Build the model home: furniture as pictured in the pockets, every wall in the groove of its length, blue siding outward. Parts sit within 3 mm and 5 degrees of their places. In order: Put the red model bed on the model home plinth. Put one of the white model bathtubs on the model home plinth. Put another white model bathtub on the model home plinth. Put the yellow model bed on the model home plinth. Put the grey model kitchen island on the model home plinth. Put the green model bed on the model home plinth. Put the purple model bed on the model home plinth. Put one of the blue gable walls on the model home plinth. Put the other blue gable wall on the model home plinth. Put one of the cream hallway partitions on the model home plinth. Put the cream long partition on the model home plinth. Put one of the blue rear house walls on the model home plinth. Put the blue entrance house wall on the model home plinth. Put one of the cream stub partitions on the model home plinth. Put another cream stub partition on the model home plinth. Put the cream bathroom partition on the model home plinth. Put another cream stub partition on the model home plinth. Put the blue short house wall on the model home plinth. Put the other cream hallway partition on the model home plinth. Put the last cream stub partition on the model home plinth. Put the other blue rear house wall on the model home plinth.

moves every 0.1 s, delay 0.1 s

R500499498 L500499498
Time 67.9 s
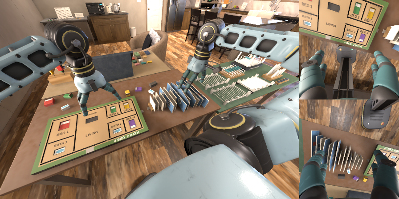C547 R551580353500600500420500439112t519434631i519566631m481566631r481434631e602529295 L451576318500600500580500561112t519566631i519434631m481434631r481566631e411537255 E463547

E510504
E536512
E569524
E598534
E612540
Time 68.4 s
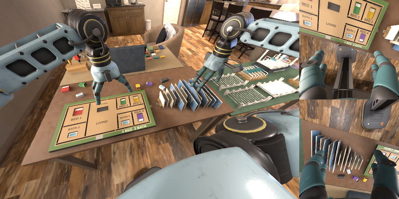C552 R578579338500600500408500460112t519434631i519566631m481566631r481434631e614527270 L473574328500600500592500540112t519566631i519434631m481434631r481566631e419536276 E476552

E606538
L499500499 E582529
hold
hold
hold
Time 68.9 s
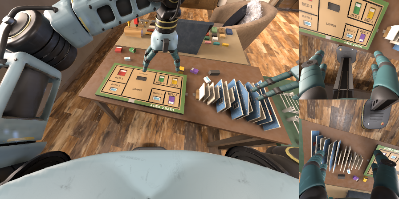C560 R613576300500600500400500499112t519434631i519566631m481566631r481434631e619525224 L512572333500600500600500501112t519566631i519434631m481434631r481566631e442534306 E500560

hold
hold
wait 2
Rt500509500i500491500m500491500r500509500 L492504501t500490500i500510500m500510500r500490500
Rt500512500i500488500m500488500r500512500 L484510505500499500500t500488500i500512500m500512500r500488500
Rt500511500i500489500m500489500r500511500 L473519511500497500500t500489500i500511500m500511500r500489500
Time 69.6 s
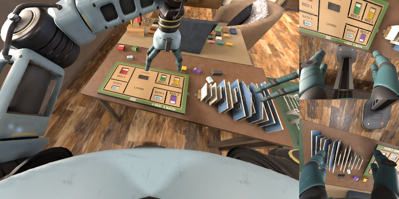C560 R614576299500600500400500500101t519442632i519559632m481559632r481441632e619525223 L511573333500600500600500500100t519558631i519441632m481441632r481559632e441534307 E500560

Rt500511499i500490499m500490499r500510499 L463526516500496500500t500489500i500511500m500511500r500489500
Rt500511500i500489500m500489500r500511500 L454533520500495500500t500498500i500501500m500501500r500499500
Rt500511500i500489500m500489500r500511500 L448537522500495500500t500491500i500514501m500514501r500486501
Rt500512500i500489500m500489500r500511500 L445539523500495500500t500496500i500504500m500504500r500496500
Rt500511500i500489500m500489500r500511500 L444540524500495500500
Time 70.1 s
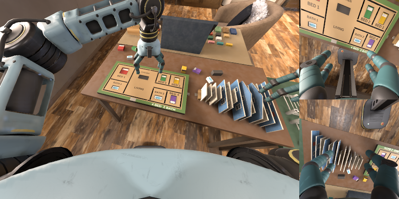C560 R614576299500600500400500500068t519459631i519543631m481543631r481457631e619525223 L494586341500600500600500506075t519546631i519454632m481454632r481546632e426541307 E500560

Rt500505500i500490500m500490500r500510500 L443541524500494500500t500496500i500505500m500505500r500495500
Rt500504500i500496500m500496500r500504500 L443541524501494500500t500483499i500525498m500525498r500475498
Rt500501500 L443541524501494501500t500495500i500507500m500507500r500493500
Rt500509498i500489498m500489498r500511498 L443541524501495501500t500505500i500494499m500494499r500506499
Rt500501500i500499500m500499500r500501500 L444541524500495500500
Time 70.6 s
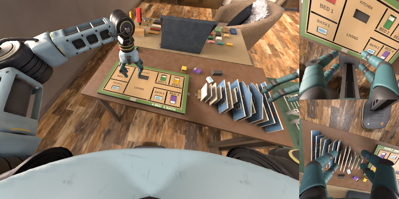C560 R614576299500600500400500500050t519468631i519534631m481534631r481466631e619525223 L472603352500600500599500514059t519539631i519464632m481464632r481536632e412550303 E500560

Rt500508499i500486498m500486498r500514498 L444541525500494500500
Rt500497500i500502500m500502500r500498500 L444541525500494500500
Rt500497500 L443541525501494501500
L443540524501495501500
L444540524501495501500
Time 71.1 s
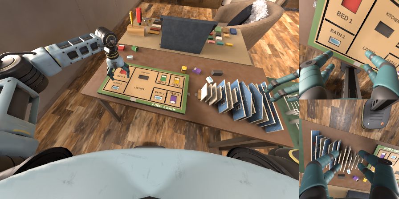C560 R614576299500600500400500500047t519468631i519531631m481531631r481469631e619525223 L450619362500600499598500522074t519545631i519455631m481455631r481545631e406556300 E500560

L447537522501495500500
L453533520501495500500
L463526516501496500500
L473519511
L484511507
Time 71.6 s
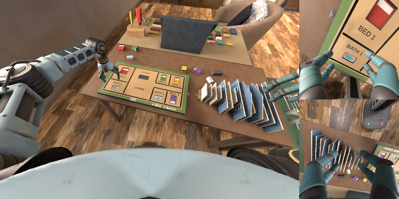C560 R614576299500600500400500500049t519467631i519532631m481532631r481468631e619525223 L433632370501600499596500528074t519545631i519455631m481455631r481545631e407561299 E500560

L492505502501499501500
hold
L499500499
hold
hold
hold
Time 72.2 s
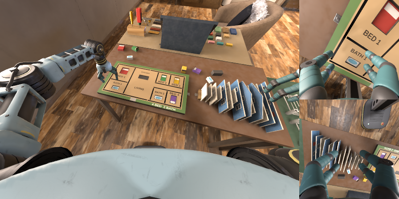C560 R614576299500600500400500500049t519467631i519532631m481532631r481468631e619525223 L430634371500600500596500529074t519545631i519455631m481455631r481545631e408563299 E500560

hold
R499499498
L500499498
hold
hold
L499499499
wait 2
B502501499
B507504497
B514508494
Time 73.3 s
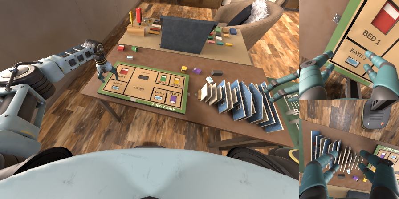C560 R614576299500600500400500500049t519467631i519532631m481532631r481468631e619525224 L430633371499600500596500529074t519545631i519455631m481455631r481545631e407563300 E500560

B522513491
B530517488
B537521485
B542524483
B547527481
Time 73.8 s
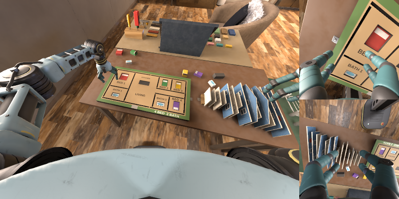C560 R614576299500600500400500500049t519467631i519532631m481532631r481468631e619525223 L430634371500600500596500529074t519545631i519455631m481455631r481545631e408563300 E500560

B551529479
B555531477
B557532476
B558532476
B558532476
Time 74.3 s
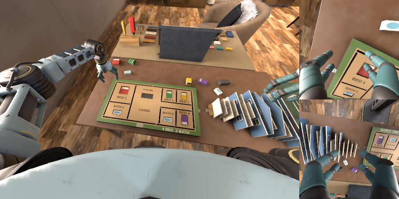C560 R614576299500600500400500500049t519467631i519532631m481532631r481468631e620525223 L430634371500600500596500529074t519545631i519455631m481455631r481545631e408563299 E500560

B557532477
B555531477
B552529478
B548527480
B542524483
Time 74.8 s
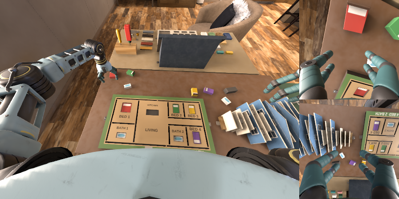C561 R614576299500600500400500500049t519467631i519532631m481532631r481468631e620525222 L430634371500600500596500529074t519545631i519455631m481455631r481545631e408562299 E500560

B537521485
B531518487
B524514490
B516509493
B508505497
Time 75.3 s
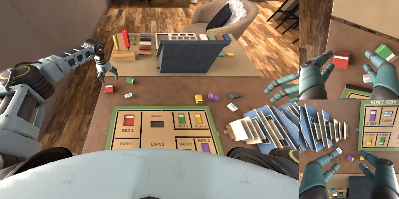C561 R614576298500600500400500500049t519467631i519532631m481532631r481468631e620525221 L430634370500600500596500529074t519545631i519455631m481455631r481545631e408562298 E500560

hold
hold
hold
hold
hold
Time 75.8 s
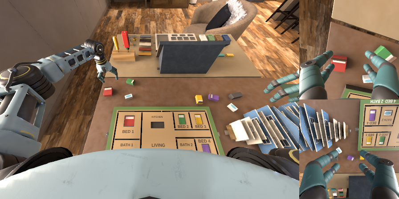C560 R614576299500600500400500500049t519467631i519532631m481532631r481468631e619525223 L430634371500600500596500529074t519545631i519455631m481455631r481545631e407563300 E500560

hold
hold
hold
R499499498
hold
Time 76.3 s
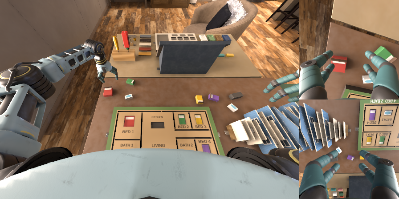C560 R614576299500600500400500500049t519467631i519532631m481532631r481468631e619525223 L430634371500600500596500529074t519545631i519455631m481455631r481545631e407563299 E500560

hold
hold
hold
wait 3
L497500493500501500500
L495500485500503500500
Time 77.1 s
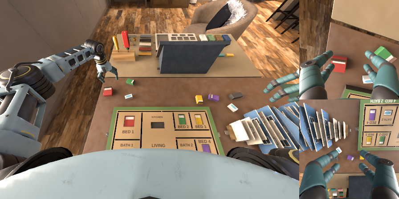C560 R614576299500600500400500500049t519467631i519532631m481532631r481468631e619525223 L430634371500600500596500529074t519545631i519455631m481455631r481545631e407562299 E500560

L492500475500506500500
L490500467500508500500
L489500463500509499500
L489500463500509499500
L490499468499507499500
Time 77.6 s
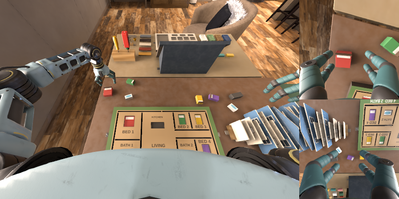C560 R614576299500600500400500500049t519467631i519532631m481532631r481468631e619525223 L427634360500600501598500520074t519545631i519455631m481455631r481545631e395561291 E500560

L492499475499506500500
L495500485
L498500492
hold
hold
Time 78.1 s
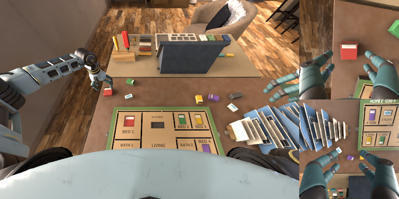C560 R614576299500600500400500500049t519467631i519532631m481532631r481468631e619525223 L425634353500600500599500513074t519545631i519455631m481455631r481545631e390561287 E500560

hold
L499506499
L499514499
L499523500500500499500
L499528500
L499527500
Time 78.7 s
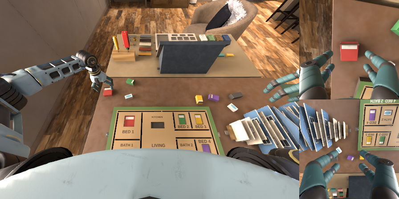C560 R614576299500600500400500500049t519467631i519532631m481532631r481468631e619525223 L425639353500600500599500513074t519545631i519455631m481455631r481545631e392563287 E500560

L500524499
L500520499
L500517498
L500511499
hold
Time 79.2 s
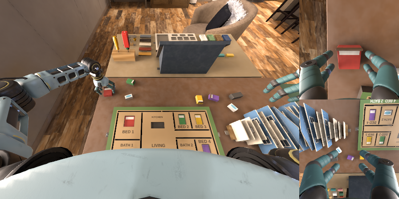C560 R614576299500600500400500500049t519467631i519532631m481532631r481468631e619525223 L425648353501600500599499513074t519545631i519455631m481455631r481545631e393567288 E500560

hold
hold
hold
L499500499t500496500i500505500m500505500r500495500
L499501499
Lt500496500i500505500m500505500r500495500
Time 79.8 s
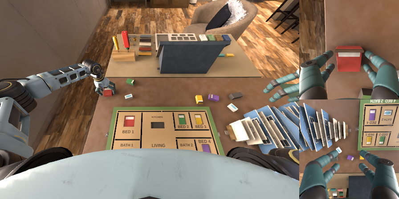C560 R614576299500600500400500500049t519467631i519532631m481532631r481468631e619525223 L425649353501600500599499513068t519542631i519458631m481458631r481542631e394567288 E500560

L500500499t500496500i500505500m500505500r500495500
Lt500496500i500505500m500505500r500495500
Lt500496500i500505500m500505500r500495500
Lt500495500i500505500m500505500r500495500
Lt500495500i500505500m500505500r500495500
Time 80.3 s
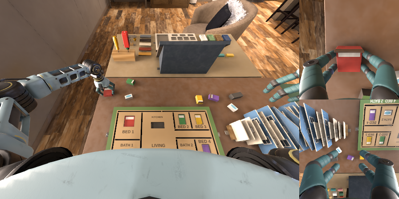C560 R614576299500600500400500500049t519467631i519532631m481532631r481468631e619525223 L425649353501600500599499513057t519537631i519463631m481463631r481537631e394567288 E500560

Lt500499500i500501500m500501500r500499500
L500498499t500495499i500509499m500509499r500491499
L500490498t500489498i500518497m500518497r500482497
L502481495t500484496i500526494m500525494r500475494
L510473485500501500500t500485497i500525494
L520472473500502500500
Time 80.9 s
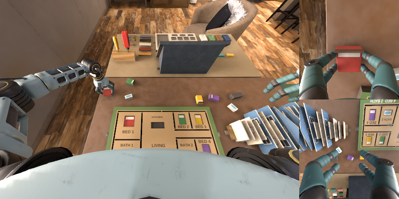C560 R614576299500600500400500500049t519467631i519532631m481532631r481468631e619525223 L426645352501600500599499513052t519534631i519465631m481466631r481534631e392565287 E500560

L531478460500503500500
L539488449500503500500
L544495443499504500500
L547498441499504500500e496500495
L547499440499504500500e499500499
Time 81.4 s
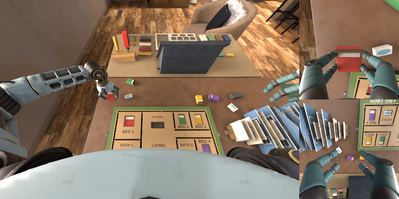C560 R614576299500600500400500500049t519467631i519532631m481532631r481468631e619525223 L441639333500600501600500509052t519534631i519465631m481466631r481534631e387563282 E500560

L547500439499504500500
L547500439499504499500
L547500439499505499500
L544500443
L539501449499504499500
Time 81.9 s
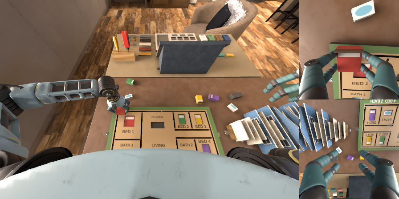C560 R614576299500600500400500500049t519467631i519532631m481532631r481468631e619525223 L459639310500600501600500503052t519534631i519465631m481466631r481534631e390566285 E500560

L530503460
L521505472
L512506483500501500500
L505506491
L501505496
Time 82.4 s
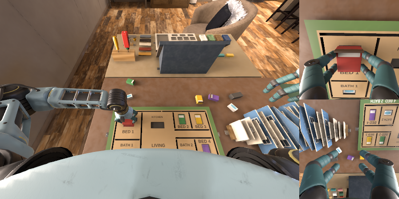C560 R614576299500600500400500500049t519467631i519532631m481532631r481468631e619525223 L468641299500600500600500500052t519534631i519465631m481466631r481534631e394570288 E500560

hold
hold
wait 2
L500500499
L500502499499500500500
L500505499
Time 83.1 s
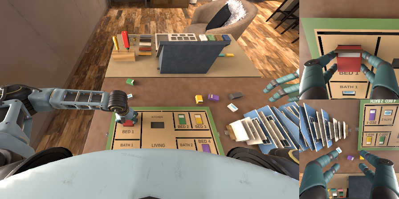C560 R614576299500600500400500500049t519467631i519532631m481532631r481468631e619525223 L468642299500600500600500500052t519534631i519465631m481466631r481534631e395570288 E500560

L500506499
L500507499
L499506499
L499505499
L499504499
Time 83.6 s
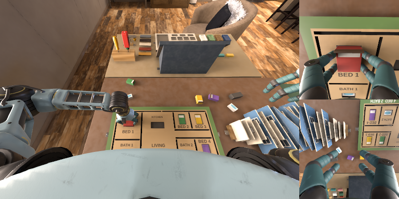C560 R614576299500600500400500500049t519467631i519532631m481532631r481468631e619525223 L468645299500600500600500500052t519534631i519466631m481466631r481534631e395571288 E500560

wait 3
L499500499t500493499i500513498m500513498r500488498
Lt500501500i500501500m500501500r500501500
L499499499t500502500i500498500m500498500r500502500
Lt500504500i500496500m500496500r500504500
Lt500509500i500491500m500491500r500509500
L499497499i500491500m500491500
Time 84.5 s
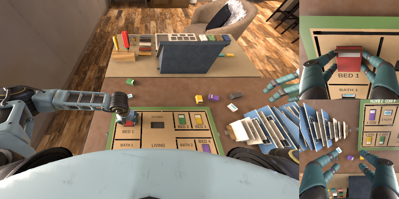C560 R614576299500600500400500500049t519467631i519532631m481532631r481468631e619525223 L468645298500600499600500500062t519539631i519461631m481461631r481539631e395571288 E500560

L499489499t500505500i500494500m500494500r500505500
L499479500500501499500i500498500m500498500
L499469506500504499500
L497465514500509500500
L495474529500517500500
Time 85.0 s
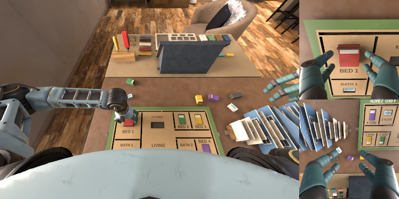C560 R614576299500600500400500500049t519467631i519532631m481532631r481468631e619525223 L468637300501600499600499496072t519544631i519456631m481456631r481544631e394568288 E500560

L493486543500525500500e504484508
L492495554500531500500
L491500559500534500500
L490501561501535499500
L490501561501535499500
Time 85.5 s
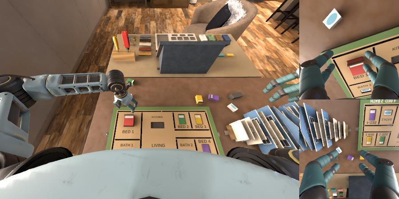C560 R614576299500600500400500500049t519467631i519532631m481532631r481468631e619525223 L466634318500600498592500462072t519544631i519456631m481456631r481544631e395563291 E500560

L490501556501533499500
L491501550501530500500
L493501540502524500500
L495501529502517500500
L497500517502510500500
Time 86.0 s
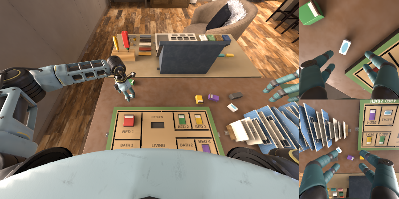C560 R614576299500600500400500500049t519467631i519532631m481532631r481468631e619525223 L462634340500600499567499426072t519544631i519456631m481456631r481544631e402562296 E500560

L498500508501505499500
hold
hold
hold
hold
Lt500487500i500512500m500512500r500488500
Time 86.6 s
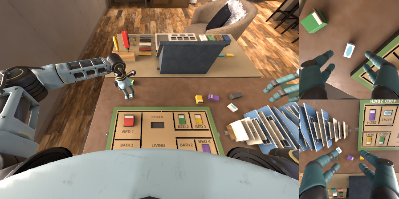C560 R614576299500600500400500500049t519467631i519532631m481532631r481468631e619525223 L462634342501600500564499423072t519544631i519456631m481456631r481544631e403562297 E500560

hold
Lt500488500i500512500m500512500r500488500
Lt500498500i500504500m500504500r500496500
Lt500492499i500512498m500512498r500488498
Lt500497499i500505499m500505499r500496499
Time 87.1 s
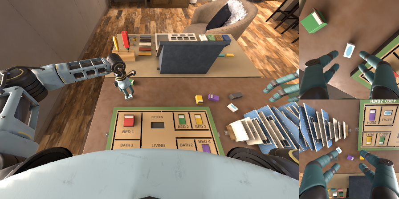C560 R614576299500600500400500500049t519467631i519532631m481532631r481468631e619525223 L462634342501600500564499423047t519531631i519468631m481468631r481532631e403562297 E500560

Lt500491498i500513497m500513497r500487497
Lt500502501i500497501m500497501r500503501
L499501499500502500500
L499504499500506500500
L500508499500511500500
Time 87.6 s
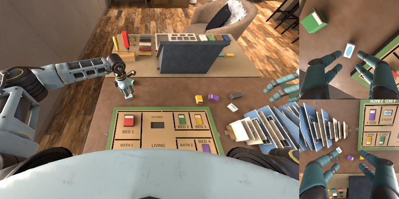C560 R614576299500600500400500500049t519467631i519532631m481532631r481468631e619525223 L462635342501600500563499423040t519528631i519472631m481472631r481527631e403562297 E500560

L500512499501516500500t500501500i500499500
L500516500501520500500
L501519500501521500500
L501521499500518500500
L500522499500512500500
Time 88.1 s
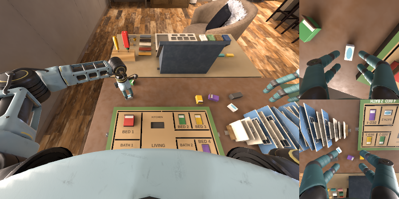C560 R614576299500600500400500500049t519467631i519532631m481532631r481468631e619525223 L462640343500600500543500410042t519529631i519471631m481471631r481529631e404565297 E500560

L499521499501507500500
L499520499
L499516498
L499509499500500500500
L499504499
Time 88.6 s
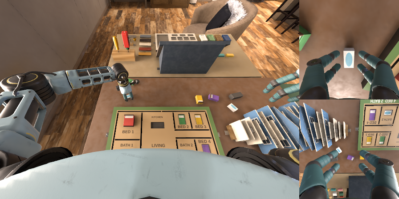C560 R614576299500600500400500500049t519467631i519532631m481532631r481468631e619525223 L463648342500600500536500407043t519530631i519471631m481470631r481529631e406568297 E500560

hold
hold
hold
L499500499t500495500i500505500m500505500r500495500
hold
Lt500495500i500505500m500505500r500495500
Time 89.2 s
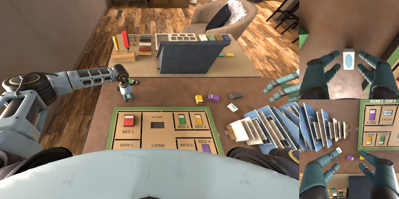C560 R614576299500600500400500500049t519467631i519532631m481532631r481468631e619525223 L462649342500600500536500407038t519527631i519473631m481472631r481527631e406568297 E500560

Lt500495500i500505500m500506500r500495500
Lt500495500i500505500m500506500r500495500
Lt500495500i500505500m500506500r500495500
Lt500495500i500505500m500506500r500495500
Lt500495500i500505500m500506500r500495500
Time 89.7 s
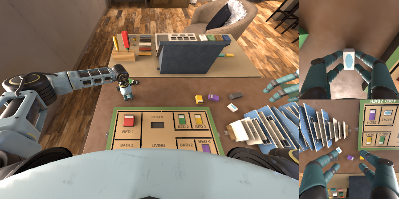C560 R614576299500600500400500500049t519467631i519532631m481532631r481468631e619525223 L462649342500600500536500407024t519520631i519479631m481480631r481520631e406568297 E500560

Lt500497499i500505498m500506498r500495498
L499499499t500492497i500514495m500514495r500486495
L499492499t500486494i500522491m500522490r500478491
L497484497500501500500t500485494i500523490m500523489r500477490
L490475490500502500500
L481472482500504500500
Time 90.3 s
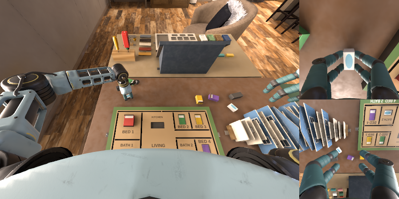C560 R614576299500600500400500500049t519467631i519532631m481532631r481468631e619525223 L462646342500600500535500407020t519518631i519481631m481482631r481518631e404566296 E500560

L469477471500506500500m500522490
L459486462500508500500
L452494457499509500500
L450498454499509500500
L449500453499510500500
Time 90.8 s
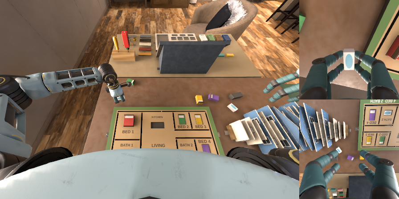C560 R614576299500600500400500500049t519467631i519532631m481532631r481468631e619525223 L448639330500600501527501404020t519518631i519481631m481482631r481518631e388562284 E500560

L449500452499510500500
L449500452499510501500
L449500452499510501500
L449500453499510501500
L451500453499510500500
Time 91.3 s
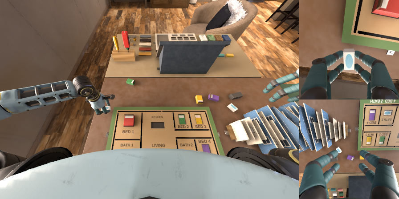C560 R614576299500600500400500500049t519467631i519532631m481532631r481468631e620525223 L428639312500600501513501401020t519518631i519481631m481482631r481518631e374557260 E500560

L455500457499509500500
L460500462499508500500
L469500470500506501500
L477500478500504501500
L486500487
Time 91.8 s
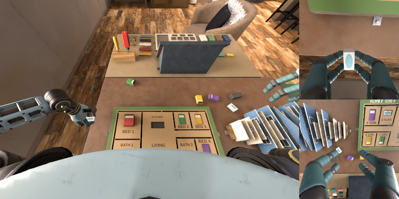C560 R614576299500600500400500500049t519467631i519532631m481532631r481468631e620525224 L412640297500600501502501400020t519518631i519481631m481482631r481518631e371552239 E500560

hold
L497500497499501500500
hold
hold
hold
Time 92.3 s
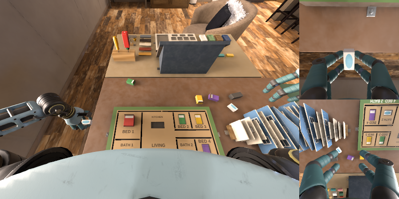C560 R614576299500600500400500500049t519467631i519532631m481532631r481468631e620525223 L409640294500600500500500400020t519518631i519481631m481482631r481518631e371551237 E500560

B498498500
B494491500
B488480500
B481470500
B475461500
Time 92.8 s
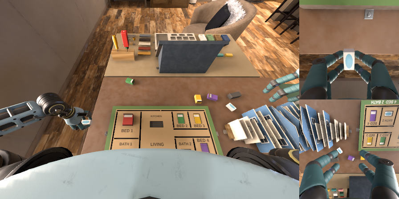C561 R614576299501600500400501500049t519467631i519532631m481532631r481468631e624525220 L410640294500600499500499400020t519518631i519481631m481482631r481518631e375551234 E500560

L504497497 B471454500
B468450500
B466447500
B465446500
B466448500
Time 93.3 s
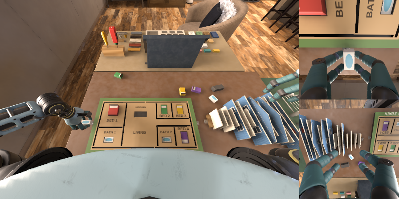C560 R614576299500600500400500500049t519467631i519532631m481532631r481468631e623525221 L409640294500600500500500400020t519518631i519481631m481482631r481518631e375551235 E500560

B468451500
B472456500
B476463500
B482472499
B488481500
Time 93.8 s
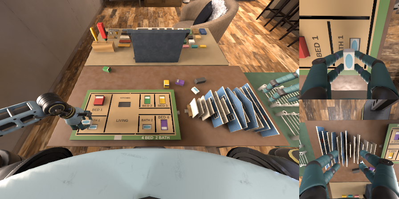C560 R613577300500600500400500500049t519467631i519532631m481532631r481468631e620525223 L409639294499600500500500400020t519518631i519481631m481482631r481518631e371552237 E500560

B494491500
hold
hold
hold
hold
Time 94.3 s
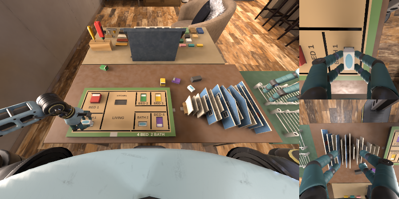C560 R614576299500600500400500500049t519467631i519532631m481532631r481468631e620525223 L409640294500600500500500400020t519518631i519481631m481482631r481518631e372551237 E500560

hold
hold
hold
hold
hold
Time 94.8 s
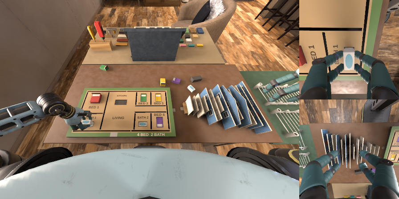C560 R614576299500600500400500500049t519467631i519532631m481532631r481468631e620525223 L409639294500600500500500400020t519518631i519481631m481482631r481518631e371551237 E500560

hold
hold
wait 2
L498504499500501501500
L497508498
L498508498
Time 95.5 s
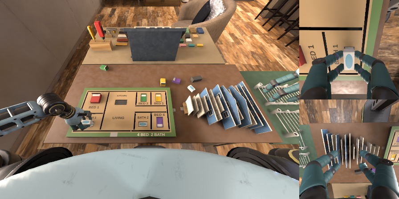C560 R614576299500600500400500500049t519467631i519532631m481532631r481468631e620525223 L409640294499600500499500400020t519518631i519481631m481482631r481518631e371552237 E500560

L499505499500501500500
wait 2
L500500499
hold
L500501499
L499503499
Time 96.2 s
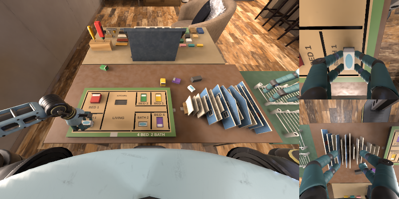C560 R614576299500600500400500500049t519467631i519532631m481532631r481468631e620525223 L409642294499600500498500400020t519518631i519481631m481482631r481518631e371552238 E500560

L499505500
L499506500
L500507500501500499500
L500507499
L500506499
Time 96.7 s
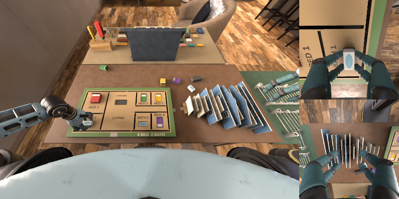C560 R614576299500600500400500500049t519467631i519532631m481532631r481468631e620525223 L409645294500600500498500400020t519518631i519481631m481482631r481518631e371552239 E500560

L499504499500500500500
hold
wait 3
Rt500503500i500495500m500495500r500505500 L500500499t500493498i500511496m500512496r500488496
Rt500514498i500479496m500479496r500521496 Lt500500501i500499500m500499500r500499500
Rt500506500i500491499m500491499r500509499 Lt500502500i500498500m500498500r500502500
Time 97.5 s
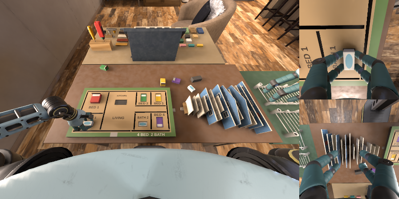C560 R614576299500600500400500500045t519469631i519530631m481530631r481470631e620525223 L408645294500600500498500400021t519518631i519481631m481482631r481519631e371552239 E500560

Rt500499501i500503501m500503501r500497501 Lt500504500i500496500m500496500r500504500
L499499500t500509500i500492500m500491500r500509500
L499496500t500509500i500492500
L500489500500499500500t500505500i500495500m500495500r500505500
L500480502500498500500
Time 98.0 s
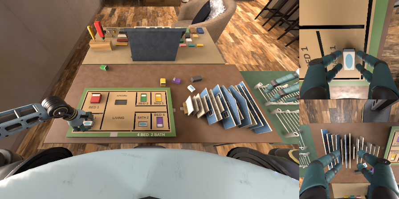C560 R614576299500600500400500500041t519471631i519528631m481528631r481472631e620525223 L408645294500600500498500400037t519526631i519473631m481474631r481526631e371552239 E500560

L499469509500492500500
L497461518500486500500
L495460528500478500500
L494464536500472500500
L494469541500468500500
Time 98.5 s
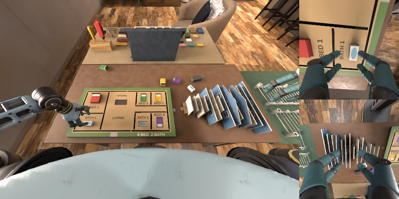C560 R614576299500600500400500500042t519471631i519529631m481529631r481471631e620525224 L407632301500600500515500401040t519528631i519472631m481472631r481528631e371551239 E500560

L494472544500466500500
L494474544500466500500
L493475544501466500500
L493475544501466500500
L493475543501466500500
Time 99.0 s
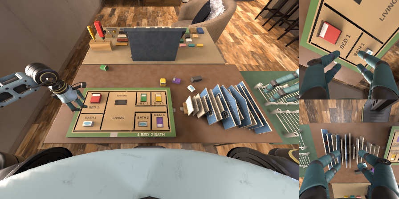C560 R614576299500600500400500500042t519471631i519529631m481529631r481471631e620525223 L405621318500600499559500419040t519528631i519472631m481472631r481528631e372553252 E500560

L494477540501469500500
L495480535500472501500
L496484527501478501500e506497523
L497488519501484501500
L498492511501491500500
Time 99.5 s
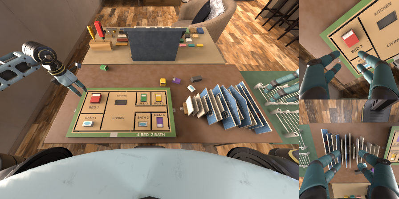C560 R614576299500600500400500500042t519471631i519529631m481529631r481471631e620525223 L403613332500600499584500446040t519528631i519472631m481472631r481528631e375553261 E500560

hold
hold
hold
hold
R500500500
R500504503501500502500e503506503
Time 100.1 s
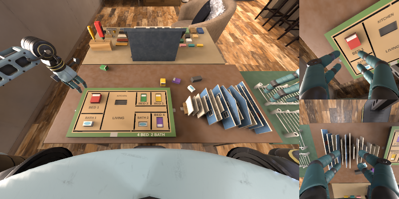C560 R614576299500600500400500500042t519471631i519529631m481529631r481471631e620525223 L402612335500600500588500453040t519528631i519472631m481472631r481528631e375552263 E500560

R500510509502500506500e508516507
R499519517503499510500e513528514
R496528528504497514500e517541524
R490537539504495517500e517548535
R480543551503491517500e515552549
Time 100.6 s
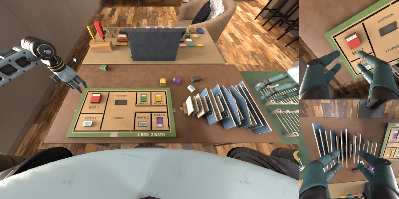C560 R613584308485599503401485498042t519471631i519529631m481529631r481471631e625537230 L402612335500600500588500453040t519528631i519472631m481472631r481528631e375552264 E500560

R467547560502488516500e508550563
R454546567501484511500e500544575 Le499500500
R444541570501481506500e490536583
R438532570501478499500e479520587
R439522567502477493500e470504586
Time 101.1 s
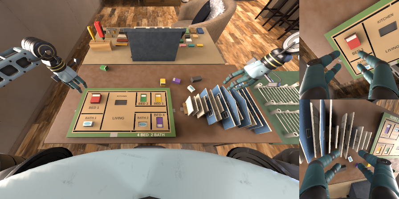C560 R595603333470595498408470476042t519471631i519529631m481529631r481471631e624555259 L402612335500600500588500453040t519528631i519472631m481472631r481528631e375553263 E500560

R444510562503478486500e464489580
R454500555505480482500e460479568 Le500499502
R465492547506483480500e461473554
R476488538506486482500e465473541
R485487528506490485500e472480530
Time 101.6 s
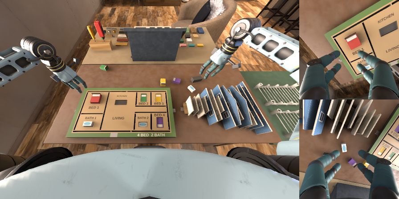C561 R579604354489599496413488453042t519471631i519529631m481529631r481471631e613549282 L402612335500600500588500453040t519528631i519472631m481472631r481528631e376553263 E500560

R492490517504494490500e481485518
R496494508e490494509
Re495496504
R500499500
hold
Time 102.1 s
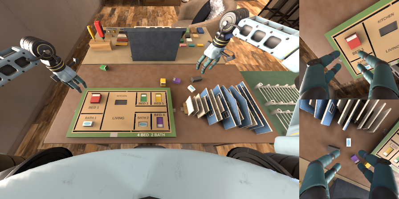C561 R576601360500600500416500446042t519471631i519529631m481529631r481471631e605543289 L402611335500600500588500453040t519528631i519472631m481472631r481528631e375553263 E500560

hold
R500507499
R500515499
R501528499
R501539499
R501549499501500500500
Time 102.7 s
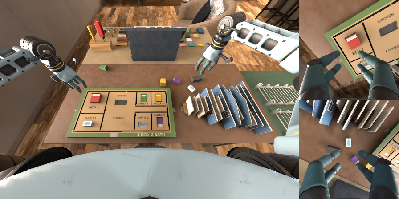C561 R576607360500600499416500446042t519471631i519529631m481529631r481471631e605546290 L402611335500600500588500453040t519528631i519472631m481472631r481528631e375553263 E500560

R501556499
R501555499
R501550499
R501539499
R501528498
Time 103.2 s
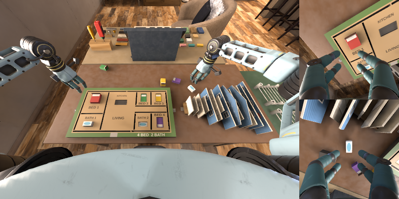C561 R576628361500600500416500446042t519471631i519529631m481529631r481471631e603554291 L402611335500600500588500453040t519528631i519472631m481472631r481528631e375553263 E500560

R501516498
hold
hold
hold
R500500499
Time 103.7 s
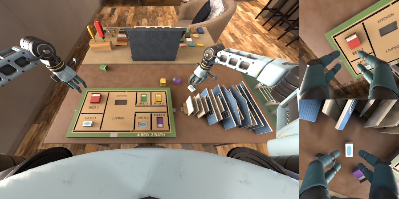C561 R576634360500600500416500446042t519471631i519529631m481529631r481471631e603556292 L402611335500600500588500453040t519528631i519472631m481472631r481528631e375553263 E500560

hold
R500503499
R501510499500501500500
R501518499
R501525499
R500528499500501500500
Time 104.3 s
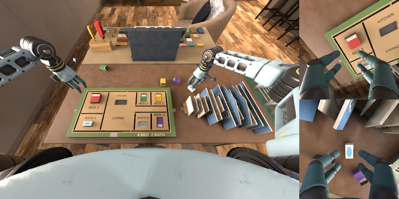C561 R576638360500600500415500447042t519471631i519529631m481529631r481471631e602558292 L402611335500600500588500453040t519528631i519472631m481472631r481528631e375553263 E500560

R500526499
R500523499
R501519499
R500514498
R500508499
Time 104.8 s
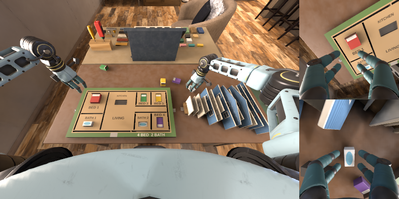C561 R576648360500600500415500448042t519471631i519529631m481529631r481471631e599562294 L402611335500600500588500453040t519528631i519472631m481472631r481528631e375553263 E500560

hold
hold
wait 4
R502499499
hold
hold
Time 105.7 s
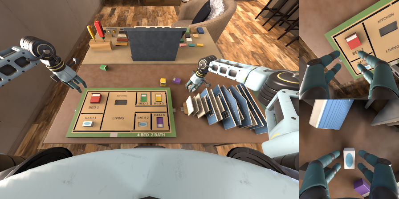C561 R577649361500600500415500448042t519471631i519529631m481529631r481471631e599563294 L402611335500600500588500453040t519528631i519472631m481472631r481528631e375553263 E500560

hold
hold
R500500499t500505500i500495500m500495500r500505500
R500501499
Rt500506500i500495500m500495500r500505500
Rt500506500i500494500m500494500r500506500
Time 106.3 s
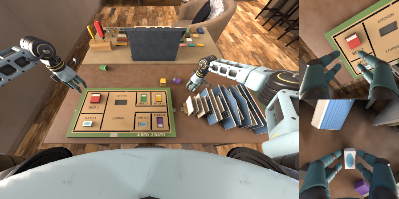C561 R577649361500600500415500448033t519476631i519525631m481525631r481475631e599563294 L402611335500600500588500453040t519528631i519472631m481472631r481528631e375553263 E500560

Rt500506500i500495500m500495500r500505500
Rt500506500i500495500m500495500r500505500
Rt500506500i500495500m500495500r500505500
Rt500501500i500499500m500494500r500506500
Rt500504498i500494498m500494498r500505498
R500498499t500510496i500484495m500486495r500514495
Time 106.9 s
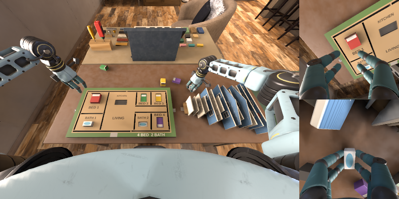C561 R577649361500600500415500448023t519482632i519521632m481520632r481481632e599563294 L402611335500600500588500453040t519528631i519472631m481472631r481528631e375553263 E500560

R500491499t500516493i500477490m500478490r500521490
R499481497i500476490m500477490r500523490
R491474491500497500500m500477490r500522490
R480471483500493500500
R466478473500488500500e509485495
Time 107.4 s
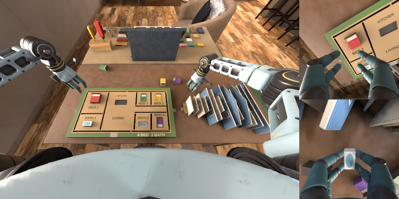C561 R575643359500600500416500446020t519483631i519519631m481519631r481482631e602560292 L402611335500600500588500453040t519528631i519472631m481472631r481528631e375552263 E500560

R455487465500485500500
R448494459500483500500
R445498456499481500500
R443499455499481501500
R443500454499481501500
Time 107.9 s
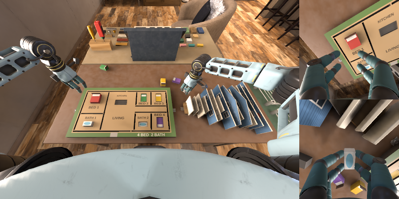C561 R559639347501600501427501431020t519483631i519519631m481519631r481482631e604556291 L402611335500600500588500453040t519528631i519472631m481472631r481528631e376553263 E500560

R443500454499481501500
R443500455500481501500
R443500455500480500500e477500517
R443500455499480500500
R444500455499481500500
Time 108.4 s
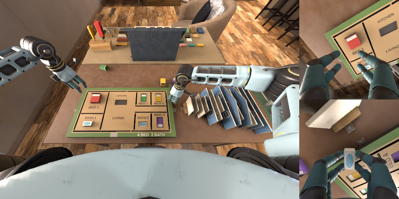C560 R533639328501600501450501413020t519483631i519519631m481519631r481482631e596557297 L402611335500600500588500453040t519528631i519472631m481472631r481528631e376553263 E500560

R444500455499481501500
R444500455500481501500
R444499455500481501500
R444499456500481501500
R445499456499481501500
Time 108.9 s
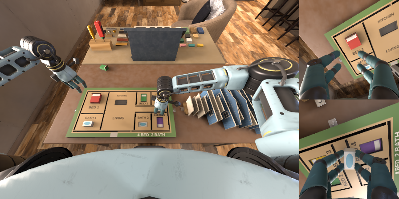C560 R510639310501600501475501403020t519483631i519519631m481519631r481482631e580560304 L402611335500600500588500453040t519528631i519472631m481472631r481528631e376553263 E500560

R449500459499483501500e449505511
R455500463500485501500e452506507
R466503471500488501500e462504504
R476505480500491501500e473507501
R487506488
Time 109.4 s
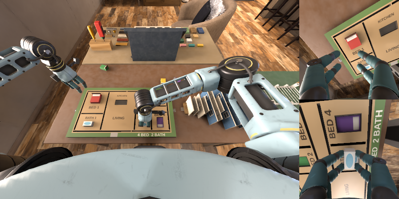C560 R492640296500600500497500400020t519483631i519519631m481519631r481482631e563562307 L402612335500600500588500453040t519528631i519472631m481472631r481528631e376553263 E500560

R494506494
hold
hold
hold
hold
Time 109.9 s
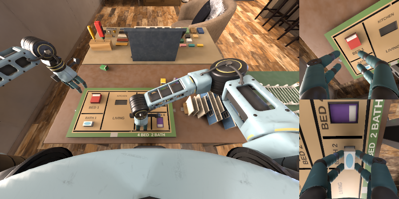C560 R489642294500600500500500400020t519483631i519519631m481519631r481482631e561564307 L402612335500600500588500453040t519528631i519472631m481472631r481528631e376553263 E500560

R501500499
R502502499500499501500
R502504499499498501500
R502506499
R501507499
R501507499
R501507499
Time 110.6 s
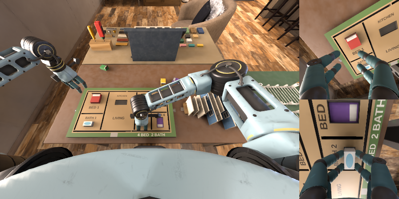C560 R489644294499600499502499400020t519483631i519519631m481519631r481482631e561565307 L402612335500600500588500453040t519528631i519472631m481472631r481528631e376553263 E500560

hold
Rt500514495i500476489m500477489r500521491
hold
hold
Rt500507498i500488496m500488496r500511496
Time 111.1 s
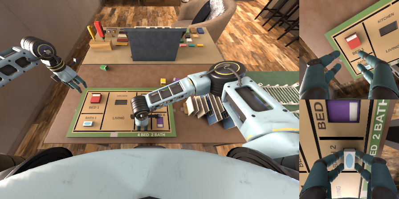C560 R489645294499600499502499400022t519482631i519520631m481519631r481481631e561565307 L402612335500600500588500453040t519528631i519472631m481472631r481528631e376553263 E500560

R501500500t500501500i500501500m500500501r500501500
Rt500498500i500502500m500502500r500498500
Rt500496500i500504500m500504500r500496500
R501499499t500489500i500509500m500510499r500490500
R501496499t500484500i500515500m500515499r500485500
R501488499t500488500i500511500m500512500r500488500
R503480502500502500500i500506500m500506500
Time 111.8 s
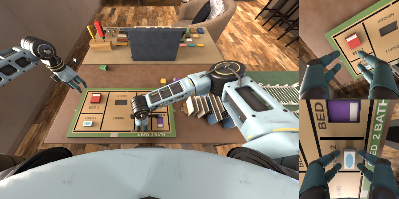C560 R489644294499600499502499400050t519467631i519533631m481533631r481468631e562565307 L402612335500600500588500453040t519528631i519472631m481472631r481528631e376553263 E500560

R509477513500510500500m500502500
R516479525500519500500
R523485537500527500500
R527491543500532500500
R530495547500535500500
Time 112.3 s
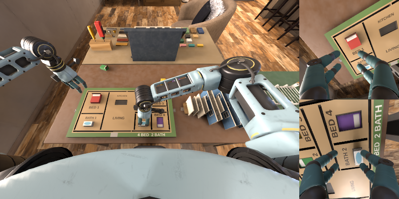C560 R495637304499600499476499403052t519466631i519534631m481535631r481466631e570561307 L402612335500600500588500453040t519528631i519472631m481472631r481528631e376553263 E500560

R530496548500536499500
R531496549500537499500
R531497549500537499500
R531497548500537499500
R531497549501536500500e512496497
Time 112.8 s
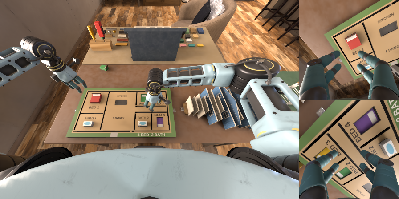C561 R507636324499600499431499427052t519466631i519534631m481535631r481466631e579561305 L402612335500600500588500453040t519528631i519472631m481472631r481528631e376553263 E500560

R531497549501536500500
R530496548501536500500
R528496545501533499500
R525497540501530499500
R520498531501524499500
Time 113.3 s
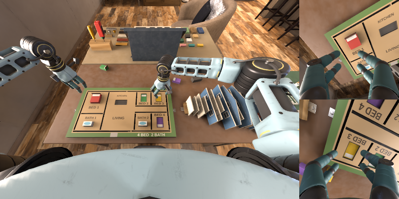C561 R519634343500600500405500467052t519466631i519534631m481535631r481466631e581559304 L402611335500600500588500453040t519528631i519472631m481472631r481528631e376553263 E500560

R515498522501518500500
R510498513
hold
hold
hold
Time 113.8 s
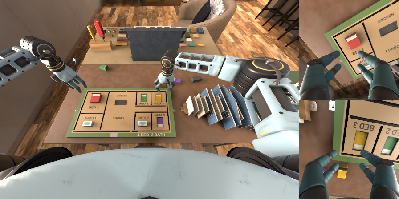C561 R522634350500600500402500483052t519466631i519534631m481535631r481466631e581560304 L402611335500600500588500453040t519528631i519472631m481472631r481528631e376553263 E500560

R501500499
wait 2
B501501499
B506505494
B517514484
B529523473
B538530464
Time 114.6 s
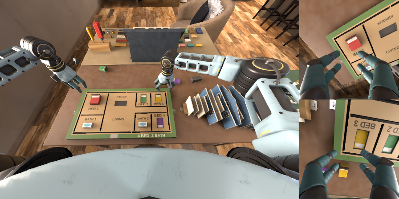C560 R522634351499600501402500483052t519466631i519534631m481535631r481466631e579560307 L402610336500600501588500453040t519528631i519472631m481472631r481528631e373553269 E500560

B543534460
B543535459
B540532462
B533526468
B523519478
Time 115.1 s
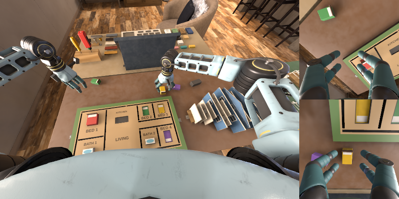C561 R523634349500600500402500483052t519466631i519534631m481535631r481466631e583559303 L403612334501600500588499453040t519528631i519472631m481472631r481528631e376552264 E500560

B511509489
hold
hold
hold
hold
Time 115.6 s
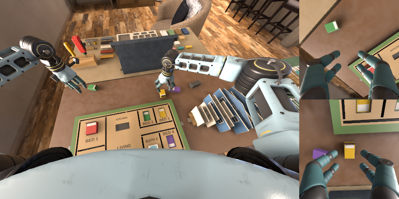C560 R523634349500600501402500483052t519466631i519534631m481535631r481466631e582559304 L402611335500600500588500453040t519528631i519472631m481472631r481528631e375552263 E500560

hold
hold
hold
hold
hold
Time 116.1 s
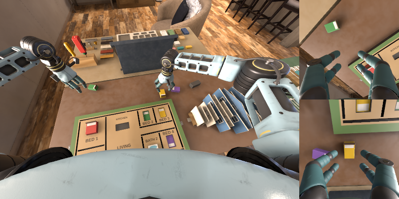C561 R523634349500600500402500483052t519466631i519534631m481535631r481466631e582559304 L402611335500600500588500453040t519528631i519472631m481472631r481528631e376552262 E500560

hold
hold
hold
hold
R501506499
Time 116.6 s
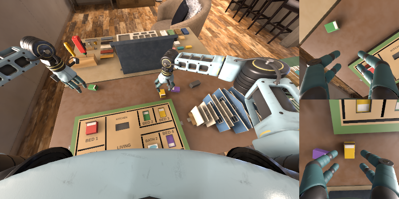C561 R522634349500600500402500483052t519466631i519534631m481535631r481466631e582560304 L402611335500600500588500453040t519528631i519472631m481472631r481528631e376552263 E500560

R500513499
R500522500
R500527500
R500527500
R501525499
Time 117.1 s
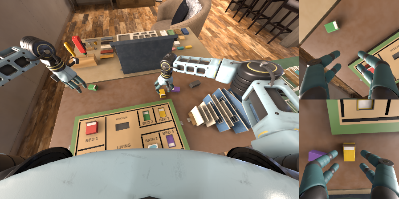C561 R522641350500600500402500483052t519466631i519534631m481535631r481466631e579564304 L402611335500600500588500453040t519528631i519472631m481472631r481528631e376553263 E500560

R501520499
R501517498
R501511499
hold
hold
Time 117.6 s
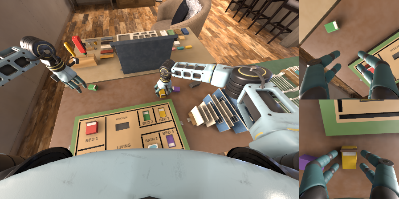C561 R522649350500600500402500483052t519466631i519534631m481535631r481466631e578567304 L402611335500600500588500453040t519528631i519472631m481472631r481528631e376553263 E500560

hold
hold
Rt500505500i500495500m500495500r500505500
R501500499
Rt500505500i500495500m500495500r500505500
Rt500505500i500495500m500495500r500505500
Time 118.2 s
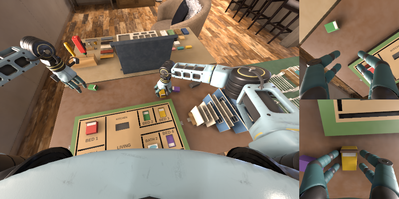C561 R522649350500600500402500483045t519470631i519531631m481531631r481469631e578567304 L402611335500600500588500453040t519528631i519472631m481472631r481528631e376553263 E500560

Rt500505500i500494500m500495500r500505500
Rt500505500i500494500m500495500r500505500
Rt500505500i500494500m500495500r500505500
Rt500502500i500497500m500495500r500505500
Rt500501500m500499500r500501500
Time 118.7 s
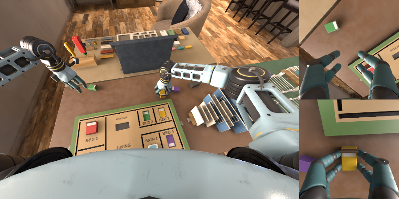C561 R522649350500600500402500483033t519476631i519525632m481525631r481475631e578567304 L402611335500600500588500453040t519528631i519472631m481472631r481528631e376553263 E500560

R501498499t500506498i500489497m500491498r500509498
R501490498500499500500t500512496i500480493m500482494r500518494
R501481497500497500500t500516494i500475490m500476491r500524491
R500476494500489500500
R500476491500480500500t500515495
R500481488500471500500
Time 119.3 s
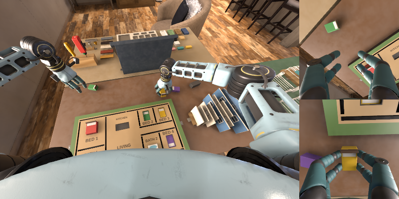C561 R522644349500600501403500476030t519477630i519524631m481523631r481477631e580564304 L402611335500600500588500453040t519528631i519472631m481472631r481528631e376553263 E500560

R500487486500466500500
R500492485500464500500
R499495484499463500500
R500497483499463500500
R499499483500463500500
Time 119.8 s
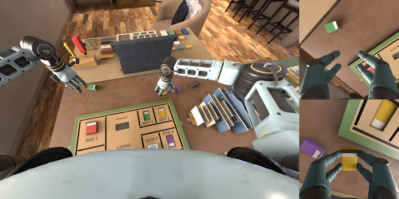C561 R522639344500600500425500434030t519477630i519524631m481523631r481477631e583561303 L402611335500600500588500453040t519528631i519472631m481472631r481528631e376553263 E500560

R500499483500463500500
R500500484500462500500
R500499484500462500500e502496500
R499500484500462500500e502495500
R499499484500462500500
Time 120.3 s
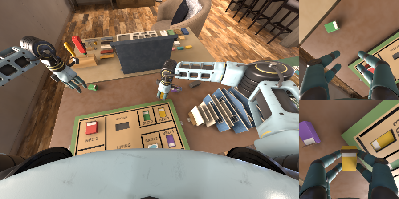C561 R521639337500600500468500405030t519477630i519524631m481523631r481477631e585560302 L402611335500600500588500453040t519528631i519472631m481472631r481528631e376553263 E500560

R500500483500462500500
R500499483500462500500
R500499484500463500500
R500500484499463500500
R500500484499463500500
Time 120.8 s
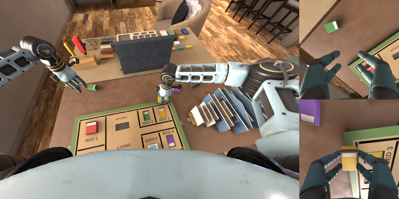C561 R521639331500600500520500402030t519477630i519524631m481523631r481477631e587559302 L402611335500600500588500453040t519528631i519472631m481472631r481528631e376553263 E500560

R500500483500462500500
R500499483500462500500
R499499483500462500500
R499499484500462500500
R500500484500462500500e499494501
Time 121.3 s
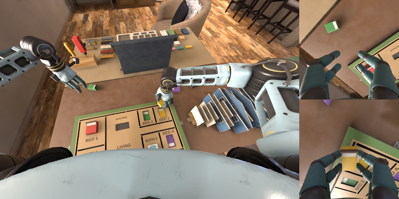C561 R520639325500600500567500426030t519477630i519524631m481523631r481477631e588558301 L402611335500600500588500453040t519528631i519472631m481472631r481528631e376553263 E500560

R500500484500462500500
R500499484500462500500
R500500483499463500500
R500500484499463500500
R500500484499463500500
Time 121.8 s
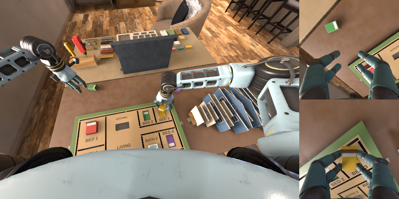C560 R520639319500600500595500470030t519477630i519524631m481523631r481477631e589556301 L402611335500600500588500453040t519528631i519472631m481472631r481528631e376552263 E500560

R500500485500465500500
R500501486500469501500
R500503489500475501500
R500504492500482500500
R500505495500489500500
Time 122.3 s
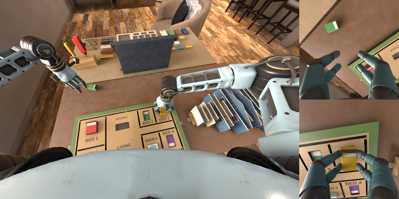C560 R519640314500600500599500514030t519477630i519524631m481523631r481477631e589556301 L402611335500600500588500453040t519528631i519472631m481472631r481528631e376552263 E500560

R500505496
R501504498
hold
hold
R501500499
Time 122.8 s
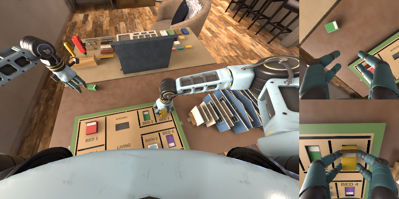C560 R519642313500600499598500521030t519477630i519524631m481523631r481477631e588556301 L402611335500600500588500453040t519528631i519472631m481472631r481528631e376552263 E500560

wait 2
R501501499
R502503498499499499500
R502505498
R502506498
R501506499t500514496m500477491
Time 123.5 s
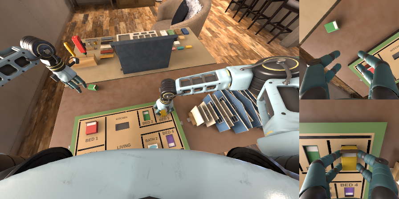C560 R519643312501600499598499521030t519477630i519524631m481523631r481477631e588557301 L402611335500600500588500453040t519528631i519472631m481472631r481528631e376552263 E500560

R501507499
hold
R501504499
hold
hold
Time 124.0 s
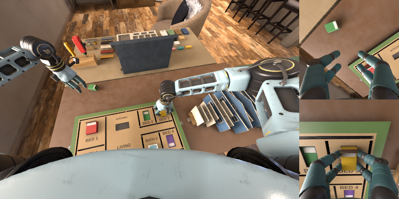C560 R519645312501600499598499521030t519477631i519523631m481523631r481477631e588558302 L402611335500600500588500453040t519528631i519472631m481472631r481528631e376553263 E500560

R501500499t500511497i500482494m500483494r500517494
Rt500504499i500494498m500494498r500506498
R501499499t500499500i500501500m500501500r500499500
Rt500497500i500503500m500503500r500497500
Rt500495500i500505500m500505500r500495500
R501497499t500490500i500510500m500509500r500490500
R501489499t500492500i500507500r500492500
R501479499t500496500m500505500r500495500
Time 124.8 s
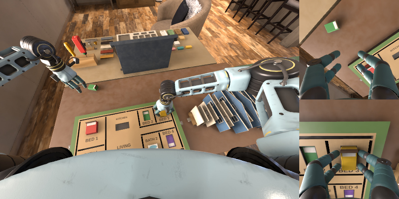C561 R519644312501600499598499521049t519467631i519532631m481532631r481468631e588558301 L402611335500600500588500453040t519528631i519472631m481472631r481528631e376553263 E500560

R501468500
R504462502500502500500e507478498
R513468510500507500500
R523478519500514500500
R535489529500521500500
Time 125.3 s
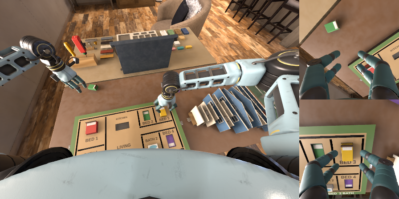C560 R523631315501600499599499515051t519467631i519533631m481533631r481466631e592550300 L402611335500600500588500453040t519528631i519472631m481472631r481528631e376552263 E500560

R544497537500526500500
R550501542500529500500
R552502543501530500500
R553502544501531499500
R554502544501531499500
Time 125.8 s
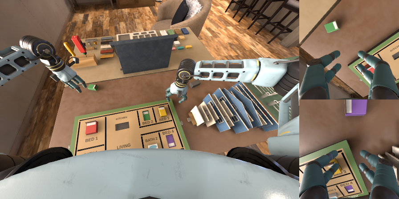C561 R541631332500600498597500476051t519467631i519533631m481534631r481466631e602551293 L402611335500600500588500453040t519528631i519472631m481472631r481528631e376552263 E500560

R554503545501532499500
R554503545501532499500
R553503545501531499500
R553503545501531500500e497503502
R553502545501531500500e492502506
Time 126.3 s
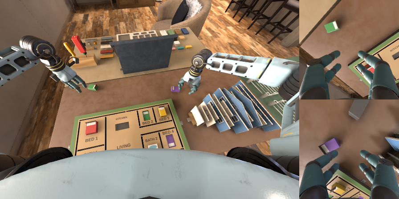C561 R562632350500600498578499437051t519467631i519533631m481534631r481466631e604553291 L402611335500600500588500453040t519528631i519472631m481472631r481528631e375552263 E500560

R552502544502531499500e487505511
R548502540502529499500
R542502536502526499500
R533502528501520499500
R524501520501514499500
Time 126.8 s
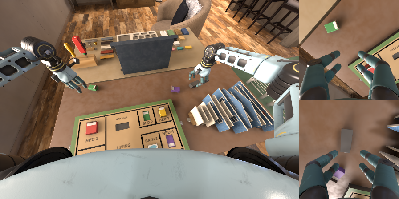C561 R580634365499600499550499414051t519467631i519533631m481534631r481466631e600555294 L402612335500600500588500453040t519528631i519472631m481472631r481528631e375553263 E500560

R514500511501508500500
R507500505501504500500
hold
hold
hold
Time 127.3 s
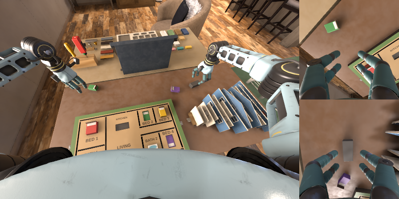C561 R585635369500600500542500409051t519467631i519533631m481534631r481466631e596557297 L402612335500600500588500453040t519528631i519472631m481472631r481528631e375553263 E500560

hold
R499506500
R499513500500499499500
R499522501500498499500
R500527500
R499527500
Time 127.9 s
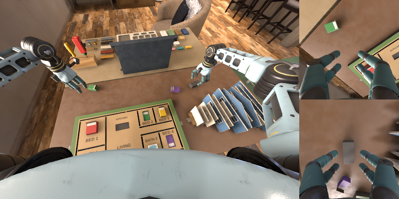C561 R584640370500600499543499410051t519467631i519533631m481534631r481466631e593560298 L402612335500600500588500453040t519528631i519472631m481472631r481528631e375553263 E500560

R500524499501499500500
R500520499
R500517499
R500511499
hold
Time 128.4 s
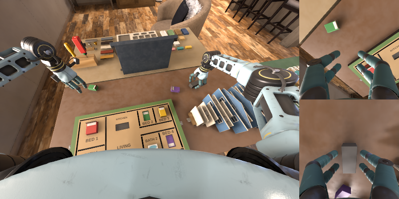C561 R584649370500600500544500410051t519467631i519533631m481534631r481466631e590565299 L402612335500600500588500453040t519528631i519472631m481472631r481528631e375553263 E500560

hold
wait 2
R500500498t500505500i500495500m500495500r500505500
hold
Rt500505500i500495500m500495500r500505500
Rt500505500i500495500m500495500r500505500
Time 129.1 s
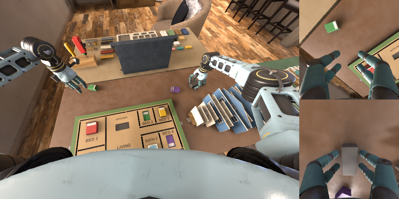C561 R584650370500600500544500410043t519471631i519530631m481530631r481470631e590565299 L402612335500600500588500453040t519528631i519472631m481472631r481528631e375553263 E500560

Rt500504500i500495500m500495500r500505500
Rt500504500i500495500m500495500r500505500
Rt500504500i500495500m500495500r500505500
Rt500504500i500495500m500495500r500505500
Rt500499500i500499500m500499500r500501500
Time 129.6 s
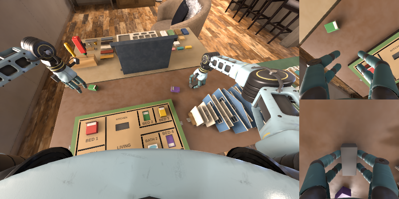C561 R584650370500600500544500410031t519476631i519524631m481524631r481476631e590565299 L402612335500600500588500453040t519528631i519472631m481472631r481528631e375553263 E500560

R501498499t500505498i500490497m500491497r500509497
R500491498t500511497i500482494m500483494r500517494
R499481497t500515495i500476491m500477491r500523491
R493468494i500478491
R486459489500501500500
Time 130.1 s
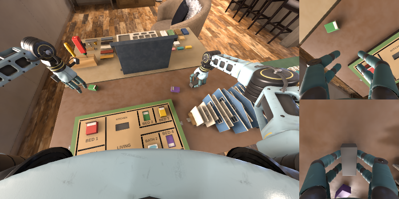C561 R583645370500600500544500410028t519478630i519522631m481522631r481478631e592562298 L402612335500600500588500453040t519528631i519472631m481472631r481528631e375553262 E500560

R473459481500502500500i500478491
R461466473
R450478466499503500500
R444488462499503501500e507486496
R441494461499504501500
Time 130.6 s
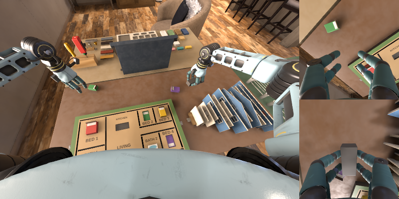C561 R568633360501600501541500409028t519478630i519522631m481522631r481478631e600554294 L402612335500600500588500453040t519528631i519472631m481472631r481528631e375553263 E500560

R440498460
R439499459499503501500
R439500459500503500500
R439500459500504500500
R440500459
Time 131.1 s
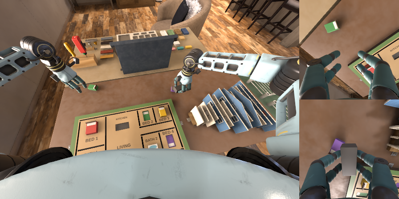C561 R544632345501600501536500407028t519478630i519522631m481522631r481478631e597551296 L402611335500600500588500453040t519528631i519472631m481472631r481528631e376553263 E500560

R440500460499504501500
R440500460
R440499460499503501500e468499517
R440499459500503501500
R441499460500504501500
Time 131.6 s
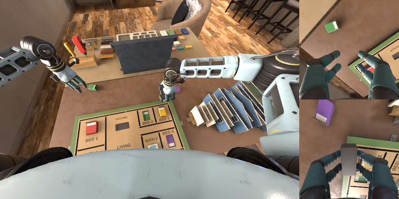C561 R519632329501600500532500405028t519478630i519522631m481522631r481478631e586551302 L402611335500600500588500453040t519528631i519472631m481472631r481528631e376553263 E500560

R441500460500504501500
R441500460
R441500460500503500500
R441499460500503500500
R441499460500504501500
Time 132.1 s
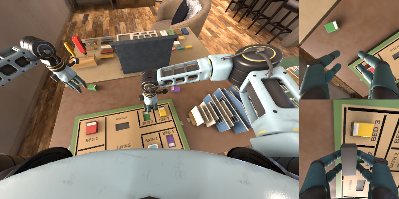C561 R495632313501600501528500404028t519478630i519522631m481522630r481478631e567553308 L402611335500600500588500453040t519528631i519472631m481472631r481528631e376553263 E500560

R441499460
R441499460500503501500
R441500460500503501500
R443503461500503501500
R450510466500503501500
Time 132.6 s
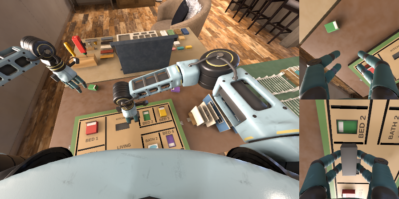C560 R471633298501600501523500403028t519478630i519522631m481522630r481478631e544557306 L403611335500600500588500453040t519528631i519472631m481472631r481528631e376553263 E500560

R459518471500503501500
R473522481
R485522489
R494517495
R499512498
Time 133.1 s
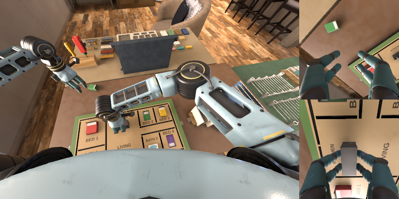C560 R460640291501600500521500402028t519478630i519522631m481522630r481478631e532563302 L403611335500600500588500453040t519528631i519472631m481472631r481528631e376553263 E500560

hold
hold
hold
hold
hold
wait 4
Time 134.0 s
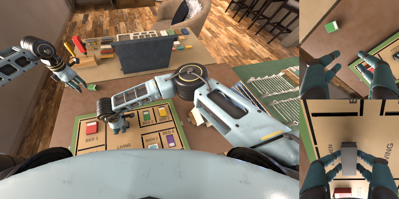C560 R460642290500600500521500402028t519478630i519522631m481522630r481478631e531563302 L403611335500600500588500453040t519528631i519472631m481472631r481528631e376553263 E500560

R502500500
R502502500500500502500
R501504500
R501505500500500502500
R501506500
R501506499
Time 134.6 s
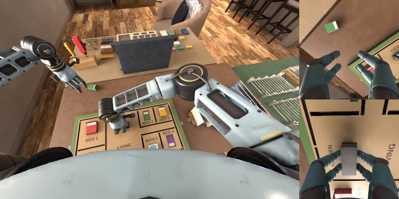C560 R460644291499600500521501402028t519478630i519522631m481522630r481478631e532564302 L403611335500600500588500453040t519528631i519472631m481472631r481528631e376553263 E500560

R501505499
R501504499
hold
hold
Rt500510497i500483494m500483494r500516494 L500501501500496500500t500506500i500495500m500494500r500506500
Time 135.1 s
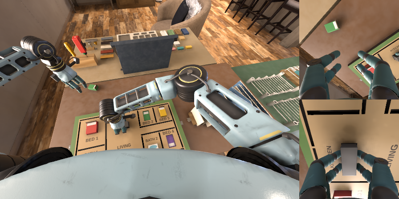C560 R460645291499600500521501402028t519478630i519522631m481522631r481478630e532565302 L403611335500600500588500453040t519528631i519472631m481472631r481528631e376553263 E500560

Rt500503499i500494498m500494498r500506498 L500503504500491500500t500507500i500494500m500493500r500507500
R501499500t500499500i500501500m500501500r500499500 L499506508500483500500
Rt500497500i500503500m500503500r500497500 L498509512500476500500r500503500
Rt500495500i500505500m500505500r500495500 L497511514500470500500
R501496499t500491500i500509500m500508500r500492500 L496513516500467501500
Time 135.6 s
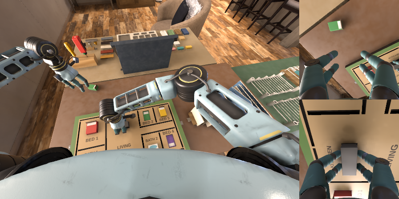C560 R460645291499600500521501402035t519474630i519526631m481526631r481475631e532565302 L402614339501600500597499475052t519535631i519466631m481466631r481534631e377554266 E500560

R501488499t500494501i500507500 L496514517500465501500
R503478499 L496514517501464501500
R508464501500501500500i500501500m500502500 L496513517501464500500
R516454504 L497513517501464500500
R530452508500502500500 L497514518500464500500
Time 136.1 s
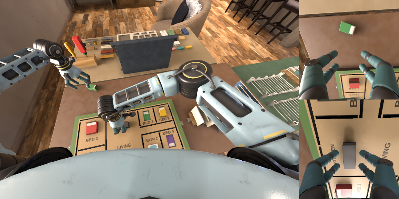C560 R462635291498600500520501402047t519468631i519532631m481532631r481468631e536560304 L400620346501600500597499525052t519535631i519466631m481465631r481534631e381556272 E500560

R544457513499503500500e546471515 L496514518500463501500
R556469517499505500500e556476513 L496514518500463501500e512504519
R564479520499505499500 L497514517501463501500
R569487521500506499500 L496513517501464501500
R571491521500506499500 L496514517501464501500
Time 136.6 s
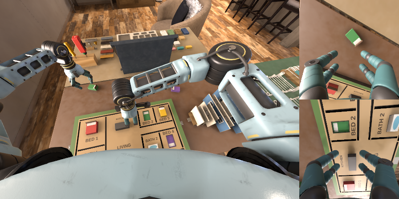C561 R482623298498600500514501401047t519468631i519532631m481532631r481468631e558550308 L398626353500600499572500569052t519535631i519466631m481465631r481534631e385558279 E500560

R571493521500506499500 L496514517501464501500
R571494521499506499500 L496514518501464501500
R572494521499506499500 L496512517501466500500
R572493521499505499500 L497511514500470500500
R572493521500505498500 L498508511500476500500
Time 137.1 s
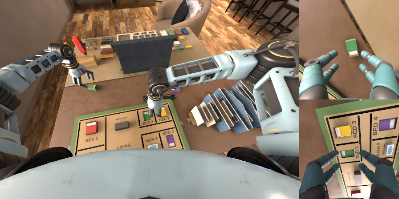C561 R510620307497600500506500400047t519468631i519532631m481532631r481468631e586547302 L395632361501600500531500595052t519535631i519466631m481465631r481534631e390561286 E500560

R572493521500506498500 L498506507501482501500
R572494521500506499500 L499503504
R572494521500506499500e550497458
R572494521500506499500e544497457 L501499500500498500500
R572494521500506499500 L501499499
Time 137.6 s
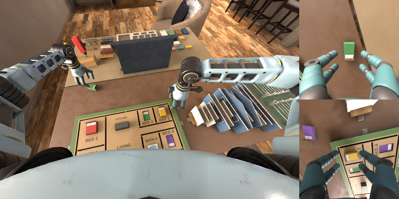C561 R538617316498600500498500400047t519468631i519532631m481532631r481468631e608546287 L395634363500600500516500599052t519535631i519466631m481465631r481534631e392562288 E500560

R572493522500506499500 L501499499500500500500
R572494522499506499500
R572494521500506499500
R572493521500506498500
R572493521500506498500
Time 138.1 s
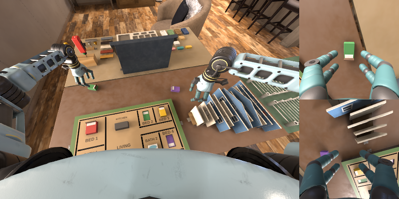C561 R566615326498600500490500401047t519468631i519532631m481532631r481468631e619547271 L395634363500600500516500599052t519535631i519466631m481465631r481534631e392562288 E500560

R571493521500505499500
R566494520500505499500
R560495518500505499500e504498489
R548496514
R536497510500503499500
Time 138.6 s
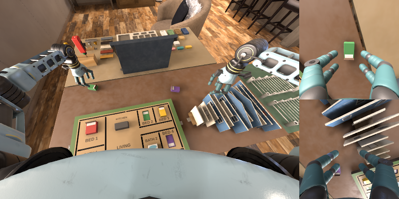C561 R591612334499600499483499401047t519468631i519532631m481532631r481468631e622548264 L395634363500600500516500599052t519535631i519466631m481465631r481534631e392562288 E500560

R522498505
hold
R504499500
hold
hold
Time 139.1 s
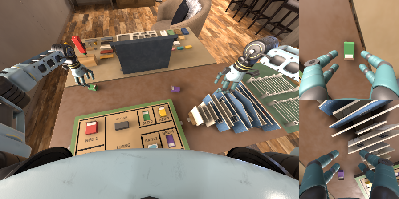C561 R597612335499600500481499402047t519468631i519532631m481532631r481468631e623548263 L395634363500600500516500599052t519535631i519466631m481465631r481534631e392562288 E500560

hold
hold
hold
R499500499
R498500499
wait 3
L500506499
L500513499
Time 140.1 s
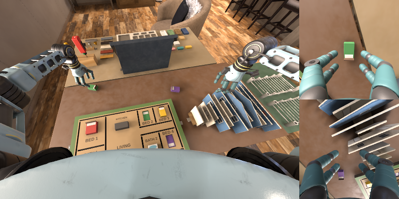C561 R596612335499600500481499402047t519468631i519532631m481532631r481468631e622548264 L395634363500600500516500599052t519535631i519466631m481465631r481534631e392562288 E500560

L500522498
L500527498
L500527499
L500525499
L500521499
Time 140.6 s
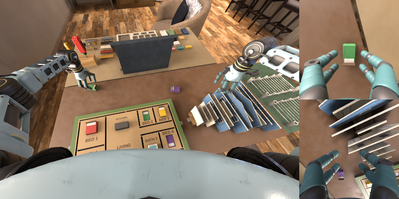C561 R596612335499600500481499402047t519468631i519532631m481532631r481468631e622548264 L395643363500600500516500599052t519535631i519466631m481465631r481534631e395566290 E500560

L500517498
L500511498
hold
hold
L500500499
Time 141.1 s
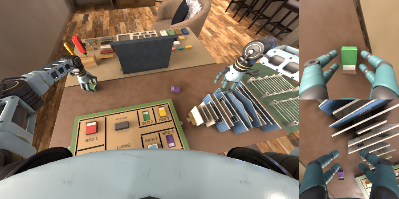C561 R596612335499600500481499402047t519468631i519532631m481532631r481468631e622548264 L395649363500600500516500599052t519535631i519466631m481465631r481534631e397569290 E500560

hold
hold
L500500499t500495500i500505500m500505500r500495500
hold
Lt500495500i500505500m500505500r500495500
Lt500495500i500505500m500506500r500495500
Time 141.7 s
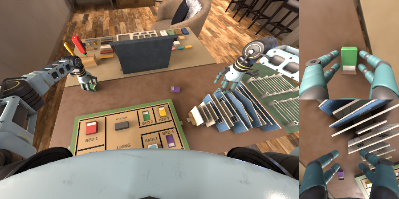C561 R596612335499600500481499402047t519468631i519532631m481532631r481468631e622548264 L395649363500600500516500599045t519531631i519469631m481469632r481531631e397569290 E500560

Lt500495500i500505500m500506500r500495500
Lt500495500i500505500m500506500r500495500
Lt500495500i500505500m500506500r500495500
Lt500494500i500505500m500506500r500494500
Lt500497499i500504499m500505499r500495499
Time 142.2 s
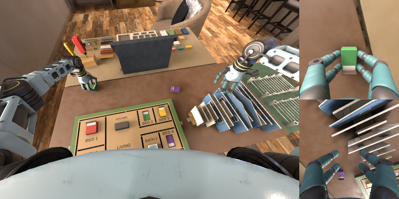C561 R596612335499600500481499402047t519468631i519532631m481532631r481468631e622548264 L395649363500600500516500599033t519524632i519475631m481476632r481525632e397569290 E500560

L500498499t500492497i500513496m500514495r500487496
L501491498t500486495i500522492m500523491r500479492
L504482497500498500500t500485495i500524491m500525490r500477491
L514474494500492500500
R500499498 L525470490500485500500
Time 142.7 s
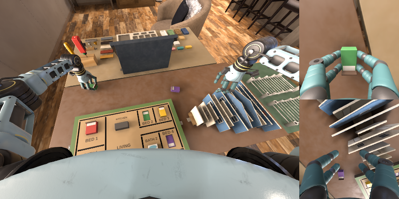C561 R596612335499600499481499402047t519468631i519532631m481532631r481468631e622548264 L396645362500600500513500599030t519523631i519476631m481477631r481523631e395567289 E500560

L539476485500477500500
L550484480500471500500
L556491478500467500500
L560495477500465499500
L560497476500465499500
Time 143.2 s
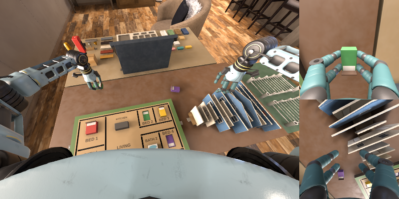C561 R596612335499600499481499402047t519468631i519532631m481532631r481468631e622548264 L415638356499600501475499597030t519523631i519476631m481477631r481523631e390564285 E500560

L561498476499464499500e505499505
L561498476499464499500
L562498477499464499500
L561497477500465499500
L561497477500465499500
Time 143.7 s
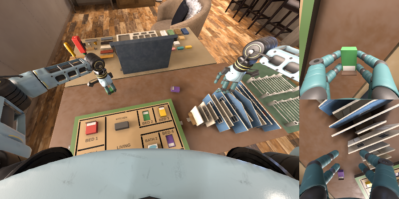C561 R596612335499600499481499402047t519468631i519532631m481532631r481468631e622548264 L439637347499600501432499573030t519523631i519476631m481477631r481523631e393564288 E500560

L560497476500464499500
L560497477500464499500
L560497477500464499500
L559497477500465499500
L555497479500467499500
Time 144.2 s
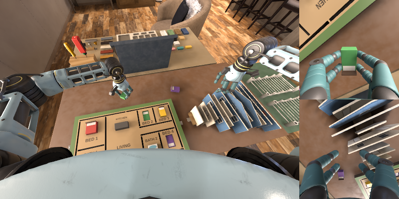C561 R596612335499600500481499402047t519468631i519532631m481532631r481468631e622548264 L464636338500600501405499532030t519523631i519476631m481477631r481523631e402568295 E500560

L548497481500471500500
L538498484499477499500
L527498488500483499500
R499499499 L516499493500490499500
hold
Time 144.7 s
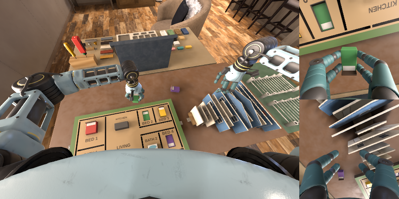C561 R596612335499600500481499402047t519468631i519532631m481532631r481468631e622548264 L478636333500600500400500503030t519523631i519476631m481477631r481523631e410570298 E500560

hold
hold
hold
B499499501
B496493506
B489481516
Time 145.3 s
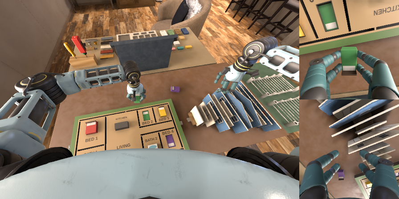C561 R596612335500600499481499402047t519468631i519532631m481532631r481468631e623548263 L480636332500600500400500500030t519523631i519476631m481477631r481523631e412571298 E500560

B481468527
B475458535
B472453540
B472452541
B474455538
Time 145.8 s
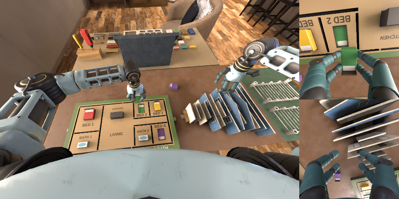C560 R596612335499600500481500402047t519468631i519532631m481532631r481468631e622548264 L479635333500600501400500500030t519523631i519476631m481477631r481523631e410571300 E500560

B478462532
B484473523
B492486512
hold
hold
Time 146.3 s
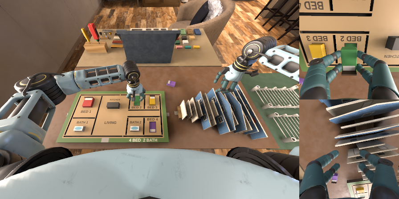C560 R595612336499600500481499402047t519468631i519532631m481532631r481468631e621548265 L479636333500600500400500500030t519523631i519476631m481477631r481523631e409571300 E500560

hold
hold
hold
hold
hold
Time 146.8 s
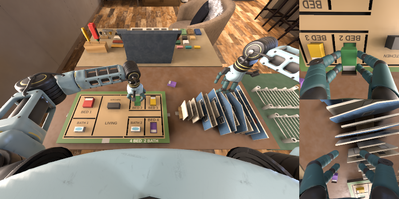C560 R596612335499600500481500402047t519468631i519532631m481532631r481468631e622548264 L479636332500600500400500500030t519523631i519476631m481477631r481523631e411571299 E500560

hold
hold
hold
hold
hold
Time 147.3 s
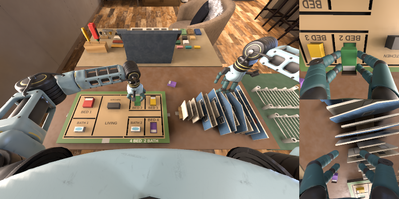C561 R596612335499600500481499402047t519468631i519532631m481532631r481468631e622548264 L480636332500600500400500500030t519523631i519476631m481477631r481523631e411571299 E500560

hold
R499499499 L499506499
L498512498500501500500
L498516498
L498515498500501499500
L498511498
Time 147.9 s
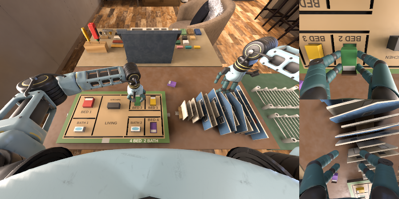C561 R596612335499600500481499402047t519468631i519532631m481532631r481468631e622548264 L479639332500600500400500501030t519523631i519476631m481477631r481523631e411572298 E500560

hold
hold
hold
hold
L499500499
L499502499
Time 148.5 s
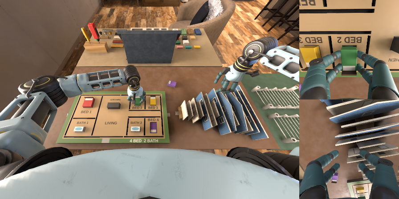C561 R596612335499600500481499402047t519468631i519532631m481532631r481468631e622548264 L479642332501600500400501501030t519523631i519476631m481477631r481523631e411573298 E500560

L499504499500500501500
L499506499
L499507499
L499507499
L499506500
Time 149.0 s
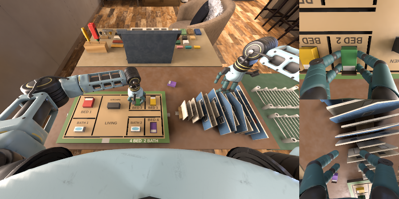C561 R596612335499600500481499402047t519468631i519532631m481532631r481468631e622548264 L479644332500600500400500501030t519523631i519476631m481477631r481523631e412574298 E500560

L499504500
hold
L499501499
hold
hold
R492500504t500497500i500503500m500503500r500497500 L499500499t500493498i500512496m500512496r500488496
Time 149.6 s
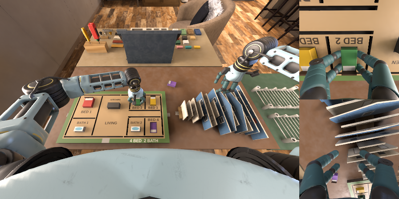C560 R596612335499600500481499402047t519468631i519532631m481532631r481468631e622548264 L479645332500600500400500501030t519523631i519476631m481477631r481523631e412575298 E500560

R483502510500501500500 L499499499t500499500i500499500m500499500r500499500
R470504518500503500500 Lt500502500i500498500m500498500r500502500
R460506525500504500500 Lt500504500i500496500m500496500r500504500
R450508531500504500500 L499499499t500509500i500492500m500491500r500509500
R444509535501504500500 L499497499t500508500i500492500
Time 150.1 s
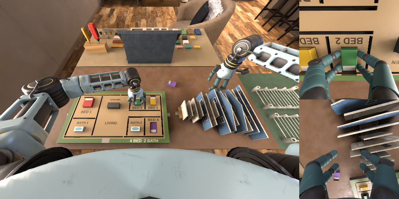C561 R585614343499600499478499402053t519466631i519534631m481535631r481466630e617547275 L479645332500600500400500501040t519528631i519472631m481472631r481528631e412574298 E500560

R440509537501505500500 L499489499i500495500m500494500r500505500
R438509538501505499500 L498480499m500498500
R437510538501505500500e450502548 L494468499
R437510539501505500500 L488462499
R439513538501505500500 L472464500
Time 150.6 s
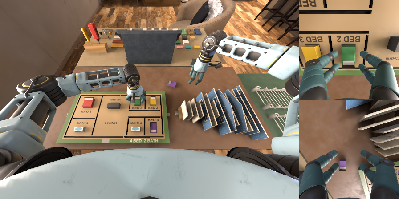C561 R561618359500600499472499404053t519466631i519535631m481535631r481466630e599548294 L478636332500600500400500501050t519533631i519467631m481467631r481533631e410571298 E500560

R442517536501505500500 L456471501
R450526530502504500500 L443477501
R461533523502503500500 L437481501
R476533514 L434482501
R488528507 L434481501
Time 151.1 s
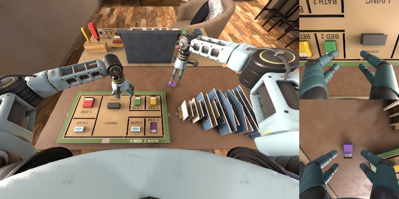C561 R543629370500600499467499406053t519466631i519535631m481535631r481466630e578555305 L457627333501600500400501501050t519533631i519467631m481467631r481533631e394565288 E500560

R496518502 L434481501
L434481501
L433481502
L433482501
L434482501
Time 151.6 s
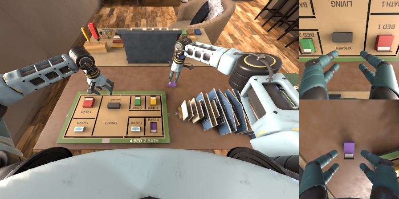C561 R542633372500600500466500406053t519466631i519535631m481535631r481466630e576558306 L430619334501600500400501502050t519533631i519467631m481467631r481533631e381559274 E500560

L435482501
L440483501500499500500
R501500499 L447484501
L459488501
L470491500500500501500
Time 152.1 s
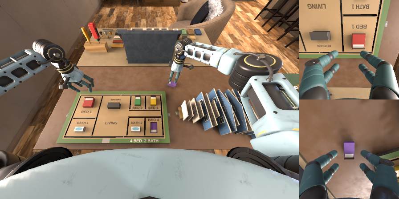C561 R542634372500600500466500406053t519466631i519535631m481535631r481466630e576558306 L407613335501600500400501501050t519533631i519467631m481467631r481533631e376556264 E500560

L482494500
hold
hold
hold
hold
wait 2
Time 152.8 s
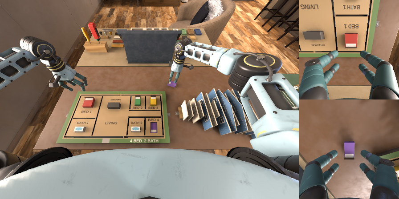C561 R542634372500600500466500406053t519466631i519535631m481535631r481466630e576558306 L402612335500600500400500501050t519533631i519467631m481467631r481533631e376555263 E500560

R501499498 L502499499
R502499498
hold
L502499499
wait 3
R501506499500501500500
R501514499
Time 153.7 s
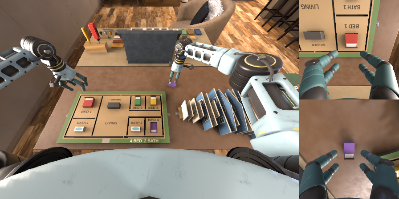C561 R542634372500600500466500406053t519466631i519535631m481535631r481466630e576558306 L402612335500600500400500501050t519533631i519467631m481467631r481533631e376555263 E500560

R500523498
R500528498500501500500
R500527498
R501524499
R501520499
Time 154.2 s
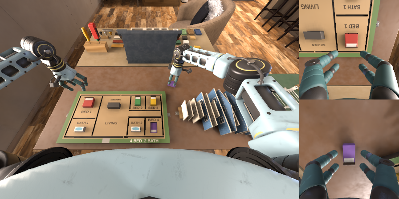C561 R542643371500600499465500406053t519466631i519535631m481535631r481466630e572563306 L402612335500600500400500501050t519533631i519467631m481467631r481533631e376555263 E500560

R501517498
R501511498
hold
R501502499
hold
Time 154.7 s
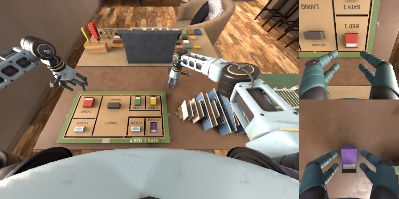C561 R542649371500600500465500406053t519466631i519535631m481535631r481466630e570566305 L402612335500600500400500501050t519533631i519467631m481467631r481533631e376555263 E500560

hold
hold
Rt500505500i500495500m500495500r500505500
R501500498
Rt500505500i500495500
Rt500505500i500495500m500495500r500505500
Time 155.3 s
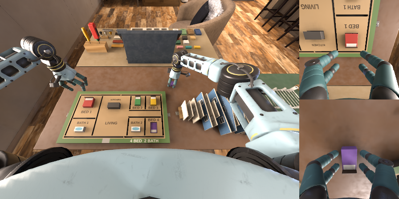C561 R542649371500600500465500406045t519470631i519531631m481531631r481469631e570566305 L402612335500600500400500501050t519533631i519467631m481467631r481533631e376555263 E500560

R501500499t500505500i500495500
Rt500505500i500495500m500496500r500504500
Rt500505500i500495500m500496500r500504500
Rt500505500i500495500m500496500r500504500
Rt500500499i500501500m500496500r500504500
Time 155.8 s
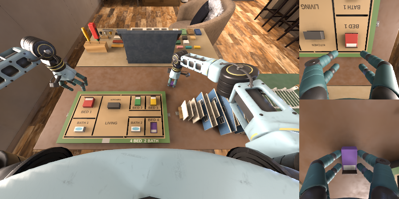C561 R542649372500600500465500406033t519476631i519526631m481526631r481475631e570566305 L402612335500600500400500501050t519533631i519467631m481467631r481533631e376555263 E500560

R501498498t500499500i500501500m500501501r500504501
R501490497t500505499i500494499m500495499r500504499
R500479496500498500500t500511497i500484496m500486496r500513496
R497466490500494500500t500516495i500476492m500477492r500521492
R493458481500488500500t500516495i500476491m500477492r500522492
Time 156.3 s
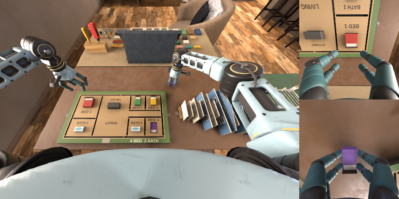C561 R542644371500600500467500406031t519478631i519525631m481525631r481478631e573563305 L402612335500600500400500501050t519533631i519467631m481467631r481533631e376555263 E500560

R487460467500480500500i500476491r500521492 L501499498
R482467456500472500500
R479479448500467500500
R478489444499464500500
R477496443499463500500e515490494
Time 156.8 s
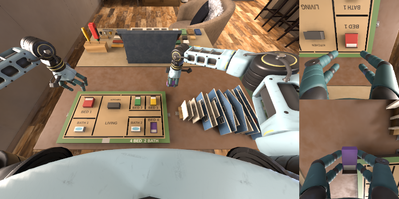C561 R534632355501600501503501400030t519478631i519524631m481524631r481478630e586554303 L402612335500600500400500501050t519533631i519467631m481467631r481533631e376555263 E500560

R476499442499462500500
R476499442499462501500
R476500442499462501500
R476500442499462500500
R476500442499462500500
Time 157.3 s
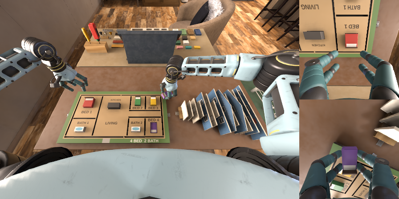C561 R525632333500600501552501415030t519478631i519524631m481524631r481478630e590552301 L402612335500600500400500501050t519533631i519467631m481467631r481533631e376555263 E500560

R476500442499462500500
R476500443499462500500
R476500443499462500500e486498507
R476500443499463500500e481496508
R477501443499463500500e479499509
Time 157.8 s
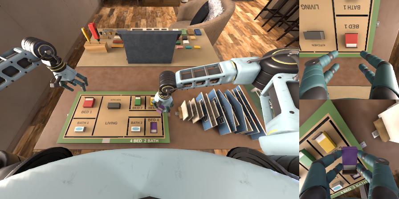C560 R514632310500600501588500453030t519478631i519524631m481524631r481478630e586551303 L402612335500600500400500501050t519533631i519467631m481467631r481533631e376555263 E500560

R478503444499464500500e475502510 Le500498501
R479510449499466500500
R482517456499471500500
R488522468499480500500
R493523481500488501500
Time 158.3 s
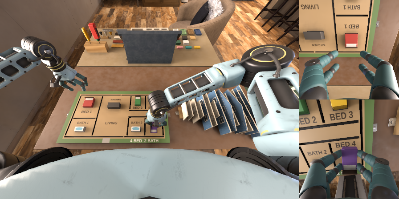C560 R506637291501600501600499495030t519478631i519524631m481524631r481478630e575553306 L402612335500600500400500501050t519533631i519467631m481467631r481533631e376554263 E500560

R498518491
R500512496
hold
R501503498500500500500
R501501499
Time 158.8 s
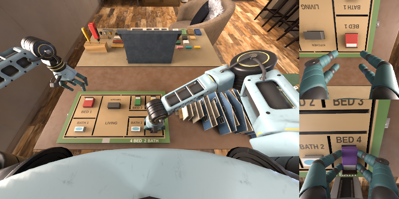C560 R505642289500600501600500500030t519478631i519524631m481524631r481478630e573556307 L402612335500600500400500501050t519533631i519467631m481467631r481533631e376554263 E500560

hold
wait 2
R500502499
R500504498
R500505498
R500506498
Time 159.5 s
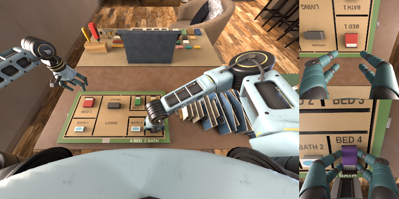C560 R505643289500600501600500500030t519478631i519524631m481524631r481478630e573557307 L402612335500600500400500501050t519533631i519467631m481467631r481533631e376554263 E500560

R501506499
R501506499
R501505499
hold
hold
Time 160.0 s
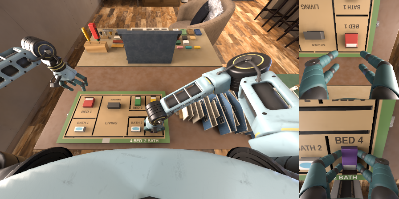C560 R505645289500600501600500500030t519478631i519524631m481524631r481478630e572558307 L402612335500600500400500501050t519533631i519467631m481467631r481533631e376554263 E500560

hold
Rt500508498i500487496m500488497r500510497 Lt500488500i500512500m500512500r500488500
R501500499t500499500i500500501m500500501r500499500 L502499499
Rt500498500i500502500m500502500r500498500 L509499499t500488500i500512500m500513500r500488500
Rt500496500i500504500m500504500r500496500 L519500499500500501500t500489500i500512500m500512500r500489500
R501499499t500491500i500508499m500509499r500491500 L534500499t500496499i500506498m500507498r500493498
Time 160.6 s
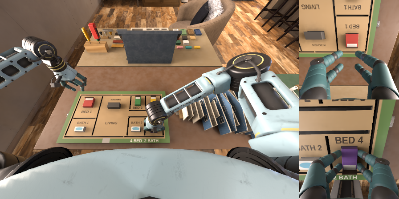C560 R505645289500600501600500500035t519476631i519527631m481526631r481476631e572558307 L404612335500600500400500501025t519520631i519479631m481479631r481521631e376555263 E500560

R501496499t500491500i500508499 L548501499500500502500t500496500i500504500m500505500r500496500
R501488499t500494500i500504500m500504500 L559501499500500502500t500496499i500505498m500506498r500494498
R501478499 L567501499500500502500t500491497i500513496m500514495r500487495
R502463500 L571502499500500502500t500499500i500502500m500503500r500498500
R506451502 L573502499500500502500t500495498i500507497m500508497r500492497e528506542
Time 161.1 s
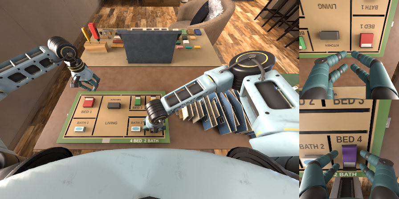C560 R505639289500600501600500500050t519467631i519533631m481533631r481467631e574555307 L427613335497600500400497501003t519510629i519491628m481493628r481508628e382557275 E500560

R515445506 L573502499500500503500t500504502i500495503m500493503r500506503e532504543
R527446512 L573501499
R542456519 L573501499500500502500t500504502
R553468525e560478469 L574502498500500502500
R560480529 L574502498501500502500
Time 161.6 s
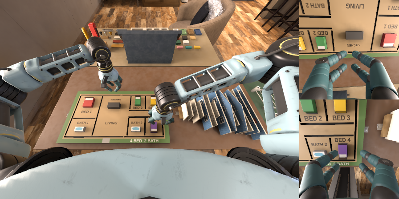C561 R517620294500600501600500500050t519467631i519533631m481533631r481467631e590544300 L456614335493600499400493501011t519514631i519487631m481487631r481514631e397559292 E500560

R564487531 L574502498501500502500
R565492532 L573501499501500502500
R566493532 L572502499500500502500
R566494532 L572502499500500502500
R567494532 L572502498501500502500
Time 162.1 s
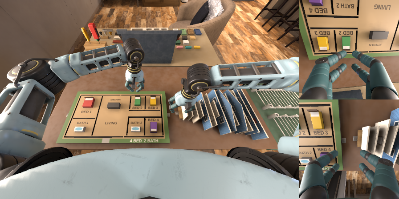C561 R542616308499600501600501500050t519467631i519533631m481533631r481467631e612543282 L485615335489599499401489501011t519514631i519486631m481486631r481514631e421561305 E500560

R567495533500500499500 L572502498501500502500
R567495532 L571501499501500502500
R566494532 L566501499
R566494532e511502476 L558501499501500501500
R566494533 L545501499501500501500
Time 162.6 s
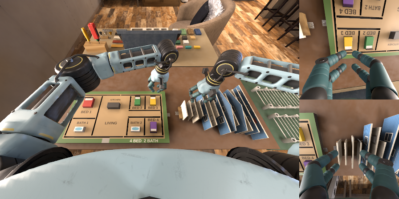C561 R568614321499600500600501500050t519467631i519533631m481533631r481467631e620546267 L512616335486599499401486500011t519514631i519486631m481486631r481514631e449561307 E500560

R565494532 L532501499
R561494530 L518500499
R555495527 L508500499
R543496521
R532497515
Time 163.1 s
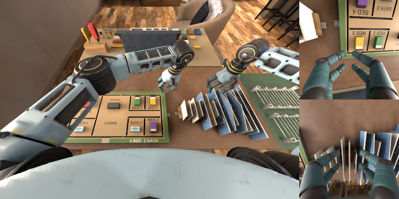C561 R591612333499600500600501500050t519467631i519533631m481533631r481467631e622547263 L521616335485599500401485500011t519514631i519486631m481486631r481514631e458560305 E500560

R519498508
hold
R503499501500500499500 L499499499
hold
hold
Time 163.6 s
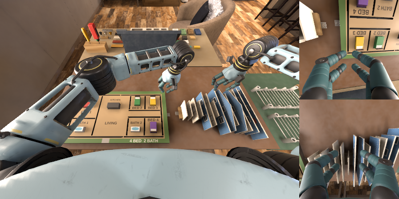C561 R596611336500600500600500500050t519467631i519533631m481533631r481467631e622547264 L521616335485599500401485500011t519514631i519486631m481486631r481514631e459560305 E500560

hold
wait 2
R498499498 L497500499
R497499499
hold
R498499499
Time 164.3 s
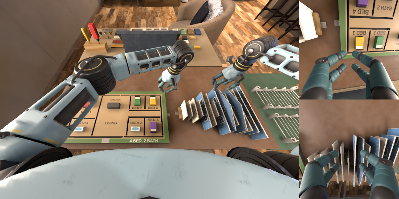C561 R596611336500600500600500500050t519467631i519533631m481533631r481467631e622547264 L521616335485599500401485500011t519514631i519486631m481486631r481514631e458560305 E500560

hold
hold
B500499500
B499495500
B497488500
L500499498 B495480500
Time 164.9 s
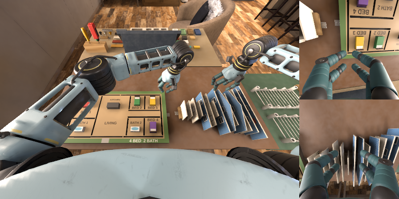C561 R596611335500600500600500500050t519467631i519533631m481533631r481467631e623547263 L521616335486599500401486500011t519514631i519486631m481486631r481514631e460560305 E500560

B494473500
B493466499
B492460499
B490455500
B489451500
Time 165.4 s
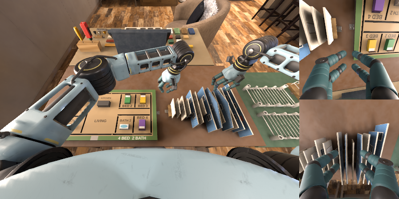C561 R596612335500600500600500500050t519467631i519533631m481533631r481467631e622547264 L521616335485599500401485500011t519514631i519486631m481486631r481514631e459560305 E500560

B488447500
B488444499
B487443499
B487442500
B487441500
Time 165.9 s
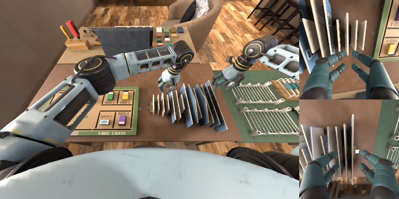C561 R596612336500600500600500500050t519467631i519533631m481533631r481467631e621547264 L521616335485599500401485500011t519514631i519486631m481486631r481514631e458560305 E500560

B488442500
B488444499
B488447499
B489450500
B490455500
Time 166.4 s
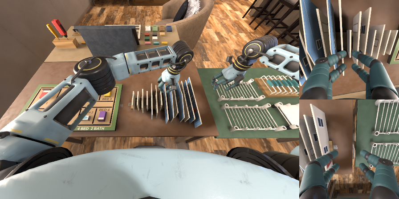C560 R595612336500600500600500500050t519467631i519533631m481533631r481467631e621547264 L520616335485599500401485500011t519514631i519486631m481486631r481514631e457560305 E500560

B491460500
B493466500
B494472500
B495479500
B497486500
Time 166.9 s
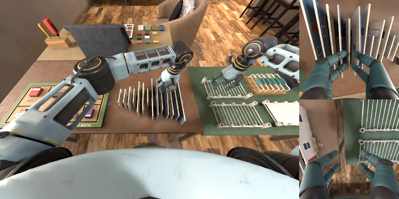C561 R595612336500600500600500500050t519467631i519533631m481533631r481467631e621547264 L520616335485599500401485500011t519514631i519486631m481486631r481514631e457560305 E500560

B499493500
hold
hold
hold
hold
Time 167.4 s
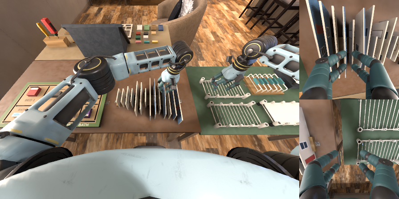C561 R596611336500600500600500500050t519467631i519533631m481533631r481467631e622547264 L521616335485599500401485500011t519514631i519486631m481486631r481514631e458560305 E500560

hold
hold
hold
hold
hold
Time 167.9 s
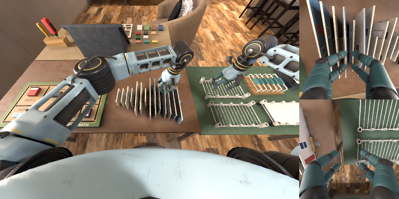C561 R596612336500600500600500500050t519467631i519533631m481533631r481467631e622547264 L521616335485599500401485500011t519514631i519486631m481486631r481514631e458560305 E500560

hold
hold
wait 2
L501506499
L503512500
L503518500500499500500
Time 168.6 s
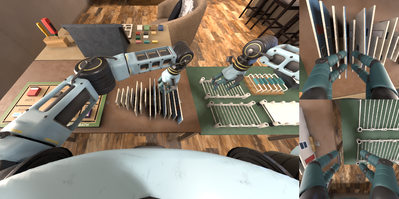C561 R596611336500600500600500500050t519467631i519533631m481533631r481467631e622547264 L521618336485599500401485500011t519514631i519486631m481486631r481514631e459561305 E500560

L502520499
L500521499
L499521499
L498520499
L498518499
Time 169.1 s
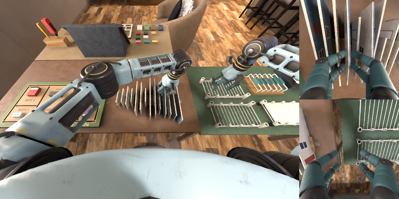C561 R596611336500600500600500500050t519467631i519533631m481533631r481467631e622547264 L522626336485599500401485499011t519514631i519486631m481486631r481514631e461564304 E500560

L499512498
hold
hold
L499500499
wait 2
Lt500495500i500505500m500505500r500495500
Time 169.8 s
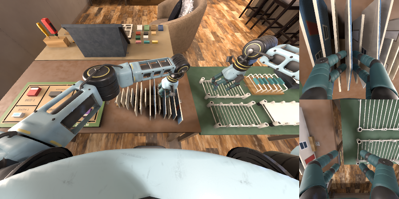C561 R596612336500600500600500500050t519467631i519533631m481533631r481467631e622547264 L522630336485599500401485499011t519514631i519486631m481486631r481514631e461566303 E500560

L499500499
Lt500495500i500505500m500506500r500495500
Lt500495500i500506500m500506500r500495500
Lt500495498i500508497m500508497r500493497
Lt500485492i500523487m500522487r500477487
Lt500476484i500535474m500534474r500465475
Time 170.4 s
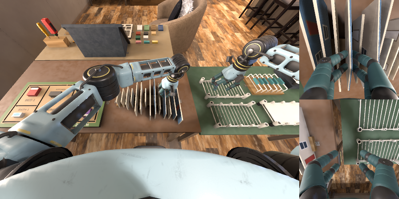C561 R596612336500600500600500500050t519467631i519533631m481533631r481467631e622547264 L522630336485599500401485499001t519509631i519492631m481492631r481509631e461566303 E500560

Lt500474483i500537471m500537471r500463472
L498495499
L498486498t500475484
L498474498
L498462498
L497450499500501501500
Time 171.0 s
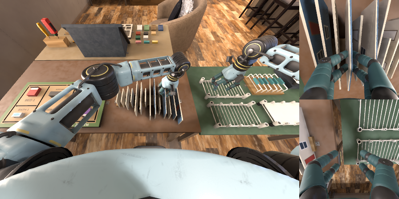C561 R596612336500600500600500500050t519467631i519533631m481533631r481467631e622547264 L522625336485599500401485500000t519508630i519493631m481493631r481508631e460563304 E500560

L497439499500502500500
L491436498499507500500
L481438498498516499500
Re499499502 L470449498497524498500e468472508
L462463498496531498500e460470507
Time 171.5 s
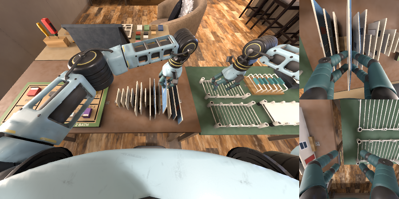C561 R596612336500600500600500500050t519467631i519533631m481533631r481467631e621547264 L518602335486599500401486510000t519508630i519493631m481493631r481508631e453552307 E500560

L457477498495534498500e456476505
L456487497495535498500e453486502
L456494497495536498500e454496500
L456498497496536498500e455500498
L455500497496537498500
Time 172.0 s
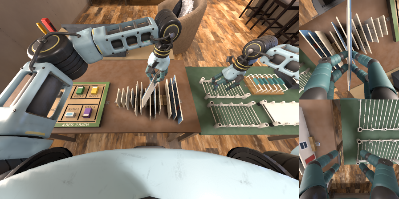C561 R596612336500600500600500500050t519467631i519533631m481533631r481467631e622546264 L502594335490599501416491554000t519508630i519493631m481493631r481508631e434547308 E500560

L455500498496537498500
L455500498496537498500
L455500498497536498500
L456500497497536498500
L456499497498536498500
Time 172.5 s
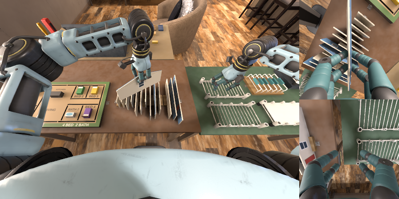C561 R596612336500600500600500500050t519467631i519533631m481533631r481467631e622546264 L485594335494600501454496589000t519508630i519493631m481493631r481508631e416548304 E500560

L456499498498537498500
L456499498498537498500
L456499498499537498500
L456499497499536498500
L456499497499536498500
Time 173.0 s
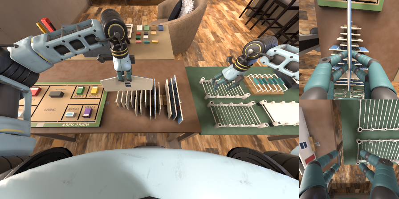C561 R596612336500600500600500500050t519467631i519533631m481533631r481467631e622546264 L468594334497600501503499600000t519508630i519493631m481493631r481508630e401549296 E500560

L456500498499536498500
L456500498500537498500
L456500498500537498500
L456499498500537498500
L456499497500537497500
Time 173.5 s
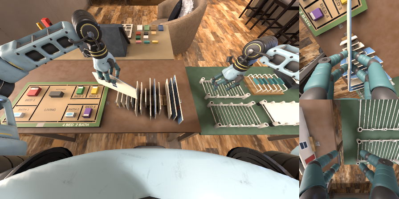C561 R596612336500600500600500500050t519467631i519533631m481533631r481467631e622546264 L450594334501600501552499586000t519508630i519493631m481493631r481508630e389551286 E500560

L456499497501537497500t500476485r500464472
L456499498502537498500
L457500498502536498500
L457502498502536498500
L458508498502536498500
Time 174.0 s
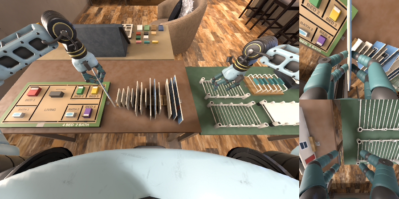C560 R596612336500600500600500500050t519467631i519533631m481533631r481467631e622546264 L433594334505600501587495549000t519508630i519493631m481493631r481508630e381552274 E500560

L459515498502535498500
L462526498503532498500
L468539498502527499500
L477549498502519499500
L487553498501511500500
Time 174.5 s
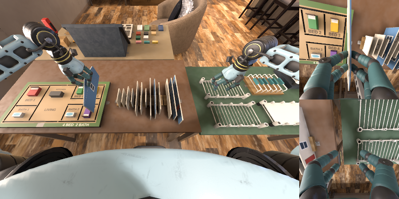C560 R596612336500600500600500500050t519467631i519533631m481533631r481467631e622546264 L418604333508600500599492507000t519508630i519493631m481493631r481508630e376554266 E500560

L494548498501505500500
L498538498
L500527499
L500518499
L500512499
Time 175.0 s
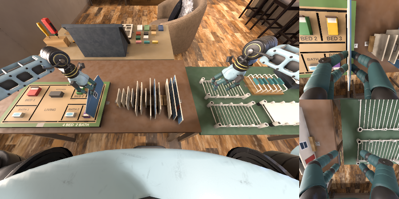C560 R596612336500600500600500500050t519467631i519533631m481533631r481467631e622546264 L416621333509600500600491500000t519508630i519493631m481493631r481508630e377557265 E500560

L500507499
hold
hold
hold
hold
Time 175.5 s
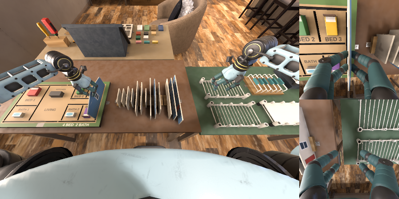C560 R596612336500600500600500500050t519467631i519533631m481533631r481467631e622546264 L416623333509600501600491500000t519508630i519493631m481493631r481508630e377558265 E500560

hold
hold
hold
L501499499
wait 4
L500501498499500502500
L499503497497500503500
L499504497
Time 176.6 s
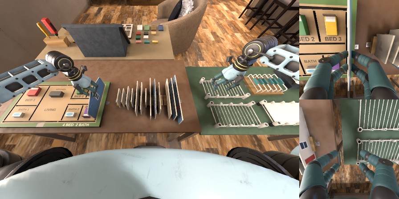C560 R596612336500600500600500500050t519467631i519533631m481533631r481467631e622546264 L416624333507600500600493500000t519508630i519493631m481493631r481508630e377558266 E500560

L499506498
L500506499
L500504502
L500503503t500477486i500537471
L500503501502500501500
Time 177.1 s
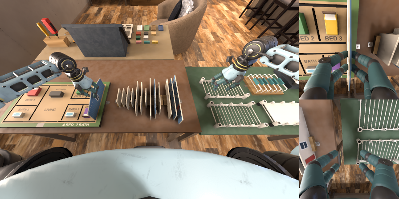C560 R596612336500600500600500500050t519467631i519533631m481533631r481467631e622546264 L416626333506600498600494501000t519508630i519493631m481493631r481508630e378559267 E500560

L500503498503500500500
L500504497503500500500
L500503497
L500502498
L500501498
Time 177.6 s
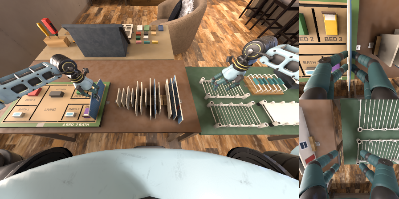C560 R596612336500600500600500500050t519467631i519533631m481533631r481467631e622546264 L416628333506600500600494500000t519508630i519493631m481493631r481508630e377559266 E500560

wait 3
L500500499
Lt500484492i500526483m500526484r500474484
Lt500496498i500507497m500507497r500493497
L500499499t500502500i500498500m500498500r500502500
Lt500503500i500497500m500497500r500503500
hold
hold
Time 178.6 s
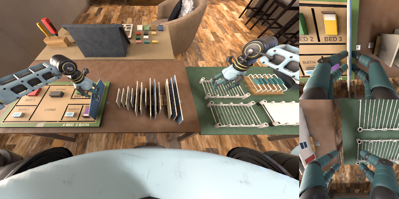C560 R596612336500600500600500500050t519467631i519533631m481533631r481467631e622546264 L416627333506600500600494500006t519511630i519489631m481489631r481511631e377559266 E500560

hold
L500498499t500502500i500497500m500497500r500502500
L500497499r500503500
L500495499t500502501i500497500
L500493499t500502501
L500489499m500499500
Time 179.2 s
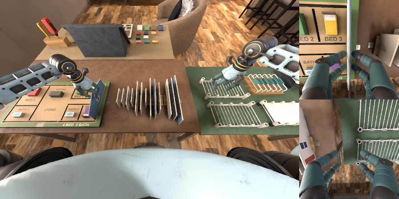C560 R596612336500600500600500500050t519467631i519533631m481533631r481467631e622546264 L416626333506600501600494500011t519514631i519486631m481486631r481514631e377559266 E500560

L500485499
L500482499
L500480499
L500480499
L502479499
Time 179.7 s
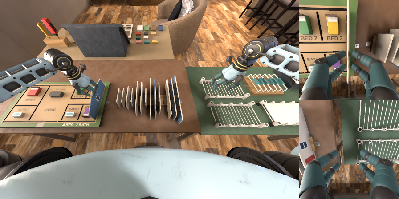C560 R596612336500600500600500500050t519467631i519533631m481533631r481467631e622546264 L416620333506600501600494500012t519514631i519486631m481486631r481514631e376557265 E500560

L513479500500500501500
L528479500500500502500
L547486500500500503500e513499528
L562492501500500504500
L571498501500500504500
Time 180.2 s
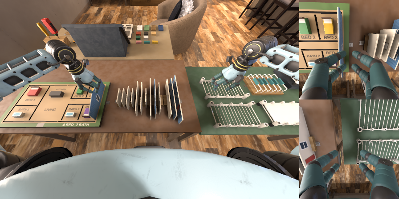C560 R596612336500600500600500500050t519467631i519533631m481533631r481467631e622546264 L428613333503600501600497501012t519514631i519486631m481486631r481514631e380557272 E500560

L574500501500500505500
L575500501500500505500
L576500501500500504500
L576500500500500504500
L576501500500500504500
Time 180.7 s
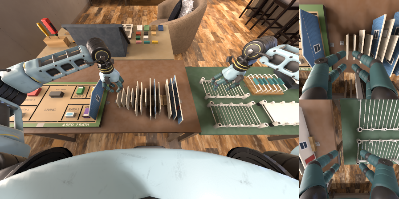C561 R596612336500600500600500500050t519467631i519533631m481533631r481467631e622546264 L458613334496600500600504501012t519514631i519486631m481486631r481514631e396560292 E500560

L575501500500500504500e563501539
L575501500500500504500
L575500500501500504500
L574500500501500504500
L570501500501500504500
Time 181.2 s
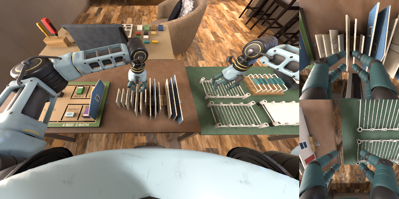C561 R596612336500600500600500500050t519467631i519533631m481533631r481467631e622546264 L489614335489599499599511501012t519514631i519486631m481486631r481514631e424560306 E500560

L562502500501500503500
L547506500501501502500
L531509500
L516508500
L506505500500500500500
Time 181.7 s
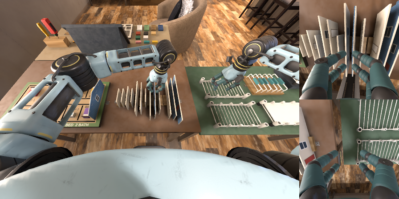C561 R596612336500600500600500500050t519467631i519533631m481533631r481467631e621546264 L507616335485599500599515500012t519514631i519486631m481486631r481514631e443560308 E500560

hold
hold
hold
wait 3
L498499499
hold
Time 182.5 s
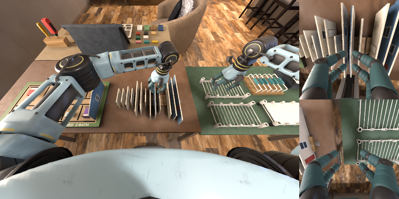C561 R596612336500600500600500500050t519467631i519533631m481533631r481467631e622546264 L507617335485599500599515500012t519514631i519486631m481486631r481514631e444560308 E500560

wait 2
L498506499501500499500
L497513499
L497518499
L497520499
L498520499
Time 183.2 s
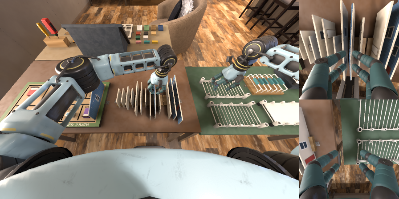C561 R596612336500600500600500500050t519467631i519533631m481533631r481467631e622546264 L507622335485599500599515500012t519514631i519486631m481486631r481514631e444562307 E500560

L499520499
L499519499
L499517499
L499511499
hold
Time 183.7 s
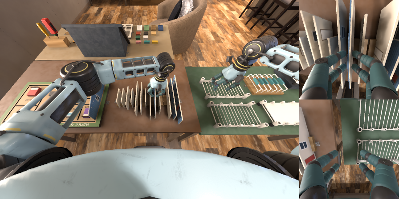C561 R596612336500600500600500500050t519467631i519533631m481533631r481467631e622546264 L507629335485599500599515500012t519514631i519486631m481486631r481514631e444565307 E500560

hold
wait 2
L499500499t500495500i500505500m500505500r500496501
L499501499
Lt500495500i500505500m500505500r500496500
Lt500495500i500505500m500505500r500494500
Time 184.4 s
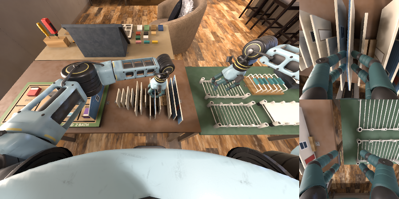C561 R596612336500600500600500500050t519467631i519533631m481533631r481467631e622546264 L507630335486599500599514500005t519510631i519489631m481489631r481511631e444566307 E500560

Lt500499500i500501500m500501500r500494500
Lt500495498i500507497m500507497r500493497
Lt500485492i500523487m500523487r500479488
L499498499t500476485i500536475m500536475r500467476
L499491499t500474483i500538470m500538470r500464471
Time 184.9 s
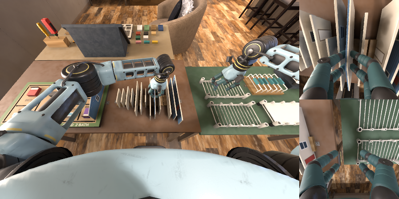C561 R596612336500600500600500500050t519467631i519533631m481533631r481467631e622546264 L507630335486599500599514500001t519508631i519491631m481491631r481508631e444566307 E500560

L498481499t500475484i500538471m500538471r500465472
L498469498t500476485r500465473
L498458499
L498446499
L496439498
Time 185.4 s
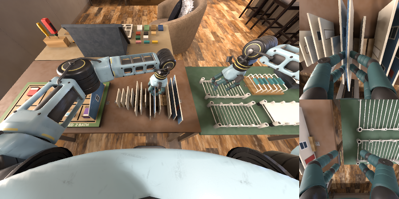C561 R596612336500600500600500500050t519467631i519533631m481533631r481467631e622546264 L507620335486599500599514500000t519507630i519491631m481491631r481507630e443560308 E500560

L488436495e489467503
Re499499502 L477439493e478459501
L461451489e462460498
L448465485499500499500e449470494
L438480483
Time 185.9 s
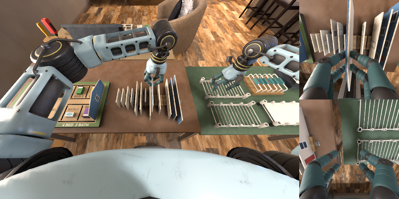C561 R596612336500600500600500500050t519467631i519533631m481533631r481467631e621546264 L499597333486599501599514500000t519507630i519491631m481491631r481507630e431546308 E500560

L432490481499500499500
L430496481
L430499480499500499500
L430500480
L429501480
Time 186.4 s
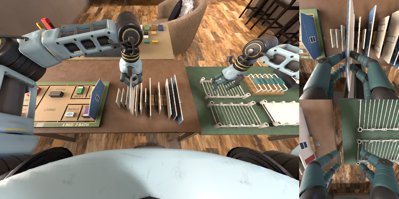C561 R596611336500600500600500500050t519467631i519533631m481533631r481467631e622546264 L473593326488599501599512500000t519507630i519491631m481491631r481507630e405545299 E500560

L429501480499500499500
L429500480
L430500480
L430500480
L430501480500500500500
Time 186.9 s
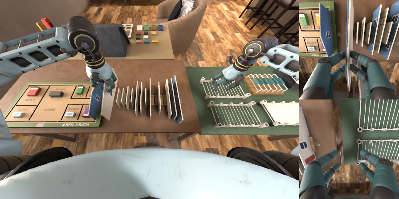C561 R596611336500600500600500500050t519467631i519533631m481533631r481467631e622546264 L448593320490599501599510500000t519507630i519491631m481491631r481507630e387547283 E500560

L431501481500500499500
L436501482
L442500483
L454500486
L466500490
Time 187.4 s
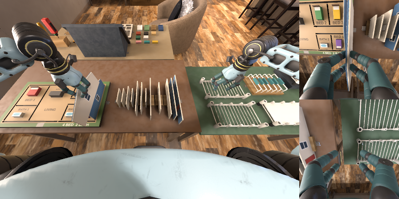C560 R596611336500600500600500500050t519467631i519533631m481533631r481467631e622546264 L420593313492600501600508500000t519507630i519491631m481491631r481507630e373549255 E500560

L480500494
hold
L497499498500500500500
hold
hold
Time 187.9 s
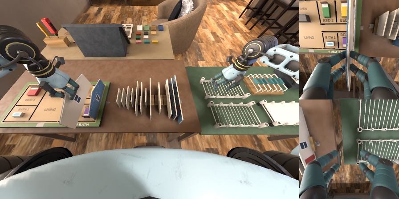C560 R596611336500600500600500500050t519467631i519533631m481533631r481467631e622546264 L413593311491600501600509500000t519507630i519491631m481492631r481507630e372549250 E500560

Lt500477486i500538470m500538470
hold
L500500499
L501500499
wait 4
B501504500
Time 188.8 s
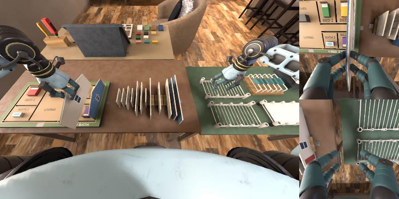C560 R596611336500600500600500500050t519467631i519533631m481533631r481467631e622546264 L413593311491600501600509500000t519507630i519491631m481492631r481507630e372549250 E500560

B502510500
B503518500
B504525500
B505532500
B506539501
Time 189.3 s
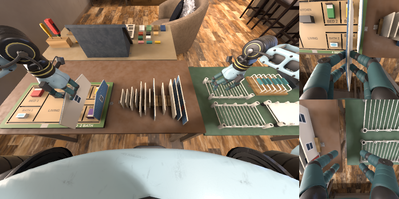C560 R596611336500600500600500500050t519467631i519533631m481533631r481467631e621546265 L413593311491600501600509500000t519507630i519491631m481492631r481507630e371549250 E500560

B506545501
B507550500
B509554500
B510558501
B510562501
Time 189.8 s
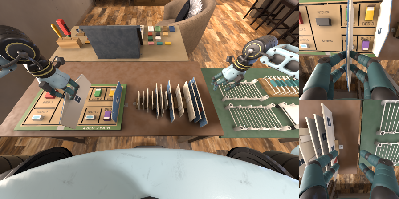C560 R596611336500600500600500500050t519467631i519533631m481533631r481467631e622546265 L413593311491600501600509500000t519507630i519491631m481492631r481507630e372549251 E500560

B510565500
B510567500
B510568501
B510568501
B511567501
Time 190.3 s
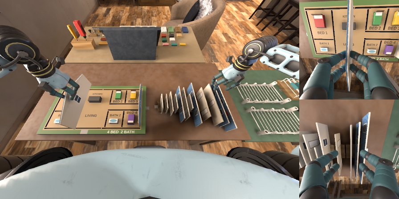C560 R596611336500600500600500500050t519467631i519533631m481533631r481467631e622546264 L413593311491600501600509500000t519507630i519491631m481492631r481507630e372549250 E500560

B511566501
B510564500
B509561500
B509557501
B508553501
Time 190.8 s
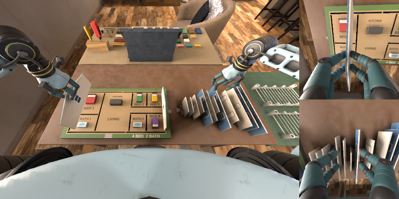C560 R596611336500600500600500500050t519467631i519533631m481533631r481467631e623546264 L414594311492600501600508500000t519507630i519491631m481492631r481507630e373549250 E500560

B507548500
B507543500
Lt500478487m500538469 B506536500
B505529500
B503523500
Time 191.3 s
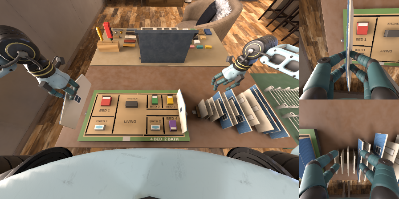C561 R596611336500600500600500500050t519467631i519533631m481533631r481467631e623546264 L414594311492600501600508500000t519507630i519492631m481492631r481507630e373549250 E500560

B502516501
B501508501
hold
hold
hold
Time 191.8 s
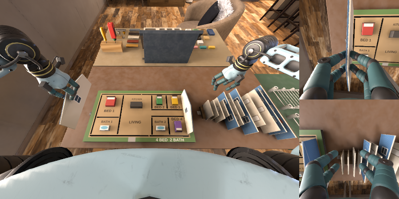C560 R596611336500600500600500500050t519467631i519533631m481533631r481467631e622546264 L414593311491600501600509500000t519507630i519492631m481492631r481507630e372549250 E500560

hold
hold
hold
hold
hold
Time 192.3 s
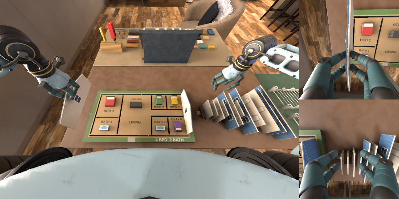C560 R596611336500600500600500500050t519467631i519533631m481533631r481467631e622546264 L413594311491600501600509500000t519507630i519492631m481492631r481507630e372549250 E500560

hold
hold
L500507499
L501516499500500501500
L502528500
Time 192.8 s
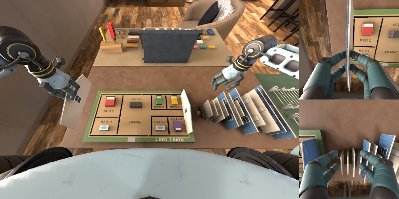C560 R596611336500600500600500500050t519467631i519533631m481533631r481467631e622546264 L413595311491600501600509500000t519507630i519492631m481492631r481507630e372550250 E500560

L504537500500500502500
L504542500
L504545500501501502500
L504545500501501502500
L504543500
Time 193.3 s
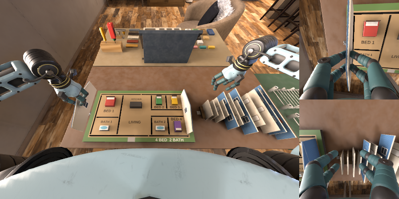C560 R596611336500600500600500500050t519467631i519533631m481533631r481467631e622546264 L415612312488599501599512499000t519507630i519492631m481492631r481507630e372552252 E500560

L503536500501500501500
L503528500501500501500
L502517499
hold
L500502499
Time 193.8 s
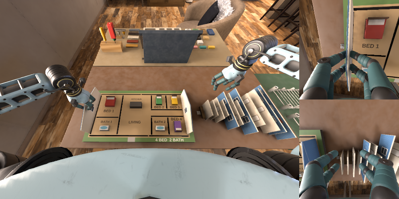C560 R596611336500600500600500500050t519467631i519533631m481533631r481467631e622546264 L416623312487599501599513499000t519507630i519492631m481492630r481507630e373554255 E500560

hold
hold
L500500499499500500500
L500502499498500500500
L500504499497500500500
L500506499
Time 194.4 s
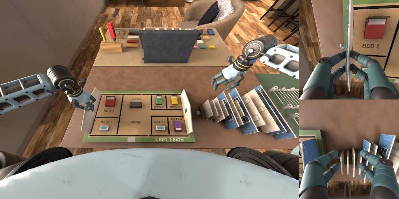C560 R596611336500600500600500500050t519467631i519533631m481533631r481467631e622546264 L416624312487599500599513499000t519507630i519492631m481492630r481507630e373555256 E500560

L500506499
L500505501
L500503503
L500502503501500500500
L500503500503500500500
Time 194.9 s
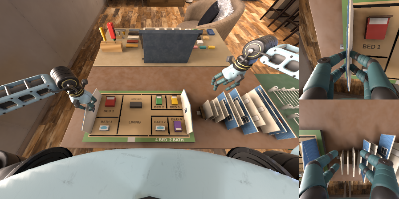C560 R596611336500600500600500500050t519467631i519533631m481533631r481467631e622546264 L416626313487599498599513499000t519507630i519492631m481492630r481507630e374555257 E500560

L500504498t500479488i500538469
L500504497
L499503497
hold
hold
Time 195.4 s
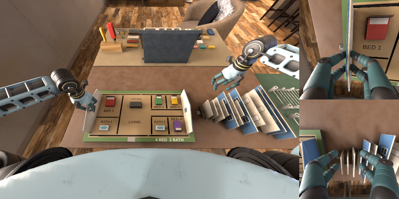C560 R596611336500600500600500500050t519467631i519533631m481533631r481467631e622546265 L416627312487599501599513499000t518507630i519492630m481492630r481507630e373555256 E500560

L500500499
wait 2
Lt500485493i500527483m500528483r500475485
L500499499t500496499i500507497m500507497r500494497
Lt500501500i500498500m500498500r500501500
Lt500503500i500497500m500497500r500503500
Lt500502499
hold
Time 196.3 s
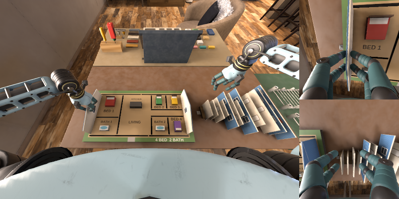C560 R596611336500600500600500500050t519467631i519533631m481533631r481467631e622546264 L416627312487599501599513499006t518510630i519488631m481488631r481511631e373555256 E500560

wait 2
R508501496t500512500i500488500m500488500r500511500 L500499499t500503501i500498500m500498500r500503500
R517503492500500501500 L499497499
R531506487500500502500t500512500i500488500m500488500r500511500 L499495499i500498500m500498500r500503500
R543508482500500504500t500510500i500488500m500488500r500511500 L499492499t500502500m500498500
R554511477500500504500t500505500i500495500m500495500r500506500 L500489499
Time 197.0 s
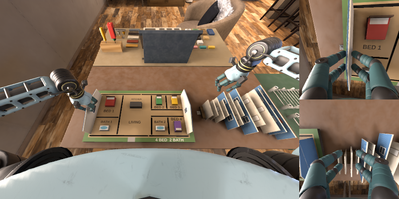C560 R602613333499600500600501500025t519480631i519521631m481521631r481478631e624548259 L416627312487599501599513499010t518513631i519487631m481487631r481514631e373555255 E500560

R561512475500500505500t500505500i500495500m500495500r500504500 L500485499t500501500i500499500
R565513473500500504500t500501500i500498500m500499500r500501500 L500483499
R566513472500500504500t500504498i500492497m500492497r500506498 L500481499
R566513472500500504500t500501500i500498500m500498500r500503500 L500480499
R565513473500500504500t500504499i500493498m500493498r500506499 L498479501
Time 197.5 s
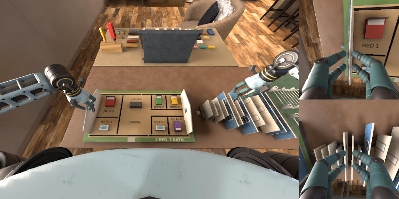C560 R627618324492600500600508500010t519487630i519513630m481513630r481485630e626552247 L415620312487599501599513499012t519514631i519486631m481485631r481514631e373554254 E500560

R561512474500501504500t500509497i500487495m500487495r500512495 L494478509500500498500
R555511477500501503500t500499501i500502501m500502501r500499501 L487479519500500496500
R543508482500500502500i500506502 L479484533500500494500
R531506487500500502500 L473490543499500493500
R518503492 L471495546499500493500
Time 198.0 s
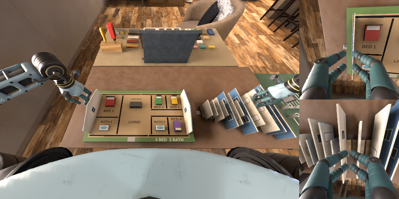C560 R649623315486599500599514500008t519487631i519511630m481512630r481488630e626552247 L411612319491600501600509499013t519514631i519486631m481485631r481514631e373553257 E500560

L472498543500500493500e505499521
L478499535501500495500
L483499525501500496500
L490499514
hold
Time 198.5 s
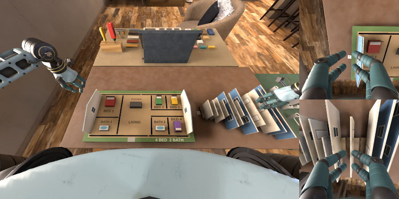C560 R652623313485599500599515499011t519486631i519514631m481514631r481486631e626552247 L403612334500600499600500499013t519514631i519486631m481485631r481514631e375553263 E500560

L498499502
hold
hold
hold
R499506499
R499513499
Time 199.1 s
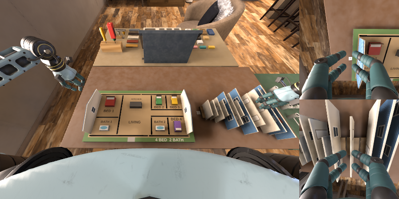C560 R652624313485599500599515499011t519486631i519514631m481514631r481486631e626552247 L402611335500600500600500499013t519514631i519486631m481485631r481514631e375553263 E500560

R500519499
R500522499
R500521498
R500517498 L499500499
R499511499
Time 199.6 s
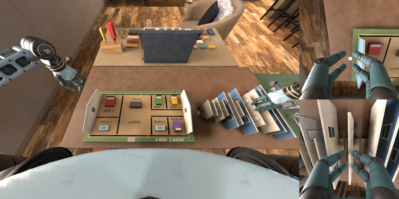C560 R652631313485599500599515499011t519486631i519514631m481514631r481486631e626553249 L402611335500600500600500499013t519514631i519486631m481485631r481514631e375553263 E500560

hold
hold
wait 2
R500500499t500505500i500495500m500495500r500505500
hold
Rt500506500m500495500r500505500
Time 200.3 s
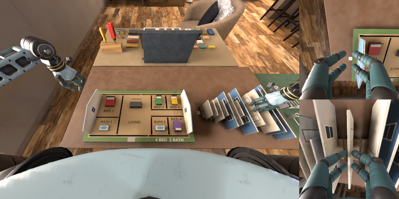C560 R652633313485599500599515499007t519489631i519512631m481512631r481488631e626553250 L402612335500600500600500499013t519514631i519486631m481485631r481514631e375553263 E500560

Rt500501500i500495500m500495500r500505500
Rt500506498i500492497m500492497r500508497
R499500499t500516491i500477487m500477487r500522487
Rt500525484i500466475m500465475r500534475
Rt500526483i500463472m500463471r500537472
R499494499r500536473
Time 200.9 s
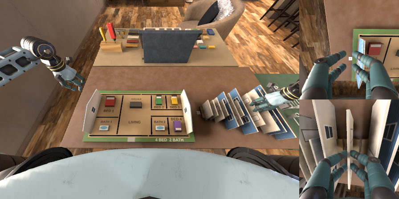C560 R652634313485599500599515499000t519492630i519508630m481508631r481492630e626553250 L402612335500600500600500499013t519514631i519486631m481485631r481514631e375553263 E500560

R499485499i500464473m500464472
R499473499
R498461498
R497448499
R497438498500501499500
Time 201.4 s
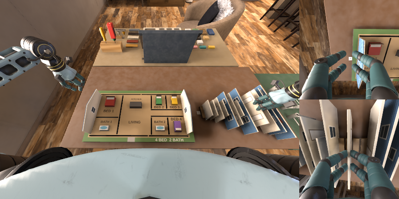C560 R652625313485599500599515499000t519493630i519508630m481508631r481492630e626552246 L402612335500600500600500499013t519514631i519486631m481485631r481514631e375553263 E500560

R490433498500503499500
R478435497499508499500
R462444496499513499500
R447459496498518499500
R436473495498522499500
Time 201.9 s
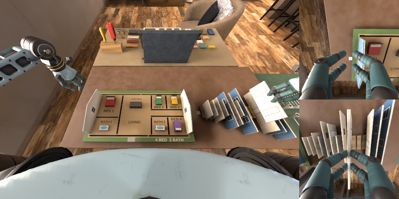C560 R644601313487599501599513490000t519493630i519508630m481508631r481492630e627552239 L402612335500600500600500499013t519514631i519486631m481485631r481514631e375553263 E500560

R430484494498525499500e498506485
R426491494498526499500e499506489
R424494494498527499500e500503495
R424495494498527499500e500500500
R423496494499527500500e500499507
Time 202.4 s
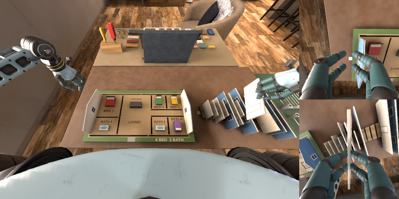C560 R617595311491600503590509457000t519493630i519508630m481508631r481492630e626553234 L402611335500600500600500499013t519514631i519486631m481485631r481514631e375553264 E500560

R423496494499526500500
R423496493499526500500
R424496493499527500500
R424496493500527501500
R424496494500527501500
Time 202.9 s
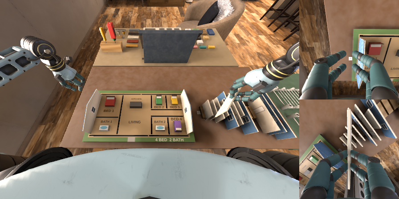C560 R587593310495600505568507427000t519493630i519508630m481508631r481492630e627551243 L402611335500600500600500499013t519514631i519486631m481485631r481514631e375553264 E500560

R423497493500527501500
R423497493500527501500e486479560
R423497493500527501500t500524485i500464472e479474565
R424496493500526501500
R425496493500526500500
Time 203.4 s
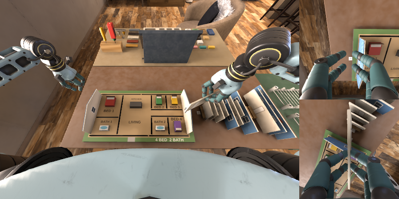C560 R557592308498600507537508407000t519493630i519508630m481508631r481492630e621542266 L402612335500600500600500499013t519514631i519486631m481485631r481514631e376553263 E500560

R430496493500525501500
R437497493501522501500
R448499494501518501500
R460502494500514501500
R472507496500510501500
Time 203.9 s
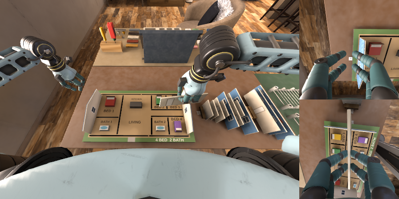C560 R532590306501600509507509401000t519493630i519508630m481508631r481492630e605534287 L402612335500600500600500499013t519514631i519486631m481485631r481514631e376553263 E500560

R483514497500506501500
R491524498
R497534499500502501500e496511507
R500543499e496516507
R501551499e498519507
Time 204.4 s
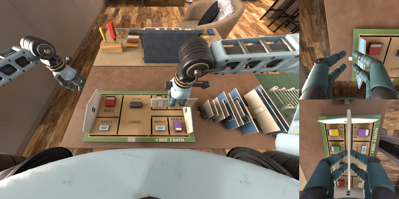C560 R526599306501600509500509400000t519493630i519508630m481508631r481492630e601537292 L402612335500600500600500499013t519514631i519486631m481485631r481514631e376553263 E500560

R501555498
R501556498
R501550498
R501540498
R501529498
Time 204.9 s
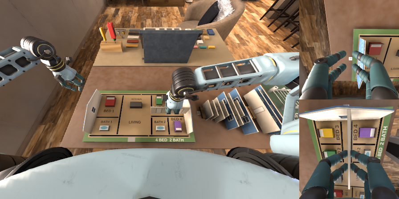C560 R526619306501600508499508400000t519493630i519508630m481508631r481492630e599545295 L402612335500600500600500499013t519514631i519486631m481485631r481514631e376553263 E500560

R501519498
R501512499
R501507499
R501504499
hold
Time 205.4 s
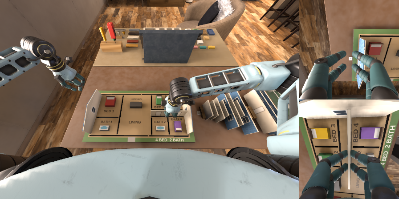C560 R526627306501600509499509400000t519493630i519508630m481508631r481492630e598549296 L402612335500600500600500499013t519514631i519486631m481485631r481514631e376553263 E500560

hold
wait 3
R502499499
R503500499
hold
hold
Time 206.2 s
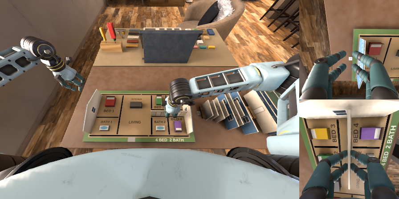C560 R526628306501600509499509400000t519493630i519508630m481508631r481492630e598549296 L402612335500600500600500499013t519514631i519486631m481485631r481514631e376553263 E500560

Rt500523486i500464471m500464471r500536472
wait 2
R501499500500499501500
R502499500499499503500
R502501501498499504500
R502503500
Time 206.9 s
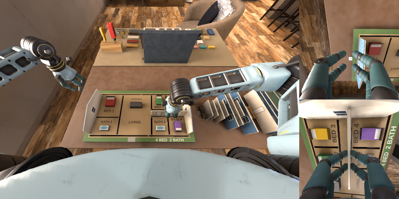C560 R526628306499600508500508400000t519493630i519508630m481508631r481492630e600549295 L402612335500600500600500499013t519514631i519486631m481485631r481514631e376553263 E500560

R502505499
R503505499
R504504499
R503503499500500499500
R501503499500500497500
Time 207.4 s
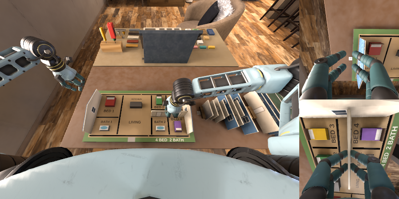C560 R527630306497600507500507400000t519493630i519508630m481508631r481492630e601551294 L402612335500600500600500499013t519514631i519486631m481485631r481514631e376553263 E500560

R499504499
R499504499
hold
R500501499
hold
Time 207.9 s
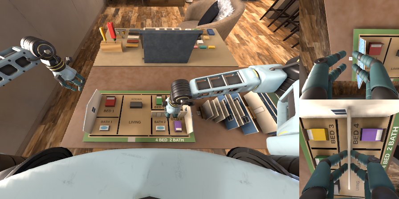C561 R527631306500600506500506400000t519493630i519508630m481508631r481492630e599551295 L402612335500600500600500499013t519514631i519486631m481485631r481514631e376553263 E500560

hold
Rt500522487i500465473m500465473r500534474
Rt500511495i500481490m500481490r500518490
R501499499t500499500i500501500m500501500r500499500
Rt500498500i500502500m500502500r500498500
R501499499t500498500i500503500m500503500r500498500
hold
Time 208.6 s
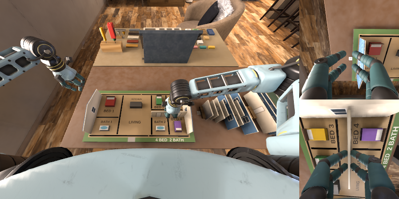C560 R527631306500600506500506400006t519490631i519512631m481511631r481489631e599551295 L402612335500600500600500499013t519514631i519486631m481485631r481514631e376553263 E500560

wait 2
R501499499t500497500i500502500m500502500r500497500
R501497499m500503500
R501495499t500497500i500502500r500497500
R501492499
R501489499i500501500
R500486498e502490499
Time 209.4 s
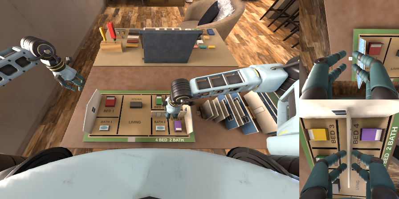C560 R527629306500600507500507400011t519486631i519514631m481514631r481486631e599550295 L402612335500600500600500499013t519514631i519486631m481485631r481514631e376553263 E500560

R500483498
R502480499
R507472499500502500500
R515466500500504500500
R532468501500510500500
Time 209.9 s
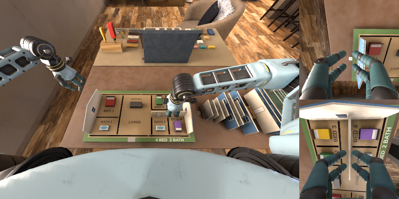C561 R528621306500600507499507400012t519486631i519514631m481514631r481486631e602545293 L402612335500600500600500499013t519514631i519486631m481485631r481514631e376553263 E500560

R550476502499516499500
R564487502499520499500
R571494502499523499500
R574498502499523499500
R574500503499524498500
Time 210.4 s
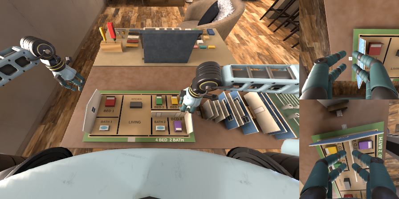C560 R549613307501600506476506403012t519486631i519514631m481514631r481486631e619546272 L402611335500600500600500499013t519514631i519486631m481485631r481514631e376553263 E500560

R574501503499524498500
R574501503500524498500
R575501502500524498500
R575501502500524497500
R576501502500525497500
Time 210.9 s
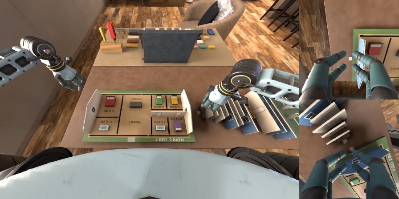C560 R578613309504600504446506416012t519486631i519514631m481514631r481486631e627551247 L402611335500600500600500499013t519514631i519486631m481485631r481514631e376553263 E500560

R576500503500525497500
R576500503501525497500e499508470
R575500502501524497500e499507477
R575501502501524497500e499506482
R575501502501524497500e499504490
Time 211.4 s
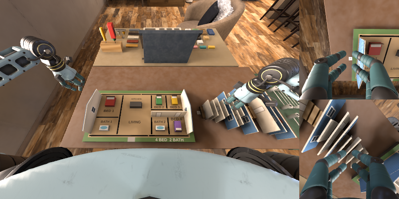C560 R608613311507600503421508439012t519486631i519514631m481514631r481486631e627554235 L402611335500600500600500499013t519514631i519486631m481485631r481514631e375553263 E500560

R575501503501524497500e499504496
R575500503501524497500
R575500503501524497500
R575500502502524497500
R574501503502524496500
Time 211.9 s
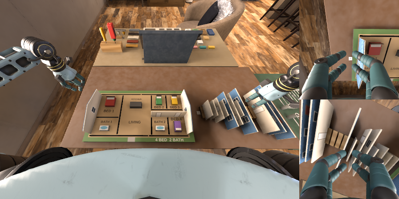C560 R634614312510600501407510465012t519486631i519514631m481514631r481486631e626555235 L402612335500600500600500499013t519514631i519486631m481485631r481514631e375553264 E500560

R572504503502524496500
R564512502502521496500
R553521501502517497500
R536525500502511497500
R521524500501507497500
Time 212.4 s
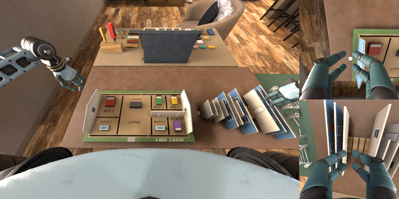C560 R663618314512599500401512496012t519486631i519514631m481514631r481486631e626553244 L402612335500600500600500499013t519514631i519486631m481485631r481514631e375553263 E500560

R509516499
hold
R501503499
hold
R500500499
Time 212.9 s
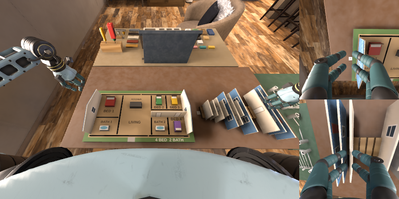C560 R666624314515599500401515500012t519486631i519514631m481514631r481486631e626553246 L402612335500600500600500499013t519514631i519486631m481485631r481514631e375553263 E500560

hold
hold
hold
R498499499
hold
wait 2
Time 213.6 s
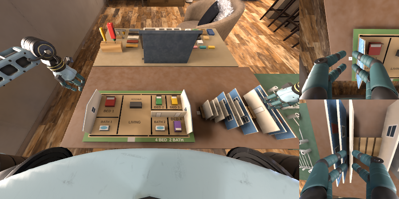C560 R666624314515599500401515500012t519486631i519514631m481514631r481486631e626553246 L402612335500600500600500499013t519514631i519486631m481485631r481514631e375553263 E500560

R499505499i500499500m500499500
R499512499i500500501
R499518498i500500501
R499521498i500501500
R500519499i500500499
R500516499
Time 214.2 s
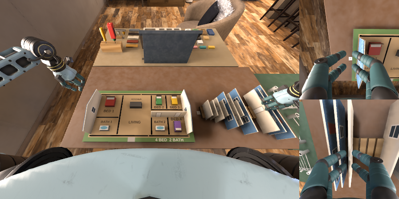C560 R666630314515599500401515500012t519486631i519514631m481514631r481486631e626553248 L402612335500600500600500499013t519514631i519486631m481485631r481514631e375553263 E500560

R499511499m500501500
hold
hold
hold
hold
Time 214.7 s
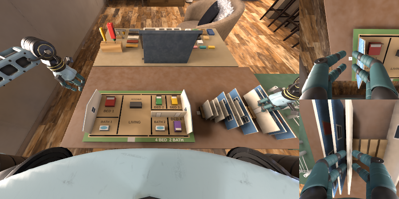C560 R666633314515599500401515500012t519486631i519514631m481514631r481486631e626553249 L402612335500600500600500499013t519514631i519486631m481485631r481514631e375553263 E500560

Rt500504500i500496500m500495500r500504500
R500500499
Rm500495500
Rt500504500i500496500m500495500r500504500
Ri500496500m500499500r500504500
Rt500499500i500500501m500499499r500501500
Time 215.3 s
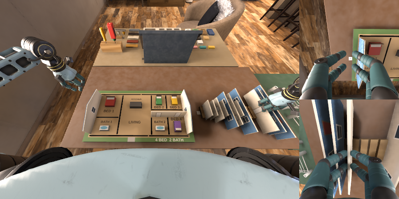C560 R666634314515599500401515500003t519491631i519510631m481510632r481490631e626553249 L402612335500600500600500499013t519514631i519486631m481485631r481514631e375553263 E500560

Rt500509496i500485493m500483492r500515493
Rt500519489i500471482m500469481r500528482
R499495499t500525484i500463472m500462472r500537472
R499486499i500465473m500464472
R500473499
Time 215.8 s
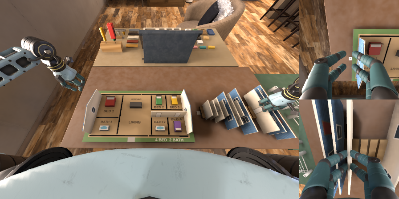C560 R666632314515599500401515500000t519492630i519508630m481507630r481492630e626553248 L402612335500600500600500499013t519514631i519486631m481485631r481514631e375553263 E500560

R500459499r500535473
R499447499500500500500
R498436499
R491432498499496500500
R480433498499492501500
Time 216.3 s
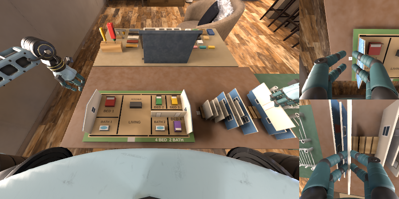C560 R665612314515599500401515499000t519492629i519508630m481507630r481492630e626552243 L402612335500600500600500499013t519514631i519486631m481485631r481514631e375553263 E500560

R464443498498485501500e499501490
R448458498497479502500e499504490
R435474498496473502500e499505490
R424487498495468502500e500504492
R418494498495465503500e499504495
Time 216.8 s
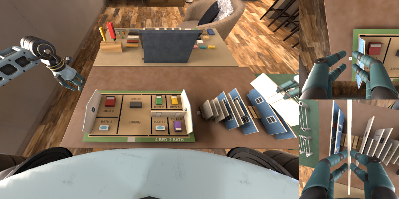C560 R645596314513599501405513471000t519492629i519508630m481507630r481492630e627553238 L402611335500600500600500499013t519514631i519486631m481485631r481514631e375553264 E500560

R414498497495464503500
R413499497496463504500
R412500497496463504500
R412500497496463504500
R412500497496463504500
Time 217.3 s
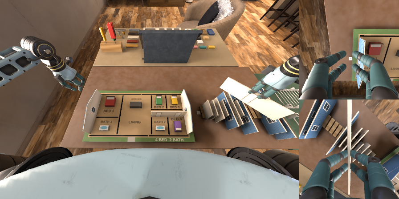C560 R611595314510599501431508428000t519492629i519508630m481507630r481492630e627552240 L402612335500600500600500499013t519514631i519486631m481485631r481514631e375553264 E500560

R412500497496463504500
R412501497496463504500t500522486
R412500497497463504500
R413500496497463504500e487478552
R413500496498463505500e481476556
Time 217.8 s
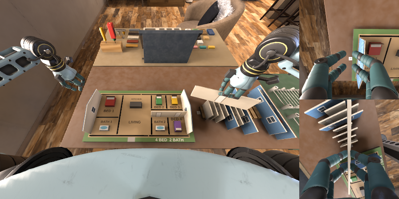C560 R580595313507600501470503405000t519492629i519508630m481507630r481492630e626548252 L402612335500600500600500499013t519514631i519486631m481485631r481514631e375553263 E500560

R413500496498463504500e475475560
R413501496498463504500e467477563
R413501496498463504500e458478564
R413501496499463504500e450481562
R413500496499463504500e443484559
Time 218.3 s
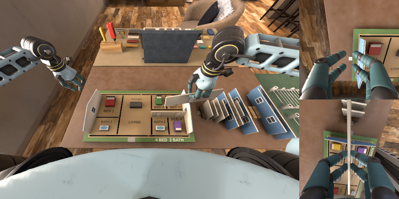C560 R546595313503600500520500402000t519492629i519508630m481507630r481492630e615538276 L402612335500600500600500499013t519514631i519486631m481485631r481514631e376553263 E500560

R412500496500463504500e437490555
R412500496500463504500e432493549
R412500496500463505500e429497542
R413500496500463505500
R413500496501463505500
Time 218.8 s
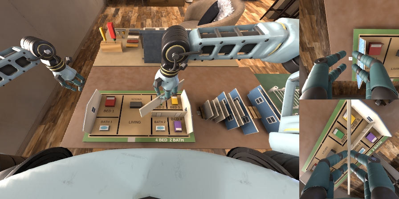C561 R511595313499600500565501424000t519492629i519508630m481507630r481492630e590533298 L402612335500600500600500499013t519514631i519486631m481485631r481514631e376553263 E500560

R413500496502463504500
R413501496502463504500
R413501496502463504500
R416507496502464504500
R422517496502467504500
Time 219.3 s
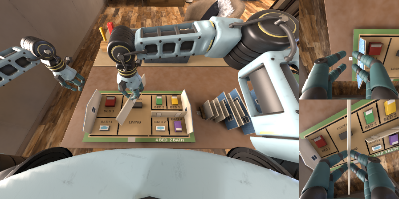C561 R473595312495600500595505471000t519492629i519508630m481507630r481492630e553536307 L402612335500600500600500499013t519514631i519486631m481485631r481514631e376553263 E500560

R434532496502472504500
R451547497502479504500
R469556497502486503500
R484559498
R494553498
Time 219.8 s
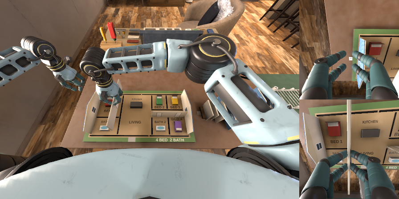C560 R454613312492600500600508498000t519492629i519508630m481507630r481492630e535547304 L402612335500600500600500499013t519514631i519486631m481485631r481514631e376553263 E500560

R498542498t500522487i500465472
R500530498
R500520498
R501513498
R501507499
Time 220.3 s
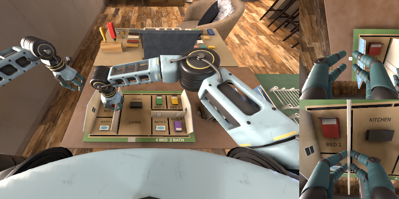C561 R454626312491600500600508499000t519492629i519508630m481507630r481492630e533553303 L402612335500600500600500499013t519514631i519486631m481485631r481514631e376553263 E500560

R501503499
R501501499
hold
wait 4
R503499499
hold
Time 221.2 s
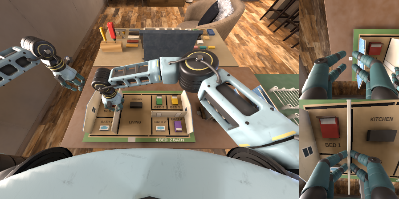C561 R453627312491600500600509499000t519492629i519508630m481507630r481492630e533554303 L402612335500600500600500499013t519514631i519486631m481485631r481514631e376553263 E500560

hold
hold
Rt500521488r500536472
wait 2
R501501499500499499500
R501503498498499497500
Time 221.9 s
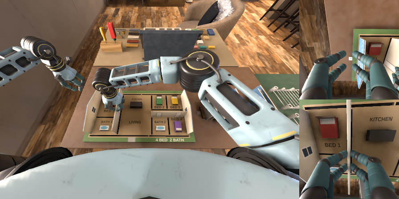C561 R454627312492600500600508500000t519492629i519508630m481507630r481492630e533554303 L402612335500600500600500499013t519514631i519486631m481485631r481514631e376553263 E500560

R501505498498499496500
R501506498
R501506499
R501505501
R502503504
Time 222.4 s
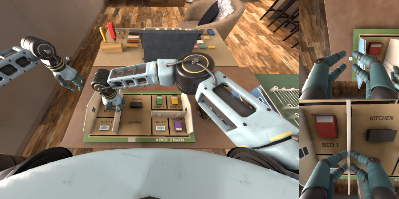C560 R454629312495600498600505500000t519492629i519508630m481507630r481492630e531556302 L402612335500600500600500499013t519514631i519486631m481485631r481514631e376553263 E500560

R502503503501500501500
R501503500502500501500
R501504499503500500500
R501504498
R501503498
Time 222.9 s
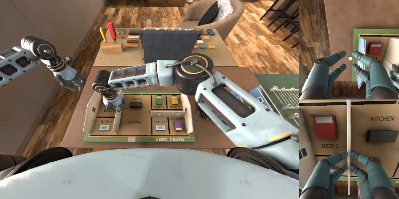C560 R454631312495600500600505500000t519492629i519508630m481507630r481492630e530556302 L402612335500600500600500499013t519514631i519486631m481485631r481514631e376553264 E500560

hold
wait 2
Rt500514493i500475484m500475484r500526484
Rt500503499i500493497m500493497r500507497
Rt500498500i500502500m500502500r500498500
hold
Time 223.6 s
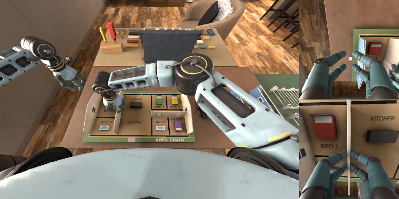C560 R454631312495600500600505500001t519491630i519509630m481508631r481491630e530556302 L402612335500600500600500499013t519514631i519486631m481485631r481514631e376553263 E500560

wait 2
R501499499
hold
Rt500499500i500501500m500501500r500499500
Rt500498500
hold
R501498499t500501500i500501500m500502500r500499500
R501496499t500499501i500502500m500503500r500498500
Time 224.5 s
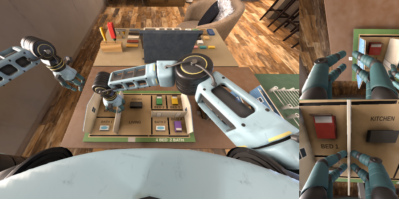C560 R454631312495600501600505501007t519488630i519511630m481511631r481488630e530556302 L402612335500600500600500499013t519514631i519486631m481485631r481514631e376553263 E500560

R501493499t500498501i500503500
R501490499m500502500r500498500
R501487499
R501484499
R501482499t500499500
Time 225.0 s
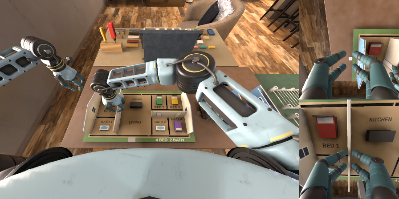C560 R454627312495600501600505501011t519486631i519514630m481514631r481486631e531554302 L402612335500600500600500499013t519514631i519486631m481485631r481514631e376553263 E500560

R506476499
R514467499
R530465499
R551471500500500499500
R568481500500500498500
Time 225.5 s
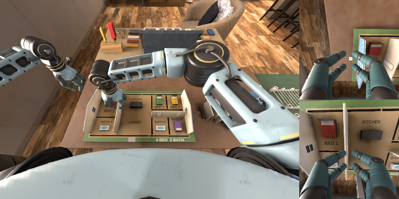C560 R462616312495600501600505500012t519486631i519514630m481514631r481486631e540547306 L402612335500600500600500499013t519514631i519486631m481485631r481514631e377553263 E500560

R578490500499500497500
R582496499e570488504
R583499499499500497500e574488497
R584500499499500497500
R584500499499500497500
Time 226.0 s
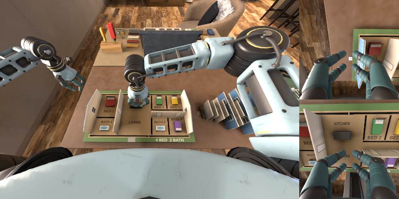C561 R493613312497600501600503500012t519486631i519514630m481514631r481486631e569541307 L402612335500600500600500499013t519514631i519486631m481485631r481514631e376553263 E500560

R584501499499500497500
R584501499499500497500
R584501499499500496500
R584501499
R584501498499500497500e562501450
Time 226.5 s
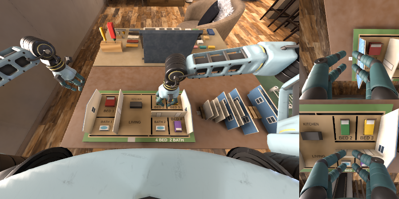C561 R526613313500600501600500500012t519486631i519514630m481514631r481486631e598541295 L402612335500600500600500499013t519514631i519486631m481485631r481514631e376553263 E500560

R584500498500500497500
R584500499500500497500
R584501499500500496500 L501499499
R584501499
R584501499499500496500
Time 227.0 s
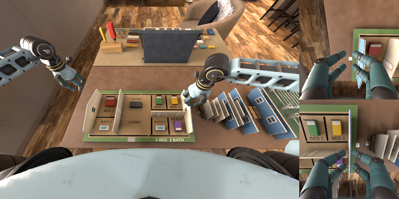C560 R559613313503600501600497500012t519486631i519514630m481514631r481486631e620545270 L402611335500600500600500499013t519514631i519486631m481485631r481514631e376553263 E500560

R584501499
R584501499499500496500
R584501499
R584501498500500496500
R584501498
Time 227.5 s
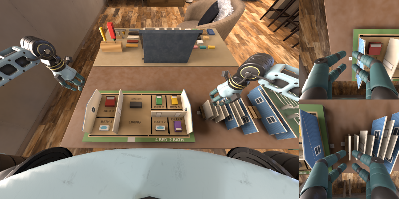C560 R592613314506600500600494500012t519486631i519514630m481514631r481486631e626551247 L402611335500600500600500499013t519514631i519486631m481485631r481514631e375553263 E500560

R585501499500500497500
R585501499500500497500
R585501499500500496500e499506484
R584501498e499505491
R584500498500501496500e500503498
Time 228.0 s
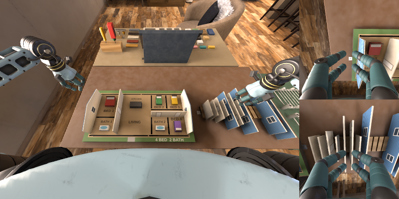C560 R625614314509600500600491500012t519486631i519514630m481514631r481486631e627554238 L402611335500600500600500499013t519514631i519486631m481485631r481514631e375553264 E500560

R582500498e500499504
R579501498500500496500e500497510
R577501499e500495516
R575502499500500496500
R568508499
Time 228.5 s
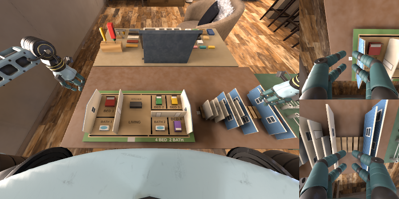C560 R657615314511599500599489500012t519486631i519514630m481514631r481486631e627553241 L402612335500600500600500499013t519514631i519486631m481485631r481514631e375553264 E500560

R558517499
R543523498500500497500
R528524499
R515519498
R506511499
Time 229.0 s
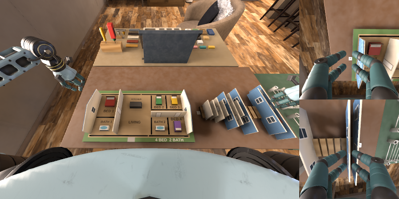C560 R673623314513599500599487500012t519486631i519514630m481514631r481486631e626552251 L402612335500600500600500499013t519514631i519486631m481485631r481514631e375553263 E500560

R502505498
hold
hold
hold
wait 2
R498499499
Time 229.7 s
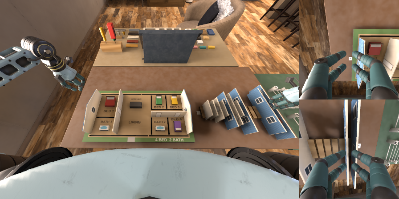C560 R674624314514599500599486500012t519486631i519514630m481514631r481486631e626552251 L402612335500600500600500499013t519514631i519486631m481485631r481514631e375553263 E500560

hold
hold
hold
R498505498
R498511497t500503499i500495498m500494498r500505498
R498517497t500499500i500501500m500500501r500499500
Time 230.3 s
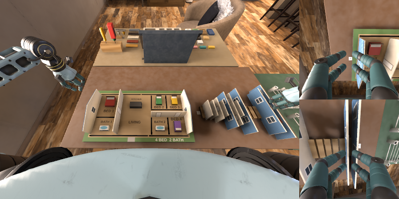C560 R673625314514599500599486500012t519486631i519514630m481514631r481486630e626552251 L402612335500600500600500499013t519514631i519486631m481485631r481514631e375553263 E500560

R498519498t500504499i500494498m500493498r500506498
R499518499500500499500t500508497i500488496m500488495r500512496
R499516499t500511495i500484493m500484492r500516493
R500510498t500496502i500505503m500507502r500494503
Ri500510504m500511504r500493503
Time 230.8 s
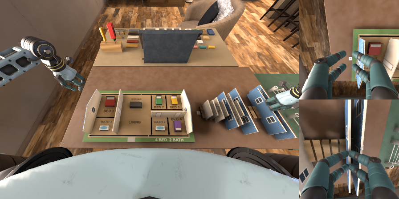C560 R673631314515599500599485500000t519493628i519505627m481505627r481493628e626553253 L402612335500600500600500499013t519514631i519486631m481485631r481514631e376553264 E500560

R501507498i500512505m500512505
Ri500511504m500511505
Ri500509504m500510504
hold
Rt500504500i500502502m500503502r500504500
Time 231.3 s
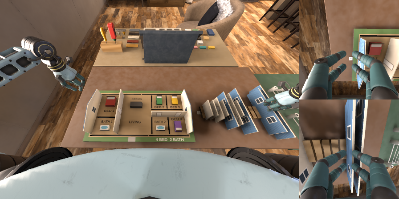C560 R674631314516599500599484500013t519486631i519515631m481515631r481487631e627553253 L402612336500600500600500499013t519514631i519486631m481485631r481514631e376553264 E500560

Rt500505500i500496501m500497501r500505500
R502508499t500506500i500495500m500496500r500505500
Rt500506500i500495500m500496500r500505500
Rt500505500i500495500m500496501r500505500
Rm500497501r500504500
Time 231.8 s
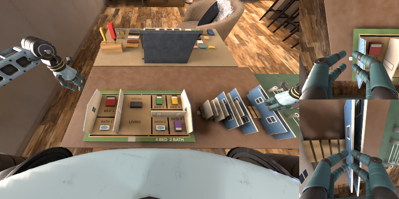C560 R674631314516599500599484499002t519493631i519511631m481511630r481492631e626553254 L402612336500600500600500499013t519514631i519486631m481485631r481514631e376553264 E500560

Ri500497501m500497501
Ri500498501m500498501
Ri500498501
R501506498i500497501m500498501
R501498498
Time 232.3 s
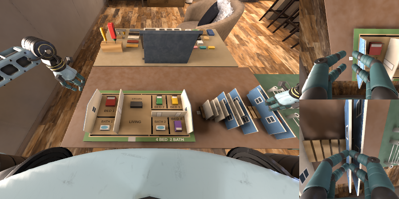C560 R674631314516599500599484500000t519494632i519507630m481507630r481493632e627553253 L402612336500600500600500499013t519514631i519486631m481485631r481514631e377553265 E500560

R501487498m500498501
R501471498t500508496i500492496m500493496r500512494
R500453498t500509496i500491495m500492496r500513494
R498439498t500509496i500489495m500490495r500514494
R494432499500502500500t500510495i500488494m500488494r500514493
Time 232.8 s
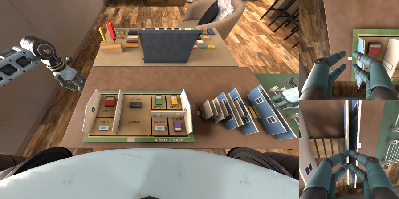C560 R673619313515599500599485500000t519495631i519507631m481507630r481495631e626552248 L402611335500600500600500499013t519514631i519486631m481485631r481514631e375553263 E500560

R487432502500504501500t500510495i500486493m500487494r500515492
R475438505500508501500t500511494i500485492m500486493r500516491
R459451508501512501500t500510495i500486493m500487494r500515492
R445466510501516501500t500503499i500497499m500497499r500505498
R435480512501519502500t500502499m500498499r500504498
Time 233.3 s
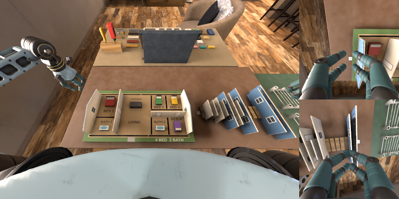C560 R662597316514599500598486488000t519496631i519507631m481507631r481495631e626551245 L402612335500600500600500499013t519514631i519486631m481485631r481514631e375553263 E500560

R430490514501521502500i500497498
R428496514501521502500m500497498
R427499515501521502500
R427499514501521503500
R426499514501522503500
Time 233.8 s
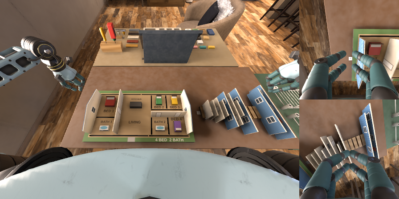C560 R634594322512599498591488461000t519495631i519508631m481508630r481495631e626550247 L402612335500600500600500499013t519514631i519486631m481485631r481514631e375553263 E500560

R426500514501522503500t500502499
R426500514501522502500e494488528 Le499500501
R426500514501522502500r500504498e492487532
R426499514501521502500i500497499m500497499e489484536
R427500514500521502500e486483539
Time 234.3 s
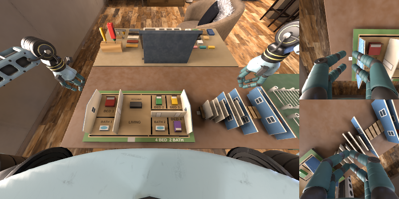C560 R608594328510599497578490438000t519495631i519508630m481508630r481495631e625547255 L402612335500600500600500499013t519514631i519486631m481485631r481514631e375553263 E500560

R427500514500522502500
R427500514501522502500
R427500514501522502500
R426500514500522502500
R426500514500521502500
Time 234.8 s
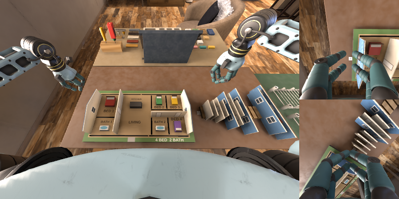C560 R576594335507600494554492416000t519495631i519508631m481508630r481495631e616540275 L402612335500600500600500499013t519514631i519486631m481485631r481514631e376553263 E500560

R426499515500521502500
R426500515500521501500e459489543
R426500514500522501500e455489541
R427500514500522501500r500503498
R427500514500522501500
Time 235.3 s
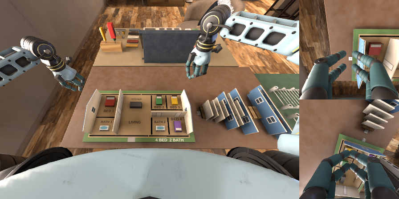C561 R547594341504600492527491404000t519495631i519508631m481508630r481495631e600535292 L402612335500600500600500499013t519514631i519486631m481485631r481514631e376553263 E500560

R429505514500521502500
R435516512500519501500i500497498
R445529510500516501500r500504498
R462543507500512501500
R477552503
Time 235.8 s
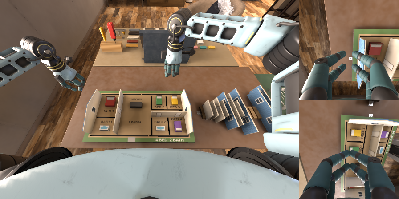C561 R523602346502600490503490400000t519495631i519508630m481508630r481495631e581538303 L402612335500600500600500499013t519514631i519486631m481485631r481514631e376553263 E500560

R490555501501504501500i500497499
R496552499
R499542499
R500531499
R501521498
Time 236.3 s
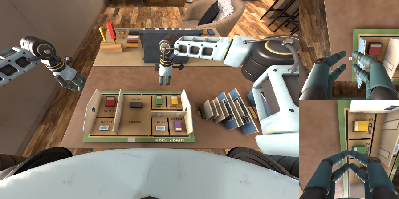C561 R520621347501600491499491400000t519495631i519508630m481508630r481495631e578547305 L402612335500600500600500499013t519514631i519486631m481485631r481514631e376553263 E500560

R501514498
R501508499
R501504499
R501502499
hold
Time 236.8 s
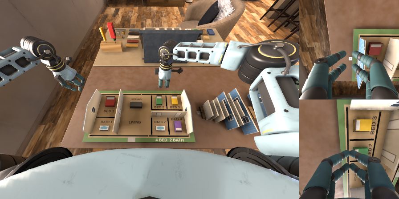C561 R520625347501600491499491400000t519495631i519508630m481508630r481495631e577549306 L402612335500600500600500499013t519514631i519486631m481485631r481514631e376553263 E500560

hold
Ri500496499
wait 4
R502500499
hold
hold
hold
R504491498500499500500
R508483497500498500500t500500499i500499499m500499499r500501499
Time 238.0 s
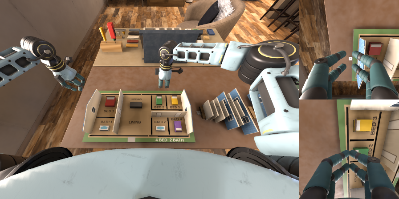C561 R520625347501600491499491400000t519495631i519508631m481508630r481495631e578549306 L402612335500600500600500499013t519514631i519486631m481485631r481514631e376553263 E500560

R520477495500494500500t500494500i500504500m500504500r500495500e516485494
R535477492500490500500t500490500i500508500m500508500r500490500
R550482488501486500500i500507501m500507501r500490501
R561489486501483500500
R567495484501481500500r500497500
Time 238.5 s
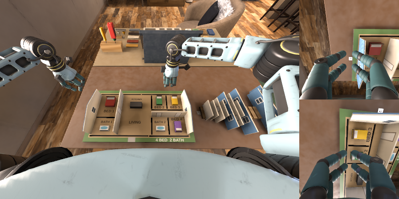C561 R532617344501600492511492401013t519486631i519514631m481515631r481486631e591543300 L402612335500600500600500499013t519514631i519486631m481485631r481514631e376553263 E500560

R570499483500480499500
R571500483500479499500i500499500m500499500
R571500483500479499500t500501500r500501500
R571500483499479499500
R571500483499479499500
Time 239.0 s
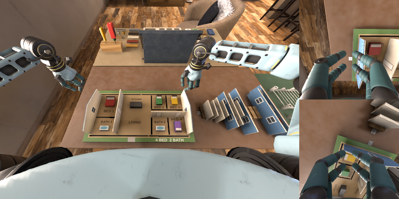C561 R559617338504600494538493408013t519485631i519515631m481515631r481485631e610544285 L402612335500600500600500499013t519514631i519486631m481485631r481514631e376553263 E500560

R571500483499479499500r500501500e531503458
R571500483500479498500
R571500483500479498500
R571500483500479498500
R571500483500479498500
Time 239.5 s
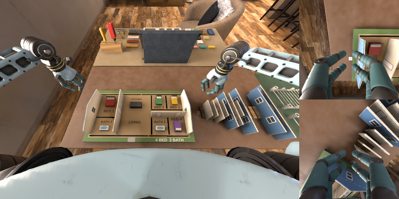C560 R587617332506600495563492423012t519486631i519514631m481514631r481486631e621547267 L402612335500600500600500499013t519514631i519486631m481485631r481514631e376553263 E500560

R571500483499480498500
R571500483499480498500
R570499484499480498500
R570499483499479498500
R570500483499479498500
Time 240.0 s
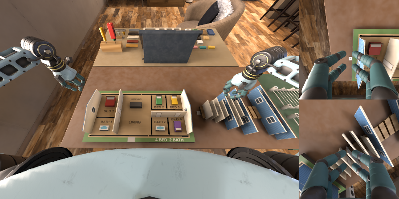C560 R616617326509600497582491444012t519486631i519514631m481514631r481486631e626550252 L402612335500600500600500499013t519514631i519486631m481485631r481514631e375553263 E500560

R570500483499479498500
R570500483499479498500
R570499483499479497500
R571499484499479497500
R571499484499479497500
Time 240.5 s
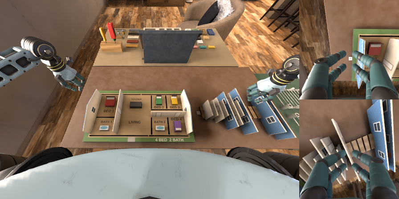C560 R644617320511599498595489470012t519486631i519514631m481514631r481486631e627552245 L402612335500600500600500499013t519514631i519486631m481485631r481514631e375553263 E500560

R569500484499480497500
R563504486499482497500
R554510488499484498500
R538515491499489498500
R522517495499493498500
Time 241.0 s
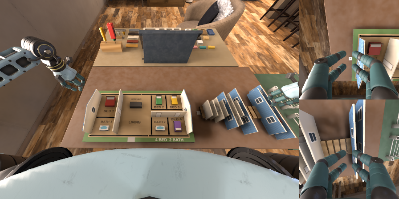C560 R670619314513599499599487495012t519486631i519514631m481514631r481486631e626552249 L402612335500600500600500499013t519514631i519486631m481485631r481514631e375553263 E500560

R510513498
hold
hold
hold
hold
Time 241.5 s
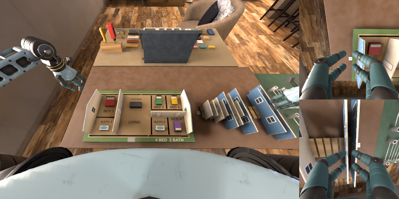C560 R674623313515599499599485500012t519486631i519514631m481514631r481486631e626552250 L402612335500600500600500499013t519514631i519486631m481485631r481514631e375553263 E500560

hold
R499499499
R498499499
R497499499
hold
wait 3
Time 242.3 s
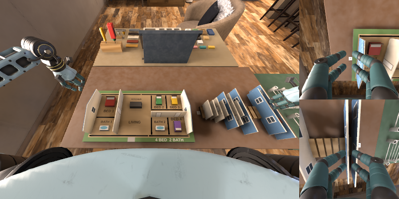C560 R673623314515599499599485499012t519486631i519514631m481514631r481486631e626552250 L402612335500600500600500499013t519514631i519486631m481485631r481514631e375553263 E500560

R500506499501500500500
R499512499
R499518499
R499521499
R499520499
R499517499
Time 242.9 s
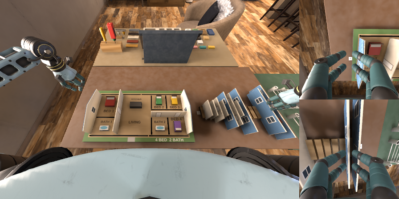C560 R673629313515599500599485499012t519486631i519514631m481514631r481486631e626553252 L402612335500600500600500499013t519514631i519486631m481485631r481514631e375553263 E500560

R499511499
R499505499
hold
hold
hold
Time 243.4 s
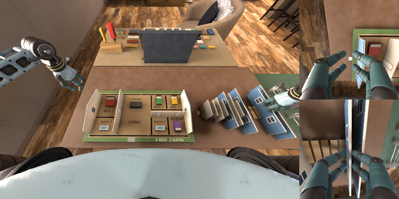C560 R673633313515599500599485499012t519486631i519514631m481514631r481486631e625554253 L402612335500600500600500499013t519514631i519486631m481485631r481514631e375553263 E500560

R500500499t500505500i500495500m500495500r500505500
hold
Rt500505500i500495500m500495500
Rt500505500i500495500m500495500r500505500
Rt500501500i500499500m500499500r500501500
Rt500510495i500484492m500484492r500516492
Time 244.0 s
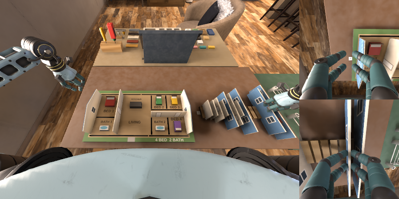C560 R673633313515599500599485499003t519491632i519510632m481510632r481490632e625554253 L402612335500600500600500499013t519514631i519486631m481485631r481514631e375553263 E500560

Rt500519488i500470480m500470480r500529481
Rt500525483i500462470m500462471r500537471
R499494499i500463471m500464472r500536472
R499486499t500523485i500464472r500535473
R499474499
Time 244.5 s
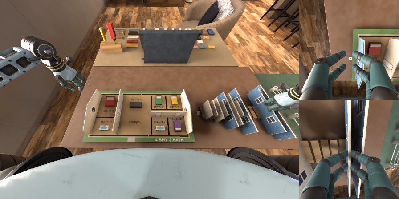C560 R673632313515599500599485500000t519493629i519508630m481508630r481493630e625554252 L402612335500600500600500499013t519514631i519486631m481485631r481514631e375553263 E500560

R499462499t500523486r500535474
R499450499
R497439499
R491434500500502500500
R481435502500506500500
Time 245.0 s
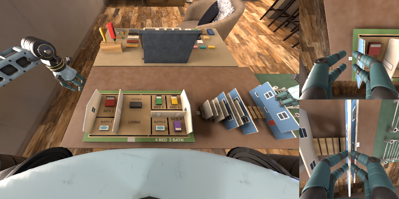C560 R672613314515599501599485499000t519493629i519508630m481508630r481493630e626551247 L402612335500600500600500499013t519514631i519486631m481485631r481514631e375553263 E500560

R466444506500510501500
R452459509501514501500
R440474511501517502500
R433486513501519502500
R429494514501521502500
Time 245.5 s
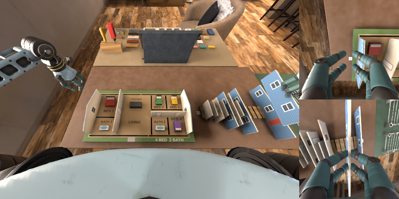C560 R654597318514599500597486480000t519493629i519508630m481508630r481493630e627551244 L402612335500600500600500499013t519514631i519486631m481485631r481514631e375553264 E500560

R427498514501521502500
R427500515501521503500
R427500514501521503500
R426500514501521503500
R426500514501521502500e496493527 Le499500501
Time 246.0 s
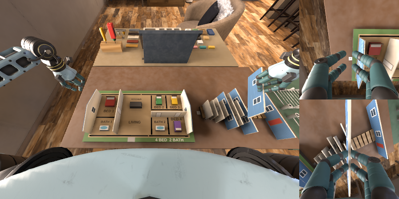C560 R626596324511599498588489453000t519493629i519508630m481508630r481493630e626550249 L402612335500600500600500499013t519514631i519486631m481485631r481514631e375553263 E500560

R426501514501521502500e493492531
R427500514501522502500e491489534
R427500514501522503500
R427500514500522503500
R427500514500521502500
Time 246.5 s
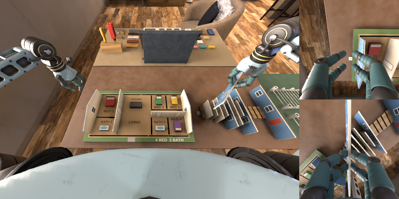C560 R597597330509600496570491429000t519493629i519508630m481508630r481493630e623546262 L402612335500600500600500499013t519514631i519486631m481485631r481514631e375554263 E500560

R427500514500521502500
R426500514500521502500
R426501514500521502500
R427501514500521502500e467492546
R427501514500521502500e463492545
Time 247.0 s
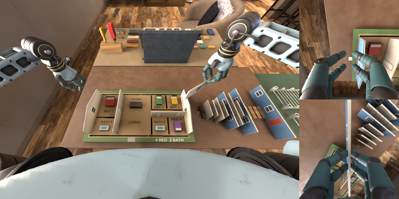C560 R571597336506600494549492413000t519493629i519508630m481508630r481493630e616544276 L402612335500600500600500499013t519514631i519486631m481485631r481514631e376554263 E500560

R427500514500522502500e459492543
R427500514500522501500e455493541
R427501514500521501500
R427501514500521501500
R431508513500520502500
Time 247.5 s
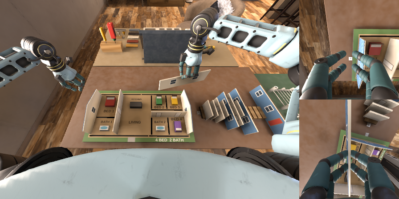C561 R539597343503600492519492402000t519493629i519508630m481508630r481493630e596540296 L402612335500600500600500499013t519514631i519486631m481485631r481514631e376554263 E500560

R437519512500519502500
R450533509500515501500
R466546505500510501500
R481554502
R492556500t500522487i500463471m500464472
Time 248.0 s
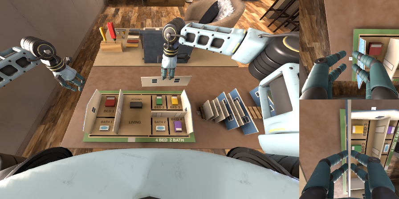C561 R521610347501600491501491400000t519493629i519508630m481508630r481493630e581546304 L402612335500600500600500499013t519514631i519486631m481485631r481514631e376553263 E500560

R498550499
R500540499
R500529498
R500519499
R501512498
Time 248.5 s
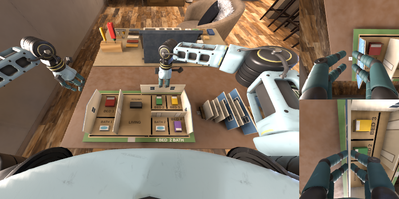C561 R520625347501600491500491400000t519493630i519508630m481508630r481493630e578553305 L402612335500600500600500499013t519514631i519486631m481485631r481514631e376553263 E500560

R501507499
R502504499
hold
hold
hold
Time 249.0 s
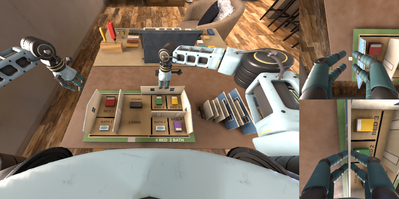C561 R520627347501600491500491400000t519493630i519508630m481508630r481493630e578554305 L402612335500600500600500499013t519514631i519486631m481485631r481514631e376553263 E500560

hold
hold
hold
R502499498
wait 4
R502500498500501501500
R502502497499501502500
R502504497498501503500
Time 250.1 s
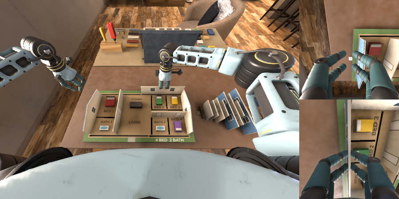C561 R520627347500600491500491400000t519493630i519508630m481508630r481493630e579554305 L402612335500600500600500499013t519514631i519486631m481485631r481514631e376553263 E500560

R501505497
R501506498
R503505499
R505503499
R505502499
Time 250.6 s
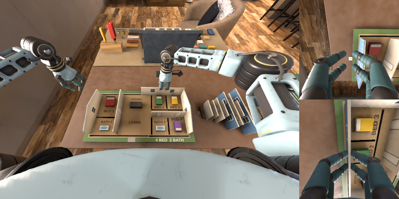C561 R521630346498599490499490401000t519493630i519508630m481508630r481493630e580556305 L402612335500600500600500499013t519514631i519486631m481485631r481514631e376553263 E500560

R503503499500500498500
R501505499
R500505499
R500504499
hold
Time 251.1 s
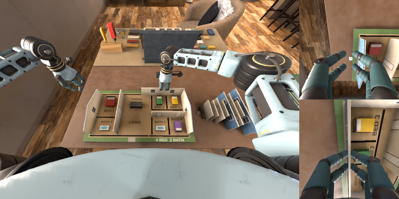C561 R521631346499599490499490401000t519493630i519508630m481508630r481493630e579556305 L402612335500600500600500499013t519514631i519486631m481485631r481514631e376554263 E500560

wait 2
Rt500520489i500466475m500466475r500532477
R502500499t500509496i500483491m500483491r500516492
Rt500499500i500501500m500501500r500499500
Rt500498500i500502500m500502500r500498500
hold
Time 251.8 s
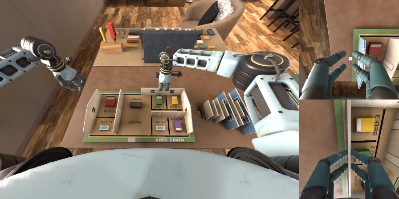C561 R521631346500599490499490401003t519491630i519510631m481510631r481491630e579556305 L402612335500600500600500499013t519514631i519486631m481485631r481514631e376554263 E500560

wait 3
Rt500498500i500502500m500502500r500498500
hold
hold
Rt500499500i500502500m500502500r500498500
Rt500498500
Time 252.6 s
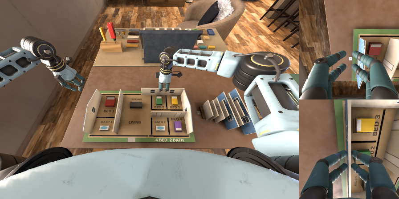C561 R521631346500599490499490401009t519488630i519513631m481513631r481488630e579556305 L402612335500600500600500499013t519514631i519486631m481485631r481514631e376554263 E500560

R501498499t500498501r500498501
R501496498
R501493499i500501500
R501490499
R501487499
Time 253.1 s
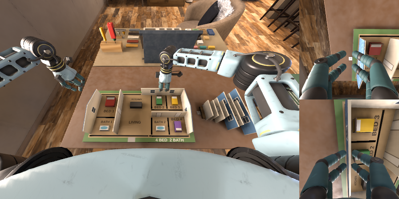C561 R521630346500599490499490401012t519486631i519514631m481514631r481486631e579555305 L402612335500600500600500499013t519514631i519486631m481485631r481514631e376554263 E500560

R501484499
R501482499
R505478498500501499500
R512471496500503499500e511483497 Le500500502
R527471494501507498500
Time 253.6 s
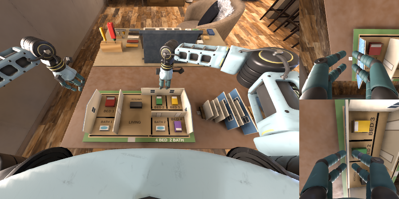C561 R522622346500599490498490401012t519486631i519515631m481514631r481486631e581551305 L402612335500600500600500499013t519514631i519486631m481485631r481514631e376553263 E500560

R545479490501512498500
R560489488501516497500
R568495486501518497500
R571498486501519496500
R571499485501520496500
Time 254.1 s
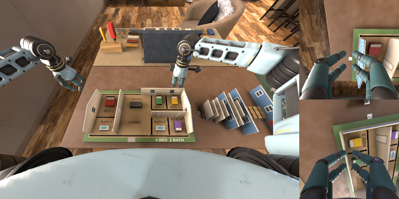C561 R543616342501600492477493403012t519486631i519515631m481514631r481486631e598547295 L402612335500600500600500499013t519514631i519486631m481485631r481514631e376553263 E500560

R571500485501520496500
R572501485501520496500
R572500485501520496500e534499461
R572500485502520496500
R572500485502520496500
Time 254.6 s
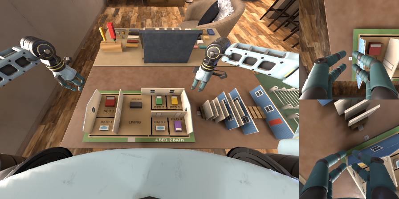C560 R572616337504600493451496413012t519486631i519515631m481514631r481486631e614547279 L402612335500600500600500499013t519514631i519486631m481485631r481514631e376553263 E500560

R571500485502520496500
R571500486502520496500
R571500486502519496500
R571500486502519496500
R571500485503520496500
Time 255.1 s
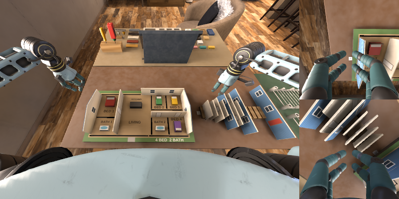C560 R600617331507600495429501429012t519486631i519515631m481514631r481486631e623549263 L402612335500600500600500499013t519514631i519486631m481485631r481514631e375553263 E500560

R571499485503520497500
R571499485503520497500
R571499485503519497500
R571500486503519496500
R571500486503520496500
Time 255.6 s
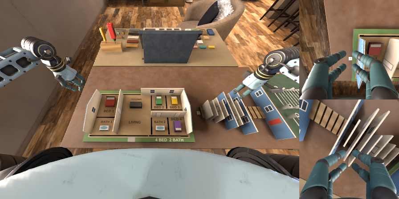C560 R626617327509600497414506449012t519486631i519515631m481514631r481486631e625551253 L402612335500600500600500499013t519514631i519486631m481485631r481514631e375553263 E500560

R571500485503520496500
R570499485504520497500
R570499485504519497500
R570499486504519497500
R570499486504519496500
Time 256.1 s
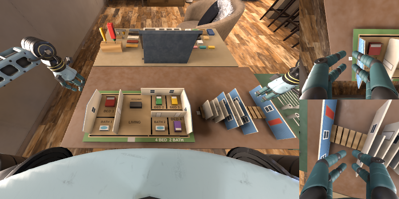C560 R658617321511599498403511477012t519486631i519515631m481514631r481486631e626552250 L402612335500600500600500499013t519514631i519486631m481485631r481514631e375553263 E500560

R566502487504519496500
R559508488504517497500
R545514491503513497500e494501526 Le499500501
R529518495502508498500
R515515498
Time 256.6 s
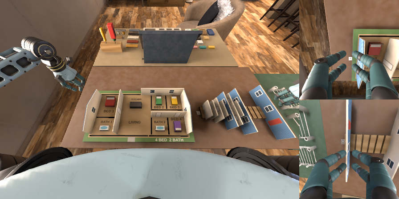C560 R679621316514599500401514499012t519486631i519515631m481514631r481486631e624553258 L402612335500600500600500499013t519514631i519486631m481485631r481514631e375554263 E500560

R506509499
hold
hold
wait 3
R498499500
R497499500
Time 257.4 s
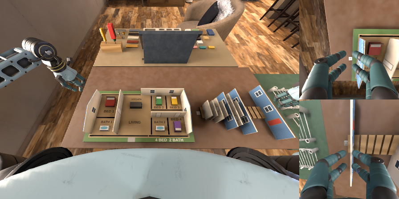C560 R681624316515599500401515500012t519486631i519515631m481514631r481486631e624553260 L402613335500600500600500499013t519514631i519486631m481485631r481514631e375554263 E500560

hold
hold
hold
hold
R499506499
R499513498
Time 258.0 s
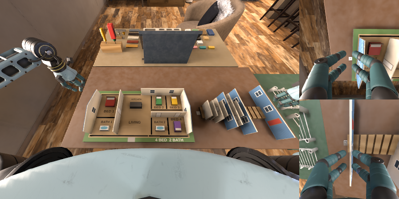C560 R681624316515599500401515500012t519486631i519515631m481514631r481486631e624553259 L402613335500600500600500499013t519514631i519486631m481485631r481514631e375554263 E500560

R499519498
R500522498
R500521498
R499517499
R499511499
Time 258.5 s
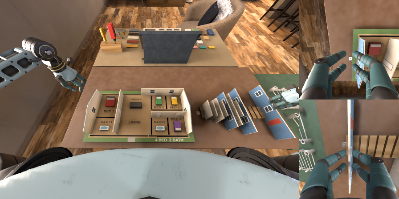C560 R681632316515599500401515500012t519486631i519515631m481514631r481486631e623556262 L402613335500600500600500499013t519514631i519486631m481485631r481514631e375554263 E500560

hold
hold
hold
hold
Rt500505500i500496500m500496500r500506500
R499500499
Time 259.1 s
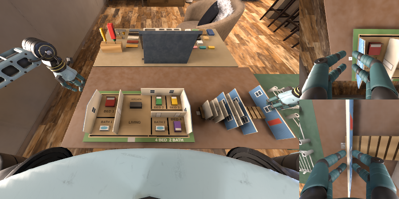C560 R681634316515599500401515500011t519487631i519514631m481513631r481487631e622557263 L402613335500600500600500499013t519514631i519486631m481485631r481514631e375554263 E500560

Rt500505500i500496500m500496500r500506500
Rt500505500i500496500m500496500r500506500
Rt500501500i500498500m500501500r500501499
Rt500509495i500485493m500485493r500516492
Rt500518489i500471482m500471482r500529481
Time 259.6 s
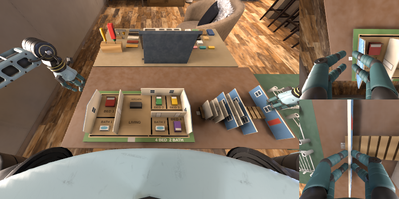C560 R681634316515599500401515500002t519492631i519510631m481510631r481492631e623557263 L402613335500600500600500499013t519514631i519486631m481485631r481514631e375554263 E500560

Rt500525484i500463472m500462472r500538471
R500494499
R500485499m500464473r500536472
R500472499t500523485
R499459498500501499500
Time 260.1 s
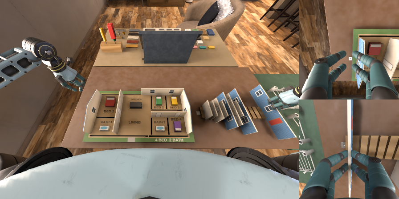C560 R681631316515599500401515500000t519493630i519509630m481509630r481493631e623556261 L402613335500600500600500499013t519514631i519486631m481485631r481514631e375554263 E500560

R498446498
R497436499500500500500
R489433498500498500500
R476435498500495500500
R460446496499491500500
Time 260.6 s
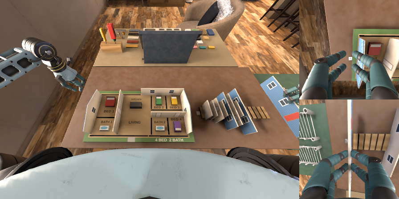C560 R678608316515599501401515499000t519494630i519509630m481509630r481493631e625550253 L402613335500600500600500499013t519514631i519486631m481485631r481514631e375554263 E500560

R445461495499488501500e504504467
R434477495498485502500e503509469
R428488494498484502500e501510472 Le501500500
R425495495498483502500e499509477
R423498495498483502500e499507482
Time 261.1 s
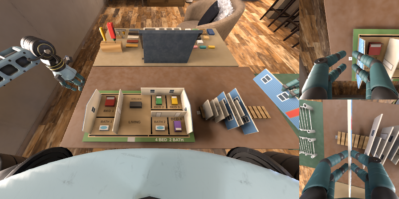C560 R654596315514599502403515480000t519494630i519509630m481509630r481493631e627552240 L402611335500600500600500499013t519514631i519486631m481485631r481514631e375553263 E500560

R422500494498483503500e499507487
R422501494498482503500
R422501494498482503500
R422501494498482503500
R423500494499483503500
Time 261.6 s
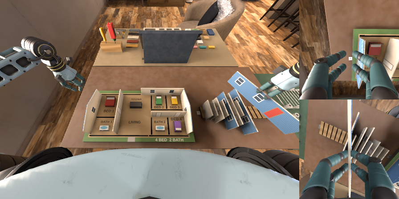C560 R623597314512599503411513457000t519494630i519509630m481509630r481493631e627554237 L402612335500600500600500499013t519514631i519486631m481485631r481514631e375553264 E500560

R423500494499483503500
R423501494499483502500
R422501494498482502500
R422501494498482502500
R422501494498482502500
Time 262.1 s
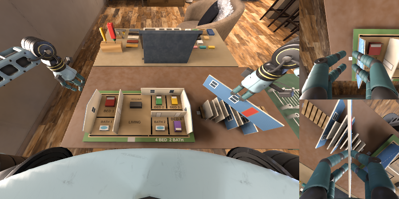C560 R593597312510599505423511437000t519494630i519509630m481509630r481493631e627551245 L402612335500600500600500499013t519514631i519486631m481485631r481514631e375553264 E500560

R423501494499482502500
R423501494499482503500e488481550
R423500493499483503500e481477556
R423500493499483502500
R423500493499483502500
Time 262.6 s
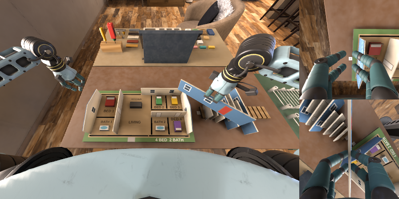C560 R562597311508600506440509421000t519494630i519509630m481509630r481493631e622543265 L402612335500600500600500499013t519514631i519486631m481485631r481514631e376553263 E500560

R423501494499482502500
R423501493499482502500
R423501493499482502500e447483558
R422501493500482502500t500522487e441484554
R423500493500483502500
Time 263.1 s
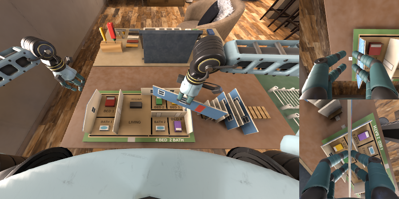C561 R532597309506600507461509408000t519494630i519509630m481509630r481493631e603535289 L402612335500600500600500499013t519514631i519486631m481485631r481514631e376553263 E500560

R423500493500483502500
R423501493500482502500
R423501493500482502500
R423501492500482502500
R427503492500483501500
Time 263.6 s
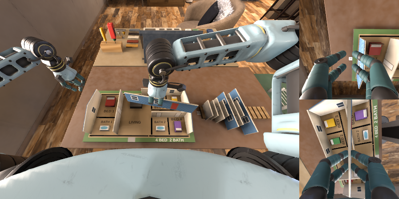C561 R501597308503600508484509402000t519494630i519509630m481509630r481493631e576533304 L402612335500600500600500499013t519514631i519486631m481485631r481514631e376553263 E500560

R433508493500485501500
R447514494500488501500
R465518495500492502500
R482517496
R492511497
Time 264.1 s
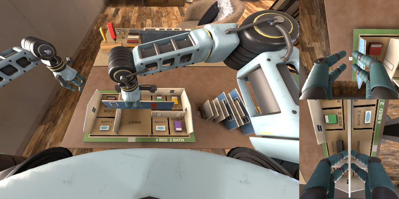C561 R482602306501600509499509400000t519494630i519509630m481509630r481493631e557536307 L402612335500600500600500499013t519514631i519486631m481485631r481514631e376553263 E500560

R498506498
hold
hold
hold
hold
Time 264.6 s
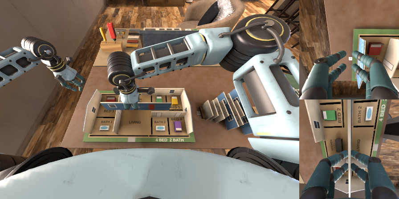C561 R481604306500600509499509400000t519494630i519509630m481509630r481493631e556537307 L402612335500600500600500499013t519514631i519486631m481485631r481514631e376553263 E500560

hold
R502499499
R503499499
hold
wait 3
B498502500
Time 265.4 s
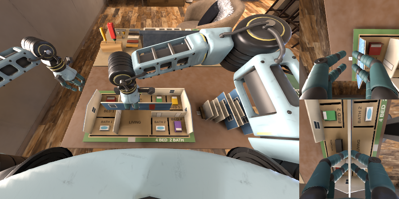C560 R481604306500600509499509400000t519494630i519509630m481509630r481493631e557537307 L402612335500600500600500499013t519514631i519486631m481485631r481514631e376553263 E500560

B490509500
B480520499
B470530499
R496498494 B464537499
R497499496501500499500 B461539500
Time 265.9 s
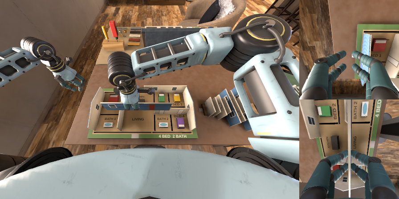C561 R481604305500600508499508400000t519494630i519509630m481509630r481493631e555537305 L401612334500600500600500499013t519514631i519486631m481485631r481514631e374553261 E500560

B462538499
B467532499
B476524499
B486514500
Rt500521487i500464472m500464472r500536471
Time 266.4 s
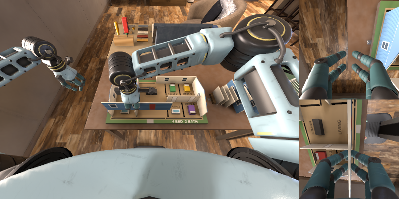C560 R482604307501600509499509400000t519494630i519509630m481509630r481493631e558537308 L403612336501600500600499499013t519514631i519486631m481485631r481514631e377553265 E500560

hold
hold
hold
hold
hold
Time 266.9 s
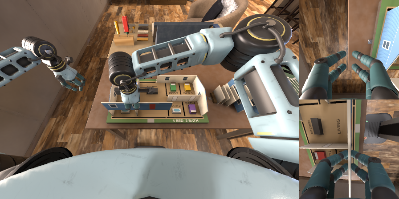C561 R481604306501600509499509400000t519493630i519509630m481509630r481494630e556537306 L402612335500600500600500499013t519514631i519486631m481485631r481514631e375553263 E500560

L501499499
hold
hold
hold
hold
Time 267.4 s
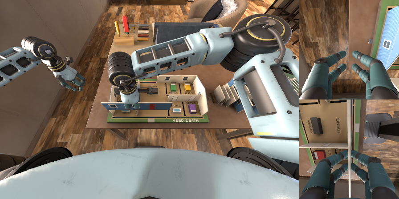C561 R481604306501600509499509400000t519493630i519509630m481509630r481494630e556537307 L402612335500600500600500499013t519514631i519486631m481485631r481514631e376553263 E500560

hold
hold
hold
hold
R500507497499500501500
R498516496497499501500
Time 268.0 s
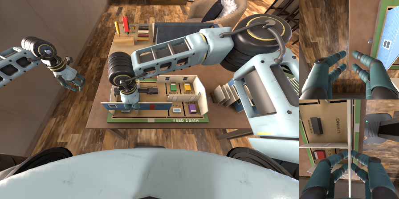C561 R481605306501600509499509400000t519493630i519509630m481509630r481494630e556537307 L402612335500600500600500499013t519514631i519486631m481485631r481514631e376553263 E500560

R498529496
R499538497
R500544498
R501544498
R501538498
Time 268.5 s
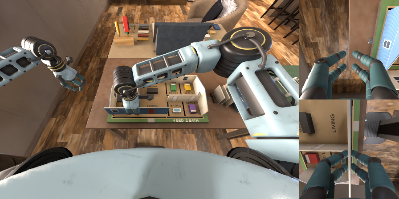C561 R481619305500600506500506400000t519493630i519509630m481509630r481494630e554545308 L402612335500600500600500499013t519514631i519486631m481485631r481514631e376553263 E500560

R501530498
R501518499
hold
hold
R501500499
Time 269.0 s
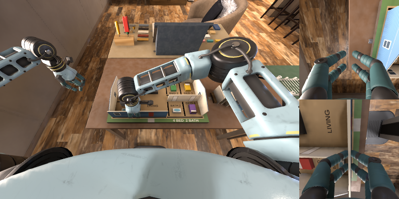C561 R481627305500600506500506400000t519493630i519509630m481509630r481494630e553549308 L402612335500600500600500499013t519514631i519486631m481485631r481514631e376553263 E500560

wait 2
R501500498503500501500
R500501498508500502500
R500503497510500503500
R500504498508500502500
R501505498
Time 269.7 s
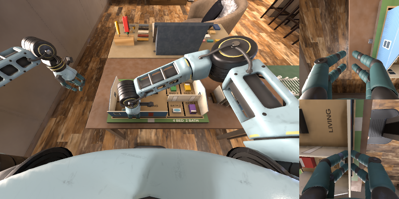C561 R480628305498599514500514401000t519493630i519509630m481509630r481494630e553548308 L402612335500600500600500499013t519514631i519486631m481485631r481514631e376553263 E500560

R503505499
R505504499
R505503500500500499500
R503504500500500498500
R500506500
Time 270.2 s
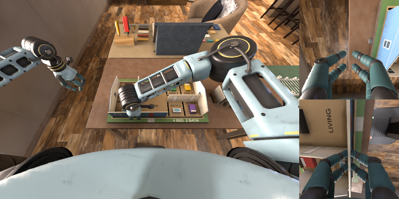C560 R481630305498599516500516401000t519493630i519508630m481509630r481493630e553548308 L402612335500600500600500499013t519514631i519486631m481485631r481514631e376553264 E500560

R499507500
R501500500500500500500
R501499500
hold
hold
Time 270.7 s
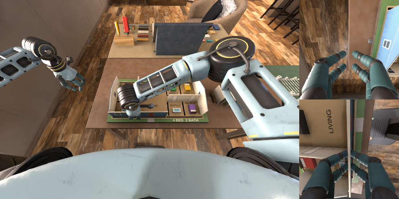C560 R481630305499599516500516401000t519493630i519508630m481509630r481493630e552548308 L402612336500600500600500499013t519514631i519486631m481485631r481514631e376553264 E500560

hold
hold
R501497499
R501494499
R501493499
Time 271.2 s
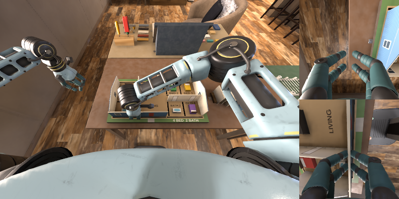C560 R481630305499599516500516401000t519493630i519508630m481509630r481493630e552548308 L402612335500600500600500499013t519514631i519486631m481485631r481514631e376553263 E500560

hold
hold
Rt500521488m500464472
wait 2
R500499499499500501500
R499499500495500503500
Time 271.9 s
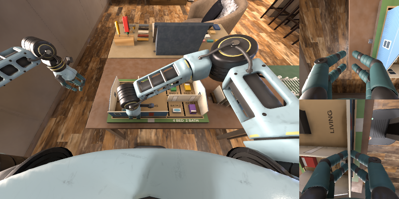C560 R481628305499599516500516401000t519493630i519508630m481509630r481493630e553547308 L402612335500600500600500499013t519514631i519486631m481485631r481514631e376553263 E500560

R498501500494501503500
R499503500
R500506499
R503505498499500501500
R505503498
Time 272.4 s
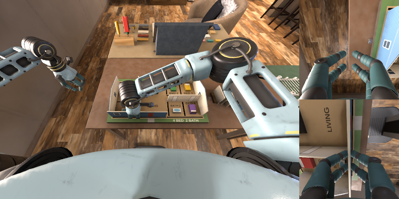C561 R480629305497599510499510401000t519493630i519508630m481509630r481493630e554550308 L402612335500600500600500499013t519514631i519486631m481485631r481514631e376553263 E500560

R506502499
R504504499500500499500
R501505499
R499506499500500499500
R499507500
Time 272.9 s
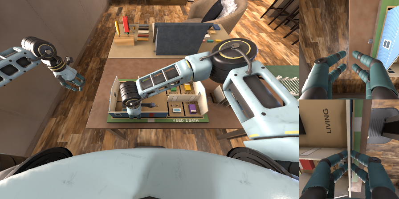C560 R481630305498599510499510400000t519493630i519508629m481509630r481493630e554550309 L402612336500600500600500499013t519514631i519486631m481485631r481514631e376553264 E500560

R501499500
Rt500524485i500465475m500465474
hold
hold
hold
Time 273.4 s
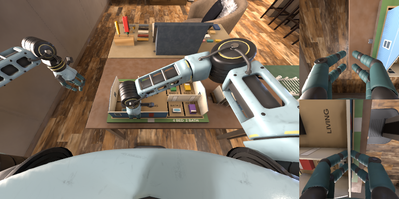C561 R481630305498600510499510400000t519493630i519508630m481509630r481494630e554549308 L402612335500600500600500499013t519514631i519486631m481485631r481514631e376553263 E500560

hold
R501497499
R501494499
R501494499
hold
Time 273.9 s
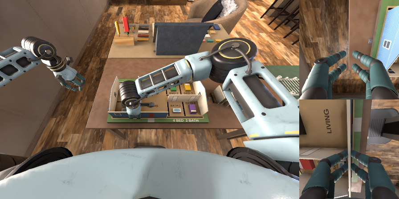C561 R481629305498600510499510400000t519493630i519509630m481509630r481494630e554549308 L402612335500600500600500499013t519514631i519486631m481485631r481514631e376553263 E500560

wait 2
R501499499
Ri500465473
R501499499500500499500
R500499499500500497500
R500501498
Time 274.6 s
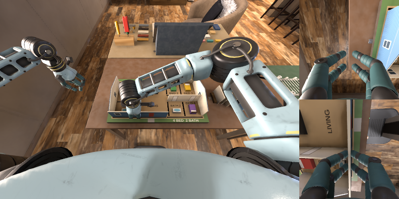C561 R481628305498600510499510400000t519493630i519509630m481509630r481494630e554549308 L402612335500600500600500499013t519514631i519486631m481485631r481514631e376553263 E500560

R500503498500500497500
R500505499
R499505499
R496503499
R496502499501500501500
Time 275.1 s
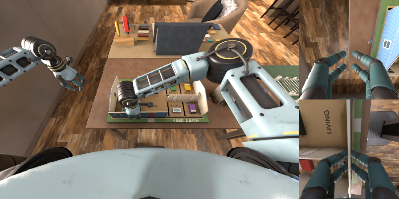C560 R480630305502600509500509400000t519493630i519509630m481509630r481494630e551550308 L402612335500600500600500499013t519514631i519486631m481485631r481514631e376553263 E500560

R498503499501500502500
R501504499501500503500
R502504499
R502504500
hold
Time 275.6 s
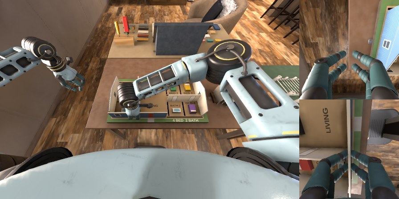C560 R480631305499599510500510401000t519493630i519509630m481509630r481494630e552550308 L402612335500600500600500499013t519514631i519486631m481485631r481514631e376553263 E500560

R501501499
hold
R501500499500500500500
hold
Rt500520488i500468478m500468478r500532477
Rt500509496i500485493m500485493r500515493
R500499499t500499500i500501500m500501500r500499500
Rt500498500i500502500m500502500r500498500
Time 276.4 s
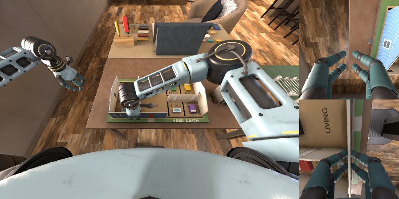C560 R480632305499599510500510401000t519492630i519509630m481509630r481493631e552551308 L402612335500600500600500499013t519514631i519486631m481485631r481514631e376553263 E500560

hold
hold
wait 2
Rt500498499i500502499m500502499r500499499
Rr500498499
Rt500499500
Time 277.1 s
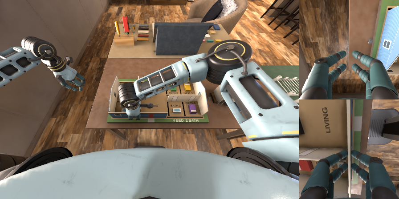C560 R480631305499599510500510401006t519490629i519512630m481512630r481490631e552551308 L402612335500600500600500499013t519514631i519486631m481485631r481514631e376553263 E500560

Rt500498501i500500501m500500501r500497500
R502499499i500501501m500500501r500497500
R502498499t500498501i500501501m500501501r500497501
R501496499t500498501i500501501m500501501
R501494499
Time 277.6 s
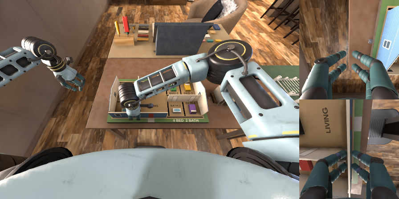C560 R480631305499599510500510401011t519487630i519514630m481514631r481486631e552550308 L402612335500600500600500499013t519514631i519486631m481485631r481514631e376553263 E500560

R501491499
R501488499
R501485499
R501482499
R503478500500499500500
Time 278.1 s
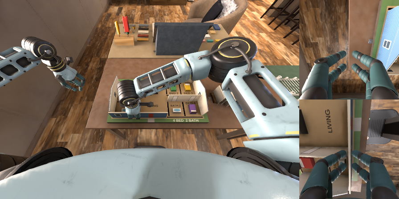C560 R480626305499599510500510401012t519486631i519514631m481514631r481486631e553548308 L402612335500600500600500499013t519514631i519486631m481485631r481514631e376553263 E500560

R508469501500498500500
R519465504500494499500
R536469508499488498500
R552478513499483496500
R563488517498479496500
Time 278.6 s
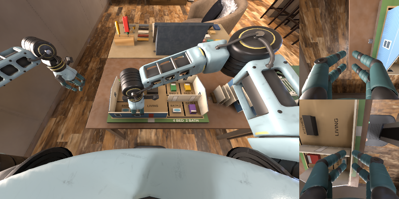C560 R490615307500600510510510401012t519486631i519514631m481514631r481486631e564542308 L402612335500600500600500499013t519514631i519486631m481485631r481514631e376553263 E500560

R568494518498478495500
R571498518498477495500
R571499518498476495500e559497478
R572500518497476495500e559498473
R572501518497476495500e554499470
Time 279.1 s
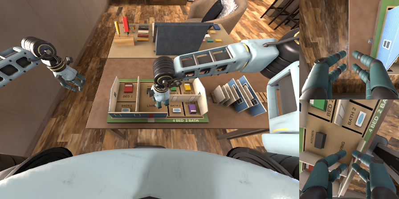C561 R517613315503600507542506409012t519486631i519514631m481514631r481486631e589540300 L402612335500600500600500499013t519514631i519486631m481485631r481514631e376553263 E500560

R572501518497476495500
R572501518497476495500
R572501518497476495500
R572500519497476496500
R573500519497476496500
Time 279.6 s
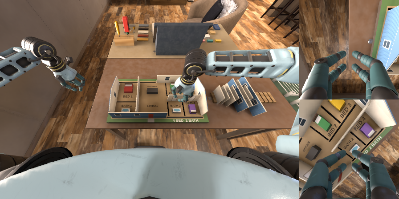C560 R545613323506600505569499428012t519486631i519514631m481514631r481486631e608542286 L402612335500600500600500499013t519514631i519486631m481485631r481514631e376553263 E500560

R573500519497476496500
R573501518497476496500e523505468
R572501518497476495500e519504471
R572501518497476496500e515505475
R572501518496476496500e511504480
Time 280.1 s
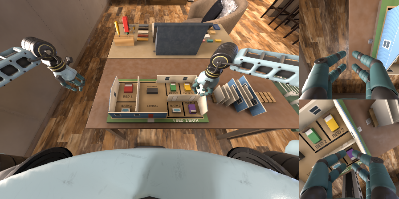C560 R573613331509600503589493454012t519486631i519514631m481514631r481486631e618544273 L402612335500600500600500499013t519514631i519486631m481485631r481514631e376553263 E500560

R573501519496476496500
R573501519496476496500
R572502518496476496500
R568507517496478496500
R559517514497481497500
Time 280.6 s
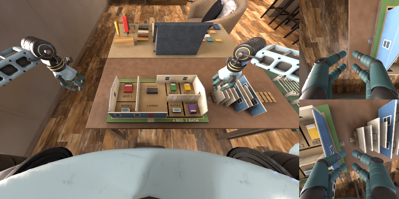C560 R599614338512599501598488483012t519486631i519514631m481514631r481486631e621545268 L402612335500600500600500499013t519514631i519486631m481485631r481514631e376553263 E500560

R546524511498485497500
R529527507499490498500
R516523503
hold
R503507499
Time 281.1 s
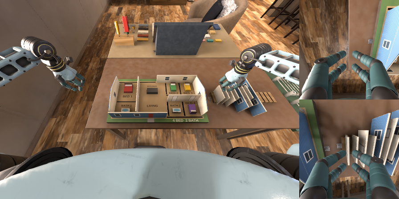C561 R613623342514599500599486500012t519486631i519514631m481514631r481486631e620548269 L402612335500600500600500499013t519514631i519486631m481485631r481514631e375553263 E500560

hold
hold
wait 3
R499500499
R498499499
hold
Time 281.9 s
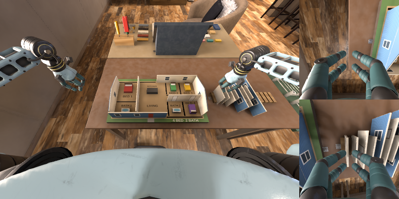C560 R614624342514599500599486500012t519486631i519514631m481514631r481486631e620548269 L402612335500600500600500499013t519514631i519486631m481485631r481514631e375553263 E500560

hold
hold
R500506499
R500513499
R501519499
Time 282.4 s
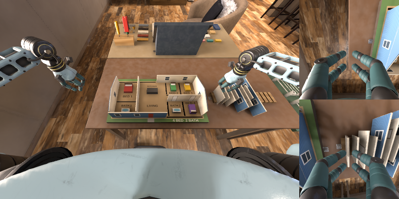C560 R613625342514599500599486500012t519486631i519514631m481514631r481486631e620548270 L402612335500600500600500499013t519514631i519486631m481485631r481514631e376553263 E500560

R501522498
R501520499
R500517498e495501507
R500511499
hold
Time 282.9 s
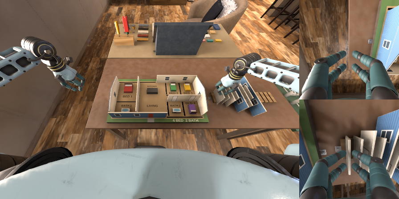C560 R614633342515599500599485500012t519486631i519514631m481514631r481486631e619550272 L402612335500600500600500499013t519514631i519486631m481485631r481514631e375553263 E500560

hold
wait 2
R500500499t500504500i500495500m500495500r500505500
hold
Rt500505500i500495500m500495500r500505500
R500500499t500505500i500495500m500495500r500505500
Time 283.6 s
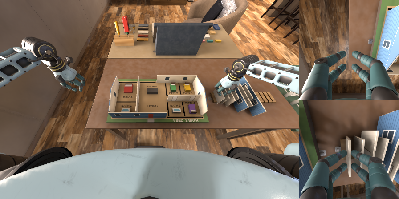C560 R614634342514599500599486500005t519489631i519511631m481511631r481489631e619550272 L402612335500600500600500499013t519514631i519486631m481485631r481514631e376553263 E500560

Rt500501500i500499500m500498500r500501500
Rt500509495i500484492m500484492r500516492
Rt500519489i500470480m500470480r500529481
R500498499t500525483i500462470m500462470r500537471
R500491499t500524484i500464472m500463471r500536472
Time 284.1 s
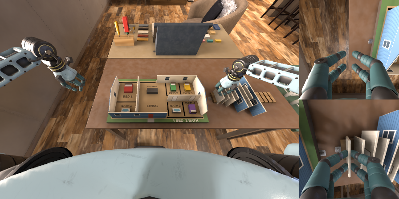C561 R614634342514599500599486500000t519492630i519508630m481508631r481492630e619550272 L402612335500600500600500499013t519514631i519486631m481485631r481514631e375553263 E500560

R500481499t500523485m500464472r500535473
R500469499t500523486
R499458499
R499446499
R496438500
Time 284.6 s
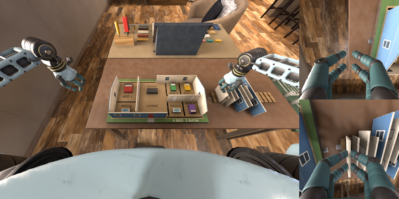C560 R613622342514599500599486500000t519493629i519508630m481508631r481492630e620548268 L402612335500600500600500499013t519514631i519486631m481485631r481514631e375553263 E500560

R488436502
R476440505
R461452510499500501500
R448466513e484483526
R439480516499500502500e479484532
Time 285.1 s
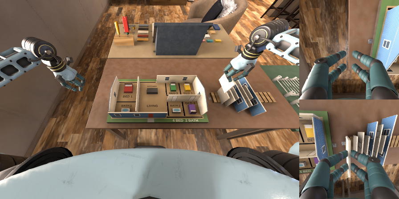C560 R603600345514599500599486500000t519493629i519508630m481508631r481492630e618542272 L402612335500600500600500499013t519514631i519486631m481485631r481514631e375553264 E500560

R434491517e475486535
R432496517500500502500
R432499517500500502500
R432501517500500503500
R433504517
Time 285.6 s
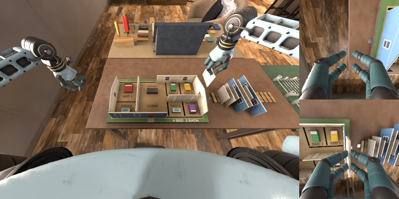C561 R576598352512599499599488500000t519493629i519508630m481508631r481492630e608537286 L402612335500600500600500499013t519514631i519486631m481485631r481514631e376553263 E500560

R437514516501500503500
R444525514
R458538510
R473548507e479517517
R487553503e486520512
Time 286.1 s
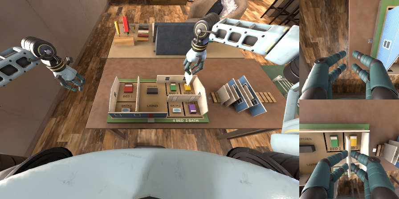C561 R555608358510600499600490500000t519493629i519508630m481508631r481492630e595541297 L402612335500600500600500499013t519514631i519486631m481485631r481514631e376553263 E500560

R495552500e491520508
R500544499
R501533499t500522487i500464472m500463471
R501523499
R501515499
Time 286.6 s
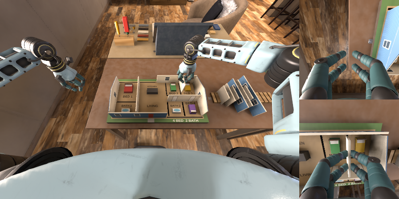C561 R554625358509600500600491500000t519493629i519508630m481508631r481492630e592548299 L402612335500600500600500499013t519514631i519486631m481485631r481514631e376553263 E500560

R501509498
R501505498
hold
R501501499
hold
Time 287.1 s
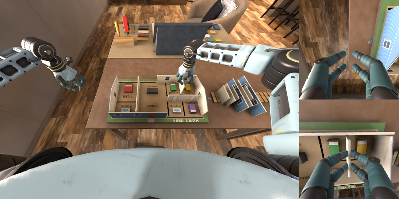C561 R554628358509600500600491500000t519493629i519508630m481508631r481492630e592549299 L402612335500600500600500499013t519514631i519486631m481485631r481514631e376553263 E500560

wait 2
R501500499
R501501500499500500500
R502502501498500500500
R502502502498500499500
R502503501
R501504500499499499500
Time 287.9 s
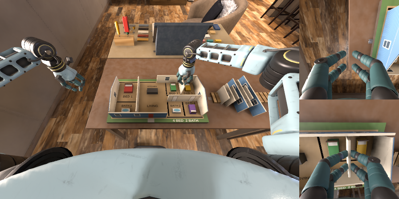C561 R554629359510600498600490500000t519493629i519508630m481508631r481492630e591549300 L402612335500600500600500499013t519514631i519486631m481485631r481514631e376553263 E500560

R501505500
R501504502
R501503503501500500500
R500502501503500500500
R500502498
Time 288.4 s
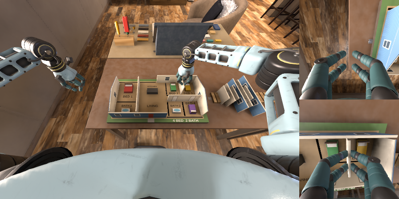C561 R554631360510599498599490501000t519493629i519508630m481508631r481492630e590551301 L402612335500600500600500499013t519514631i519486631m481485631r481514631e376553263 E500560

R501504497
R501504497
hold
hold
hold
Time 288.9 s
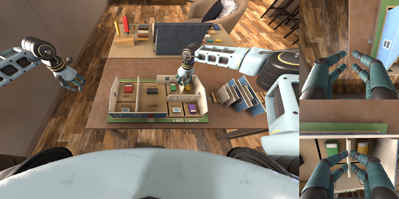C561 R554632359510599500599490501000t519493629i519508630m481508631r481492630e591551300 L402612335500600500600500499013t519514631i519486631m481485631r481514631e376553263 E500560

hold
hold
hold
R502501499
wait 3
R501500499t500512494i500477487m500477486r500522488
Rt500501499i500498499m500498499r500502499
Rt500498500i500502500m500502500r500498500
Ri500502500m500502500
hold
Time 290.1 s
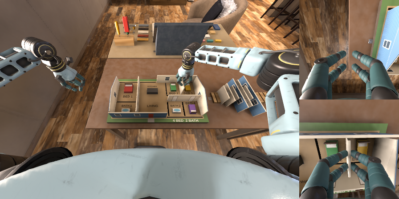C561 R555632359510599500599490501004t519490630i519511631m481511631r481490630e591551300 L402612335500600500600500499013t519514631i519486631m481485631r481514631e376553263 E500560

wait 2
Rt500498500i500501500m500501500r500498500
R501499498
hold
R501499499i500502500m500502500r500498500
R501499499t500499501i500502500m500502500
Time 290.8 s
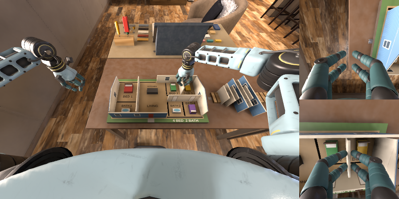C561 R555632359511599500599489501007t519488630i519512631m481512631r481488630e591551300 L402612335500600500600500499013t519514631i519486631m481485631r481514631e376553263 E500560

R501498499t500498501i500502500m500502500r500498500
R501496499r500498501
R501494499i500501500m500501500
R501490499
R500487499
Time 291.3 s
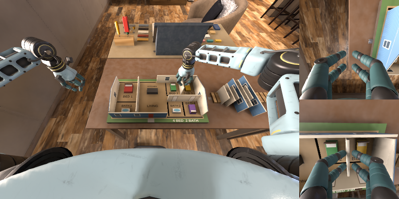C561 R555630359511599500599489501011t519486631i519514631m481514631r481485631e591550300 L402612335500600500600500499013t519514631i519486631m481485631r481514631e376553263 E500560

R500484499
R500482499
R504476498
R509467496
R522465492
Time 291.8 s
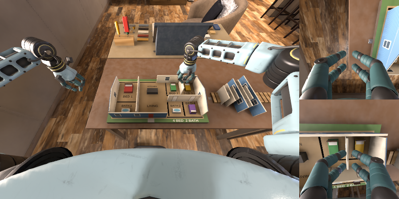C561 R556622359510599500599490501012t519486631i519514631m481514631r481485631e593546299 L402612335500600500600500499013t519514631i519486631m481485631r481514631e376553263 E500560

R540470488
R556480484500501499500
R566490482e536494469
R570496480500500498500
R571499479
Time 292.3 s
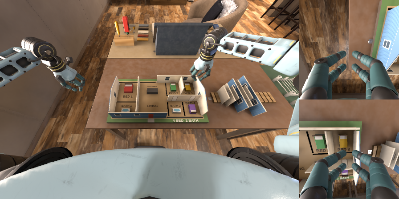C561 R576614353511599501599489500012t519486631i519514631m481514631r481485631e607543288 L402612335500600500600500499013t519514631i519486631m481485631r481514631e376553263 E500560

R571500479500500498500
R572500480
R571501479
R571502479499501498500
R565508481
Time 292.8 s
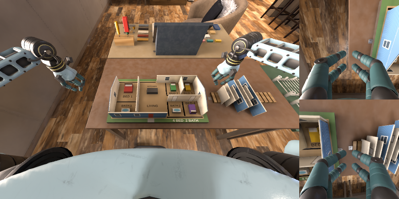C560 R605614346513599501599487500012t519486631i519514631m481514631r481485631e618545273 L402612335500600500600500499013t519514631i519486631m481485631r481514631e375553263 E500560

R556517484
R542524488500500498500
R526526492
R513521495
hold
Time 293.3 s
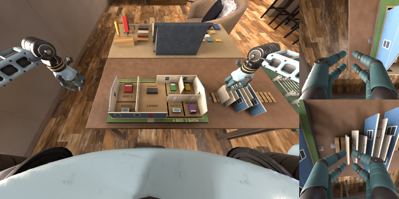C560 R621623341514599500599486500012t519486631i519514631m481514631r481485631e621549267 L402612335500600500600500499013t519514631i519486631m481485631r481514631e375553263 E500560

hold
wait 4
R499499500
R498499500
hold
hold
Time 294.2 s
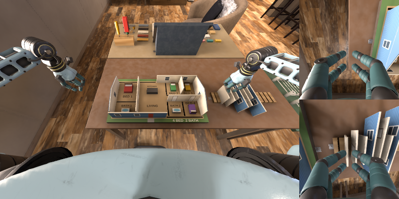C560 R621624341515599500599485500012t519486631i519514631m481514631r481485631e621549268 L402612335500600500600500499013t519514631i519486631m481485631r481514631e375553263 E500560

hold
hold
R500506499
R499513499e497500505
R499519499e496500509
R499521499e496501509
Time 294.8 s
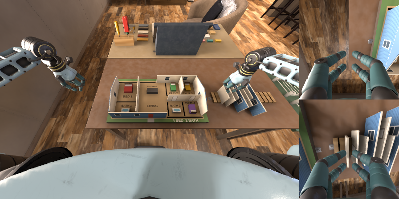C560 R621626341515599500599485500012t519486631i519514631m481514631r481485631e620549269 L402612335500600500600500499013t519514631i519486631m481485631r481514631e375553263 E500560

R500520499e497504507
R500517499
R500511499
hold
hold
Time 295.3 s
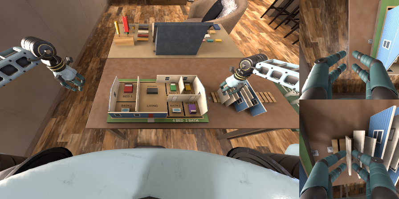C560 R621633341515599500599485500012t519486631i519514631m481514631r481485631e620550270 L402612335500600500600500499013t519514631i519486631m481485631r481514631e375553263 E500560

hold
hold
R500500499t500504501i500495500m500495500r500506500
hold
Rt500505500m500495500r500506500
Rt500506500i500495500m500495500r500506500
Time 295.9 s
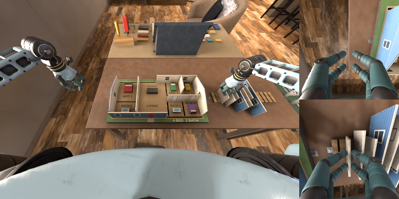C560 R621634342515599500599485500005t519490632i519511631m481510631r481490632e620550270 L402612335500600500600500499013t519514631i519486631m481485631r481514631e375553263 E500560

Rt500505498i500493497m500493497r500508497
Rt500514492i500478488m500477487r500522487
R500500499t500523485i500465475m500465475r500534475
R500498499t500525483i500463472m500462471r500537471
R500490499t500524484r500536472
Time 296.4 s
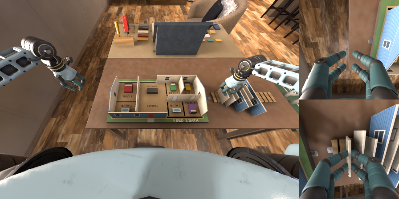C560 R621634341515599500599485500000t519493630i519509630m481509631r481493631e620550270 L402612335500600500600500499013t519514631i519486631m481485631r481514631e375553263 E500560

R500480499t500524485
R500466499
R500454498
R498442498
R495435497
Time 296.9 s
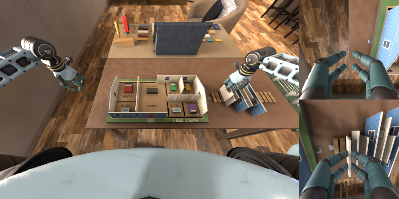C560 R621620341515599501599485500000t519493630i519509630m481508631r481493631e621547267 L402612335500600500600500499013t519514631i519486631m481485631r481514631e375553263 E500560

R483434493499500501500
R470440488
R454455483499499501500
R443471479499499501500e500490497
R435484476499500502500
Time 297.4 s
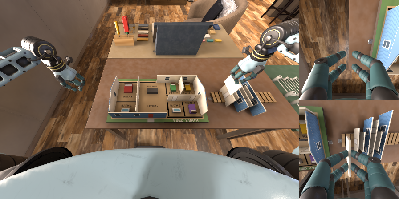C560 R608599337514599501599486500000t519493630i519509630m481508631r481493631e622544263 L402612335500600500600500499013t519514631i519486631m481485631r481514631e375553263 E500560

R431493473
R429497473499500503500
R428500472t500523486i500463472m500463471
R428500473500500503500
R429501472499500503500
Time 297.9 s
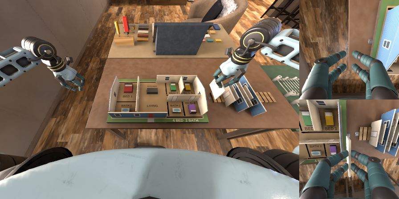C560 R580597327512599501599488500000t519493630i519508630m481508631r481493631e621541267 L402612335500600500600500499013t519514631i519486631m481485631r481514631e376553263 E500560

R434501474499500503500e486487524
R441504477499500503500
R451513481
R462524484
R475536489
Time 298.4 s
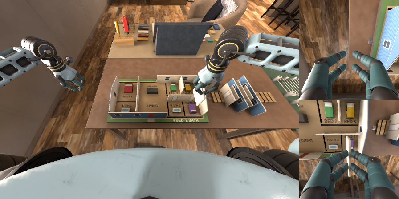C560 R558600319510600500600490500000t519493630i519508630m481508631r481493631e615538276 L402612335500600500600500499013t519514631i519486631m481485631r481514631e376553263 E500560

R486546493500500502500
R494551496
R498552497
R500545498
R500535498
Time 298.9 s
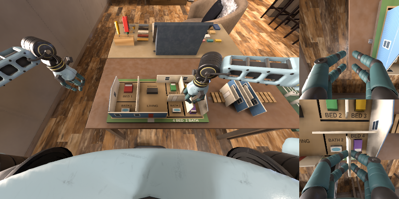C560 R554619318508600500600492501000t519493630i519508630m481508631r481493631e613544281 L402612335500600500600500499013t519514631i519486631m481485631r481514631e376553263 E500560

R500524498e496505506
R500516499
R501510499
R501506499
hold
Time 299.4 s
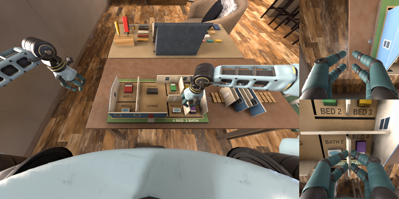C560 R554627318508600500600492500000t519493630i519508630m481508631r481493631e612546282 L402612335500600500600500499013t519514631i519486631m481485631r481514631e376553263 E500560

Rt500522487i500463471m500463470
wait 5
R501500499
hold
hold
hold
R501502500499500499500
R500503501498500499500
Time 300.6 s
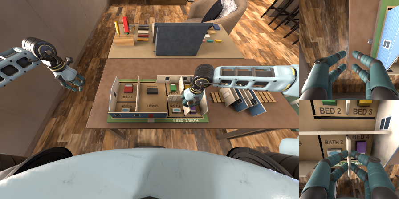C560 R554628318508600500600492500000t519493630i519508630m481508630r481493631e612546282 L402612335500600500600500499013t519514631i519486631m481485631r481514631e376553263 E500560

R500504502497500499500
R500504502
R500505501
R501505501
R501504502
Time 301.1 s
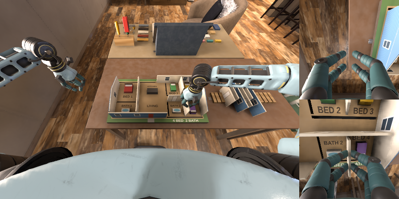C561 R554629319509600497600491501000t519493630i519508630m481508630r481493631e611547284 L402612335500600500600500499013t519514631i519486631m481485631r481514631e376553263 E500560

R500502502501501500500
R500502500502501500500
R500503498503500500500
R501504496
R501504497
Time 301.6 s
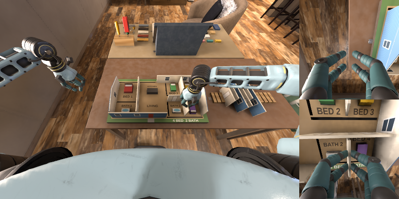C560 R554631319509600499600491500000t519493630i519508630m481508630r481493631e611547284 L402612335500600500600500499013t519514631i519486631m481485631r481514631e376553263 E500560

R501503498
hold
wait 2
Rt500511495i500479488m500479488r500521488
R500499499t499500500i500501500m500499500r500499500
Rt500498500i500502500m500502500r500498500
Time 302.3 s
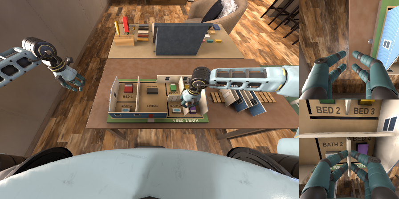C560 R554632319509600500600491500001t518492630i519509630m481509631r481492631e611548284 L402612335500600500600500499013t519514631i519486631m481485631r481514631e376553263 E500560

Rt500498500i500503500m500503500r500498500
hold
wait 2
R501499499t500498500i500501500m500501500r500498500
R501497499
R501495499t500498500i500501500m500502500r500497500
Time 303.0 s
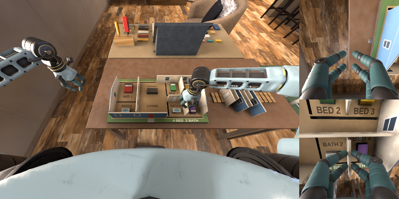C560 R554632319509600500600491500008t518488630i519512631m481512631r481489631e611547284 L402612335500600500600500499013t519514631i519486631m481485631r481514631e376553263 E500560

R501492499t500498500i500501500r500497500
R501489499i500502500
R501486499t500498500
R501483499m500501500
R501480499
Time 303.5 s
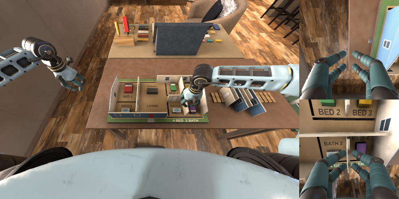C560 R554627319509600500600491500012t518486630i519514631m481514631r481486631e612546283 L402612335500600500600500499013t519514631i519486631m481485631r481514631e376553263 E500560

R505472500
R513466502
R529468508500500499500
R545475512
R558485516500500498500
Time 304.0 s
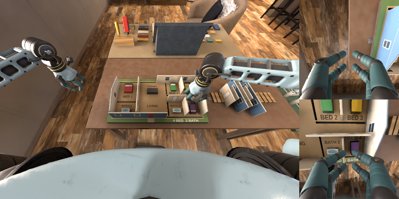C560 R562616321510600500600490500013t518486630i519515631m481515631r481486631e616544276 L402612335500600500600500499013t519514631i519486631m481485631r481514631e376553263 E500560

R565493518
R568497519500500498500
R569499520500501498500e510503478
R569500520
R569500520500500497500
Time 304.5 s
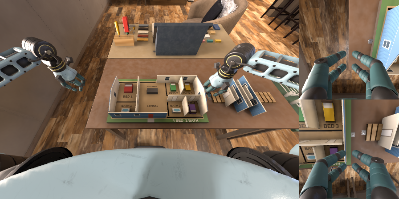C560 R588614329511599500599489500013t518486630i519515631m481515631r481486631e622545265 L402612335500600500600500499013t519514631i519486631m481485631r481514631e376553263 E500560

R569500519
R569500519
R569501519501500497500
R567504519
R559513517
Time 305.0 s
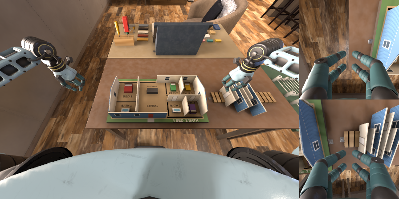C560 R613614337513599500599487500013t518486630i519515631m481515631r481486631e623546263 L402612335500600500600500499013t519514631i519486631m481485631r481514631e375553263 E500560

R547522513
R531525509501500498500
R517524505
R507516502
hold
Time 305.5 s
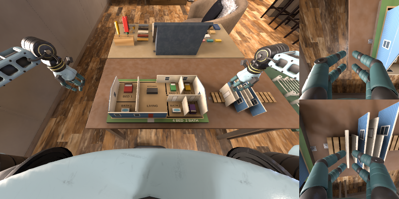C561 R628622341514599500599486500013t518486630i519515631m481515631r481486631e621548267 L402612335500600500600500499013t519514631i519486631m481485631r481514631e375553263 E500560

R501503499
hold
hold
hold
R499506499e498499504
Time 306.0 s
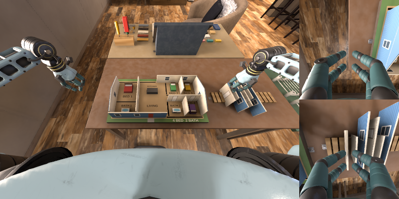C560 R628623341515599500599485500013t518486630i519515631m481515631r481486631e621549267 L402612335500600500600500499013t519514631i519486631m481485631r481514631e375553263 E500560

R499513499e497499507
R499519500
R500522500
R500521499
R500518499
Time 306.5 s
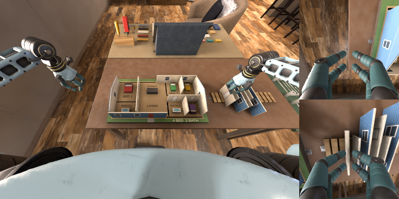C560 R628631341515599500599485500013t518486630i519515631m481515631r481486631e620549269 L402612335500600500600500499013t519514631i519486631m481485631r481514631e375553263 E500560

R500511499
hold
hold
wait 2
R500500499t500504500i500496500m500496500r500505500
hold
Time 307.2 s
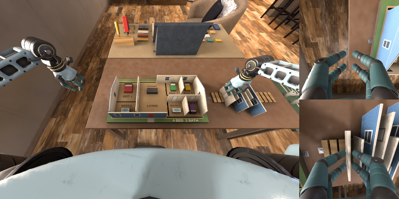C560 R628634341515599500599485500013t518486630i519515631m481515631r481486631e620550270 L402612335500600500600500499013t519514631i519486631m481485631r481514631e375553263 E500560

Rm500496500r500505500
R499500499t500504500i500496500m500496500r500505500
Ri500496500m500495500r500505500
Rt500502501i500501501m500501500r500500499
Rt500508496i500486493m500485492r500515492
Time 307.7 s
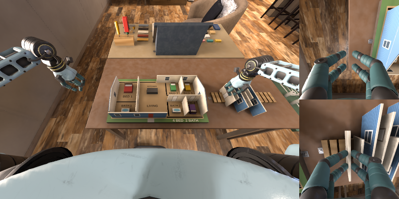C560 R628634342515599500599485500004t518491631i519510631m481511632r481491632e620550270 L402612335500600500600500499013t519514631i519486631m481485631r481514631e376553263 E500560

R500499499t500518489i500471482m500470481r500529481
R500491499t500524483i500462471m500462471r500537471
R500480499t500522485i500464472m500463472r500536472
R500465499i500464473r500536473
R500453498t500521487
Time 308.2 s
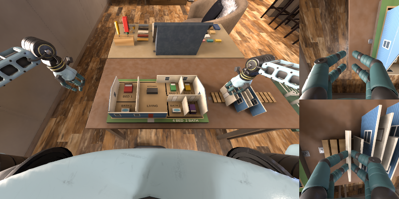C561 R628630341515599501599485500000t518493629i519508630m481509630r481493630e620549268 L402612335500600500600500499013t519514631i519486631m481485631r481514631e375553263 E500560

R498441499m500464473
R494434499499499500500
R483434498499495500500
R469439497498492500500
R453454496498487501500
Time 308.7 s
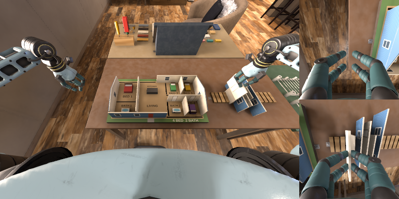C560 R625607341515599501599485503000t518493629i519508630m481509630r481493630e622545264 L402612335500600500600500499013t519514631i519486631m481485631r481514631e375553263 E500560

R440470495498484501500e496488506
R431484494498481502500e494488511
R426493494498480502500
R424497493498480502500
R423499493498480502500
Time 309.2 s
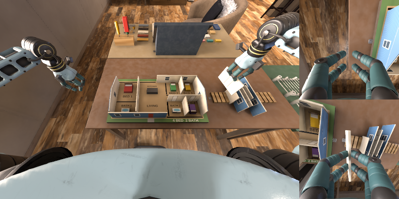C560 R601597340513599502596487526000t518493629i519508630m481509630r481493630e620541268 L402612335500600500600500499013t519514631i519486631m481485631r481514631e376553263 E500560

R423500493498480502500
R423501493498479503500
R423500494499479503500e477488532
R423500493499479503500e473487534
R423500493499479502500
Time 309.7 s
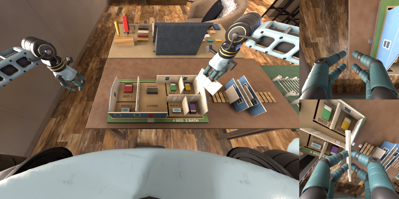C560 R570597338511599503585489552000t518493629i519508630m481509630r481493630e613536279 L402612335500600500600500499013t519514631i519486631m481485631r481514631e376553263 E500560

R423501493499479502500
R423501493499479502500
R423501493499480503500
R423500493499480503500e453493534
R423500493499479502500t500521488m500463472r500535474
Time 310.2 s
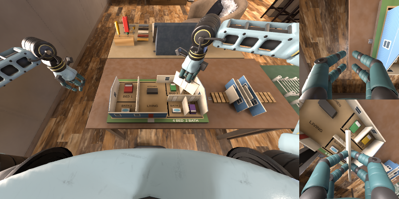C561 R543597336509600505569491572000t518493629i519508630m481509630r481493630e601534291 L402612335500600500600500499013t519514631i519486631m481485631r481514631e376553263 E500560

R423500493500479502500
R423500493500479502500
R423500493500479502500
R423500493500479502500
R423501492500479502500
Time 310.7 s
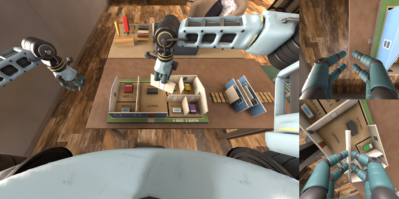C561 R510597335506600506544492590000t518493629i519508630m481509630r481493630e575533304 L402612335500600500600500499013t519514631i519486631m481485631r481514631e376553263 E500560

R423501492501479502500e434504509
R424501492501479502500
R425500492501479502500
R429500493501481502500
R436500493501483502500
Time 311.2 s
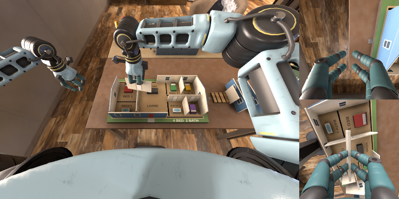C561 R483597333503600507519492598000t518493629i519508630m481509630r481493630e554534306 L402612335500600500600500499013t519514631i519486631m481485631r481514631e376553263 E500560

R449500494501486501500
R462500495501489501500
R477503497
R489505498
R497506498
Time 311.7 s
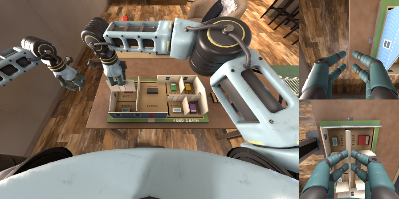C560 R462597331501600508501492600000t518493629i519508630m481509630r481493630e535538303 L402612335500600500600500499013t519514631i519486631m481485631r481514631e376553263 E500560

hold
R501502498
R501501499
hold
hold
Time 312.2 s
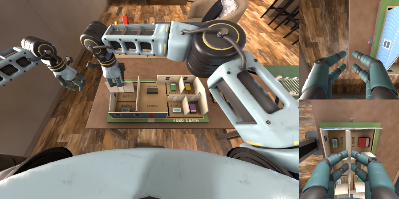C561 R462599331500600508500492600000t518493629i519508630m481509630r481493630e534538303 L402612335500600500600500499013t519514631i519486631m481485631r481514631e376553263 E500560

hold
R502507498502500501500
R502515498504501501500
R502527498
R502535499
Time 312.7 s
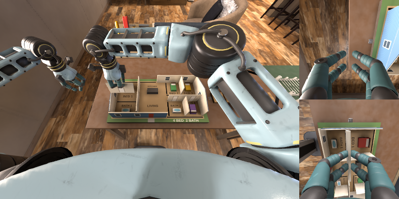C560 R462603331500599511501489599000t518493629i519508630m481509630r481493630e535539303 L402612335500600500600500499013t519514631i519486631m481485631r481514631e376553263 E500560

R501541499
R501544499
R501544498
R502542498
R502535498
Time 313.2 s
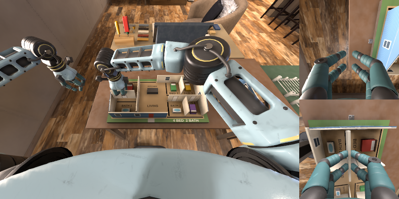C561 R462619331500599512501488599000t518493629i519508630m481509630r481493630e534546304 L402612335500600500600500499013t519514631i519486631m481485631r481514631e376553263 E500560

R501527499
R501516498
Ri500464472m500463471
hold
hold
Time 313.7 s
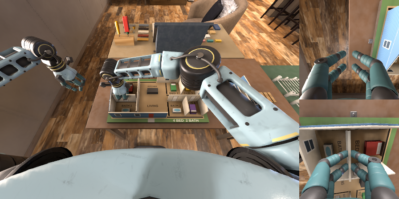C561 R462628331500599512501488599000t518493629i519508630m481509630r481493630e533552303 L402612335500600500600500499013t519514631i519486631m481485631r481514631e376553263 E500560

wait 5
R502500499500500499500
R502502499501500497500
R502504499
R502505499501500497500
R500505499
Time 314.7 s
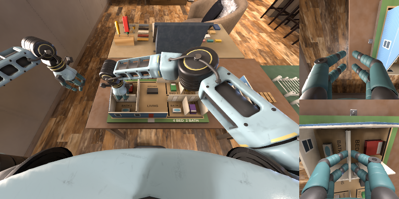C561 R462629331503599512501488599000t518493629i519508630m481509630r481493630e531552303 L402612335500600500600500499013t519514631i519486631m481485631r481514631e376553263 E500560

R498504499
R497503499500500501500
R500502499500500503500
R502503499
R504504499
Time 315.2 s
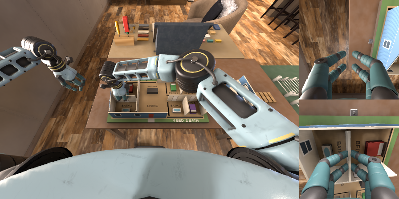C560 R461630331502599513501487599000t518493629i519508630m481509630r481493630e531553302 L402612335500600500600500499013t519514631i519486631m481485631r481514631e376553263 E500560

R503504499
R502502499500500501500
hold
hold
hold
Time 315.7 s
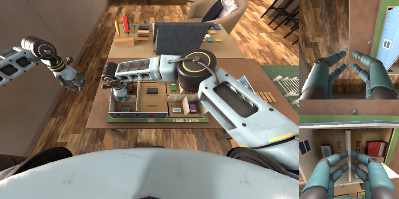C561 R462631331501599512501488599000t518493629i519508630m481509630r481493630e532554303 L402612335500600500600500499013t519514631i519486631m481485631r481514631e376553263 E500560

Rt500511495i500479488m500479488r500519490
Rt500500501i500501500m500499500r500500499
Rt500498500i500502500m500502500r500498500
hold
hold
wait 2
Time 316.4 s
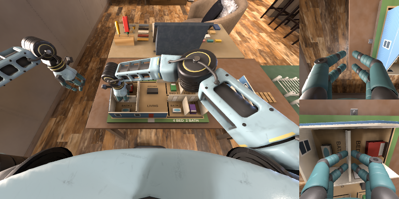C561 R462631331501599512501488599006t518489629i519512630m481512631r481490630e532554303 L402612335500600500600500499013t519514631i519486631m481485631r481514631e376553263 E500560

Rt500499500i500501500m500501500r500499500
hold
R501498499
R501497499r500498500
R501495499t500498501i500501500m500501500r500497500
R501494499t500497501i500502500m500502500
R502491499r500497500
R502487499t500498501i500502501r500498501
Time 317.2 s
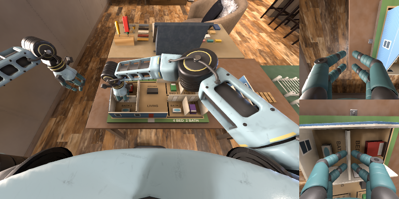C561 R462630331500599512501488599010t518487630i519513630m481514631r481487630e532553303 L402612335500600500600500499013t519514631i519486631m481485631r481514631e376553263 E500560

R502484499
R501481499
R504476499500501500500
R509468499500502500500
R523465500500505500500
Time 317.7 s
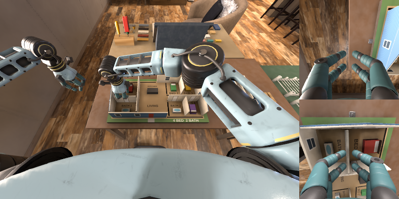C561 R463622331500599513502487599013t518486631i519515631m481514631r481485631e535548304 L402612335500600500600500499013t519514631i519486631m481485631r481514631e376553263 E500560

R542470501499510500500
R558480502499514500500e552478510
R568489503498517500500e559483508
R572495503498519500500e561486504
R574499503498519500500e561490500
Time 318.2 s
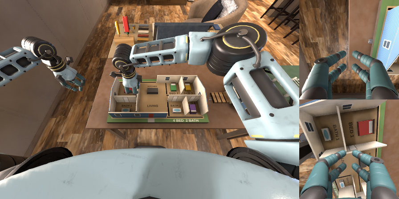C561 R484614333502599511520488597013t518486631i519515631m481514631r481485631e555540307 L402612335500600500600500499013t519514631i519486631m481485631r481514631e376553263 E500560

R575500503498519500500e562491495
R575500503499519500500
R575500503499520499500
R575500502499520499500
R575501503499519499500
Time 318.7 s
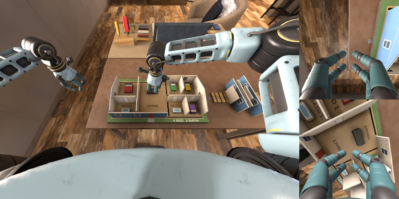C561 R513614335504599510545490589013t518486631i519515631m481514631r481485631e580537304 L402612335500600500600500499013t519514631i519486631m481485631r481514631e376553263 E500560

R575501503499519499500
R575501503499519499500
R575500503499519499500
R575501502499519499500e545502467
R575501502499519499500e539502467
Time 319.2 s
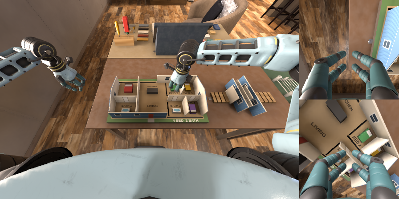C561 R542614336506600507566490574013t518486631i519515631m481514631r481485631e601538292 L402612335500600500600500499013t519514631i519486631m481485631r481514631e376553263 E500560

R575501503499519499500
R575501503500520499500
R575500503500520498500
R575501503500519498500
R575500503500519498500
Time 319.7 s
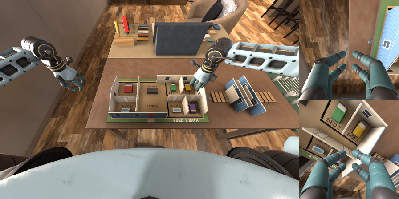C560 R572614338509600505583490554013t518486631i519515631m481514631r481485631e614540278 L402612335500600500600500499013t519514631i519486631m481485631r481514631e376553263 E500560

R575500503500519498500
R575500503500519498500
R575501503500519498500e511504479
R575501503501519498500
R575501503501519497500
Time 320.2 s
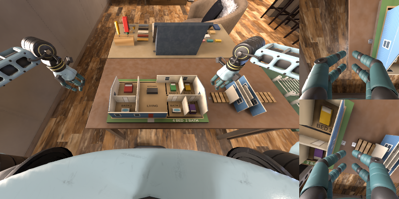C560 R601614340511599502595489531013t518486631i519515631m481514631r481485631e621543268 L402612335500600500600500499013t519514631i519486631m481485631r481514631e375553263 E500560

R574501502501519497500
R574502502501519497500
R569508502501518498500
R559518502501515498500
R544525501501511498500
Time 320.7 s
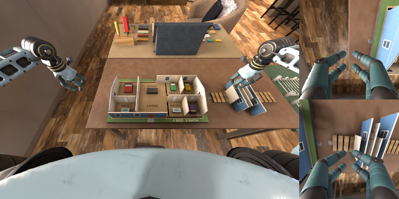C560 R629616341513599500599487506013t518486631i519515631m481514631r481485631e621546266 L402612335500600500600500499013t519514631i519486631m481485631r481514631e375553263 E500560

R527526500501507498500
R514521499
R506513499
hold
hold
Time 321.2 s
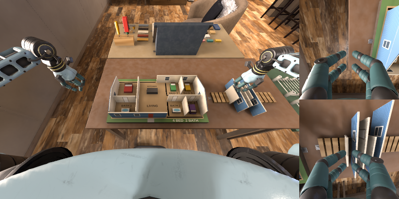C560 R636624342514599500599486500013t518486631i519515631m481514631r481485631e621548268 L402612335500600500600500499013t519514631i519486631m481485631r481514631e375553263 E500560

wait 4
R499499499
R498499499
hold
hold
hold
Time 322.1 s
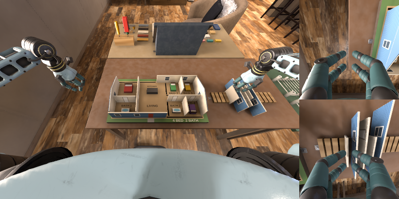C560 R635624342514599500599486500013t518486631i519515631m481514631r481485631e621548268 L402612335500600500600500499013t519514631i519486631m481485631r481514631e375553263 E500560

R499506498
R499513498
R499519498
R499521499
R499520499
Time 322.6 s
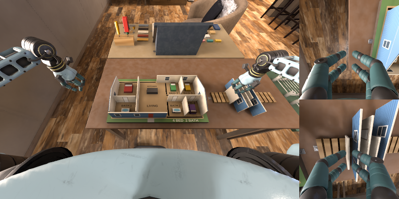C560 R635629342514599500599486500013t518486631i519515631m481514631r481485631e620549269 L402612335500600500600500499013t519514631i519486631m481485631r481514631e375553263 E500560

R499517499
hold
R500505498
hold
R500500499
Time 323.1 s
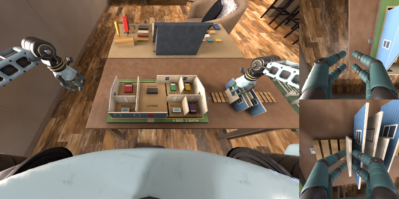C560 R635634341514599500599486500013t518486631i519515631m481514631r481485631e620550270 L402612335500600500600500499013t519514631i519486631m481485631r481514631e375553263 E500560

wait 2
Rt500505500i500495500m500496501r500506500
R500500499
Rt500505500i500495500m500496500r500506500
Rt500505500i500495500m500494500r500506500
Rt500501499i500499499m500498499r500502499
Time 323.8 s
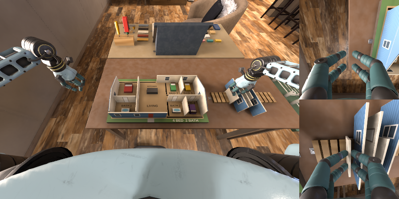C560 R635634342514599500599486500004t518491632i519511632m481511632r481491632e620550271 L402612335500600500600500499013t519514631i519486631m481485631r481514631e375553263 E500560

Rt500510495i500483492m500484492r500516492
Rt500519488i500469480m500470480r500530480
R500498499t500526483i500462471m500462471r500538470
R499491499t500524484m500463472r500537471
R499481499t500524485
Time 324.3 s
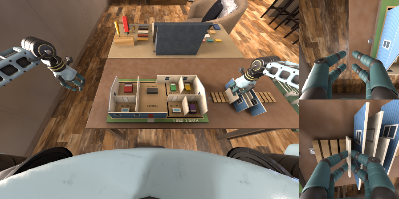C561 R635634341514599500599486500000t518493630i519509631m481509630r481493630e619550271 L402612335500600500600500499013t519514631i519486631m481485631r481514631e375553263 E500560

R499469499r500536472
R500458498t500523486
R499447499
R496438500
R487436501
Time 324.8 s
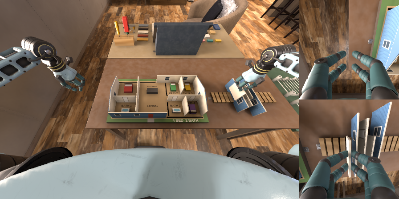C560 R635619342514599501599486500000t518493629i519508631m481509630r481493630e621548267 L402612335500600500600500499013t519514631i519486631m481485631r481514631e375553263 E500560

R476439503
R461452505
R448466507499500501500
R437480508e490487519
R432490509
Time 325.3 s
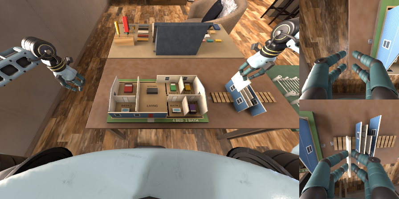C560 R619599344514599500599486500000t518493629i519508631m481508630r481493630e620542268 L402612335500600500600500499013t519514631i519486631m481485631r481514631e375553263 E500560

R430496510
R430499510500500502500
R429500509
R429501509
R429500509500500502500e473490534
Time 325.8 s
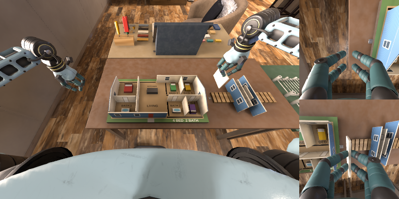C560 R594598348513599500599487500000t518493629i519508631m481508630r481493630e616539275 L402612335500600500600500499013t519514631i519486631m481485631r481514631e376553263 E500560

R429500510
R429500510500500502500
R429500509
R429500509500500502500
R430500509
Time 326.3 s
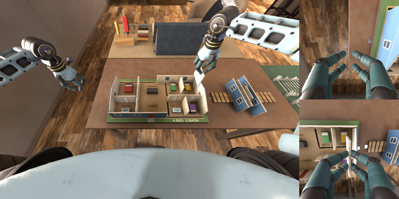C561 R563598353512599500599488500000t518493629i519508631m481508630r481493630e601535291 L402612335500600500600500499013t519514631i519486631m481485631r481514631e376553263 E500560

R430502510500500502500
R432504510501500502500e452500528
R437514509e453505525
R444525507501500502500e457511521
R459539505e466517516
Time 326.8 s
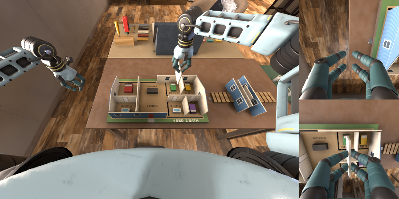C561 R536602357510599500599490500000t518493629i519508631m481508630r481493630e583536302 L402612335500600500600500499013t519514631i519486631m481485631r481514631e376553263 E500560

R473548503e474523513
R487552501
R496551500
R500543499
R501533499
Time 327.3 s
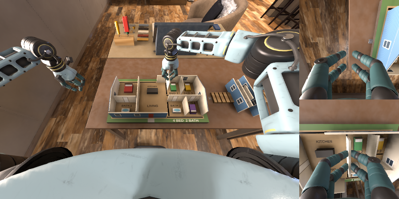C561 R529621358510600500600490500000t518493629i519508631m481508630r481493630e576545306 L402612335500600500600500499013t519514631i519486631m481485631r481514631e376553263 E500560

R501522498
R501514499
R502509499
R502505499t500522487i500463471
R501503499
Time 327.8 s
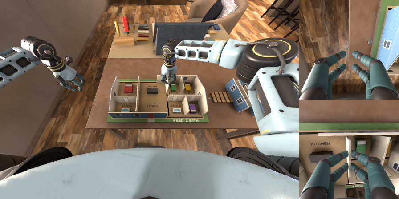C561 R529627358509600500600491500000t518493629i519508631m481508630r481493630e575548306 L402612335500600500600500499013t519514631i519486631m481485631r481514631e376553263 E500560

hold
hold
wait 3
R502499498
hold
hold
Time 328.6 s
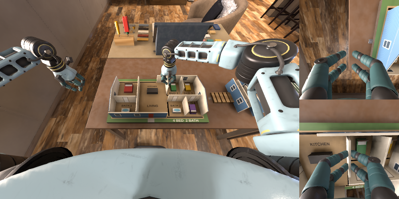C561 R529628358509600500600491500000t518493630i519508630m481508630r481493630e575549306 L402612335500600500600500499013t519514631i519486631m481485631r481514631e376553263 E500560

R502499499
hold
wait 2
R501501499499500500500
R501503500497500499500
R501504501
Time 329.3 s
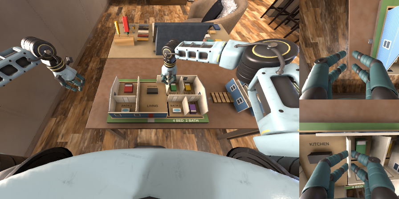C561 R529628358510600499600490500000t518493630i519508630m481508630r481493630e575549306 L402612335500600500600500499013t519514631i519486631m481485631r481514631e376553263 E500560

R501505501
R501505501499500500500
R501503502
R501502502501500500500
R501502500503500500500
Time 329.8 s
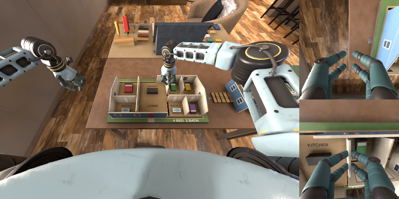C561 R529630359510599497599490500000t518493630i519508630m481508630r481493630e573551307 L402612335500600500600500499013t519514631i519486631m481485631r481514631e376553263 E500560

R501503498
R501504497
R501504497
hold
R501502498
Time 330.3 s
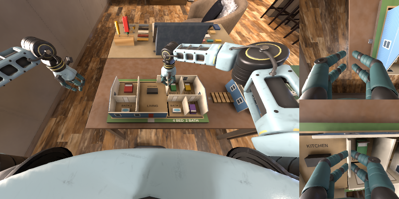C561 R529632359510599499599490500000t518493630i519508630m481508630r481493630e573551307 L402612335500600500600500499013t519514631i519486631m481485631r481514631e376553263 E500560

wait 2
R501500499t500513494i500477486m500477487r500523487
R501499499t500501499i500498499m500498499r500502499
Rt500498500i500502500m500502500r500498500
Rt500498500i500502500m500502500r500498500
hold
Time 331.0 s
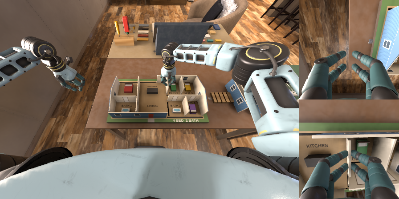C561 R529632359510599499599490500006t518490630i519512631m481512631r481490631e574551307 L402612335500600500600500499013t519514631i519486631m481485631r481514631e376553263 E500560

hold
Rt500498500i500502500m500502500r500498500
hold
Rr500497500
Rt500498500i500501500r500497500
Rt500498501i500501500m500501500
R501498498i500501500
R502497498t500499501m500501500r500499500
R502495499t500499500
R501493499
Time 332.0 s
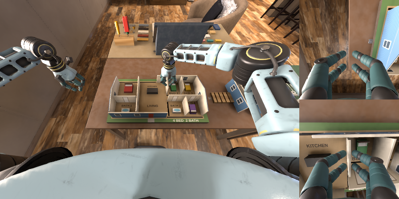C561 R529631359510599499599490500012t518486631i519514631m481514631r481486631e574550307 L402612335500600500600500499013t519514631i519486631m481485631r481514631e376553263 E500560

R501489499
R501485499
R501482499
R502480498
R506472498
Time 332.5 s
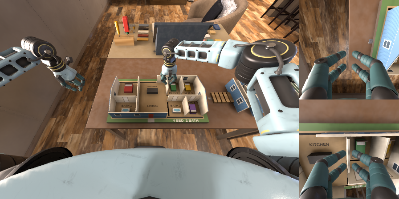C561 R529627359510599500599490500012t518486631i519514631m481514631r481486631e575548306 L402612335500600500600500499013t519514631i519486631m481485631r481514631e376553263 E500560

R514465497
R531467494
R549474491500500499500
R562484488
R569492487e547492475
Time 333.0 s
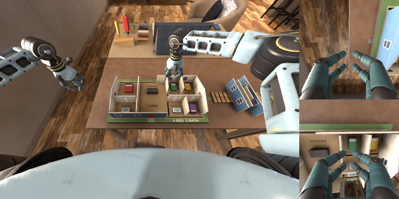C561 R540615357510599500599490500012t518486631i519514631m481514631r481486631e587541301 L402612335500600500600500499013t519514631i519486631m481485631r481514631e376553263 E500560

R572498487500500499500e545495473
R573499487
R573500487
R573500487
R573501486499500498500
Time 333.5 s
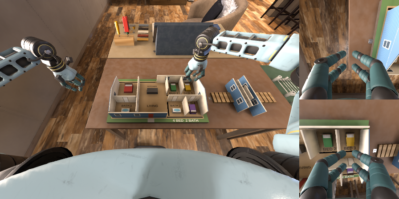C561 R568614353511599501599489500012t518486631i519514631m481514631r481486631e605541289 L402612335500600500600500499013t519514631i519486631m481485631r481514631e376553263 E500560

R573500486
R572500487
R572499487e522504471
R572500487e519504472
R572500487500501498500e516504474
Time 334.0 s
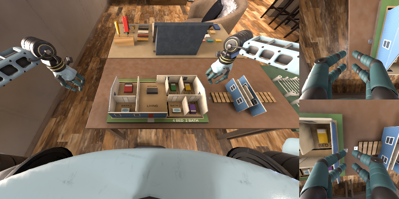C561 R594614348512599500599488500012t518486631i519514631m481514631r481486631e615543278 L402612335500600500600500499013t519514631i519486631m481485631r481514631e376553263 E500560

R572500487e514506475
R572500487e511506479
R572501487e509507482
R570504487501500498500e506504489
R561512489e503505495
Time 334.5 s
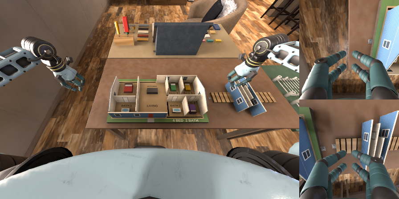C560 R626614343513599500599487499012t518486631i519514631m481514631r481486631e621546267 L402612335500600500600500499013t519514631i519486631m481485631r481514631e375553263 E500560

R550521491e501508500
R533525494e499509504
R518524496
R507516498
hold
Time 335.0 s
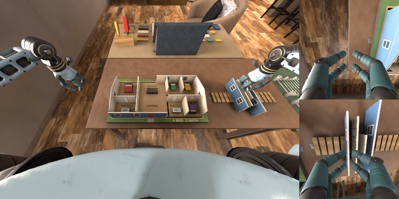C560 R643623341514599500599486499012t518486631i519514631m481514631r481486631e621548267 L402612335500600500600500499013t519514631i519486631m481485631r481514631e375553263 E500560

hold
hold
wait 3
R498499499
hold
hold
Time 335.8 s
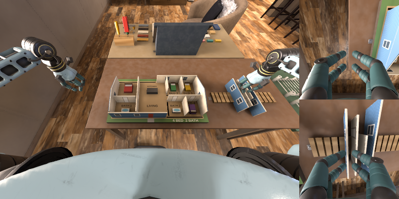C560 R643624341515599500599485499012t518486631i519514631m481514631r481486631e621549267 L402612335500600500600500499013t519514631i519486631m481485631r481514631e375553263 E500560

hold
hold
R499506500
R499513500499499500500
R499519500
R499521499
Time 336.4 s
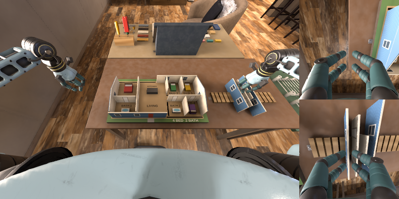C560 R642626341515599500599485500012t518486631i519514631m481514631r481486631e620549269 L402612335500600500600500499013t519514631i519486631m481485631r481514631e375553263 E500560

R499520499
R499517498
R500511499
hold
hold
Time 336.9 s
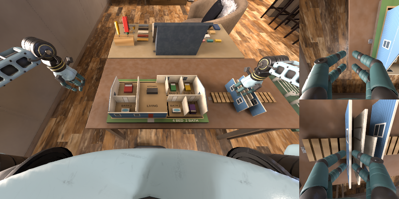C560 R642633341515599499599485500012t518486631i519514631m481514631r481486631e619551271 L402612335500600500600500499013t519514631i519486631m481485631r481514631e375553263 E500560

hold
hold
R500500499t500504500i500495500m500495500r500505500
hold
Rt500504500i500495500m500495500r500505500
R499500499t500505500i500495500m500495500r500505500
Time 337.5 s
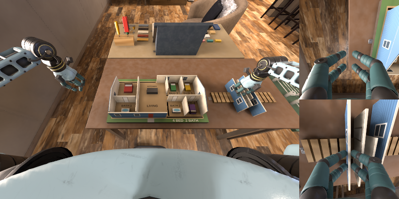C560 R642634341515599500599485500005t518489631i519510631m481510631r481490631e619551271 L402612335500600500600500499013t519514631i519486631m481485631r481514631e375553263 E500560

Ri500499500m500499500r500500499
Rt500509496i500485493m500485493r500515493
Rt500518489i500471481m500471481r500529482
R500498499t500524483i500462470m500462470r500537472
R500491498i500463471m500463471
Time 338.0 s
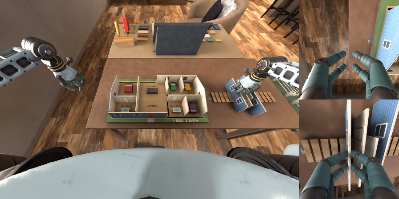C560 R642634341515599500599485500000t518492630i519508631m481508631r481492630e619551271 L402612335500600500600500499013t519514631i519486631m481485631r481514631e375553263 E500560

R500481498t500523486i500464472m500464472
R500469499r500535473
R500457499
R499446499
R497438497500499500500
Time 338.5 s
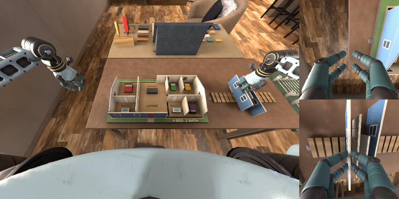C560 R642622341515599500599485500000t518493629i519508630m481508630r481493630e621548267 L402612335500600500600500499013t519514631i519486631m481485631r481514631e375553263 E500560

R489436494500495500500
R479438490499490501500
R465450483498482501500
R452463478497476502500
R443478474497471502500
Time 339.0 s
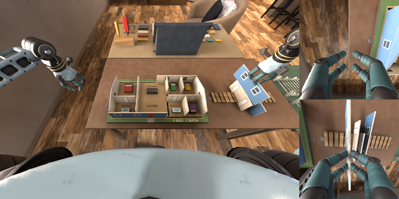C560 R633600337514599502598486517000t518492629i519508630m481508630r481493630e624546259 L402612335500600500600500499013t519514631i519486631m481485631r481514631e375553263 E500560

R438489472497468503500
R435496471498467503500
R434499470498466503500
R434500470498466503500
R433500470498466503500
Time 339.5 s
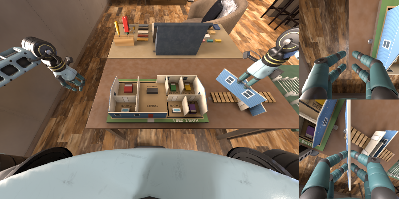C560 R608597326510599504581489558000t518492629i519508630m481508630r481493630e626548251 L402612335500600500600500499013t519514631i519486631m481485631r481514631e375553264 E500560

R433500470498466503500
R433500469498466502500
R434500469499466502500
R434501470499466502500e497491510
R434501470500466502500e496488516
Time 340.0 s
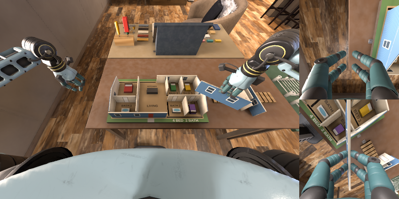C560 R581597315506600507546491588000t518492629i519508630m481508630r481493630e626548252 L402612336500600500600500499013t519514631i519486631m481485631r481514631e376553264 E500560

R435501470500466502500e494483521
R441502472500469502500e491484525
R449506475499473501500
R461516481499479501500
R472528487499485501500t501522487i500464472m500463471r500535474
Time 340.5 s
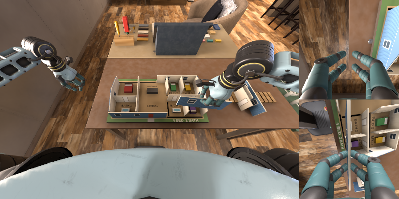C560 R560598306503600509510491599000t518492629i519508630m481508630r481493630e624543259 L402612336500600500600500499013t519514631i519486631m481485631r481514631e376553264 E500560

R484541492
R492549495500496502500
R497552496
R499551497
R500543497
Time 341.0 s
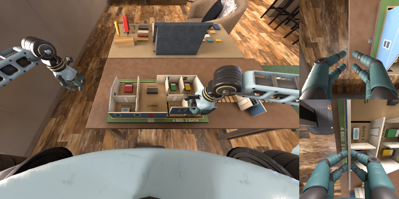C560 R555615304501600509500491600000t519492629i519508630m481508630r481493630e622544266 L402612335500600500600500499013t519514631i519486631m481485631r481514631e376553263 E500560

R500533498
R500522498
R501515498
R500509498
R500505499
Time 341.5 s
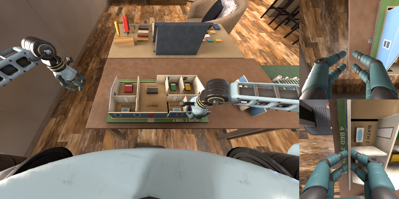C560 R555627303500600509500491600000t519492629i519508630m481508630r481492630e621548268 L402612335500600500600500499013t519514631i519486631m481485631r481514631e376553263 E500560

R500503499
hold
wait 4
R501499499
hold
hold
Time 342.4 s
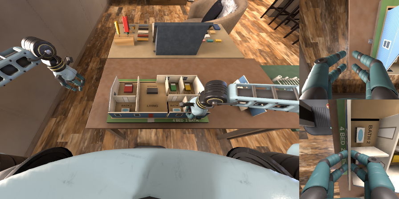C560 R555628303500600509500491600000t519492629i519508630m481508630r481492630e621548269 L402612335500600500600500499013t519514631i519486631m481485631r481514631e376553263 E500560

R501500499
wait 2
R500500499501500499500
R500501501502500498500
R499503502502500497500t500521488i500463471m500463470
R500505502
R500506501
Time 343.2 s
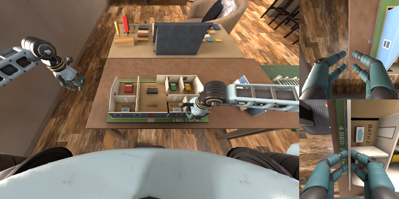C560 R555628304502599510500490599000t519492629i519508630m481508630r481492630e620548271 L402612336500600500600500499013t519514631i519486631m481485631r481514631e376553264 E500560

R499505500
R496503499
R497503499500500501500
R499503499500500502500
R502504499500500503500
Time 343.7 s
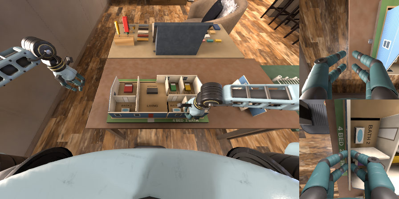C560 R554630304503599511500489599000t518492629i519508630m481508630r481492630e619549272 L402612335500600500600500499013t519514631i519486631m481485631r481514631e376553263 E500560

R503504499
hold
R501502499
hold
hold
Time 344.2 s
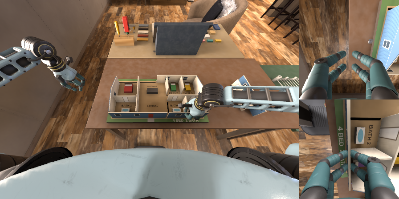C560 R554632304501599511500489599000t518492629i519508630m481508630r481492630e620549270 L402612336500600500600500499013t519514631i519486631m481485631r481514631e376553264 E500560

hold
R501500499t500513493i500476485m500475484r500523486
Rt500502499i500495498m500495498r500504498
Rt500498500i500502500m500502500r500498500
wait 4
Rt500498500i500501500m500501500r500499500
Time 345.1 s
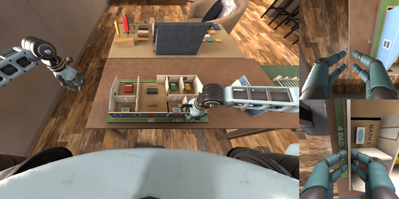C560 R555632304500599511500489599006t518488630i519511631m481511631r481489630e620549270 L402612336500600500600500499013t519514631i519486631m481485631r481514631e376553264 E500560

Rr500498500
R500498499
Ri500502500m500502500
R500496499t500499501i500502500m500502500r500498500
R501494499i500503500m500502500
R501491499t500498501m500502500
R501487499
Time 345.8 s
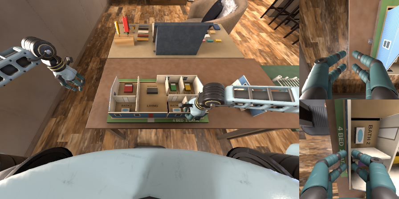C560 R555630304500599511500489599011t518487631i519514631m481513631r481487630e620549269 L402612335500600500600500499013t519514631i519486631m481485631r481514631e376553263 E500560

R500484499
R500482499r500499500
R504478500500502500500
R512473500500506500500
R526473502500513500500
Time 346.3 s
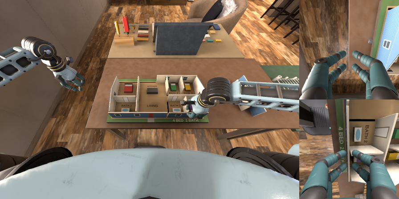C560 R556622305501599511502489599012t518486631i519514631m481514631r481486630e622548266 L402612335500600500600500499013t519514631i519486631m481485631r481514631e376553263 E500560

R542480503499522500500
R556489505498528500500
R564496506498532500500
R568499507499534499500
R568500506499535499500
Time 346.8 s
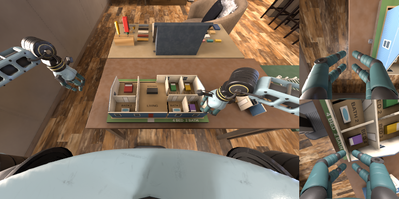C560 R576617307503600508537491592012t518486631i519514631m481514631r481486630e626552247 L402612336500600500600500499013t519514631i519486631m481485631r481514631e376553264 E500560

R568500506499536498500
R569500506500535498500
R569500506500535497500
R569500506501535497500e498508485
R569500506501535497500
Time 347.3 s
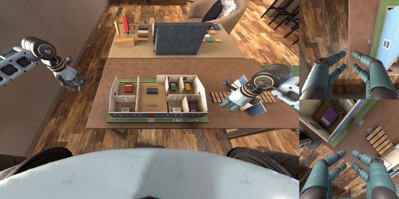C560 R604617310508600505576491564012t518486631i519514631m481514631r481486630e627555236 L402612336500600500600500499013t519514631i519486631m481485631r481514631e376553264 E500560

R569500507501535497500
R569500507501535497500
R568500507502535497500
R564503506502533496500
R557508505502529496500
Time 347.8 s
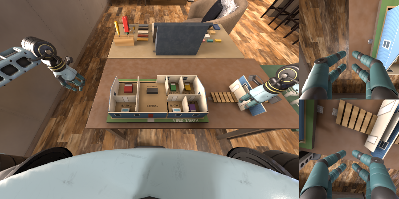C560 R631617313512599501597488521013t518486631i519514631m481514631r481486630e626555236 L402612336500600500600500499013t519514631i519486631m481485631r481514631e375553264 E500560

R545513504502523496500
R529517503502515497500
R516516501501508498500
hold
hold
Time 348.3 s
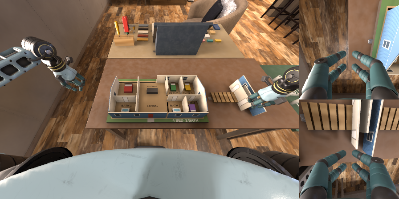C560 R643623314514599500599486500013t518486631i519514631m481514631r481486630e627554239 L402612336500600500600500499013t519514631i519486631m481485631r481514631e375553264 E500560

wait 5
R499499500
hold
hold
hold
B501500500
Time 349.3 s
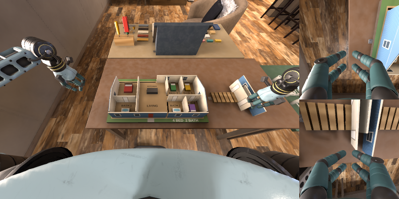C560 R643623314515599500599485500013t518486631i519514631m481514631r481486630e627554239 L402612336500600500600500499013t519514631i519486631m481485631r481514631e375553264 E500560

B508498500
B520495500
B533491500
B542489500
B545488500
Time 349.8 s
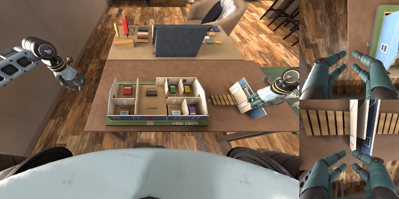C560 R643623315515599501599485500013t518486631i519514631m481514631r481486630e628554244 L402612336500600500600500499013t519514631i519486631m481485631r481514631e377553268 E500560

B542489500
B535491500
B523494500
B510498500
hold
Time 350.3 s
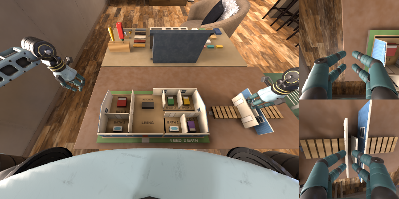C561 R643624313515599500599485500013t518486631i519514631m481514631r481486630e626554237 L402612334500600499600500499013t519514631i519486631m481485631r481514631e375553261 E500560

hold
hold
hold
hold
hold
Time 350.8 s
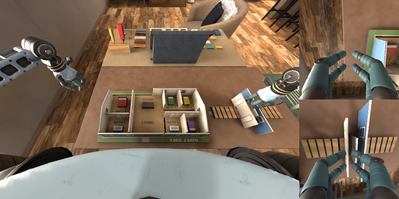C560 R643623315515599500599485500013t518486631i519514631m481514631r481486630e627554240 L402612336500600500600500499013t519514631i519486631m481485631r481514631e376553264 E500560

hold
hold
hold
hold
hold
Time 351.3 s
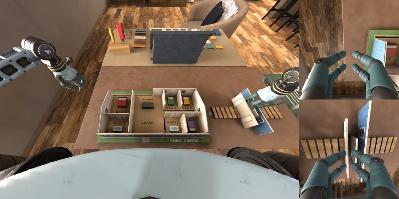C560 R643623314515599500599485500013t518486631i519514631m481514631r481486630e627554240 L402612336500600500600500499013t519514631i519486631m481485631r481514631e376553264 E500560

hold
hold
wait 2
R499506498
R499513497
R499520497
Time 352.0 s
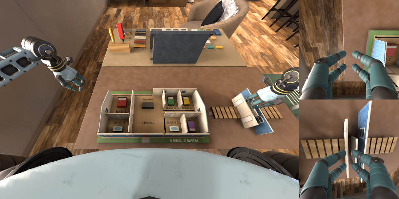C560 R643624314515599500599485500013t518486631i519514631m481514631r481486630e627554240 L402612336500600500600500499013t519514631i519486631m481485631r481514631e375553264 E500560

R500523497
R500522498
R500518499
R499512499
hold
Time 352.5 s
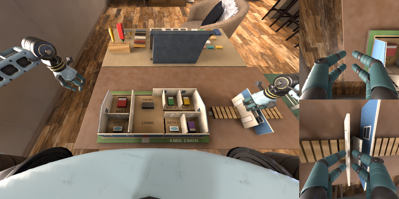C560 R643633314515599500599485500013t518486631i519514631m481514631r481486630e627554242 L402612336500600500600500499013t519514631i519486631m481485631r481514631e375553264 E500560

hold
hold
hold
Rt500504500i500496500m500496500r500503500
R500500499
Rt500505500i500496500m500496500r500503500
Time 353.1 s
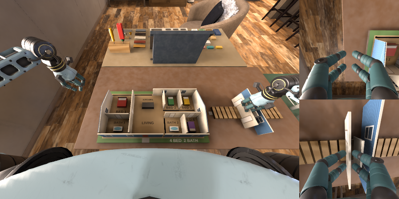C560 R643634314515599500599485500009t518488631i519513631m481513631r481487630e627554242 L402612336500600500600500499013t519514631i519486631m481485631r481514631e375553264 E500560

Rt500505500i500496500m500496500r500504500
Rt500505500i500496500m500496500
Rt500499500i500501500m500501500r500504501
Rt500502499i500499499m500499499r500499500
R500498499t500512494i500483492m500483492r500514493
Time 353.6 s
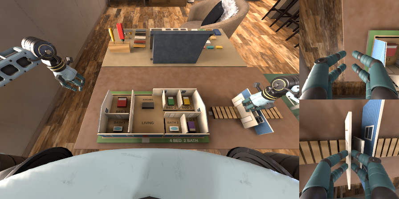C560 R643634314515599500599485500005t518491631i519511631m481511631r481490631e627554242 L402612336500600500600500499013t519514631i519486631m481485631r481514631e375553264 E500560

R500491499t500521488i500469481m500469481r500528482
R500481499t500527483i500462472m500462472r500536473
R499468499
R499457499t500525484r500534474
R498445499500501500500
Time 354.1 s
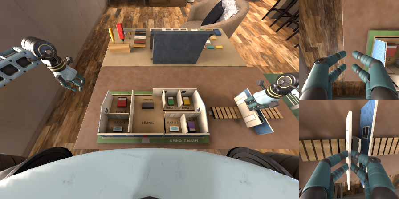C560 R643625314515599500599485500000t518493630i519509630m481508630r481492630e627554239 L402612336500600500600500499013t519514631i519486631m481485631r481514631e375553264 E500560

R496437499500502500500
R488434499500506500500
R476437499501511501500
R461448500501518502500
R447462500501524502500
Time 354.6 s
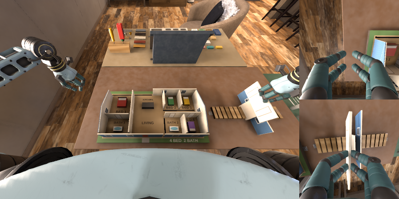C560 R636601314514599500599486490000t518493630i519509630m481508630r481492630e627553237 L402612336500600500600500499013t519514631i519486631m481485631r481514631e375553264 E500560

R437476500501529503500
R431486500501532503500
R428491500502534503500
R427493500501535503500
R426494500501535503500
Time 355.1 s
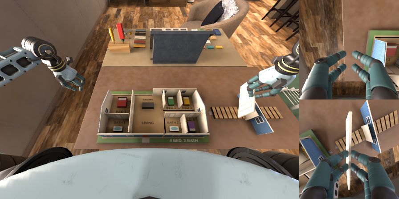C560 R610594314511599498585490449000t518493630i519509630m481508630r481492630e627551243 L402612336500600500600500499013t519514631i519486631m481485631r481514631e375553264 E500560

R426495499501534503500
R426495499500534503500e494484536 Le499500501
R426495499500534503500e491481539
R426495500500535502500
R427495499500535502500
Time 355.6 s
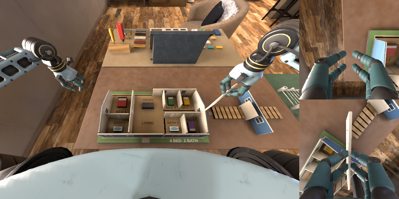C560 R581592315506600495553492416000t518493630i519509630m481508630r481492630e624545258 L402612336500600500600500499013t519514631i519486631m481485631r481514631e376554264 E500560

R428495499499534502500
R431495499499533502500
R438496499499529502500
R448497499499525502500
R459501499499519502500e480488527
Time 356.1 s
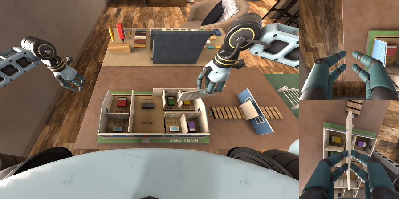C560 R557590315503600493517492402000t518493630i519509630m481508630r481492630e618539272 L402612335500600500600500499013t519514631i519486631m481485631r481514631e376554263 E500560

R470505499499514501500
R481512499499509501500
R489519499500506501500
R495530499
R498539499
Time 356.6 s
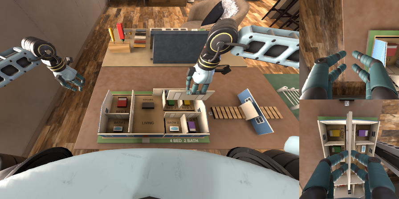C560 R546596315501600491500491400000t518493630i519509630m481508630r481492630e612537281 L402612335500600500600500499013t519514631i519486631m481485631r481514631e376554263 E500560

R500548499
R501553499
R501555498t500524486i500463472
R501552498e497516507
R500543498e496512507
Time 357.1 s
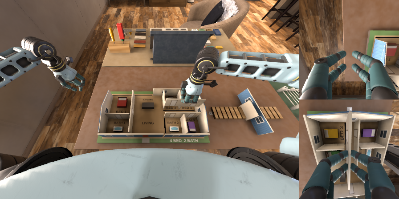C560 R546617315500600491499491400000t518493630i519509630m481508630r481492630e611544283 L402612335500600500600500499013t519514631i519486631m481485631r481514631e376554263 E500560

R500533499
R501523498
R501515499
R501509499
R500505499
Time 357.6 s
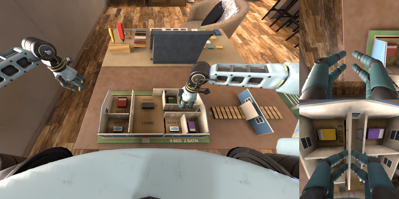C560 R546627315500600491499491400000t518493630i519508630m481508630r481492630e610548285 L402612335500600500600500499013t519514631i519486631m481485631r481514631e376554263 E500560

hold
hold
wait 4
R502499499
hold
hold
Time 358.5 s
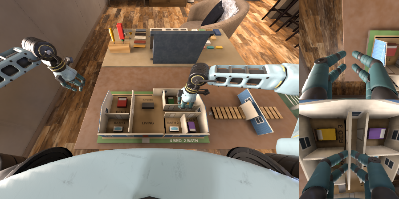C560 R546628315500600492499492400000t518493630i519508630m481508630r481492630e610548285 L402612335500600500600500499013t519514631i519486631m481485631r481514631e376554263 E500560

hold
hold
R501500500
R501501501499499501500
R502503502498498502500
R502503502497498503500
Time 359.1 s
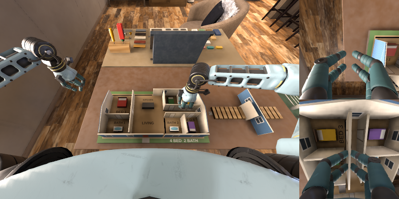C560 R547628316499600491500491400000t518493630i519508630m481508630r481492630e610548285 L402612335500600500600500499013t519514631i519486631m481485631r481514631e376554263 E500560

R502504502
R501505501
R501505500500499501500
R503504499
R505503499
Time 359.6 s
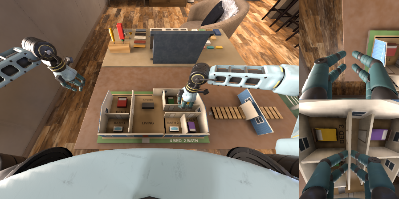C560 R547630316497599489502489401000t518493630i519508630m481508630r481492630e610549285 L402612335500600500600500499013t519514631i519486631m481485631r481514631e376554263 E500560

R503503499500500498500
R500503499500500497500
R499504499
R499505499
hold
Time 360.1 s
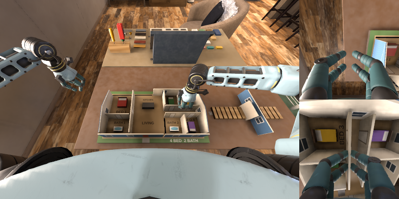C560 R547632316500599489502489401000t518493630i519508630m481508630r481492630e609550286 L402612335500600500600500499013t519514631i519486631m481485631r481514631e376554263 E500560

hold
R501501499
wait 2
Rt500517491i500472482m500473483r500526483
R501500499t500505498i500491496m500491496r500508496
Rt500499500i500501500m500501500r500499500
Rt500497500i500503500m500503500r500497500
hold
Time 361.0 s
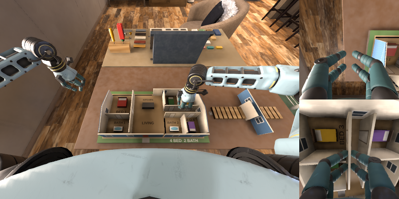C560 R547632316500599489502489401004t518491631i519511631m481510631r481490630e609550286 L402612335500600500600500499013t519514631i519486631m481485631r481514631e376554263 E500560

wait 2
Rt500499500r500501500
R500499499t500497500i500502500m500503500r500498500
R500498499r500497501
R500496499t500497501
R501494499
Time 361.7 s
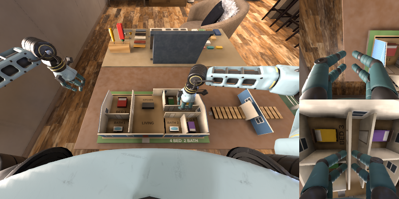C560 R547631316500599489502489401011t518487631i519513631m481514630r481487631e609550286 L402612335500600500600500499013t519514631i519486631m481485631r481514631e376554263 E500560

R501491499i500501500
R501487499
R501484499m500501501
R500482499r500499500
R503476499500499500500
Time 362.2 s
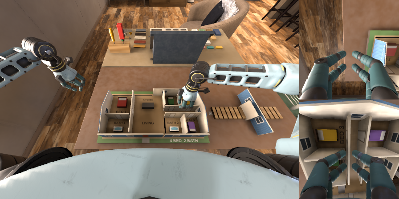C560 R547626316500599489502489401013t518486631i519514631m481515631r481486631e610548285 L402612335500600500600500499013t519514631i519486631m481485631r481514631e376554263 E500560

R509468498500497500500
R522466498500491500500
R540471497501483500500
R556480497501476500500
R567489496501471500500
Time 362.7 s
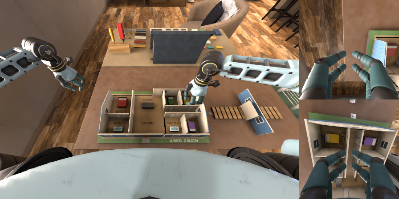C560 R558615316501599490517490402013t518486631i519514631m481515631r481485631e617545276 L402612335500600500600500499013t519514631i519486631m481485631r481514631e376554263 E500560

R571495496501469499500
R573499496501468499500
R573500496501468499500
R574500496501468498500
R574500496500468498500
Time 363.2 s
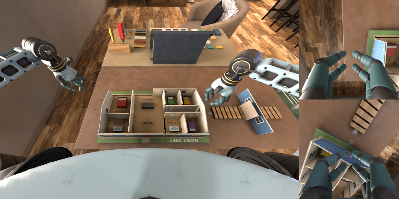C560 R583614315504600493553492416013t518486631i519514631m481515631r481485631e624549259 L402612335500600500600500499013t519514631i519486631m481485631r481514631e376554263 E500560

R574501496500468497500
R574501496500468497500
R574501496500468497500
R574500495499468497500e500508476
R574500496499469497500e499508481
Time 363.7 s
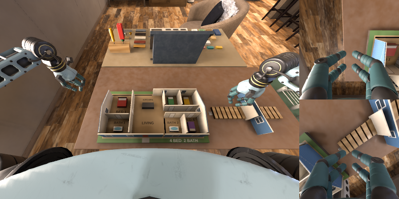C560 R615614314509600496586490451013t518486631i519514631m481515631r481485631e627553242 L402612336500600500600500499013t519514631i519486631m481485631r481514631e376554264 E500560

R574500496499469497500e499508486
R573502496499469497500
R568508496499471497500
R558518496499475496500
R543524497499481497500
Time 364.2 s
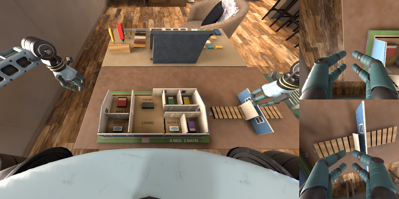C560 R643616313512599499599488489013t518486631i519514631m481515631r481485631e627554238 L402612336500600500600500499013t519514631i519486631m481485631r481514631e375554264 E500560

R527526498499488497500
R514521499
hold
hold
hold
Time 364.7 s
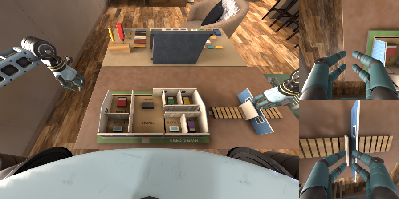C560 R650623313515599499599485499013t518486631i519514631m481515631r481485631e627554240 L402612336500600500600500499013t519514631i519486631m481485631r481514631e375554264 E500560

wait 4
R499499499
hold
hold
R499506500
R498513500501499500500
R498519500
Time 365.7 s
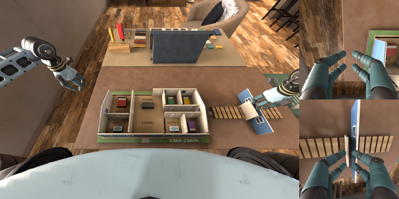C560 R650625313515599500599485500013t518486631i519514631m481515631r481485631e627554240 L402612336500600500600500499013t519514631i519486631m481485631r481514631e375554264 E500560

R499522499
R500521499
R500517499
R499511499
hold
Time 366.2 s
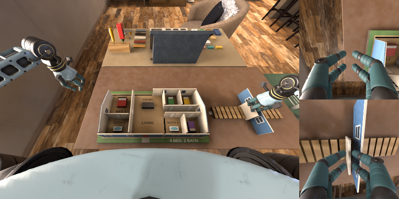C560 R650633313515599500599485500013t518486631i519514631m481515631r481485631e627554242 L402612336500600500600500499013t519514631i519486631m481485631r481514631e375554264 E500560

hold
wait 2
R500500499t500506499i500496500m500494499r500505500
hold
Rt500505500m500494500
R500500499t500504500i500496500m500496500r500505500
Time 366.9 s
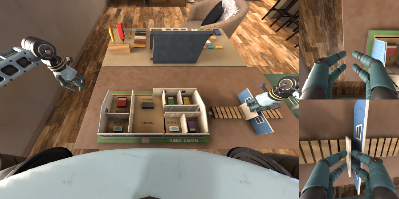C560 R650634313515599500599485500005t518490631i519511631m481511631r481489631e627554242 L402612336500600500600500499013t519514631i519486631m481485631r481514631e375554264 E500560

Rt500499500i500496500m500501500r500505500
Rt500504498i500494498m500492497r500506497
Rt500515492i500479488m500476487r500521488
R500499499t500524486i500467477m500464476r500532477
R499491499t500525484i500464473m500462471r500536473
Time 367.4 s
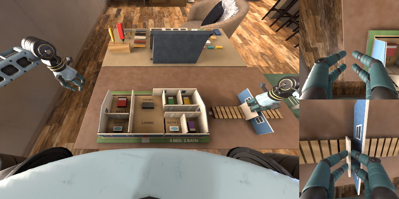C560 R650634313515599500599485500000t518492630i519509630m481509631r481492630e627554242 L402612336500600500600500499013t519514631i519486631m481485631r481514631e375554264 E500560

R499481499
R499468499t500524485
R500457499
R499445499
R496437499
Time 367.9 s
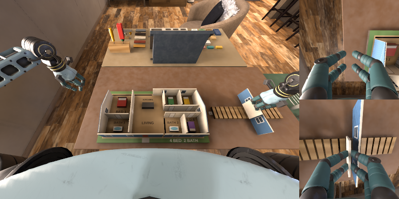C560 R649623313515599501599485500000t518493629i519509630m481508631r481493630e627554239 L402612336500600500600500499013t519514631i519486631m481485631r481514631e375554264 E500560

R486435499e499500496
R474439498499500501500e499502498
R458452498
R445467498
R435481497499500501500
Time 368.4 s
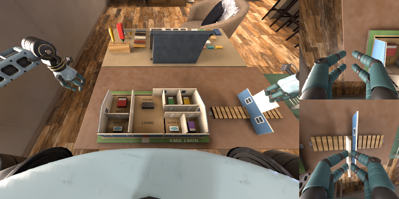C560 R641601313514599501599486500000t518493629i519509630m481508631r481493630e627554237 L402612336500600500600500499013t519514631i519486631m481485631r481514631e375554264 E500560

R430491497
R428497496500500502500
R427499496
R427500494
R426500492
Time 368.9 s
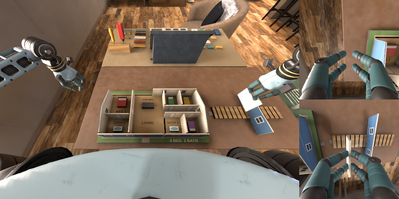C560 R613597313514599501599486500000t518493629i519509630m481508631r481493630e627553240 L402612336500600500600500499013t519514631i519486631m481485631r481514631e376554264 E500560

R426500491499500502500
R426500489499500503500t500523486r500535473
R427500487
R427500485e493484538
R428501483500501502500e490482543
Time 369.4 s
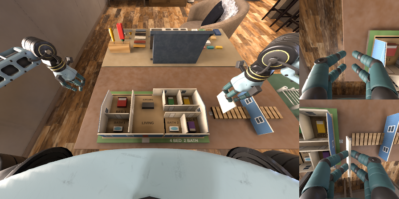C560 R584597309513599501599487500000t518493629i519509630m481508631r481493630e626548252 L402612336500600500600500499013t519514631i519486631m481485631r481514631e376554264 E500560

R428500481500501502500e486479547
R429500479e480477551
R429501477499500503500e474475553
R430501476e466476556
R430500476
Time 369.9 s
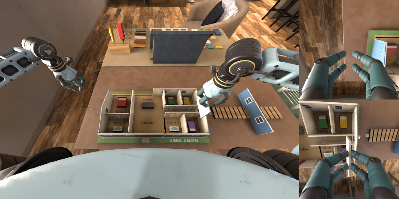C560 R556597302511599501599489500000t518493629i519509630m481508631r481493630e618539272 L402612336500600500600500499013t519514631i519486631m481485631r481514631e376554263 E500560

R431500475
R432502475500500502500
R438509477
R448516480499500503500
R464521485e463501526
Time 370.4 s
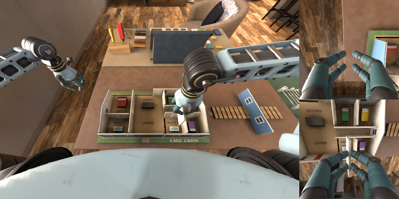C560 R529598294511599501599489500000t518493629i519509630m481508631r481493630e597533293 L402612335500600500600500499013t519514631i519486631m481485631r481514631e376554263 E500560

R479522490
R491519494
R497514497
R500509498
R500506498
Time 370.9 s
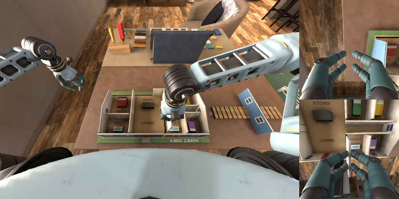C560 R522606291509600500600491500000t518493629i519509630m481508631r481493630e591534298 L402612335500600500600500499013t519514631i519486631m481485631r481514631e376553263 E500560

hold
hold
R501500499t500522487i500464472m500463470
hold
hold
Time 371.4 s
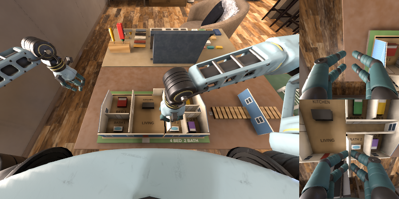C560 R522607291508600500600492500000t518493630i519508630m481508631r481493630e591534298 L402612335500600500600500499013t519514631i519486631m481485631r481514631e376553263 E500560

hold
hold
R502500499
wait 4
R502507499500500499500
R502515499500499498500
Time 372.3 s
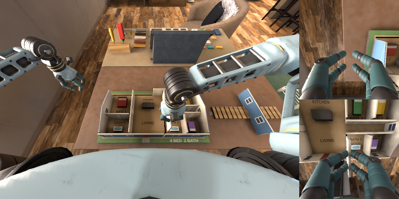C560 R522607291508600500600492500000t518493630i519508630m481508630r481493630e591535298 L402612335500600500600500499013t519514631i519486631m481485631r481514631e376553263 E500560

R501526499
R501534499
R501539499
R501539498
R501534498
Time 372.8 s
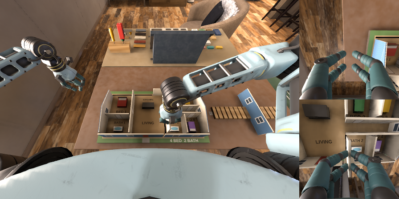C560 R522619291510599500599490501000t518493630i519508630m481508630r481493630e588541301 L402612335500600500600500499013t519514631i519486631m481485631r481514631e376553263 E500560

R501526498501500500500
R501516499
hold
R501502499
hold
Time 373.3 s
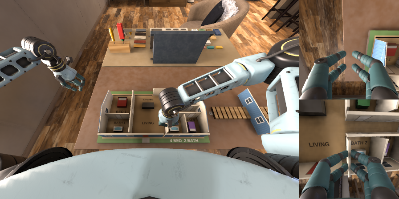C560 R522627291511599500599489501000t518493630i519508630m481508630r481493630e587545302 L402612335500600500600500499013t519514631i519486631m481485631r481514631e376553263 E500560

hold
R501500499
R501502499499500500500
R500503499498500500500
R500504499497500500500
R500504499
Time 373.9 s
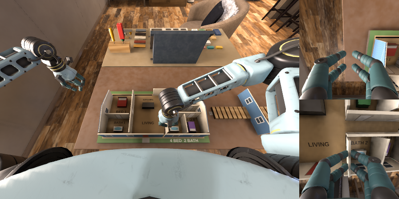C560 R522628291511599499599489501000t518493630i519508630m481508630r481493630e587546302 L402612335500600500600500499013t519514631i519486631m481485631r481514631e376553263 E500560

R501505499
R501505500
R501503503t500522488r500535472
R501502503
R501502501502500501500
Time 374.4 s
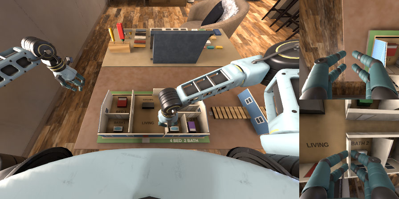C560 R522630291511599497599489501000t518493630i519508630m481508630r481493630e586547302 L402612335500600500600500499013t519514631i519486631m481485631r481514631e376553263 E500560

R501503498503500501500e498497501
R501504496e496499501
R501504497
R501504497
hold
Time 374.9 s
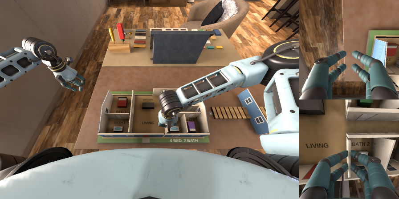C560 R522632291510600500600490501000t518493630i519508630m481508630r481493630e586547303 L402612335500600500600500499013t519514631i519486631m481485631r481514631e376554263 E500560

hold
hold
R501500499t500513494i500478487m500477486r500522487
Rt500501499i500498499m500498499r500502499
Rt500498500i500502500m500502500r500498500
R501500499t500498500i500502500m500502500r500498500
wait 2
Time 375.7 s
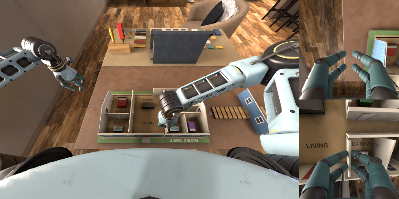C560 R522632291510600500600490501006t518490630i519512630m481511631r481489630e586547303 L402612335500600500600500499013t519514631i519486631m481485631r481514631e376554263 E500560

hold
Rt500498500i500501500m500501500r500498500
hold
Rr500499500
R501499499t500498500i500501500m500502500r500498500
Ri500502500m500502500
R501498499t500498501m500502500
R501496499r500498501
R501494499i500501501m500501500
R501491499
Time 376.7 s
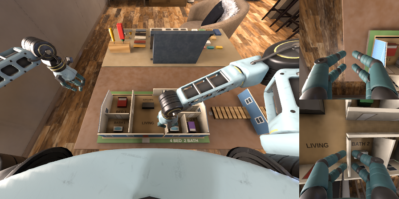C560 R522631291510600500600490501012t518486631i519514630m481514631r481486631e586546303 L402612335500600500600500499013t519514631i519486631m481485631r481514631e376554263 E500560

R502488499
R501485499
R501482499
R504476500
R510468502
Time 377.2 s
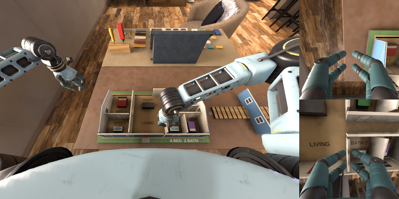C560 R522625291510600500600490501013t518486631i519515631m481514631r481485631e588543301 L402612335500600500600500499013t519514631i519486631m481485631r481514631e376554263 E500560

R522467506500500501500
R540473512500500502500
R555482517500500502500
R565491520500500503500
R569496521500500503500
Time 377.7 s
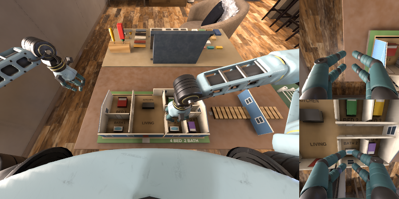C560 R535615295507600500600493501013t518486631i519515631m481514631r481485631e607540287 L402612335500600500600500499013t519514631i519486631m481485631r481514631e376554263 E500560

R570499522500500503500
R570500522500500503500
R571500521500500502500
R572500519500500502500
R573500518500500502500
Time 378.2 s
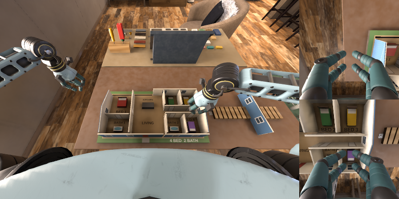C560 R562614305502600500600498501013t518486631i519515631m481514631r481485631e624548259 L402612336500600500600500499013t519514631i519486631m481485631r481514631e376554263 E500560

R573501517500500503500
R573501516500500503500
R574501514500501503500
R574500512501501502500
R575500510501500502500e499508480
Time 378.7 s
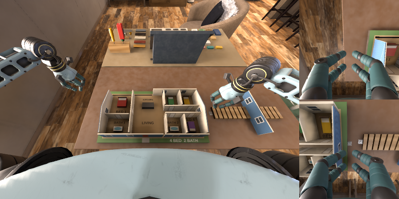C560 R591614312496600500600504501013t518486631i519515631m481514631r481485631e627553242 L402612336500600500600500499013t519514631i519486631m481485631r481514631e376554264 E500560

R574500509500500502500e499508486
R574500508500500503500
R575500506500500503500
R575500504500500503500
R575500503500500502500
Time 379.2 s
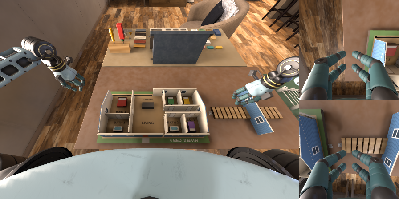C560 R620614315491600500600509501013t518486631i519515631m481514631r481485631e627555239 L402612336500600500600500499013t519514631i519486631m481485631r481514631e375554264 E500560

R574500502500501502500
R574501503501501502500
R568507503501500502500
R559516502500500501500
R544523501500500500500
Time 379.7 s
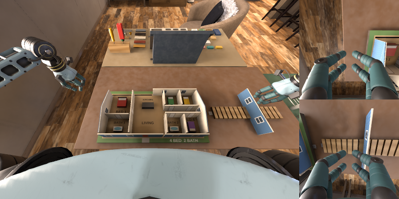C560 R648615317485599500599515500013t518486631i519515631m481514631r481485631e626551248 L402612336500600500600500499013t519514631i519486631m481485631r481514631e375554264 E500560

R528524501
R514520500
R506512499
hold
hold
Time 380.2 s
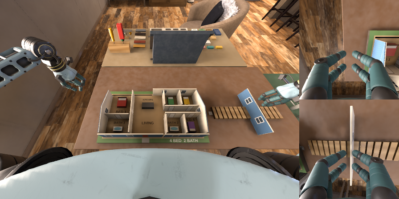C560 R658623317485599500599515500013t518486631i519515631m481514631r481485631e625551254 L402612335500600500600500499013t519514631i519486631m481485631r481514631e375554263 E500560

hold
hold
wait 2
R498499499
R498498499
hold
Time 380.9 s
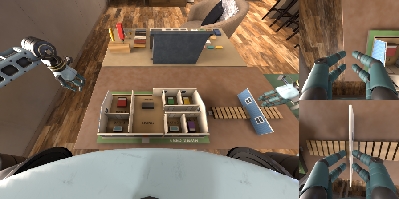C560 R658623317486599500599514500013t518486631i519515631m481514631r481485631e625551254 L402612336500600500600500499013t519514631i519486631m481485631r481514631e375554263 E500560

hold
hold
R498506499
R498513498
R498519498
R499522498500500501500
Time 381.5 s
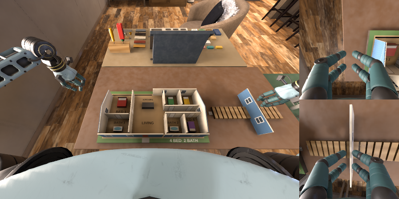C560 R657626317486599500599514500013t518486631i519515631m481514631r481485631e625552255 L402612336500600500600500499013t519514631i519486631m481485631r481514631e375554264 E500560

R499521499
R499518499
R499512499
hold
hold
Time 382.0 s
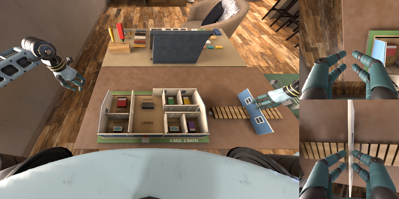C560 R657633317485599500599515500013t518486631i519515631m481514631r481485631e624553258 L402612335500600500600500499013t519514631i519486631m481485631r481514631e375554263 E500560

hold
hold
Rt500505500i500494500m500495500r500506500
R499500499
Rt500505500i500494500m500495500r500506500
Rt500505500i500494500m500495500r500506500
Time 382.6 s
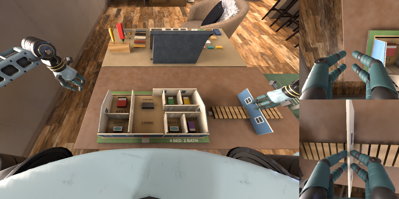C560 R657634317485599500599515500004t518490631i519510632m481511631r481490632e624553258 L402612336500600500600500499013t519514631i519486631m481485631r481514631e375554263 E500560

Rt500505497i500492496m500493497r500508496
Rt500515492i500476487m500478488r500523487
R500500499t500523485i500464474m500466476r500535475
Rt500525484i500462470m500463472r500537471
Rm500464473
R499493499i500463471
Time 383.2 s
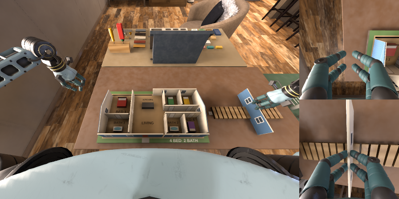C560 R657634317485599500599515500000t518492630i519508631m481508630r481493631e624553258 L402612335500600500600500499013t519514631i519486631m481485631r481514631e375554263 E500560

R499485498
R498472498
R498459498
R497446499
R496436499
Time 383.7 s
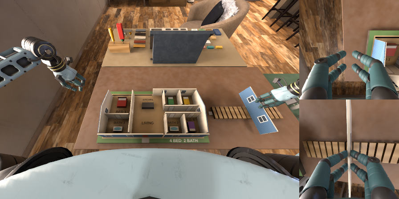C560 R657625317485599500599515500000t518493630i519508631m481508630r481493631e625551253 L402612335500600500600500499013t519514631i519486631m481485631r481514631e375554263 E500560

R488433500500503499500
R476435502499506499500
R460447505499510499500
R445463507498513499500
R432478509498516499500
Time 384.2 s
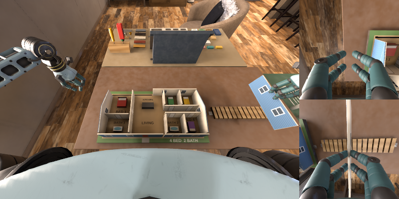C560 R649601318486599501599514493000t518493630i519508631m481508630r481493630e626550247 L402612336500600500600500499013t519514631i519486631m481485631r481514631e375554264 E500560

R423488510498518499500
R417494511499520499500
R414498511499521499500
R412499511499521500500
R412499511499521500500
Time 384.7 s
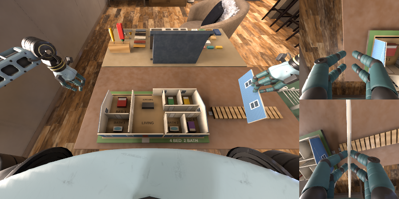C560 R618597323490599502594510468000t518493630i519508631m481508630r481493630e626550246 L402612336500600500600500499013t519514631i519486631m481485631r481514631e375554264 E500560

R412499511499521500500e495488530
R412500511499521500500e492485537
R412500511499521501500e488480543
R413500511499521501500e484480548
R414499511499521500500e478479553
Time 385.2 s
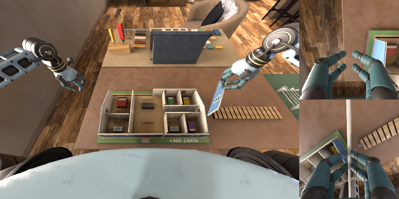C560 R584597329492600504581509442000t518493630i519508631m481508630r481493630e623545261 L402613335500600500600500499013t519514631i519486631m481485631r481514631e375554263 E500560

R413499511499521500500e471479557
R413499511500521500500e463478559
R412500511500521501500t500523486m500464472
R412500511500521501500
R413500510500521501500
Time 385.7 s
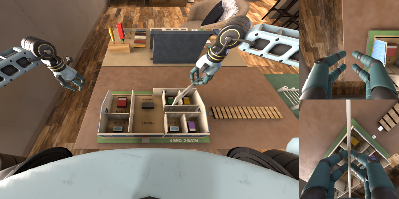C560 R550596334495600505561507421000t518493630i519508631m481508630r481493630e609536284 L402612335500600500600500499013t519514631i519486631m481485631r481514631e376553263 E500560

R412500510500521500500
R412499510501521500500e430489545
R412500510501521501500e424491539
R412500510501521501500
R414500510501521501500
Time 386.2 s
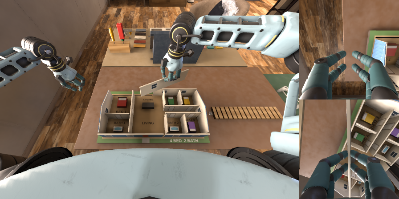C561 R516596339498600507536507407000t518493630i519508631m481508630r481493630e581531301 L402612335500600500600500499013t519514631i519486631m481485631r481514631e376553263 E500560

R415499510501521501500
R420500510502519501500
R427500508502517501500
R439502506502515501500
R452505504502512501500
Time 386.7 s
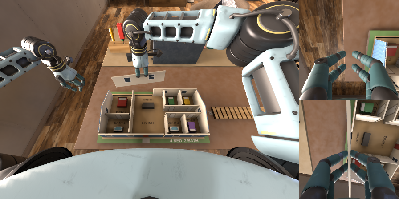C561 R484596344501600508510508401000t518493630i519508631m481508630r481493630e550533305 L402612335500600500600500499013t519514631i519486631m481485631r481514631e376553263 E500560

R466511502501508502500
R479519501501505502500
R489530500501503501500
R495543500
R499552499
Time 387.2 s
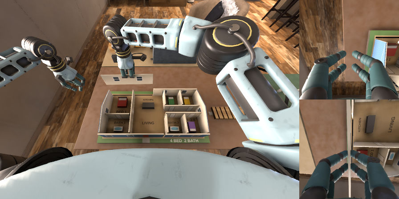C561 R473603345501600509501509400000t518493630i519508631m481508630r481493630e540540305 L402612335500600500600500499013t519514631i519486631m481485631r481514631e376553263 E500560

R500555499
R501550498
R501540498
R501529498
R501519498
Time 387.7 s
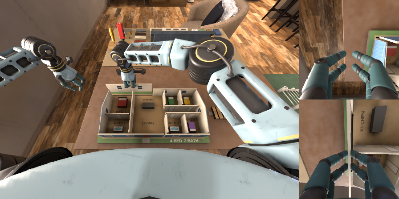C561 R472623345501600509500509400000t518493630i519508631m481508630r481493630e537549305 L402612335500600500600500499013t519514631i519486631m481485631r481514631e376553263 E500560

R501512499
R501507499
Rt500522487i500462470m500464471r500535473
hold
hold
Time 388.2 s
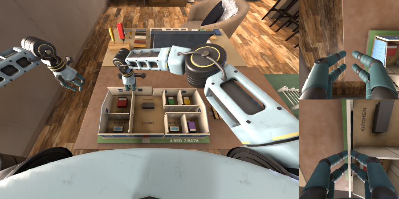C561 R472628346501600509500509400000t518493630i519508631m481508630r481493630e537551305 L402612335500600500600500499013t519514631i519486631m481485631r481514631e376553263 E500560

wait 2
R502499499
R503499498
hold
R503499498
hold
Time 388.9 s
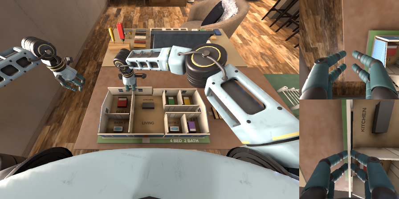C561 R473628345501600509500509400000t518493630i519508631m481508630r481493630e537551305 L402612335500600500600500499013t519514631i519486631m481485631r481514631e376553263 E500560

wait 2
R501499499499500501500
R503500498498500502500
R504502498496501503500
R504504498496501503500
R503505499
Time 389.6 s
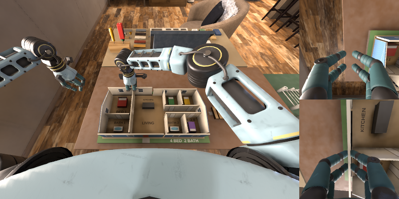C561 R473628345499600506500506400000t518493630i519508631m481508630r481493630e539552305 L402612335500600500600500499013t519514631i519486631m481485631r481514631e376553263 E500560

R503505499
R504504499
R505503498
R503502498500500498500
R501503499
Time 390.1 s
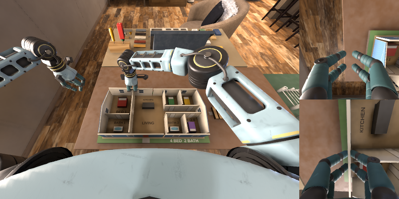C561 R474630345497600505499505400000t518493630i519508631m481508630r481493630e540553306 L402612335500600500600500499013t519514631i519486631m481485631r481514631e376553263 E500560

R500504499
R500503499
R501502499501500499500
hold
hold
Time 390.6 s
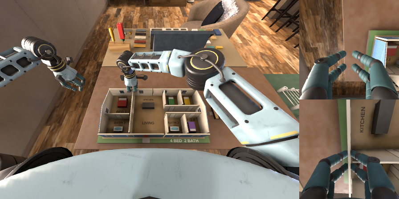C561 R474632345499600505499505400000t518493630i519508631m481508630r481493630e538554305 L402612335500600500600500499013t519514631i519486631m481485631r481514631e376553263 E500560

hold
Rt500513494i500476486m500477486r500522487
R502499499t500501499i500498499m500498499r500502499
Rt500498500i500502500m500502500r500498500
Rt500498500i500502500m500502500r500498500
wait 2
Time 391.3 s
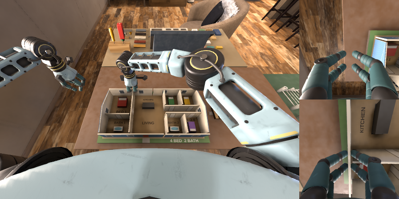C561 R474632345500600505499505400005t518490630i519511631m481511631r481490631e537554305 L402612335500600500600500499013t519514631i519486631m481485631r481514631e376553263 E500560

hold
Rt500498500i500502500m500502500r500498500
hold
Rt500499500i500503500m500501500r500497500
Rt500499500m500501500
Rt500498501m500501500r500498500
R501498498
R501497498m500501500r500499500
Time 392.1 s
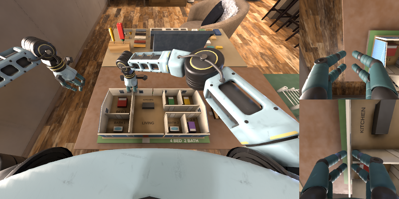C561 R474631345500600505499505400011t518487631i519514631m481513631r481487631e537554305 L402612335500600500600500499013t519514631i519486631m481485631r481514631e376553263 E500560

R501495499
R501492499
R501488499
R501485499
R502483499
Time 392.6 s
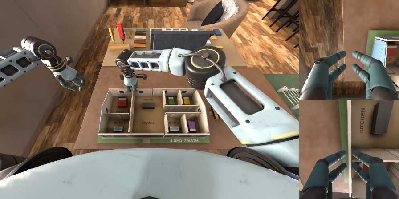C561 R474629345500600505499505400012t518486631i519514631m481514631r481486631e538552305 L402612335500600500600500499013t519514631i519486631m481485631r481514631e376553263 E500560

R503480498
R510473498
R516468498
R515474498
R510484498499500500500
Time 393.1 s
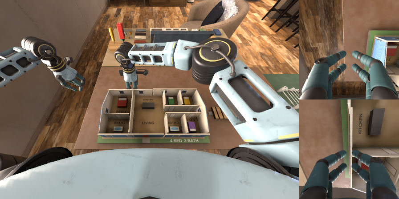C561 R476619345500600506499506400012t518486631i519514631m481514631r481486631e544546306 L402612335500600500600500499013t519514631i519486631m481485631r481514631e376553263 E500560

hold
hold
hold
hold
R524495497t500488500i500512500m500512500r500488500 Lt500513500i500487500m500488500r500513500
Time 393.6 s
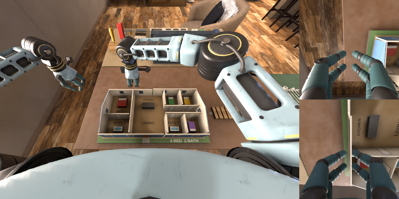C561 R478617345500600505499505400012t518486631i519514631m481514631r481486631e544545306 L402612335500600500600500499013t519514631i519486631m481485631r481514631e376553263 E500560

R547491495t500476500i500524500m500524500r500476500e545483504 Lt500524500i500476500m500477500r500524500
R565489494 Lt500521500
R572488493499500500500 Lm500486500
R574488493 Lr500506500
R574489493 Li500498500
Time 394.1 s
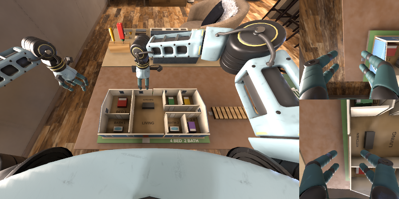C561 R497613343499600505499505400057t518463631i519537631m481536631r481464631e567538307 L402612335500600500600500499058t519537631i519463631m481464631r481537631e376553263 E500560

R574489493498500499500
R575489493
R575489492
R575490493498500500500
R575490493e552498467
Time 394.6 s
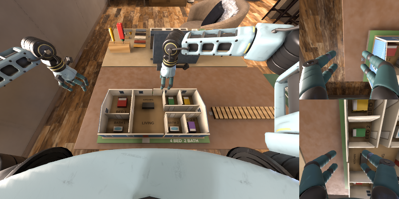C561 R527609341500600504499504400059t518462631i519538631m481538631r481462631e592535298 L402612335500600500600500499060t519538631i519462631m481462631r481538631e376553263 E500560

R575489493
R575489493
R575489493498500499500
R575490493
R575490493
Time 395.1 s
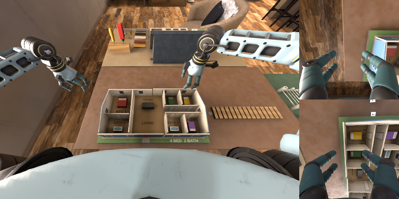C560 R556605339499600502499502400059t518462631i519538631m481538631r481462631e611537282 L402612335500600500600500499060t519538631i519462631m481462631r481538631e376553263 E500560

R575490493
R574490493499500499500e523508464
R569490493
R562491494499500499500
R550493495499500499500
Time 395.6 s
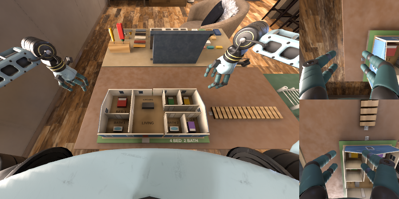C560 R585601337499600501499501400059t518462631i519538631m481538631r481462631e620541267 L402612335500600500600500499060t519538631i519462631m481462631r481538631e375554263 E500560

R537495496
R523497497
hold
hold
hold
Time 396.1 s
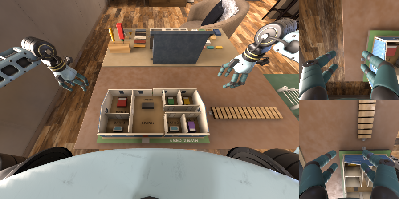C560 R597599336500600500499500400059t518462631i519538631m481538631r481462631e622542263 L402612335500600500600500499060t519538631i519462631m481462631r481538631e375554263 E500560

R500499499
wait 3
R499500499
hold
hold
R499499499
hold
hold
L506500500500504500500t500488500i500512500m500512500r500488500
L514500501500509500500
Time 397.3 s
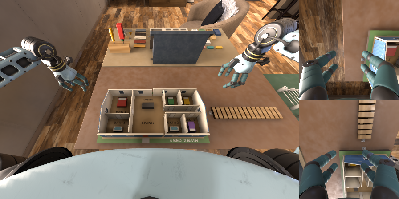C560 R596599336500600500499500400059t518462631i519538631m481538631r481462631e622542264 L402612335500600500600500499059t519538631i519462631m481463631r481538631e376554264 E500560

L525501502500516500500t500488500i500512500m500512500r500488500
L534502503500521500500t500497499i500504499m500505499r500496499
L543503505500527500500t500488497i500518495m500518495r500482495e510500523
L549503506500531500500t500497499i500505499m500505499r500495499
L553503506500533500500t500487497i500518495m500519494r500481494
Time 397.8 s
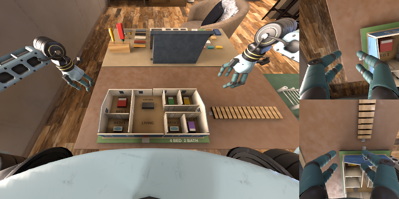C560 R596599336500600500499500400059t518462631i519538631m481538631r481462631e622542264 L414613337500600500596500473024t519520630i519481629m481481629r481519629e379554271 E500560

L554503506500534500500t500503502i500497502m500497502r500503502
L554503506501534499500t500494499i500510498m500509498r500490498
L554504506501535499500t500505502i500492503m500491503r500509503
L554504506500535499500t500504501
L555504506500535499500
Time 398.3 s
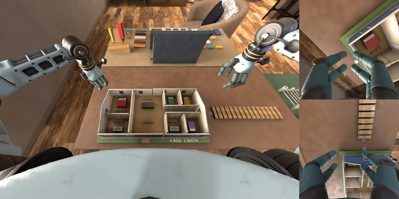C560 R596599336500600500499500400059t518462631i519538631m481538631r481462631e622542263 L435614340500600500573500432016t519518630i519485629m481485629r481515629e387555283 E500560

L555503506500534500500
L555503506500534500500
L554503506500534500500
L553504506501534499500
L549505505501532499500
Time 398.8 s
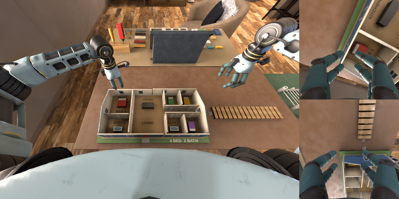C561 R596599336500600500499500400059t518462631i519538631m481538631r481462631e622542263 L457616343499600499533500406026t519521631i519479631m481479631r481521631e400557295 E500560

L543508504501528499500
L531511503500521499500
L520513502500513499500
L510510500500507499500
hold
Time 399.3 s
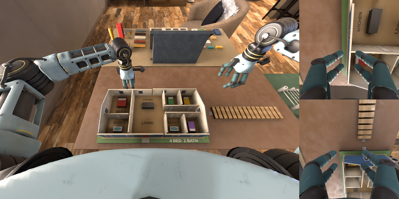C561 R596599336500600500499500400059t518462631i519538631m481538631r481462631e622542263 L472620345500600499502499400026t519521631i519479631m481479631r481521631e410559301 E500560

L501502499501501500500
hold
L499500499
hold
L498503499
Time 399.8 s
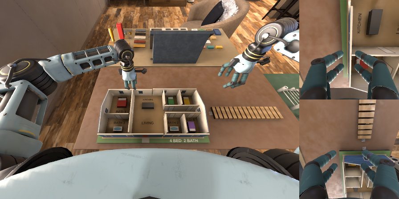C561 R596599336500600500499500400059t518462631i519538631m481538631r481462631e622542263 L473621345500600500500500400026t519521631i519479631m481479631r481521631e410560301 E500560

L498510499
L497517500
L498521500
L498521500
L499519499
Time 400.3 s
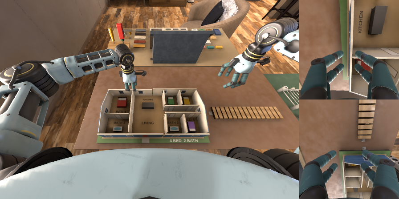C561 R596599336500600500499500400059t518462631i519538631m481538631r481462631e622542263 L472627345500600500500500400026t519521631i519479631m481479631r481521631e410562301 E500560

L499514498
L499508498
hold
L499501499
hold
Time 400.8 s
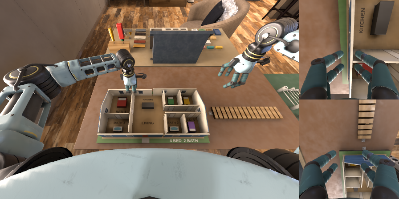C561 R596599336500600500499500400059t518462631i519538631m481538631r481462631e622542263 L472631345500600500500500400026t519521631i519479631m481479631r481521631e411564301 E500560

hold
Lt500495500i500504500m500504500r500496500
hold
Lt500495500i500505500m500504500r500496500
Lt500495500i500504500m500504500r500496500
Lt500495500i500504500m500504500r500496500
Lt500495500i500504500m500504500r500496500
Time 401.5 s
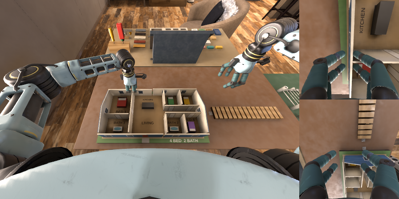C561 R596599336500600500499500400059t518462631i519538631m481538631r481462631e622542263 L472631345500600500500500400014t519514631i519485631m481484631r481516631e411564301 E500560

Lt500495500i500504500m500504500r500496500
Lt500495500i500504500m500504500r500496500
Lt500495500i500504500m500504500r500496500
Lt500499500i500505500m500504500r500496500
Lt500501500i500499500m500499500r500496500
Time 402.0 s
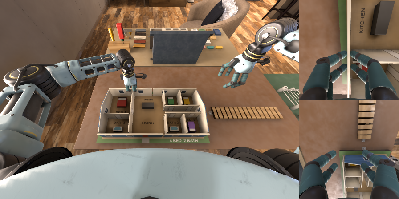C561 R596599336500600500499500400059t518462631i519538631m481538631r481462631e622542263 L472631345500600500500500400003t518508632i519489631m481489631r481511631e411564301 E500560

Li500499500m500499500r500496501
Lt500495498i500506498m500506498r500496498
Lt500489496i500516494m500515494r500488494
Lt500485493i500523489m500522489r500481489
Lt500485492i500523488m500522488r500479488
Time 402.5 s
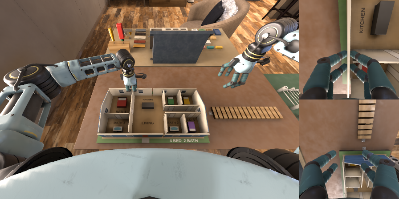C561 R596599336500600500499500400059t518462631i519538631m481538631r481462631e622542263 L472631345500600500500500400000t518507631i519491631m481491631r481508631e411564301 E500560

L499500499
Lm500521489r500480489
L499501499501500499500
hold
hold
L499501499500500500500
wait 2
L499500499t500489495i500517491m500516492r500485492
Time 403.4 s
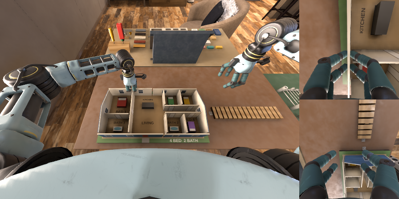C560 R596599336500600500499500400059t518462631i519538631m481538631r481462631e622542263 L472631345500600501500501400001t518508631i519490631m481490631r481508631e410564301 E500560

Lt500496499i500506498m500506498r500495498
Lt500501500i500499500m500499500r500501500
Lt500503500i500497500m500497500r500503500
L499500499i500497500m500497500r500503500
Lt500502500
Lt500502500m500499500
Lr500501500
Lt500502500r500501500
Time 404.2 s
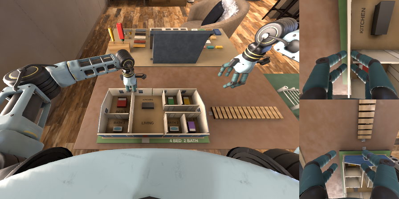C561 R596599336500600500499500400059t518462631i519538631m481538631r481462631e622542263 L472631345500600501500501400008t518511631i519487632m481487631r481511631e410564300 E500560

Lr500501500
hold
L498499499r500501500
hold
hold
hold
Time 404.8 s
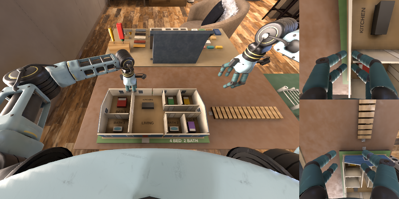C561 R596599336500600500499500400059t518462631i519538631m481538631r481462631e622542263 L472631345500600501500501400010t519513631i519487632m481487631r481513631e410564300 E500560

L499499499t500502500i500499499m500498500r500502500
L499497499
L499495499t500501500i500499500
L500492499
L500489499
L499485499
L499483499
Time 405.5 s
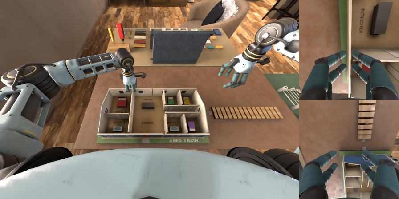C561 R596599336500600500499500400059t518462631i519538631m481538631r481462631e622542263 L472629345500600501500501400012t519514631i519486631m481485631r481515631e410563300 E500560

L497480499
L492474498500499500500e494487499
L486469497e488483496
L487475497
L491485498500499500500
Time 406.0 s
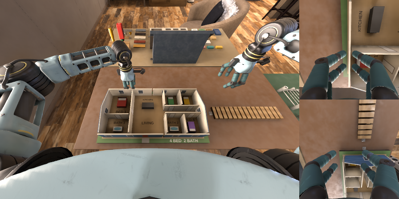C561 R596599336500600500499500400059t518462631i519538631m481538631r481462631e622542263 L469619345500600501501501400012t519514631i519486631m481485631r481515631e406557299 E500560

hold
hold
hold
hold
L478493495499498500500t500512500i500488500m500488500r500512500
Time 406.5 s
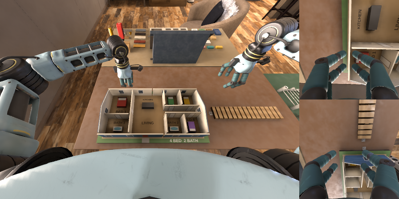C561 R596599336500600500499500400059t518462631i519538631m481538631r481462631e622542263 L468616345500600501501501400012t519514631i519486631m481485631r481515631e406557299 E500560

L457487492499495500500t500524500i500476500m500477500r500523500
L440483490499494500500t500521500
L433483489500493500500r500514500
L431482489500493500500
L431482489499492500500m500497500
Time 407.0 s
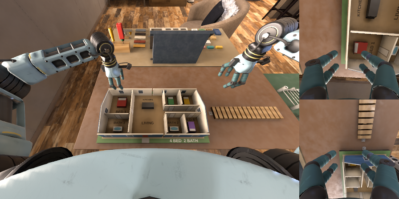C561 R596599336500600500499500400059t518462631i519538631m481538631r481462631e622542263 L450611342500600501508501400057t519537631i519463631m481464631r481536631e392554288 E500560

R500500499 L431482489499492500500
L431482490499492500500
L431483489500493501500
L432483489500493501500
L437484490500493501500
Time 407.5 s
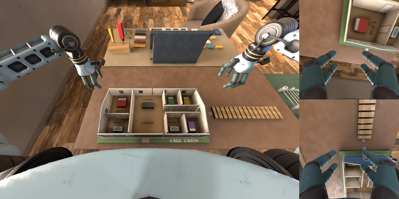C560 R596599336500600500499500400059t518462631i519538631m481538631r481462631e622542263 L423604338501600500518500402059t519538631i519462631m481462631r481538631e379552272 E500560

L444486491499494501500
L456489493499495501500
L468491494
L481494496
L490497497500499500500
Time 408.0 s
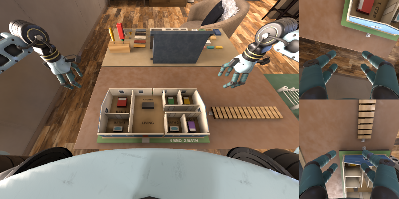C560 R596599336500600500499500400059t518462631i519538631m481538631r481462631e622542264 L403600336500600500525500403059t519538631i519462631m481462631r481538631e376551264 E500560

hold
hold
hold
hold
hold
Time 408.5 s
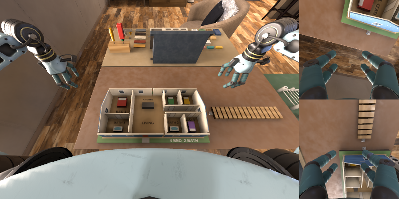C560 R596599336500600500499500400059t518462631i519538631m481538631r481462631e622542264 L402599335501600500526499403059t519538631i519462631m481462631r481538631e376551264 E500560

L501500499
hold
hold
L501499499
hold
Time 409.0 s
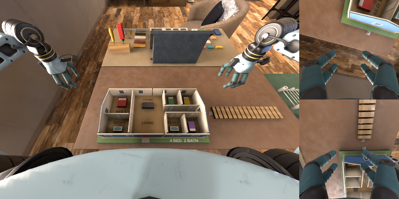C560 R596599336500600500499500400059t518462631i519538631m481538631r481462631e622542263 L402599335500600500526499403059t519538631i519462631m481462631r481538631e376551264 E500560

hold
hold
hold
hold
hold
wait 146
done
